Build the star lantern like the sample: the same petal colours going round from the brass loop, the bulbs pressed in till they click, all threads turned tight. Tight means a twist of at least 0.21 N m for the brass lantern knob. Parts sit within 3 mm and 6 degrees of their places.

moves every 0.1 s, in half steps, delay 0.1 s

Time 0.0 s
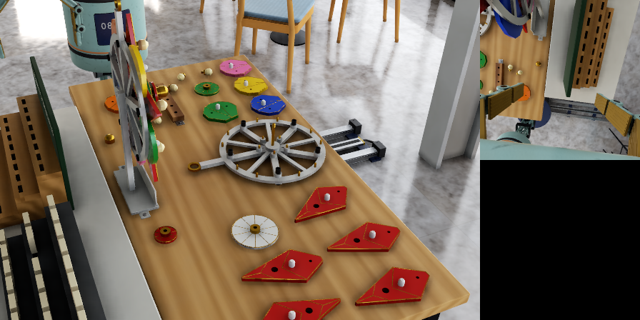C537 R379671599500600500408500460176e382495673

hold
R498496509
R492490522
R489482545
R488476565500500500460
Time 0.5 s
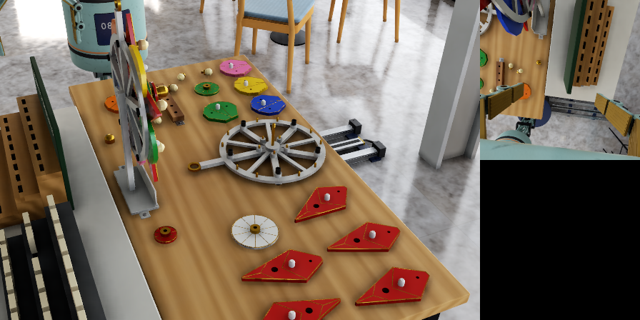C537 R378670602500600500408500460176e382494674

R511478581500502500460
R547486590500506500460
R585500592503508500460
R606508589503508500460
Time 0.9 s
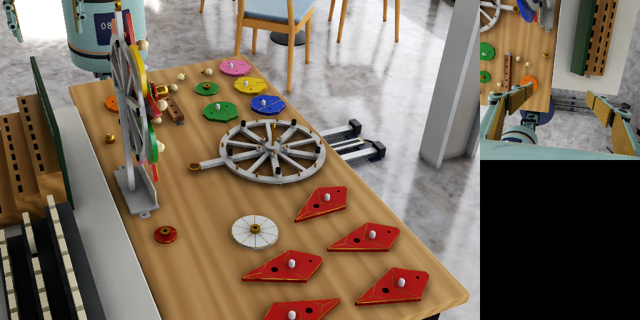C537 R383667619500600498407499462135e383487687

R612512584503508500460
R611512583504508498460
R597512571505508497460
R578510559504506495460
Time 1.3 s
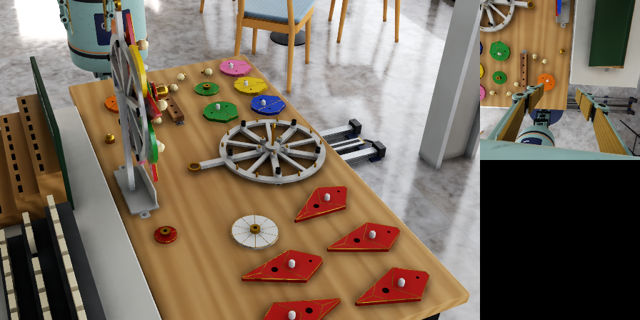C537 R405669636498600498405498468080e395483696

R557508541504504495463
R537504528
R520502514504502495500
hold
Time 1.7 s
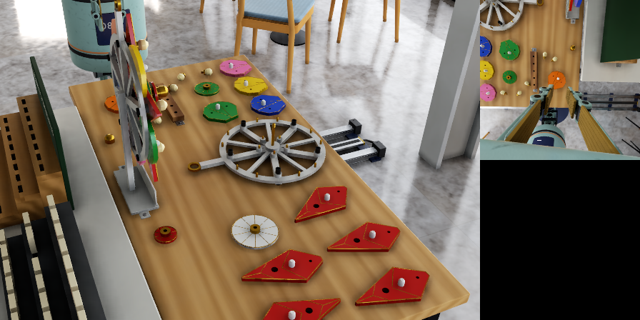C537 R415670644498600499404498471036e402482699

hold
hold
hold
R500504500
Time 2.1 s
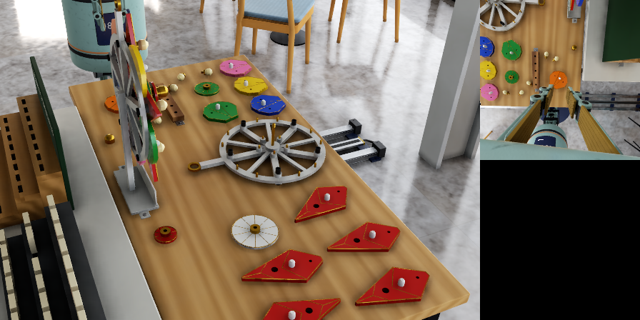C537 R415670644500600500404500471036e402482699

R500512500e498510499
R500522500e499522502
R500532500e499534504
R500542500e499542502
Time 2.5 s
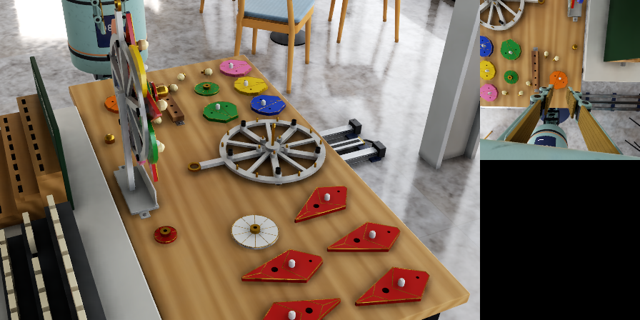C537 R415673644500600500404500471036e402484699

R500552500e501548496
R500556500e502550491
R500552500e501548493
R500546500e500544497
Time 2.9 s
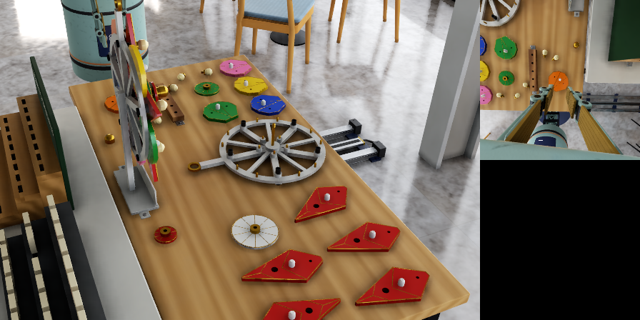C537 R415683644500600500404500471036e402494698

R500540500e500542503
R500542500e500542503
R500544500e500544500
R500546500e501544498
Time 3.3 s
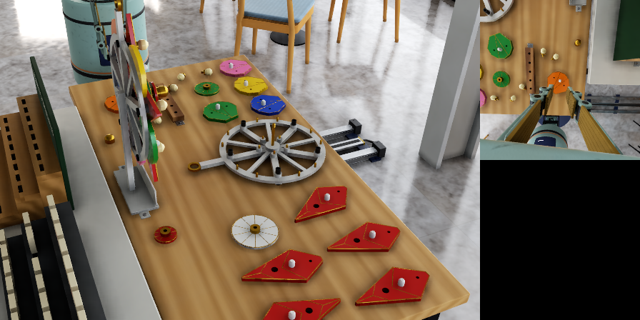C537 R415693644500600500404500471036e402503697

R500542500e499542502
R500542500e499542502
R500540500e499542504
R500546500e500544500
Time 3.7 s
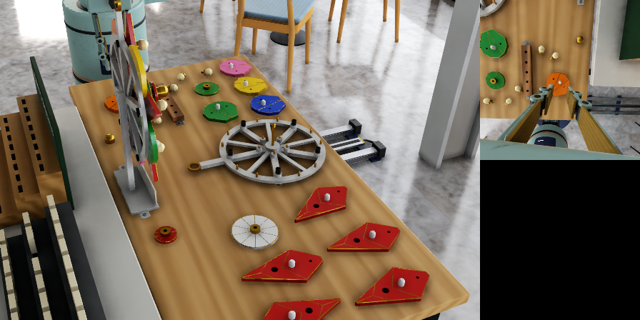C537 R415702644500600500404500471036e402512697

R500544500e500544500
R500542500e499542502
R500542500e499542502
R500544500e500544500
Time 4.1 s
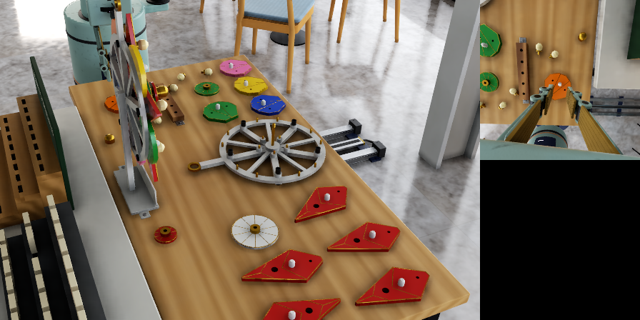C537 R415711644500600500404500471036e402521697

R501544498e499544502
R500540500e499542504
R500536500e498540509
R500530500e497534513
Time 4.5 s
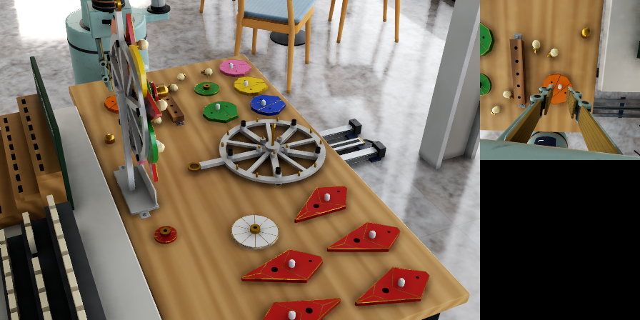C537 R415719644500600500404500471036e402530697

R500518500e498522509
hold
hold
hold
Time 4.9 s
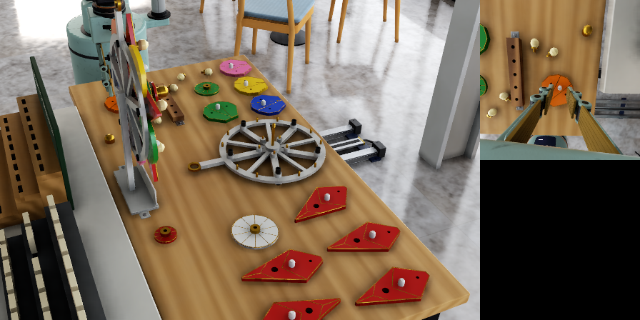C537 R415723644500600500404500471036e402535699

hold
hold
R500512500
R500524500
R501538498
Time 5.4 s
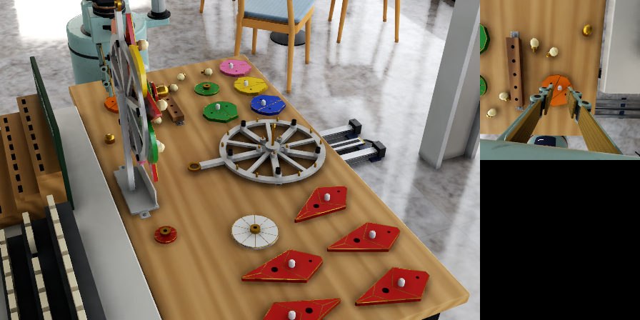C537 R415724644500600500404500471036e402535698

R500540500
R500534500
R500520500500500500464
R500508500
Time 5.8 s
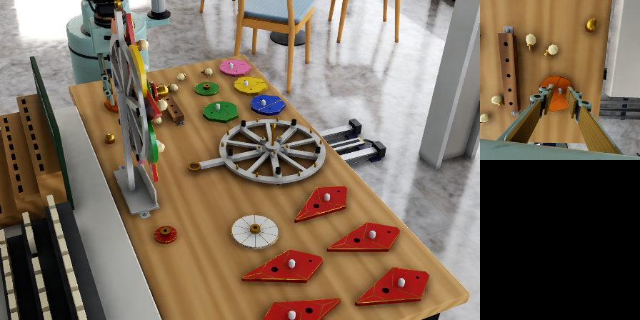C537 R415731644500600500404500471036e404539691

hold
hold
hold
hold
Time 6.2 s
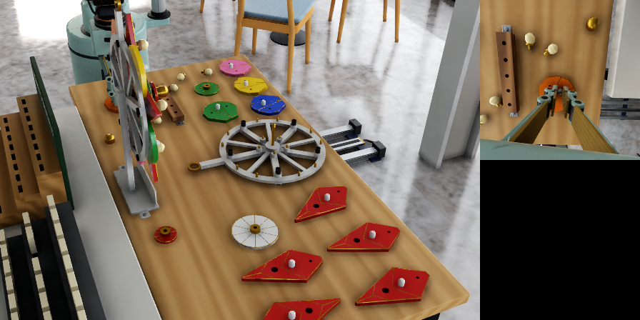C537 R415732644500600500404500471013e404539690

hold
R503488500
R509474495500504500500
R531462481500518500500
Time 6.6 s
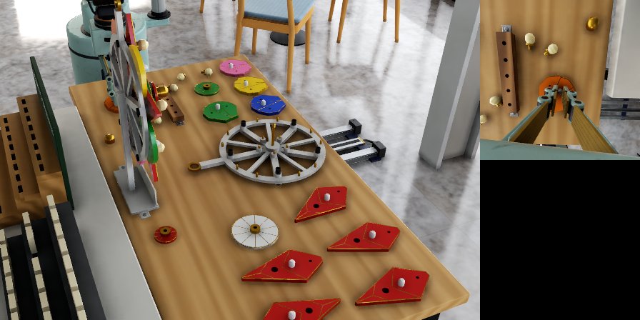C537 R416732644500600500404500471012e404539690

R558462464500532500500
R584468447500546500500
R604476435500558497500
R615486429500564497500
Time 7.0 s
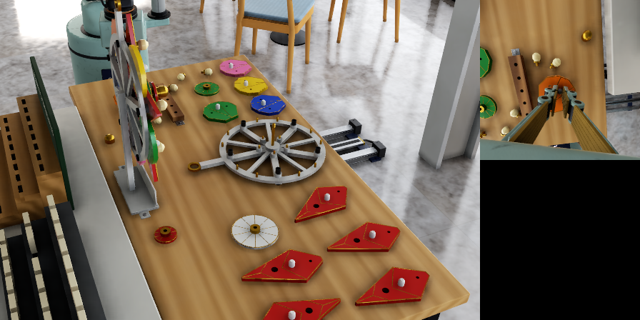C537 R426724638499600500400499492012e408537695

R618490428500564497500
R618490428498566496500
R618492428497566495500
R616492427497566495500
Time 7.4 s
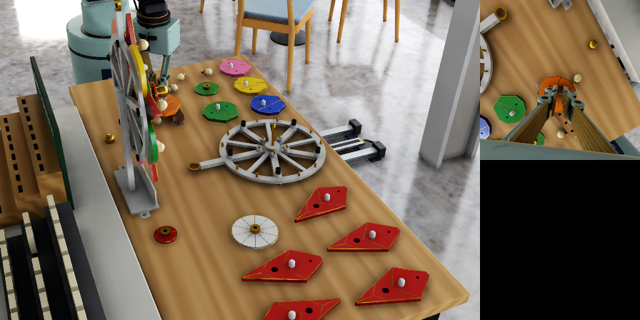C537 R450721624497600501407497538012e421543688

R618492426497566495500
R615492429497566495500
R613494432497562495500
R600500437497556495500
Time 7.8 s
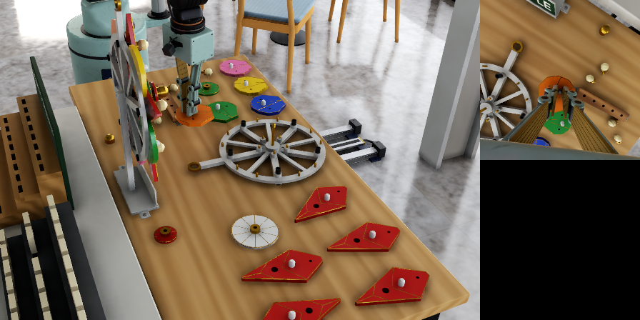C537 R474718609498600501435497576012e433551681

R587506444497548495500
R567516456497538495500
R548522470495528496500
R527524483497516497500
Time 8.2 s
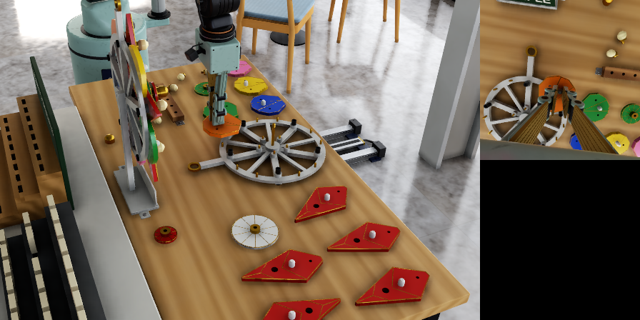C537 R492719598498600501465498594012e443560674

R509520492
R500514497
hold
hold
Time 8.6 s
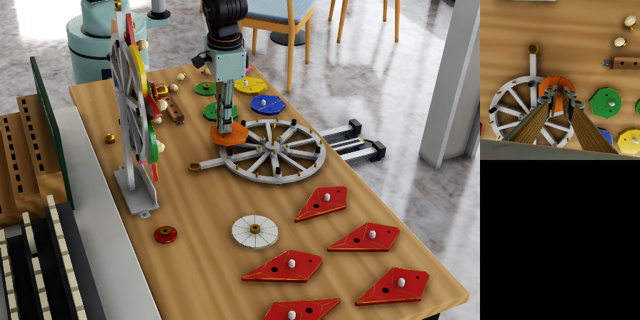C537 R496723596499600500472500596012e446563671

hold
R497502497
R495504496
R497508497
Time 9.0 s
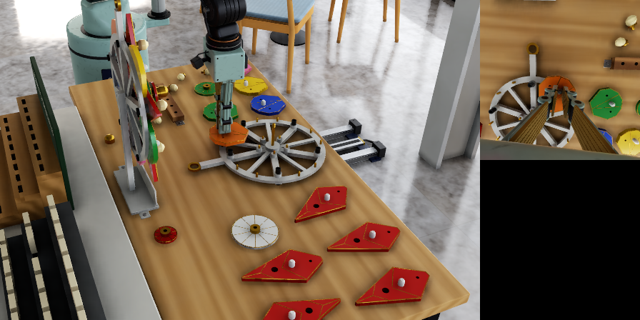C537 R495723596500600500472500596012e446563671

R498512499
R500516500498500499500
R500516500
R499516502
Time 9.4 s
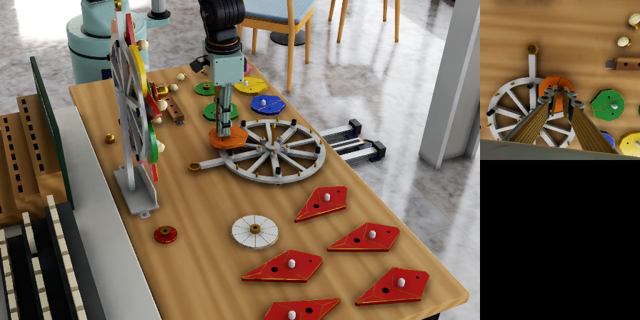C537 R495726596500600500472500596012e446564670

R500514500
hold
hold
hold
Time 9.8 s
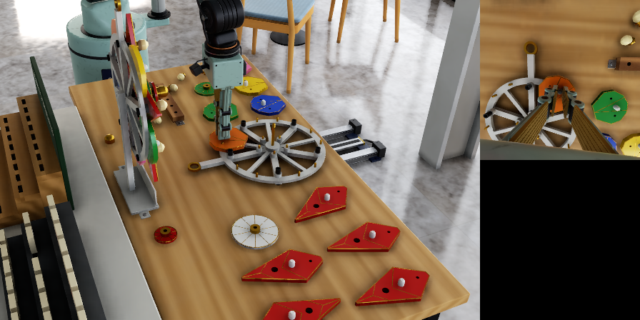C537 R495728596500600500472501596012e447565669

R500502500500500500513
hold
hold
hold
hold
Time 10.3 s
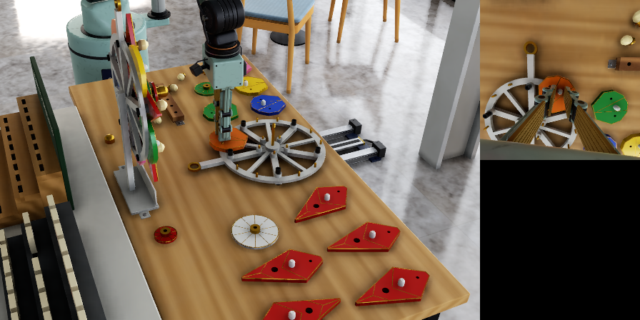C537 R495728596500600500472500596026e447565669

hold
R500492500
R500478500
R500464516
R502456548
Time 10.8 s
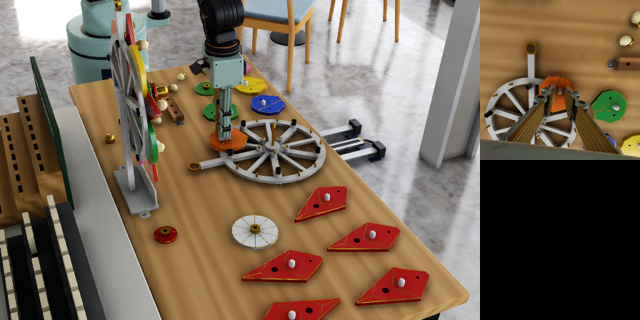C537 R495727596500600499472501596026e446564670

R504458586500500500511
R506470616
R508484633
R507492640
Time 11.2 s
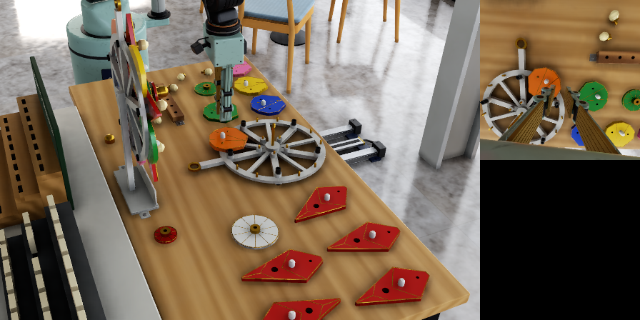C537 R495719607501600499472501596028e444554682

R506496642
R506498642
R506498642
R507498640
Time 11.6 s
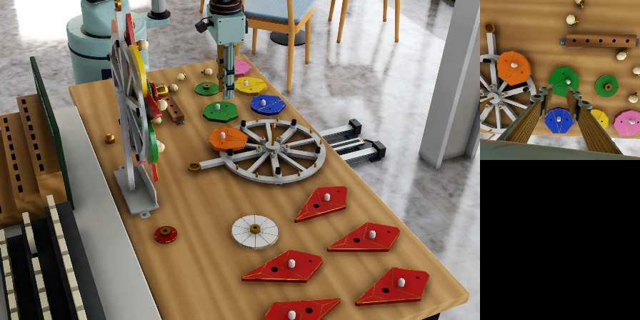C537 R497718639501600497472503596037e443545700

R507500640
R507498643
R507498640507500501500
R506500634
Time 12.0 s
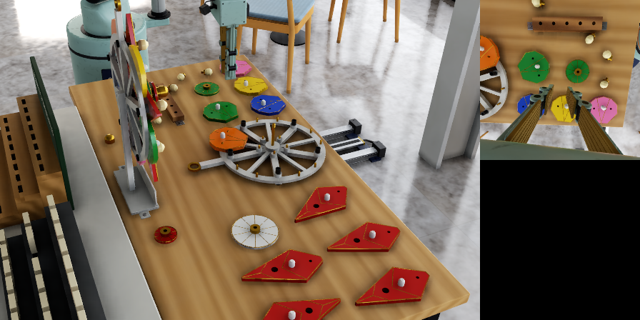C537 R498717668501600497472503596037e442538716

R505502595
R501500542
R501502506
hold
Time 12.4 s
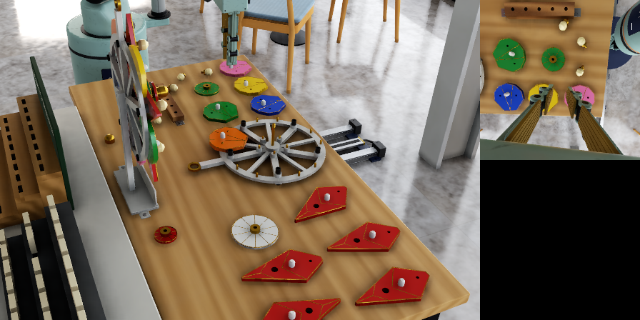C537 R498717688500600497472503596037e442535726

hold
hold
R509504492
R521510484
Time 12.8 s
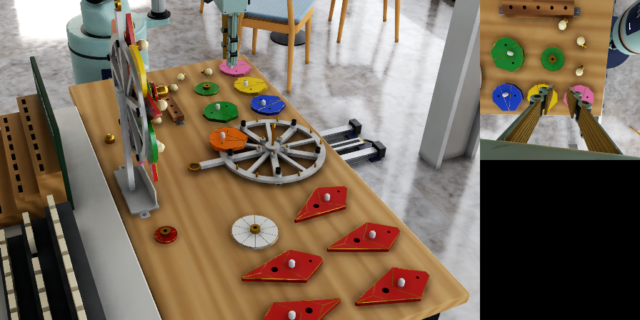C537 R498717688500600500472500596037e442536725

R538520469
R551526459
R554534456
R546540463500500500500
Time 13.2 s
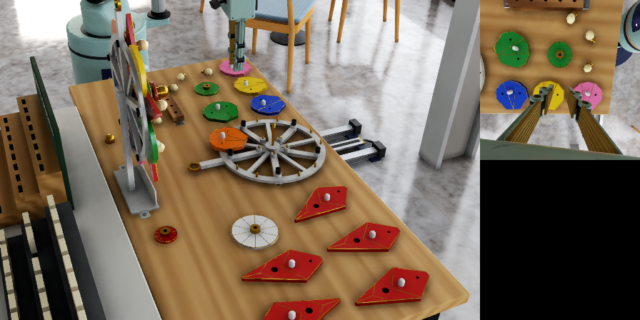C537 R505721682500600500472500596037e449540720

R526546477
R512546492
R500534500
R499520502498500496463
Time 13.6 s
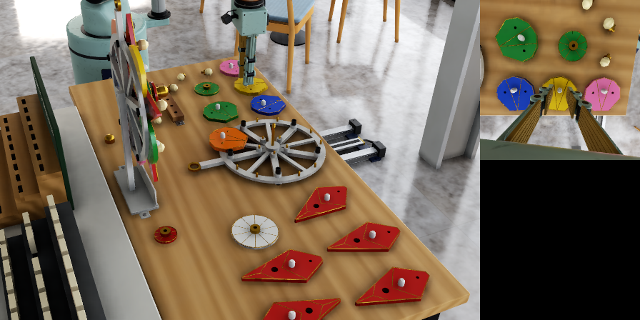C537 R512729677499600501472498596037e459547713

R499508502
hold
hold
hold
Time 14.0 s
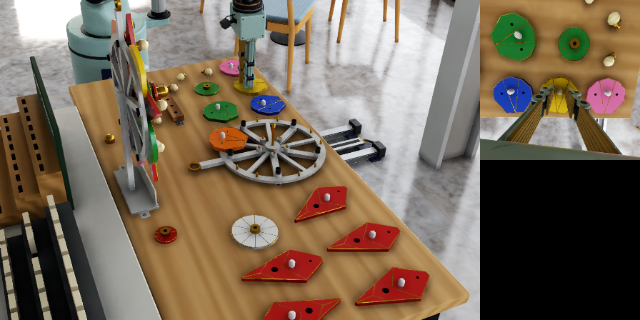C537 R512732677500600501472499596025e460548712

hold
hold
hold
R500498500
R498486499
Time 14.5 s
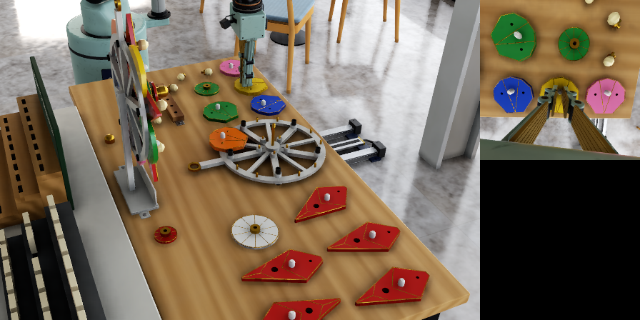C537 R512732677500600501472499596012e460548712

R498472493500498500500
R494452469500494500500
R491442438500490500500
R486448403502486501500
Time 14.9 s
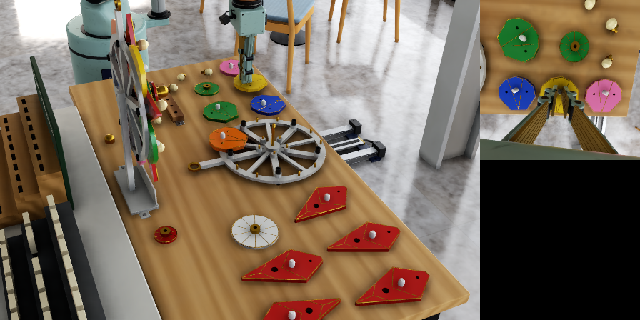C537 R511727675501600500470500595012e456545713

R482464380502482501500
R479482364499480502500
R479490361497478500500
R480494360494478501500
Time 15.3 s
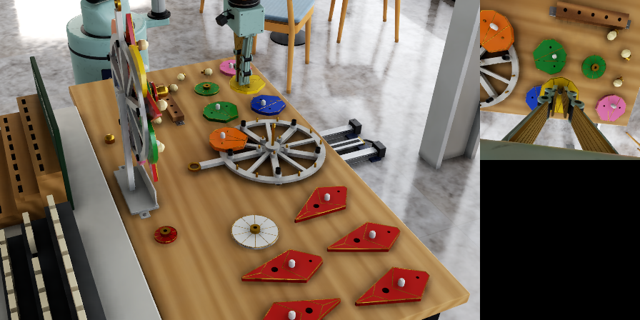C537 R508718652500600503459497591012e450546703

R482494361494478501500
R487496361494478501500
R490496360494478501500
R497496358494478501500
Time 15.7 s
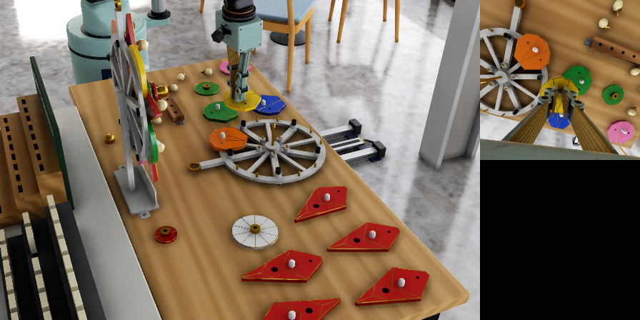C537 R505717624500600503444497583012e448553688

R501494359493476499500
R509496360494476498500
R511496360494476498500
R516498363496476499500
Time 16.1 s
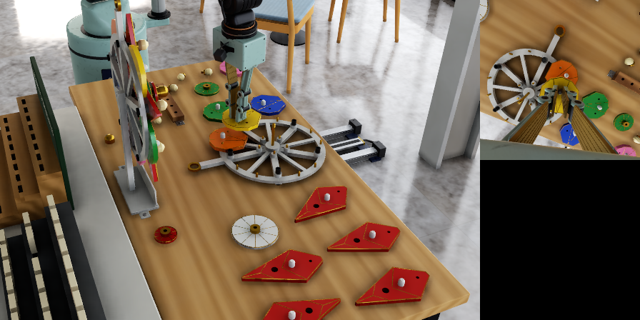C537 R505715596500600503431498573012e449564672

R518502367496476499500
R518512377494480498500
R516524392494482498500
R512538422494486498500
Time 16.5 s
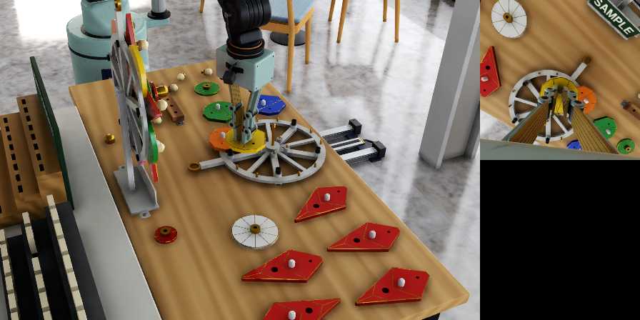C537 R509715572499600503421497562012e453580656

R509546448494490498500
R503540474
R500526490
R501512498
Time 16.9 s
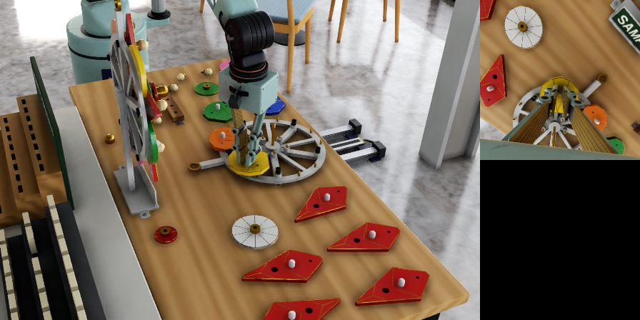C537 R511723557500600502416499554012e455591648

R500506500
hold
hold
hold
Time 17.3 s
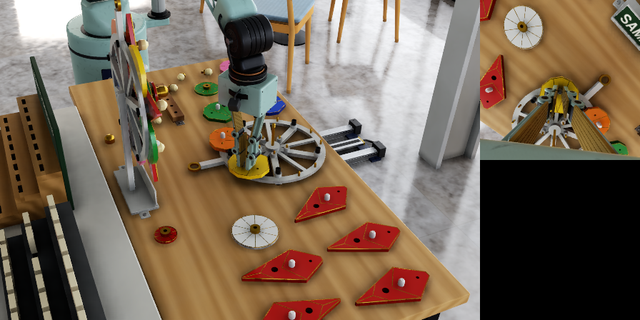C537 R511724557500600501416500554012e455591648

R500500500499500502500
hold
R500504500
R500508500
R500514500
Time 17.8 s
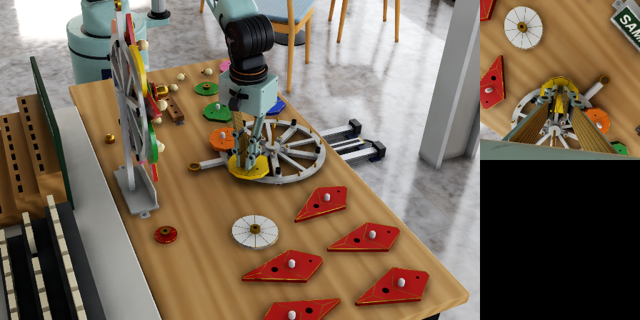C537 R511724557500600500416500554012e455591648

R500516500
R500516500
R499512502
R500506500
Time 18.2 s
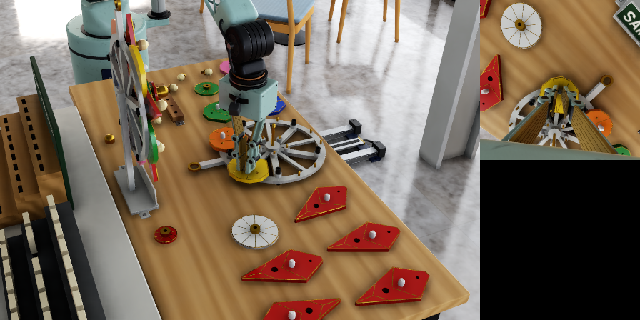C537 R511728557500600500416500554012e456592647

hold
R500502500
hold
R500502500500500500514
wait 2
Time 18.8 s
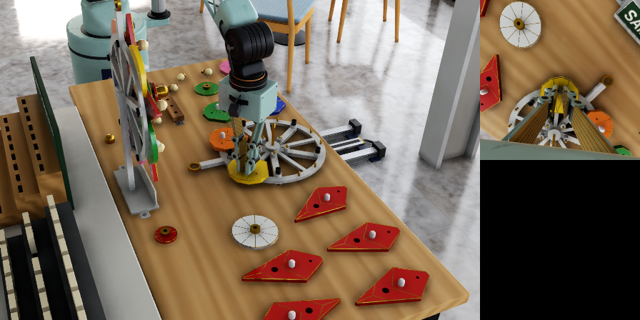C537 R511728557500600500416499554012e456592647

hold
hold
hold
hold
R500492500
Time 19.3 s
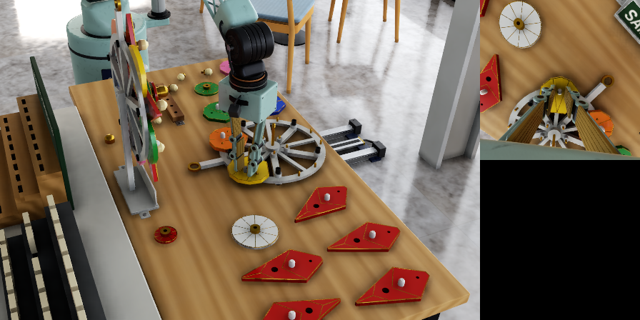C537 R511729557500600500416500554026e456592647

R500480500
R500464500
R500456500
R500460500
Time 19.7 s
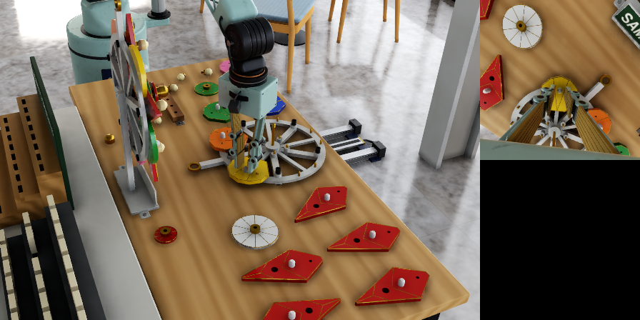C537 R511725557500600500416500554026e455591648

R500472500
R500488500
hold
hold
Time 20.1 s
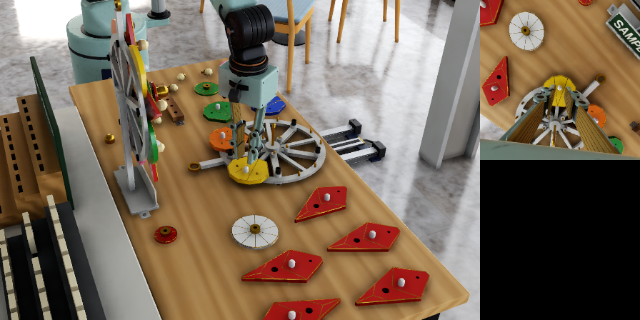C537 R511718557500600500416500554026e454588650

B500501500
B500507500
B500518500
B500532500
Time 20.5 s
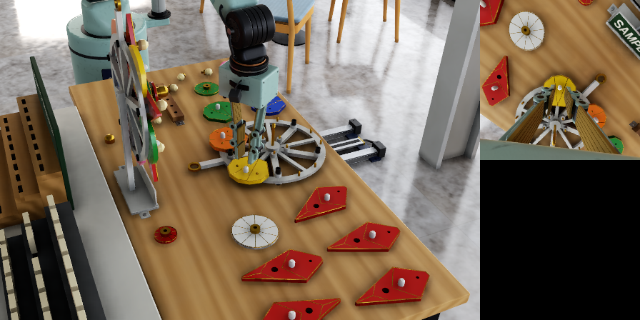C537 R511719557500600500416500554026e455588650

B500545500
B500555500
B500560500
B501562500
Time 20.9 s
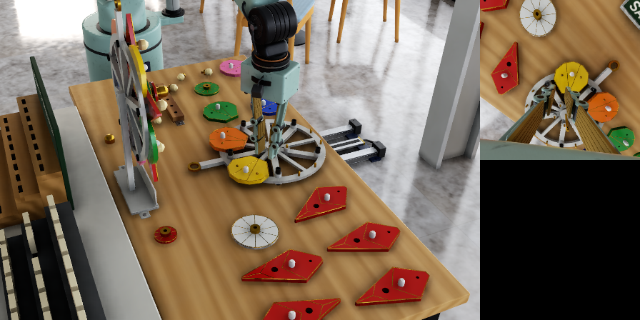C537 R527719564500600501416500554026e470588656

B501560501
B500554501
B500545500
B500535500
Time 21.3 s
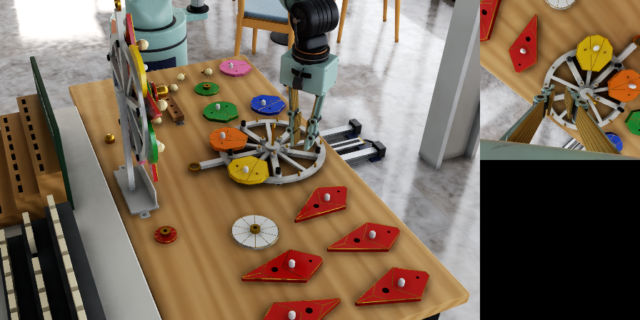C537 R550719574499600500416499554026e493589666

B500522500
B500509500
hold
hold
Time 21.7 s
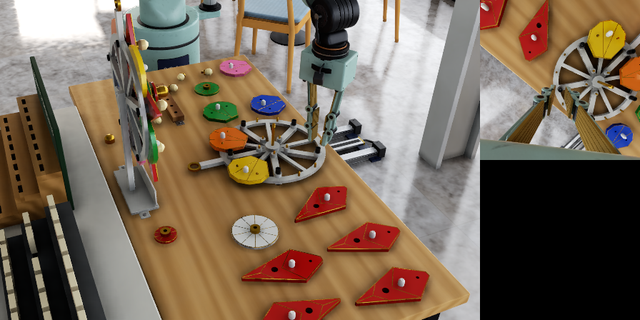C537 R560719578499600500416499554026e503588671

hold
hold
R499498502500500500510
R498490506
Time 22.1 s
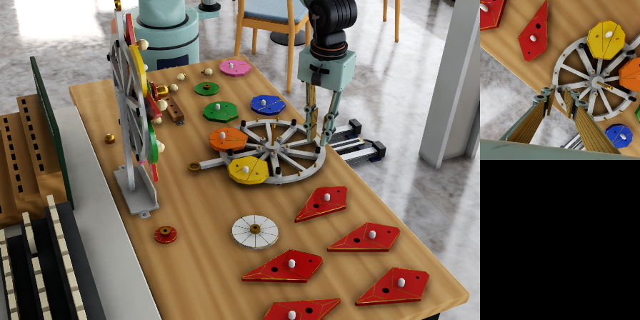C537 R559719578500600500416499554026e502588670

R492478516500498500500
R480474543503492500500
R466476573504488501500
R453482601507484501500
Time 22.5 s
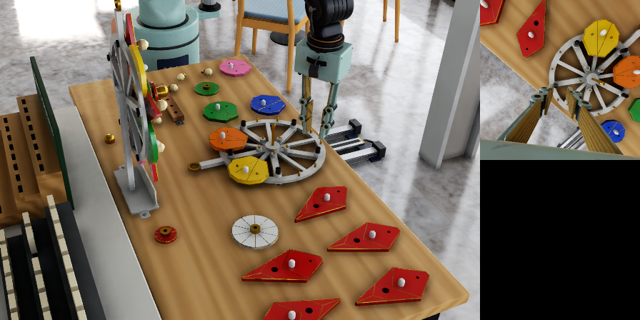C537 R556715584500600501414499551036e501584674

R448490618507480501500
R443498624509478502500
R444502625509480502500
R443502624512480502500
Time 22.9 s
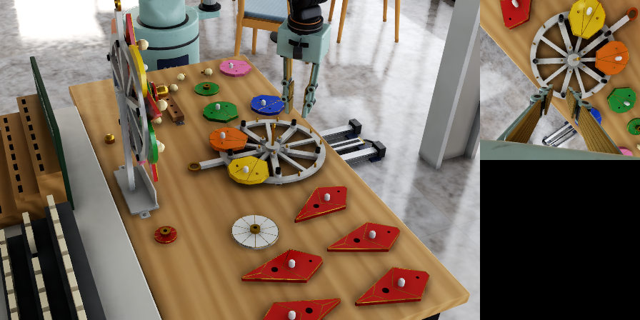C537 R545713607500600503408498539036e494567687

R443502624512480502500
R443504624512480502500
R444504625512480502500
R444504625512480502500
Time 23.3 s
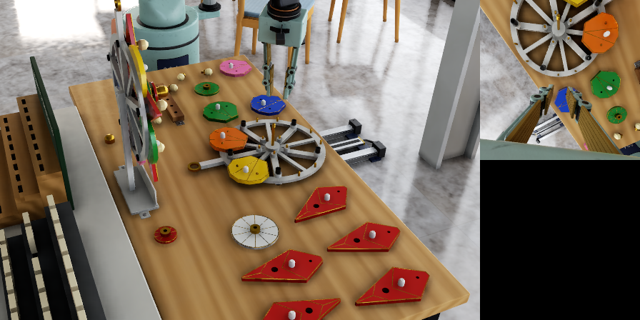C537 R533714633500600507403498525036e486554700

R444504625512480502500
R444504625513480500500
R443504624513478500500
R443504624513478500500
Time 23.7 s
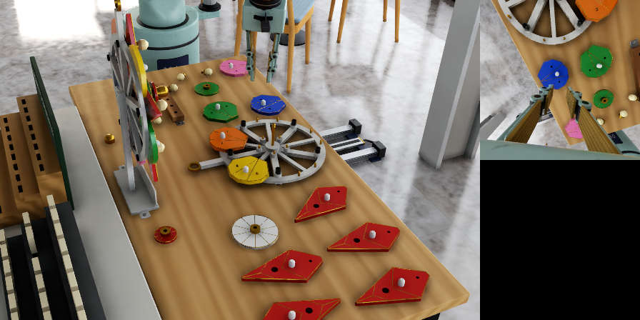C537 R521715658499599512401498511036e480544713

R444504625512480502500
R444504622512480502500
R448506618511480499500
R451510610511482499500
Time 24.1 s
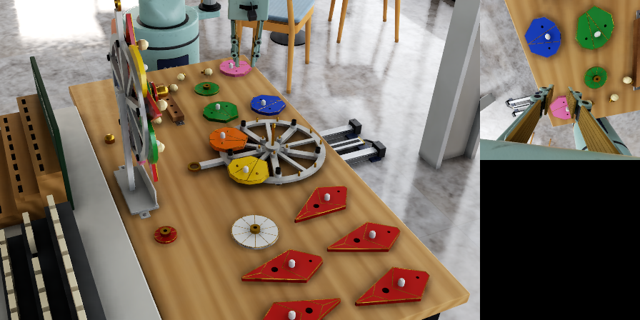C537 R509716683498599516400498496036e473537725

R456516598511484499500
R466520576510488500500
R476524555507492501500
R489524532
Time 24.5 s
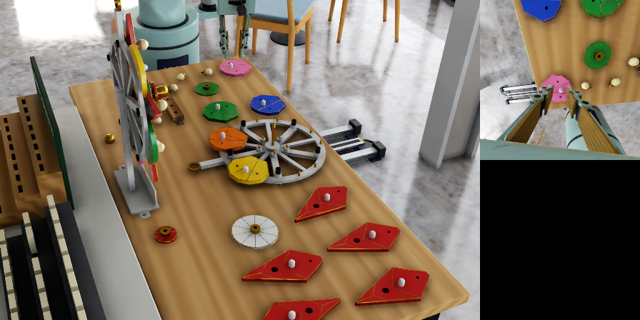C537 R501719702498598520401500486036e470534732

R495520516
R499512504
hold
hold
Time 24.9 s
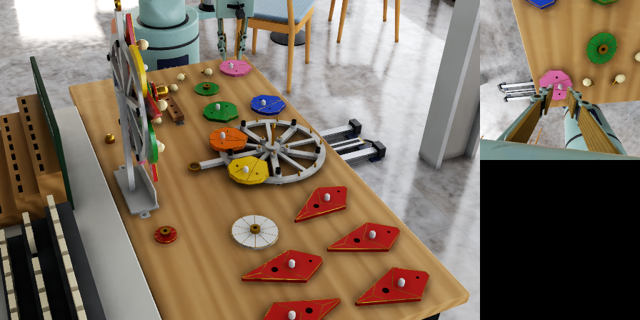C537 R500723705497598522401500485036e472535730

hold
R500510500
R497522503
R498536506
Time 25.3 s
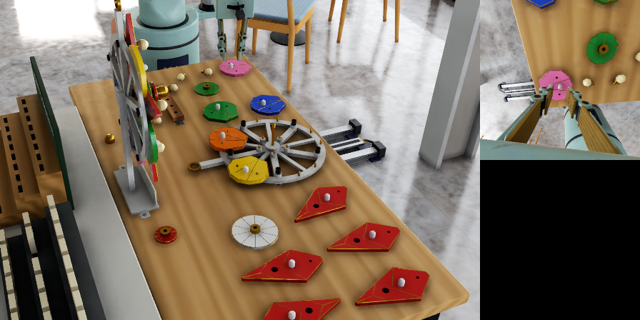C537 R500724705497598522401500485036e472535729

R498538509
R499530507
R498518506500500500464
hold
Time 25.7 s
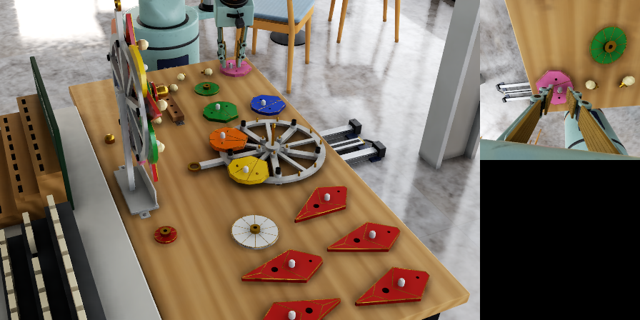C537 R499731707497597522401500485036e477539723

hold
R500500500
hold
hold
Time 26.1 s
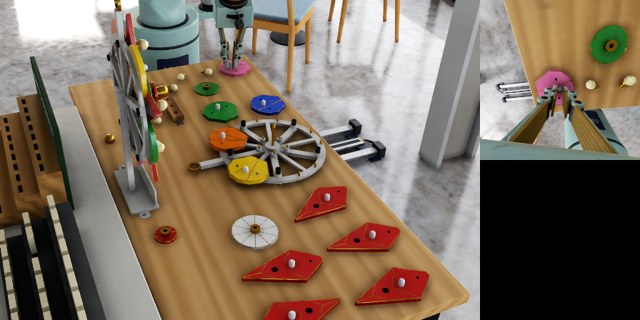C537 R499732707497597522401500485013e477539723

hold
hold
R501498498
R503488497
R504474493500496500500
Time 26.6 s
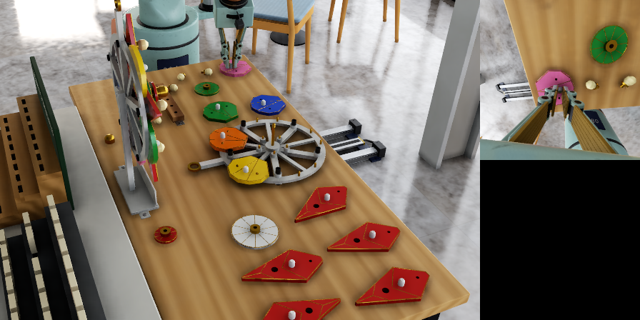C537 R499732707497597522401500485012e477539723

R512456476498484496500
R523446457498468493500
R537452432496450489500
R550468414493434486500
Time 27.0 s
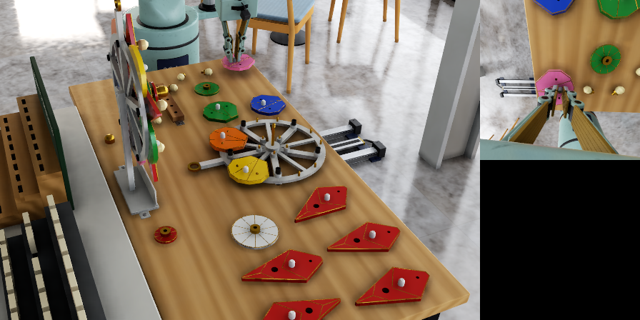C537 R502723702497598520403502474012e473536728

R556484403490424487500
R557492402489420486500
R557498402486418486500
R557498402486418486500
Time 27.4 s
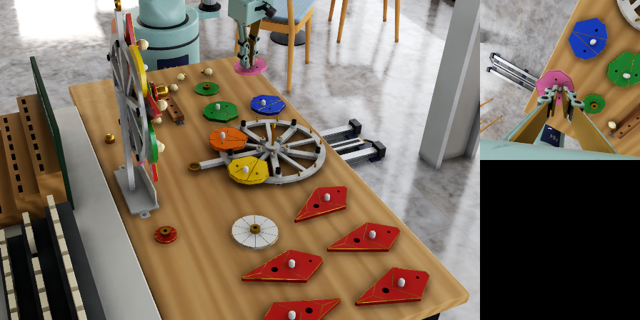C537 R514718681497599514435509425012e476538725

R560500402485418487500
R560500402485416490500
R560500402485416493500
R560498402484416495500
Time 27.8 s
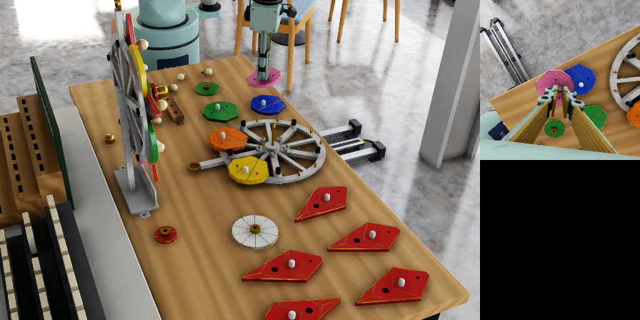C537 R526718661498600506489505401012e482542718

R560498402484418495500
R558498400484418497500
R558500400483418499500
R558500400483416502500
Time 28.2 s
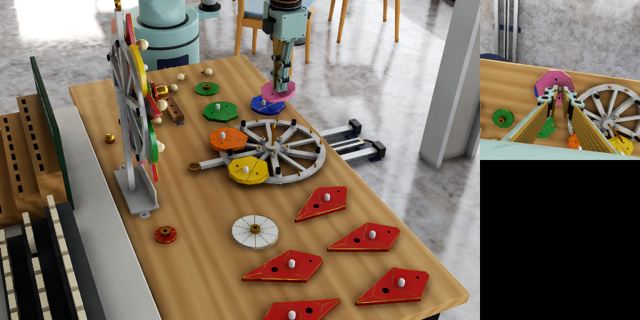C537 R538717641499600497547498412012e488548711

R558498400482416503500
R558498400483418505500
R558500403482418506500
R556502406484422507500
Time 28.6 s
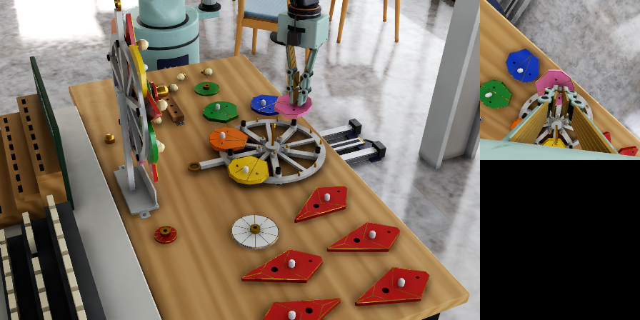C537 R550716621500599489588494453012e495556703

R550506417484430507500
R542512426485438506500
R533520444488452505500
R523524459489466504500
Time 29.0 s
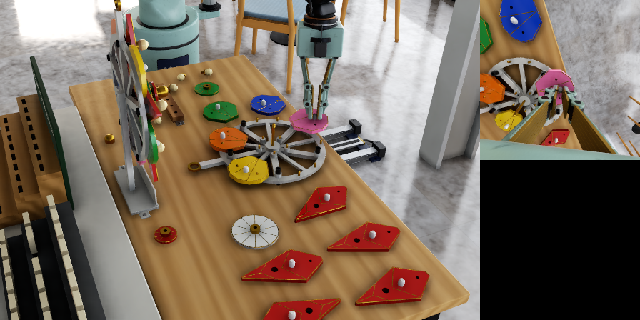C537 R560718605502598481600498500012e501563696

R515526479493482502500
R508522491496492499500
hold
hold
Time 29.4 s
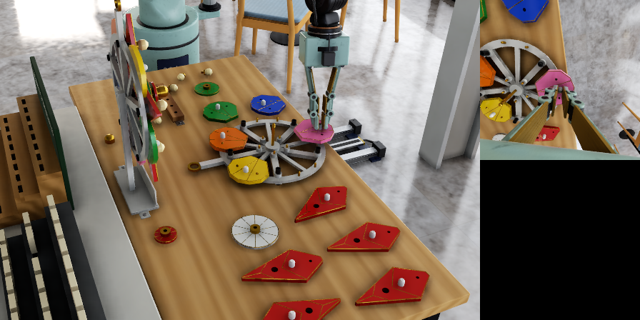C537 R563723601503598478599500512012e504568693

hold
hold
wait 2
R498502499
R498506499
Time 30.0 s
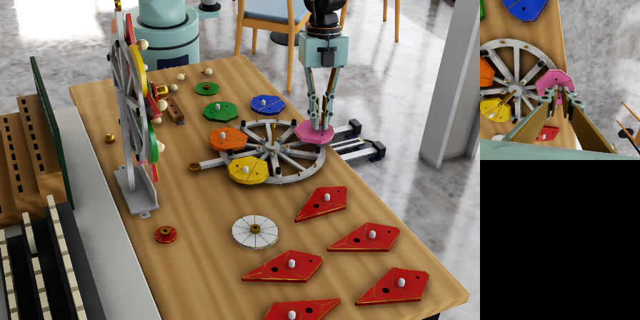C537 R563723601503597478599500512012e503568693

R498510499
R498512499
R500514500
R500516500
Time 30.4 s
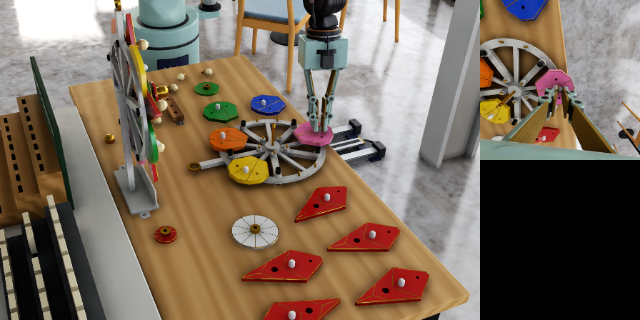C537 R562724600503598478599500512012e504568692

R500516500
R500512500
R500508500
hold
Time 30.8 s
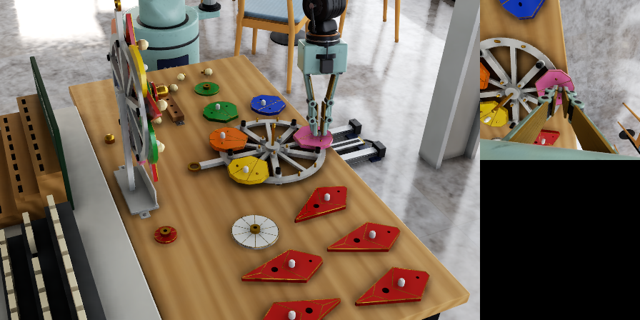C537 R563728600503597478599500512012e505570691

hold
R500504500500500500514
hold
hold
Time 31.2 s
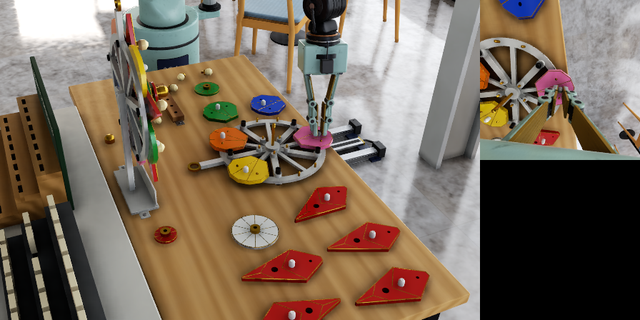C537 R563728600503597478599500512016e505570691

hold
R500494500
R500484500
R491468511500502500500
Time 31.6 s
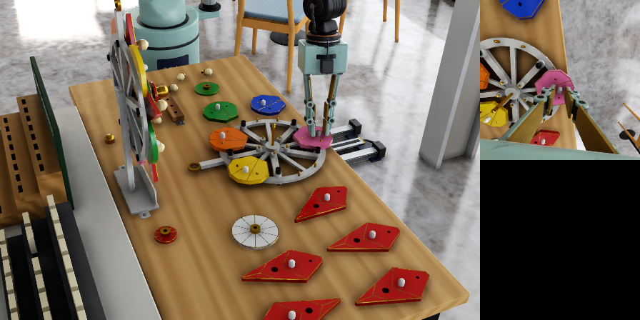C537 R563728600503598478599500512026e505570691

R477456528503504500500
R459456554508506499510
R440468577513508500500
R426482594514510501500
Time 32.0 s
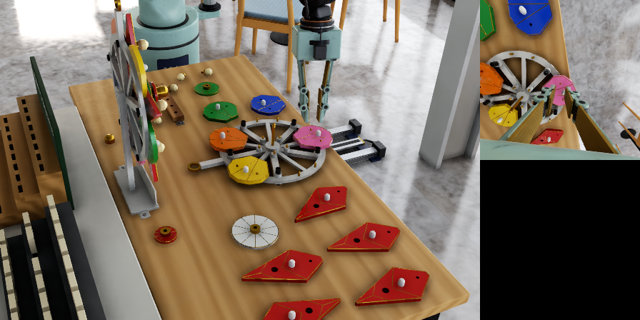C537 R557719608503598481600499509026e500563696

R419490602517512501500
R419496602517512501500
R422500599519512502500
R428504594517510504500
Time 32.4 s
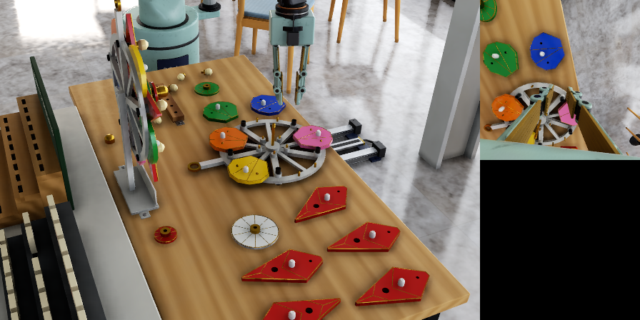C537 R540717628502599489600498501036e490552705

R433510585517510504500
R445516571516508503500
R458522551513506503500
R473524533
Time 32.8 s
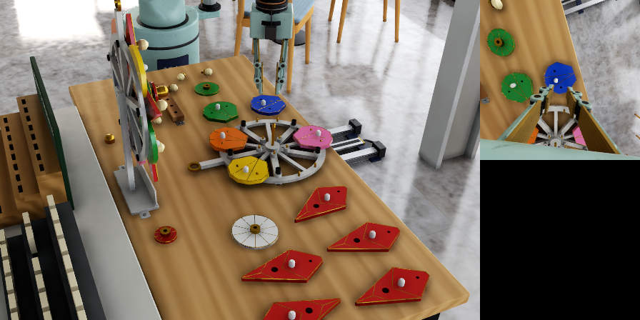C537 R528719644502600497600498495036e483546711

R487522515
R496516505
hold
hold
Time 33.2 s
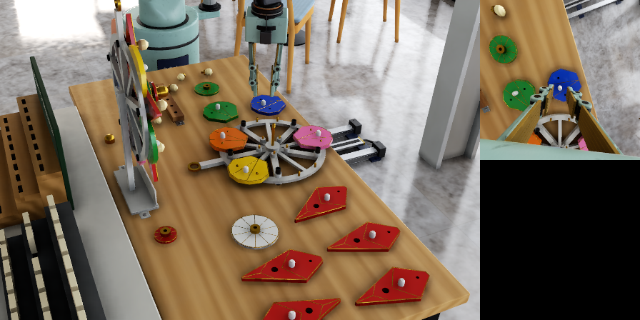C537 R525723647500600499600499494036e483547710

hold
hold
R499512502
R499524502
R500536500
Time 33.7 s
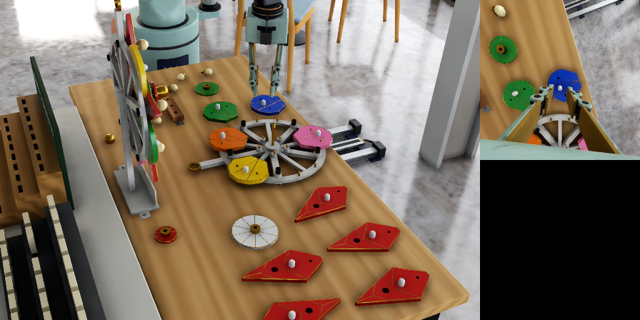C537 R525724647500600500600500494036e484548709

R500540500
R500532500
R500520500500502500464
hold
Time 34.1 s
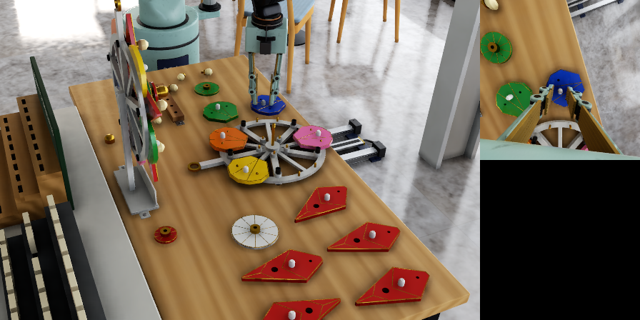C537 R525732647500600500600500494036e486551705

R501502498500500500500
hold
R500500500
hold
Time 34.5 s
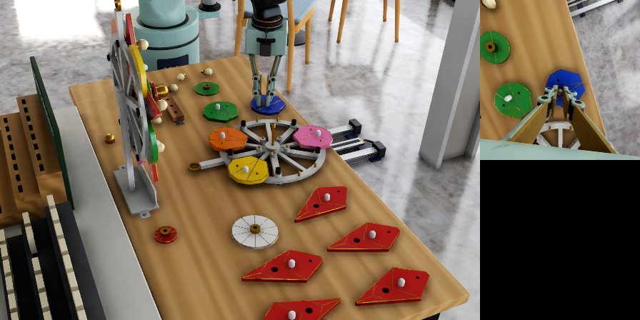C537 R525732647500600500600500493013e487552704

R500498500
R501486498
R500472497500506500500
R499456489500528500500
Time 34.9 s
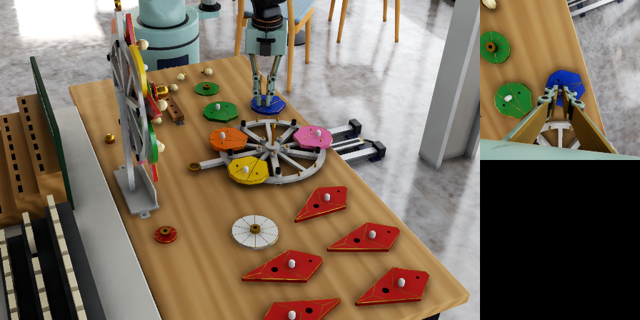C537 R525732647500600500600500493012e487551705

R501450477500552500500
R503456468503572500500
R503472461502582501500
R504488460500586500500
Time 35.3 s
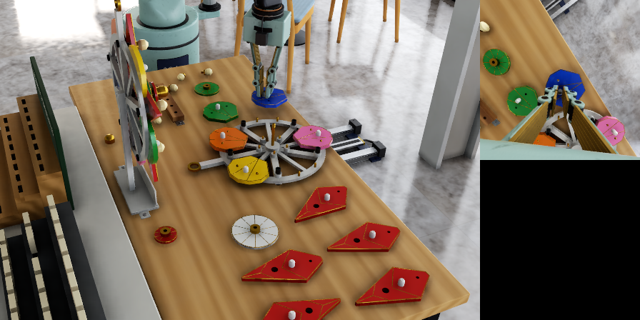C537 R525722643500600500592500461012e483548708

R503494461499586502500
R502496463497586500500
R502496463498586499500
R502496463498586499500
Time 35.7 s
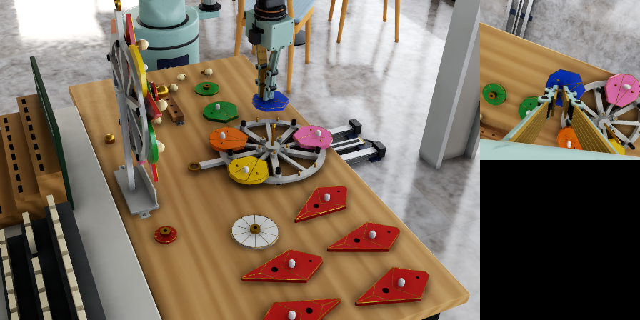C537 R526720635499600501552501415012e483550704

R502500463500582500500
R503502464499580502500
R504504467499576502500
R503508471497564500500
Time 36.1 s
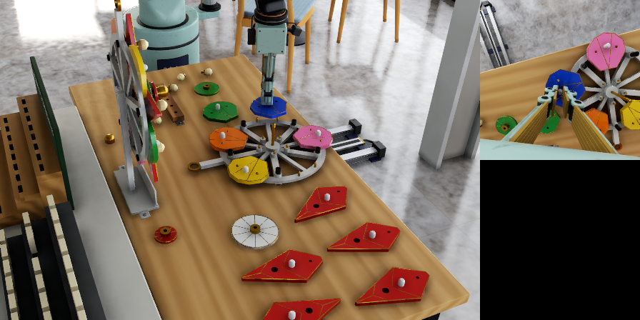C537 R527720627500600501494501400012e483553700

R501514477498550499500
R500516487498532499500
R499514494500514500500
R500508500
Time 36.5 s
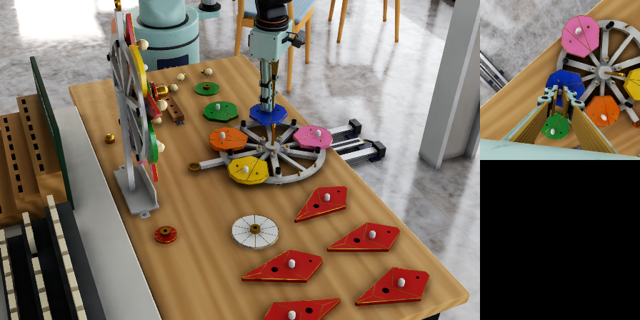C537 R527722623500600501458501409012e484556696

R500504500
R500500500498500499500
hold
hold
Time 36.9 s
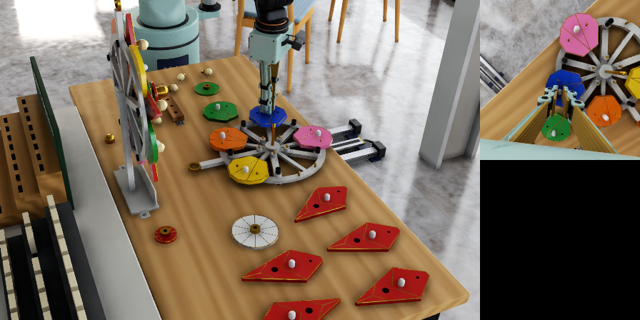C537 R527723622500600500457500410012e485556695

hold
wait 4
R498502499500502500500
R500504497
R500508497
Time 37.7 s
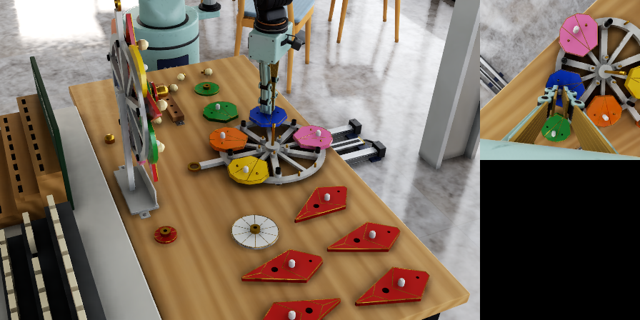C537 R527723622500600500456500410012e484556695

R500512500
R500516500
R500516500
R500516500499500502500
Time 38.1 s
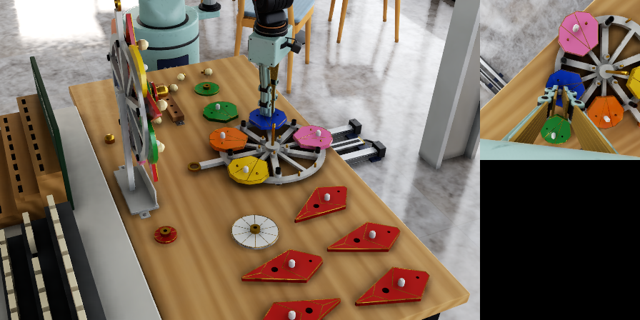C537 R527726622500600500456500410012e485557694

R500514500
R500508500
hold
hold
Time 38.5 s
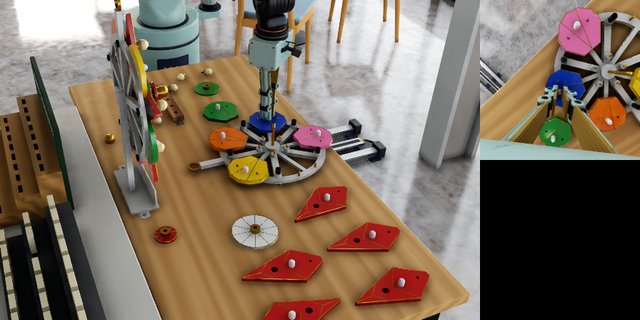C537 R527728622499600500456499410012e486559693

R498502499500500500513
hold
hold
hold
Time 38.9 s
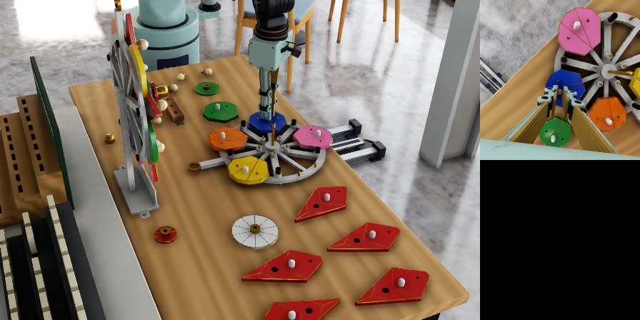C537 R527728622500600500456500410016e486559693

R500500500
hold
R502498501
R502486501
R495470503
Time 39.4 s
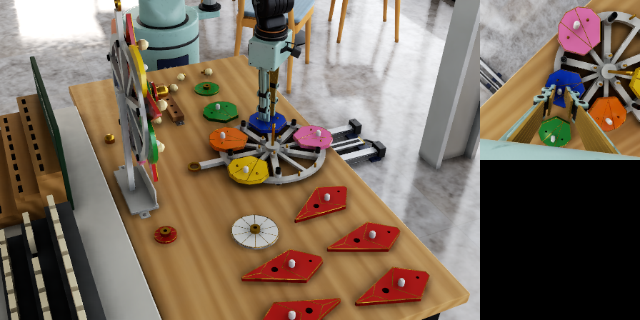C537 R527729622500600500456500410026e486559693

R471454513
R440452529500500500511
R408460546
R389476557
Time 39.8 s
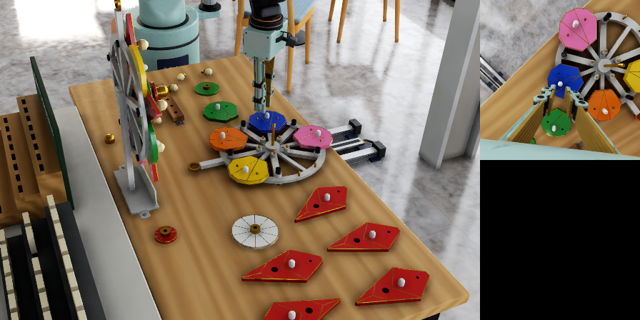C537 R523722624500600499456499410026e481553699

R384494557
R392504554
R413516543
R438522532
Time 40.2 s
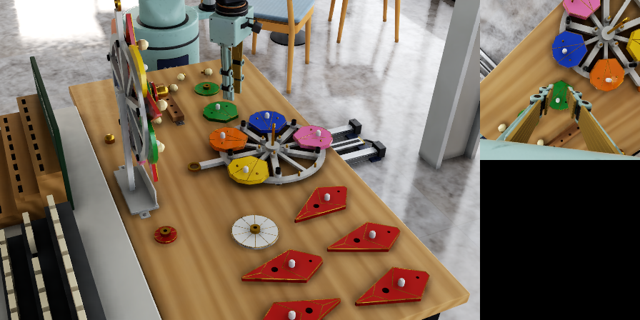C537 R498718636501600498456499410037e467544707

R466528516
R486524507
R499514502
hold
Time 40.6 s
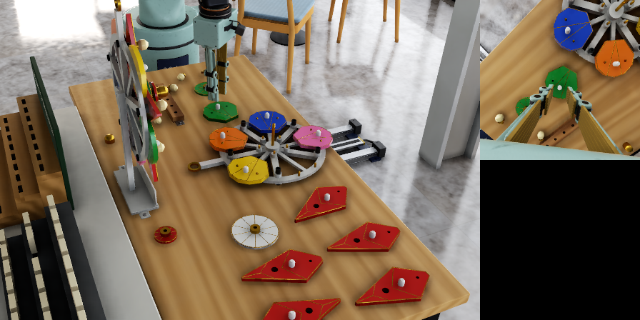C537 R490723640501600499456500410037e463543706

R500500500502500501500
hold
hold
R501510498
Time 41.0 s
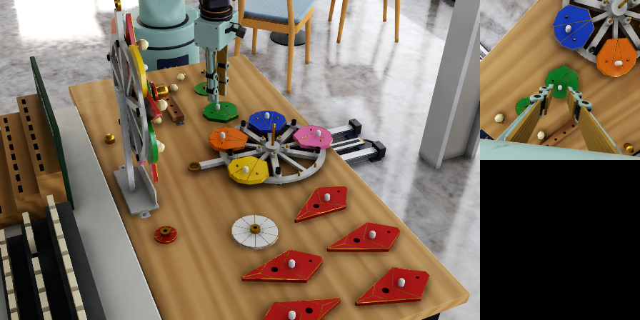C537 R490723640500600500456500410037e464544706

R501522498
R500536500
R499540502
R500534500
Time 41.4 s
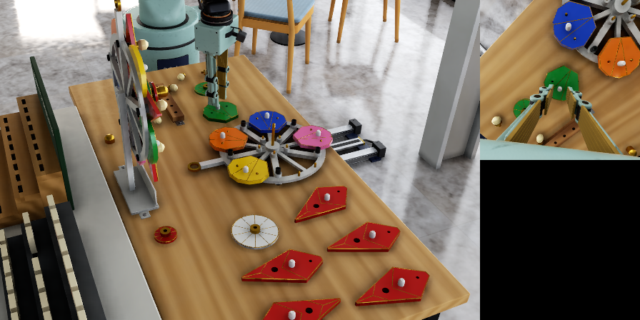C537 R490727640500600500456500410037e465546703

R500520500500500500463
R500506500
hold
hold
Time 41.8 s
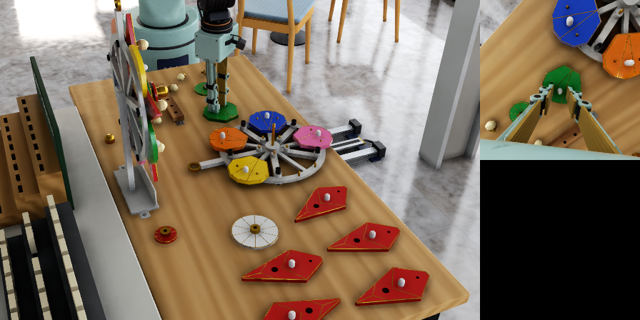C537 R490732640500600500456500410033e467548699

R500500500
hold
R500498500
R500486500
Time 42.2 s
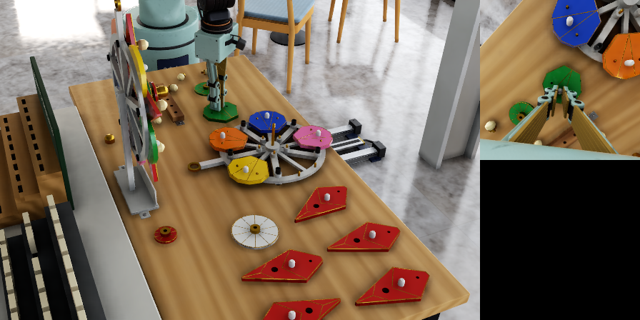C537 R490732640500600500456500410012e467548699

R501468498500502500500
R505438494500508500500
R511414486500516500500
R525406469500536500500
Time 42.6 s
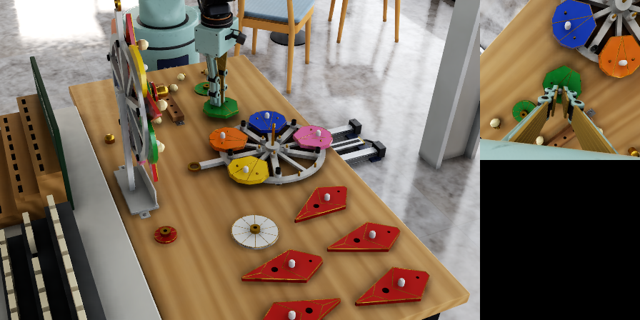C537 R490728640500600500455500411012e465545704

R540416448502556501500
R550442432503570500500
R554466428501578498500
R555486426498582499500
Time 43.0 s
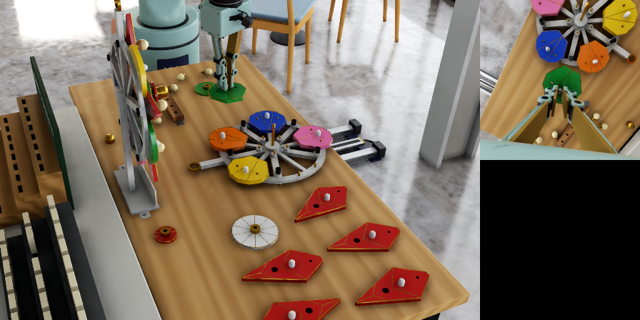C537 R497709631499600501426500433012e465542708

R557492427498582499500
R558496426497582500500
R556496425496582499500
R556496425496582499500
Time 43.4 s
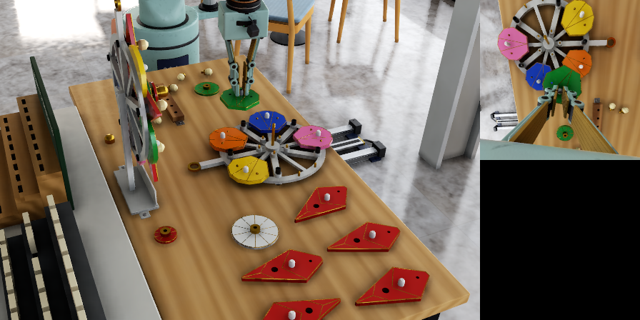C537 R509706616499600502401499486012e471549699

R555494426497580497500
R556496425497580497500
R555496426497582497500
R557496427496582499500
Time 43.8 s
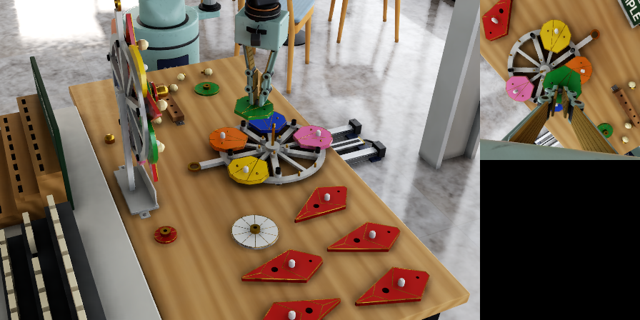C537 R519705602499600502407498536012e478558690

R557496427496580499500
R556496425496582499500
R556496425497582497500
R556496425497582497500
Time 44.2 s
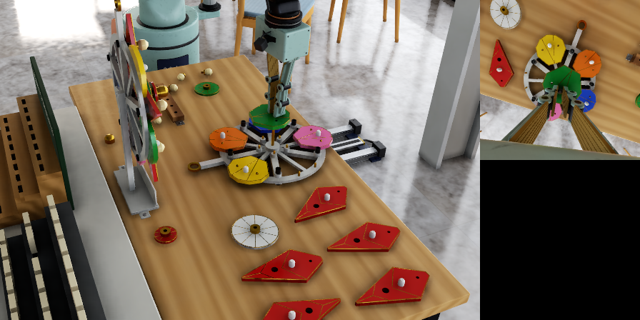C537 R532703586499600501449498586012e485569680

R556498425497582497500
R555506426496582499500
R553522432496576499500
R547542440496566499500
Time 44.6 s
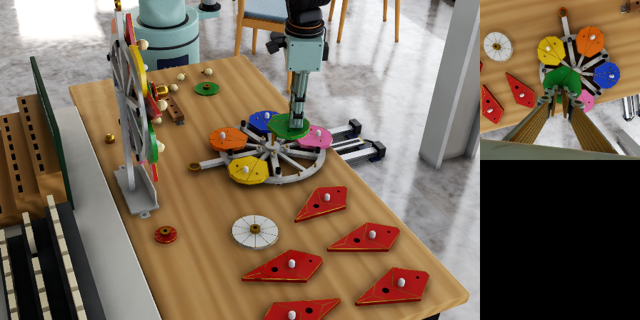C537 R544703570499600501506499600012e493583669

R536564452497552497500
R525574466497536497500
R514574480497520497500
R505560491497508497500
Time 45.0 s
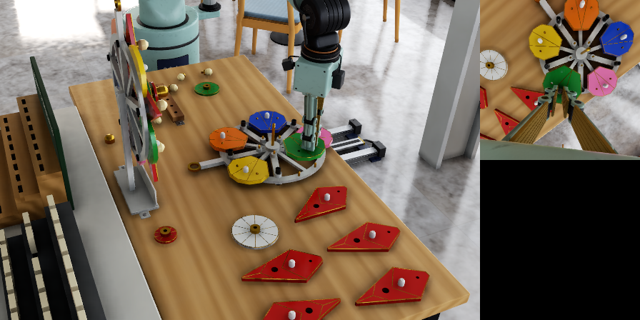C537 R552714560499600501544499590012e499599660

R500542497
R497522500
R500508500
hold
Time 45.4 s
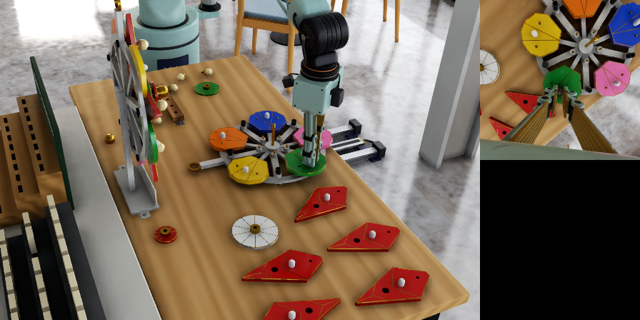C537 R552723559500600500547500588012e500602658

hold
hold
R502502501500502500500
R502504501
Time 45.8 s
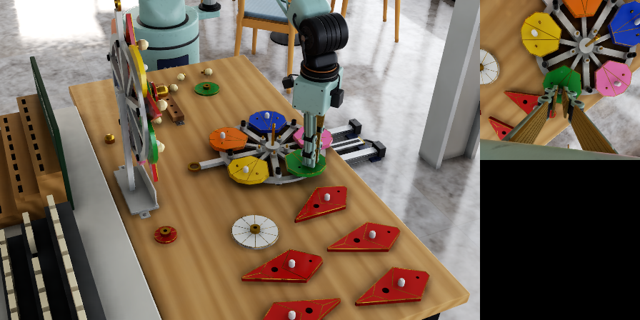C537 R552723559500600500547500588012e500602658

R502508501
R500512500
R500516500
R500516500
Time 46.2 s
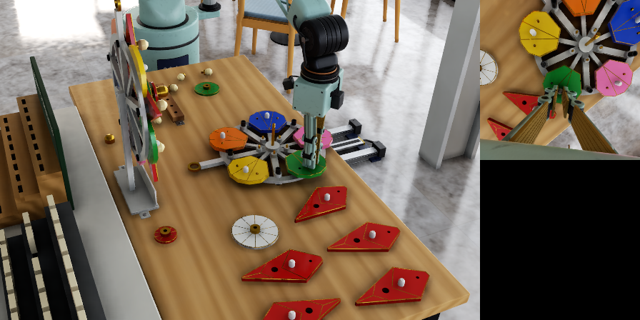C537 R553725559500600500548500588012e500603658

R500516500
R500514500
hold
hold
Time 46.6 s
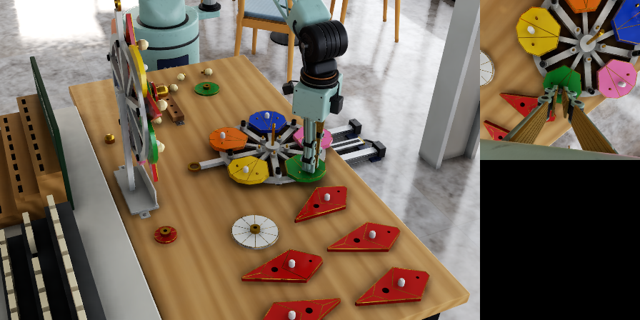C537 R553728559500600500548500588012e500604658

R500502500500500500514
hold
hold
hold
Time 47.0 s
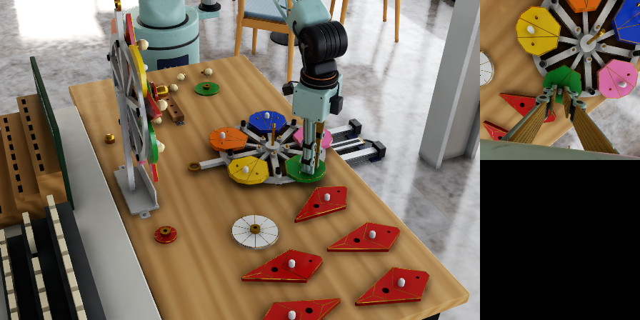C537 R553728559500600500547500588025e500604658

R500500500
R500488500
R501472496
R507458472495502493500
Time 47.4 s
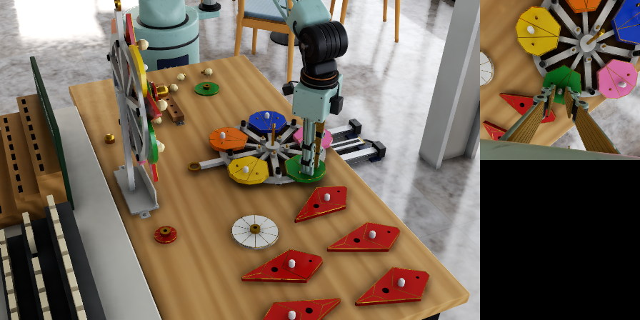C537 R553728559500600500547500588026e500604658

R514456445492506488510
R517468419490508481500
R523488408488508477500
R521506417486508479500
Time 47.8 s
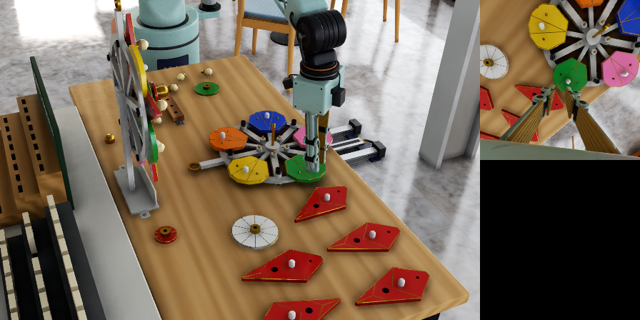C537 R555719550507600496550500586034e498605656

R519514436488506483500
R513518462492504488500
R508518481
R504510495495500496500
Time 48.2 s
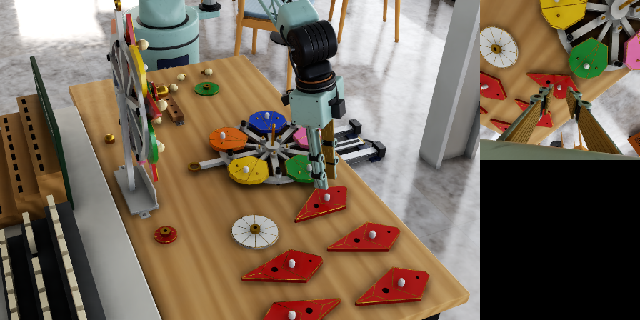C537 R559722536517598490554499584036e496614650

R501504498
hold
hold
hold
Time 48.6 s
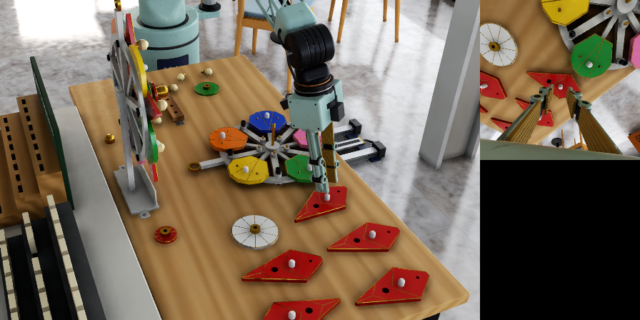C537 R559723536519597488554500584036e495613650

hold
R503512500
R507524498
R508536496
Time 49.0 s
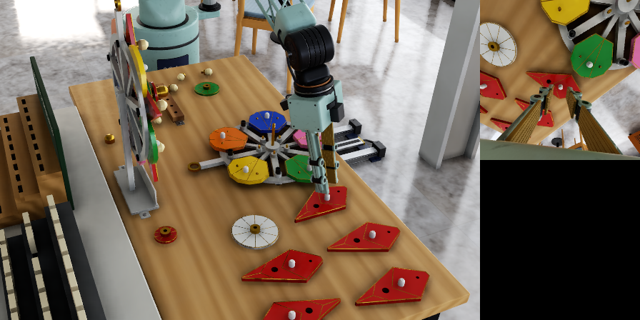C537 R560724536519597488554500584036e495613650

R507538495
R505530497
R504520498500500500464
R503508500
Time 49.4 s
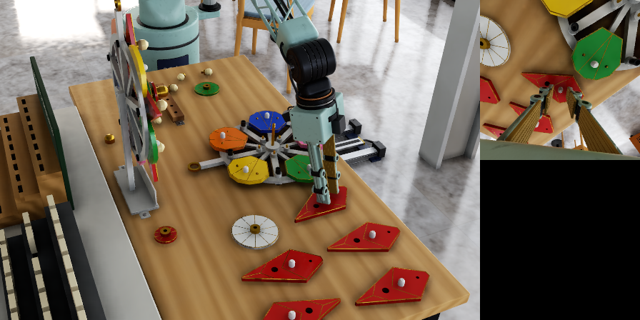C537 R561731535519597488554500584036e497617648

hold
hold
hold
hold
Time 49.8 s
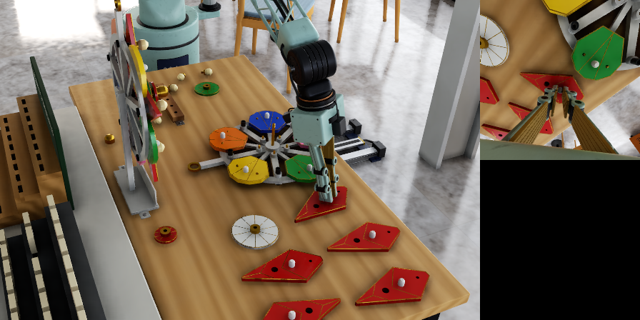C537 R561732535519597488554500584013e497618648

R500498500
R497486500
R493470505500498500500
R485446516499490502500
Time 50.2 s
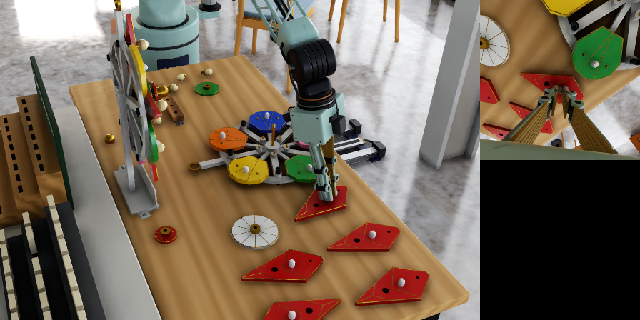C537 R561731535519597488554500584012e497618648

R472430528500478503500
R448428551502460504500
R429444571505442504500
R419468583506430502500
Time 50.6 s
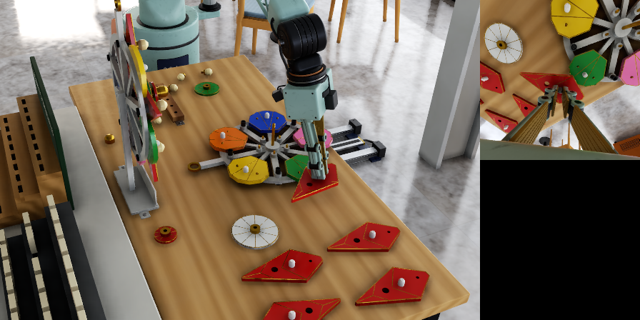C537 R553718543519598490535502594012e492605653

R419484583506428502500
R427502577506434502500
R436508566506442499500
R450516552506454499500
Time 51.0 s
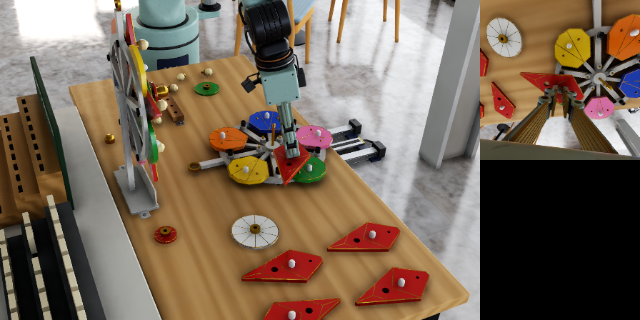C537 R538715559522598500488502599012e481588660

R462524536506466499500
R479526522504480501500
R492522509
R499514502
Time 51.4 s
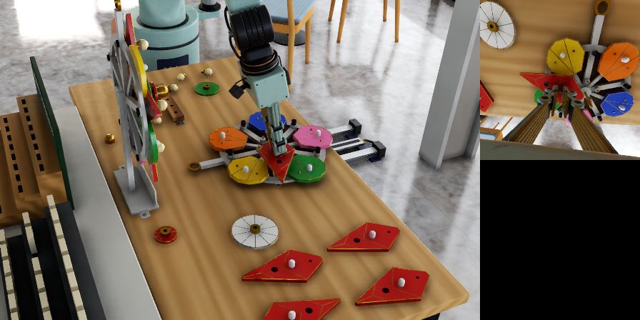C537 R531719565522597507468500595012e477586660

hold
hold
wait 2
R499502502
R497504503
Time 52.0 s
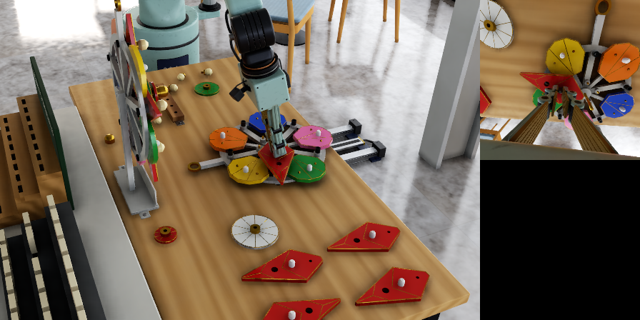C537 R531720565521597507468500595012e477587660

R499508502
R499510502
R500510500
R500506497
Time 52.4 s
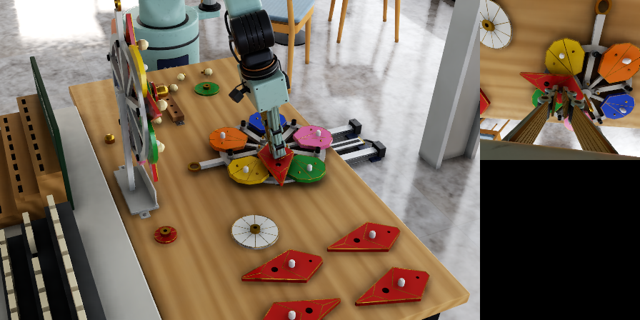C537 R531722566521597507468500595012e477587659

R501504498
R500506500
hold
hold
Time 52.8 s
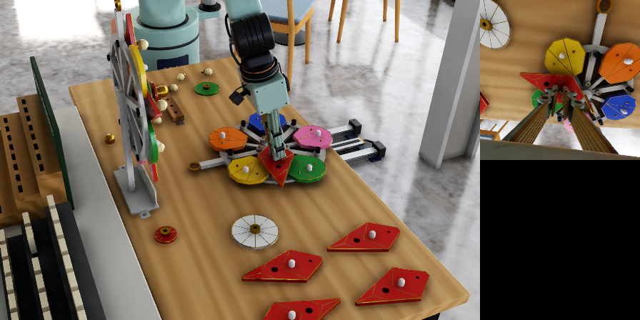C537 R531723566521597508468500595012e477588659

hold
R500504500
R500510500
R500514500
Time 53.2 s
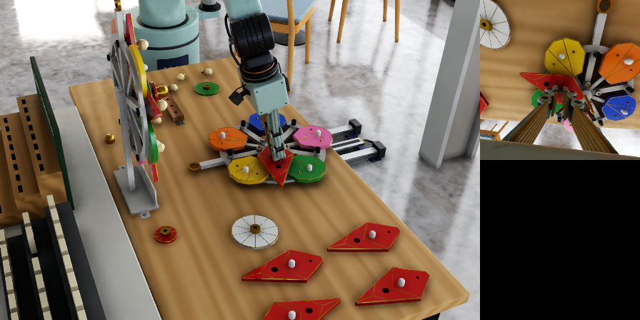C537 R531723566521597507468500595012e477588659

R500512500500500500514
R500506500
hold
R500502500
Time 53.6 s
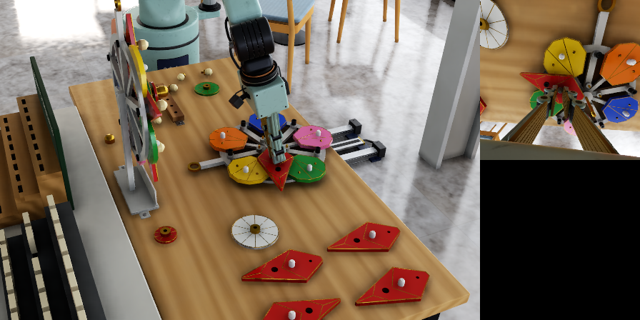C537 R531725566521597508468500595021e478589658

R500498500
R500488500
R503474497
R515460479498510499500
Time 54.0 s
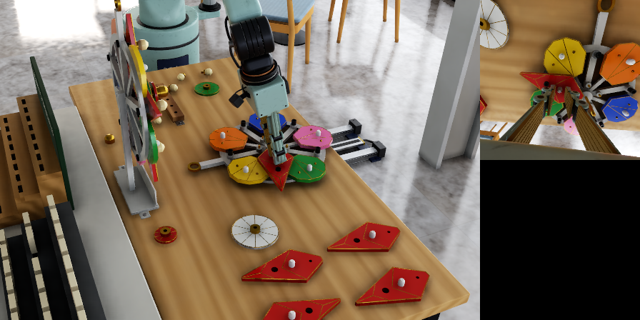C537 R531724566521597507468500595026e478588659

R533458457495522496510
R557470430494536495500
R573486410492548491500
R582500397490554487500
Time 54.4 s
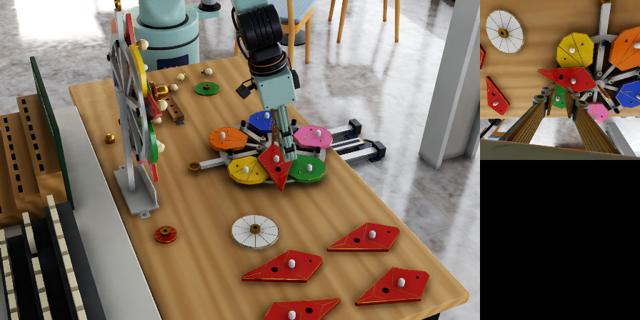C537 R539716555524597500486503599031e479589658

R582504394490556484500
R585504389490556481500
R587508390489554478500
R587508393489554476500
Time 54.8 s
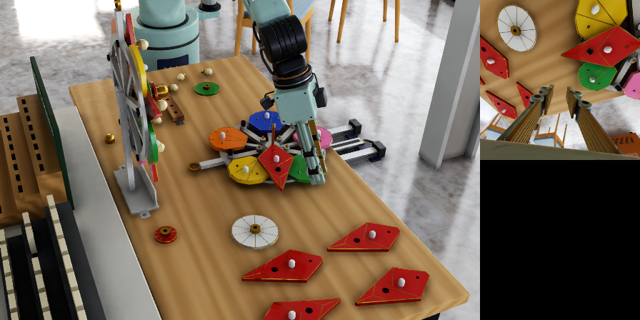C537 R556717534530594487525506597036e486603652

R582508397489552473500
R574514406489544476500
R564514418491536477500
R556520435492526481500
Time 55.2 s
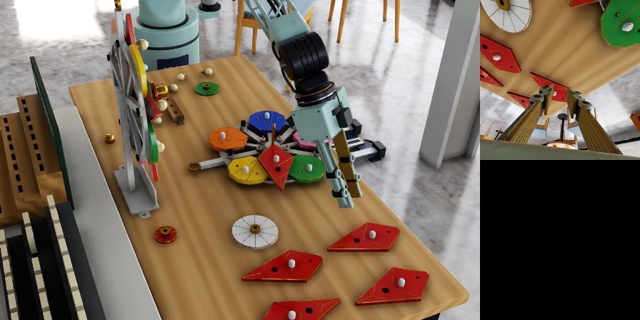C537 R571719514536589472556503583036e493621645

R542524452493518486500
R528522469492510491500
R517518483
R506506492495502496500
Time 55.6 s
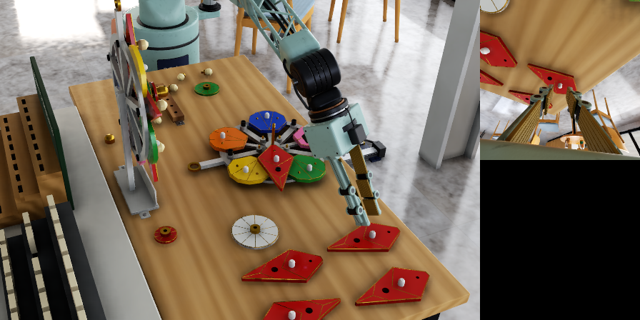C537 R579723506539586466565500576036e498636641

hold
R498502499
hold
hold
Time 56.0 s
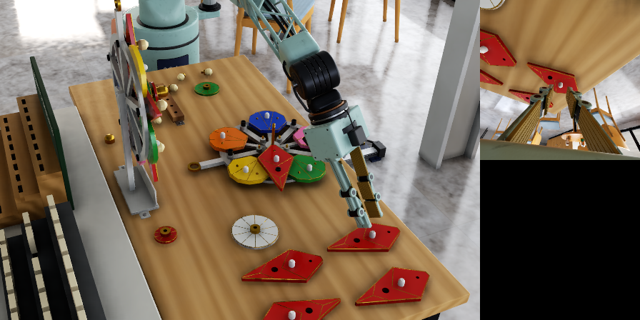C537 R580724506540585465566500575036e498635641

hold
R507508495
R510520490
R516534487
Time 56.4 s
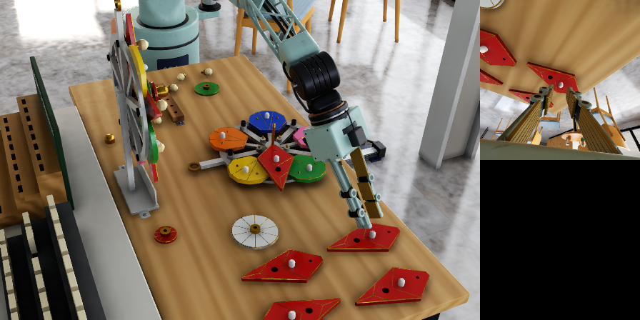C537 R580724505540585465566500575036e498636641

R514536486
R513528487
R509518492498500499464
R505506497
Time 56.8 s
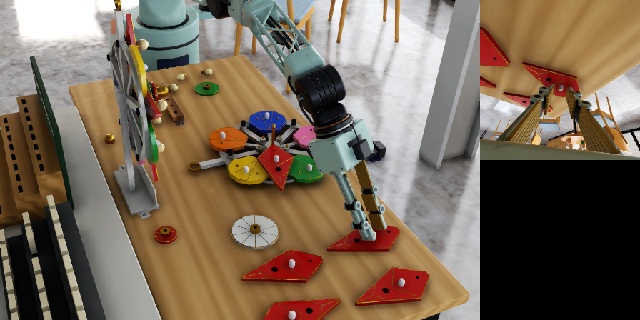C537 R583731503539585465566500575036e500647639

hold
hold
hold
hold
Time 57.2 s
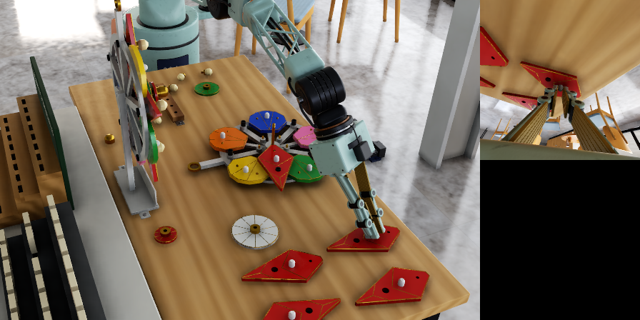C537 R583731502540585465566500575013e500648639

R500498500
R497488503
R491474508
R478454521
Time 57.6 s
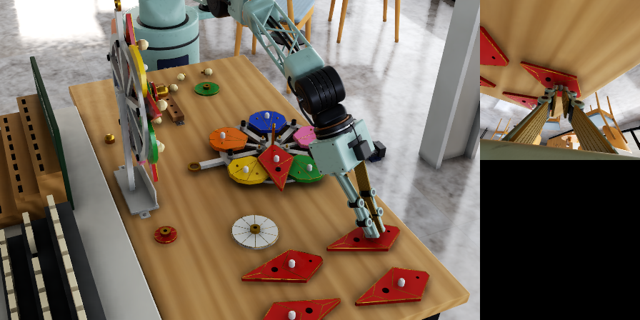C537 R583731502540585465566500575012e500647639

R468442530
R457442543
R451458553
R445470561505498504500
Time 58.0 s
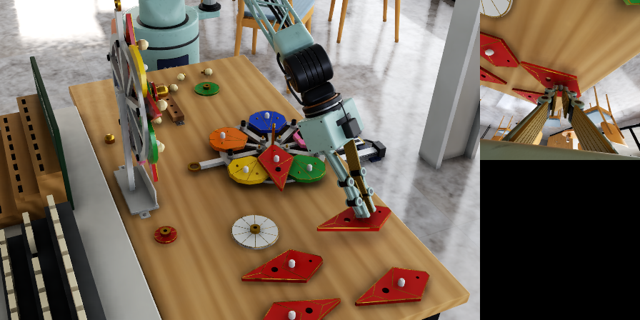C537 R577720508541584463566501575012e496625644

R436474569
R427482580
R418490591
R412494596506498502500
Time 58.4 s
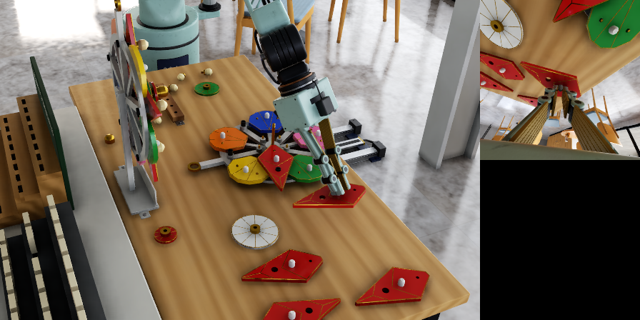C537 R562715524541583463566501575012e488601654

R409496599506496502500
R411498600
R411498600
R411498600
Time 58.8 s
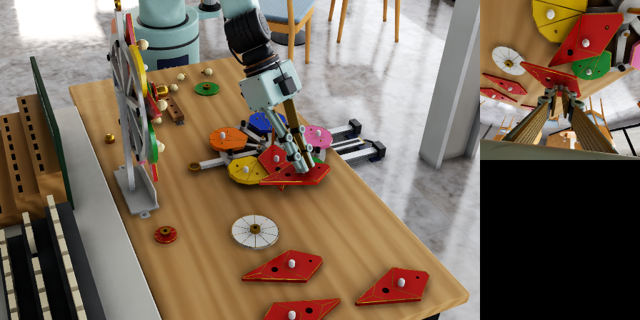C537 R543714544541583463565502576012e476579666

R410498597507496504500
R413500597
R417502592
R422506586
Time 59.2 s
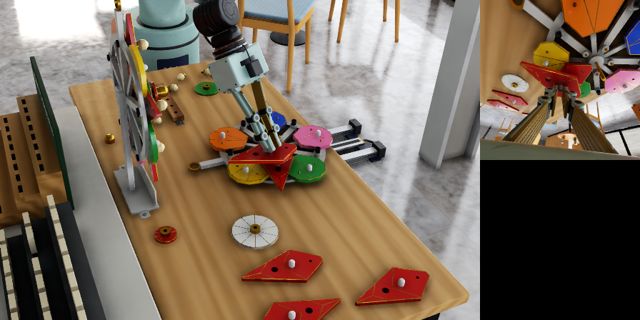C537 R524714564541584464564501576012e466565677

R434514575
R449522556
R467528537
R485528519
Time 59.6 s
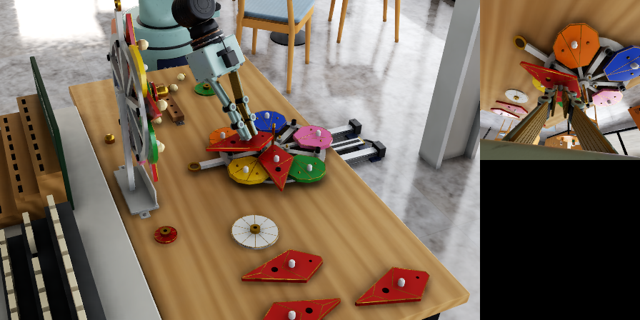C537 R511716577541584465564501577012e458557684

R496520505
R500510500502498501500
hold
hold
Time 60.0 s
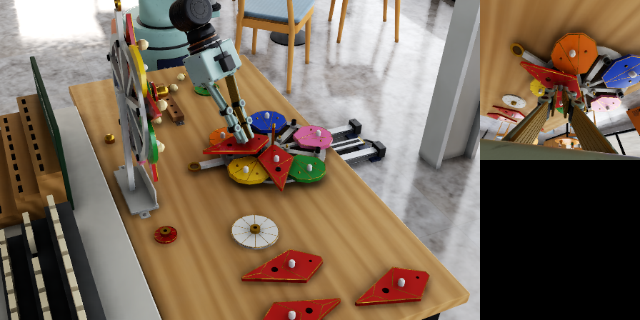C537 R509720580541585467563500577012e457558682

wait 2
R503502500
R506504499500502500500
R506508499
R502510501
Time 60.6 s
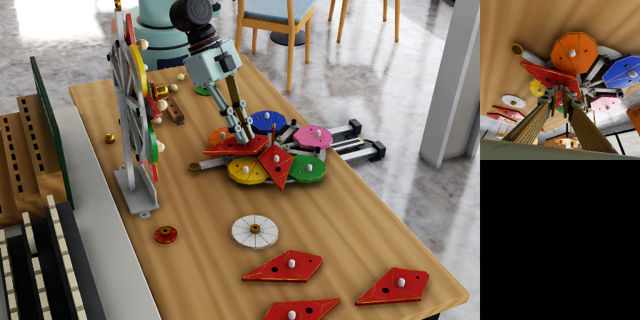C537 R509720580541585467563500577012e458558682

R497510500
hold
R498504499
R500504500
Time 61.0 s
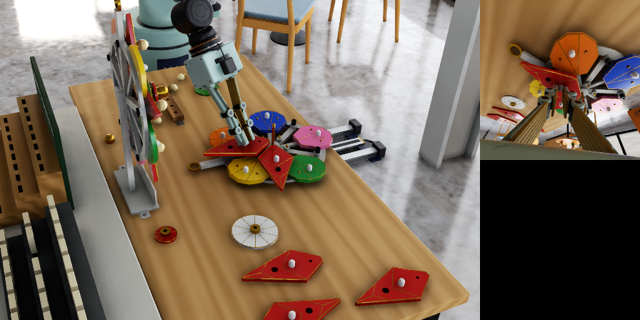C537 R510722579541585466564500577012e458559681

hold
hold
hold
R500504500
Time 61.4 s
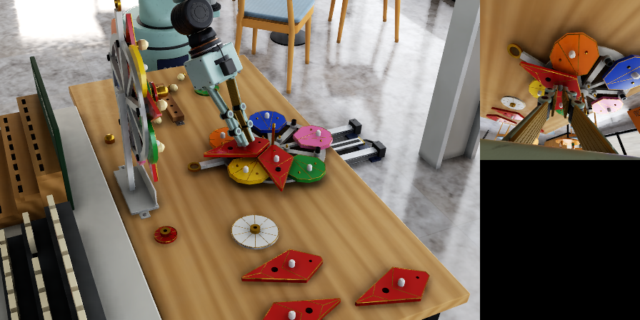C537 R510722579541585466564500577012e458559681

R500510500
R500514500
R500512500500500500513
R500508500
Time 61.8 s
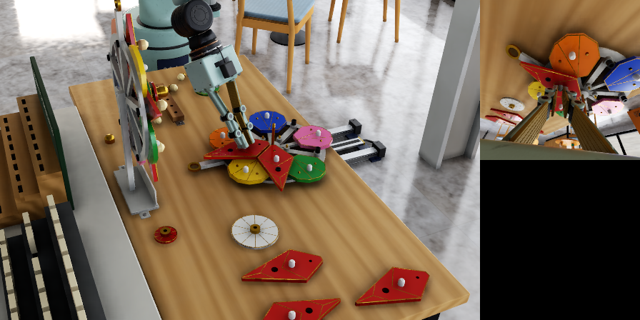C537 R510724579541585466564500577012e458560680

hold
hold
R500498500
R500486500
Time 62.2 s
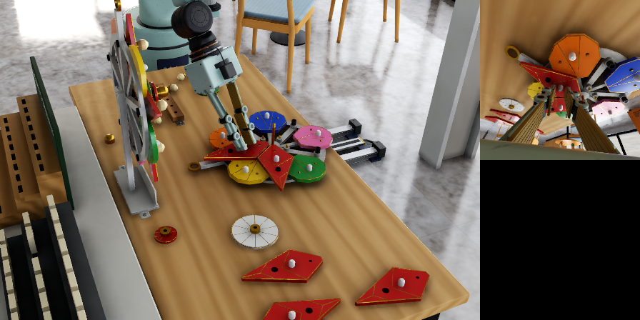C537 R510725579541585466564500577026e458561679

R501472496
R507460469500502500500
R515460435498506499510
R522470397498510499500
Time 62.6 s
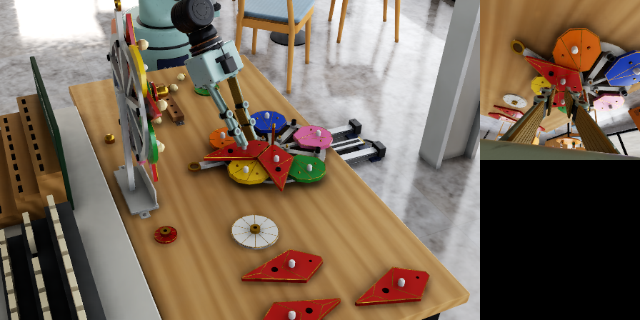C537 R510720577541585466564500577026e458559681

R526484374498512499500
R529498361497512497500
R530502359494512498500
R531504360493514496500
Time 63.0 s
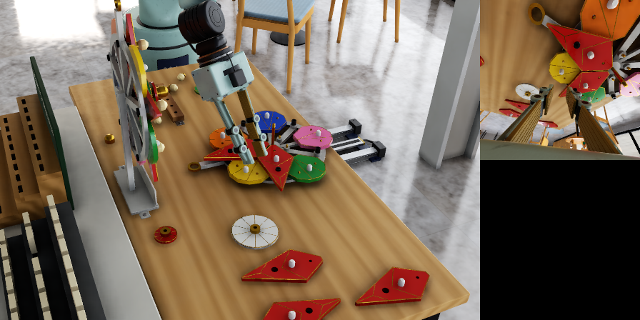C537 R516716550538585464570499571036e461568672

R534504360491514495500
R534504360491514495500
R534504360491514495500
R535506363489512494500
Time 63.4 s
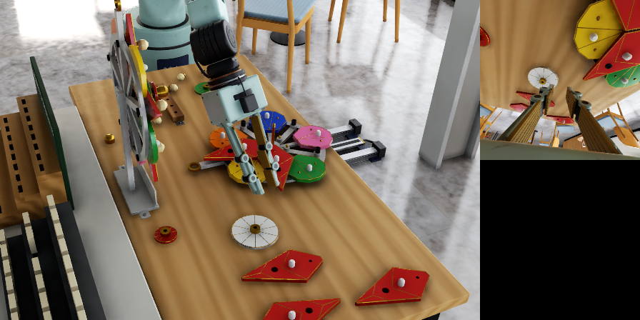C537 R522717522535585460576499564036e466585658

R534508367489512494500
R532512376488512496500
R533514387488510496500
R531520409491508495500
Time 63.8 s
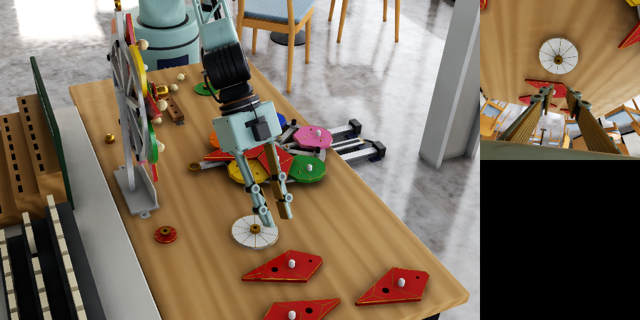C537 R527719499532584456581499559036e471608644

R524524432491506495500
R518520456
R513516475
hold
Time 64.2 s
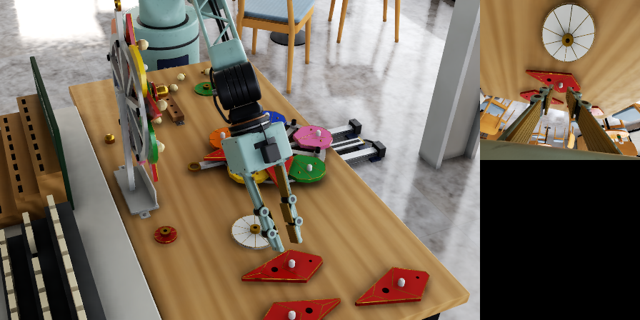C537 R532723484532582453583500556036e474628636

hold
R500498500
hold
hold
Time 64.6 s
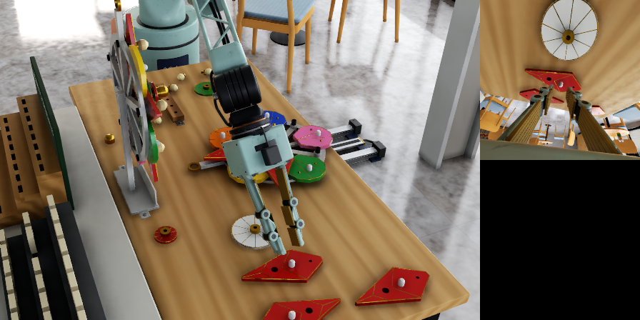C537 R532724483532581451583500556036e474628635

hold
R504508495
R509520489
R512532482
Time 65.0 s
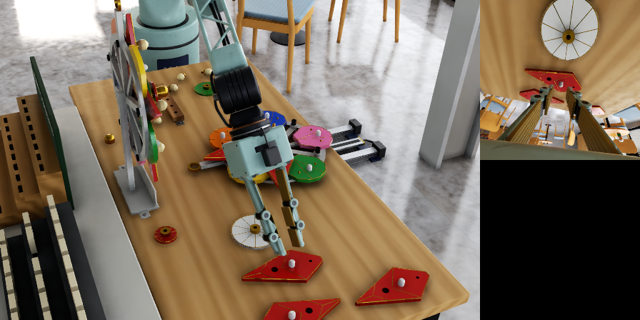C537 R533725483532581451583500555036e474629635

R514532480
R511526483
R507516488498500499464
R502506494
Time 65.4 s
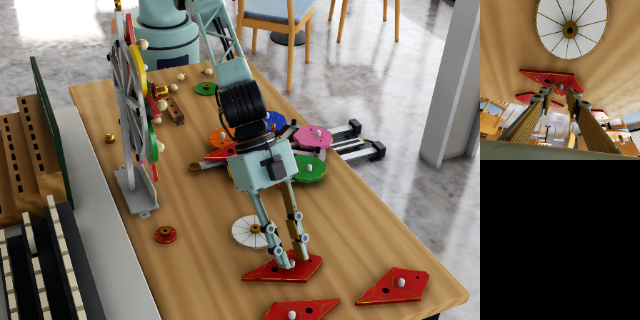C537 R535730480532581452583500556036e476640632

hold
hold
hold
hold
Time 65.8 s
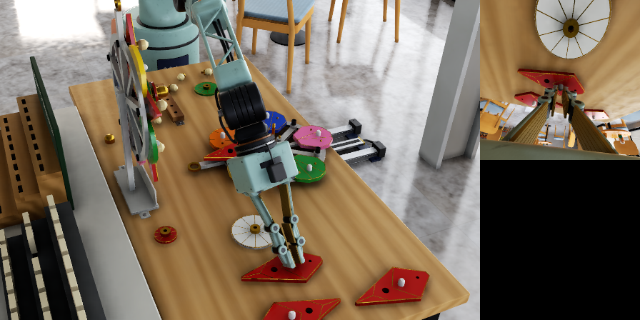C537 R535731479533581451583500556012e476641632

R500498500
R499488504
R496472512499498502500
R491442526499492507500
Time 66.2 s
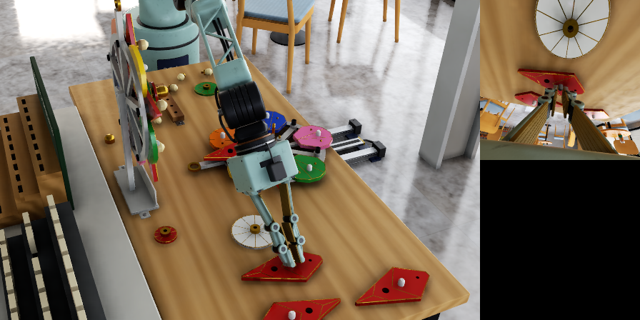C537 R535730479533581451583500556012e476640632

R491422539499484517500
R495416560500468531500
R500428575499454543500
R505446589499442551500
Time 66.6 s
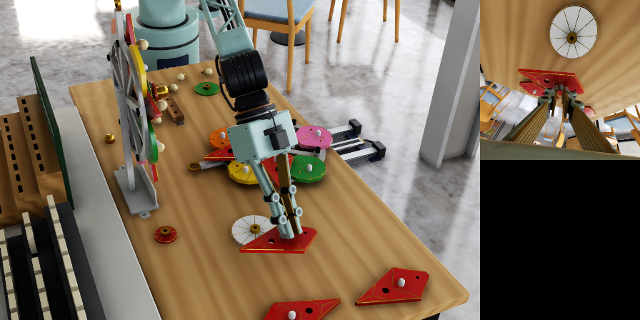C537 R533715488529583453572513568012e476623638

R508460592501434555500
R508474592503430557500
R509476593507428555500
R509474593508428553500
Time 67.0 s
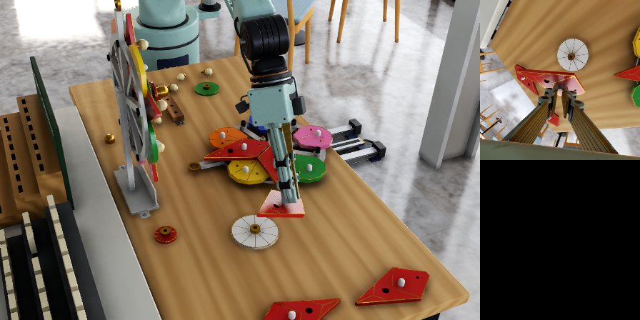C537 R534708505519590460531533589012e481607647

R511478591512426551500
R508480592515424548500
R508480594519424546500
R508482592520424545500
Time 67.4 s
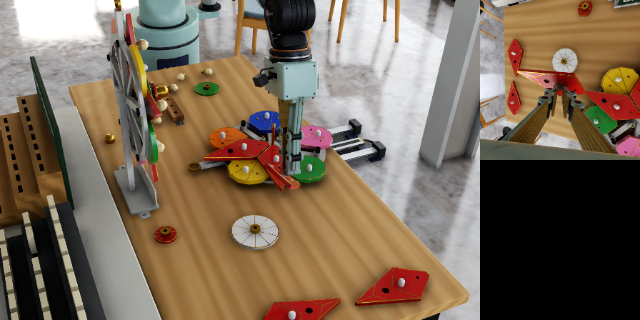C537 R536702526503596471464528589012e487598656

R509482593523424545500
R508486592525422541500
R509486593531422538500
R508486592533424535500
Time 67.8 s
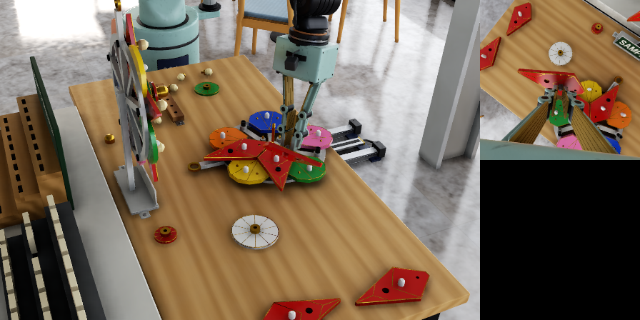C537 R537698545488598481418501557012e494592663

R509490593535424533500
R509490593537424530500
R509492593541424529500
R508492592545424527500
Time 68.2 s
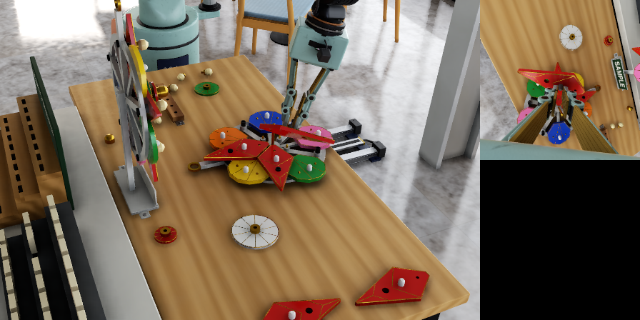C537 R539696563474596492403474502012e501590668

R508494592547426525500
R508494592549428522500
R509496593550428521500
R510502589553432517500
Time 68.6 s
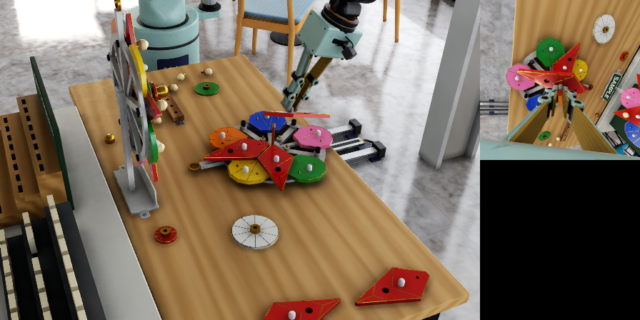C537 R540695582460592503423468445012e508589673

R510514586553436515500
R507536573550446512500
R506554562542456509500
R505574545532468505500
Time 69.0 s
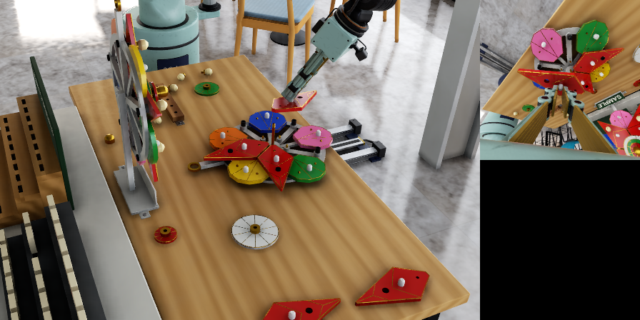C537 R541699599448585512458487410012e515591677

R503582531522480505500
R502576517513488503500
R501566508
R500544503
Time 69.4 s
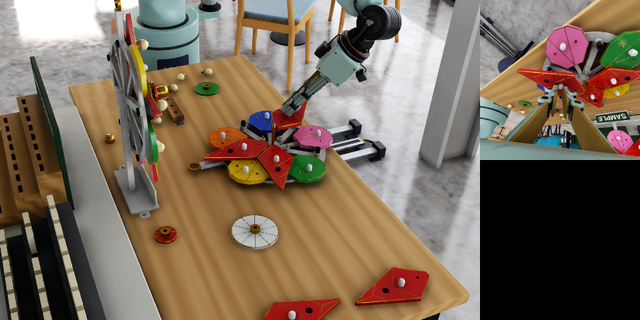C537 R542715604443580517471499404012e521599675

R500528500500500497500
R500510500
hold
hold
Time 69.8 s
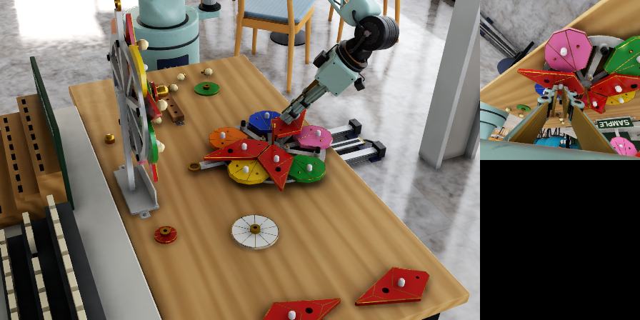C537 R542720605443581517471500404012e522602673

hold
hold
R498502499
R497504497
R497508497
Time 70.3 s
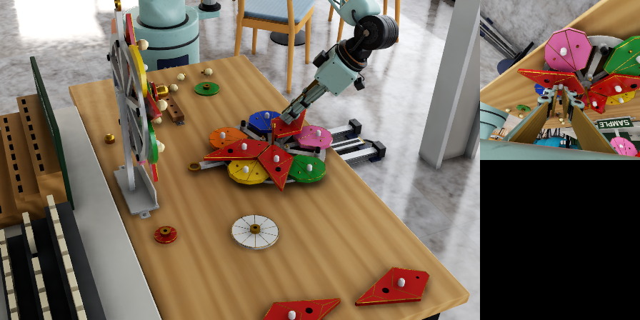C537 R542720605444581517471500404012e522602674

R498510499
R500508500
R500506503
hold
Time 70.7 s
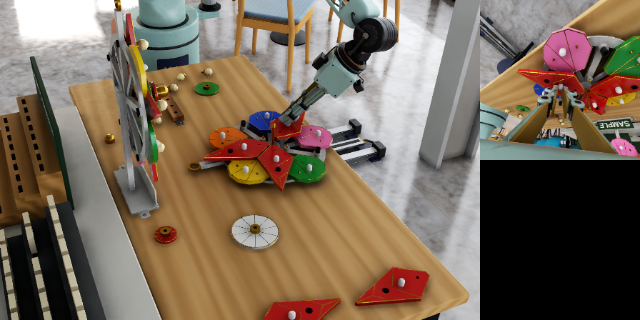C537 R541721604444581517471500404012e522603673

R502506501
R500502500500498500500
hold
hold
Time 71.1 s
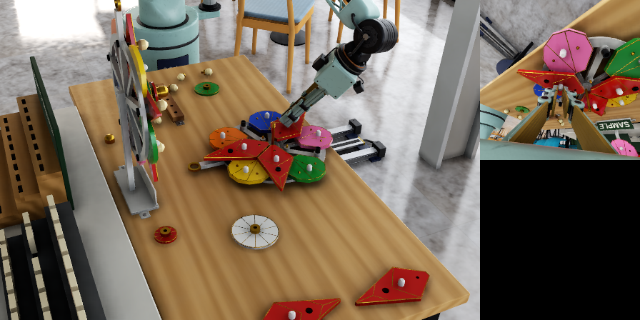C537 R541722604443581517472500404012e522603673

hold
R499502502
R497504503
R497504500
R497502497
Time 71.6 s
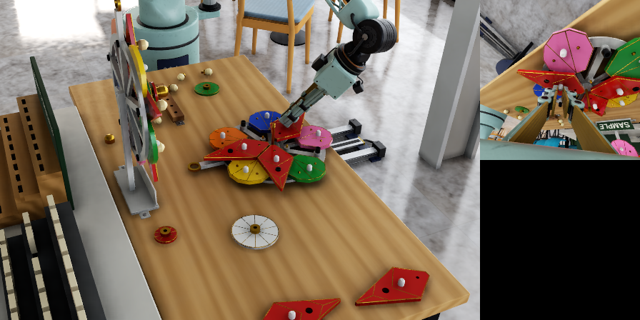C537 R541723605444581516472500404012e522602673

R498502496
R501500496
R503500497
R504500498
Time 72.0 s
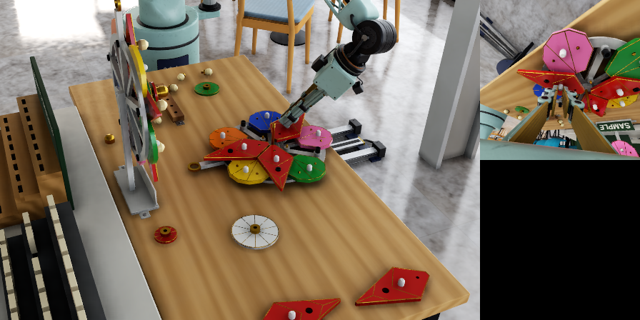C537 R541723604444581517472501404012e522603673

R504500501
R503500503
R502500504
R499500504
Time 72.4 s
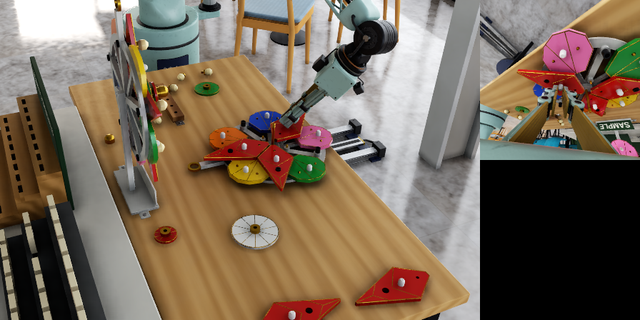C537 R542723604443581517472500404012e523603673

R497500503
R497500500
hold
R501500498
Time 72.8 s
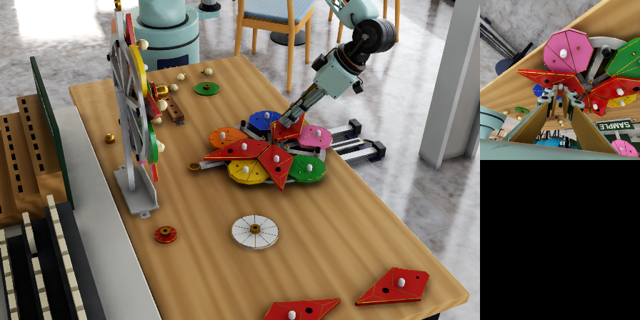C537 R541723605444581516472499404012e522602673

R501496498
R501494498
hold
hold
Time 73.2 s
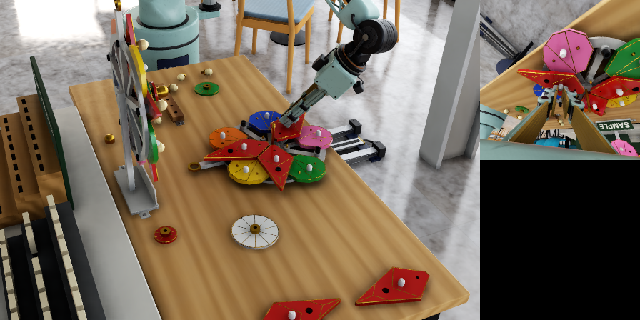C537 R541722604443581517472500404012e522603673

hold
R497502503
R496504505
R496504499
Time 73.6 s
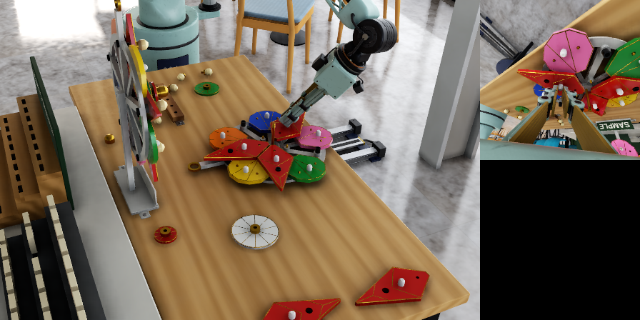C537 R541722605443581516472500404012e522602673

R497502497
R499502494
R502500494
R504500495
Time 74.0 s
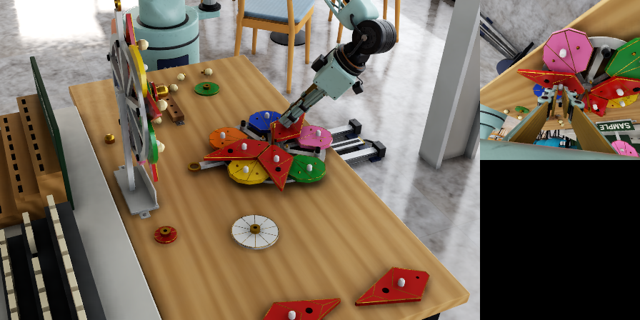C537 R541723604444581517472501404012e522603673

R506500499
R506500502
R505500504
R502500504
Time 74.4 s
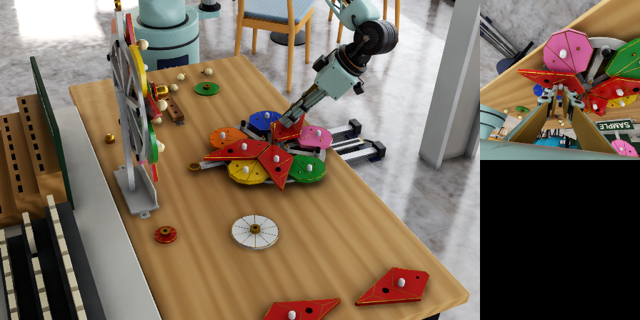C537 R542723604443580517472500404012e523604673

R499498504
R497498503
R496500502
R498500499
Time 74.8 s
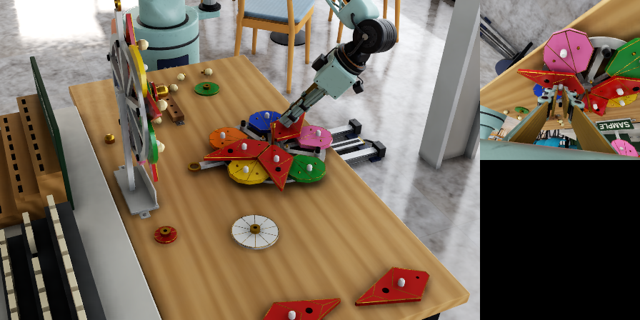C537 R541723605444581516472499404012e522602674

R501500498
R501498498
R501496498
R500496500
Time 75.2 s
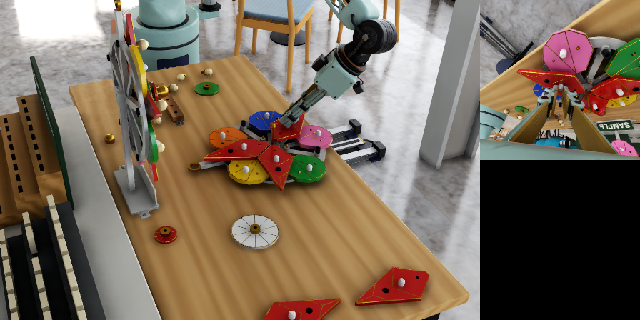C537 R541723604443581517472500404012e522603673

hold
hold
R500494500
R500490500
R500486500
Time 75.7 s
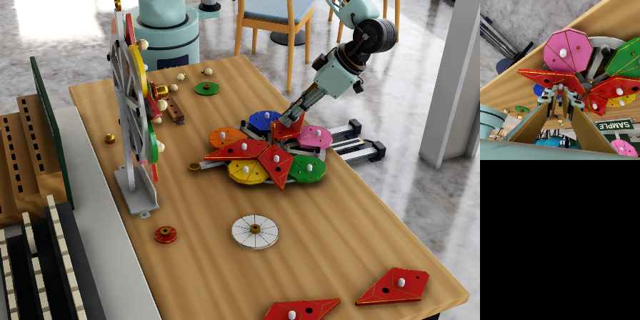C537 R541722604443581517472500404012e522602673

R500488500
hold
hold
R500500500
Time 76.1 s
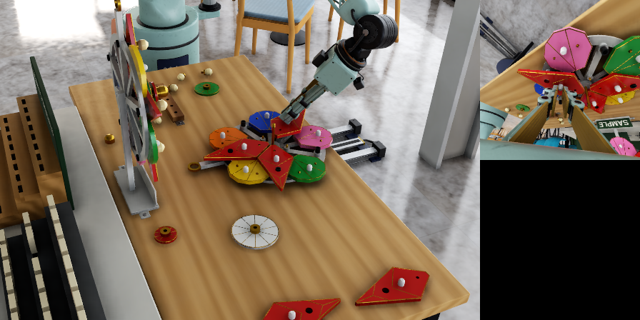C537 R541720604444581516472500404012e522601674

hold
hold
R499502502497500500500
R496504502494500501500
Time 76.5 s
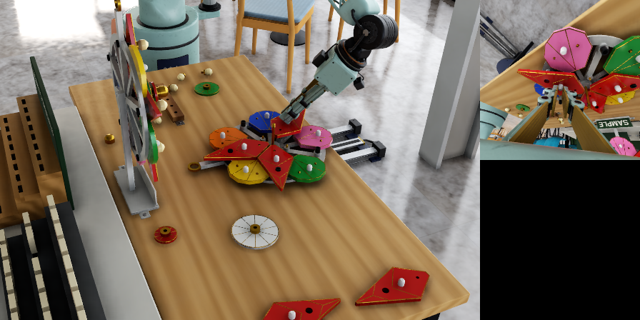C537 R541720604443581516472500404012e522601674

R496514502
R499522502
R502522501
R503514503
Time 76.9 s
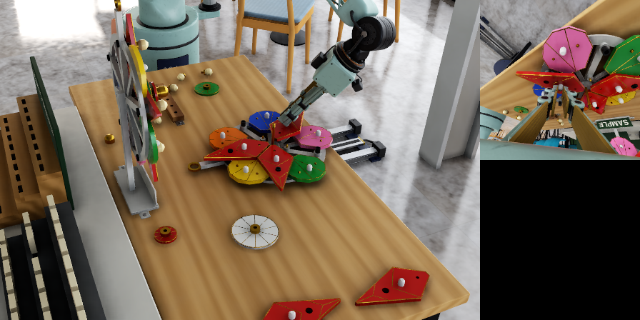C537 R541722605443581515472498404012e522601674

R503514503
hold
hold
R503510505
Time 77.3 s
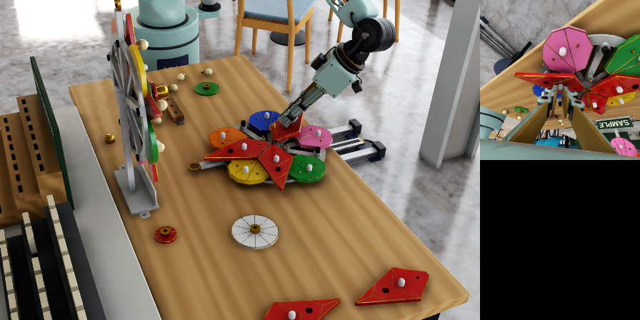C537 R540722605443581515472498404012e522601674

R503506505
R501504506
hold
R496498502
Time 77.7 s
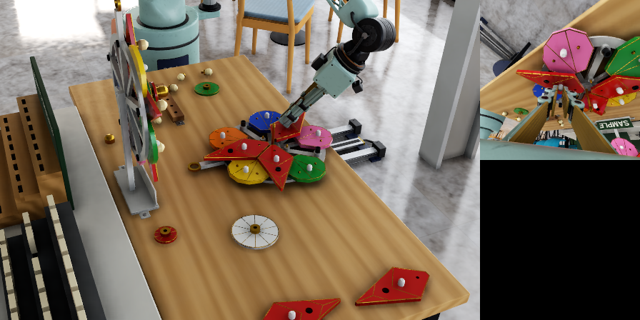C537 R541723605443581514472497404012e522601675

R497500500502500501500
R497500497
R500500497
R503500497
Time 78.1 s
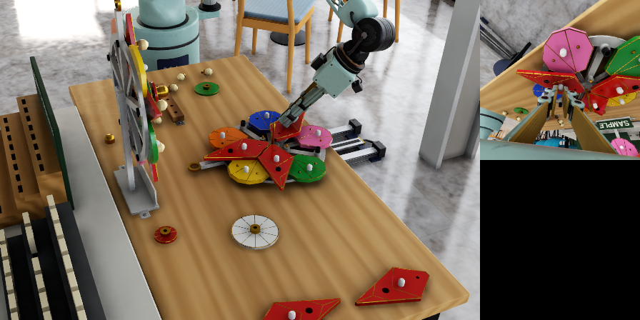C537 R541723605443581514472497404012e522601675

R504500498
hold
R503500503
hold
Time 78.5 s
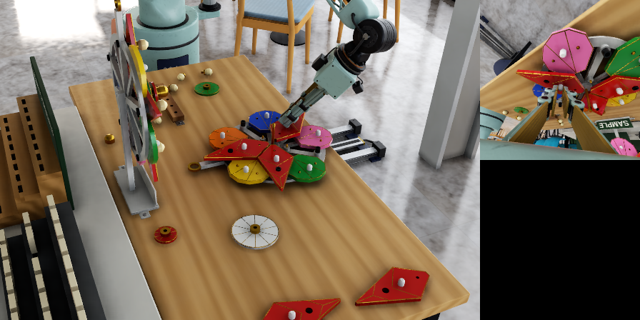C537 R541723605443581515472498404012e523602674

R500498503
hold
R498500499
R498504499
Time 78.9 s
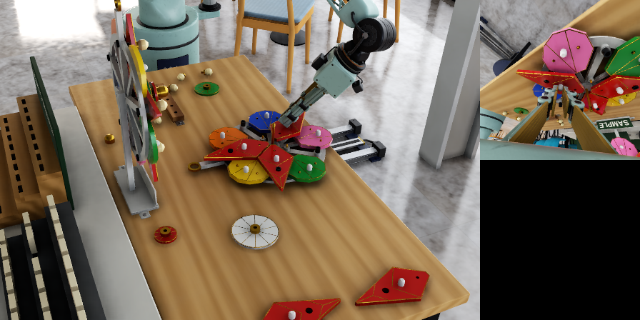C537 R541723605443581514472497404012e523601675

R498508499
hold
hold
hold
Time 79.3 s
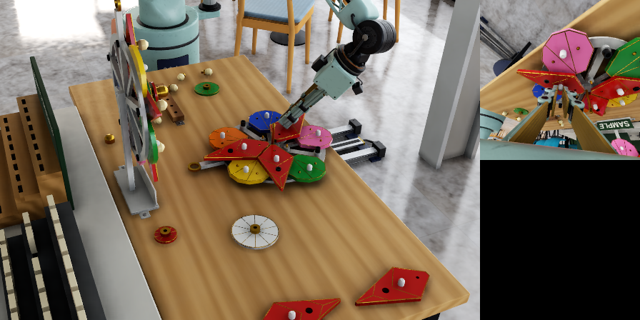C537 R541724605443581514472497404012e523602674

R500500500500500503500
R500500500501500508500
R502500501503498513500
R503500500503498515500
R503502500503498515500
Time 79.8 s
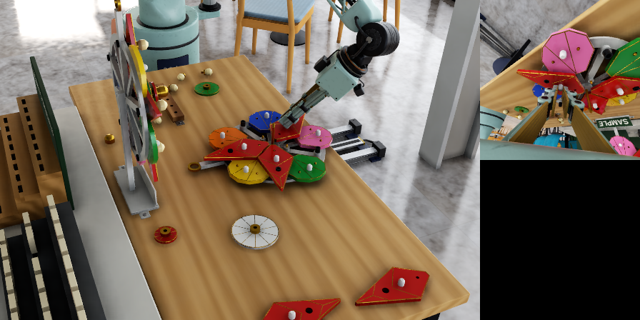C537 R541724605439578515472497404012e525605674

R502502501503498515500
R500506500503498513500
R498512499501498508500
R497516500
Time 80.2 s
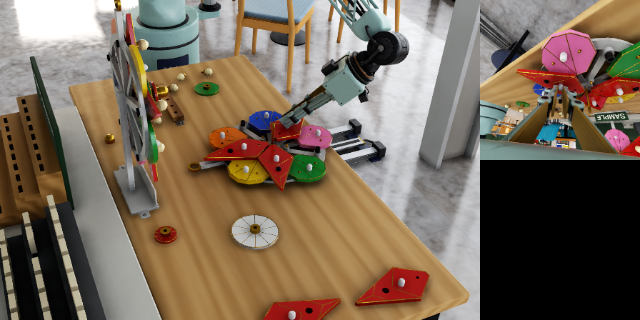C537 R542724605433572516473496404012e530613672

R499514502
R499514502
hold
R497514500500500500500
hold
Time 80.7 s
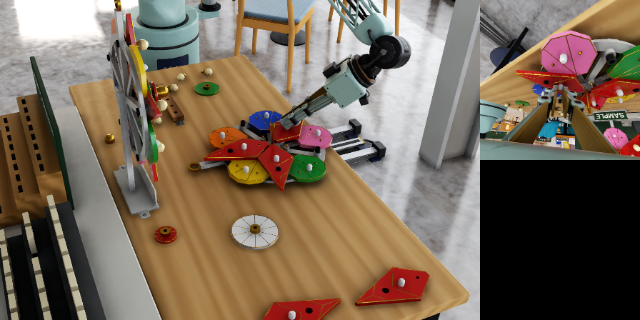C537 R542725605431570515474496404012e531615672

hold
R497514500497502500500
hold
R499514502500498500500
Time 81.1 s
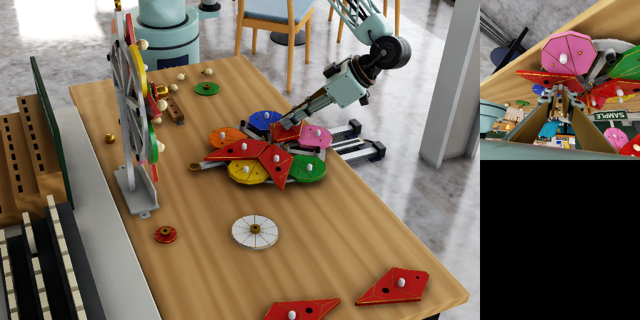C537 R542725605430570516474495404012e531615672

R500514500504494498500
R500514500503496497500
R497514500498500499500
hold
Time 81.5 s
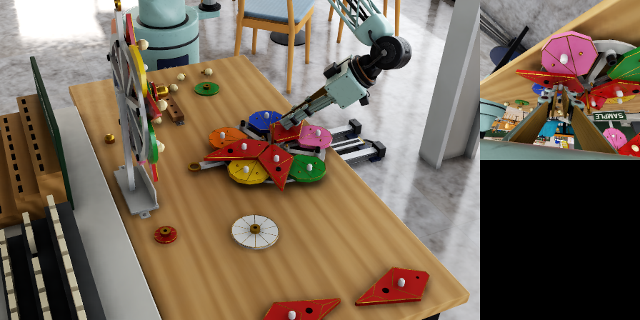C537 R542725605430570516475497403012e531615672

hold
hold
R496514502496504499500
R496514502494506501500
R497514500501500498500
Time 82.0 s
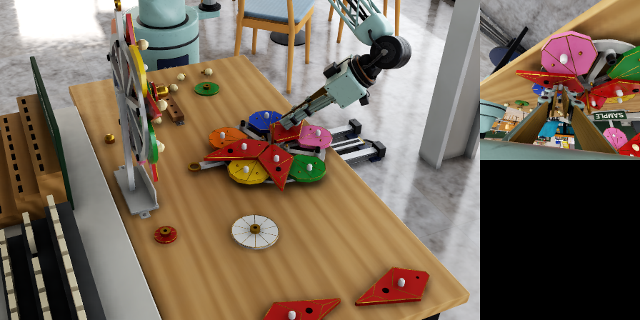C537 R542725605430570515475496403012e531615672

R500514500510492498500
R500514500506494499500
R497512500497500500500
hold
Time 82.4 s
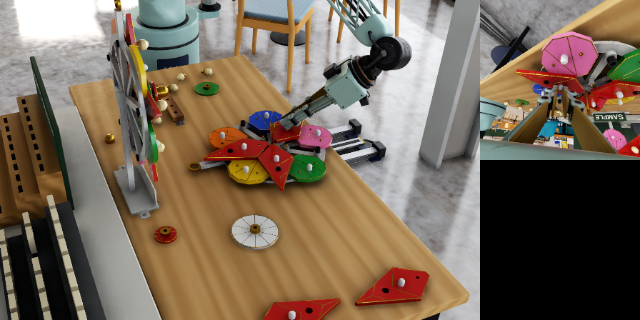C537 R542725605430570516476498403012e531616672

R497512500496502499500
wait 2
R497508500
R497502500497502500514
hold
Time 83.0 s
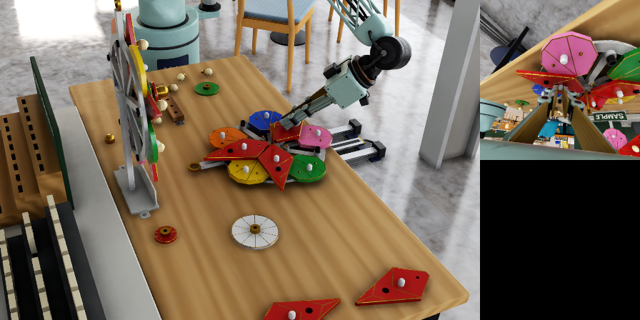C537 R542725605430570516475497403012e531615672

hold
R499502502
hold
hold
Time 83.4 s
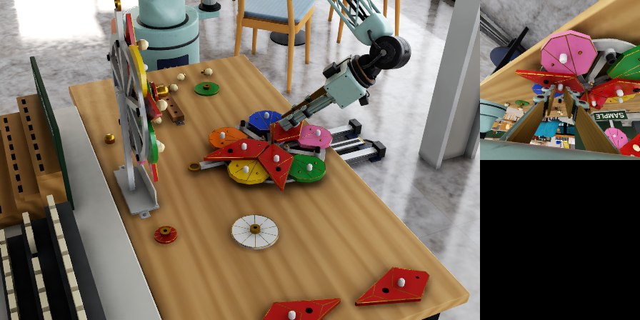C537 R542725605430570516474496403026e531615672

R500502500
R500490500
R501476496500498497500
R509462476499488492500
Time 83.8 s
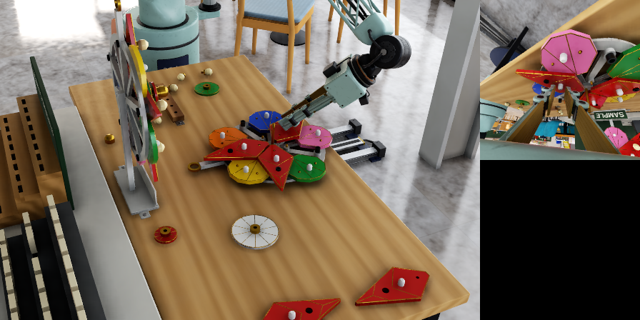C537 R542724605430570516474496404027e531614672

R519462448500476484510
R531474417501462477500
R539492392499450473500
R546506377494440472500
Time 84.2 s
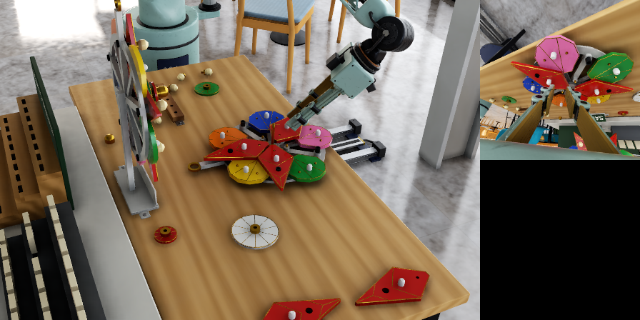C537 R547717593437578504493499400037e528609673

R548514371490434474500
R549514370486432479500
R551514368483430483500
R552514367477428487500
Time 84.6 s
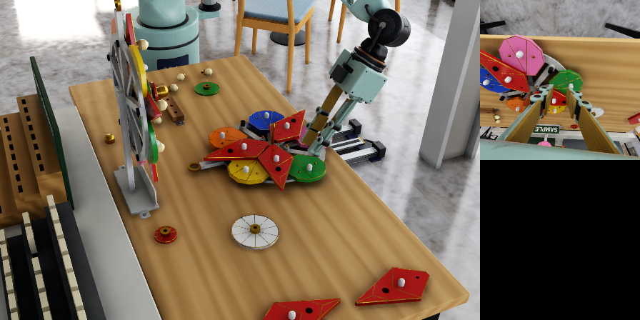C537 R556719567454586477536494407037e525607672

R551512368475428490500
R549512367471430494500
R549512367467430499500
R552514367463432504500
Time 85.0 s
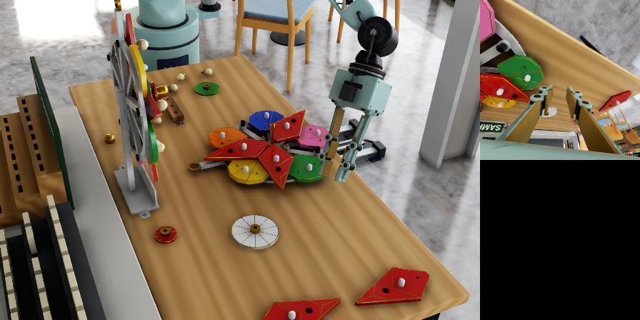C537 R567722540474582449574482435037e522607670

R551512371461436507500
R544514386461446510500
R539510402463454511500
R537508411466458511500
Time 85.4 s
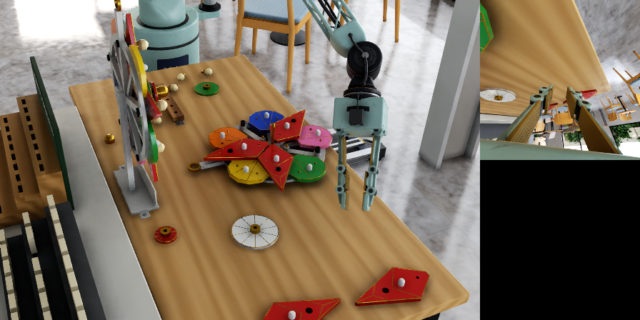C537 R576725515494567426594479473037e520613664

R532508413466464513500
R531510414467468515500
R536512415467470515500
R532510413465472515500
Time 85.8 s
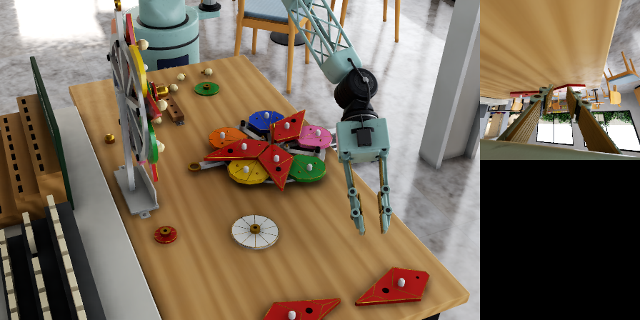C537 R583726498506551414599487499037e519625658

R532512410465474515500
R529514420471480513500
R522512435478486508500
R514508455485490503500
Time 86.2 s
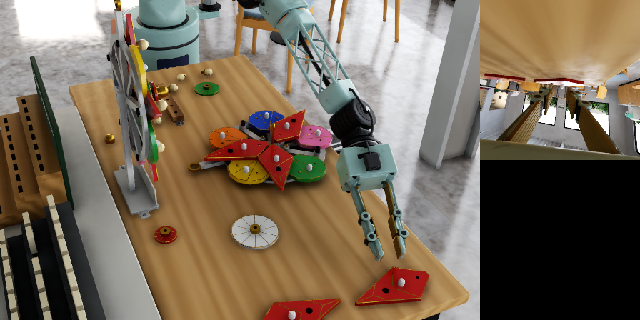C537 R589729482515536408599499515037e519644650

R507508472
R504502485
hold
hold
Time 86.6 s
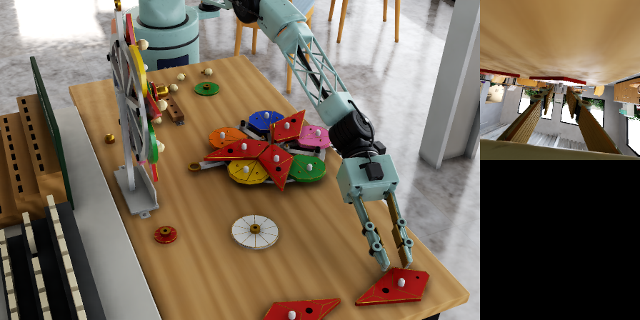C537 R591730477518532407598500519037e519654647

hold
R503504487
R506506477
R508512465
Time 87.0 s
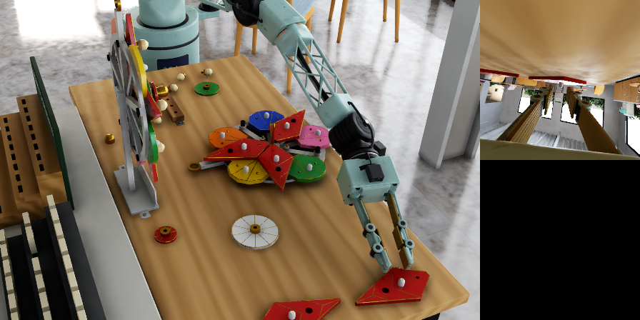C537 R591730476518531407598500519037e519656647

R510512462
R508512468
R506506479497500500463
R502498488
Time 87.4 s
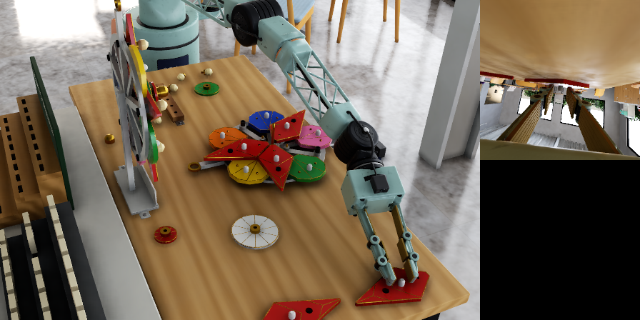C537 R592733470517532407598500518037e518670645

R502504494
hold
hold
hold
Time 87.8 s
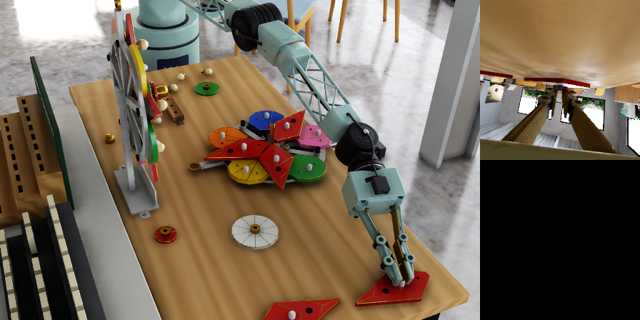C537 R593732469517531407598501518013e519674644

R500498500
R498488506
R493478518501502498500
R485472544503508500500
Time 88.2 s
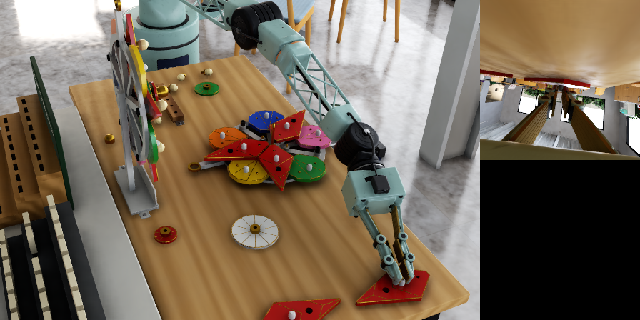C537 R592731469517530406598500518012e519672645

R476472568506514499500
R467476591509522502500
R457486610510528503500
R453494621509532505500
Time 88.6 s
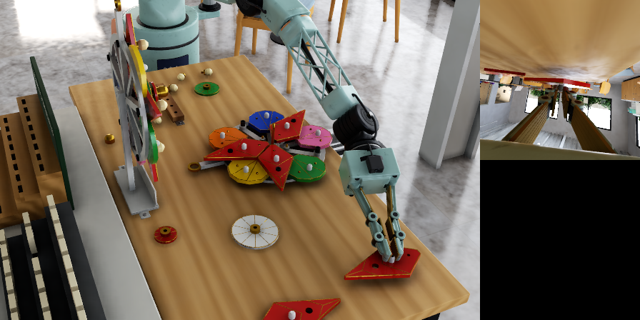C537 R588726483510531406599499510012e520650649

R448498623507536504500
R451502623506538502500
R451502620503538503500
R453506614502538504500
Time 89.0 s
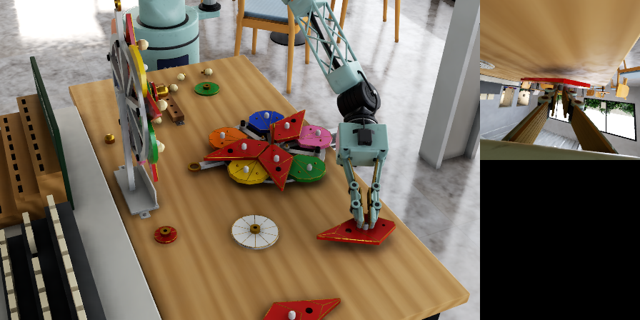C537 R578726508492533406600498491012e526628661

R457512607499536504500
R465518590499530504500
R473526571498524506500
R480528546499518504500
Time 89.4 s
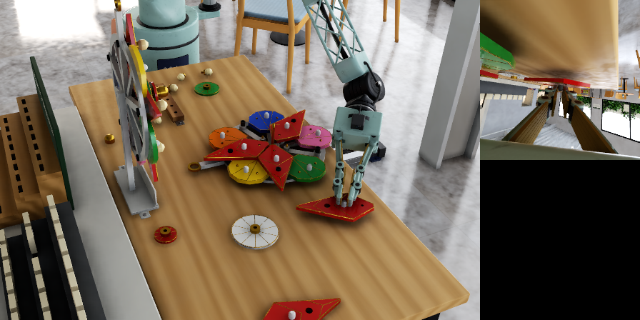C537 R571727526476532408597499475012e533622670

R491526524
R495518506
R499508502500502500500
R499502502
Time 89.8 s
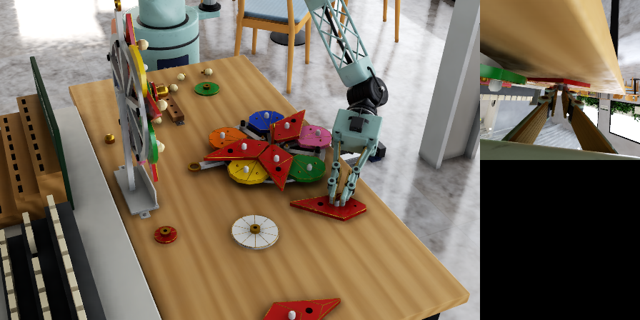C537 R568732532469531410594500467012e537625671

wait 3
R500504500
R500506500500500500524
hold
hold
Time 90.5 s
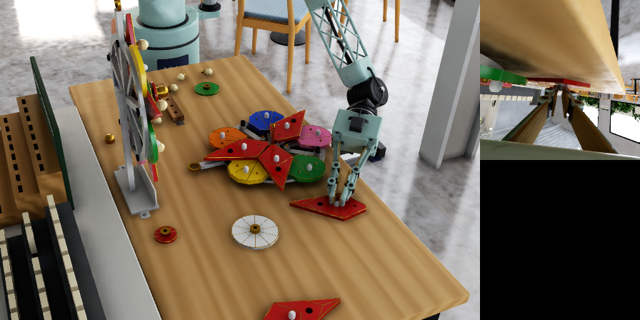C537 R568732532468530410594500467012e537625671

hold
hold
hold
R500502500
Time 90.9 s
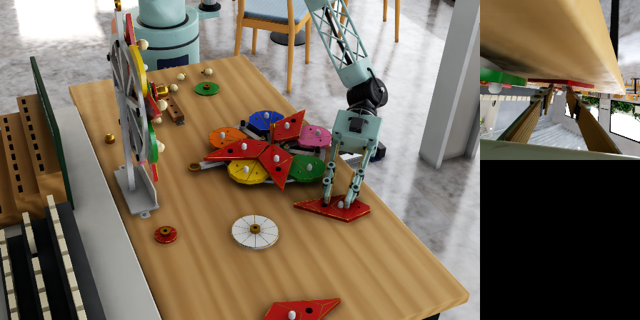C537 R568733532469530410594500467036e537626671

R500490500
R500478500506500499500
R498470499521498496500
R498472499539496493500
R497476500549492491500
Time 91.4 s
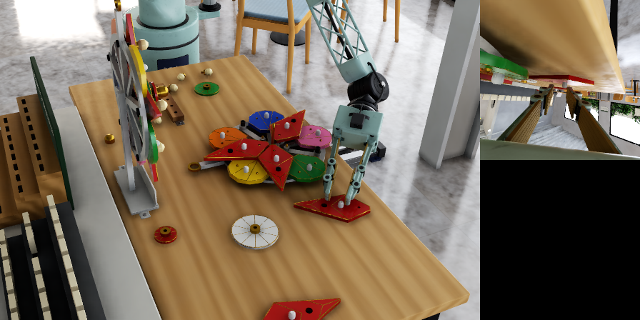C537 R568729532469535412595501467036e535621672

R500482500547492490500
R501486498543492489500
R501490498542492490500
R500490500539490490500
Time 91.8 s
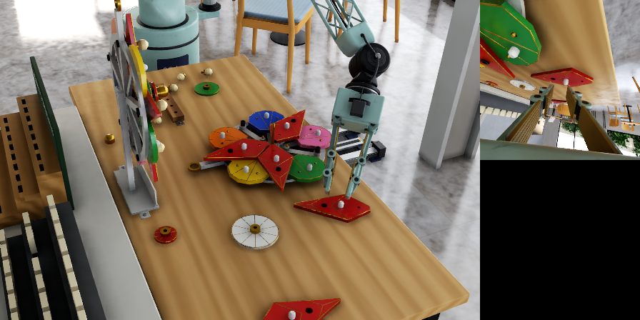C537 R568726532475562425596506473036e526609672

R500492500540490489500
R498494499540490489500
R500492497540488486500
R500494497540488486500
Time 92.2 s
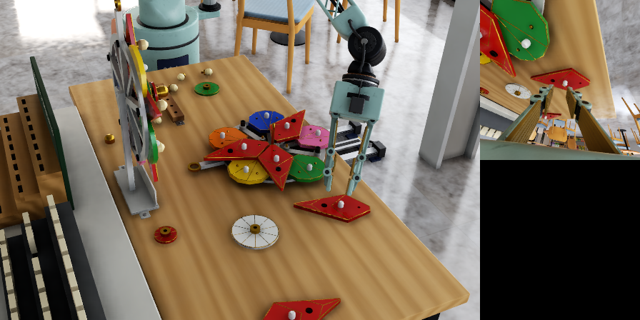C537 R568724532483581443598507480036e519607667

R498494499541488487500
R500496500543488486500
R500500500534490487500
R500506497523492491500
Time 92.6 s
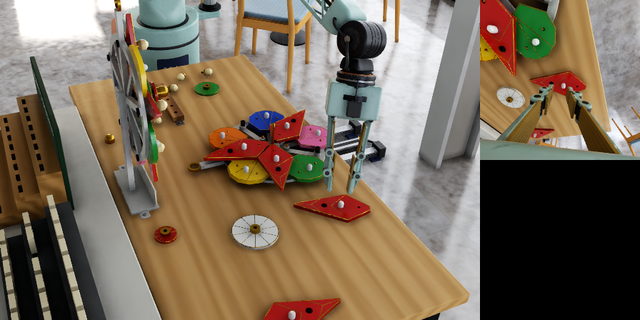C537 R568722532493594467599504489036e512616657

R500510500512496495500
hold
hold
R501502498
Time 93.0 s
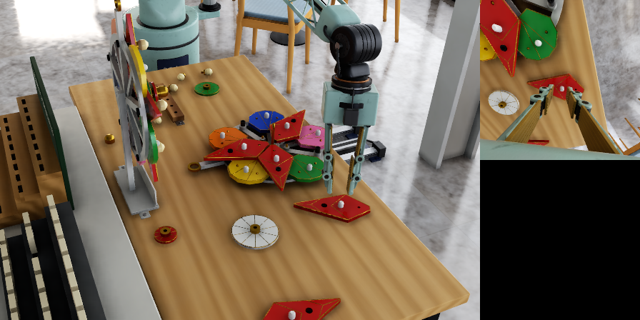C537 R568723532498597478600500493036e510625652

R504510493
R507522488
R506534487
R504542485
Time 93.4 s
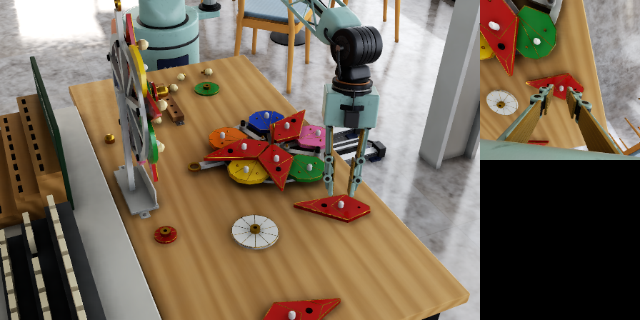C537 R568724531498597478600500493036e511628651

R502534488
R501522493498500499464
R501508498
hold
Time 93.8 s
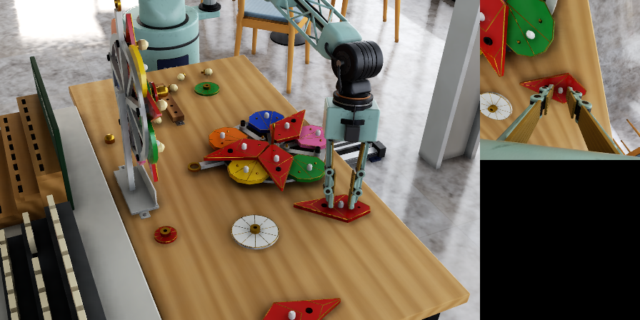C537 R569731529498598478600500493036e512635649

R500502500
hold
hold
R500496500
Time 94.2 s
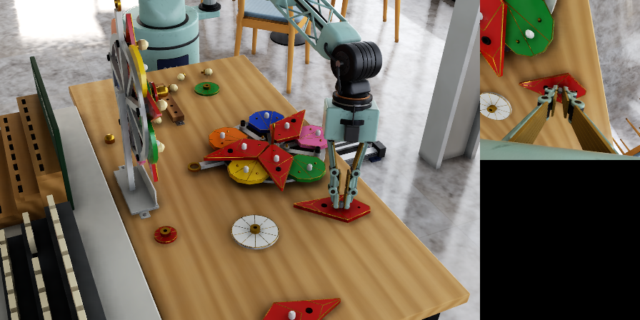C537 R569732529499597477600500493012e511634649

R500484503
R499468507
R495438516502502501500
R488414527502506501500
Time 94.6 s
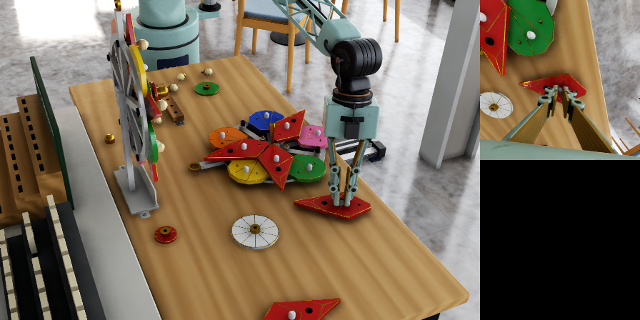C537 R569729529499597477600500493012e511631650

R476404545502510501500
R466410557503514500500
R457428568504520501500
R450442578504524501500
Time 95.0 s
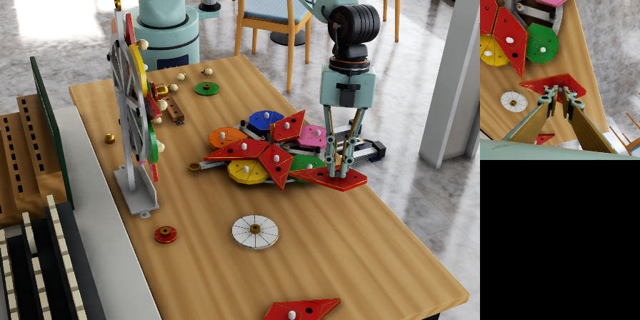C537 R565711537498597477599499486012e507611657

R442456584504526501500
R433464595506530502500
R426470603507532501500
R421472609506534502500
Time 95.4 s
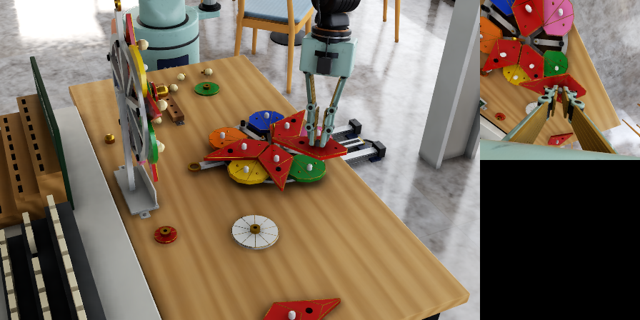C537 R553701554495597477595498469012e500586671

R417472611506536502500
R419472609507536504500
R419476609507536504500
R423488607506536505500
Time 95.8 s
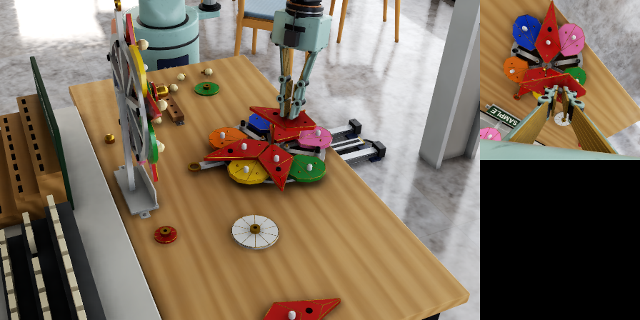C537 R538696573491597479586497450012e490565687

R426506600506534505500
R437534583506528505500
R450558565505522504500
R467580543505516504500
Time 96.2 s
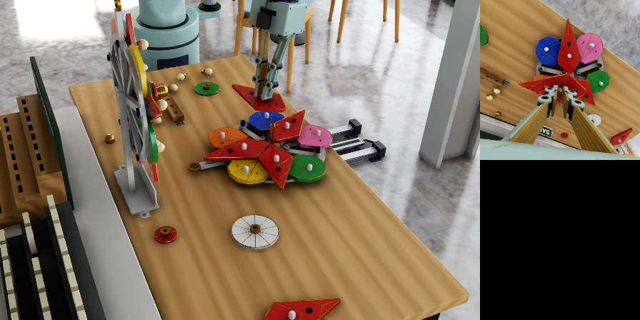C537 R521696597486597482571498429012e482553699

R481586526503510503500
R491580511
R496568505502502501500
R499546502
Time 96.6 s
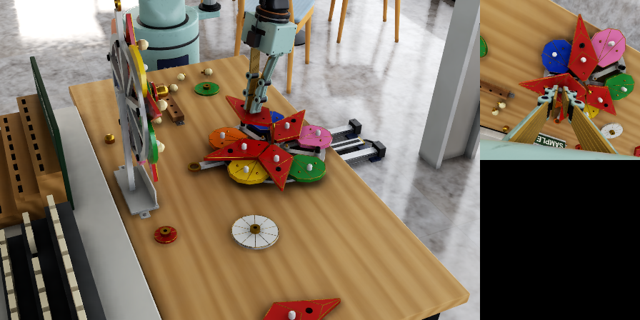C537 R516713603483597485565500424012e484556695

R500530500
R500512500
R500504500
hold
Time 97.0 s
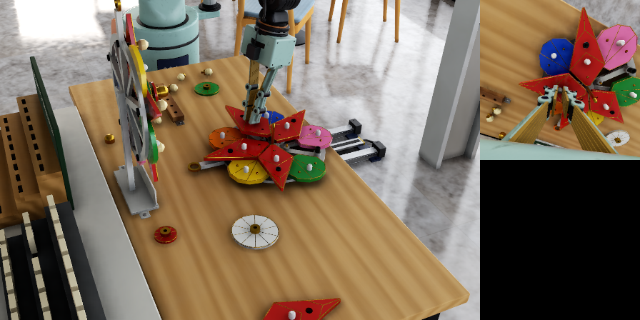C537 R516720603482597486565500424012e486560692

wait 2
R503502500
R503504500
R503508500
R502510501
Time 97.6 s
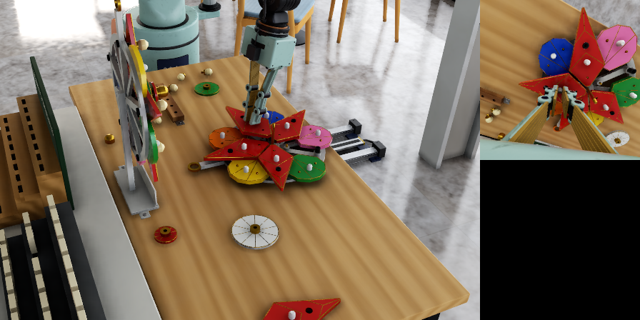C537 R516721603482597486565500424012e487560692

R500508500
R499506502
hold
R500504500
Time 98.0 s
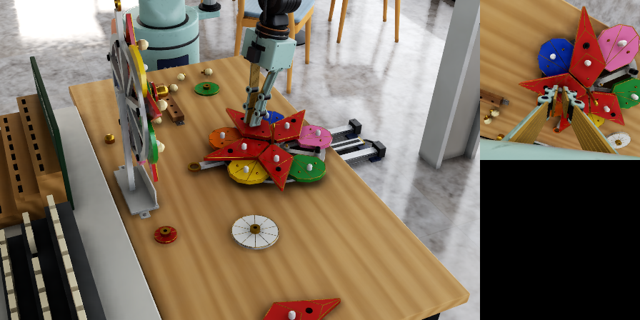C537 R516722603482597486565500424012e487560691

hold
hold
hold
R500504500
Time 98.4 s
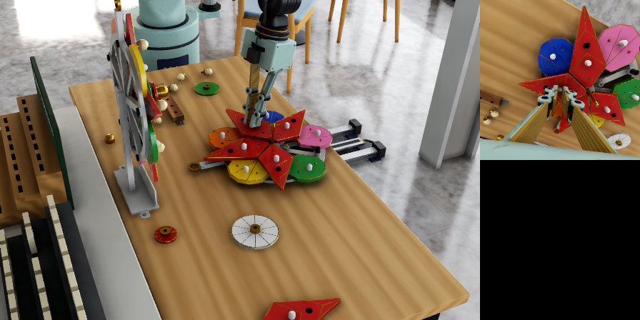C537 R516723603482597486565500424012e487561691

R500510500
R500514500
R500512500500500500514
R500506500
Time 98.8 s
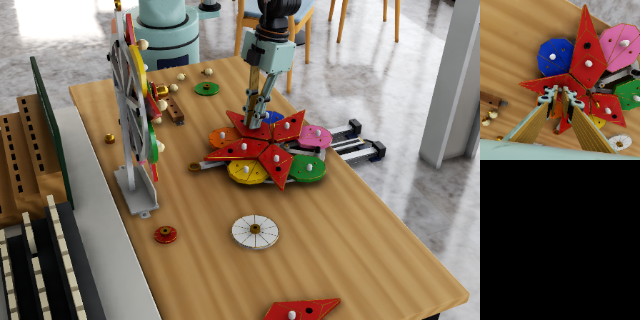C537 R516725603482597485565500424012e488561690

R500502500
hold
R500500500
R500488500
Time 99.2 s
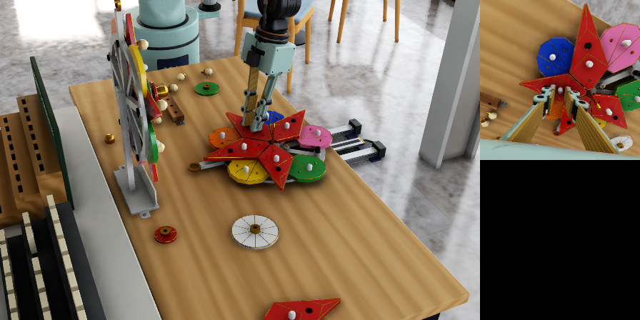C537 R516725603482597485565500424026e488562690

R501472496
R502450478496496499500
R504442454493492499510
R509454417486484499500
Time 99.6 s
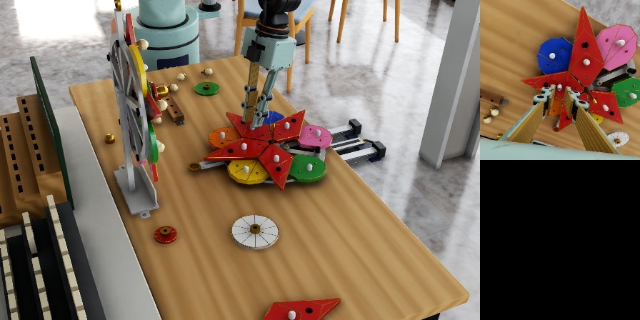C537 R516720602483597484565499424026e486560692

R512476384479478501500
R514498366475474503500
R516508363472474503500
R515516362469474503500
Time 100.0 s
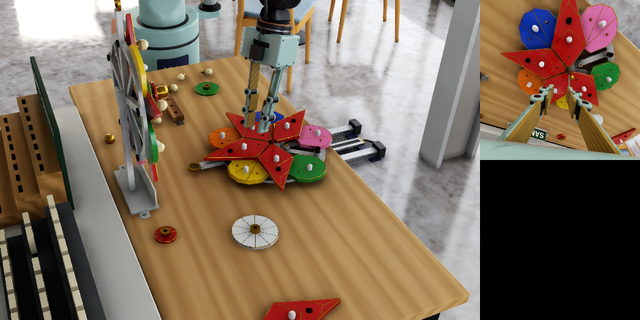C537 R519713581486595472575492435036e485562688

R515516362469474503500
R515516362468474505500
R515516362467474506500
R515516362465474508500
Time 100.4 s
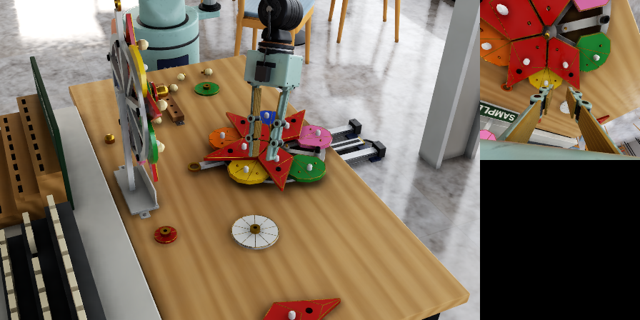C537 R522716553490588454586484451036e487572677

R513514361465474508500
R514514359467476509500
R514514359466476511500
R517514359464478512500
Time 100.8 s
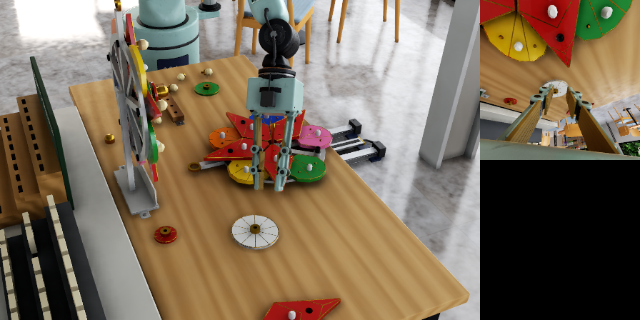C537 R525720525494577437594482470036e489586665

R516512361464478512500
R517514359464480512500
R513514361466482513500
R516516363466482513500
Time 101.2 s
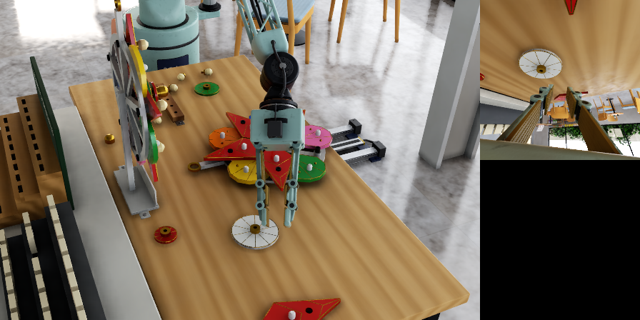C537 R528722501498565424598486485036e490604653

R515516368467484515500
R513518376469486513500
R513518389473490511500
R511516408478492508500
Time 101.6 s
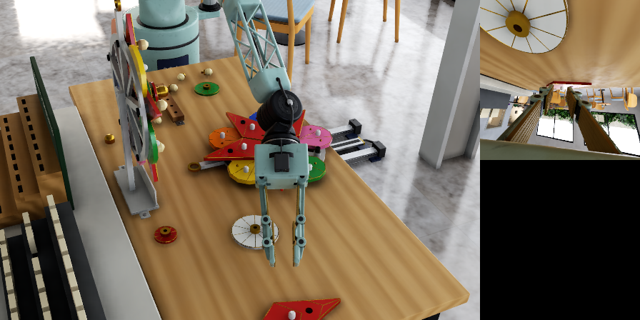C537 R531725474501549413600494498036e491628641

R510512428482494506500
R505508450
R505510468492496501500
R504504483
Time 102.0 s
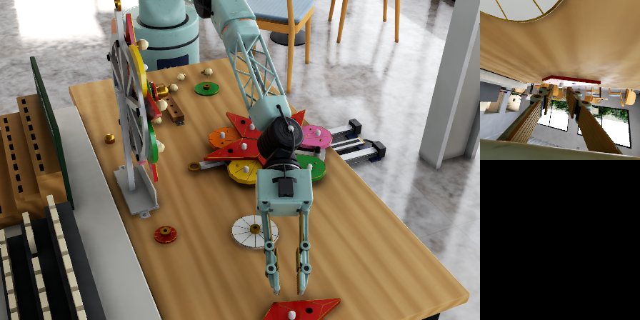C537 R532728456503540408600500503036e491647635

hold
R503500497
hold
hold
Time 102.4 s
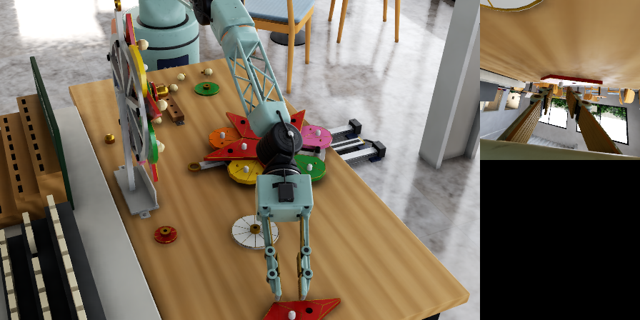C537 R533729454504538407600500504036e491651634

hold
R502504488
R502508476
R502514466
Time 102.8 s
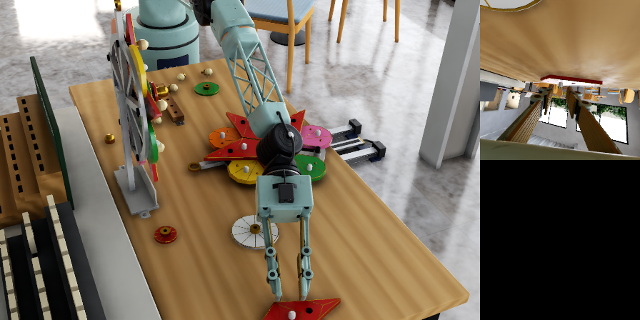C537 R533729454504537407600500504036e491652634

R503512461
R504510467
R503508477498500499464
hold
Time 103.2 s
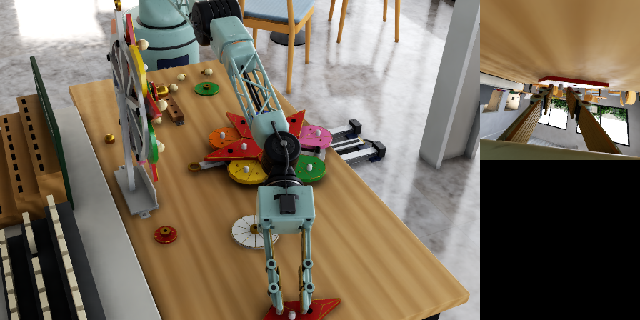C537 R533732447504539408600500504036e490666631

R502502494
hold
hold
hold
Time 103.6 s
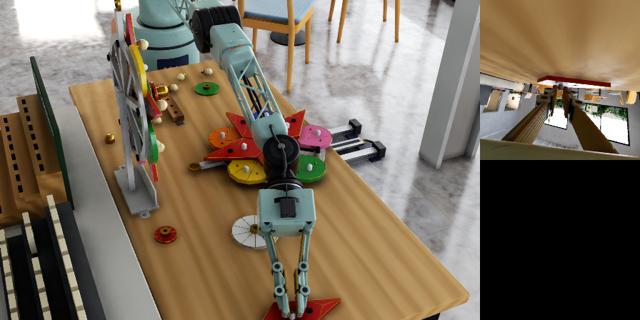C537 R533732446504538408600500504013e490670631

R500498500
R502488507
R503478518500502500500
R508470548502508501500
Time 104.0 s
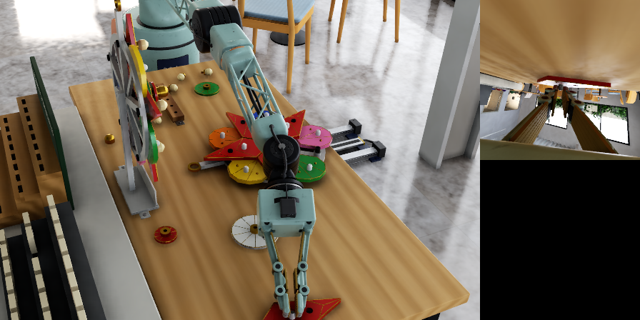C537 R534731446504537407600500504012e490669631

R512472577504514501500
R519478603507520501500
R522490621510524500500
R526496630509528502500
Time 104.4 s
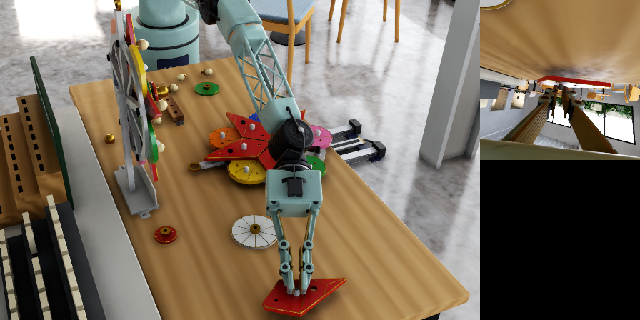C537 R537726459499537407600499498012e496647637

R526498630509530502500
R526504627507532504500
R526504627506532502500
R528504624503532503500
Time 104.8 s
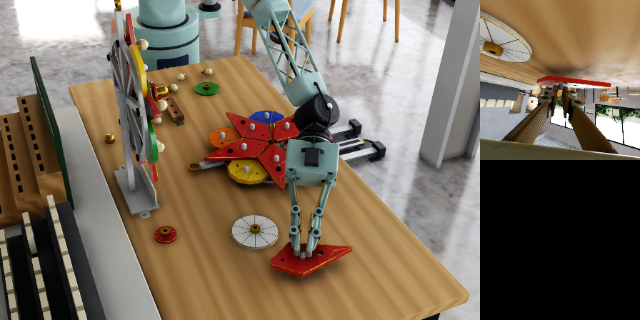C537 R542725485484540410598498482012e508629649

R528504624502532504500
R528510618502530504500
R525514608499528504500
R520522589499522504500
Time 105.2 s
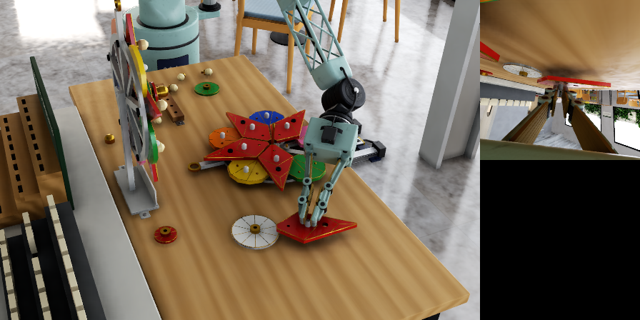C537 R547725506470539413594499467012e520622660

R516528570499518504500
R507530542500514503500
R504526521
R499518504
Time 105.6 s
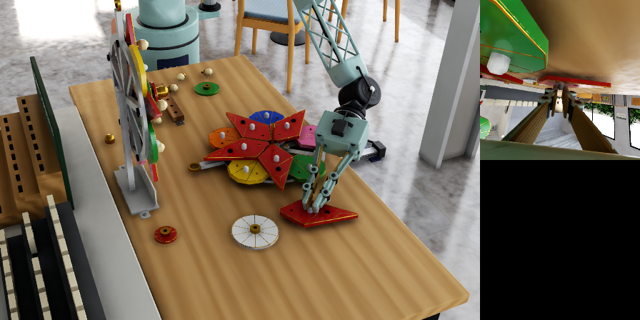C537 R552730524458537417589500455012e529625665

hold
hold
hold
R499502502
R499500502501500498524
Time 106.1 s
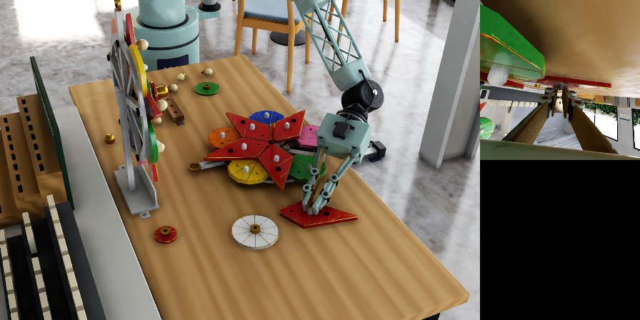C537 R552732524456537418588500453012e530627665

hold
hold
R500500500
hold
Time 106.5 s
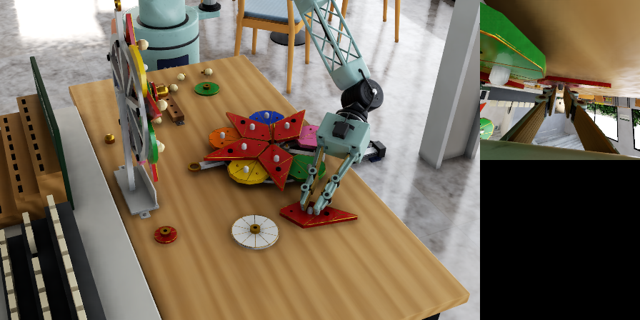C537 R551732524457538418588500453028e530626665

hold
R500498500
R500486500
R500472500501500498500
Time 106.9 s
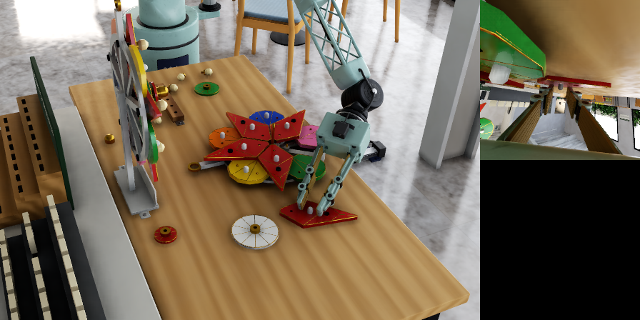C537 R551731524457538418588500453036e530626665

R500460500512498495500
R500458500526498490500
R497468500535498485500
R500486500541496482500
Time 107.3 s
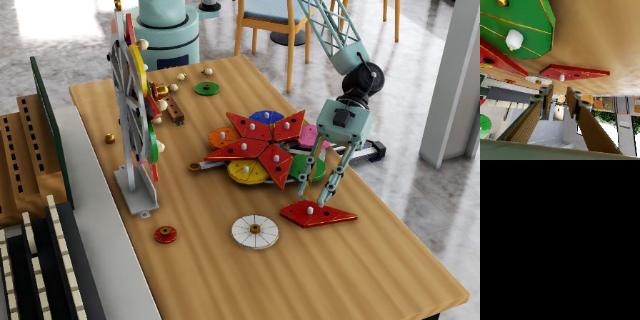C537 R551724524459548422589502454036e527618666

R500494500542494480500
R500494500542494480500
R498496499542494480500
R501498498543492479500
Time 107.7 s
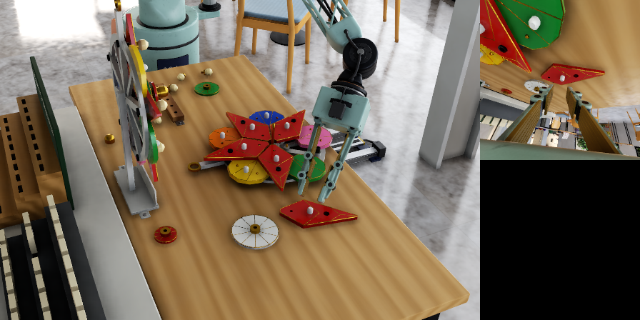C537 R551722525468572438590504457036e518611664

R501498498542492477500
R501498498542492477500
R500502500542494477500
R498504499542492477500
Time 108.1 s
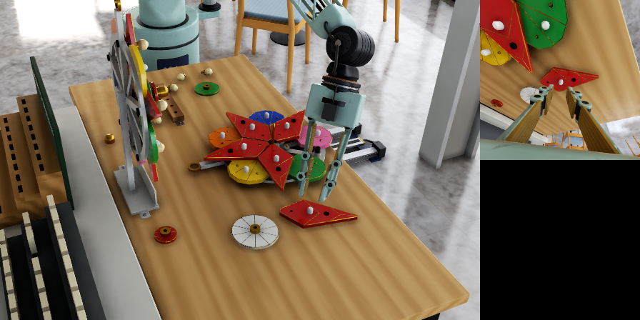C537 R551721525481590461593503462036e510614657

R500506497531494481500
R500510497519496487500
R502510501509498495500
hold
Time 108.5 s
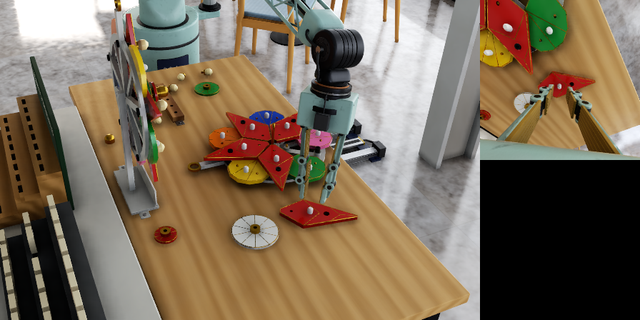C537 R551722524492597478594500466036e504627648

hold
hold
hold
R497502500500490500500
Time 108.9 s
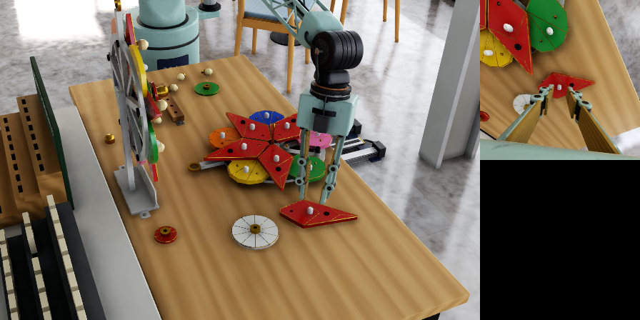C537 R551723524492597479594500466036e504629647

R496502499500480500500
R493508496500468500500
R494518495498462499500
R494534492498472499500
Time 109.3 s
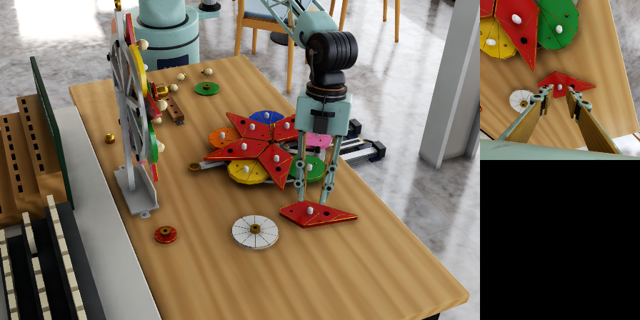C537 R550724524495597478598501482036e502626647

R495538491
R499536492501498498500
R499520494500500500464
R500506497
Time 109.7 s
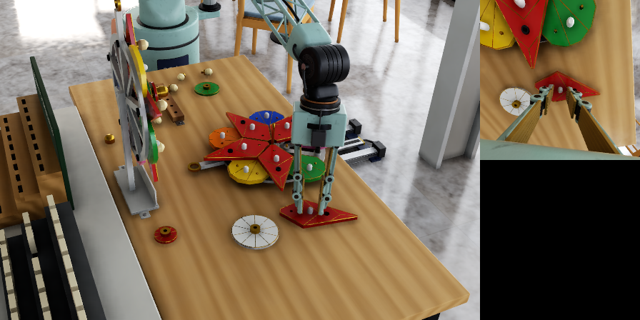C537 R550731522498597478600500491036e500627646

hold
hold
hold
hold
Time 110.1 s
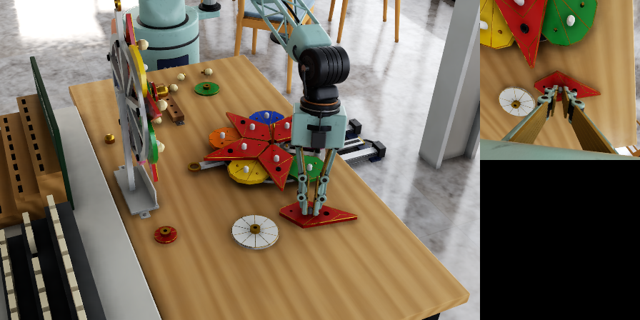C537 R550732522498597477600500491013e501628646

R499498502
R500488503
R501472508
R501448524
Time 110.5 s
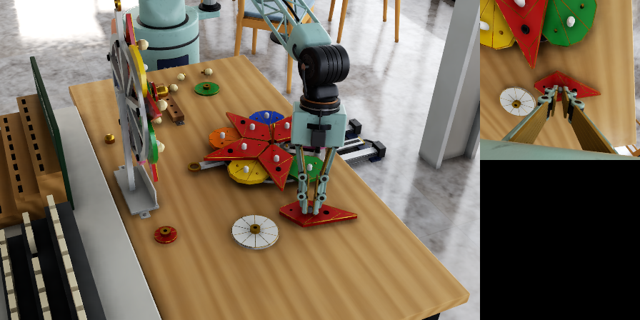C537 R549731522498597477600500491012e501627646

R501432542500502500500
R503432569501506498500
R502448589503506500500
R501466609504508501500
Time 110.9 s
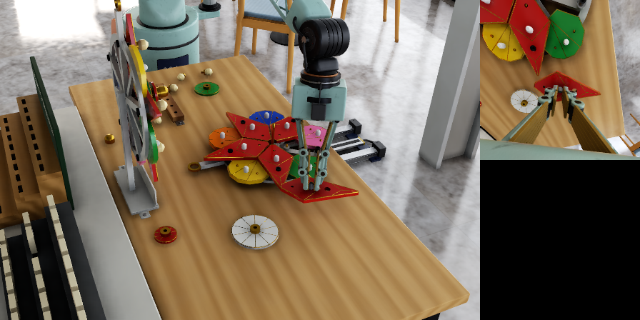C537 R550718533498597476599499489012e499611653

R502476621503510503500
R501490628506510502500
R503496629506510502500
R503504619506510502500
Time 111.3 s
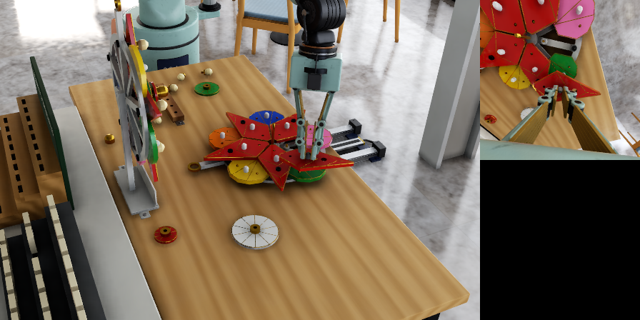C537 R550714558497597475599499483012e498586670

R502508608506508502500
R502516587506506502500
R501522568507506501500
R501524540
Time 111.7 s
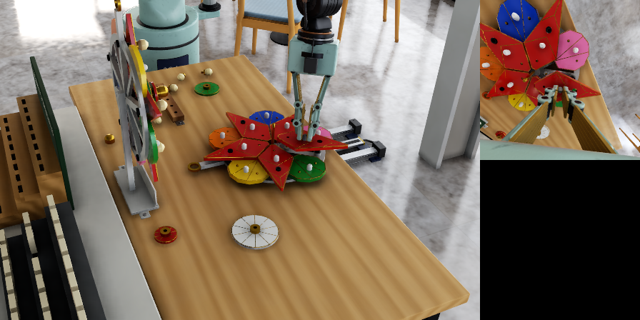C537 R550716577496597476598499478012e499573683

R500522516
R502514501
R501508498
hold
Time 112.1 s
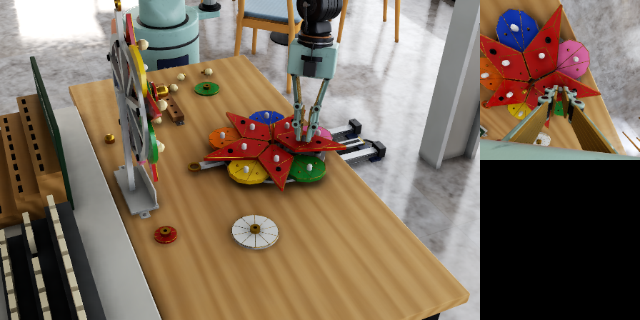C537 R550720582495598479597500476012e500573683

hold
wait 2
R498502499
R497504497
R498508496
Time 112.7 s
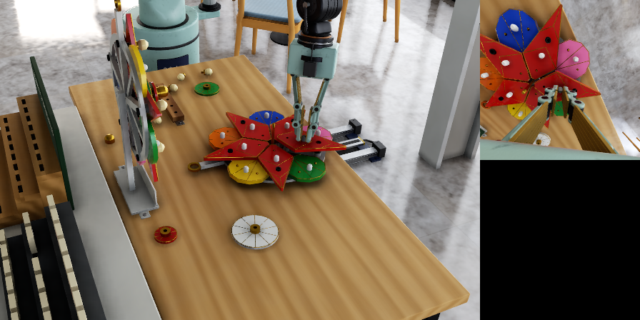C537 R550720582495598478597500476012e500573683

R500510497
R503510500
R502506501
R502506501
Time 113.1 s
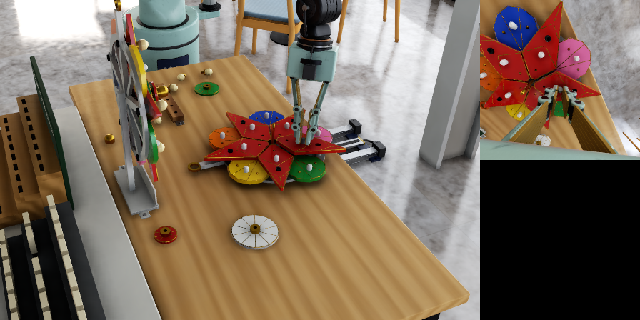C537 R550722582495598478597500476012e500574682

R500506500
R500506500
hold
hold
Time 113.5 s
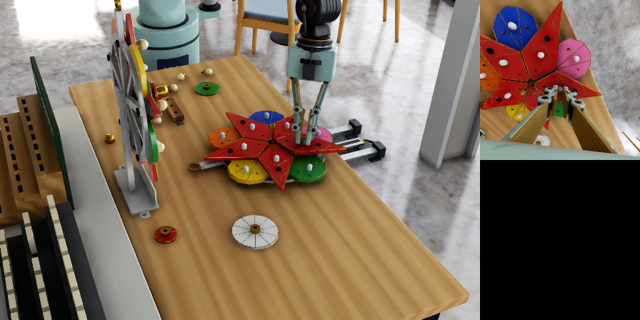C537 R550722582495598478597499476012e500574682

R500506503
R500504503
R497504503
R498502499
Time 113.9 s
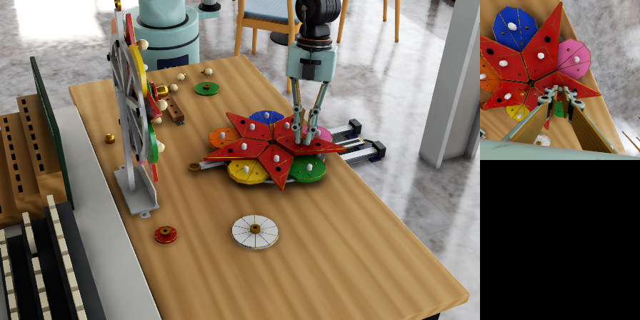C537 R550723582495597478597499476012e500574682

R497500497
R498500496
R501498496
R504498495
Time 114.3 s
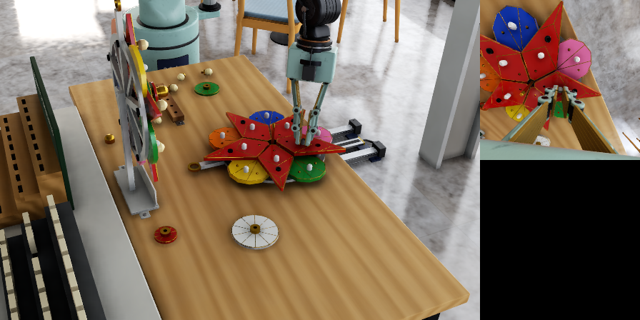C537 R550723582495598479597500477012e500575682

R504500498
R504500501
R503500503
R502500504
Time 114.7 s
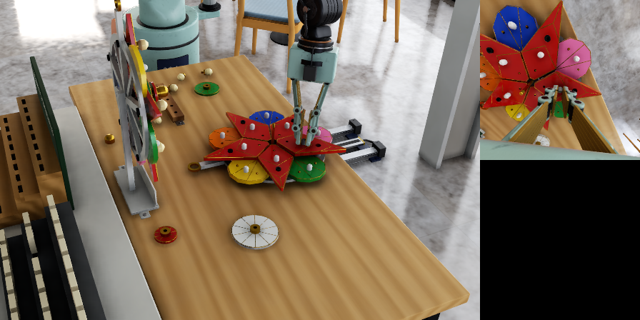C537 R550723582495598479597500477012e500575682

R500500503
R497500503500500500500
R499500502
R498500499
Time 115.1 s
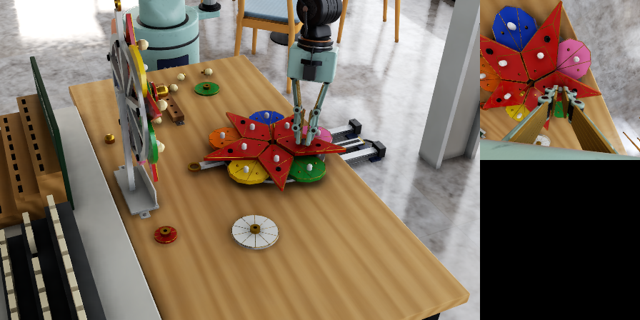C537 R550723582495597478597500476012e500574682

hold
hold
R500500500
hold
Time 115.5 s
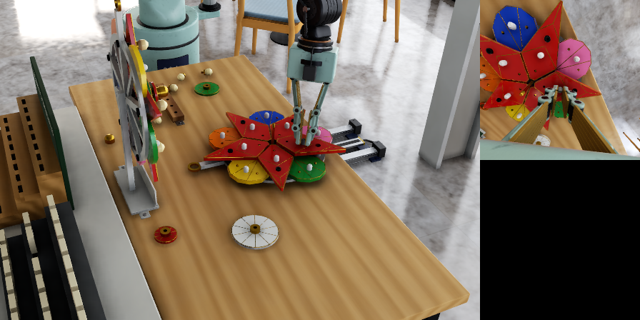C537 R550723582495597478597500476012e500575682

hold
R500504500
R500510500
R500514500
R500514500500500500514
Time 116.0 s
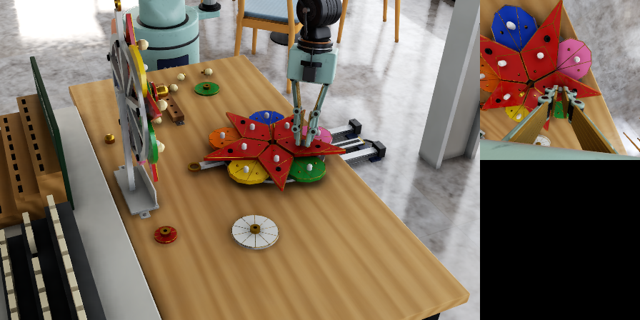C537 R550724582495597478597500476012e501575682

hold
hold
hold
R501500498
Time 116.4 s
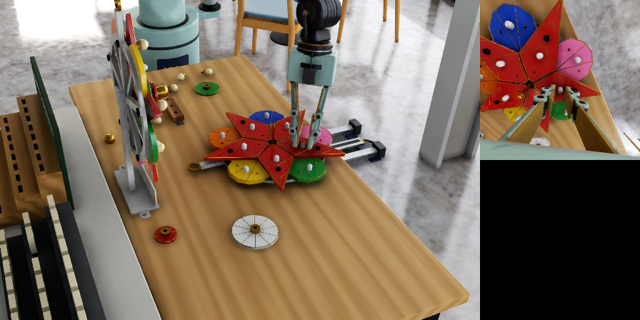C537 R550725582495597478597500476026e501576681

R501488498
R498470499
R492440504501506498500
R478420508503516497516
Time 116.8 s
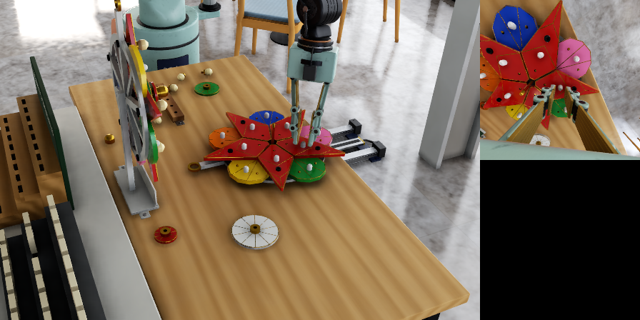C537 R550721582495597478597500476026e500575682

R449418518505538494500
R420432528508558491500
R398462533512572489500
R388482535513580490500
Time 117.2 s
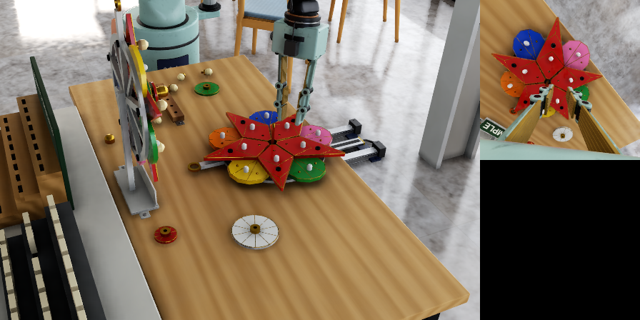C537 R538706586494598483585496448042e492565688

R383500539515584491500
R383504542515586494500
R382504540514588499500
R383506539516588503500
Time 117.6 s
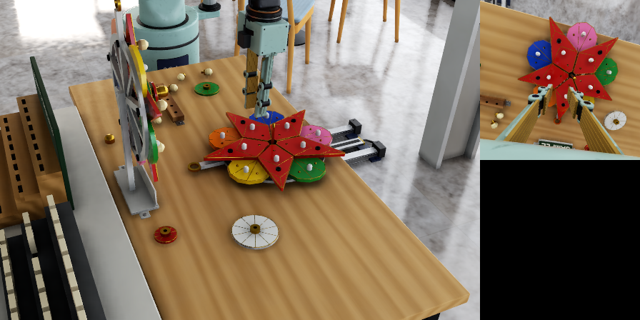C537 R514705593495600494541497409042e478558689

R382506540515586504500
R383508539515586507500
R383506539514586509500
R383504539514586511500
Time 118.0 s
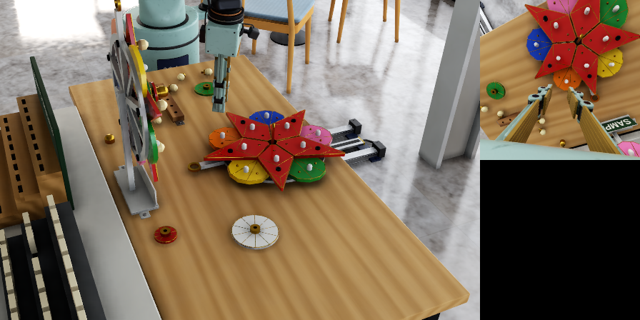C537 R490706601494600506480505402042e466555689

R382504540514584514500
R385508540515584517500
R390516539513580519500
R398526536512572520500
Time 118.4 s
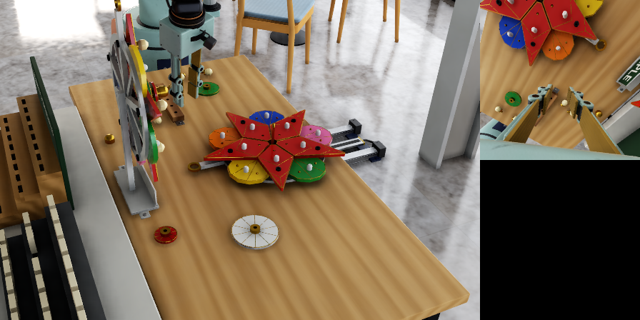C537 R466707609494598518428508432042e454554687

R414546533510560519500
R430562528509548518500
R454566522505530512500
R475560515504516508500
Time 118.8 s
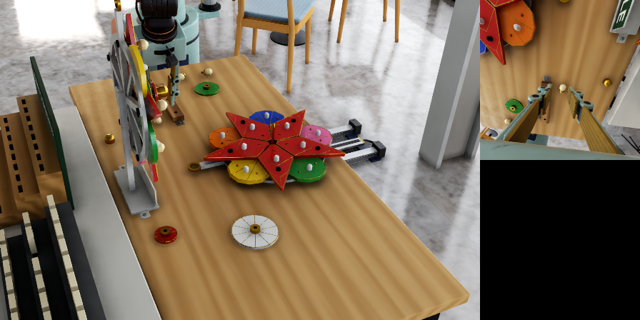C537 R450717615493596527406502467042e446557682

R491546508
R496528502
R497512503
R499504502
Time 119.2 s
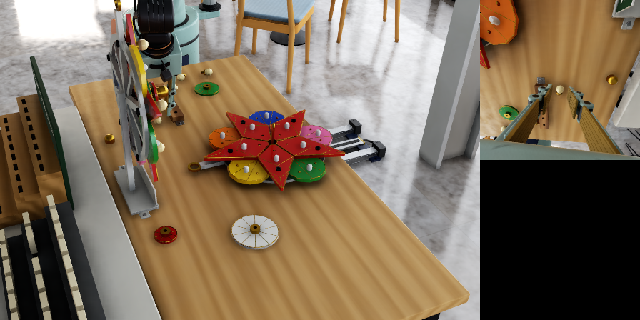C537 R448725617492596528404500470042e445561677

hold
hold
R499512504
R498522509
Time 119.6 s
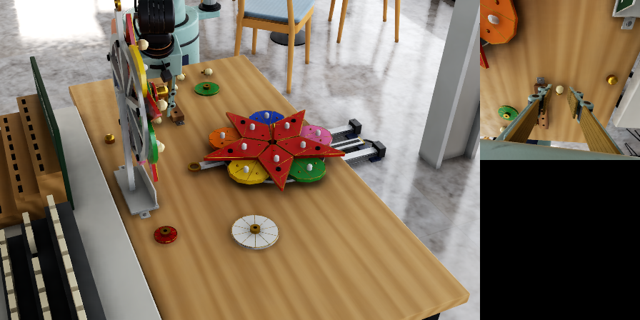C537 R448725617491596528405500470042e446561677

R497534510
R497536510
R496532507
R498520506500500500460
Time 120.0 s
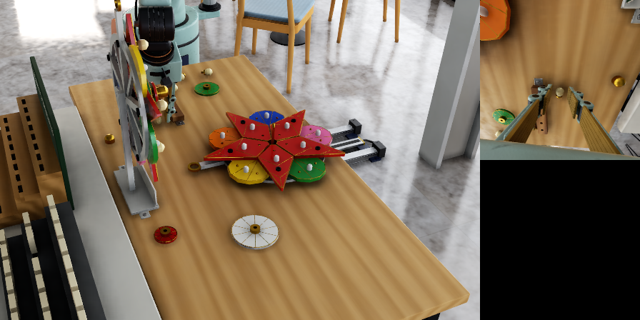C537 R447731619491596528405500470042e446563674

R500508503500500500460
R500502500500500500460
R500500500500500500467
hold
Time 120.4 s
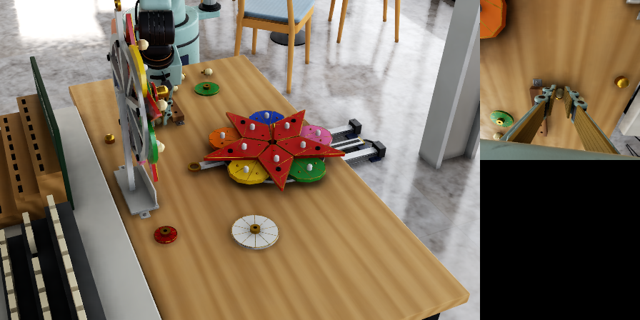C537 R447734619491595528405500470022e446564673

hold
R500498500
R503488497499502502500
R511476493496502502500
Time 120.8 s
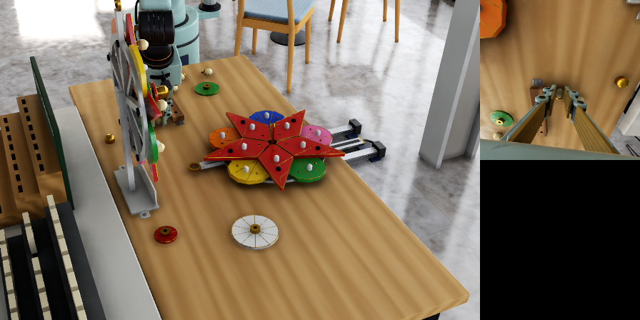C537 R447734619491596528405500470021e446564673

R534464489490508510500
R560460490482514516500
R580466493474520523500
R589476495468522523500
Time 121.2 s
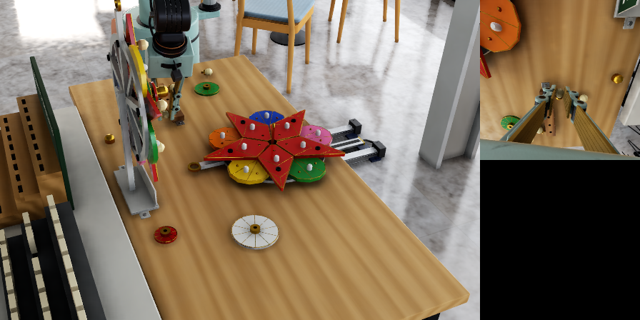C537 R455726617486597520403490478021e451560679

R591482497467522522500
R589486498466522519500
R588488500466524519500
R587490498465524518500
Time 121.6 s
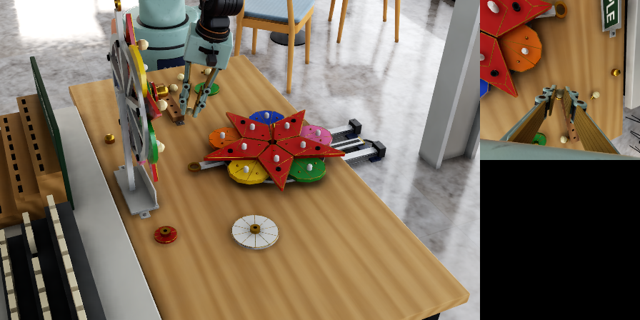C537 R474723617472596500404472499021e467555690

R587490498466522516500
R587490498465520515500
R588490500463520514500
R591490499460522514500
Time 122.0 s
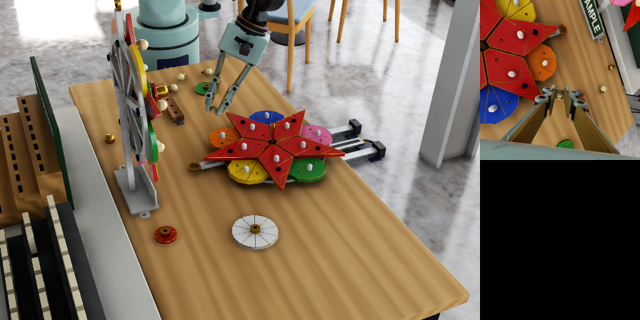C537 R492721617459590482410463522021e484555697

R592488498459522513500
R598488497456520513500
R602488498451520512500
R612488499446520513500
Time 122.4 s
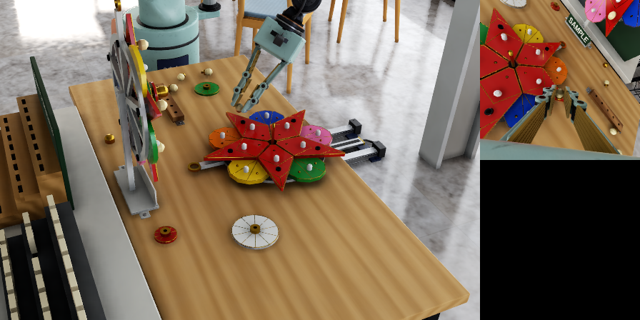C537 R511718617448578464418466546021e502560702

R618488498441520512500
R619490497440518510500
R607496499444514508500
R589504498454510506500
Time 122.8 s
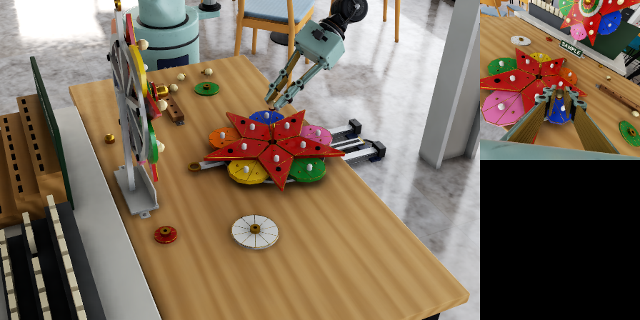C537 R536715617437557446428484568021e527574707

R565514499463506504500
R544520497475504503500
R520522498485500503500
R506518499
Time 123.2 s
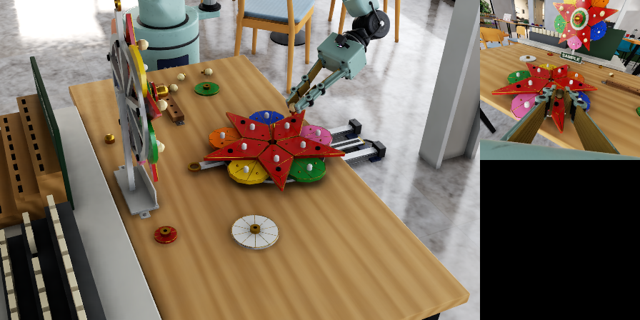C537 R549718616433541438432499573021e543589709

hold
hold
hold
R500502500
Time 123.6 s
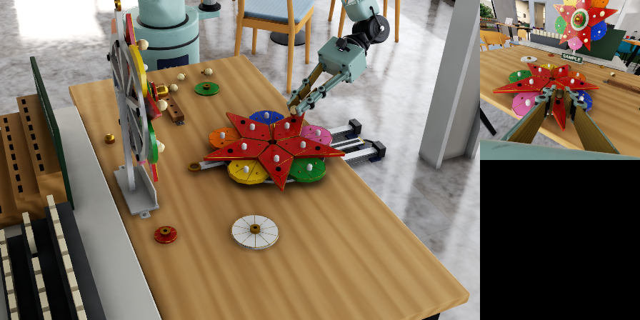C537 R549720616434540437431500573021e546592709

R500502500
hold
hold
R501502498
R503504497
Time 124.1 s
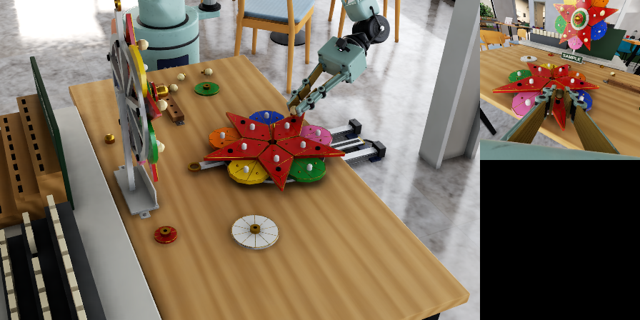C537 R549720616434540437431500573021e546591709

R503506497
R501506498
R500508500
R500510500
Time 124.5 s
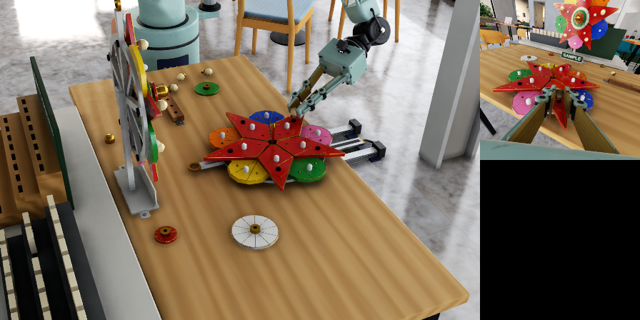C537 R549721616433540437431500573021e546593708

R500508500
R500506500
R500504500
hold
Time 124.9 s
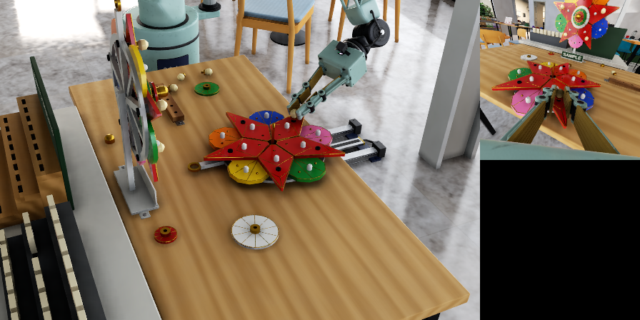C537 R549723616433540437431500573021e547594708

hold
hold
R500506500
R500512500
R500514500
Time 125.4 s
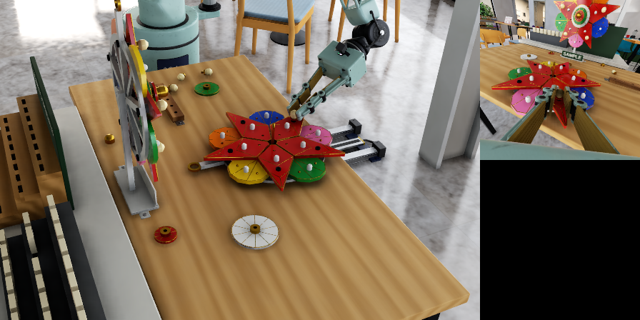C537 R549724616434541437431500573021e547594708

R500514500
R500518500
R500520500
R500522500
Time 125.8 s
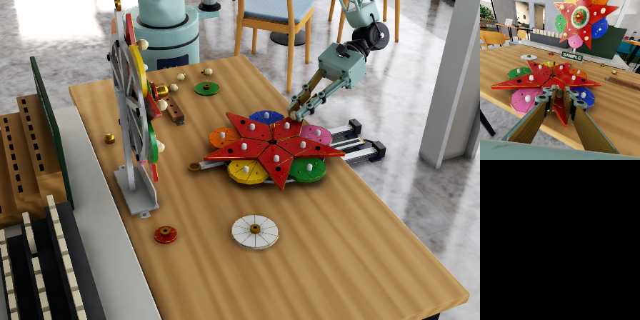C537 R549724616433539437431500573021e548596708

hold
hold
R501512498
R501506498
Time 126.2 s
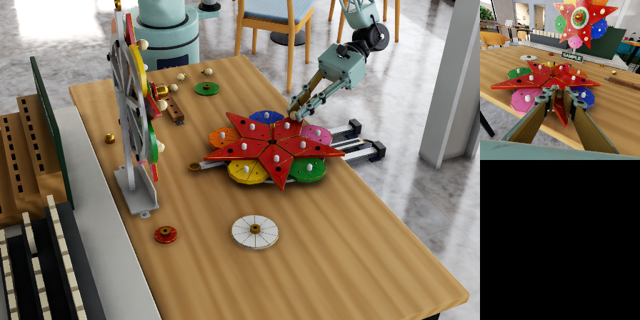C537 R549724616433538437431500573021e548596707

R501498498
R501492498503500497500
hold
hold
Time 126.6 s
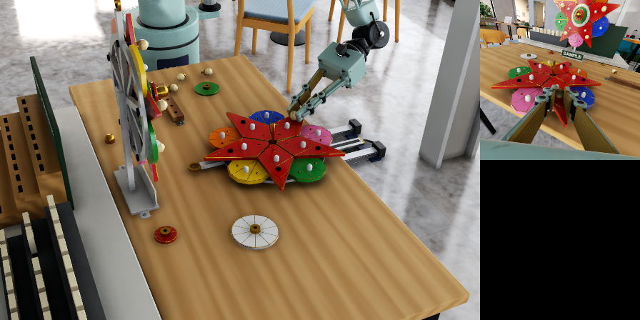C537 R549724616433541438432500573021e547594708

hold
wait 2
R502500501
R500504500500500500511
hold
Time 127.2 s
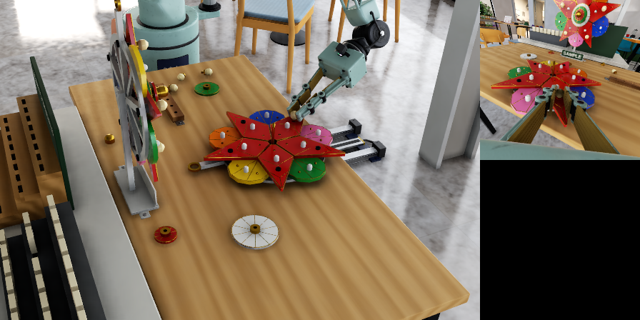C537 R549724616433541438432500573021e547594708

R500500500
hold
R500500503
R506490508
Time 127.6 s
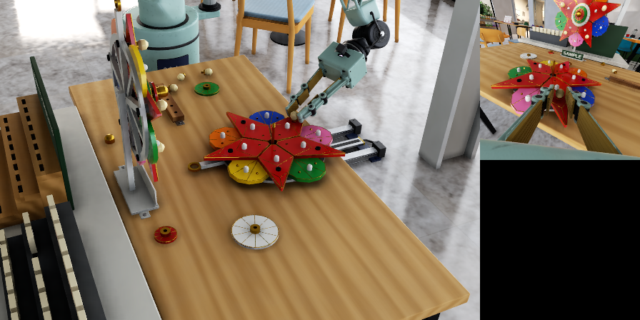C537 R549724616433541438432500573032e547594707

R510474513
R497448516504500495500
R473430517510500490510
R435440514518498484500
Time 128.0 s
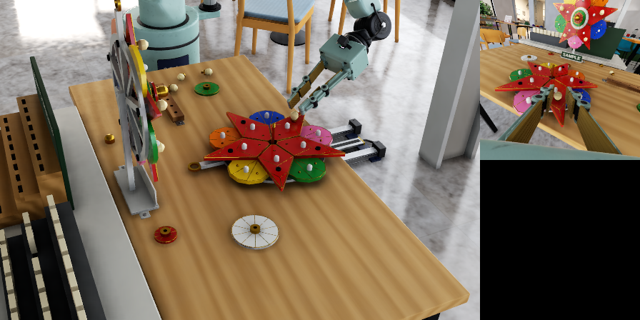C537 R550717619434543438431500573032e545590710

R406464508525498479500
R381486503529500477500
R368500500532500474500
R365510501533500473500
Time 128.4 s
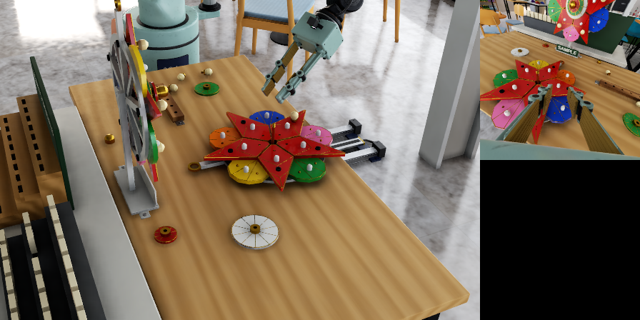C537 R529710620443561445430497571042e524568712

R371510500530500473500
R379508499529500474500
R385508499527498476500
R390508498526498477500
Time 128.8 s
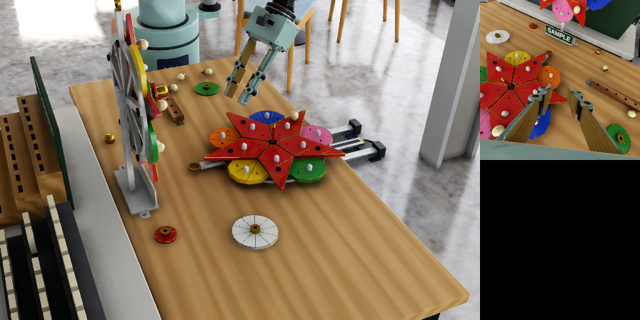C537 R506712620455578457428496569042e497553710

R395508499525498479500
R396508498525498479500
R399508500524498481500
R399508500522498479500
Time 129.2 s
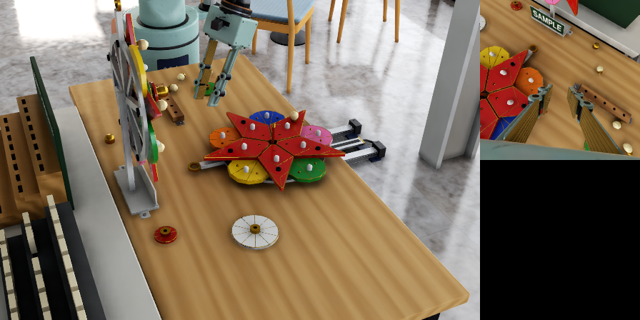C537 R481714619471592473425496566042e475545708

R403508498521498481500
R402506497521498481500
R405510500521498481500
R402510500521496481500
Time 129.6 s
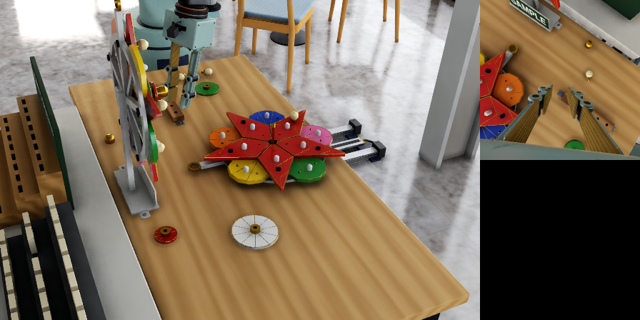C537 R461716619485598487424497565042e456543704

R402512500521496481500
R399514500521496481500
R401520501521496481500
R418526500517496483500
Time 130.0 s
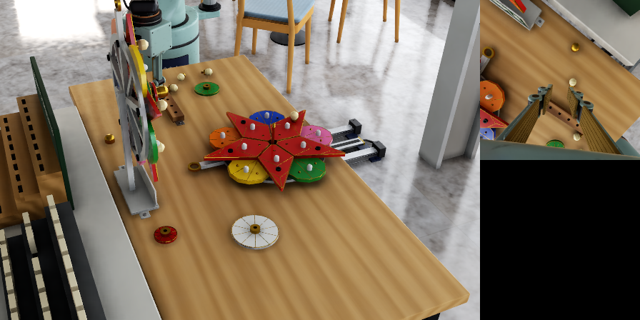C537 R440719619500600502422499562042e439546697

R440530500512498489500
R469528503505500497500
R487522503502500501500
R500512503
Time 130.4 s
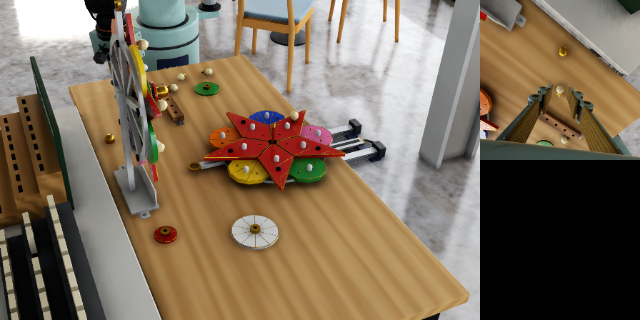C537 R429724619509599509421501561042e427551689

R502504501500500503500
hold
hold
R502510501500496500488
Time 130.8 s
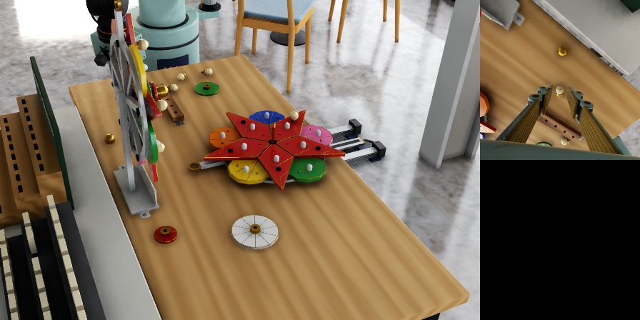C537 R429725619508599510421500561042e428552688

R504522501500494500500
R506536502500494500500
R505538504
R503532503
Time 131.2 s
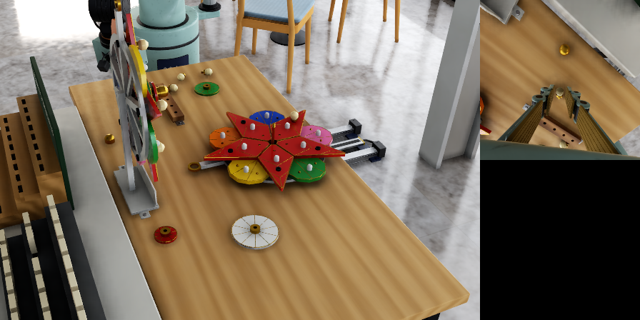C537 R430730619507599510419500559030e428554685

R502520504500498500470
R502508501
hold
hold
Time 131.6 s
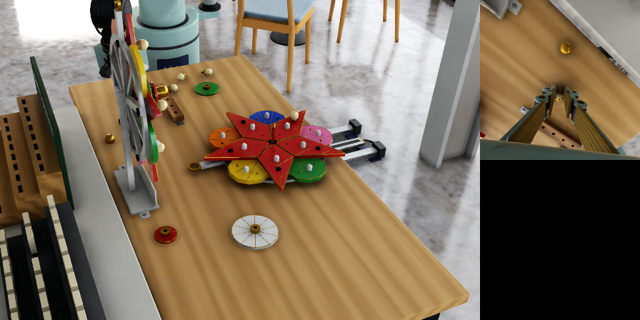C537 R430734620507599510418500558021e428556682

R500500500
R498488499
R501468498499502502500
R509436495497502503500
R526412490495502506500
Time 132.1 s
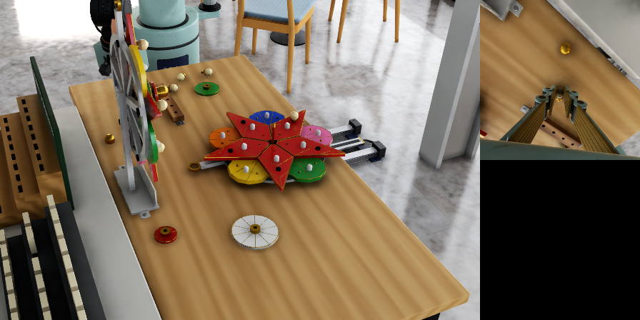C537 R430731620507599510419500558021e428555684

R558406480490502515500
R587418473485504524500
R603446468483506527500
R603470468481506526500
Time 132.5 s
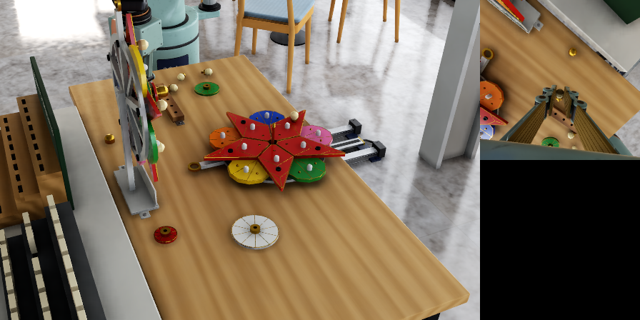C537 R441713616498600503420497560021e438546697

R603488468478506524500
R605492470478506524500
R605494470477506522500
R608496469477506522500
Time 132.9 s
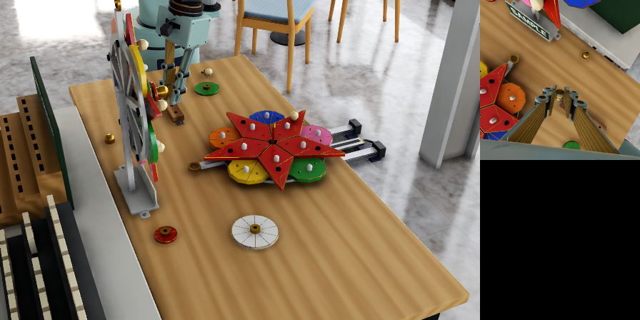C537 R462709610479597489424491565021e457545701

R611496469475506524500
R612494467476504527500
R616496466474504528500
R620494464472506528500
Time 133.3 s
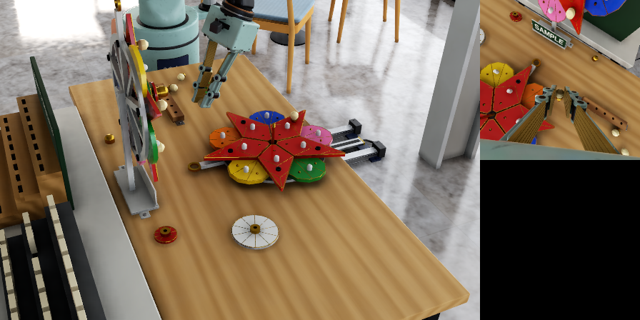C537 R485707604462589476429489570021e477551700

R627494462469506529500
R633494461468504530500
R634494460466504532500
R633496461466504532500
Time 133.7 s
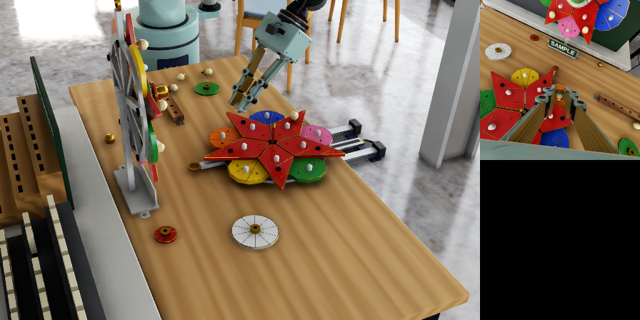C537 R511706596444574462435489575021e503564697

R628496460466502532500
R621498462468500530500
R612504465469498529500
R603510468470498527500
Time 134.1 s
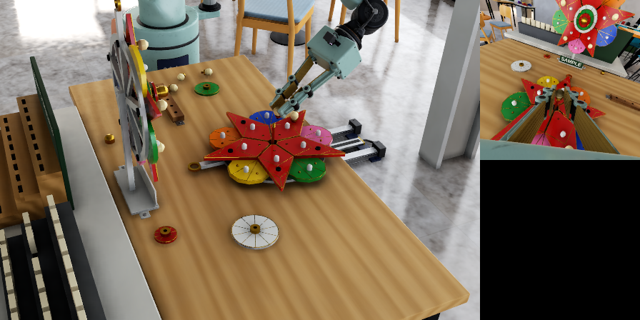C537 R538704589430552451440493580021e529587693

R591526471473498524500
R581544473475498521500
R559560478480498518500
R537566486487496513500
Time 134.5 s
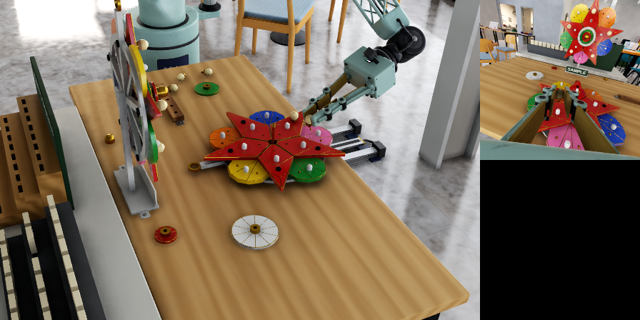C537 R556707584423534446442498581021e548614690

R514558493
R501540498
R497524500
R498508499501500498500
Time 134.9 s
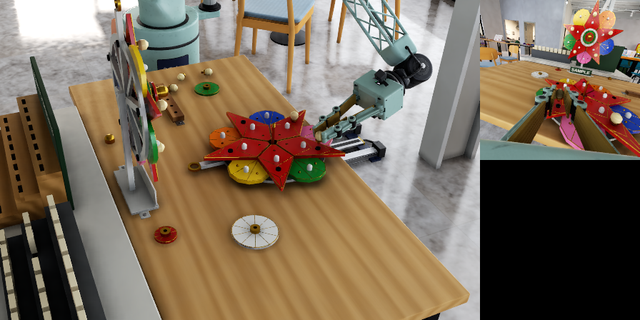C537 R563719582422523442441500580021e555629689

hold
hold
R497500500
hold
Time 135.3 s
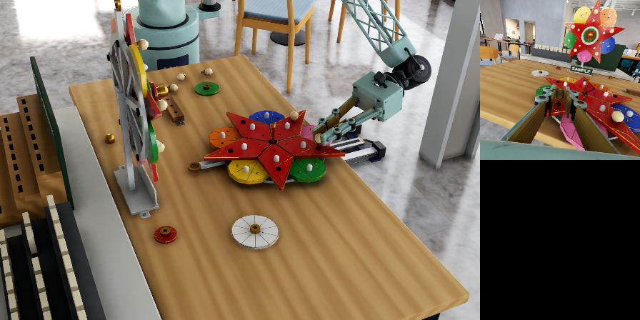C537 R563720581422524442441500580021e555629688

hold
hold
R500502500
R500504500
R500508500
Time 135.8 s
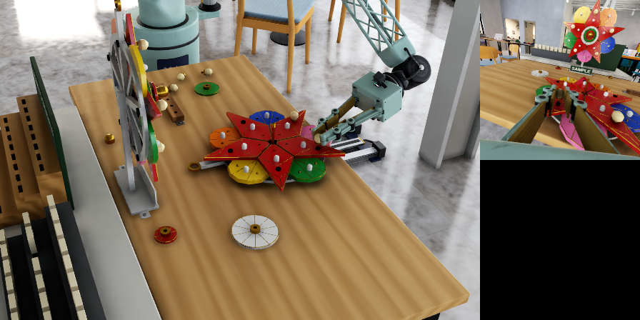C537 R563721582422524442441500580021e555629688

R500510500
R500510500
R500510500
hold
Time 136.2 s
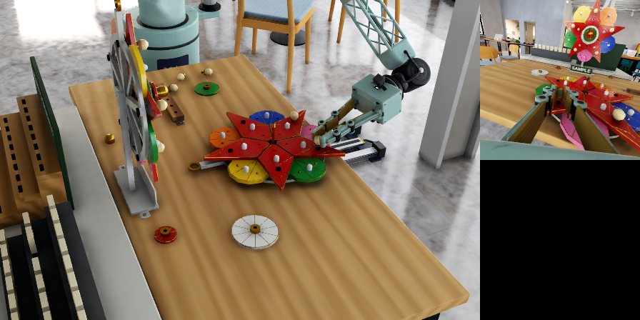C537 R563722582422523442441500580021e555631688

hold
R498506499
R497504497
hold
R500504497
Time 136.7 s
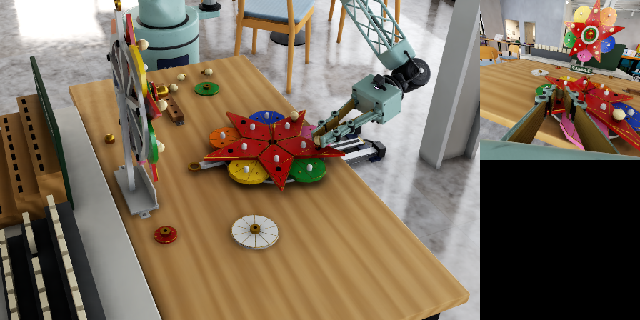C537 R563722582422524442441500580021e555631688

R501504498
R504504501
R503504503
R502504504
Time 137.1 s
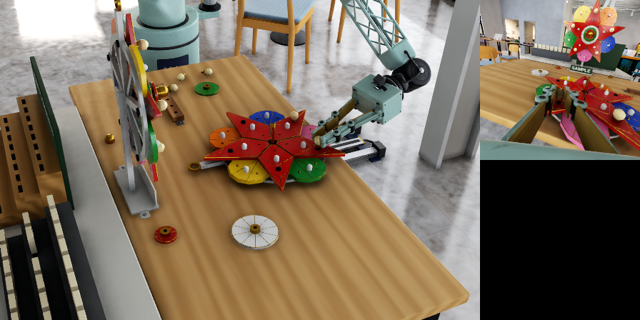C537 R563722581422524442441500581021e555631688

R499504504
R496504505
R494500501
R494500498
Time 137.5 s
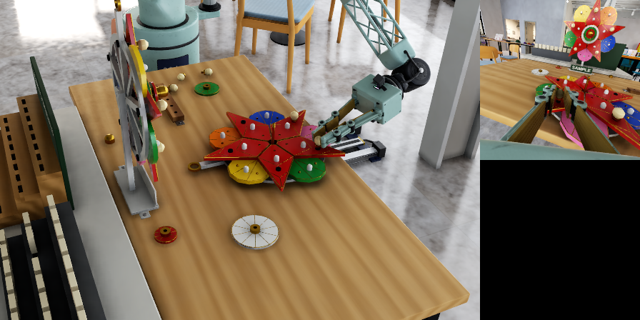C537 R563723582422524442440501580021e555630689

R494500495
hold
R497500497
R500500500
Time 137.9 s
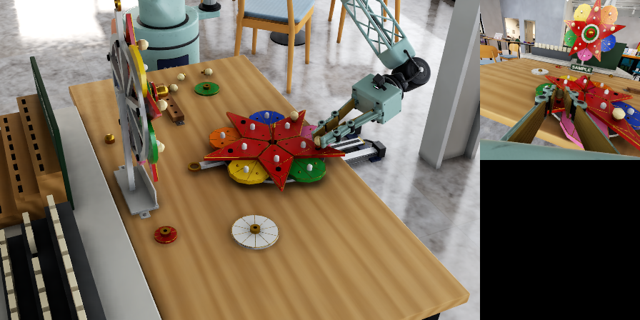C537 R563723582422525442441500580021e555630688

R500502500
R498504499
hold
hold
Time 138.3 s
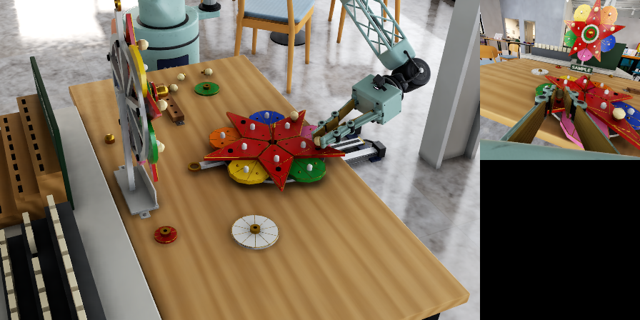C537 R563723582422524442441500580021e555631688

hold
R498506499
R498510499
R498514499
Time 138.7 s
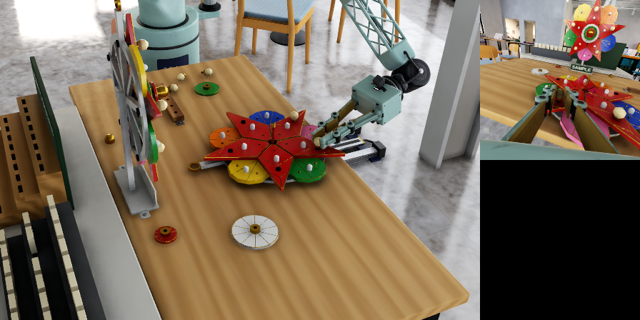C537 R563724582422524442441500580021e555631688

R498514499
R498516499
R498518499
hold
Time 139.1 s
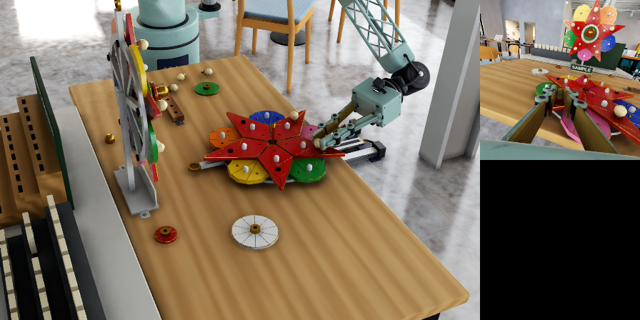C537 R563725582422523442441500581021e556633688

R498518499
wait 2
R498512499
R497504500
R497498500
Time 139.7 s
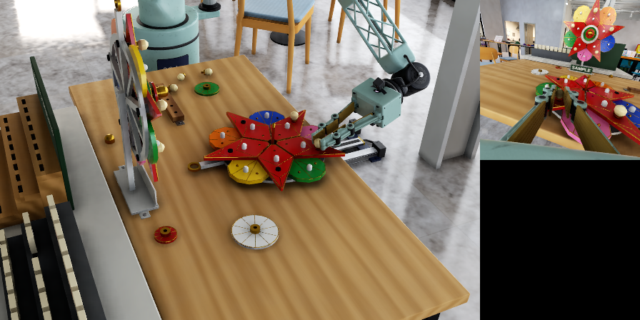C537 R563725582422522442441501580021e556634688

R498494499
R498494499
hold
hold
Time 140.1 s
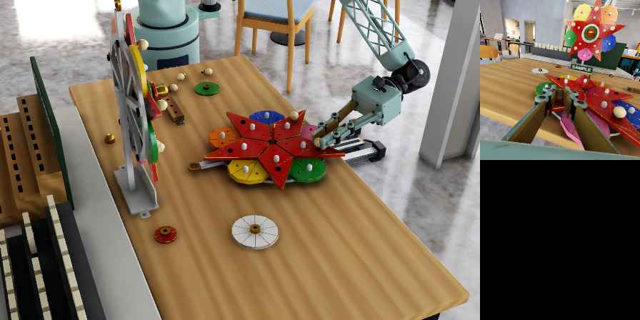C537 R563724582422524442441500580021e555631688

hold
hold
R500492500
R500486500
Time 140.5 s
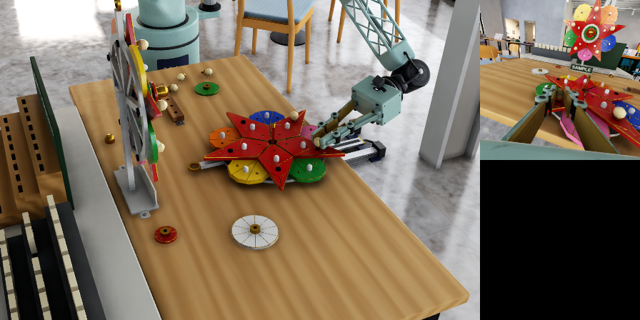C537 R563724582422524442441500580021e555631688

R500482500
R500484500
R500488500
hold
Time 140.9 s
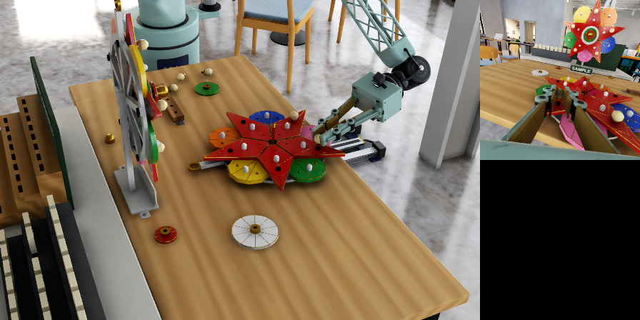C537 R563720582422524442441500580021e555629688

hold
hold
hold
R500508500
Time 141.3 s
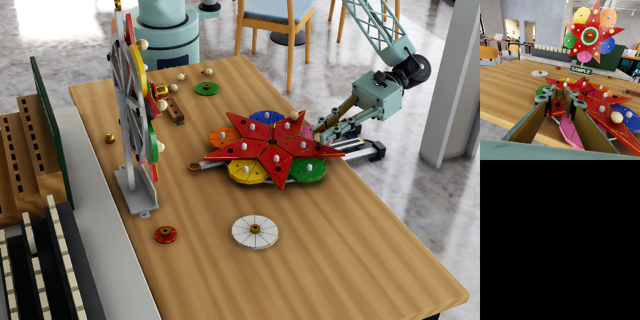C537 R563720582422524442441500580021e554629689

R502516501
R502518501
R500512500
R500506500
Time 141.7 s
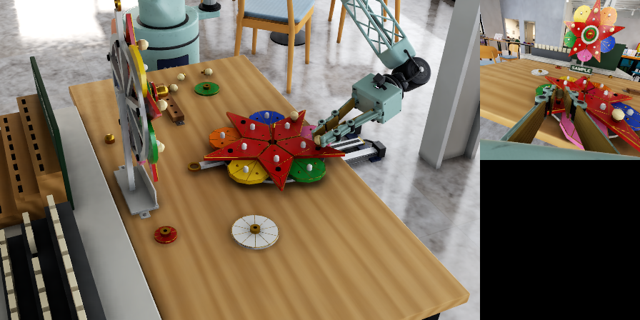C537 R563722582422524442441500581021e555631688

R500504500
hold
hold
R502504501
R502508501500500500510
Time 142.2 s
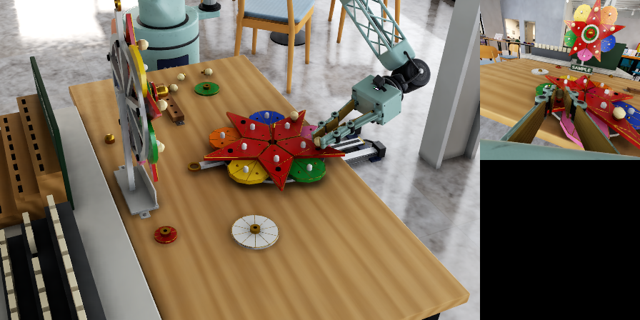C537 R563723582422524442441500580021e555631688

R502508501500500500507
hold
hold
R500500500500500500472
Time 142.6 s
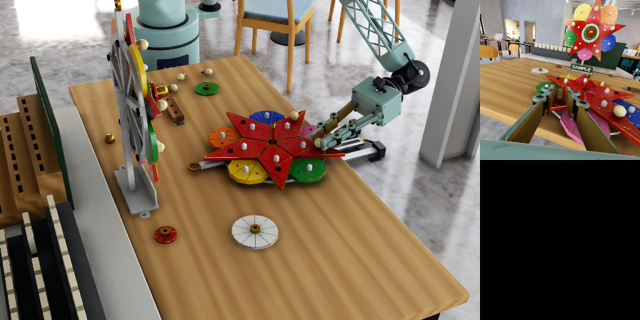C537 R563724582422524442441500580028e556632688

hold
hold
hold
hold
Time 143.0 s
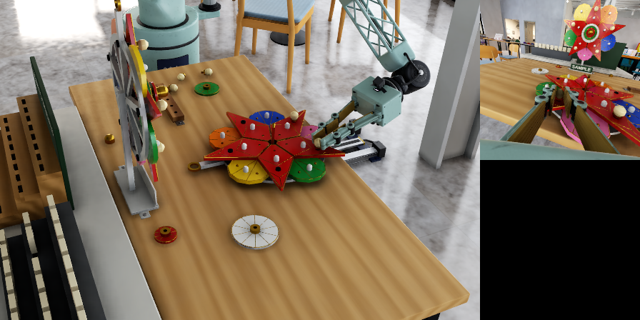C537 R563724582422524442441500580021e556632688

R500504500
R500508500
R500514500
R500518500
R500520500
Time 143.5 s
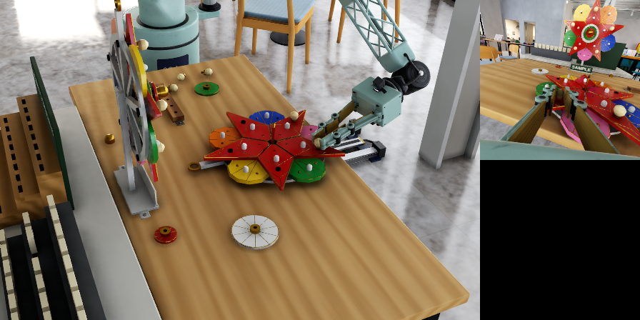C537 R563724582422523442441500580021e556633688

R500522500
hold
R498522499
hold
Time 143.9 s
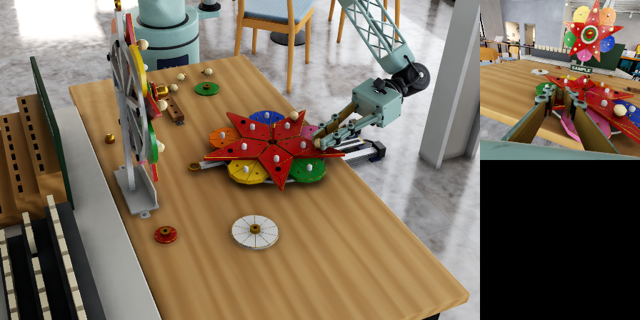C537 R564725582422522442441501580021e556634688

hold
R500514500
R500506500
R500500500
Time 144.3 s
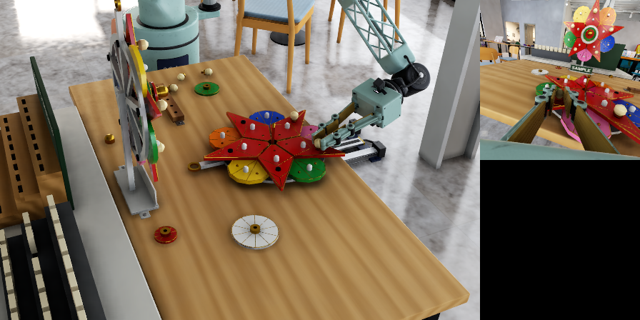C537 R564725582422522442441501580021e556634688

R500494500
R500492500
hold
hold
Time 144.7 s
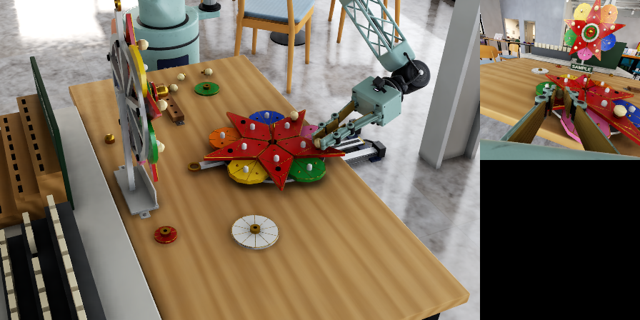C537 R563724582422524442441501580021e555632688

hold
hold
R500500500
R502504501502500501511
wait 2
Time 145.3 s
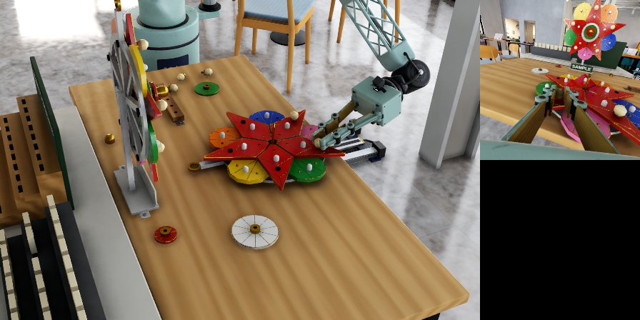C537 R563725582422525442441501580021e555632688

R500502500
R500502500
R508492506
R514478514
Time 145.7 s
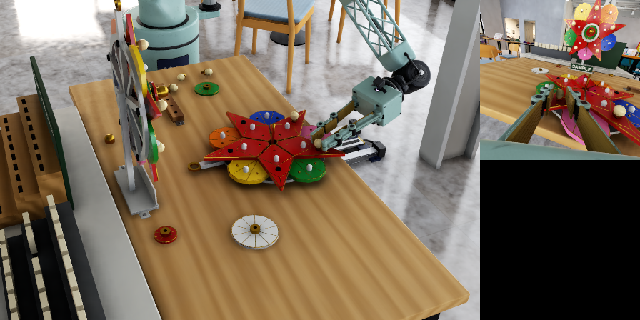C537 R564724582422524442441500580032e556632688

R508454528501502496500
R494438539500504490510
R464440556502506481500
R439462569503510474500
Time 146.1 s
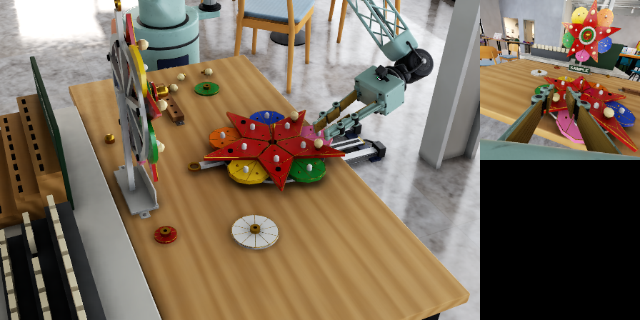C537 R565716587422526443441502581034e555624692

R413480578504516470500
R399496583507520467500
R391504586509522464500
R389508588510524462500
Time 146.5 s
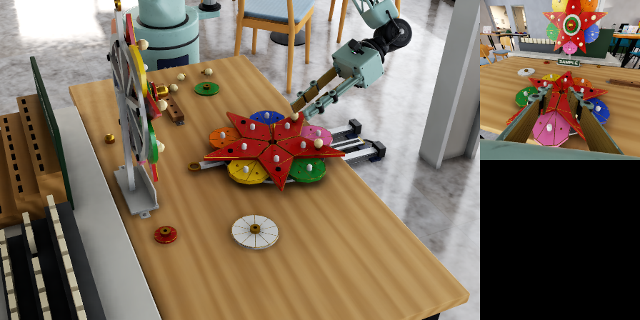C537 R549711602425541448447512584042e543597699

R389510588511526465500
R388512587512528466500
R388510587514530467500
R388508587514530467500
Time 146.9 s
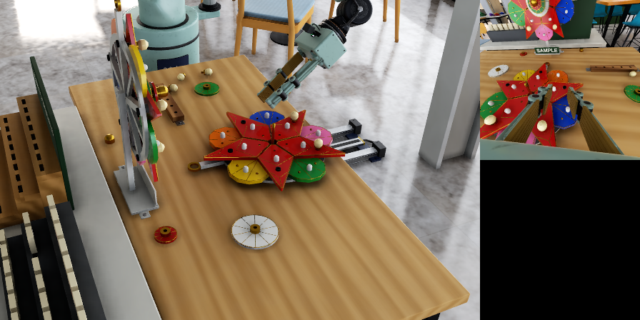C537 R526714620432560459462519591042e525574705

R388510587515532469500
R388510587514532470500
R389510585514532473500
R388510587516532474500
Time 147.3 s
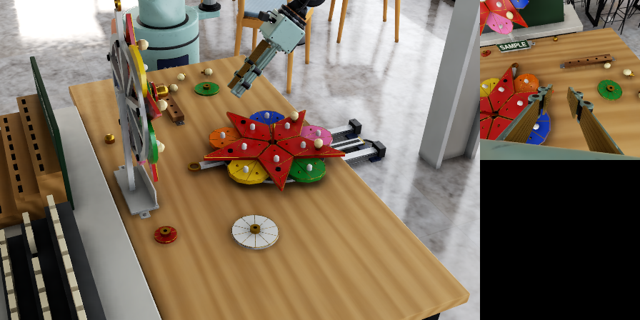C537 R503716637441577475483518597042e504557709

R389510585516532474500
R392512582516532477500
R397512579516530480500
R407518569515526484500
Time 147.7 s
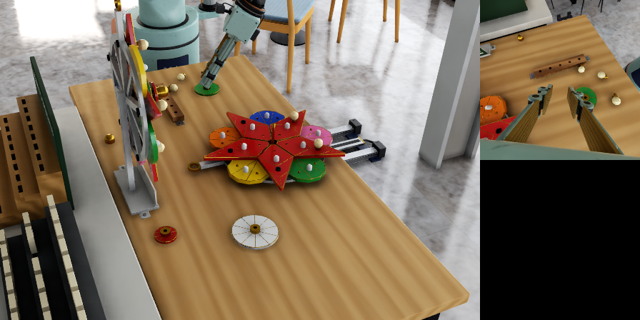C537 R480718655452587493506511599042e483545713

R420520556513522487500
R439526543511518493500
R459524525508512496500
R478522511
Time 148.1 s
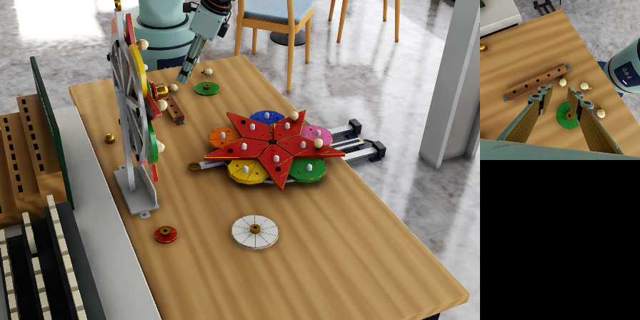C537 R464721666461592505520503598042e470541713

R489514504
hold
hold
R500502500500500500488
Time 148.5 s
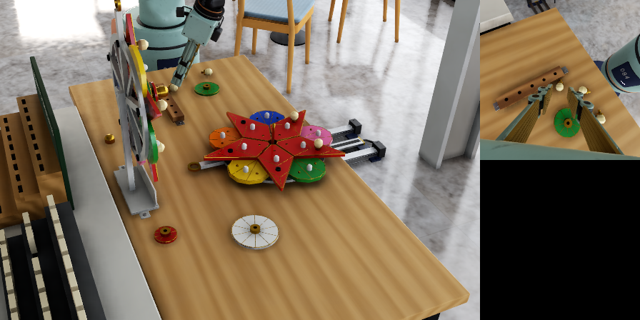C537 R460725668462592509524500597042e469543710

R496512502500498500500
R492522504
R487532503
R485534503
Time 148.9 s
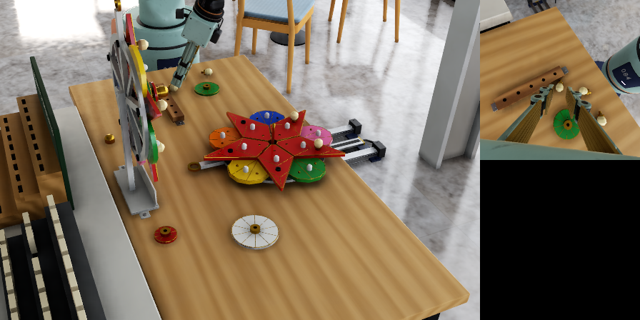C537 R459728669462592509523500597030e469544708

R489528501
R493518502500500500470
R497508500
hold
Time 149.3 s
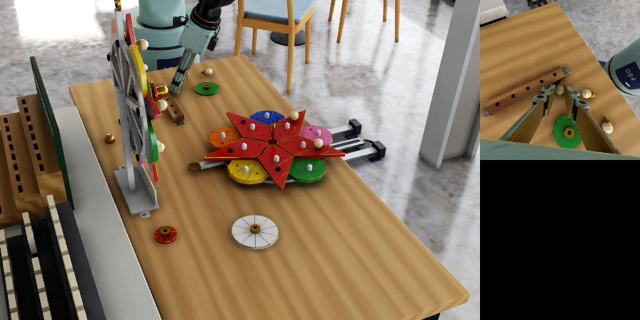C537 R457733669462592509523500597021e470547703

hold
R500500500
R504490498
R512478492498498496500
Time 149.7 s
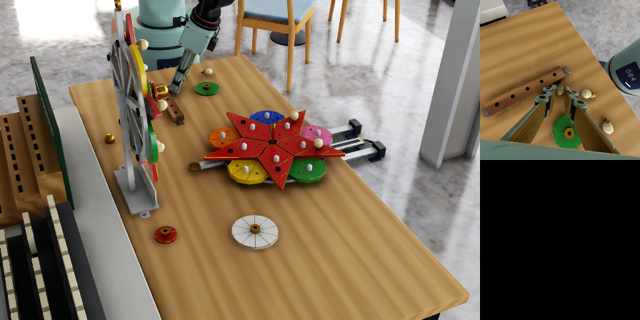C537 R457733669462592509523500597020e470547703

R530466476498498483500
R544462459497498469500
R550468445496498461500
R549476440494498457500
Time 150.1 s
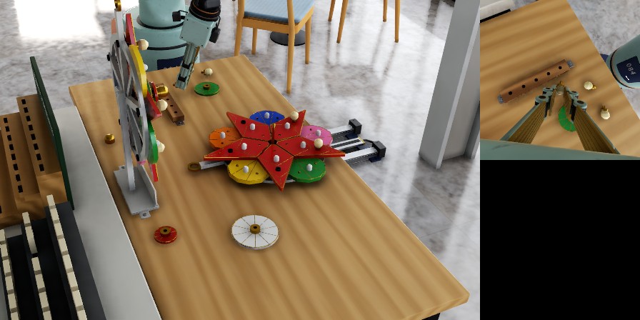C537 R464726663474596507521498598020e465542709

R548480438494498457500
R544482440493498455500
R541486443491498457500
R540488445492498460500
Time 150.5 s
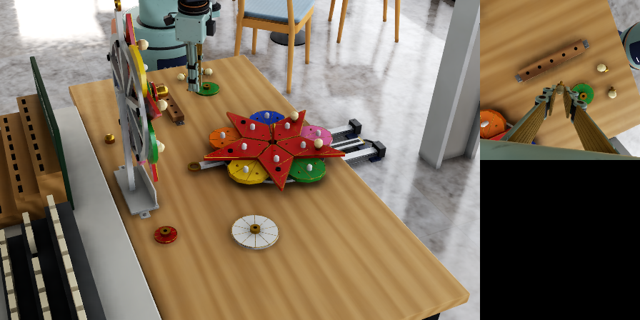C537 R472723653498600505519495598020e455540711

R539486446492498460500
R540488445492498460500
R541488443491498457500
R542488442491498457500
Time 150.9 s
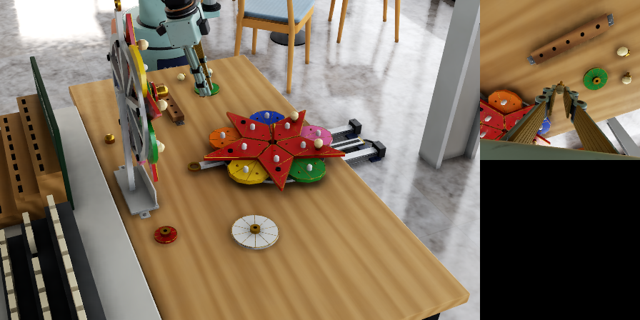C537 R481720643524597501516495599020e448541707

R541486443491498457500
R548484438490498453500
R555484426489498444500
R559486419487498440500
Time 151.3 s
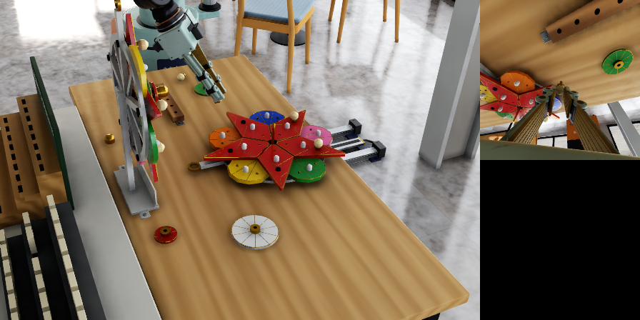C537 R491717630554584497512495599020e442546697

R556490419487500440500
R550496430487502446500
R539506446487502456500
R526516462490502468500
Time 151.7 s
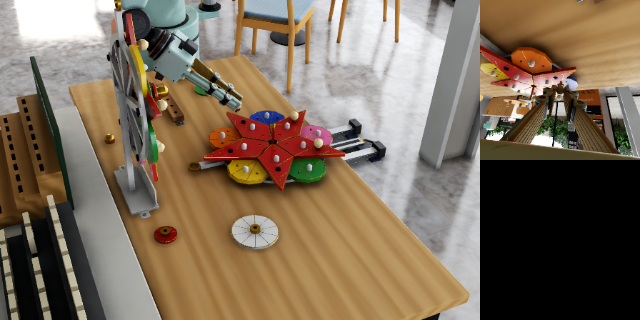C537 R503716615580560494509498600020e435559678

R514520480495502481500
R505518494
hold
R500502500
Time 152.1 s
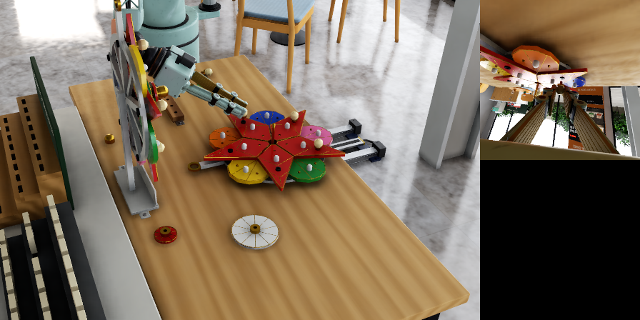C537 R505719611586550492509500600020e433570667

hold
hold
hold
R502502501
R503504503
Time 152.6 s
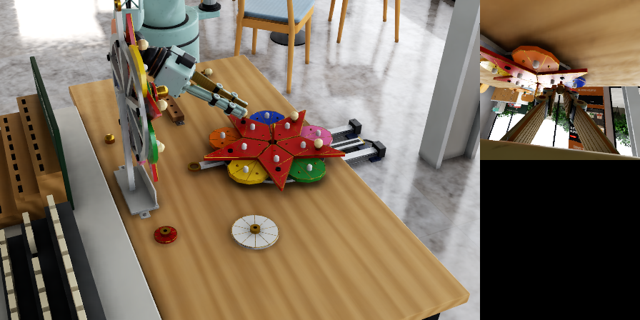C537 R505719611586550492510500600020e433570667

R503506503
R500506500
R500508500
R500510500
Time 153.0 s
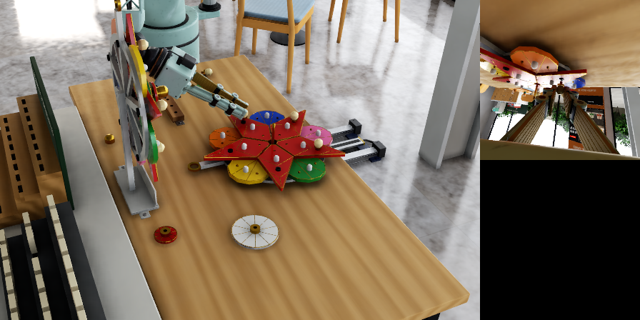C537 R506720612586550492510500600020e433570667

R501510498
R500508500
R501506498
hold
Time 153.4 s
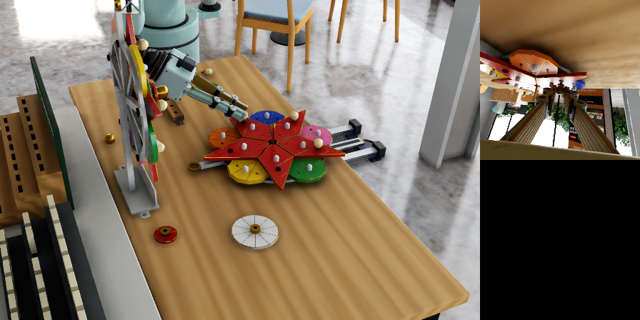C537 R506722612586550492509499600020e433571665

hold
hold
R501506498
R501512498
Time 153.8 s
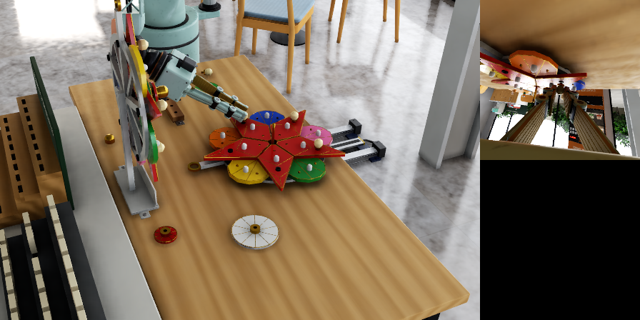C537 R506722612586550492509499600020e433572665

R501518498
R501518498
R501522498
R501526498
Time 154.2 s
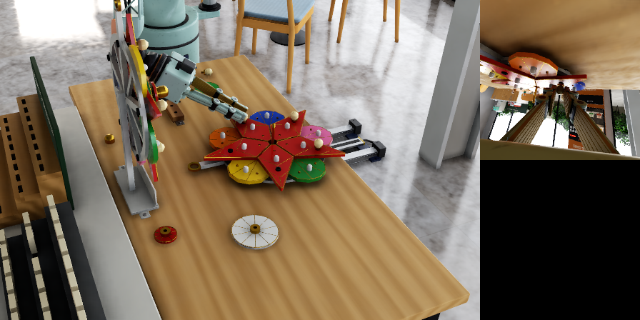C537 R506723612587549492510500600020e432573663

hold
hold
R504516498
R504508498
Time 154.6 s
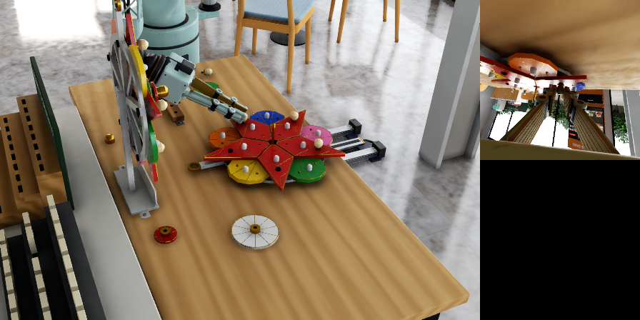C537 R505724612588548492509500600020e432574663

R504500498
R503494500
R501492498
hold
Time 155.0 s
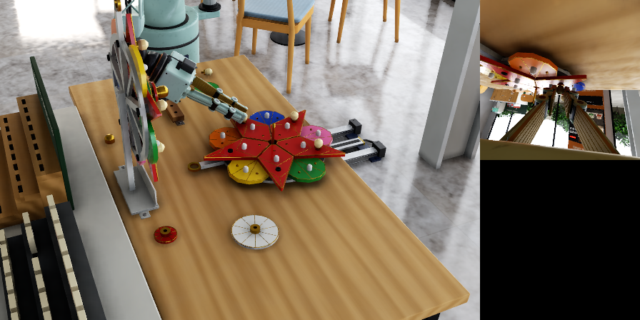C537 R505723612586550492509500600020e433572665

R501496498
hold
hold
R501500498
R501504498498500499511
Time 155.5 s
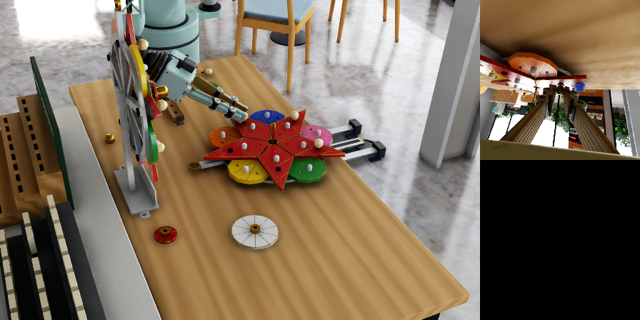C537 R506723612586550492509499600020e433572665

hold
hold
hold
R499500502
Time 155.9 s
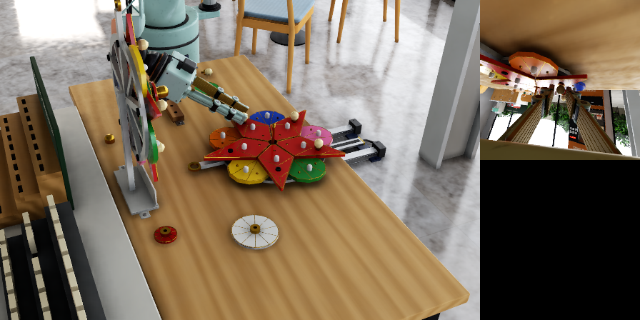C537 R506723611586550492509500600032e433572664

R490490502
R483480505497500503500
R475470518487492510500
R471468536474482520510
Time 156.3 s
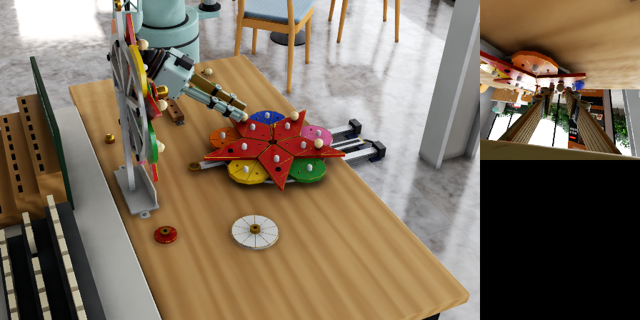C537 R503721612586551491509502600032e432571666

R474474554459468531500
R482486566449456541500
R490498572448450545500
R492502573451446548500
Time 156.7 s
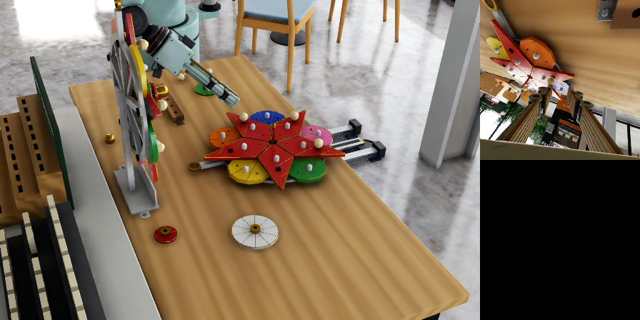C537 R499717623575566492482532593042e434557681

R495504573455442546500
R496504571459438547500
R494504570465436546500
R496504571468434546500
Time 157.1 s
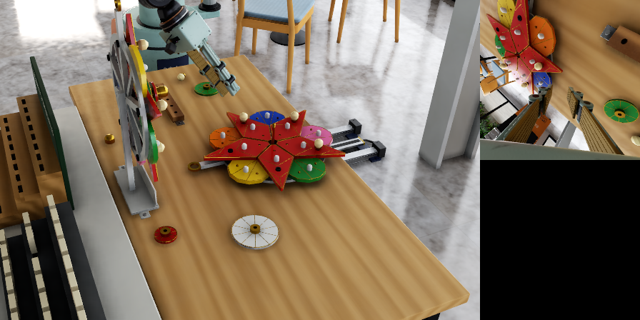C537 R497717636558581493443547568042e442545698

R494506570472432544500
R496504571476430542500
R495504566483434540500
R495504560488438537500
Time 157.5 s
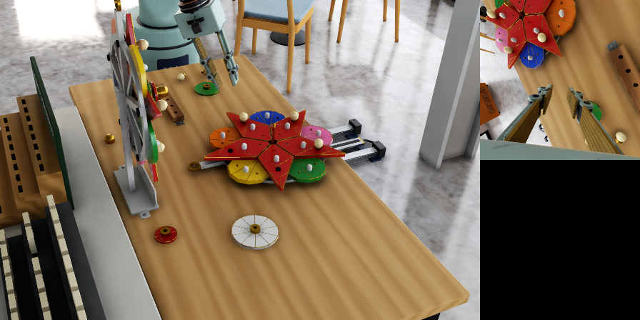C537 R495718652532595495407532516042e451538714

R497504554492440535500
R497506554496442533500
R497504557497442532500
R495504560501436534500
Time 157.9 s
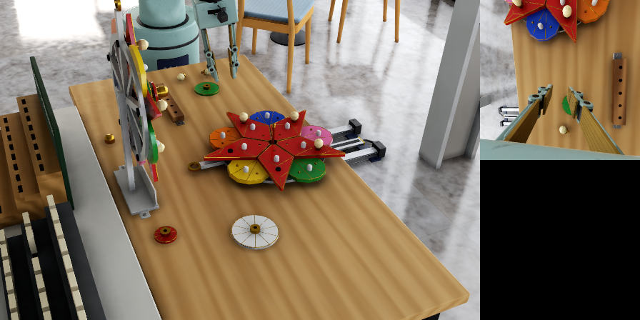C537 R494719664511599497404510473042e459535723

R494504567505430538500
R496506569510426539500
R494504570515426538500
R491504571519428536500
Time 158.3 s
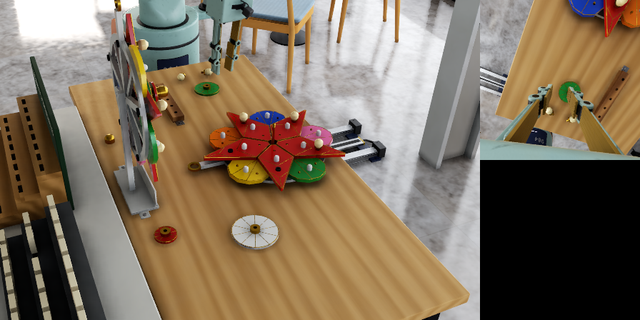C537 R493719677486599499429489430042e469534728

R493506569525430536500
R491510565527436533500
R490514559529442531500
R486520548525456526500
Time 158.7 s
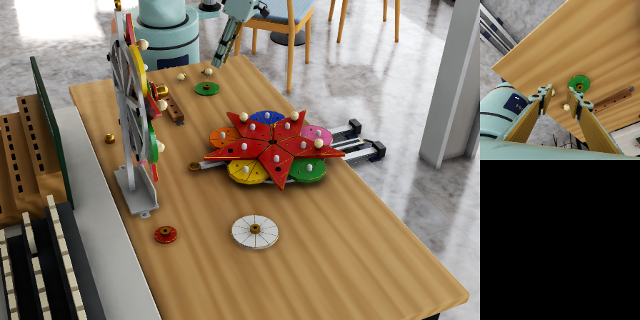C537 R491720690463593500474490404042e482537731

R485524537520468519500
R485522521514482511500
R488518511
hold
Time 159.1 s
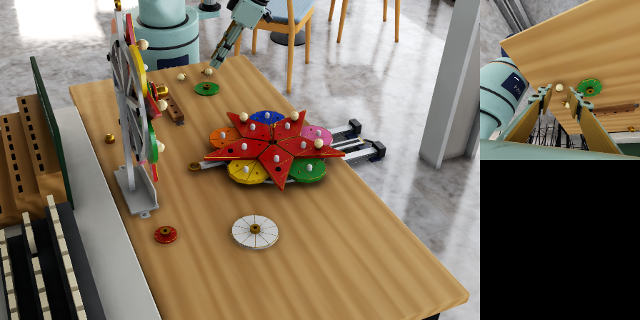C537 R488724697451587501495498400042e494543728

R497504500
hold
R500502500
hold
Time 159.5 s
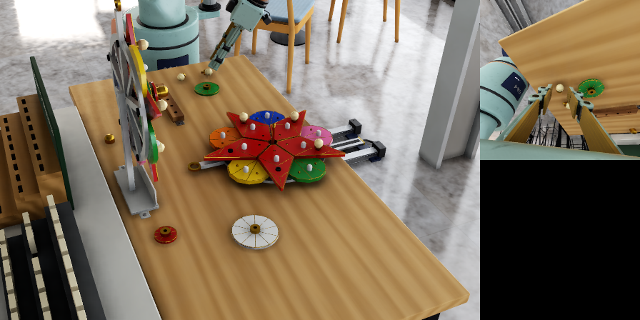C537 R487726697451587502495500400042e494543727

hold
R496508502
R489520501
R483532502
R482534500500502500500
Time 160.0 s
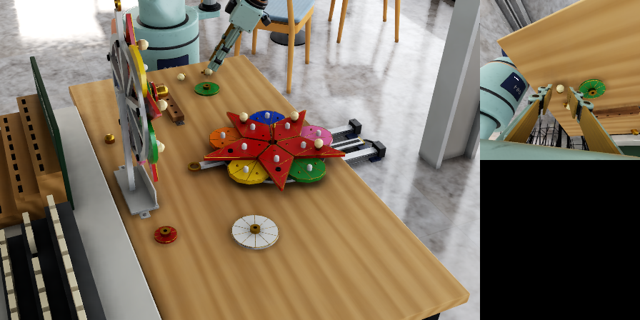C537 R487727697451587502495500400042e495544726

R484528500
R489516501500500500460
R496506502501500498460
R500502500500500500460
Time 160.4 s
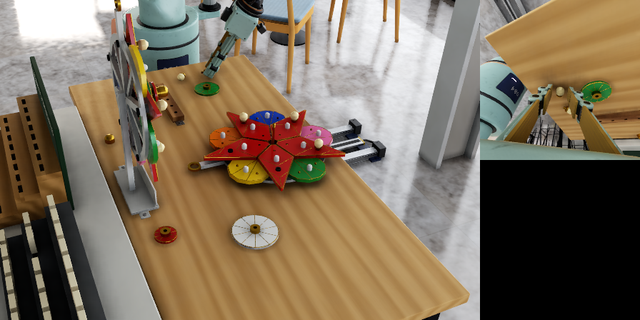C537 R483733697451587503494500400042e498548721

R501500498500500500461
hold
hold
R500498500
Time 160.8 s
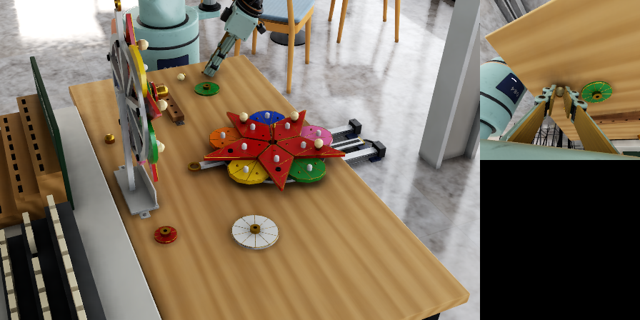C537 R483734697451587503494500400021e498548721

R505488497
R513478490496504499500
R522468466486516501500
R525464438473530504500
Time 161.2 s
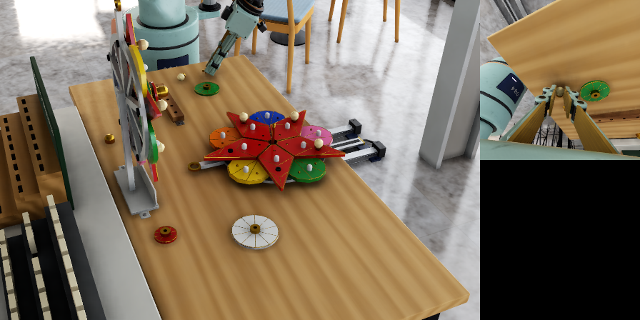C537 R485731696452588503493499400021e496546722

R523468405461544507500
R521476383450554508500
R520484372442558507500
R518486367438556506500
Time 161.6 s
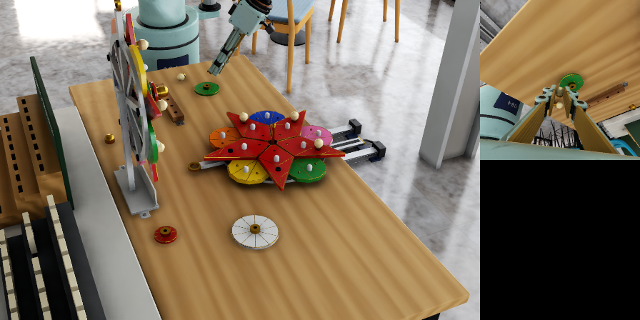C537 R490725679449586497464476410021e495547720

R517486369436554502500
R518486367433554500500
R518486367433554497500
R518488367433552494500
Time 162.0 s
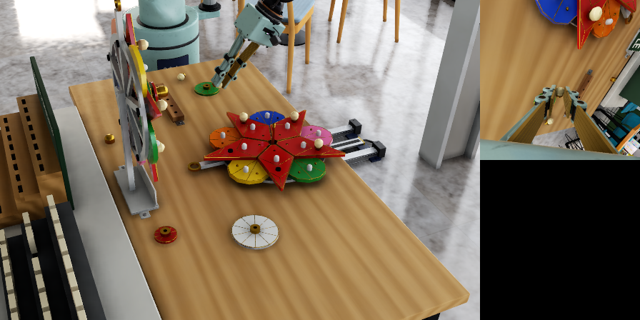C537 R494721653444582485434445449021e498552712

R518486365431552493500
R518486365428552490500
R517486362428552487500
R519486360426548486500
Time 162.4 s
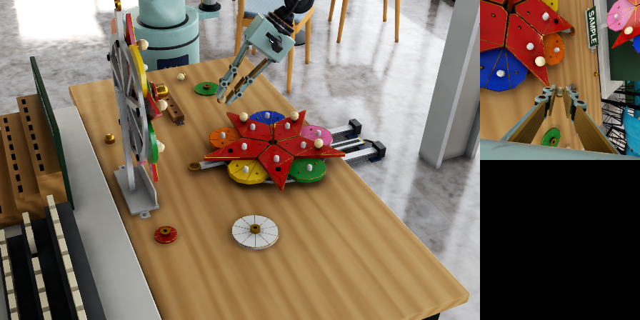C537 R497718625440575473421439506021e502560702

R519486363427546485500
R518488367427544482500
R515494381434536482500
R514500395441530483500
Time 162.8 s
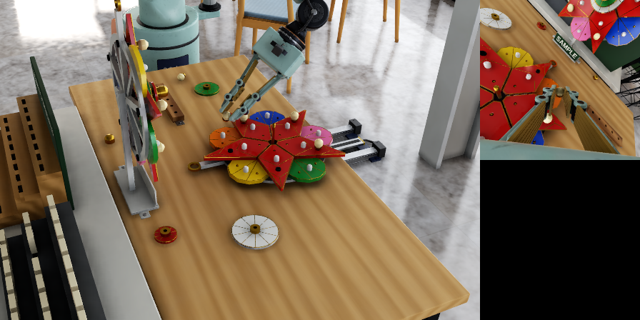C537 R501715598436567462428465559021e506571691

R511508416452522486500
R508518439463514488500
R505522463475506493500
R503522484
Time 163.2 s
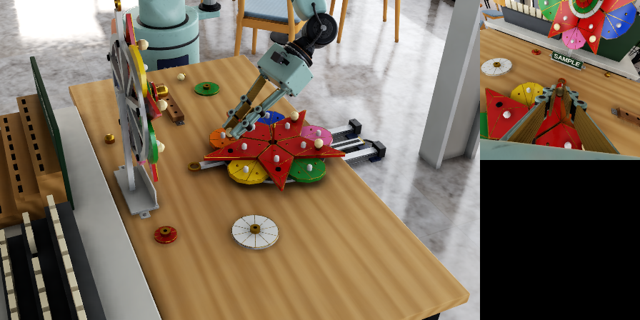C537 R504716580435560454439495579021e510580683

R501514496496500499500
R500506500
hold
hold
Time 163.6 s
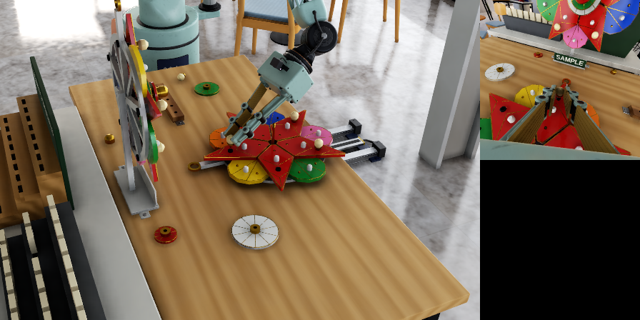C537 R504719578435559451440500580021e511582682

hold
R500502500
R501504498
R500506497
R500508500
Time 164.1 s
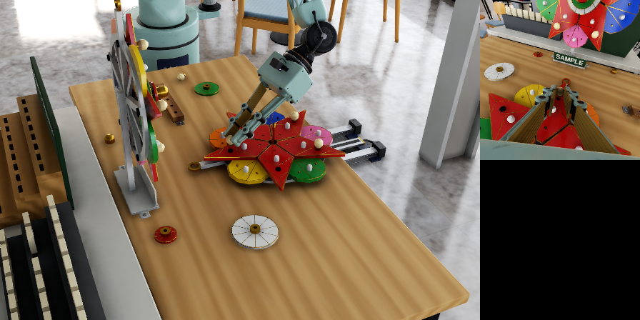C537 R504720578436559451440500580021e511582682

R499510502
R500510500
R500510500
R500508500
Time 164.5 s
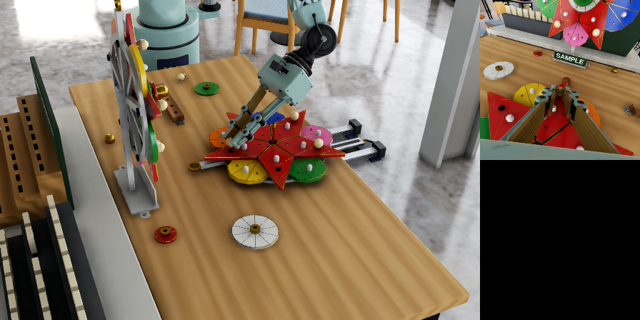C537 R504721578435559451440500580021e511583681

hold
hold
hold
R500502500
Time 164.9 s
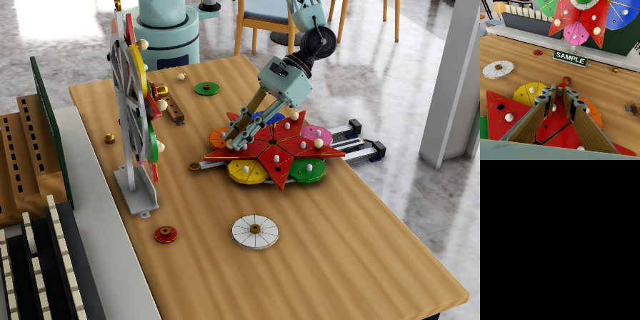C537 R504723578435559451440500580021e512584681

R500508500
R500512500
R500514500
R500516500
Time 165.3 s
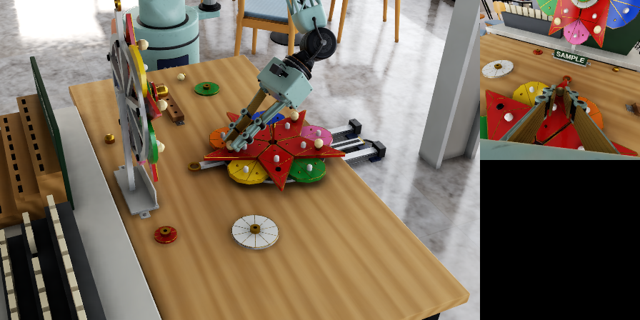C537 R504724577435559451440500580021e512585680

R500520500
R500524500
R500526500
hold
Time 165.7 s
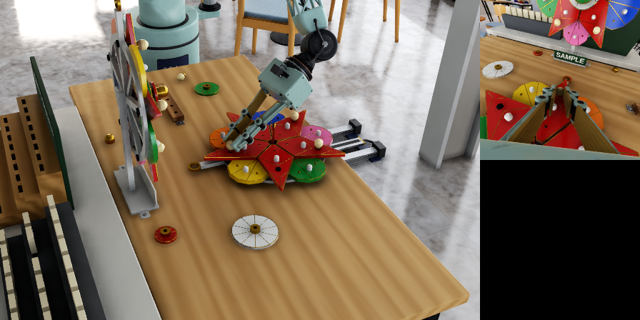C537 R504724578435557450440501580021e513586680

hold
R500516500
R499508502
R499500502
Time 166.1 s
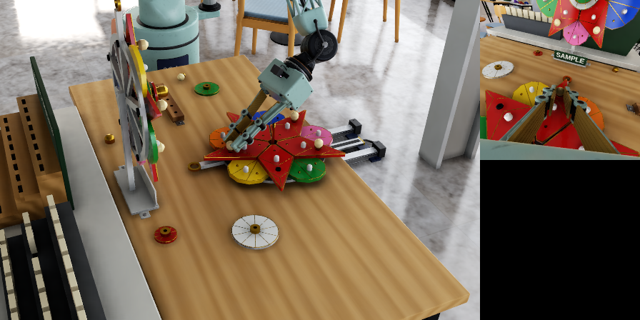C537 R504724578435557450440501580021e513586680

R500494500
R500492500
hold
hold
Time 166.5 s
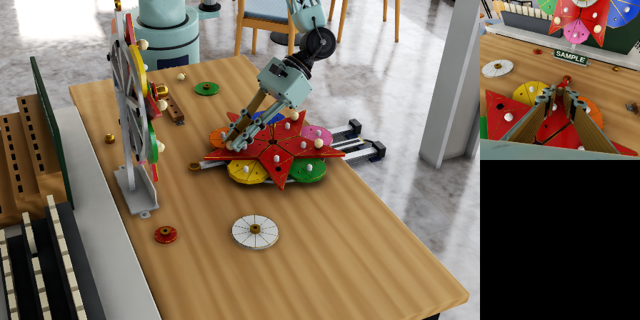C537 R504724577436559451440500580021e512585680

hold
hold
R502500501
R500504500499500502511
hold
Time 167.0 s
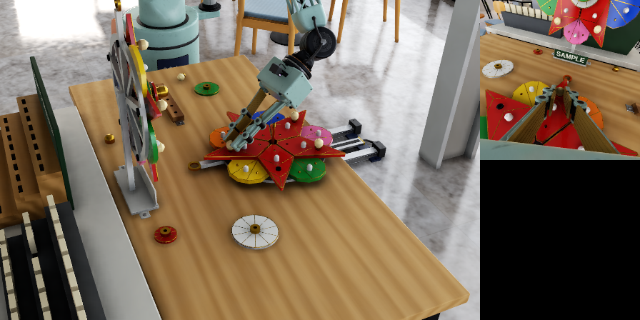C537 R504724577436559451440500580021e512584680

hold
hold
hold
hold
R502500501
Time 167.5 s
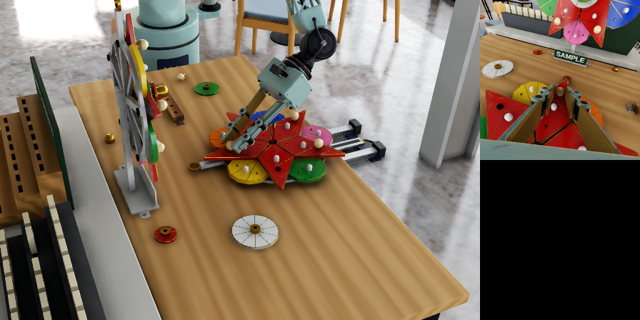C537 R504724577435559451440500580032e512585680

R508490506
R511476514503500500500
R504466542512498495500
R490466569523496488510
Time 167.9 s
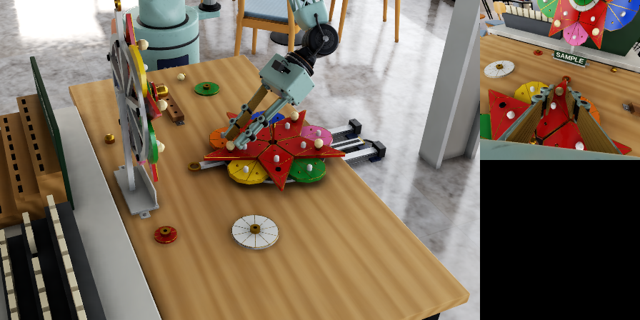C537 R506721580436559452440499580032e512583682

R466474599535494479500
R449490616544492474500
R436498626550490471500
R434504625551490469500
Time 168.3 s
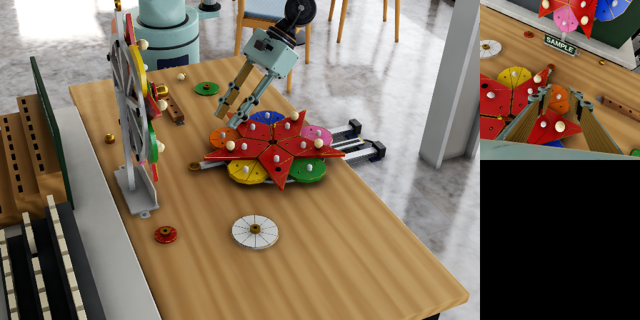C537 R499717597445574462435491575042e500566692

R434504622552490468500
R436504616549490468500
R438504614548490470500
R439506613547490468500
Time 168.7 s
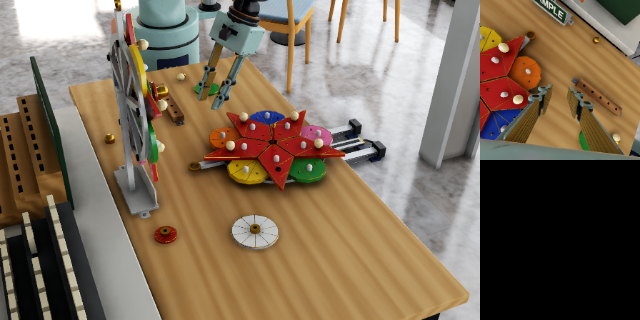C537 R484718625467593487424482562042e479550702

R440506608544490469500
R440504608542488467500
R440504611542488467500
R438506614542488465500
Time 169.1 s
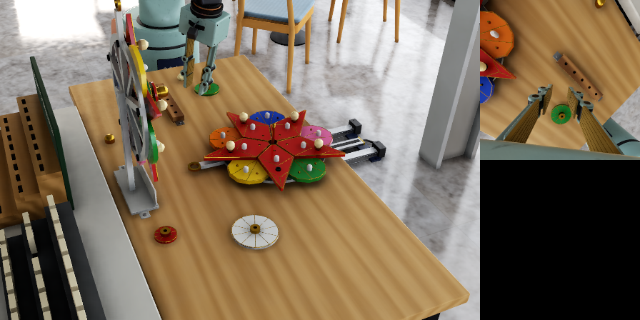C537 R472719647488599511414484549042e461543706

R439508613540488463500
R444510607538488466500
R453514599532490470500
R466520583526492477500
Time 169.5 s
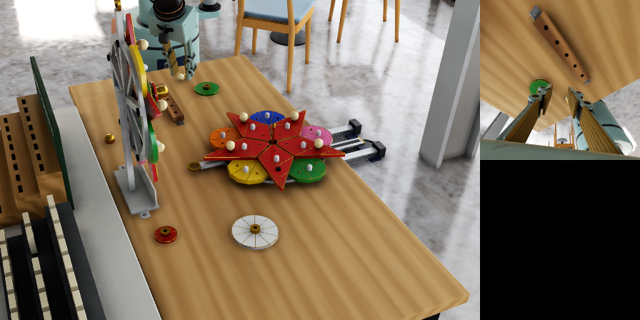C537 R460721670509593535408495538042e446542704

R476522561518494484500
R491522536514496493500
R496518520
R501512508
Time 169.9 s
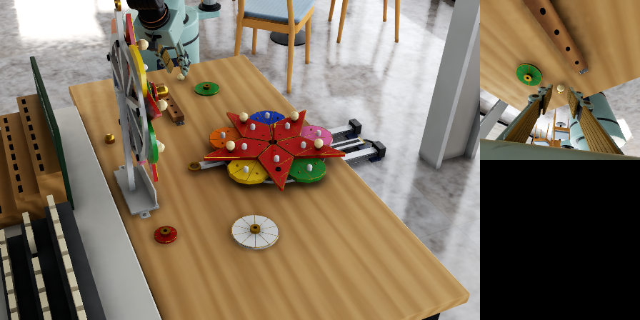C537 R456725680517588545406501535042e438545698

hold
R500500500500500500500
hold
hold
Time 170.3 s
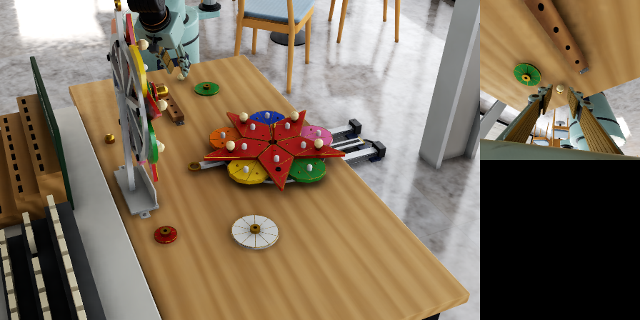C537 R456726681517587546406500535042e439546696

R501510506
R504520511
R506530515
R506534518
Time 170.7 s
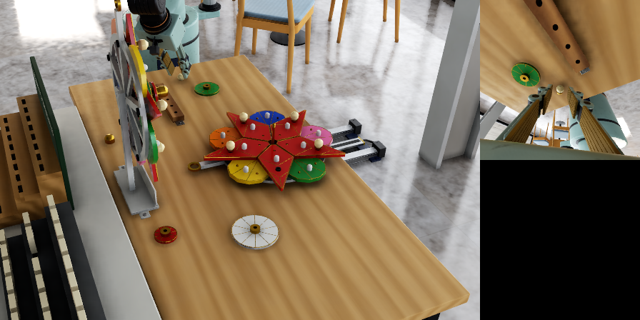C537 R456728683517587546406500535042e439547695

R506528515
R504518511500500500460
R502506504500500500460
R500502500500500500460
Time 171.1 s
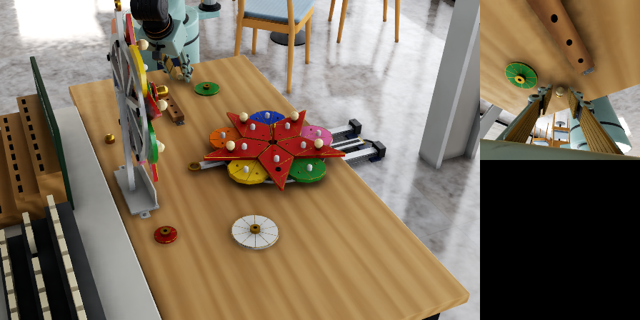C537 R457733685517587546406500535042e440550691

hold
R500500500498500499469
R500500500
R500498500
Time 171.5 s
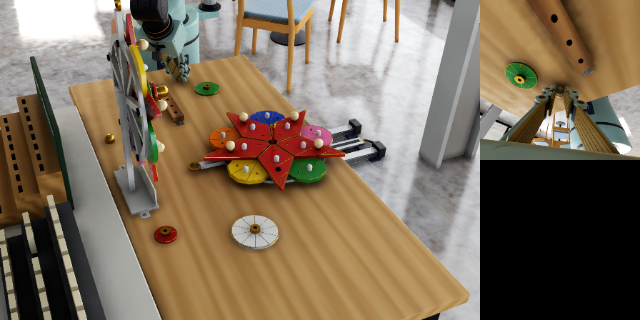C537 R457734685517587546406500535021e440550690

R499488494
R499474486499500502500
R507456467493500502500
R520446444486498504500
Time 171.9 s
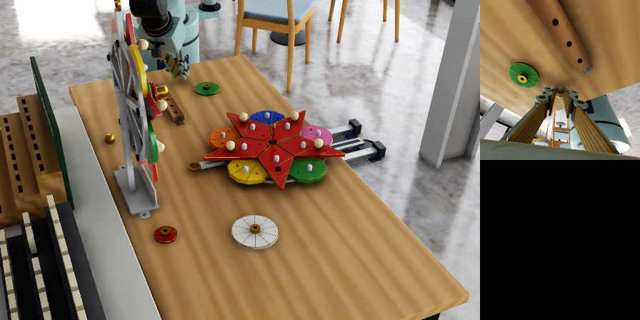C537 R457730683517588545406500535021e440549693

R539446418478496505500
R554456399469496506500
R564468390465496505500
R568476388461498504500
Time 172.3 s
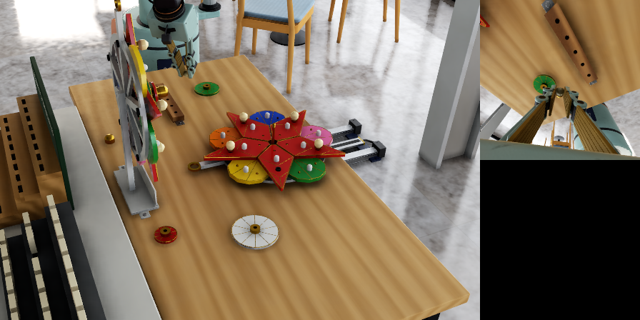C537 R466720666512595530405502532021e445542704

R570482386458498504500
R571482385457496506500
R571484385457496506500
R571484385457496506500
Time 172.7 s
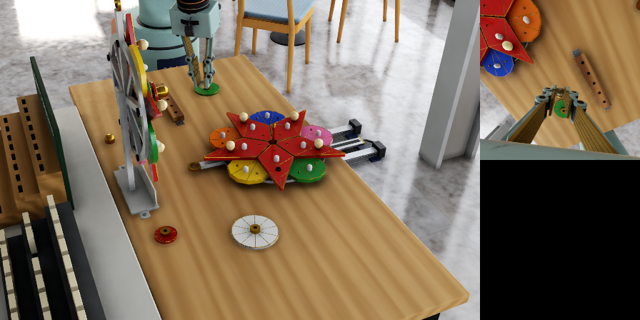C537 R480716643506600505404505528021e453540710

R570488386457496506500
R567492389458496507500
R560494404464496506500
R553496417468496505500
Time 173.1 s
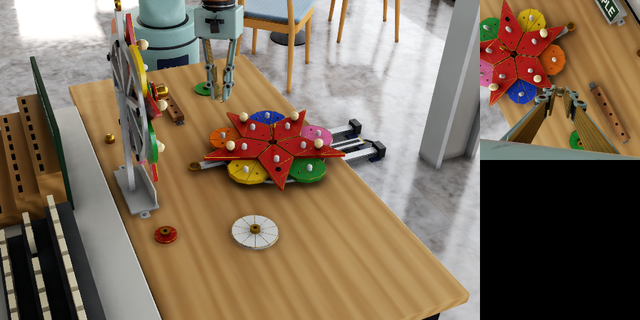C537 R494713620501598479403506524021e463541710

R545496426471496504500
R544500430472498506500
R540500435475498505500
R539500436475498505500
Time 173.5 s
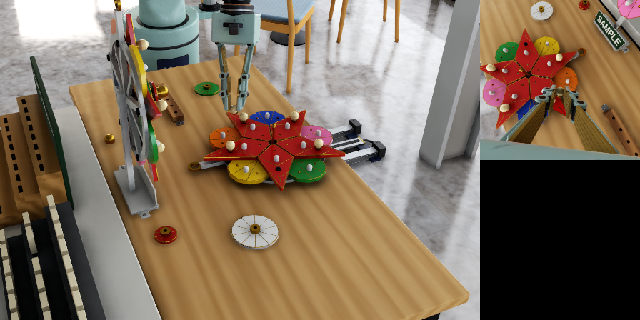C537 R503713607498593464402506521021e470545707

R538500435475498505500
R540500435475498505500
R540500435477496507500
R542502433477496507500
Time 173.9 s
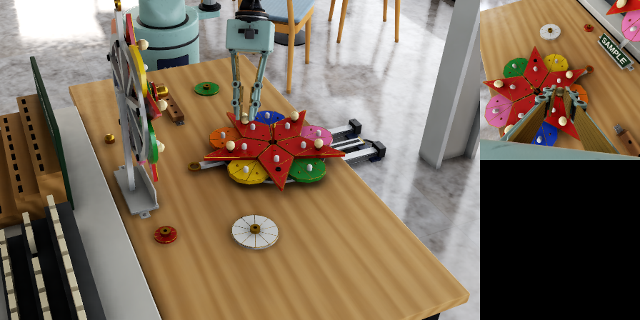C537 R512713593495586449402505519021e478549703

R546502424472498508500
R554504412467498509500
R560506404464496509500
R558512408464496509500
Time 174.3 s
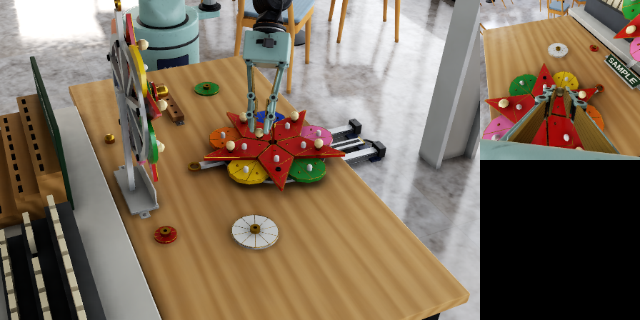C537 R522713577491575435401503517021e488557696

R551516418468496507500
R539524436474498507500
R526526459481498505500
R514526480
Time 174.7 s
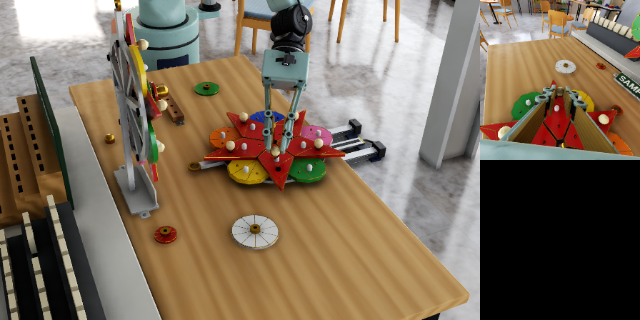C537 R531717562488562422401500516021e499570687

R504520493
hold
hold
R500502500
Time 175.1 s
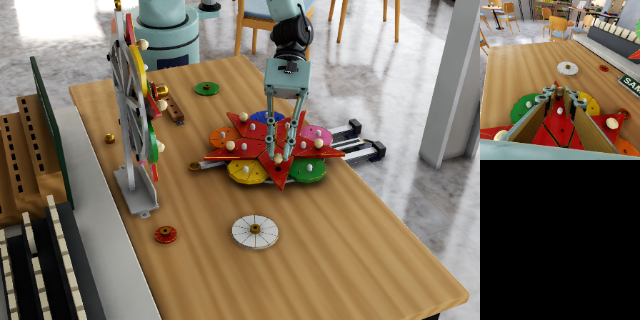C537 R532719560488559420401500515021e503574684

hold
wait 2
R503502500
R503504500
R503506500
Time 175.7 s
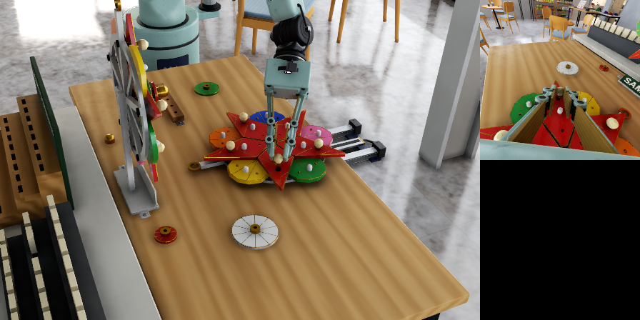C537 R533720560488559420401500514021e503574684

R500508500
R500510500
R500510500
R500508500
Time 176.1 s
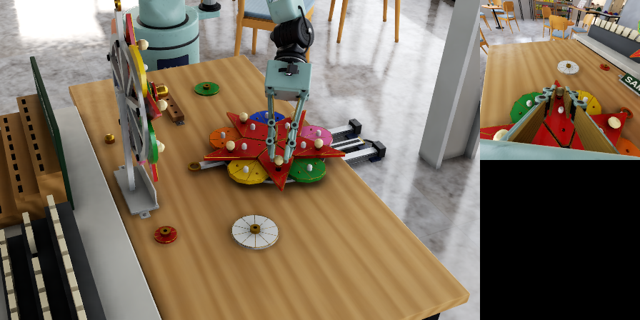C537 R533721560488559420401500515021e503575683

R500506500
R500504500
hold
hold
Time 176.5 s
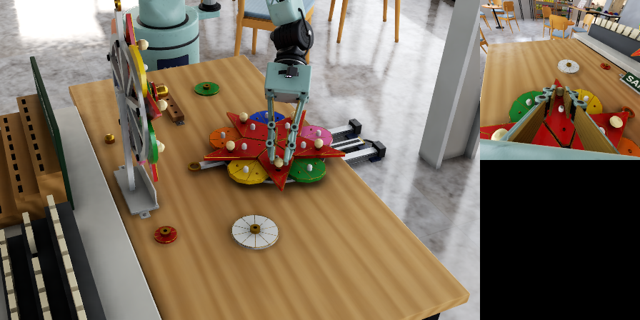C537 R533723560488559420401500514021e504576683

R500504500
R500508500
R500512500
R500514500
R500518500
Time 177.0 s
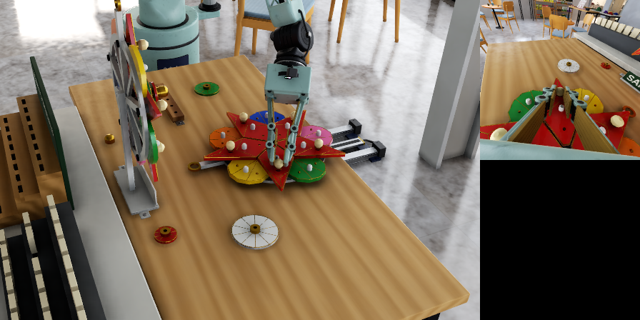C537 R533724560488559420401500515021e504577682

R500522500
R500526500
R501526498
hold
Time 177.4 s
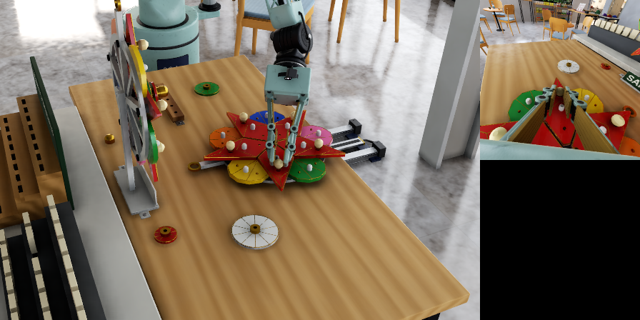C537 R533724560488557419401501514021e505578682

hold
R500518497
R500510497
R500500497
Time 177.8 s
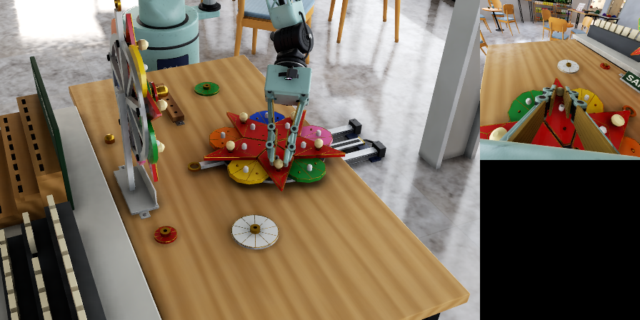C537 R533724560488557419401500515021e505578682

R501494498
R501492498
hold
hold
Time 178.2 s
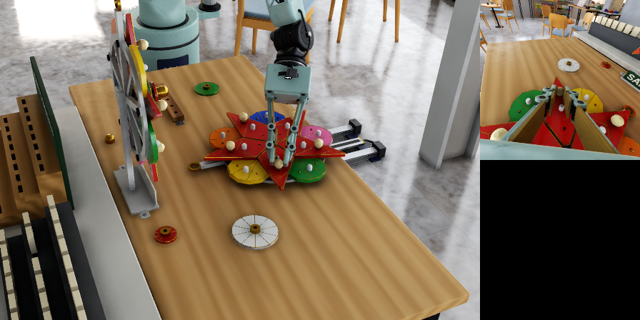C537 R533724560489560421401500515021e504577683

R500494500
hold
hold
hold
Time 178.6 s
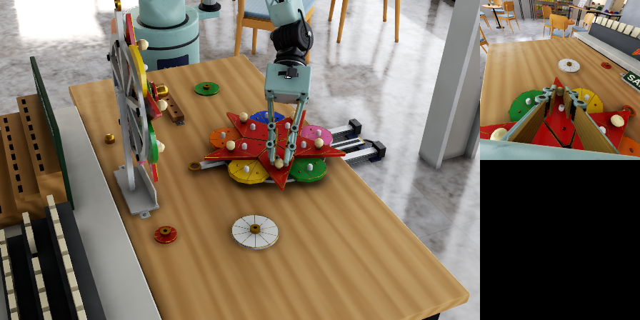C537 R533723560489559420401501514021e504577683

R500498500
R500502500499500502511
hold
R500500500
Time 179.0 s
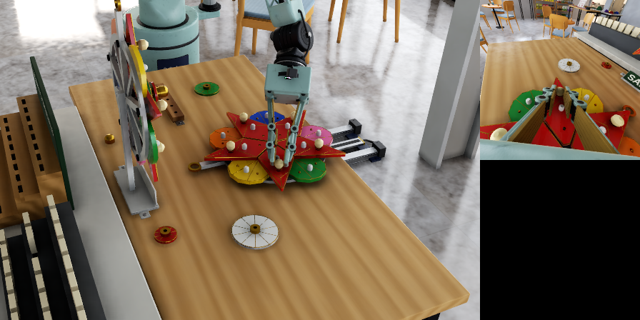C537 R533724560489559420401500514022e504577682

hold
R499502502
R499492507
R500480510
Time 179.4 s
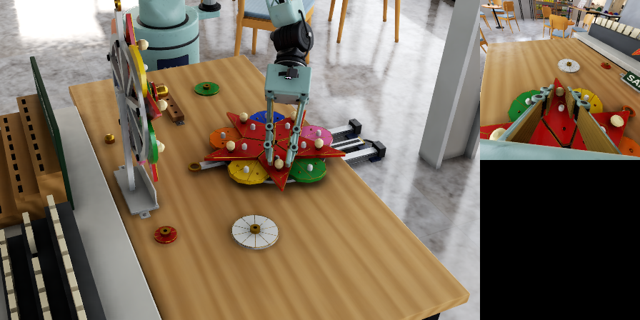C537 R533724560488559420401500514032e504577682

R495470496510502498500
R487466474519502495514
R483474458523502493500
R487486456521502494500
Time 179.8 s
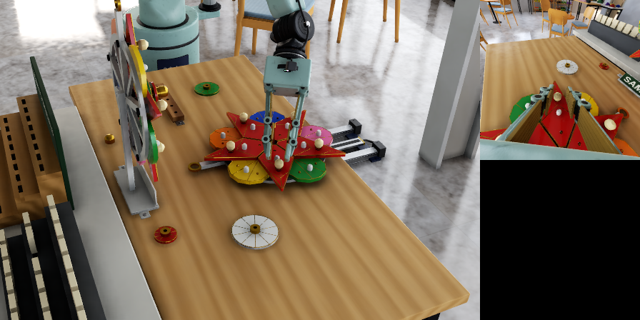C537 R532719558488563424401500516034e500573684

R487498453519502495500
R487498453517502495500
R484496453517502495500
R485498455517502495500
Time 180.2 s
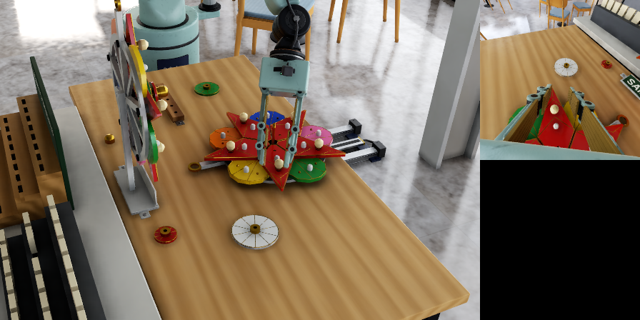C537 R528717548489575435402501518046e494574680

R485502452517502495500
R485502452517502495500
R486500450515502494500
R483502448518502494500
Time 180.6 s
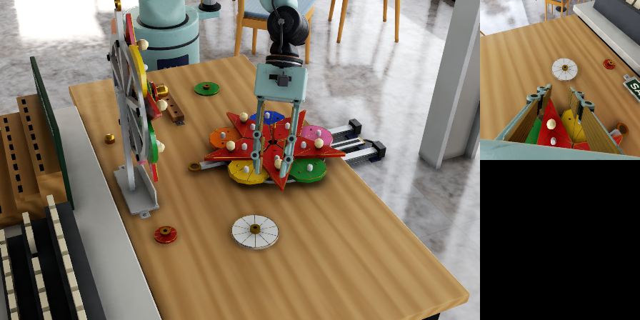C537 R525716538489583446402501521046e491579672

R481504438521502494500
R477508430523502493500
R478508425523502493500
R480510432521504494500
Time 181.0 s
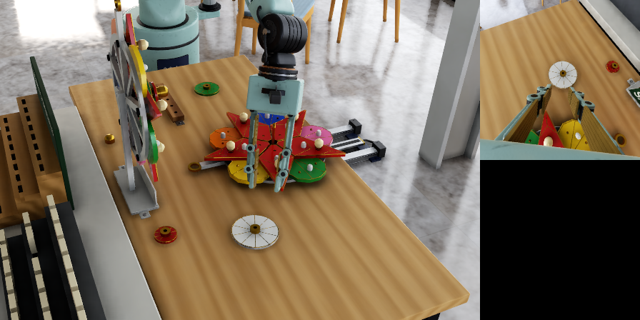C537 R522717525492592461403501523046e487591660

R483512439518504494500
R485518446515502497500
R484524450513502497500
R486528460510502498500
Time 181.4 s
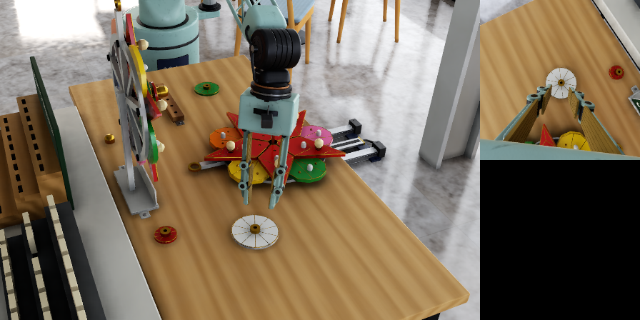C537 R518719513494597475403500525046e484613645

R492524475
R497518487
R498508496
hold
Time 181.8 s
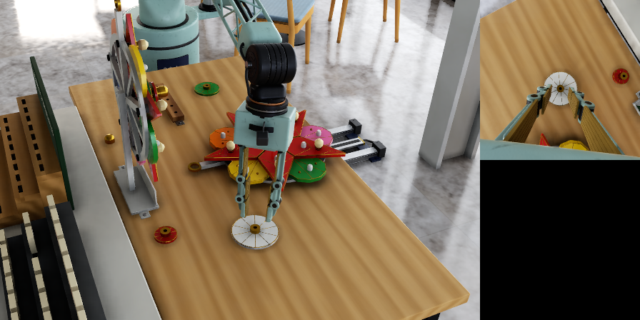C537 R517724509495598479403500526046e483630638

hold
hold
R498510496
R497522495
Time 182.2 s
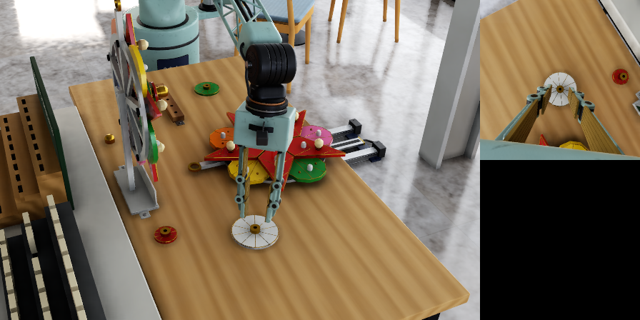C537 R517724509494597478403500526046e483628638

R495538491
R495538491
R496532492
R500520497500500500460
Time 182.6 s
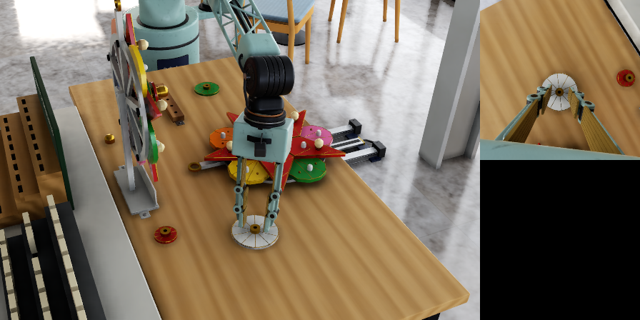C537 R516731507494597478403500526046e483633637

R501508498500500500460
R500502500500500500460
R500500500500500500468
hold
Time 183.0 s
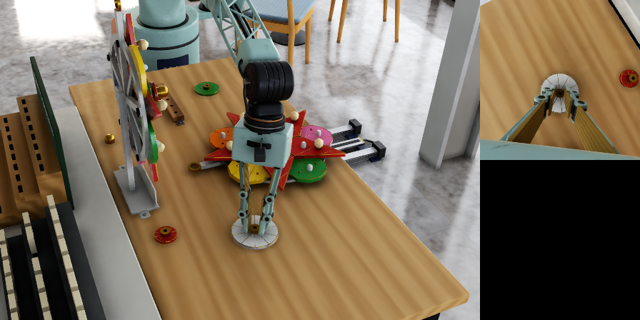C537 R516733507494597478403500526023e483635636

hold
R500498500
R500486503
R501470511
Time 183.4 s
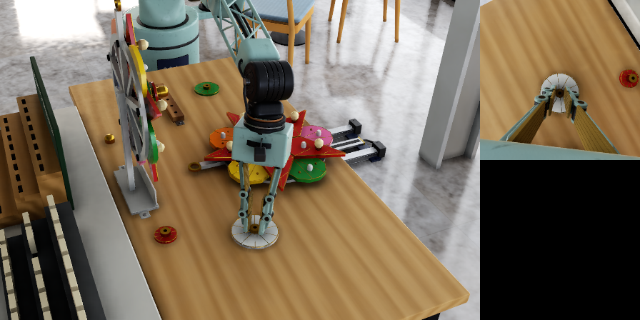C537 R516732507494597478403500526022e483635636

R506448533500502500500
R511434556500504500500
R516436578502508501500
R518446592502508501500
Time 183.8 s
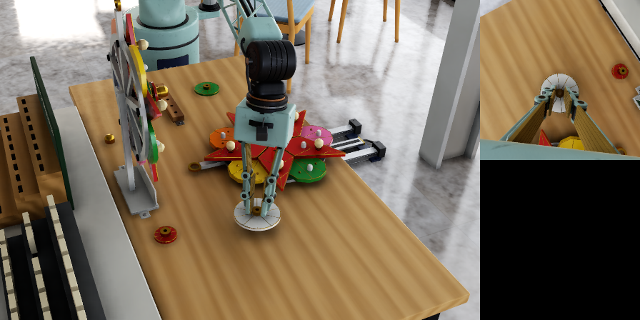C537 R517722515494597477404501528022e483621641

R519458603504508501500
R520460617504510501500
R523462627506512499500
R525464634507512501500
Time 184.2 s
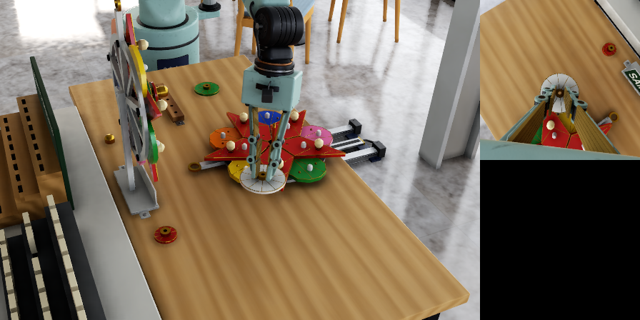C537 R521713537493597476406501534022e485594657

R525464634507512501500
R525466631507514501500
R524470628506514502500
R523476620506512502500
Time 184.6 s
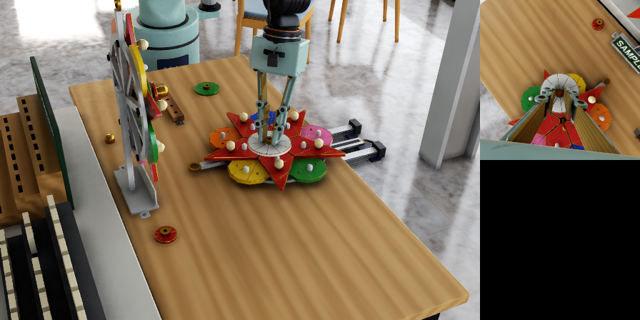C537 R526706564492597477409502542022e486573676

R520488605507510501500
R515500582507508501500
R512512559507506501500
R507518529
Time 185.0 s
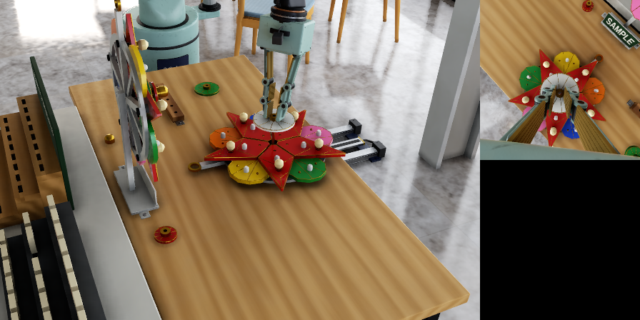C537 R530704585490597478412501547022e487561690

R504518508
hold
hold
R498498499
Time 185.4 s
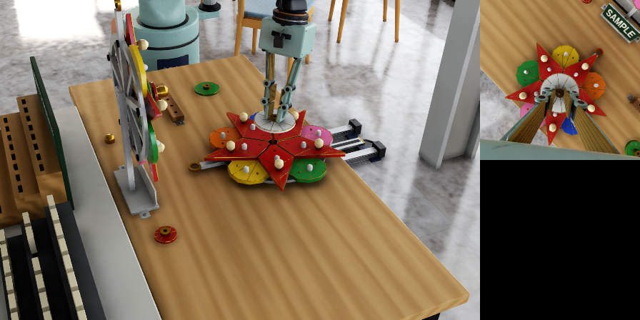C537 R530707587489597481413500548022e488562690

hold
R500500500
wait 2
R498502499
R498504499
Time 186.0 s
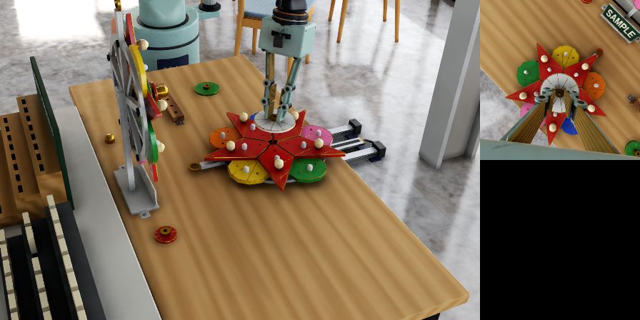C537 R530707587489597480412500548022e488562690

R498510499
R500516500
R500522500
R500522500
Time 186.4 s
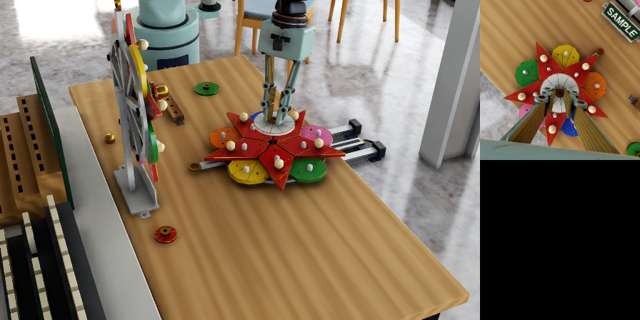C537 R530709587489597480412500548022e489563689

R500520500
R500518500
R500512500
hold
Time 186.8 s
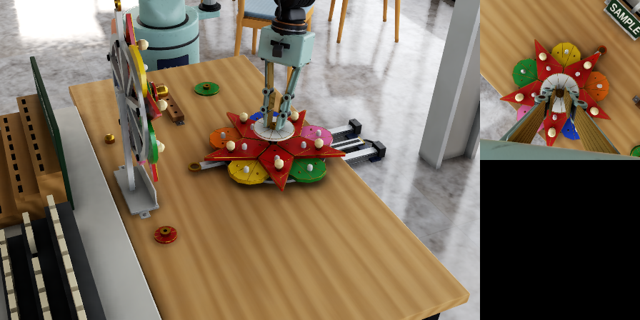C537 R530714587489597480412500548022e490564688

hold
hold
R500514500
R500528500
R500544500
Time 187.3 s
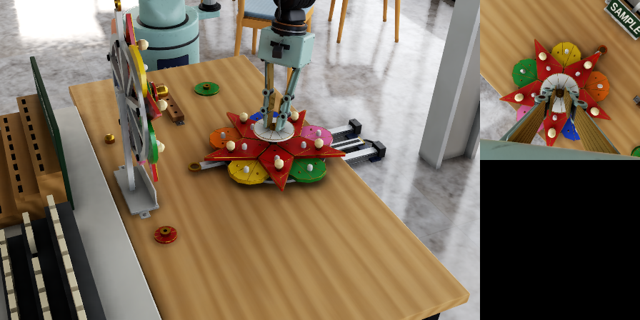C537 R530714587489597480412500548022e490565687

R500544500
R500534500
R500522500
hold
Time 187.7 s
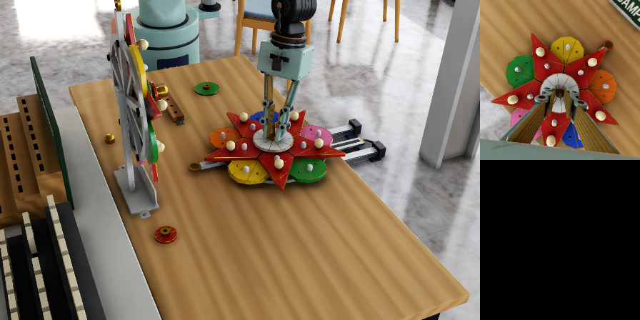C537 R530722587489597480412500548022e492568684

R500504500
hold
hold
R500502500499500502513
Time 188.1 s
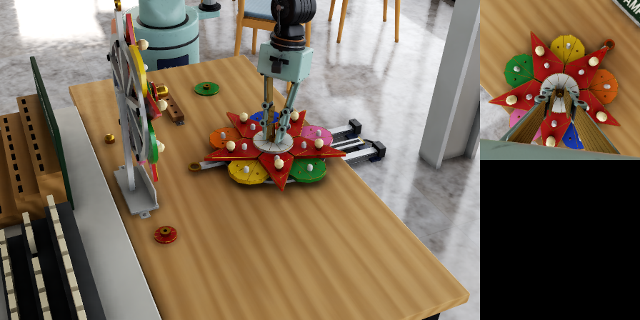C537 R530724587489598481412500548022e492569683

hold
hold
hold
hold
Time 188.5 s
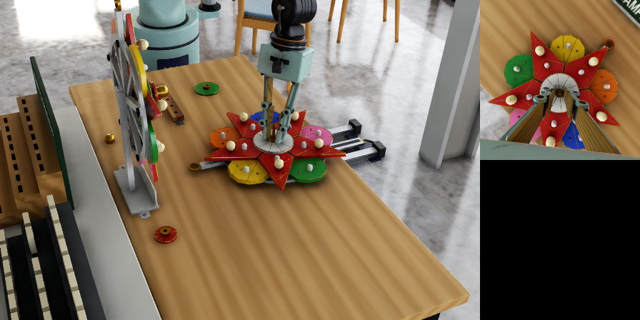C537 R530724587489598481412500548033e492569683

hold
R500496500
R500484500
R497460503
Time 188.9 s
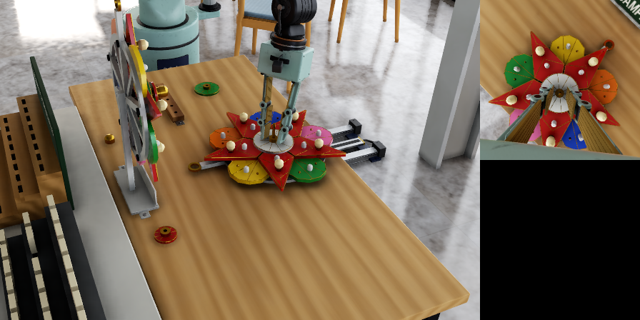C537 R530724587489597481412500548035e492569684

R496432507
R486414527501500498511
R471408554504500498500
R453424583505500497500
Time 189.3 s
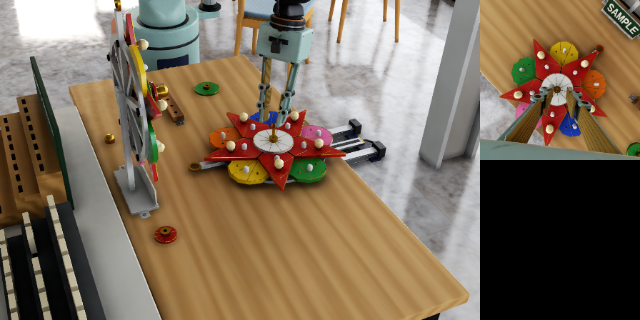C537 R528709591490598481412500548037e488562690

R442454600508500496500
R434484612511502496500
R434502616513502497500
R434508619513500497500
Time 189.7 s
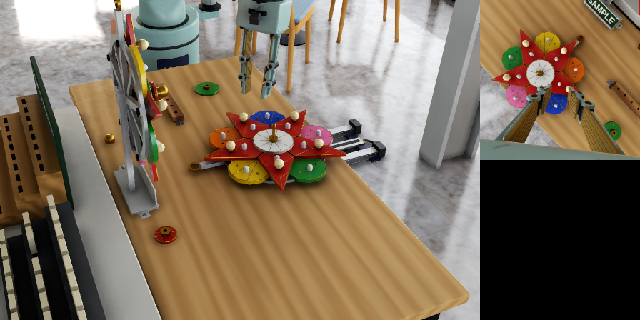C537 R518701608493598483412502548046e477548705

R434510619513500497500
R432512618513502497500
R434512616513502497500
R434514616514500499500
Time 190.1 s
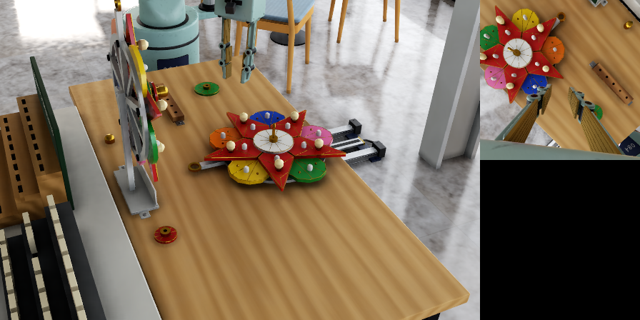C537 R502703635496599489413502548046e467538719

R434514616514500499500
R436520610513500497500
R441528604513500497500
R449544590511500499500
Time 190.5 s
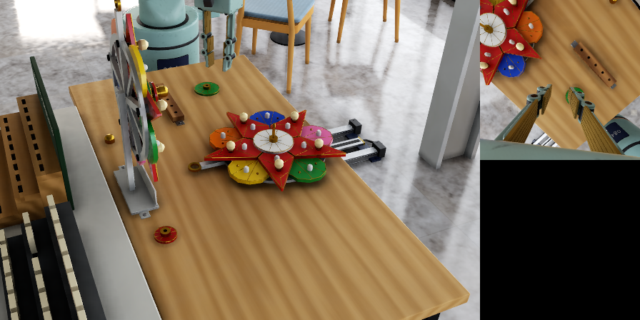C537 R489706658499600494412502548046e458532731

R459560572510502500500
R471564551
R483562530507500501500
R491550514
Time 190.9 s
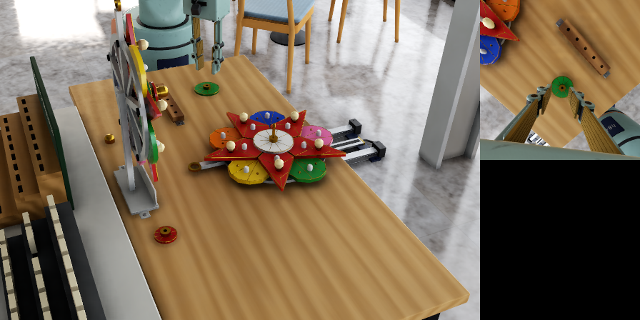C537 R481718672500600498413501549046e456532730

R497536503
R499518502
hold
hold
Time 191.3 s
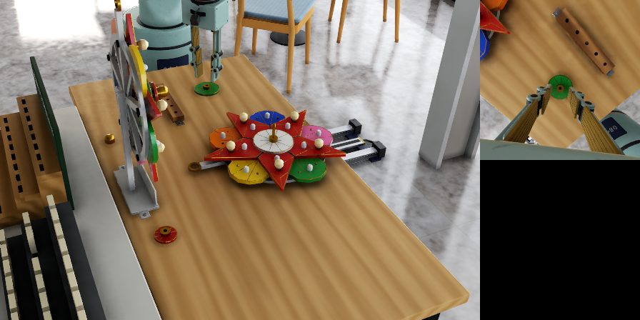C537 R480724673500600500412500548046e459535723

hold
R500510500
R500522500
R500536500
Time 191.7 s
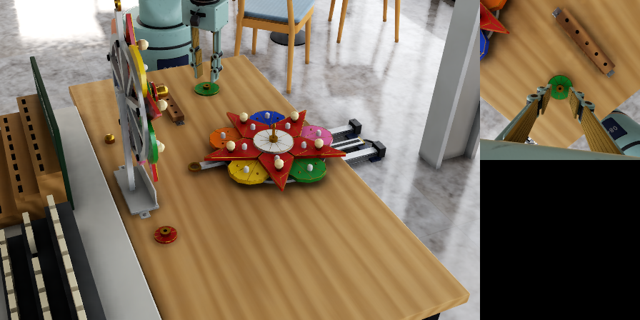C537 R480725673500600500412500548046e459535722

R500540500
R500532500
R500520500500500500460
R500508500499500502460
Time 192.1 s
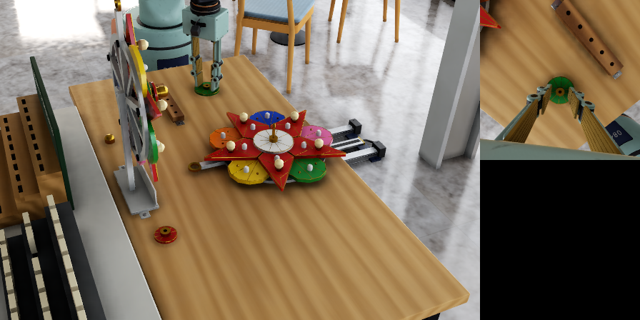C537 R480733673500600501412500548046e462539715

R500502500499500502460
R500498500498500499460
R500498500498500499468
R500500500
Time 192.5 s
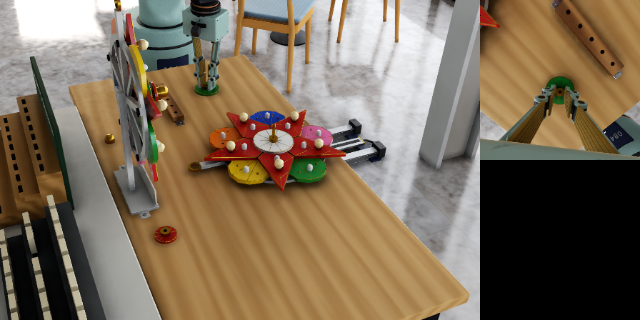C537 R480733673500600500412500548023e463539714

R500498500
R501486496
R506472489
R521456465500496500500
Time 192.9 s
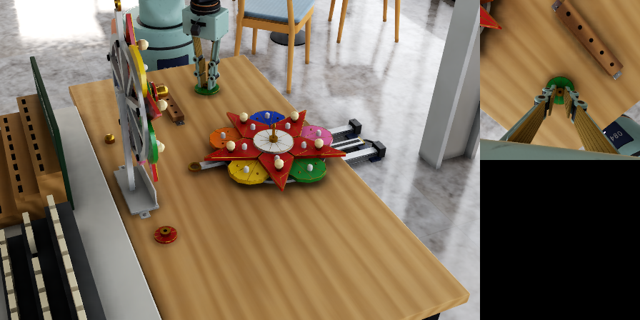C537 R480731672500600499413500548022e463539715

R536450437502494501500
R553450407503492500500
R563456389501492498500
R567462380498490499500
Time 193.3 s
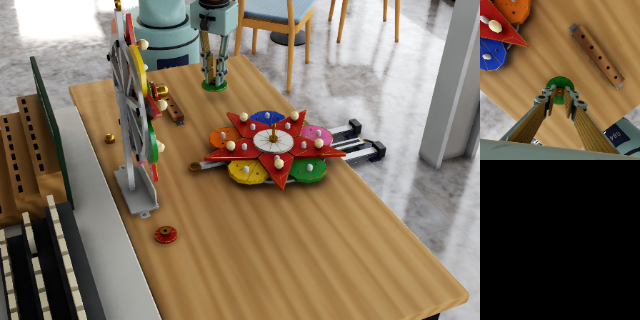C537 R489721658499600501410499545022e463538717

R570468379497490497500
R570470379496490499500
R569470378497490497500
R567468380495490496500
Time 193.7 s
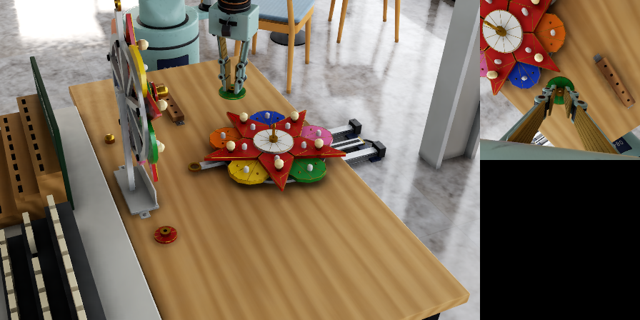C537 R501715637499600502408498539022e468544708

R567470380495490496500
R569470381494490498500
R569472381494490498500
R563478389497492497500
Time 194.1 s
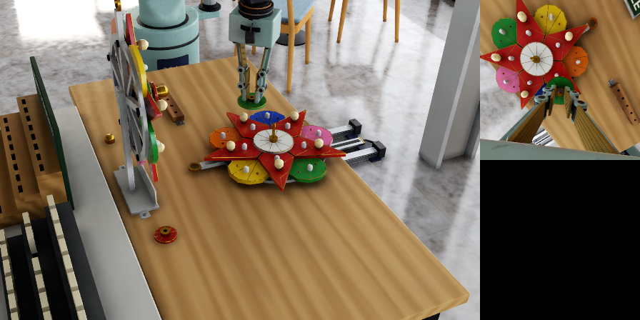C537 R517707609499600502405498531022e475553696

R558486398495492496500
R548500416495494496500
R536510437494494498500
R520520462
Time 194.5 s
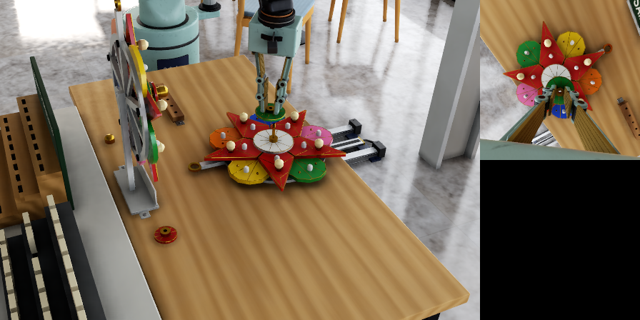C537 R527704592499600502404499527022e482564684

R508520484
R501512496
R500506500
hold
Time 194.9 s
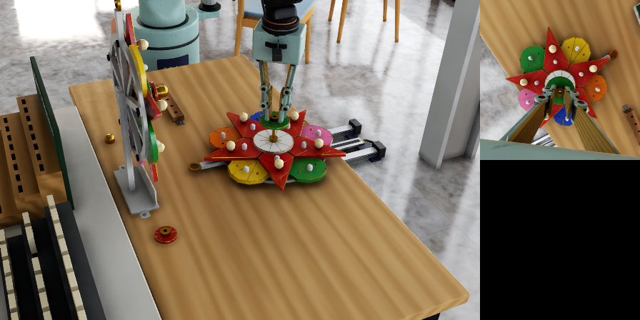C537 R530707587500600500403500526022e484568681

hold
hold
R500502500
R499504502
R499510502
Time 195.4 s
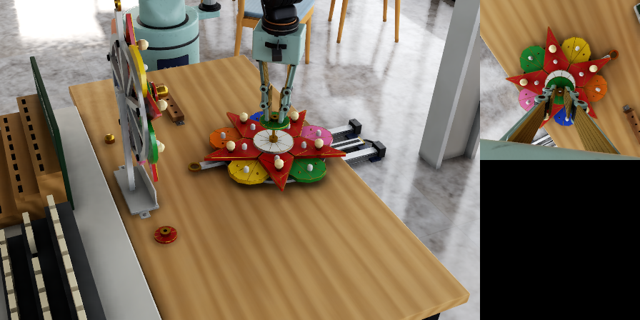C537 R530708587500600500403500526022e484568681

R500516500
R500522500
R500522500
R500520500
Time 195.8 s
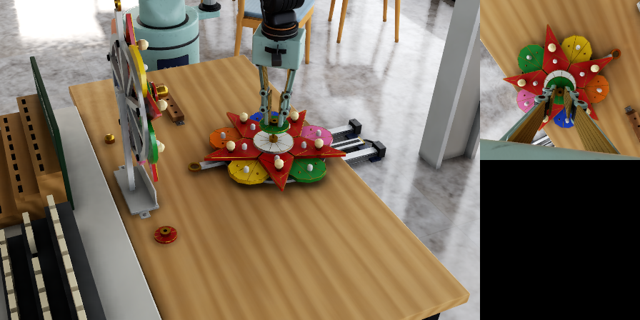C537 R530711587500600500403500526022e484569680

R500518500
hold
hold
R500496500
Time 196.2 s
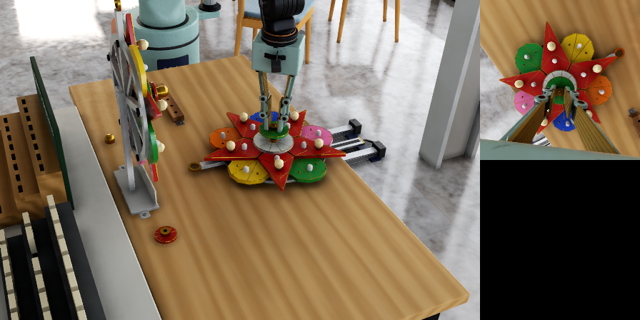C537 R530715587500600500403500526022e485570679

hold
R500502500
R500508500
R500516500
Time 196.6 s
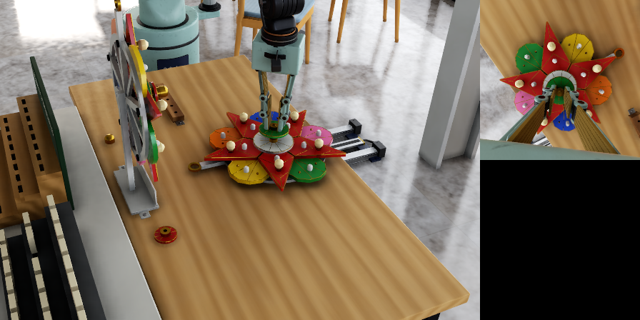C537 R530714587500600500403500526022e485570679

R500524500
R500526500
R500522500
R500514500
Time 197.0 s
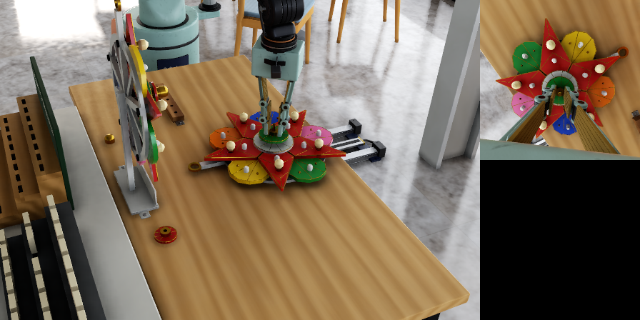C537 R530719587500600500403500526022e486572677

R499506502
hold
hold
R500504500502500501512
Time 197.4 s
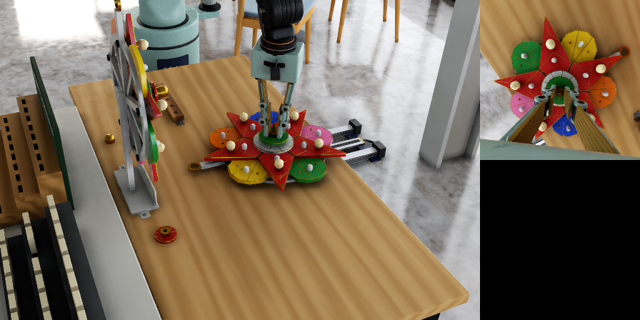C537 R530720587500600500403500526022e486572677

hold
R500504500500500500500
hold
R500494500
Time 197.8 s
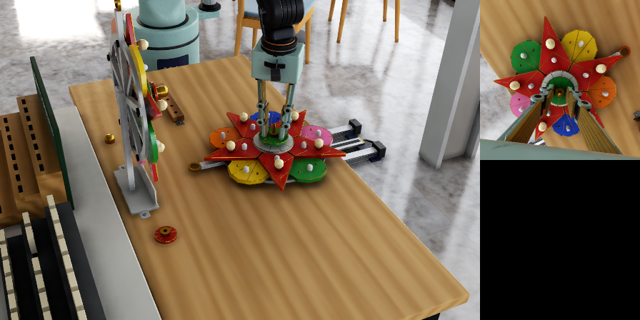C537 R530720587500600500403500526035e486573676

R500482500
R492468488499504502500
R477460468497508503500
R457466442496516507511
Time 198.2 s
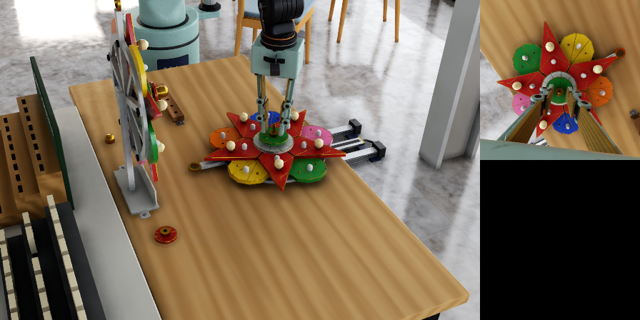C537 R529716586499600499404500527035e485571677

R438480418494524511500
R428498402493528512500
R420506393489530514500
R420510393489530514500
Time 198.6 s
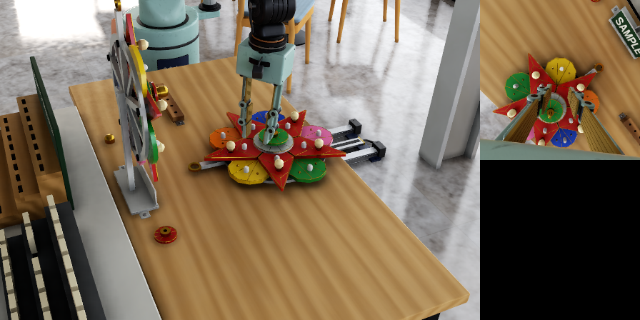C537 R516712568492600497410495543046e482576671

R420512393486532514500
R421514391484530513500
R421512391483530515500
R420512393483530515500
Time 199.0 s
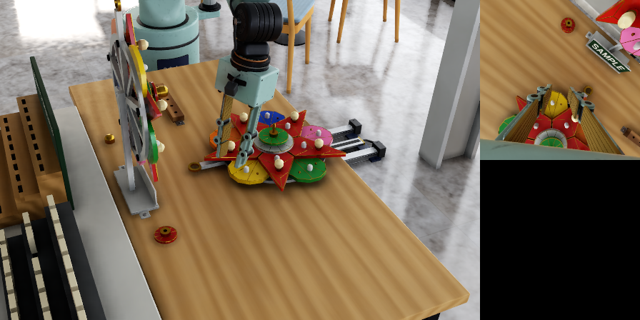C537 R500714546483598492422491562046e478588659

R421512391480530515500
R421512394479528514500
R424514397480526512500
R426518404481524510500
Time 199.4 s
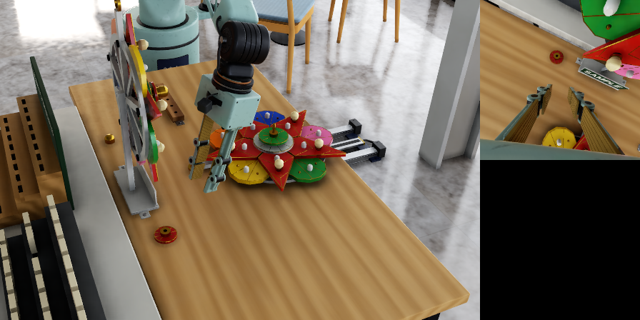C537 R484716525473595487438493578046e475605647

R433520412481522510500
R445524429482518509500
R456528446486512507500
R471526463489506507500
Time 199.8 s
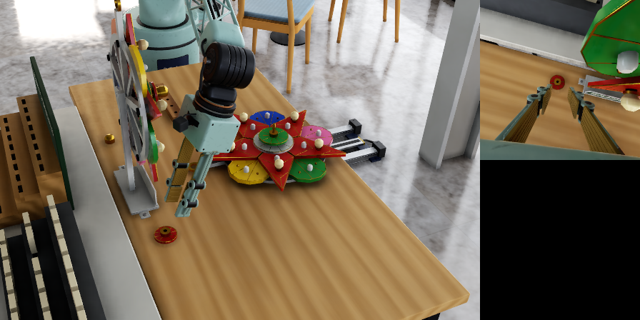C537 R471720509467593484451498587046e471623637

R484520479
R494514492
R498504496
hold
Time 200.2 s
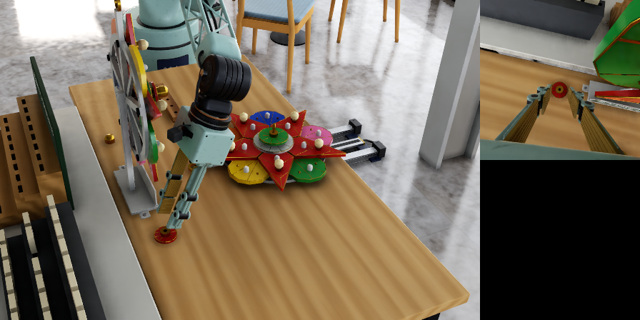C537 R468724505464591481453500588046e470629634

R500500500
hold
hold
R495510496
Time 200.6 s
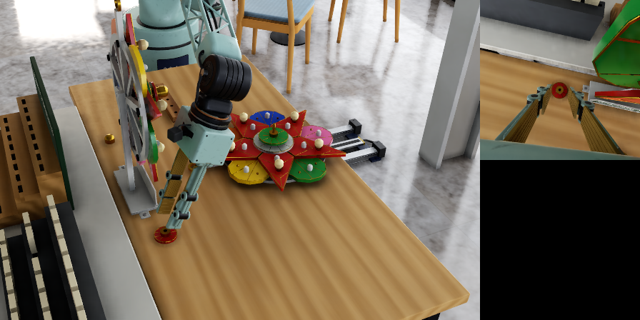C537 R468724505464591481452500588046e470628634

R491522495
R485534493
R484536492
R488528493
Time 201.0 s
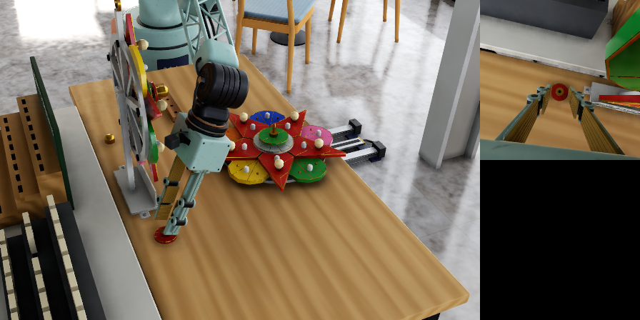C537 R466729504464591481452500588046e470631633

R493520496500500500460
R498508499500500500460
R500502500500500500460
R500500500500500500462
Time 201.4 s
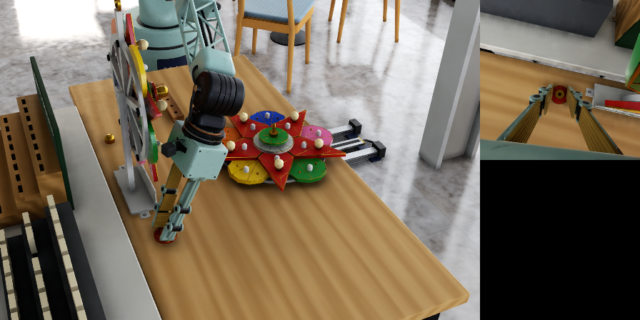C537 R464732503464591481453500588031e469634632

R500500500
hold
R502498501
R505488504
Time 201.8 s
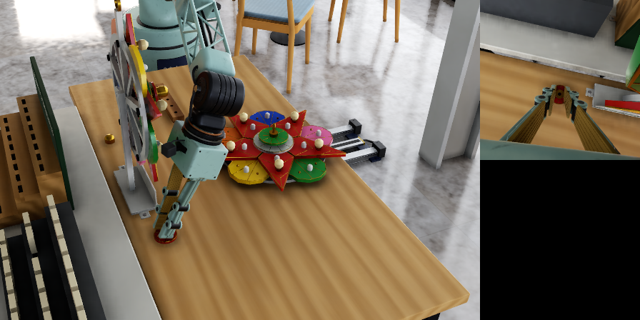C537 R464732503464591481453500588022e469634632

R514476511
R532462531500498500500
R549456553500496500500
R566450577500494500500
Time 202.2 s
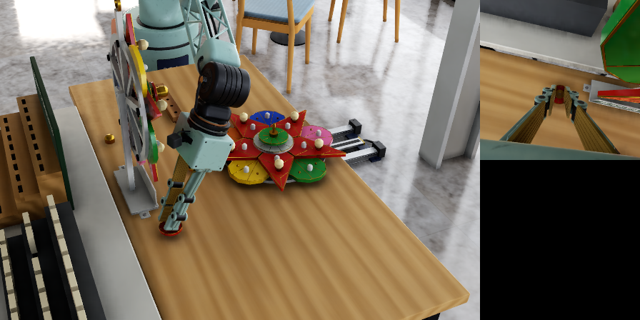C537 R469727507464591480452500588022e470627635

R576454593501492498500
R579460603504492498500
R580464604505492497500
R579468603507492498500
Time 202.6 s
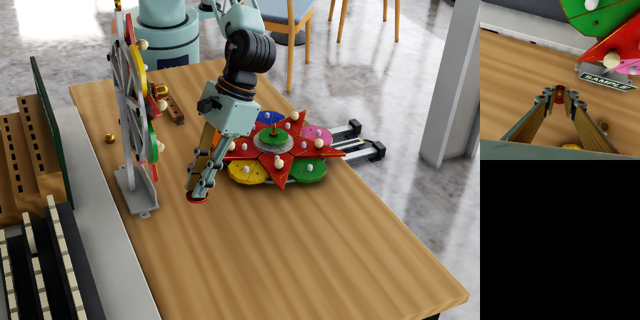C537 R484718526465591475446502584022e477602649

R579468603507492498500
R581468603506494499500
R580468601506494499500
R580470601506492499500
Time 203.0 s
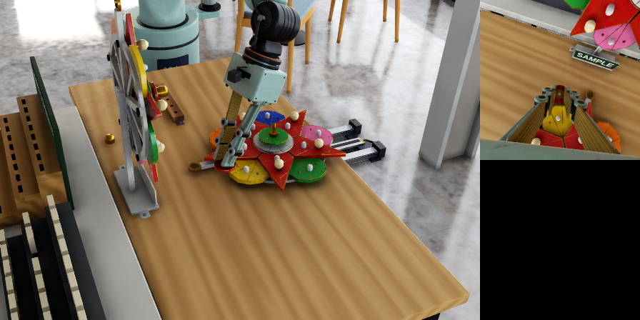C537 R500712548467591473441502580022e484584665

R580468601506492499500
R580468601506492499500
R578472597506492499500
R573480591506492499500
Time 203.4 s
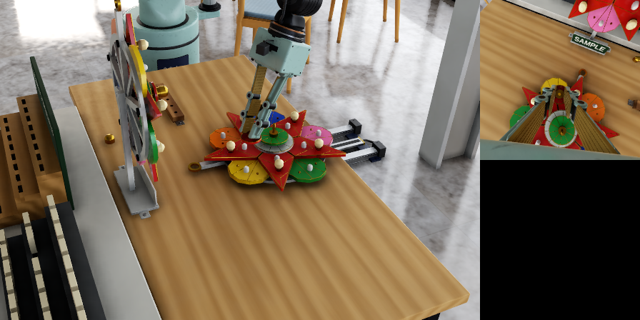C537 R514706566469591472436502577022e491571680

R567486583506494499500
R552500566506496499500
R539510547
R522518523503498500500
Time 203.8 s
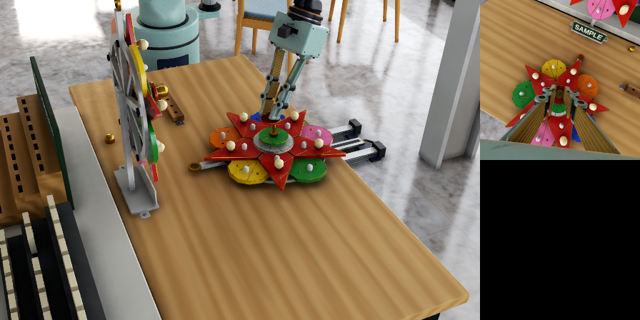C537 R527703584470591471432500573022e496565691

R511520509
R503512500501500498500
hold
hold
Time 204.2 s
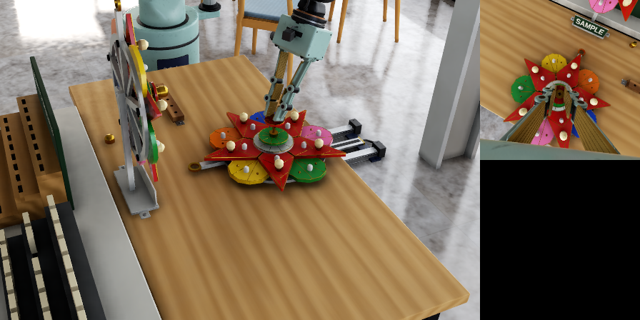C537 R530707587470591472431500573022e498565692

hold
hold
R500502500
R501504498
R500510497
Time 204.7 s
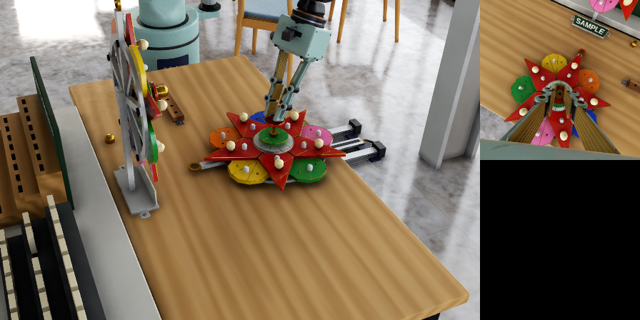C537 R530707587470591472431500573022e498565692

R498514499
R500520500
R502522501
R500522500
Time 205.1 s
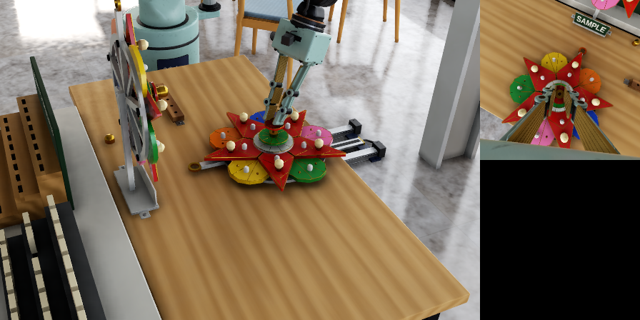C537 R530710587470591472431500573022e499566691

R500518500
hold
R500504500
hold
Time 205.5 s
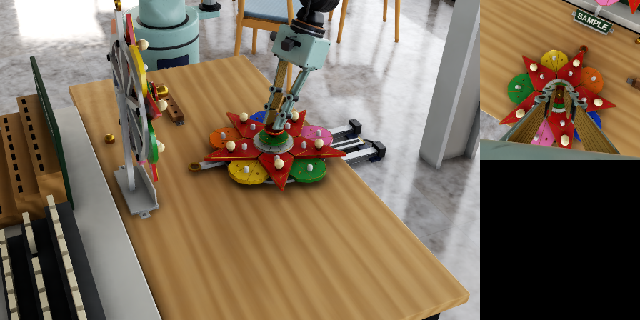C537 R530713587470591472431500573022e500568690

hold
R500504500
R500510500
R500512500
R500510500
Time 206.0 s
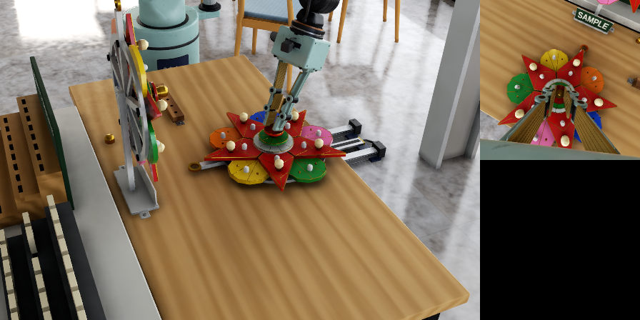C537 R530714587470591472431500573022e500568689

hold
hold
hold
hold
R500500500500500500513
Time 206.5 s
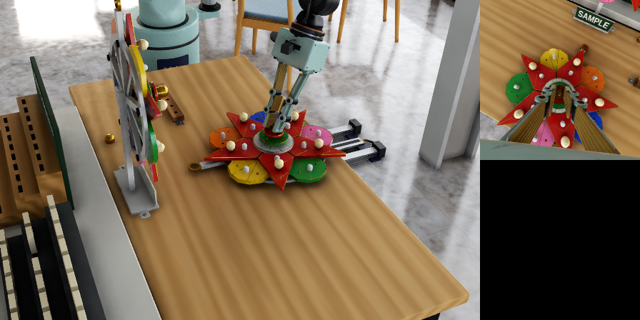C537 R530715587470591472431500573022e500569689

hold
hold
hold
R500494500
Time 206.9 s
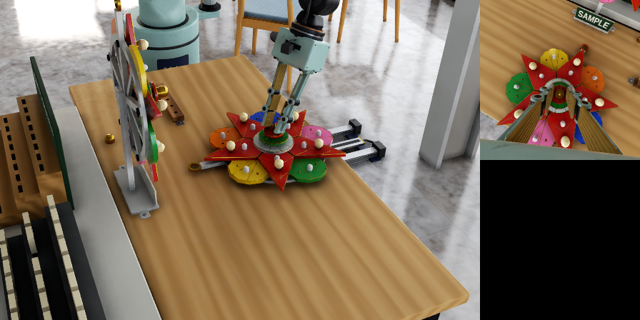C537 R530715587470591472431500573035e500569689

R500480500
R482466503
R447460508503498497500
R407470512505496497515
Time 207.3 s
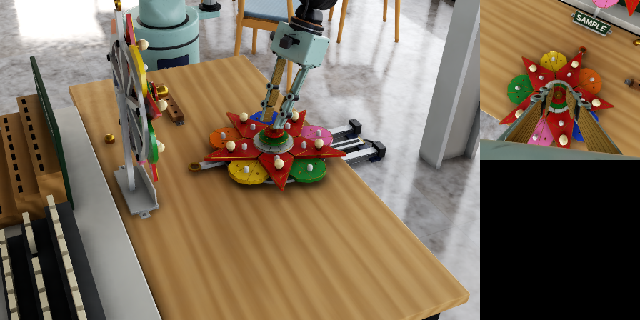C537 R528711588470591472431500572035e499567690

R378486514507496495500
R365504516507496495500
R358510519505494497500
R360512520505494497500
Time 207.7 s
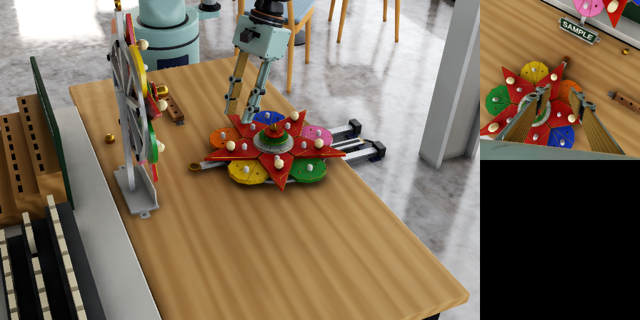C537 R503709590475593474428500570050e483557693

R361514518505496497500
R358516519507496498500
R358514519507496498500
R358516519507496498500
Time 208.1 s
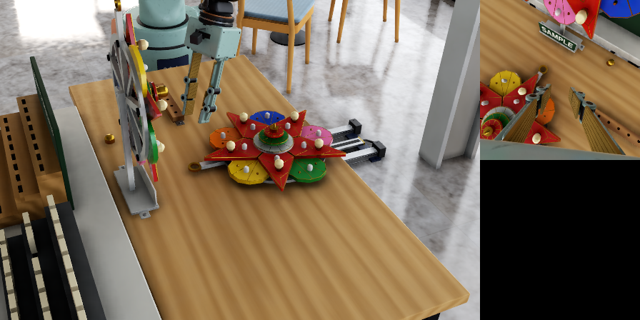C537 R474712594479595476425500566050e466551695

R361514518507496498500
R361514518507496498500
R362516517506496499500
R368520516504496498500
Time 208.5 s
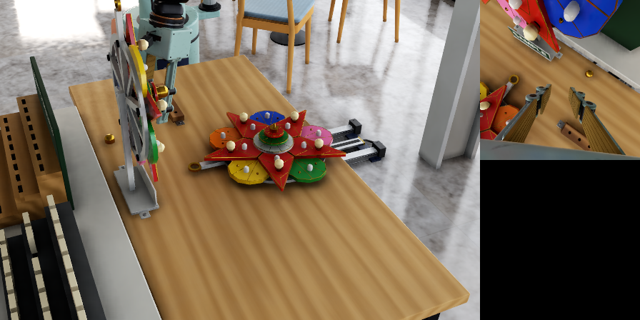C537 R449714597483596479423501564050e449548695

R379522515504496498500
R399526510503496500500
R421528505503498503500
R448528501503498503500
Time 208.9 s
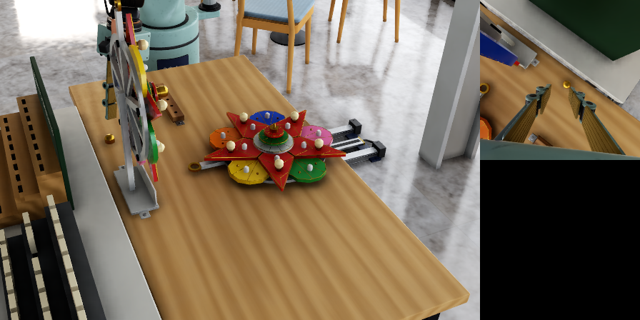C537 R421720600487597481421501561050e434548693

R474526497
R493516496
hold
R500500500
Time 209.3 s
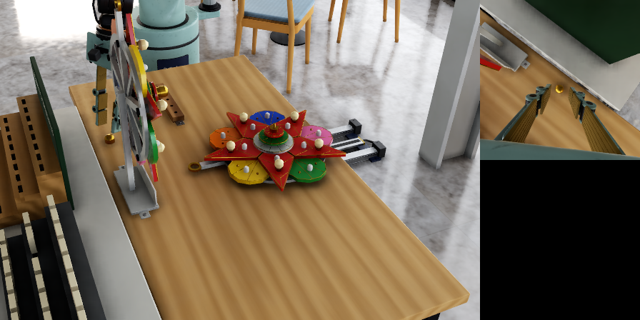C537 R416724599487598482420500560050e430551690

hold
hold
R501512498
R499524494
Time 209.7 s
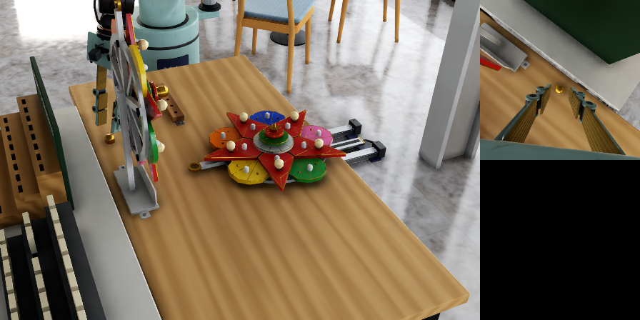C537 R416724599486597482420500560050e430551689

R498538490
R496538492
R497530495
R497518497498500499460
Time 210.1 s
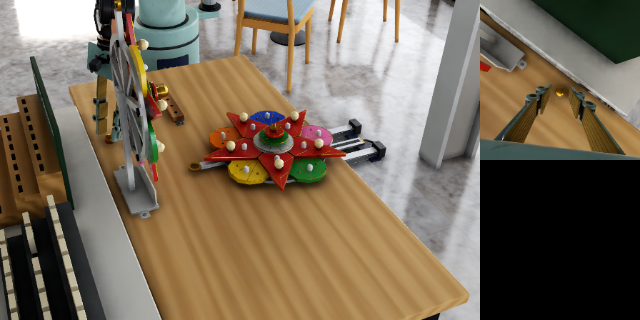C537 R416731598486598483420500560050e430554684

R498508499498500499460
R500502500500500500460
R500500500500500500460
R500500500500500500471
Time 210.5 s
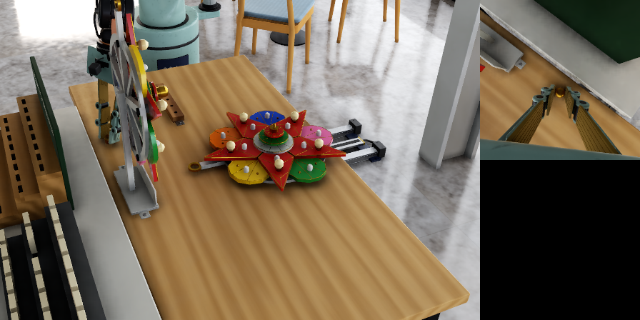C537 R416733598487598482420500560027e430556683

hold
R500498500
R503486503
R512472504500496500500
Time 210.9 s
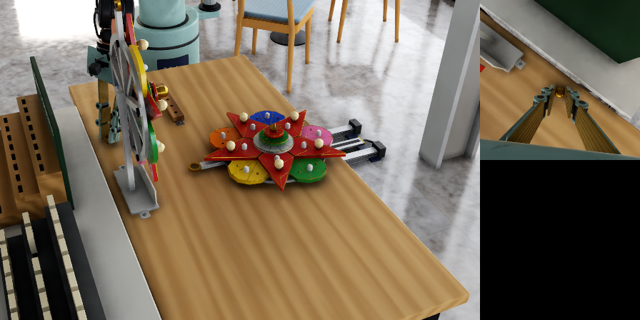C537 R415733598487598482420500560026e430556683

R539460506504482501500
R568456502509466502500
R599458499512450502500
R620462495513438500500
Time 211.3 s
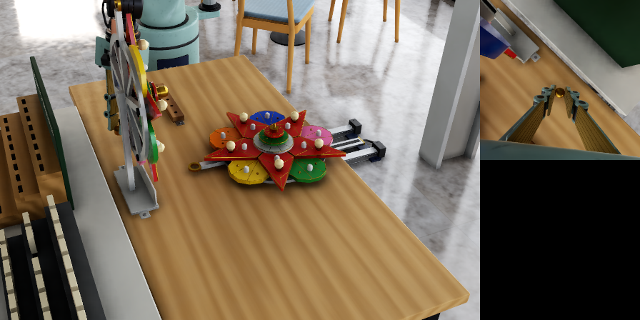C537 R425725599488598483411497546025e433552688

R633472495513432497500
R637474493512428495500
R637474493511426493500
R637474490511424493500
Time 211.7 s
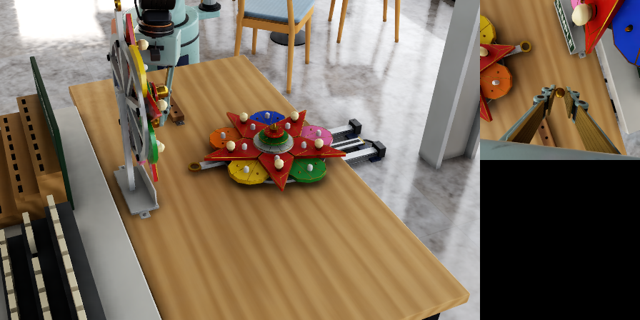C537 R448719598493599487400494506025e445551690

R635476489509424492500
R632476487508422491500
R629474484504420488500
R626474482503420487500
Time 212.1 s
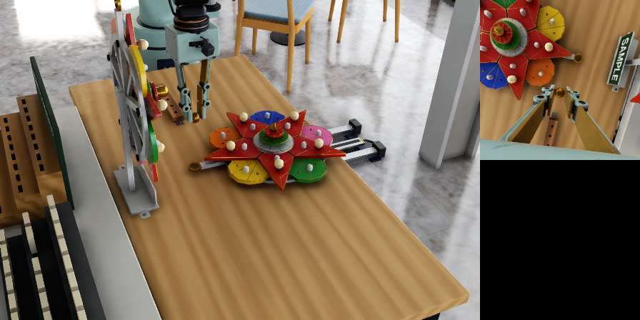C537 R479713596502600494416498446025e455552689

R622472481501418486500
R620474477500418484500
R618474475497418485500
R612476473495418483500
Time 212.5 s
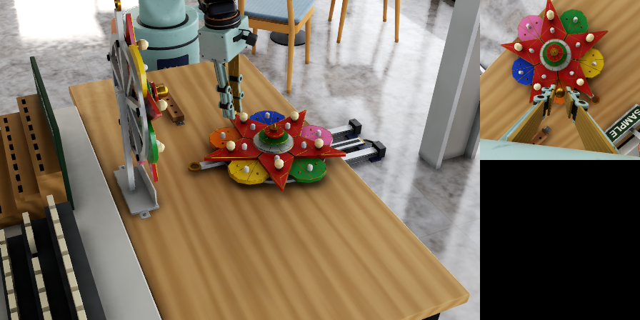C537 R504707592511599499459504409025e464556686

R601482477494426485500
R587490478494436485500
R568502483494450485500
R550512486495462488500
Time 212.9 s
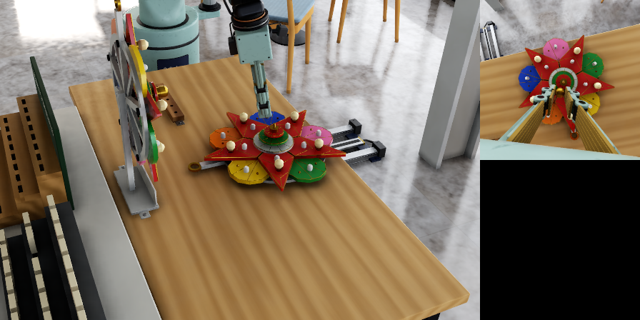C537 R524704588518598504509503400025e472562681

R528518492496480492500
R512520495498492496500
R501512498
hold
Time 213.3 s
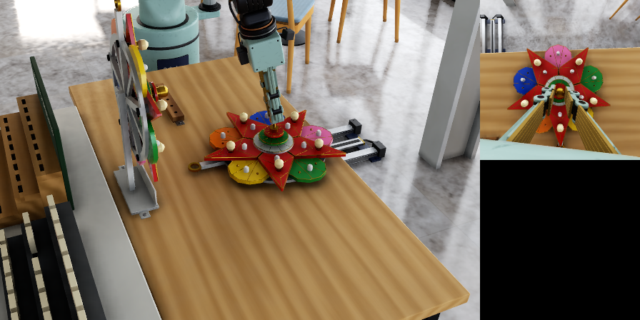C537 R529707587521598505522501403025e474566678

hold
hold
hold
R500502500
R500504503
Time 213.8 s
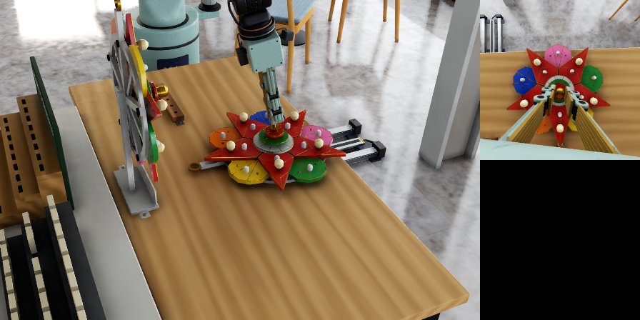C537 R529707587522598505522500403025e474566678

R500508503
R500508500
R500510500
R500510500
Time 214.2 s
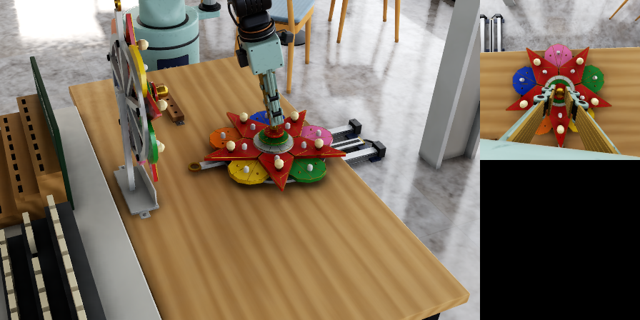C537 R529709587522598505522500403025e474567678

hold
hold
hold
R500504500
R500508500500500500513
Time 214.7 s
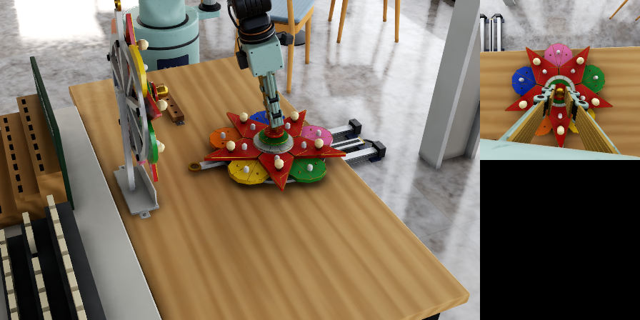C537 R529710587522598505522500403025e475567677

hold
hold
R500500500
hold
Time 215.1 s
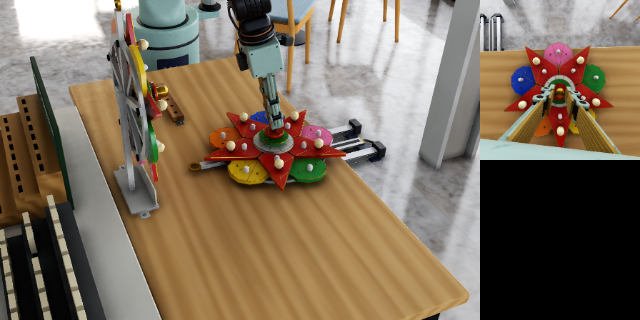C537 R529711587522598505522500403035e475567677

hold
R500500500498498499500
R500500500497490500500
R499500502495476503500
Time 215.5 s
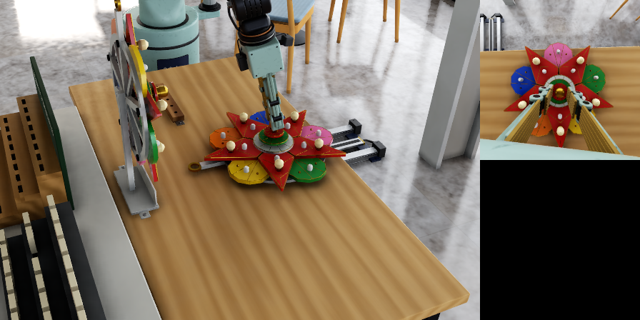C537 R529711587522597505523500403039e475567677

R500502500489452507500
R502502501484430507500
R503502500482414509500
R502500501483406512500
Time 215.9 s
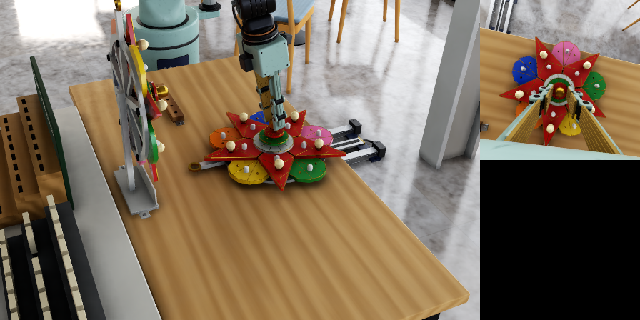C537 R529711587517598504552494415039e477568677

R501502498484404513500
R500502500487404513500
R502502501490410512500
R500502503493418512500
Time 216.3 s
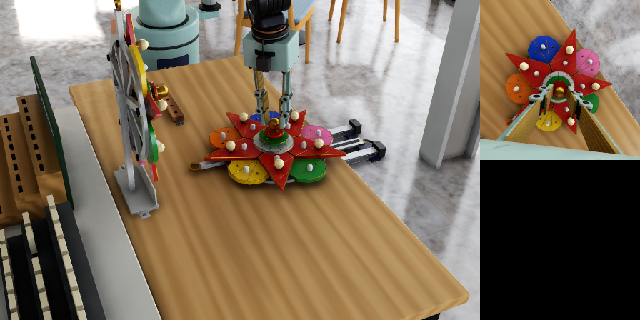C537 R530712587508600502594493468039e481568678

R500500500495440509500
R501500498498462506461
R500500500499482504500
R500500500
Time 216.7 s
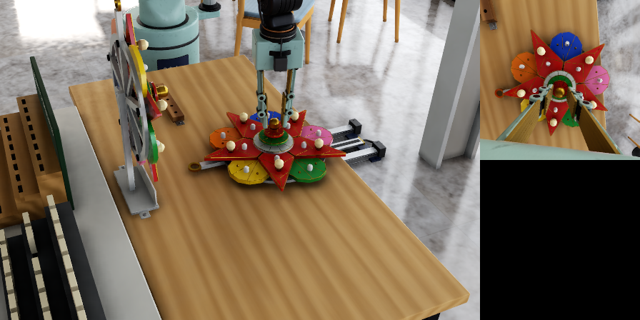C537 R530712587501600500599499513039e484569679

hold
hold
hold
R500498500500504500500
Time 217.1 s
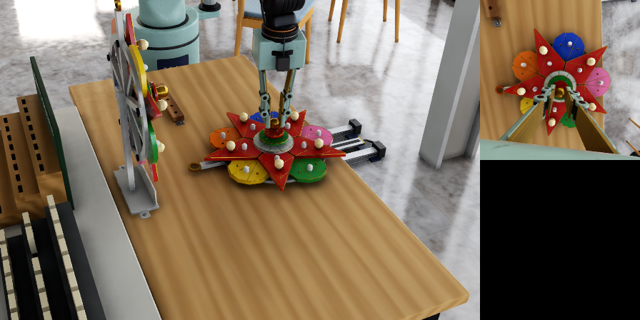C537 R530712587500600500599500516026e485569679

R500498500500522500500
R500498500500546500500
R500498500500566500500
R500498500500576500500
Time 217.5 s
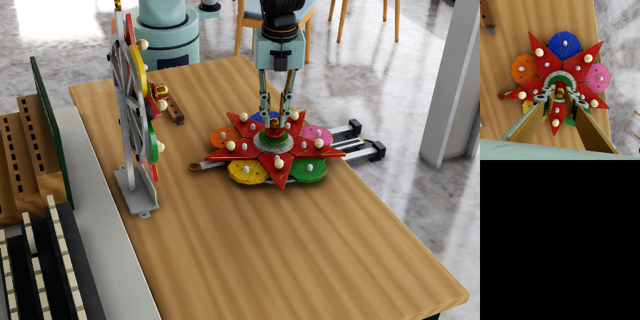C537 R530712587500600500600500505025e485569679

R500498500500582500500
R500498500500584500500
R500498500500584500500
R500498500500584500500
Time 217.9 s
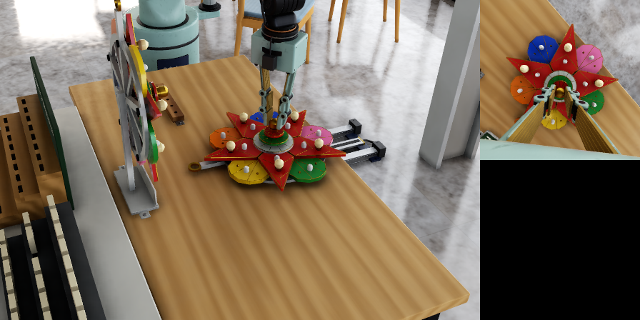C537 R530712587500600500584500446025e485569679

R500500500500584500500
R498500499500584500500
R497500500500584500500
R499500502500584500500
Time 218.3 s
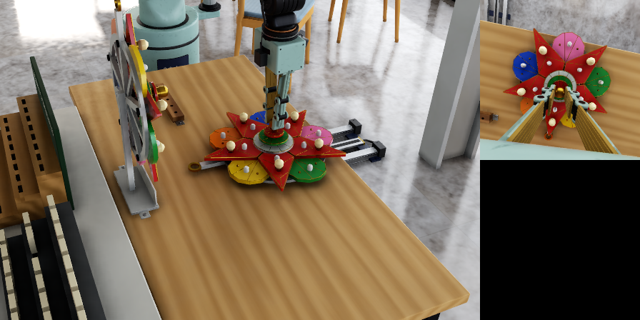C537 R530712587500600500538500407025e485569679

R499500502500582500500
R499498502501582498500
R499498502501584498500
R499498502500584500500
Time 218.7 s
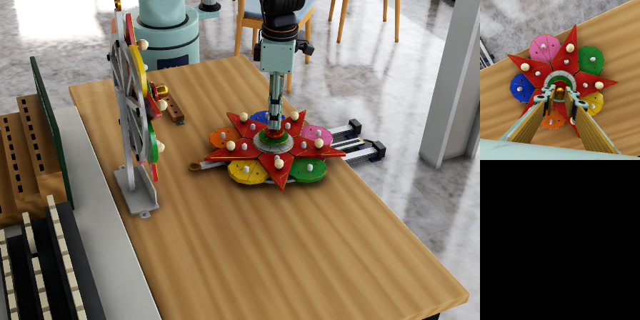C537 R530712587500600500486500401025e485569679

R499498502502584501500
R499500502502584501500
R499500502500582500500
R499500502500582500500
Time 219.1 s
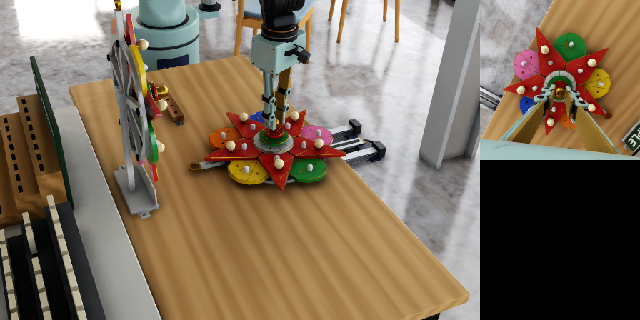C537 R530712587500600500427500432025e485569679

R499500502501584498500
R499500502503584500500
R499500502503584500500
R500498503501584498500
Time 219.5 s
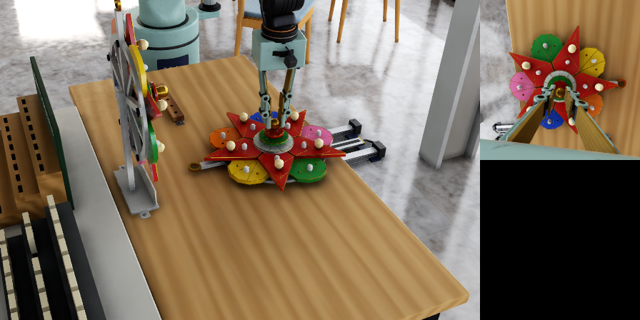C537 R530712587500600499401500485025e485569679

R500498503500584500500
R500498503500582500500
R499500502501584498500
R499500502501584498500
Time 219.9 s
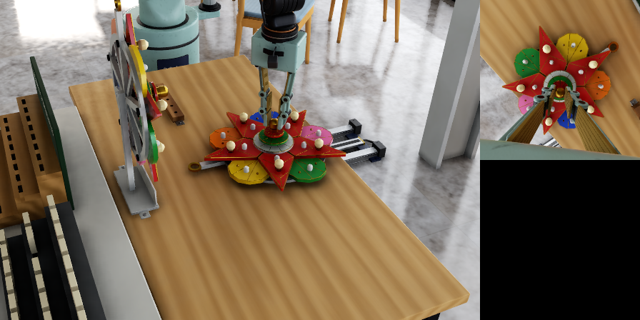C537 R530712587500600500407500537025e485569679

R500500503503582500500
R502500501500582500500
R502500501500584500500
R502500501501584498500
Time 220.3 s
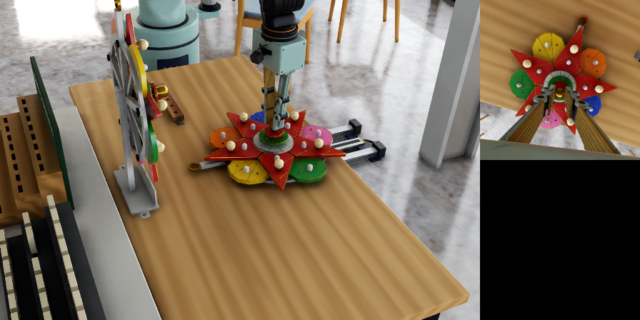C537 R530712587500600500451500587025e485569679

R502500501501584498500
R500498500501584498500
R502498501501584498500
R502498501501582498500
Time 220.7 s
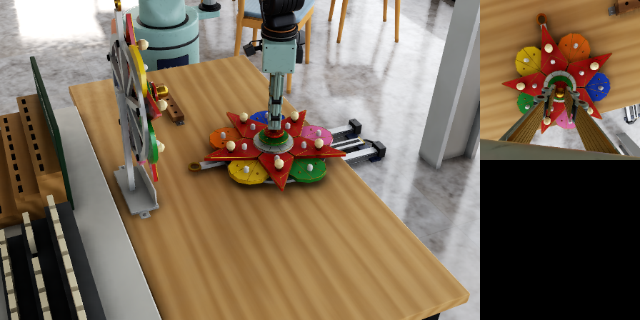C537 R530712587500600500510500600025e485569679

R502498501501582498500
R500498500501572498500
R500498500501558498500
R500498500501534498500
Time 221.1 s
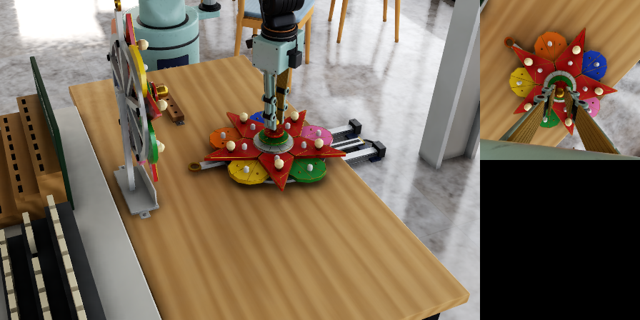C537 R530712587500600499562500579025e485569679

hold
hold
hold
hold
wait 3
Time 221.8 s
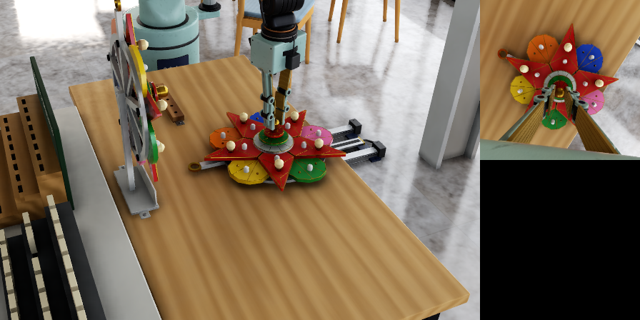C537 R530712587500600500573500568025e485569679

R500498500500500500514
hold
hold
R500500500
R500500500501486498500
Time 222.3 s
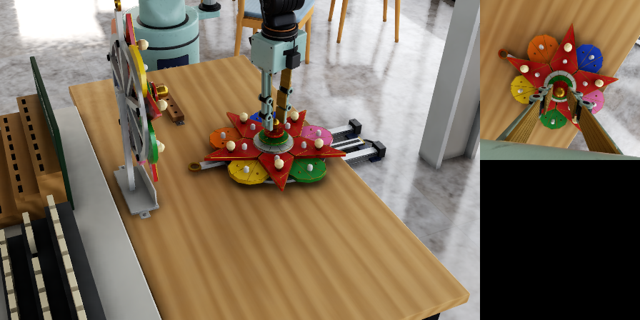C537 R530712587500600499573501568040e485569680

R500500500500460500500
R500500500500434500500
R502500501500420500500
R500500500500416500500
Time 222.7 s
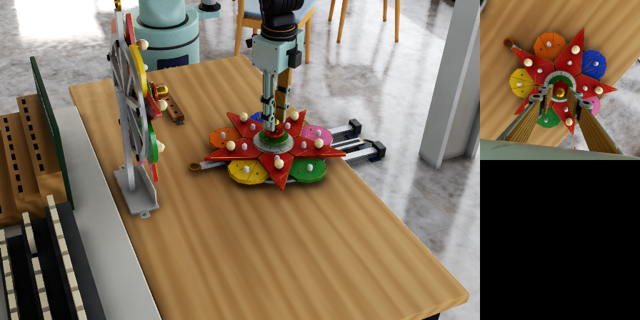C537 R530712587500600500553500585040e484569679

R500500500500416500500
R500500500500416500500
R500500500500416500500
R500500500500414500500
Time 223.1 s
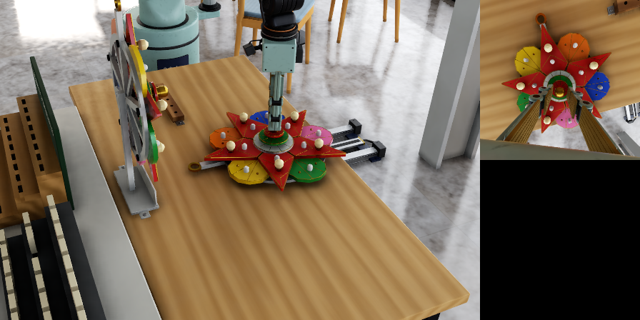C537 R530712587500600500495500600039e484569679

R500500500500414500500
R500500500500414500500
R500500500500414500500
R500500500500416500500
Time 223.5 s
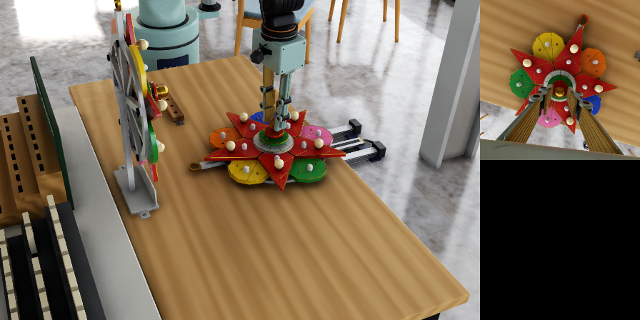C537 R530712587500600500438500578039e484569679

R500500500500416500500
R500500500498414499500
R500500500498414499500
R498500499500416500500
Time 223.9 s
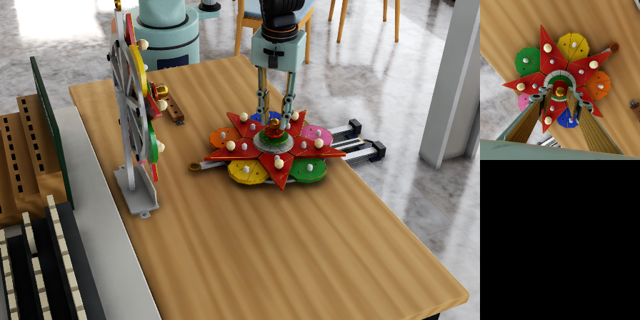C537 R530712587500600500404500528039e484569679

R500500500499416502500
R500500500499414502500
R500498500500414500500
R500500497500414500500
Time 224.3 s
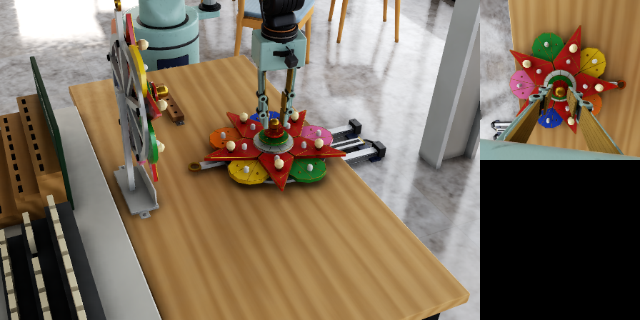C537 R530712587500600500406500467039e485569679

R500500500500416500500
R500500503500416500500
R500500500500414500500
R500500500500414500500
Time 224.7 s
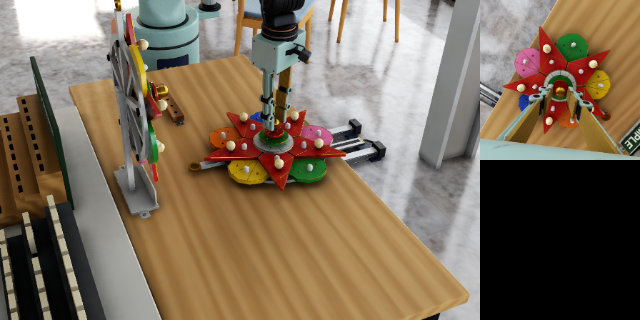C537 R530712587500600500442500419039e485569679

R500500500500416500500
R500500500500414500500
R500500500498414499500
R500500500498416499500
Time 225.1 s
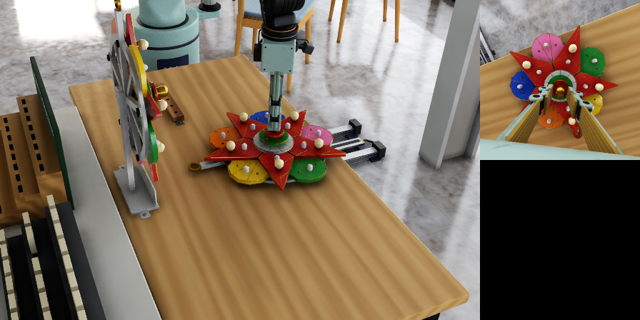C537 R530712587500600500500500400039e485569679

R500500500500416500500
R500500500500414500500
R500500500500414500500
R500500500500414500500
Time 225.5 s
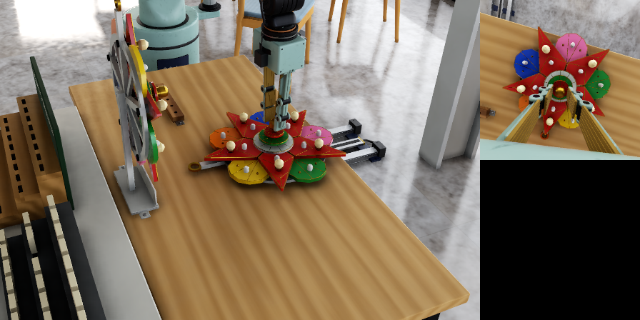C537 R530712587500600500558500418040e484569679

R500500500500416500500
R500500500500416500500
R500500500498416499500
R500500500498420499500
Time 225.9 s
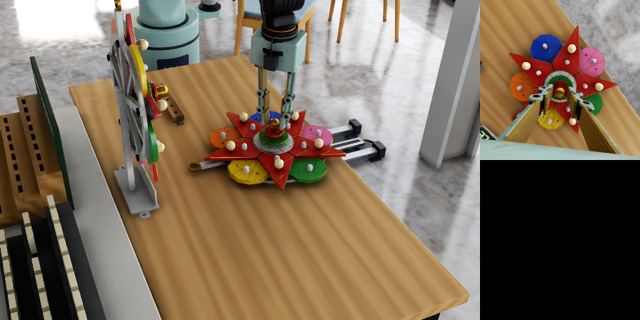C537 R530712587500600500594500467039e485569679

R499500502500430500460
R500498500500456500500
R501502498
R500500500500498500500
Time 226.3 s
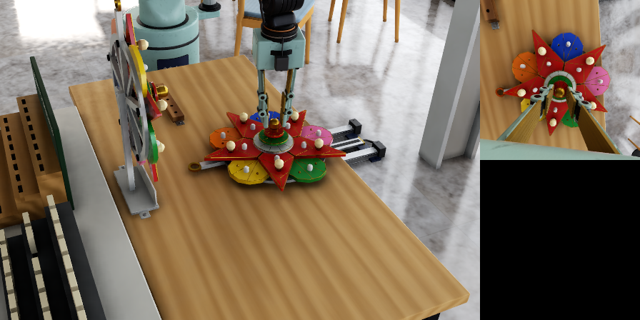C537 R530712587500600500599500515029e484569679

hold
hold
R500500500500502500500
R500500500500520500500
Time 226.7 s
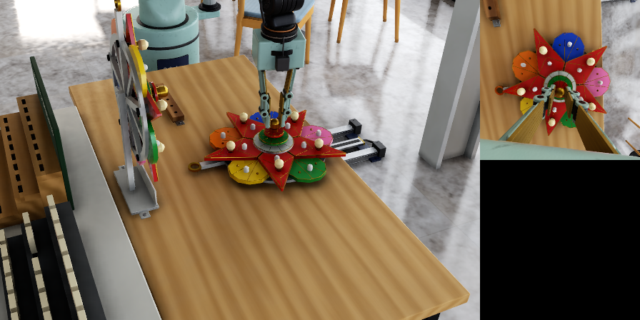C537 R530712587500600500599500516026e484569679

R500500500500544500500
R500500500500564500500
R500500500500576500500
R500500500500582500500
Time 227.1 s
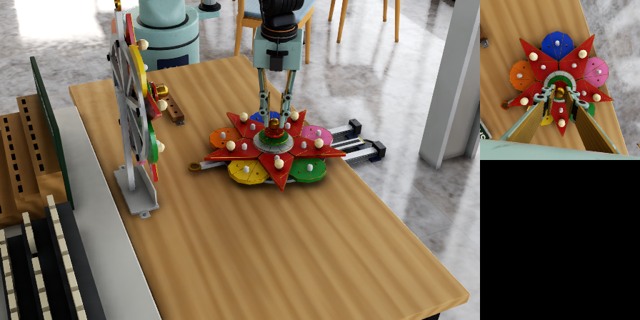C537 R530712587500600500598500482026e484569679

R500500500500584500500
R500500500502584501500
R498500499502584501500
R498500499500584500500
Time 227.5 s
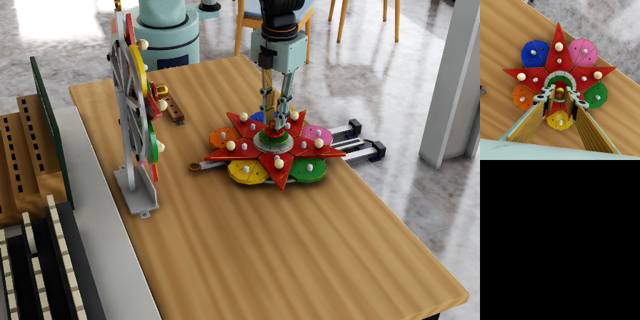C537 R530712587500600500570500429026e485569679

R497500500500584500500
R499500502500582500500
R499500502500582500500
R499500502500584500500
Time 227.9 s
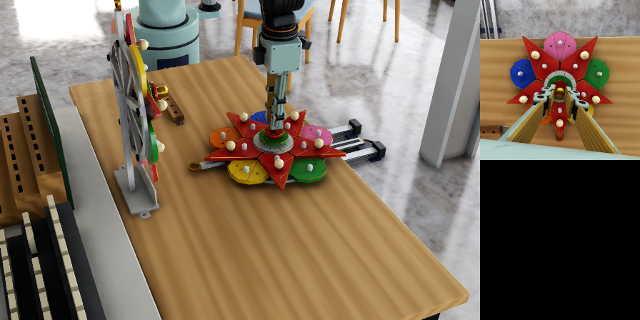C537 R530712587500600500518499402026e485569679

R497500500503584500500
R499500502503584500500
R499500502502582501500
R499500502500582500500
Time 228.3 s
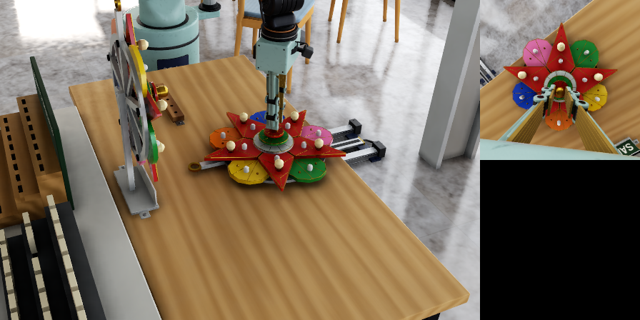C537 R530712587500600500459500409026e484569679

R499500502500584500500
R499500502500584500500
R499500502502584501500
R499500502503584500500
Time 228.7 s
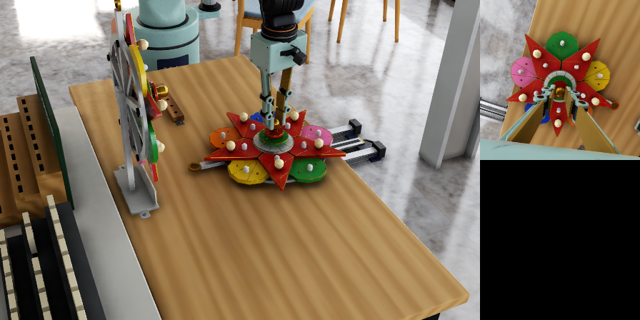C537 R530712587500600499414500448026e484569679

R499500502503584500500
R499500502500584500500
R499500502500582500500
R500500503501582498500
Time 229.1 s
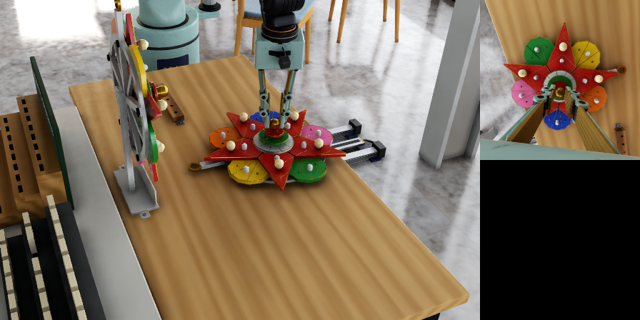C537 R530712587500600499400500507026e485569679

R499500502503584500500
R499500502503584500500
R499500502500584500500
R500500503500584500500
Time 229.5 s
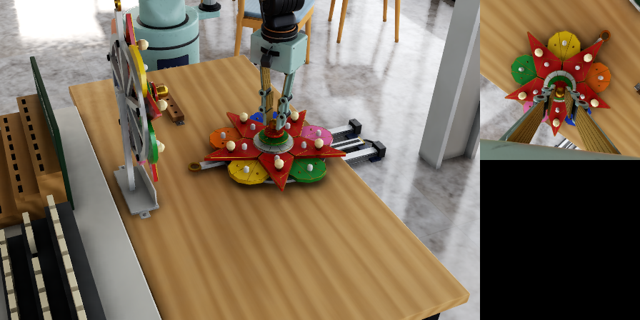C537 R530712587500600500417500556026e485569679

R500500503500584500500
R502500501501584498500
R500500500501584498500
R500500500501582498500
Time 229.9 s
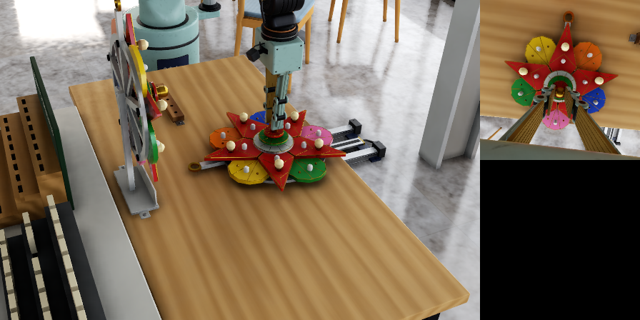C537 R530712587500600500471500596026e485569679

R500500500500582500500
R502500501502584501500
R502500501500584500500
R500500500501582498500
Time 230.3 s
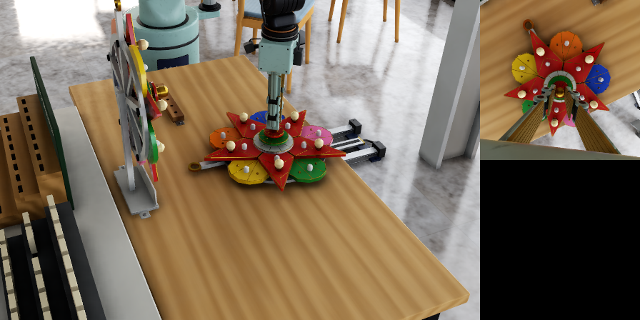C537 R530712587499600500530500595026e485569679

R500500500501574498500
R500500500500562500500
R500500500500536500500
R500500500500514500500
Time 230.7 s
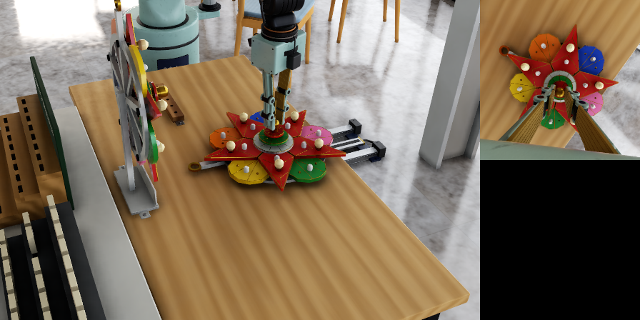C537 R530712587500600500569500572026e485569679

hold
hold
R500500500500500500513
hold
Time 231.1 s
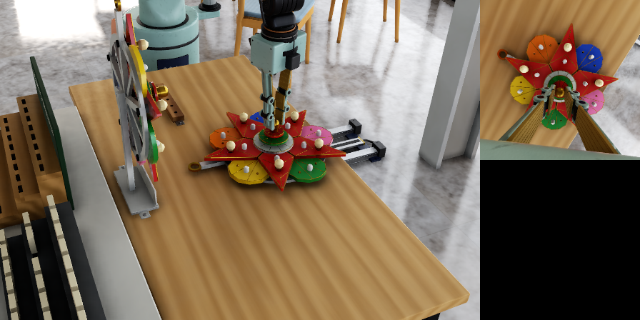C537 R530712587500600500573500568026e485569679

hold
hold
R500500500500496500500
R500500500500474500500
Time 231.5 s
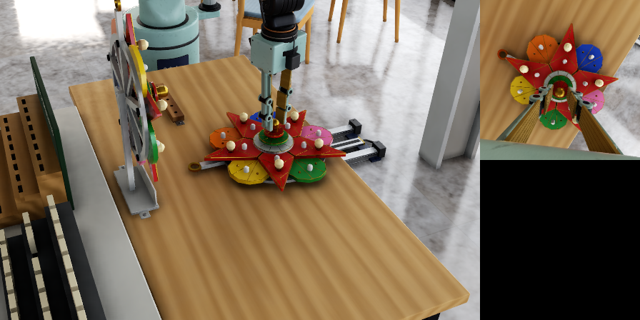C537 R530712587500600500573500568039e485569679

R500500500500448500500
R500500500500428500500
R500500500500418500500
R500500500500414500500
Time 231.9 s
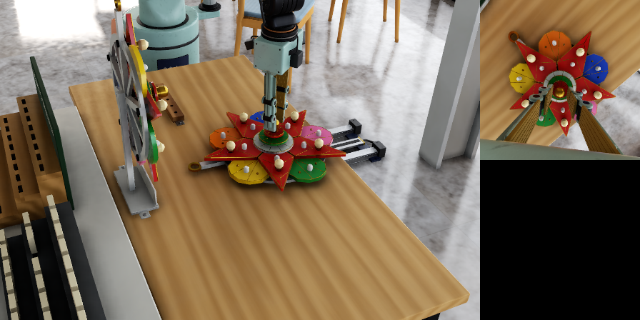C537 R530712587500600500542500591039e485569679

R500500500500414500500
R500500500500414500500
R500500500500416500500
R500500500500416500500
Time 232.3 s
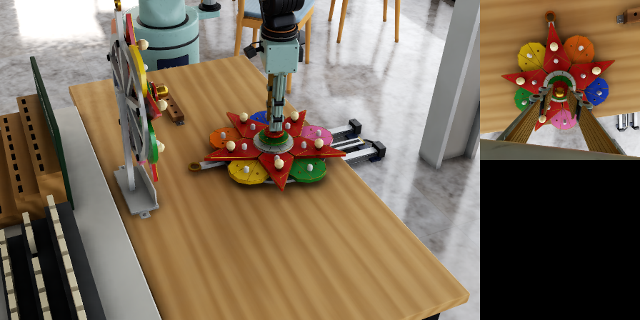C537 R530712587500600500481500598039e485569679

R500500500500414500500
R500500500500414500500
R500500500500414500500
R500500500500416500500
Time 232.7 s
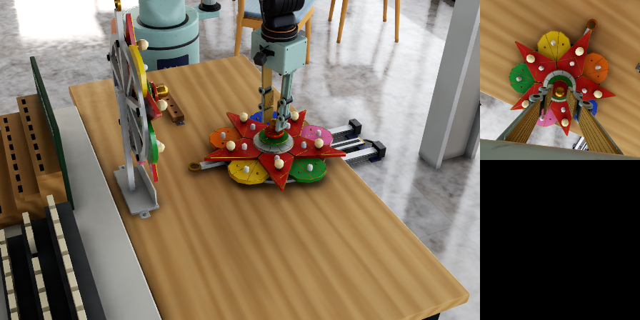C537 R530712587500600500433500574039e485569679

R500500500500416500500
R500500500500414500500
R500500500500414500500
R500500500498414499500
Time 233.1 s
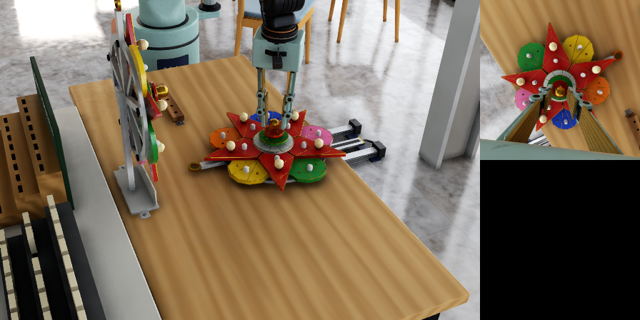C537 R530712587500600500401500514039e485569679

R500500500498416499500
R500498500500416500500
R500500500500416500500
R500500500500414500500
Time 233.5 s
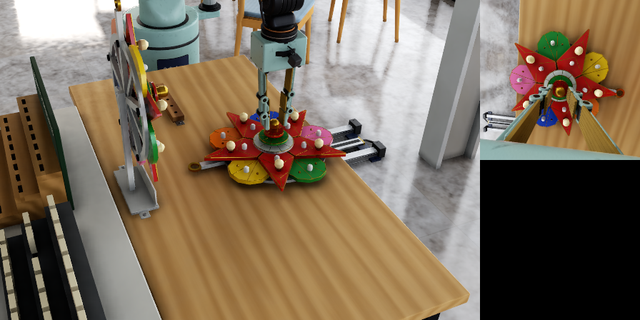C537 R530712587500600500408500462039e484569679

R500500500500414500500
R500500500500416500500
R500500500500416500500
R500500500498414499500
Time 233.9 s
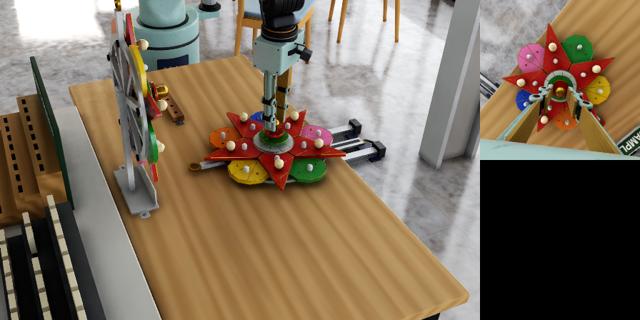C537 R530712587500600500447500415039e485569679

R500500500498414499500
R500500500499416502500
R500500500499416502500
R500500500500414500500
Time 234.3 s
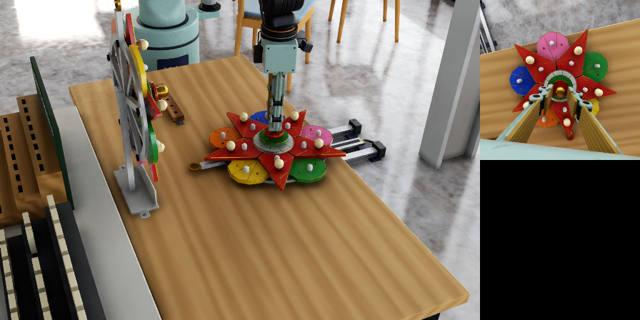C537 R530712587500600500513500401039e484569679

R498500499500414500500
R500500500500416500500
R502500501500416500500
R500498500500414500500
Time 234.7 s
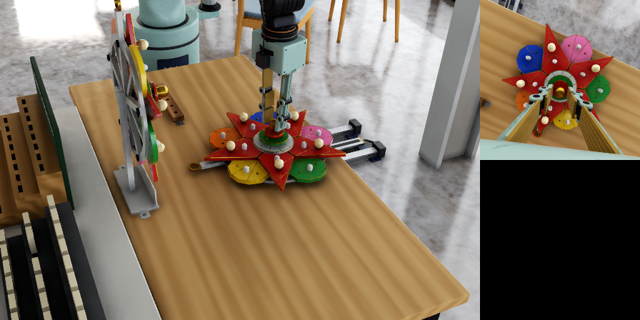C537 R530712587500600500563500422039e485569679

R500500500498414499500
R500502500500414500500
R500500500500418500500
R501500498500424500500
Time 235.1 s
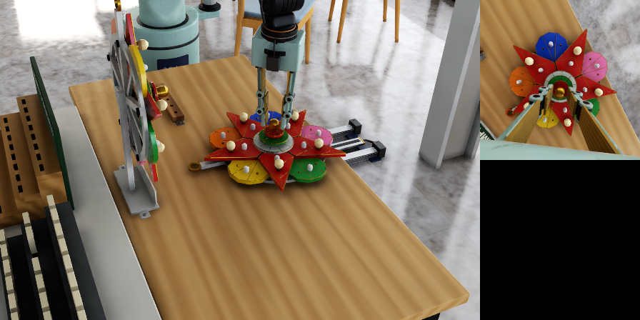C537 R530712587500600500598500480039e485569679

R500498500500440500461
R500500500500466500500
hold
hold
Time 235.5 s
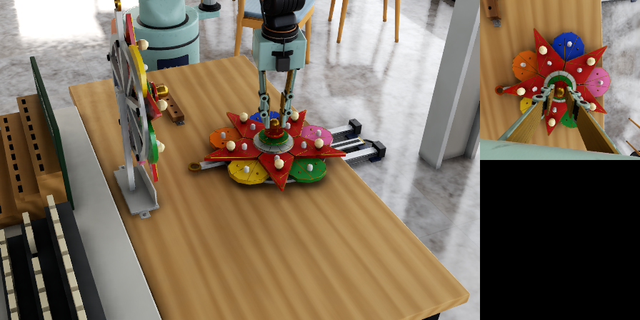C537 R530712587500600500599500516027e485569679

R500500500
hold
R500500500500510500500
R500500500500530500500
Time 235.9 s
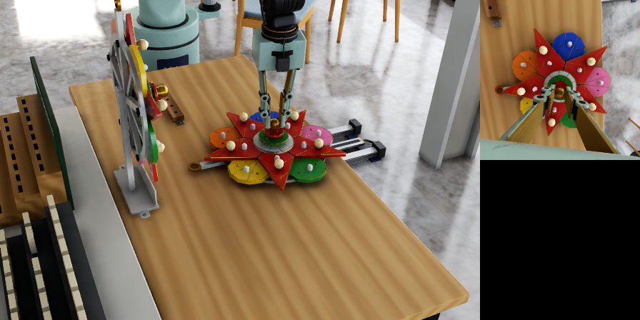C537 R530712587500600500599500515027e485569679

R500500500500552500500
R500500500500568500500
R500500500500578500500
R500500500500582500500
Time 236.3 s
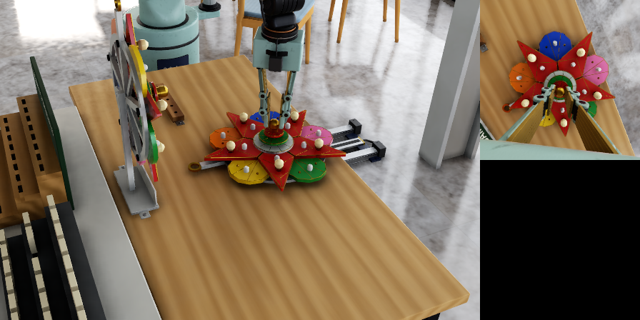C537 R530712587500600500599500483027e485569679

R500500500500584500500
R500500500500584500500
R500500500500584500500
R500500500500584500500
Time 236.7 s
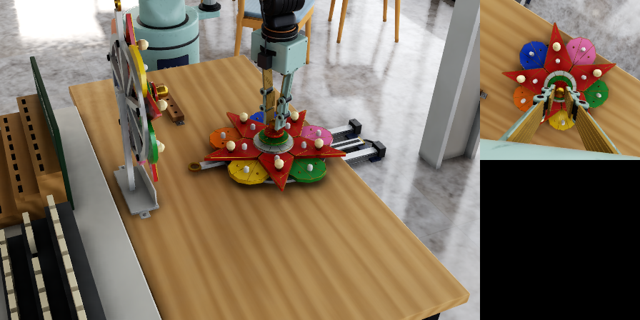C537 R530712587500600500566500425027e485569679

R499500502500584500500
R499500502500584500500
R499500502500584500500
R499500502500584500500
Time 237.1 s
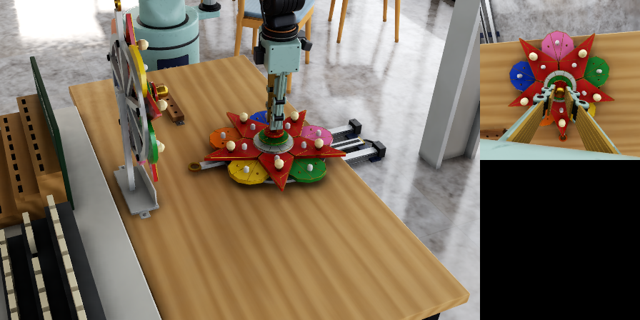C537 R530712587500600500512500401027e485569679

R499500502501584498500
R499500502501582498500
R499500502500582500500
R499500502502584501500
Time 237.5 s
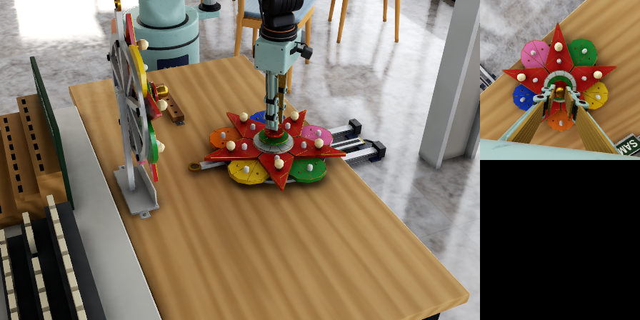C537 R530712587501600499454500411027e484569679

R499500502502584501500
R499500502503584500500
R499500502501582498500
R499500502501582498500
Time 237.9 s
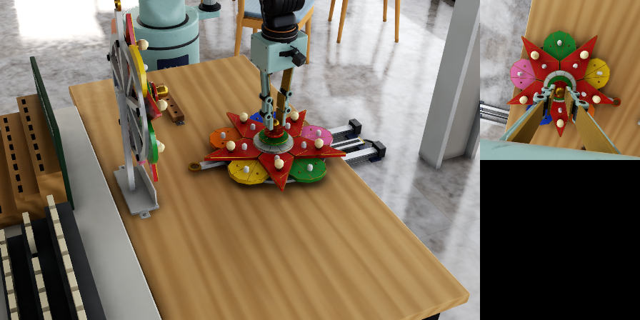C537 R530712587500600500411500454027e485569679

R499500502501584498500
R499500502503584500500
R499500502503584500500
R499500502501584498500
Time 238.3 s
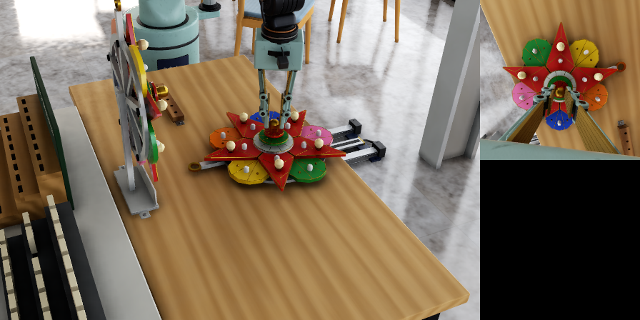C537 R530712587500600500401500512027e485569679

R499500502500584500500
R500500503500582500500
R500500503501582498500
R500500503501584498500
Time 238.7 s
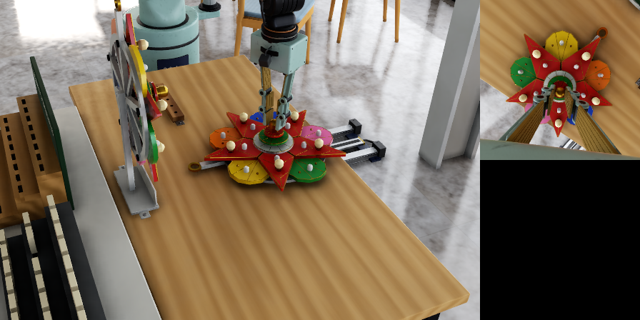C537 R530712587500600500425500566027e485569679

R499500502501584498500
R499500502500584500500
R500500500500584500500
R502500501500584500500
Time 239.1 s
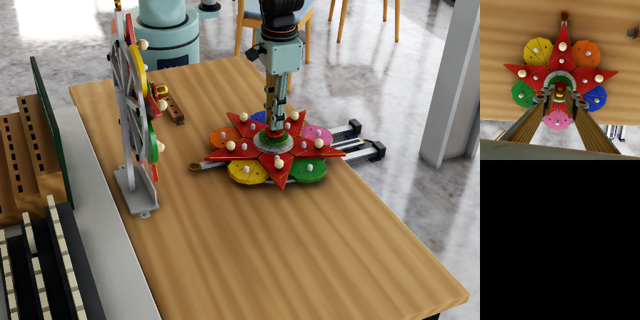C537 R530712587500600500476500597027e485569679

R502500501501584498500
R500500500501582498500
R500500500501582498500
R500500500502580501500
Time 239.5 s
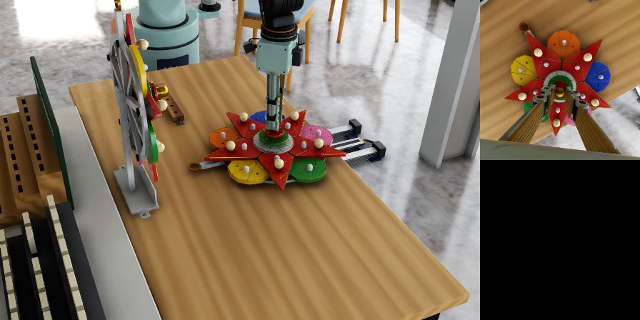C537 R530712587500600499536500593027e484569679

R500500500502570501500
R500500500501552498500
R500500500500526497500
hold
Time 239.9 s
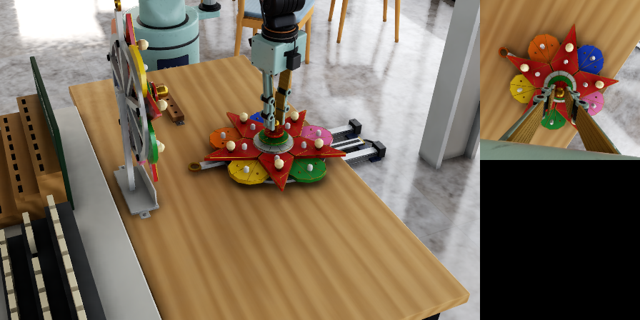C537 R530712587499600500571500571027e485569679

R500500500502500501500
hold
hold
R500500500500500500512
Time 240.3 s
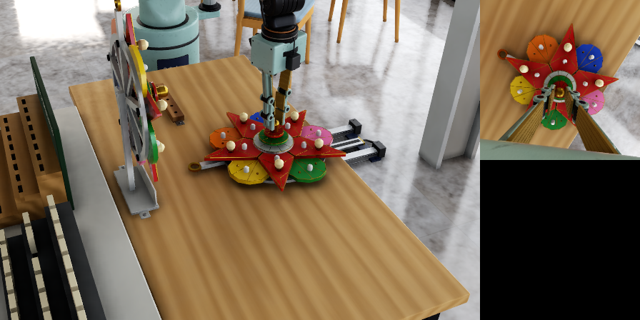C537 R530712587500600500573500568027e485569679

hold
hold
hold
R500500500500490500500
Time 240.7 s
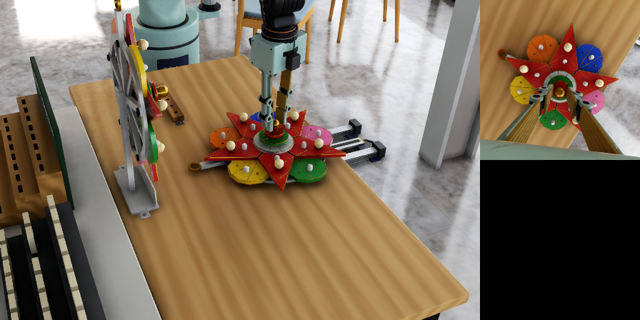C537 R530713587500600500573500568039e485569679

R500500500500464500500
R500500500500438500500
R500500500500424500500
R500500500500416500500
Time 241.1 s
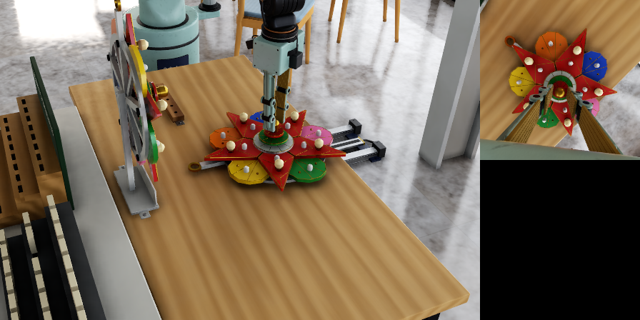C537 R530713587500600500550500587039e485569679

R500500500500414500500
R500500500500414500500
R500500500500416500500
R500500500500416500500
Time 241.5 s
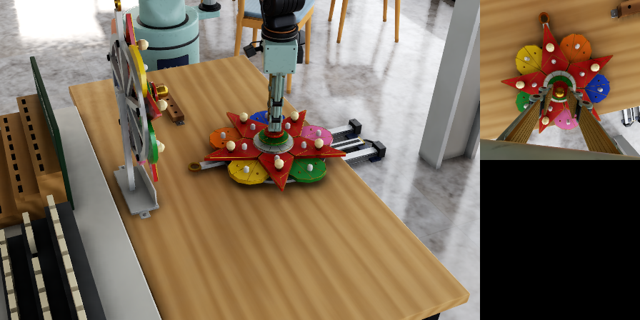C537 R530713587500600500490500599039e485569679

R500500500500414500500
R500500500500414500500
R500500500500416500500
R500500500500416500500
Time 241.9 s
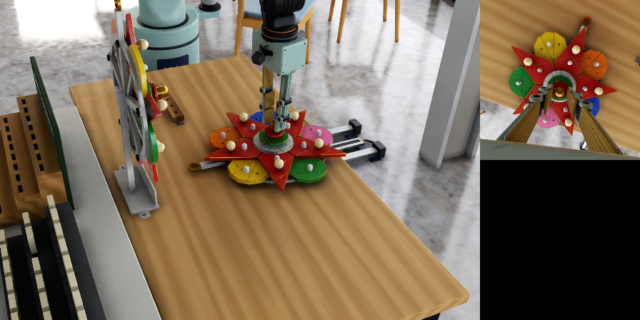C537 R530713587500600500440500580039e485569679

R500500500500416500500
R500500500500414500500
R500500500500414500500
R500500500500416500500
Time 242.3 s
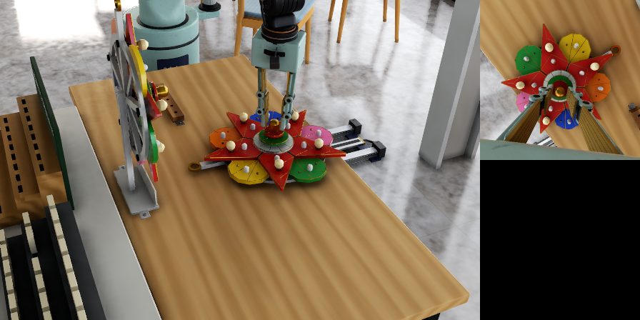C537 R530713587500600500403500523039e485569679

R500500500500416500500
R500500500500414500500
R500500500500414500500
R500500500500414500500
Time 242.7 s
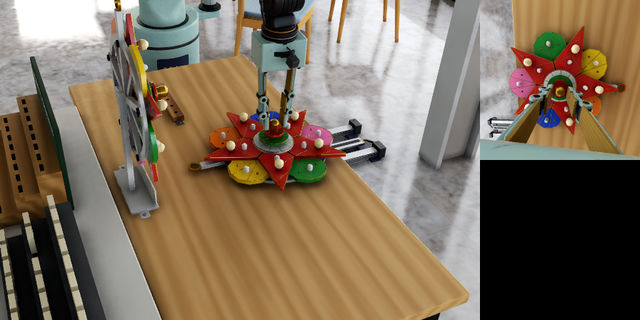C537 R530713587500600500405500470039e485569679

R500500500500414500500
R500500500500416500500
R500500500500416500500
R500500500500414500500
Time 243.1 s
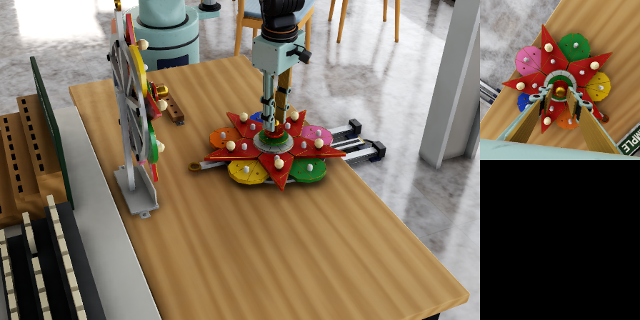C537 R530713587500600500439500420039e485569679

R500500500500414500500
R500500500498416499500
R500500500498416499500
R500498500500416500500
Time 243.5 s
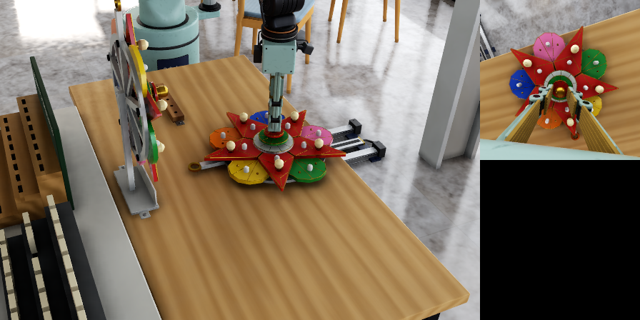C537 R530713587500600500504500400039e485569679

R500500500500414500500
R500500500500414500500
R500500500500414500500
R500500500500414500500
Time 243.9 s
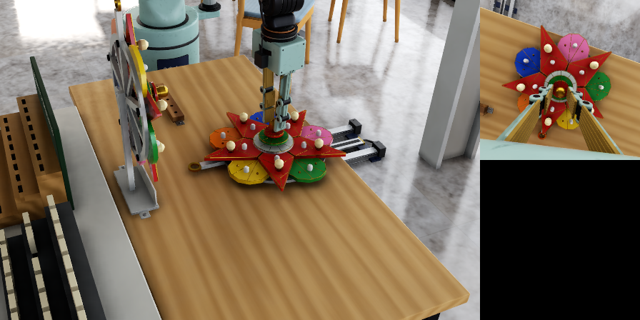C537 R530712587500600500561500421039e485569679

R500500500500416500500
R500500500498416499500
R500500500498416499500
R500500500500420500500
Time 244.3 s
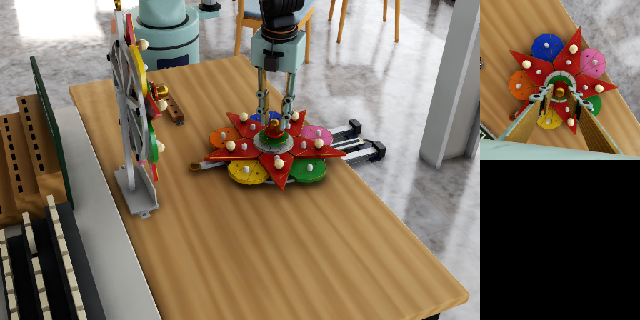C537 R530713587500600500596500471039e485569679

R500500500500426500461
R500500500500450500500
R498498499500478500500
hold
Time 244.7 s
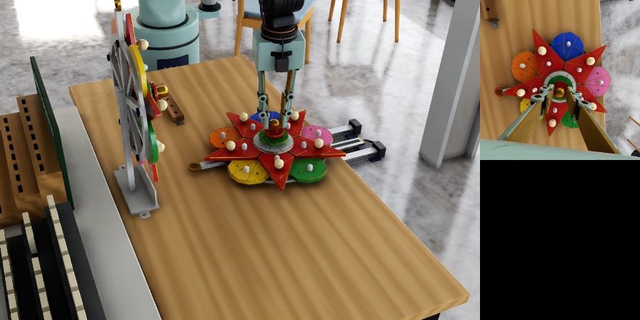C537 R530712587500600500599500515029e485569679

hold
hold
hold
R500502500500516500500
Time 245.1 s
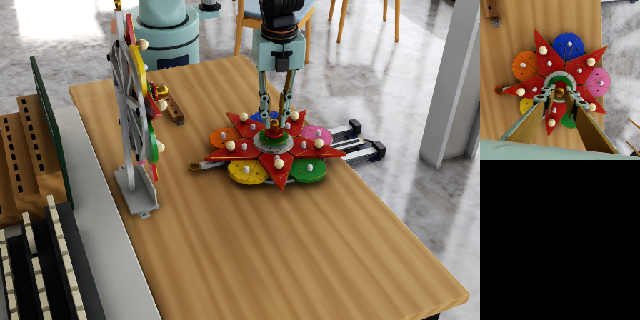C537 R530712587500600501599500516027e485569679

R500502500500538500500
R500502500500562500500
R500502500500576500500
R500502500500582500500
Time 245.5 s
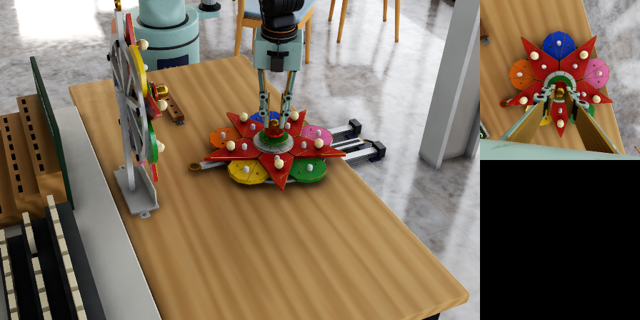C537 R530712587500600500599500484027e485569679

R498502499500584500500
R498502499500584500500
R498502499500582500500
R500502500500584500500
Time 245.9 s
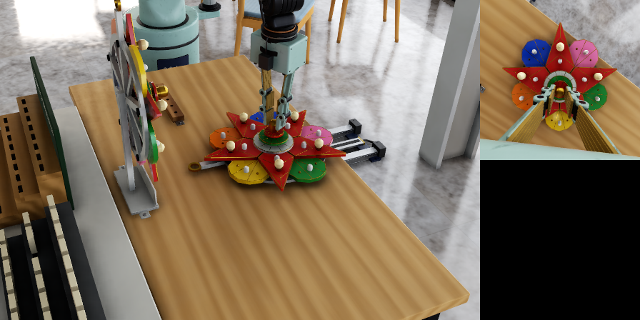C537 R530712587500600500577500437027e485569679

R498502499502584501500
R497502500502584501500
R497502500502584501500
R497502500500584500500
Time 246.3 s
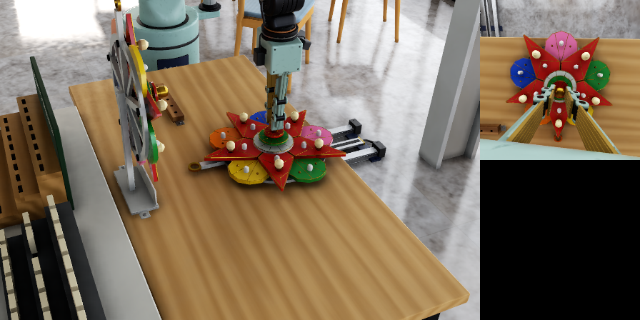C537 R530712587500600500521500402027e485569679

R497502500500584500500
R497502500502582501500
R499502502502582501500
R499502502502584501500
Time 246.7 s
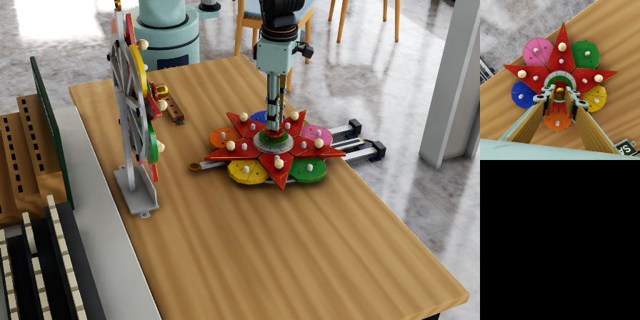C537 R530712587500600500462500408027e485569679

R497502503501584498500
R497502503501582498500
R497502503503582500500
R499502502503584500500
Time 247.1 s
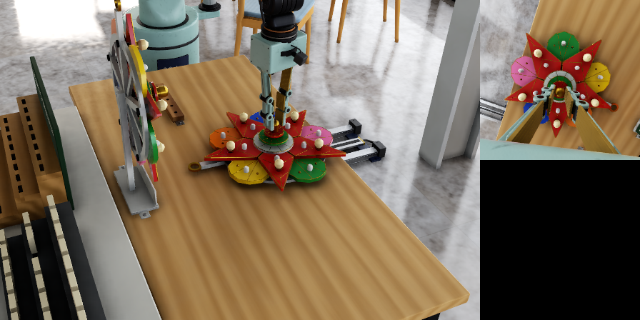C537 R530713587500600499416500446027e484569679

R499502502503584500500
R497502503501584498500
R499502502501584498500
R500500503501584498500
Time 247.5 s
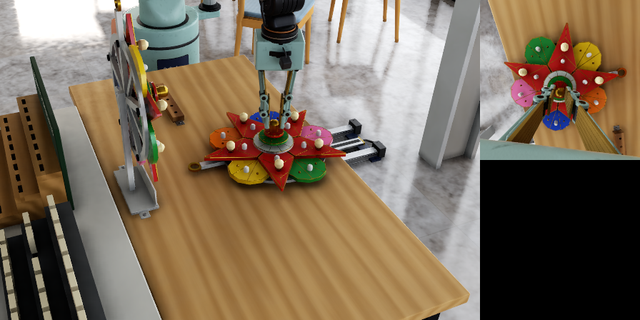C537 R530713587500600499400500503027e485569679

R500500503503582500500
R500500503501582498500
R500500503501584498500
R500500503500584500500
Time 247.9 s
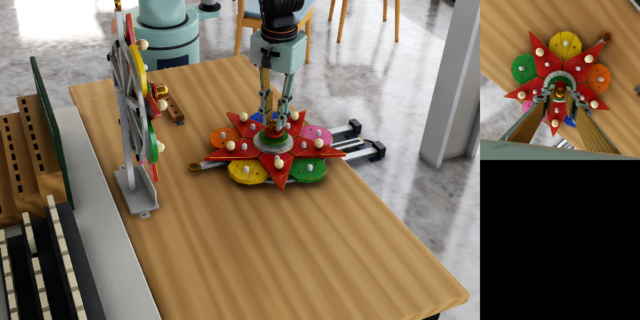C537 R530713587500600500419500559027e484569679

R500500503500584500500
R502502501501584498500
R502502501501582498500
R502500501501582498500
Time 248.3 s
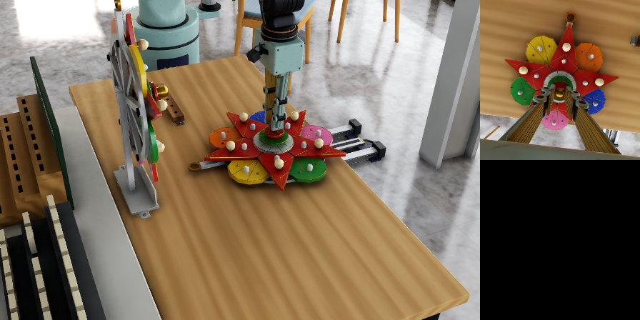C537 R529713587500600500468500595027e485569679

R502500501500584500500
R502500501501584498500
R502500501501584498500
R502500501501582498500
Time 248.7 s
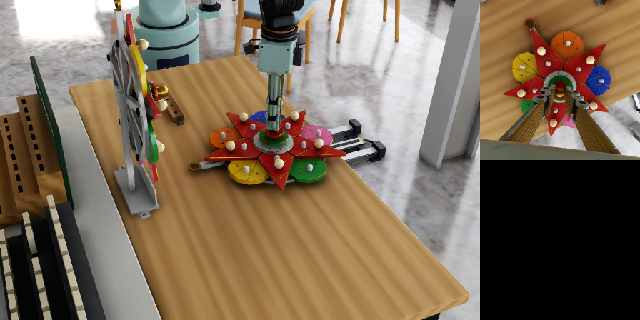C537 R529713587500600499527501596027e485569679

R503500500503576500500
R503500500503564500500
R501500498501542498500
hold
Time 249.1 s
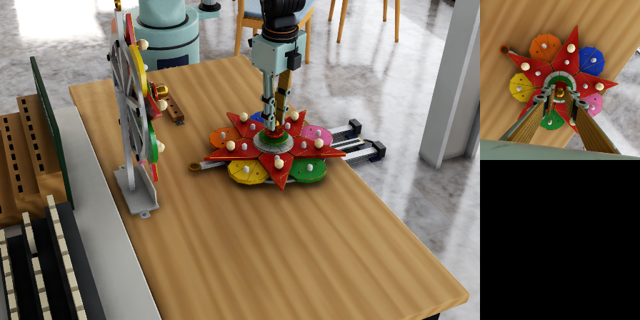C537 R530713587499600500568500574027e485570679

hold
R501500498500500500512
hold
hold
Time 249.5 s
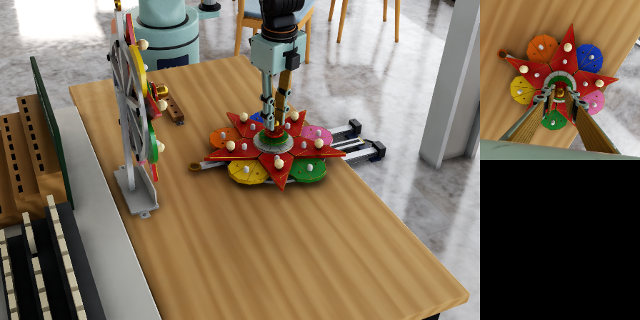C537 R530713587500600500573500568027e485569679

R500500500
hold
R500500500500480500500
R500500500500454500500
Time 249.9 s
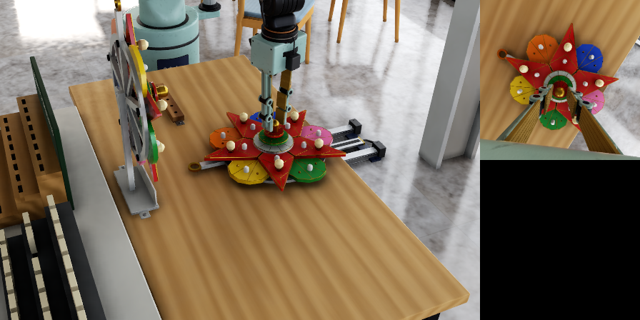C537 R530713587500600500573500569039e485569679

R500500500500432500500
R500500500500422500500
R500500500500418500500
R500500500500416500500
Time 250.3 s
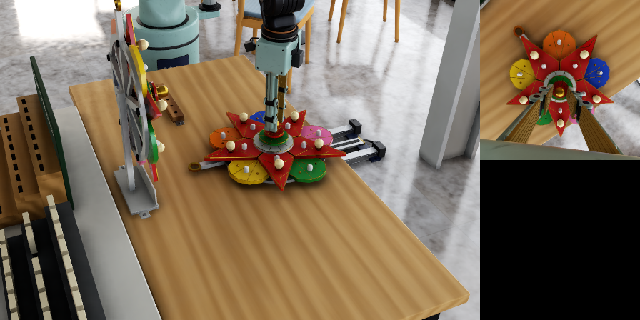C537 R530713587500600500531500595039e485569679

R500500500500418500500
R500500500500418500500
R500500500500416500500
R500500500500416500500
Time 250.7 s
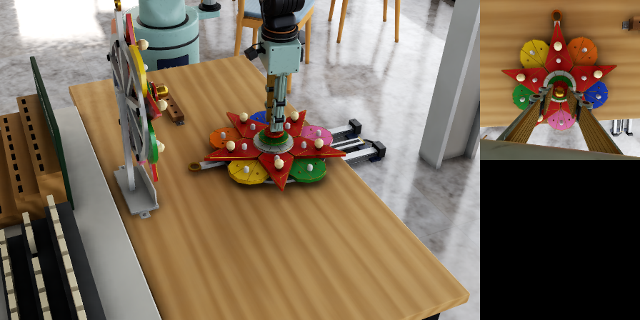C537 R530713587500600500480500598039e485569679

R500500500500416500500
R500500500500418500500
R500500500500418500500
R500500500500416500500
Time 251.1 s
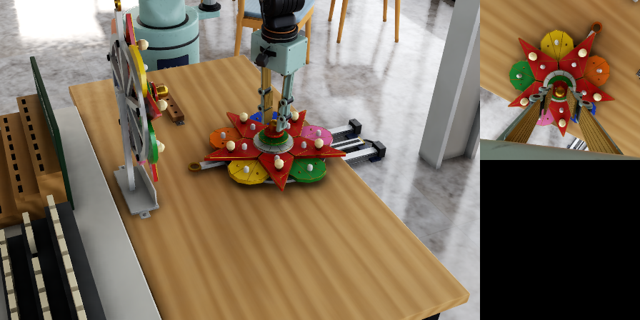C537 R530713587500600500423500563039e485569679

R500500500500416500500
R500500500500418500500
R500500500500416500500
R500500500500416500500
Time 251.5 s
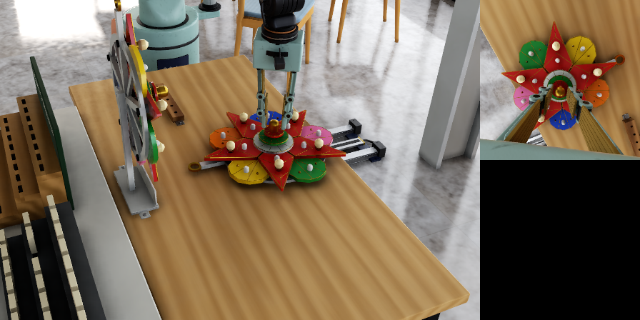C537 R530713587500600500400500508039e485569679

R500500500500416500500
R500500500498418499500
R500500500498418499500
R500500500500418500500
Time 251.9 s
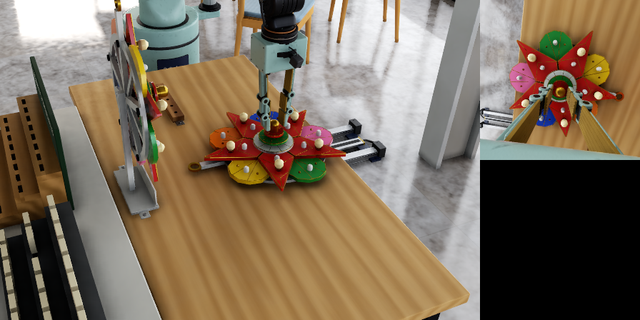C537 R530713587500600500413500450039e485569679

R500500500500416500500
R500500500500416500500
R500498500500416500500
R500502500500416500500
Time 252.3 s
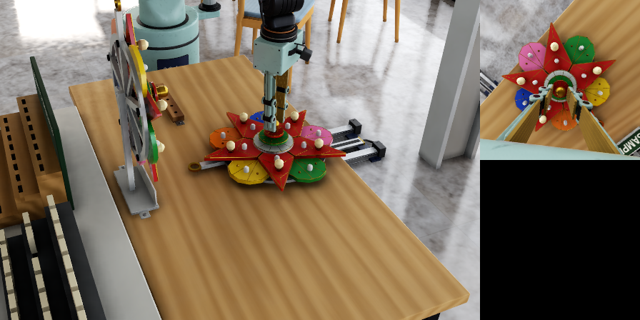C537 R530713587500600500457500410039e485569679

R500502500500418500500
R498500499498418499500
R500500500498418499500
R500498500499416502500
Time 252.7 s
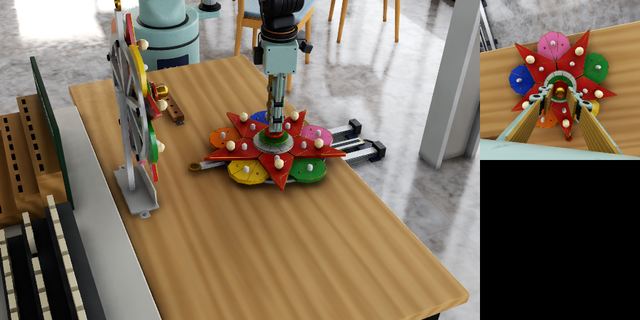C537 R530713587500600500516500401039e485570679

R500500500499416502500
R500500500500416500500
R500500500500418500500
R500500500500424500500
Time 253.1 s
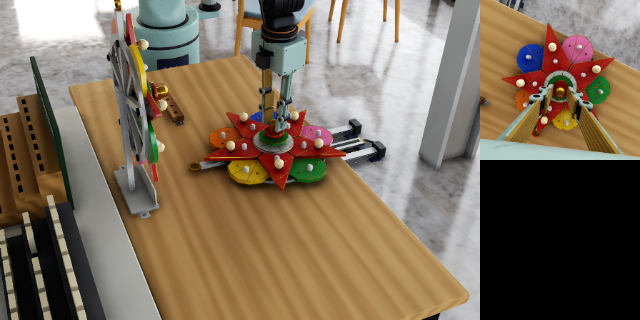C537 R530713587500600500569500428039e485569679

R500500500500432500461
R500500500500458500500
R500500500500484500500
hold
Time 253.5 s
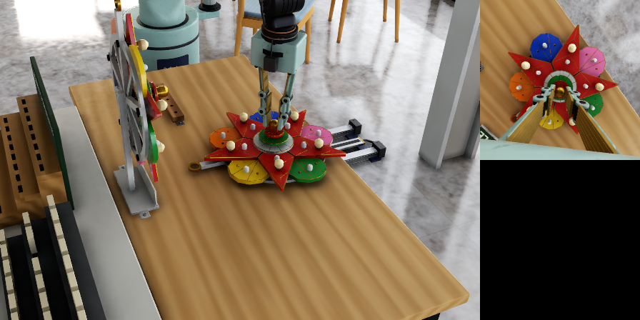C537 R530713587500600500592500461027e485570679

hold
hold
R500500500500502500500
R500500500500520500500
R500500500500542500500
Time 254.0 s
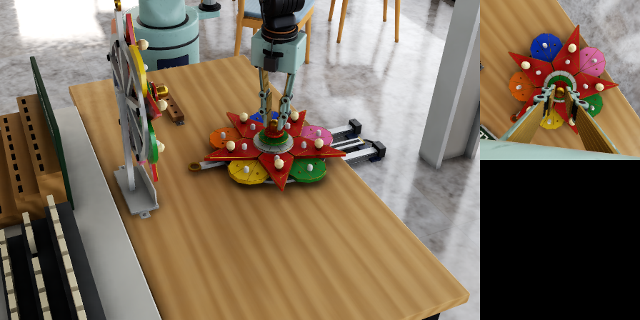C537 R530713587500600500592500461026e485569679

R500500500500564500500
R500500500500578500500
R500500500500586500500
R500502500500586500500
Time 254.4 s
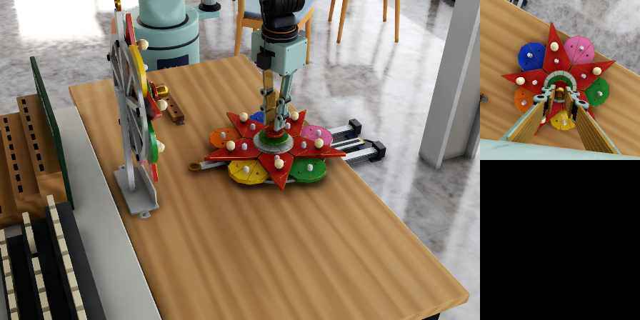C537 R530713587500600500568500427026e485569679

R499502502500586500500
R499502502500586500500
R499502502500586500500
R499502502501586498500
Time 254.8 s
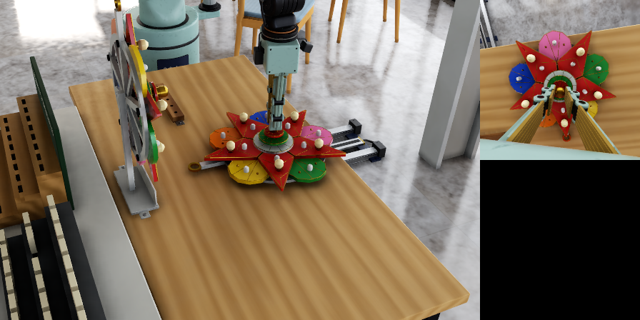C537 R530713587500600500505500400026e485569679

R499502502501586498500
R499502502500586500500
R499502502502586501500
R499502502502586501500
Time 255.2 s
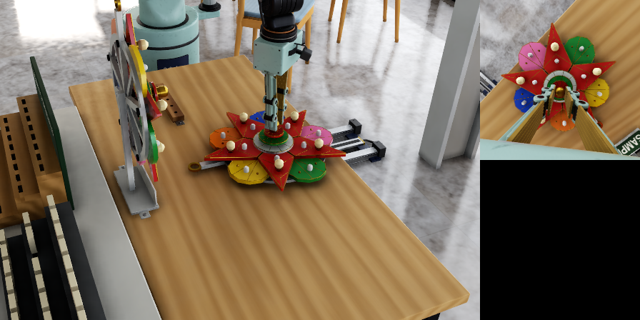C537 R530713587501600499452500412026e484569679

R500502500503586500500
R500502500503586500500
R500504500500586500500
R500504500500586500500
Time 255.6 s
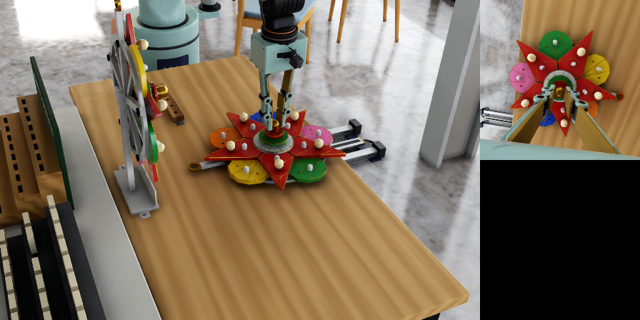C537 R530713587500600501407500464026e485570679

R500504500500586500500
R500504500501586498500
R500504500500588500500
R500504500500580500500
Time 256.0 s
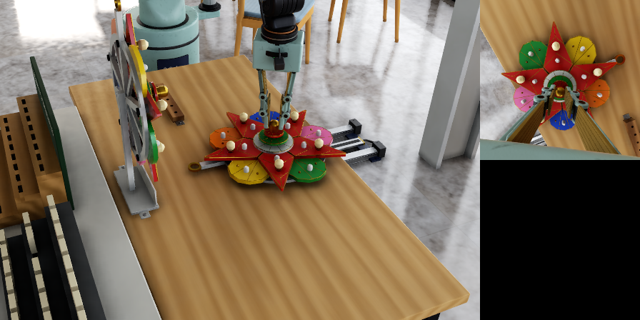C537 R530713587500600500401500516025e485570679

R500504500500568500500
R500504500500544500500
R500502500500522500500
hold
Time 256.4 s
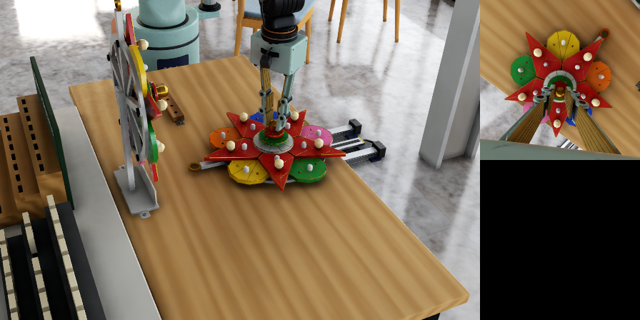C537 R530713587500600500419500559026e485569679

hold
R500500500
R500498500501502498513
hold
hold
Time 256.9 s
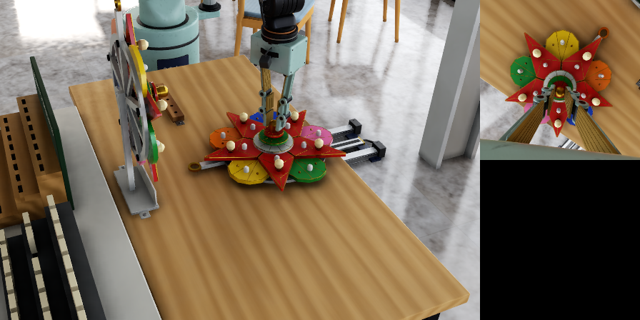C537 R530713587500600500420500560029e485570679

R500498500
R500498500
R500486500
R500470500
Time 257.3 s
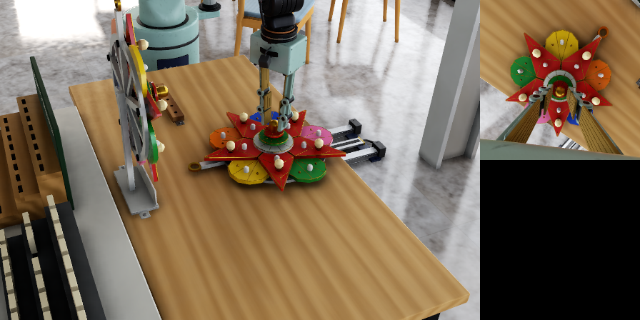C537 R530713587500600500420500560040e484569679

R497442497
R495420493
R487406484
R482404475
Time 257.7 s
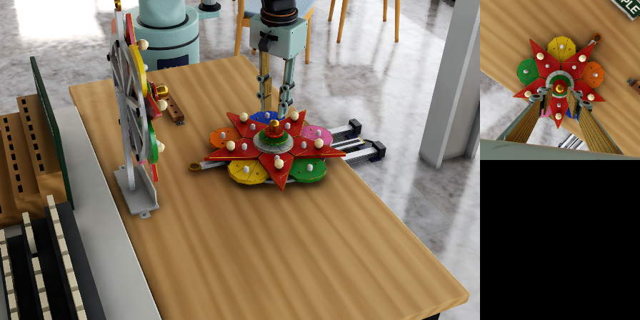C537 R529700586501600500420501560040e483566682

R474408468
R474418466
R479440472
R487464481
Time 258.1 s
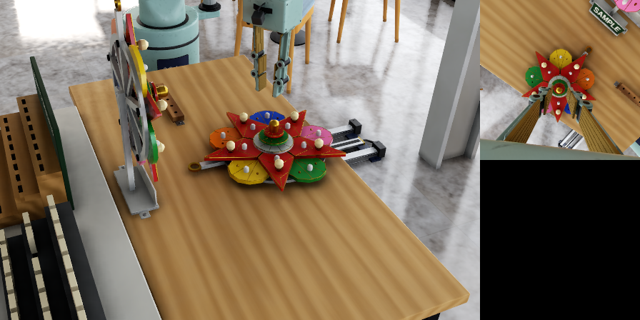C537 R525683581501600500420501560040e478563684

R494486492
R498496496
hold
hold
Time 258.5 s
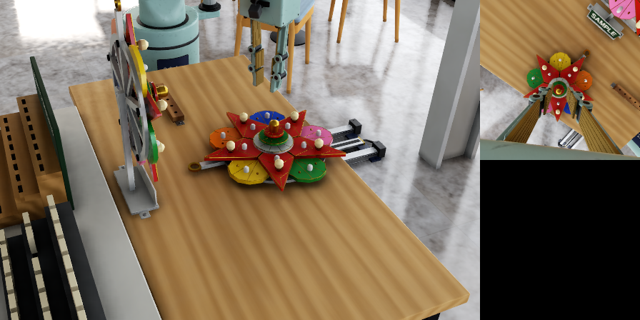C537 R523678578501600500420500560040e477563683

hold
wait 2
R500502500
hold
hold
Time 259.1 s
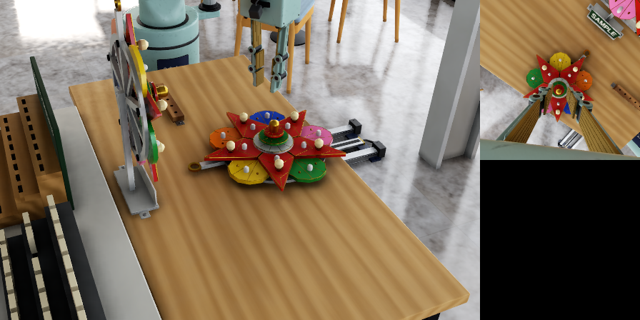C537 R523678578500600500420500560040e477563683

hold
hold
hold
hold
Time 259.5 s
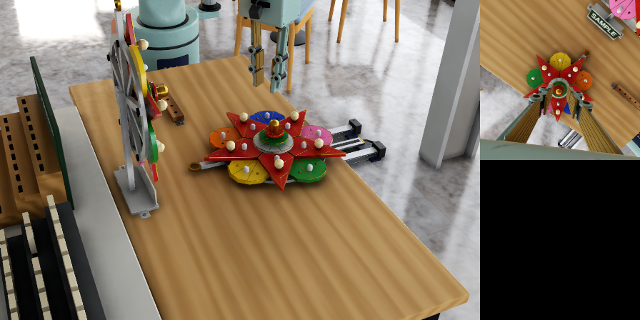C537 R523678578500600500420500560040e477563683

hold
hold
hold
hold
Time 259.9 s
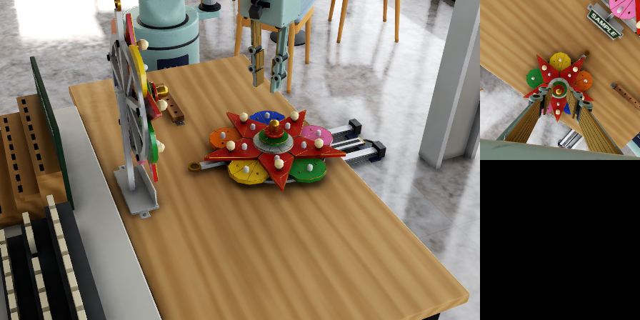C537 R523678578500600500420500560040e477563683

done
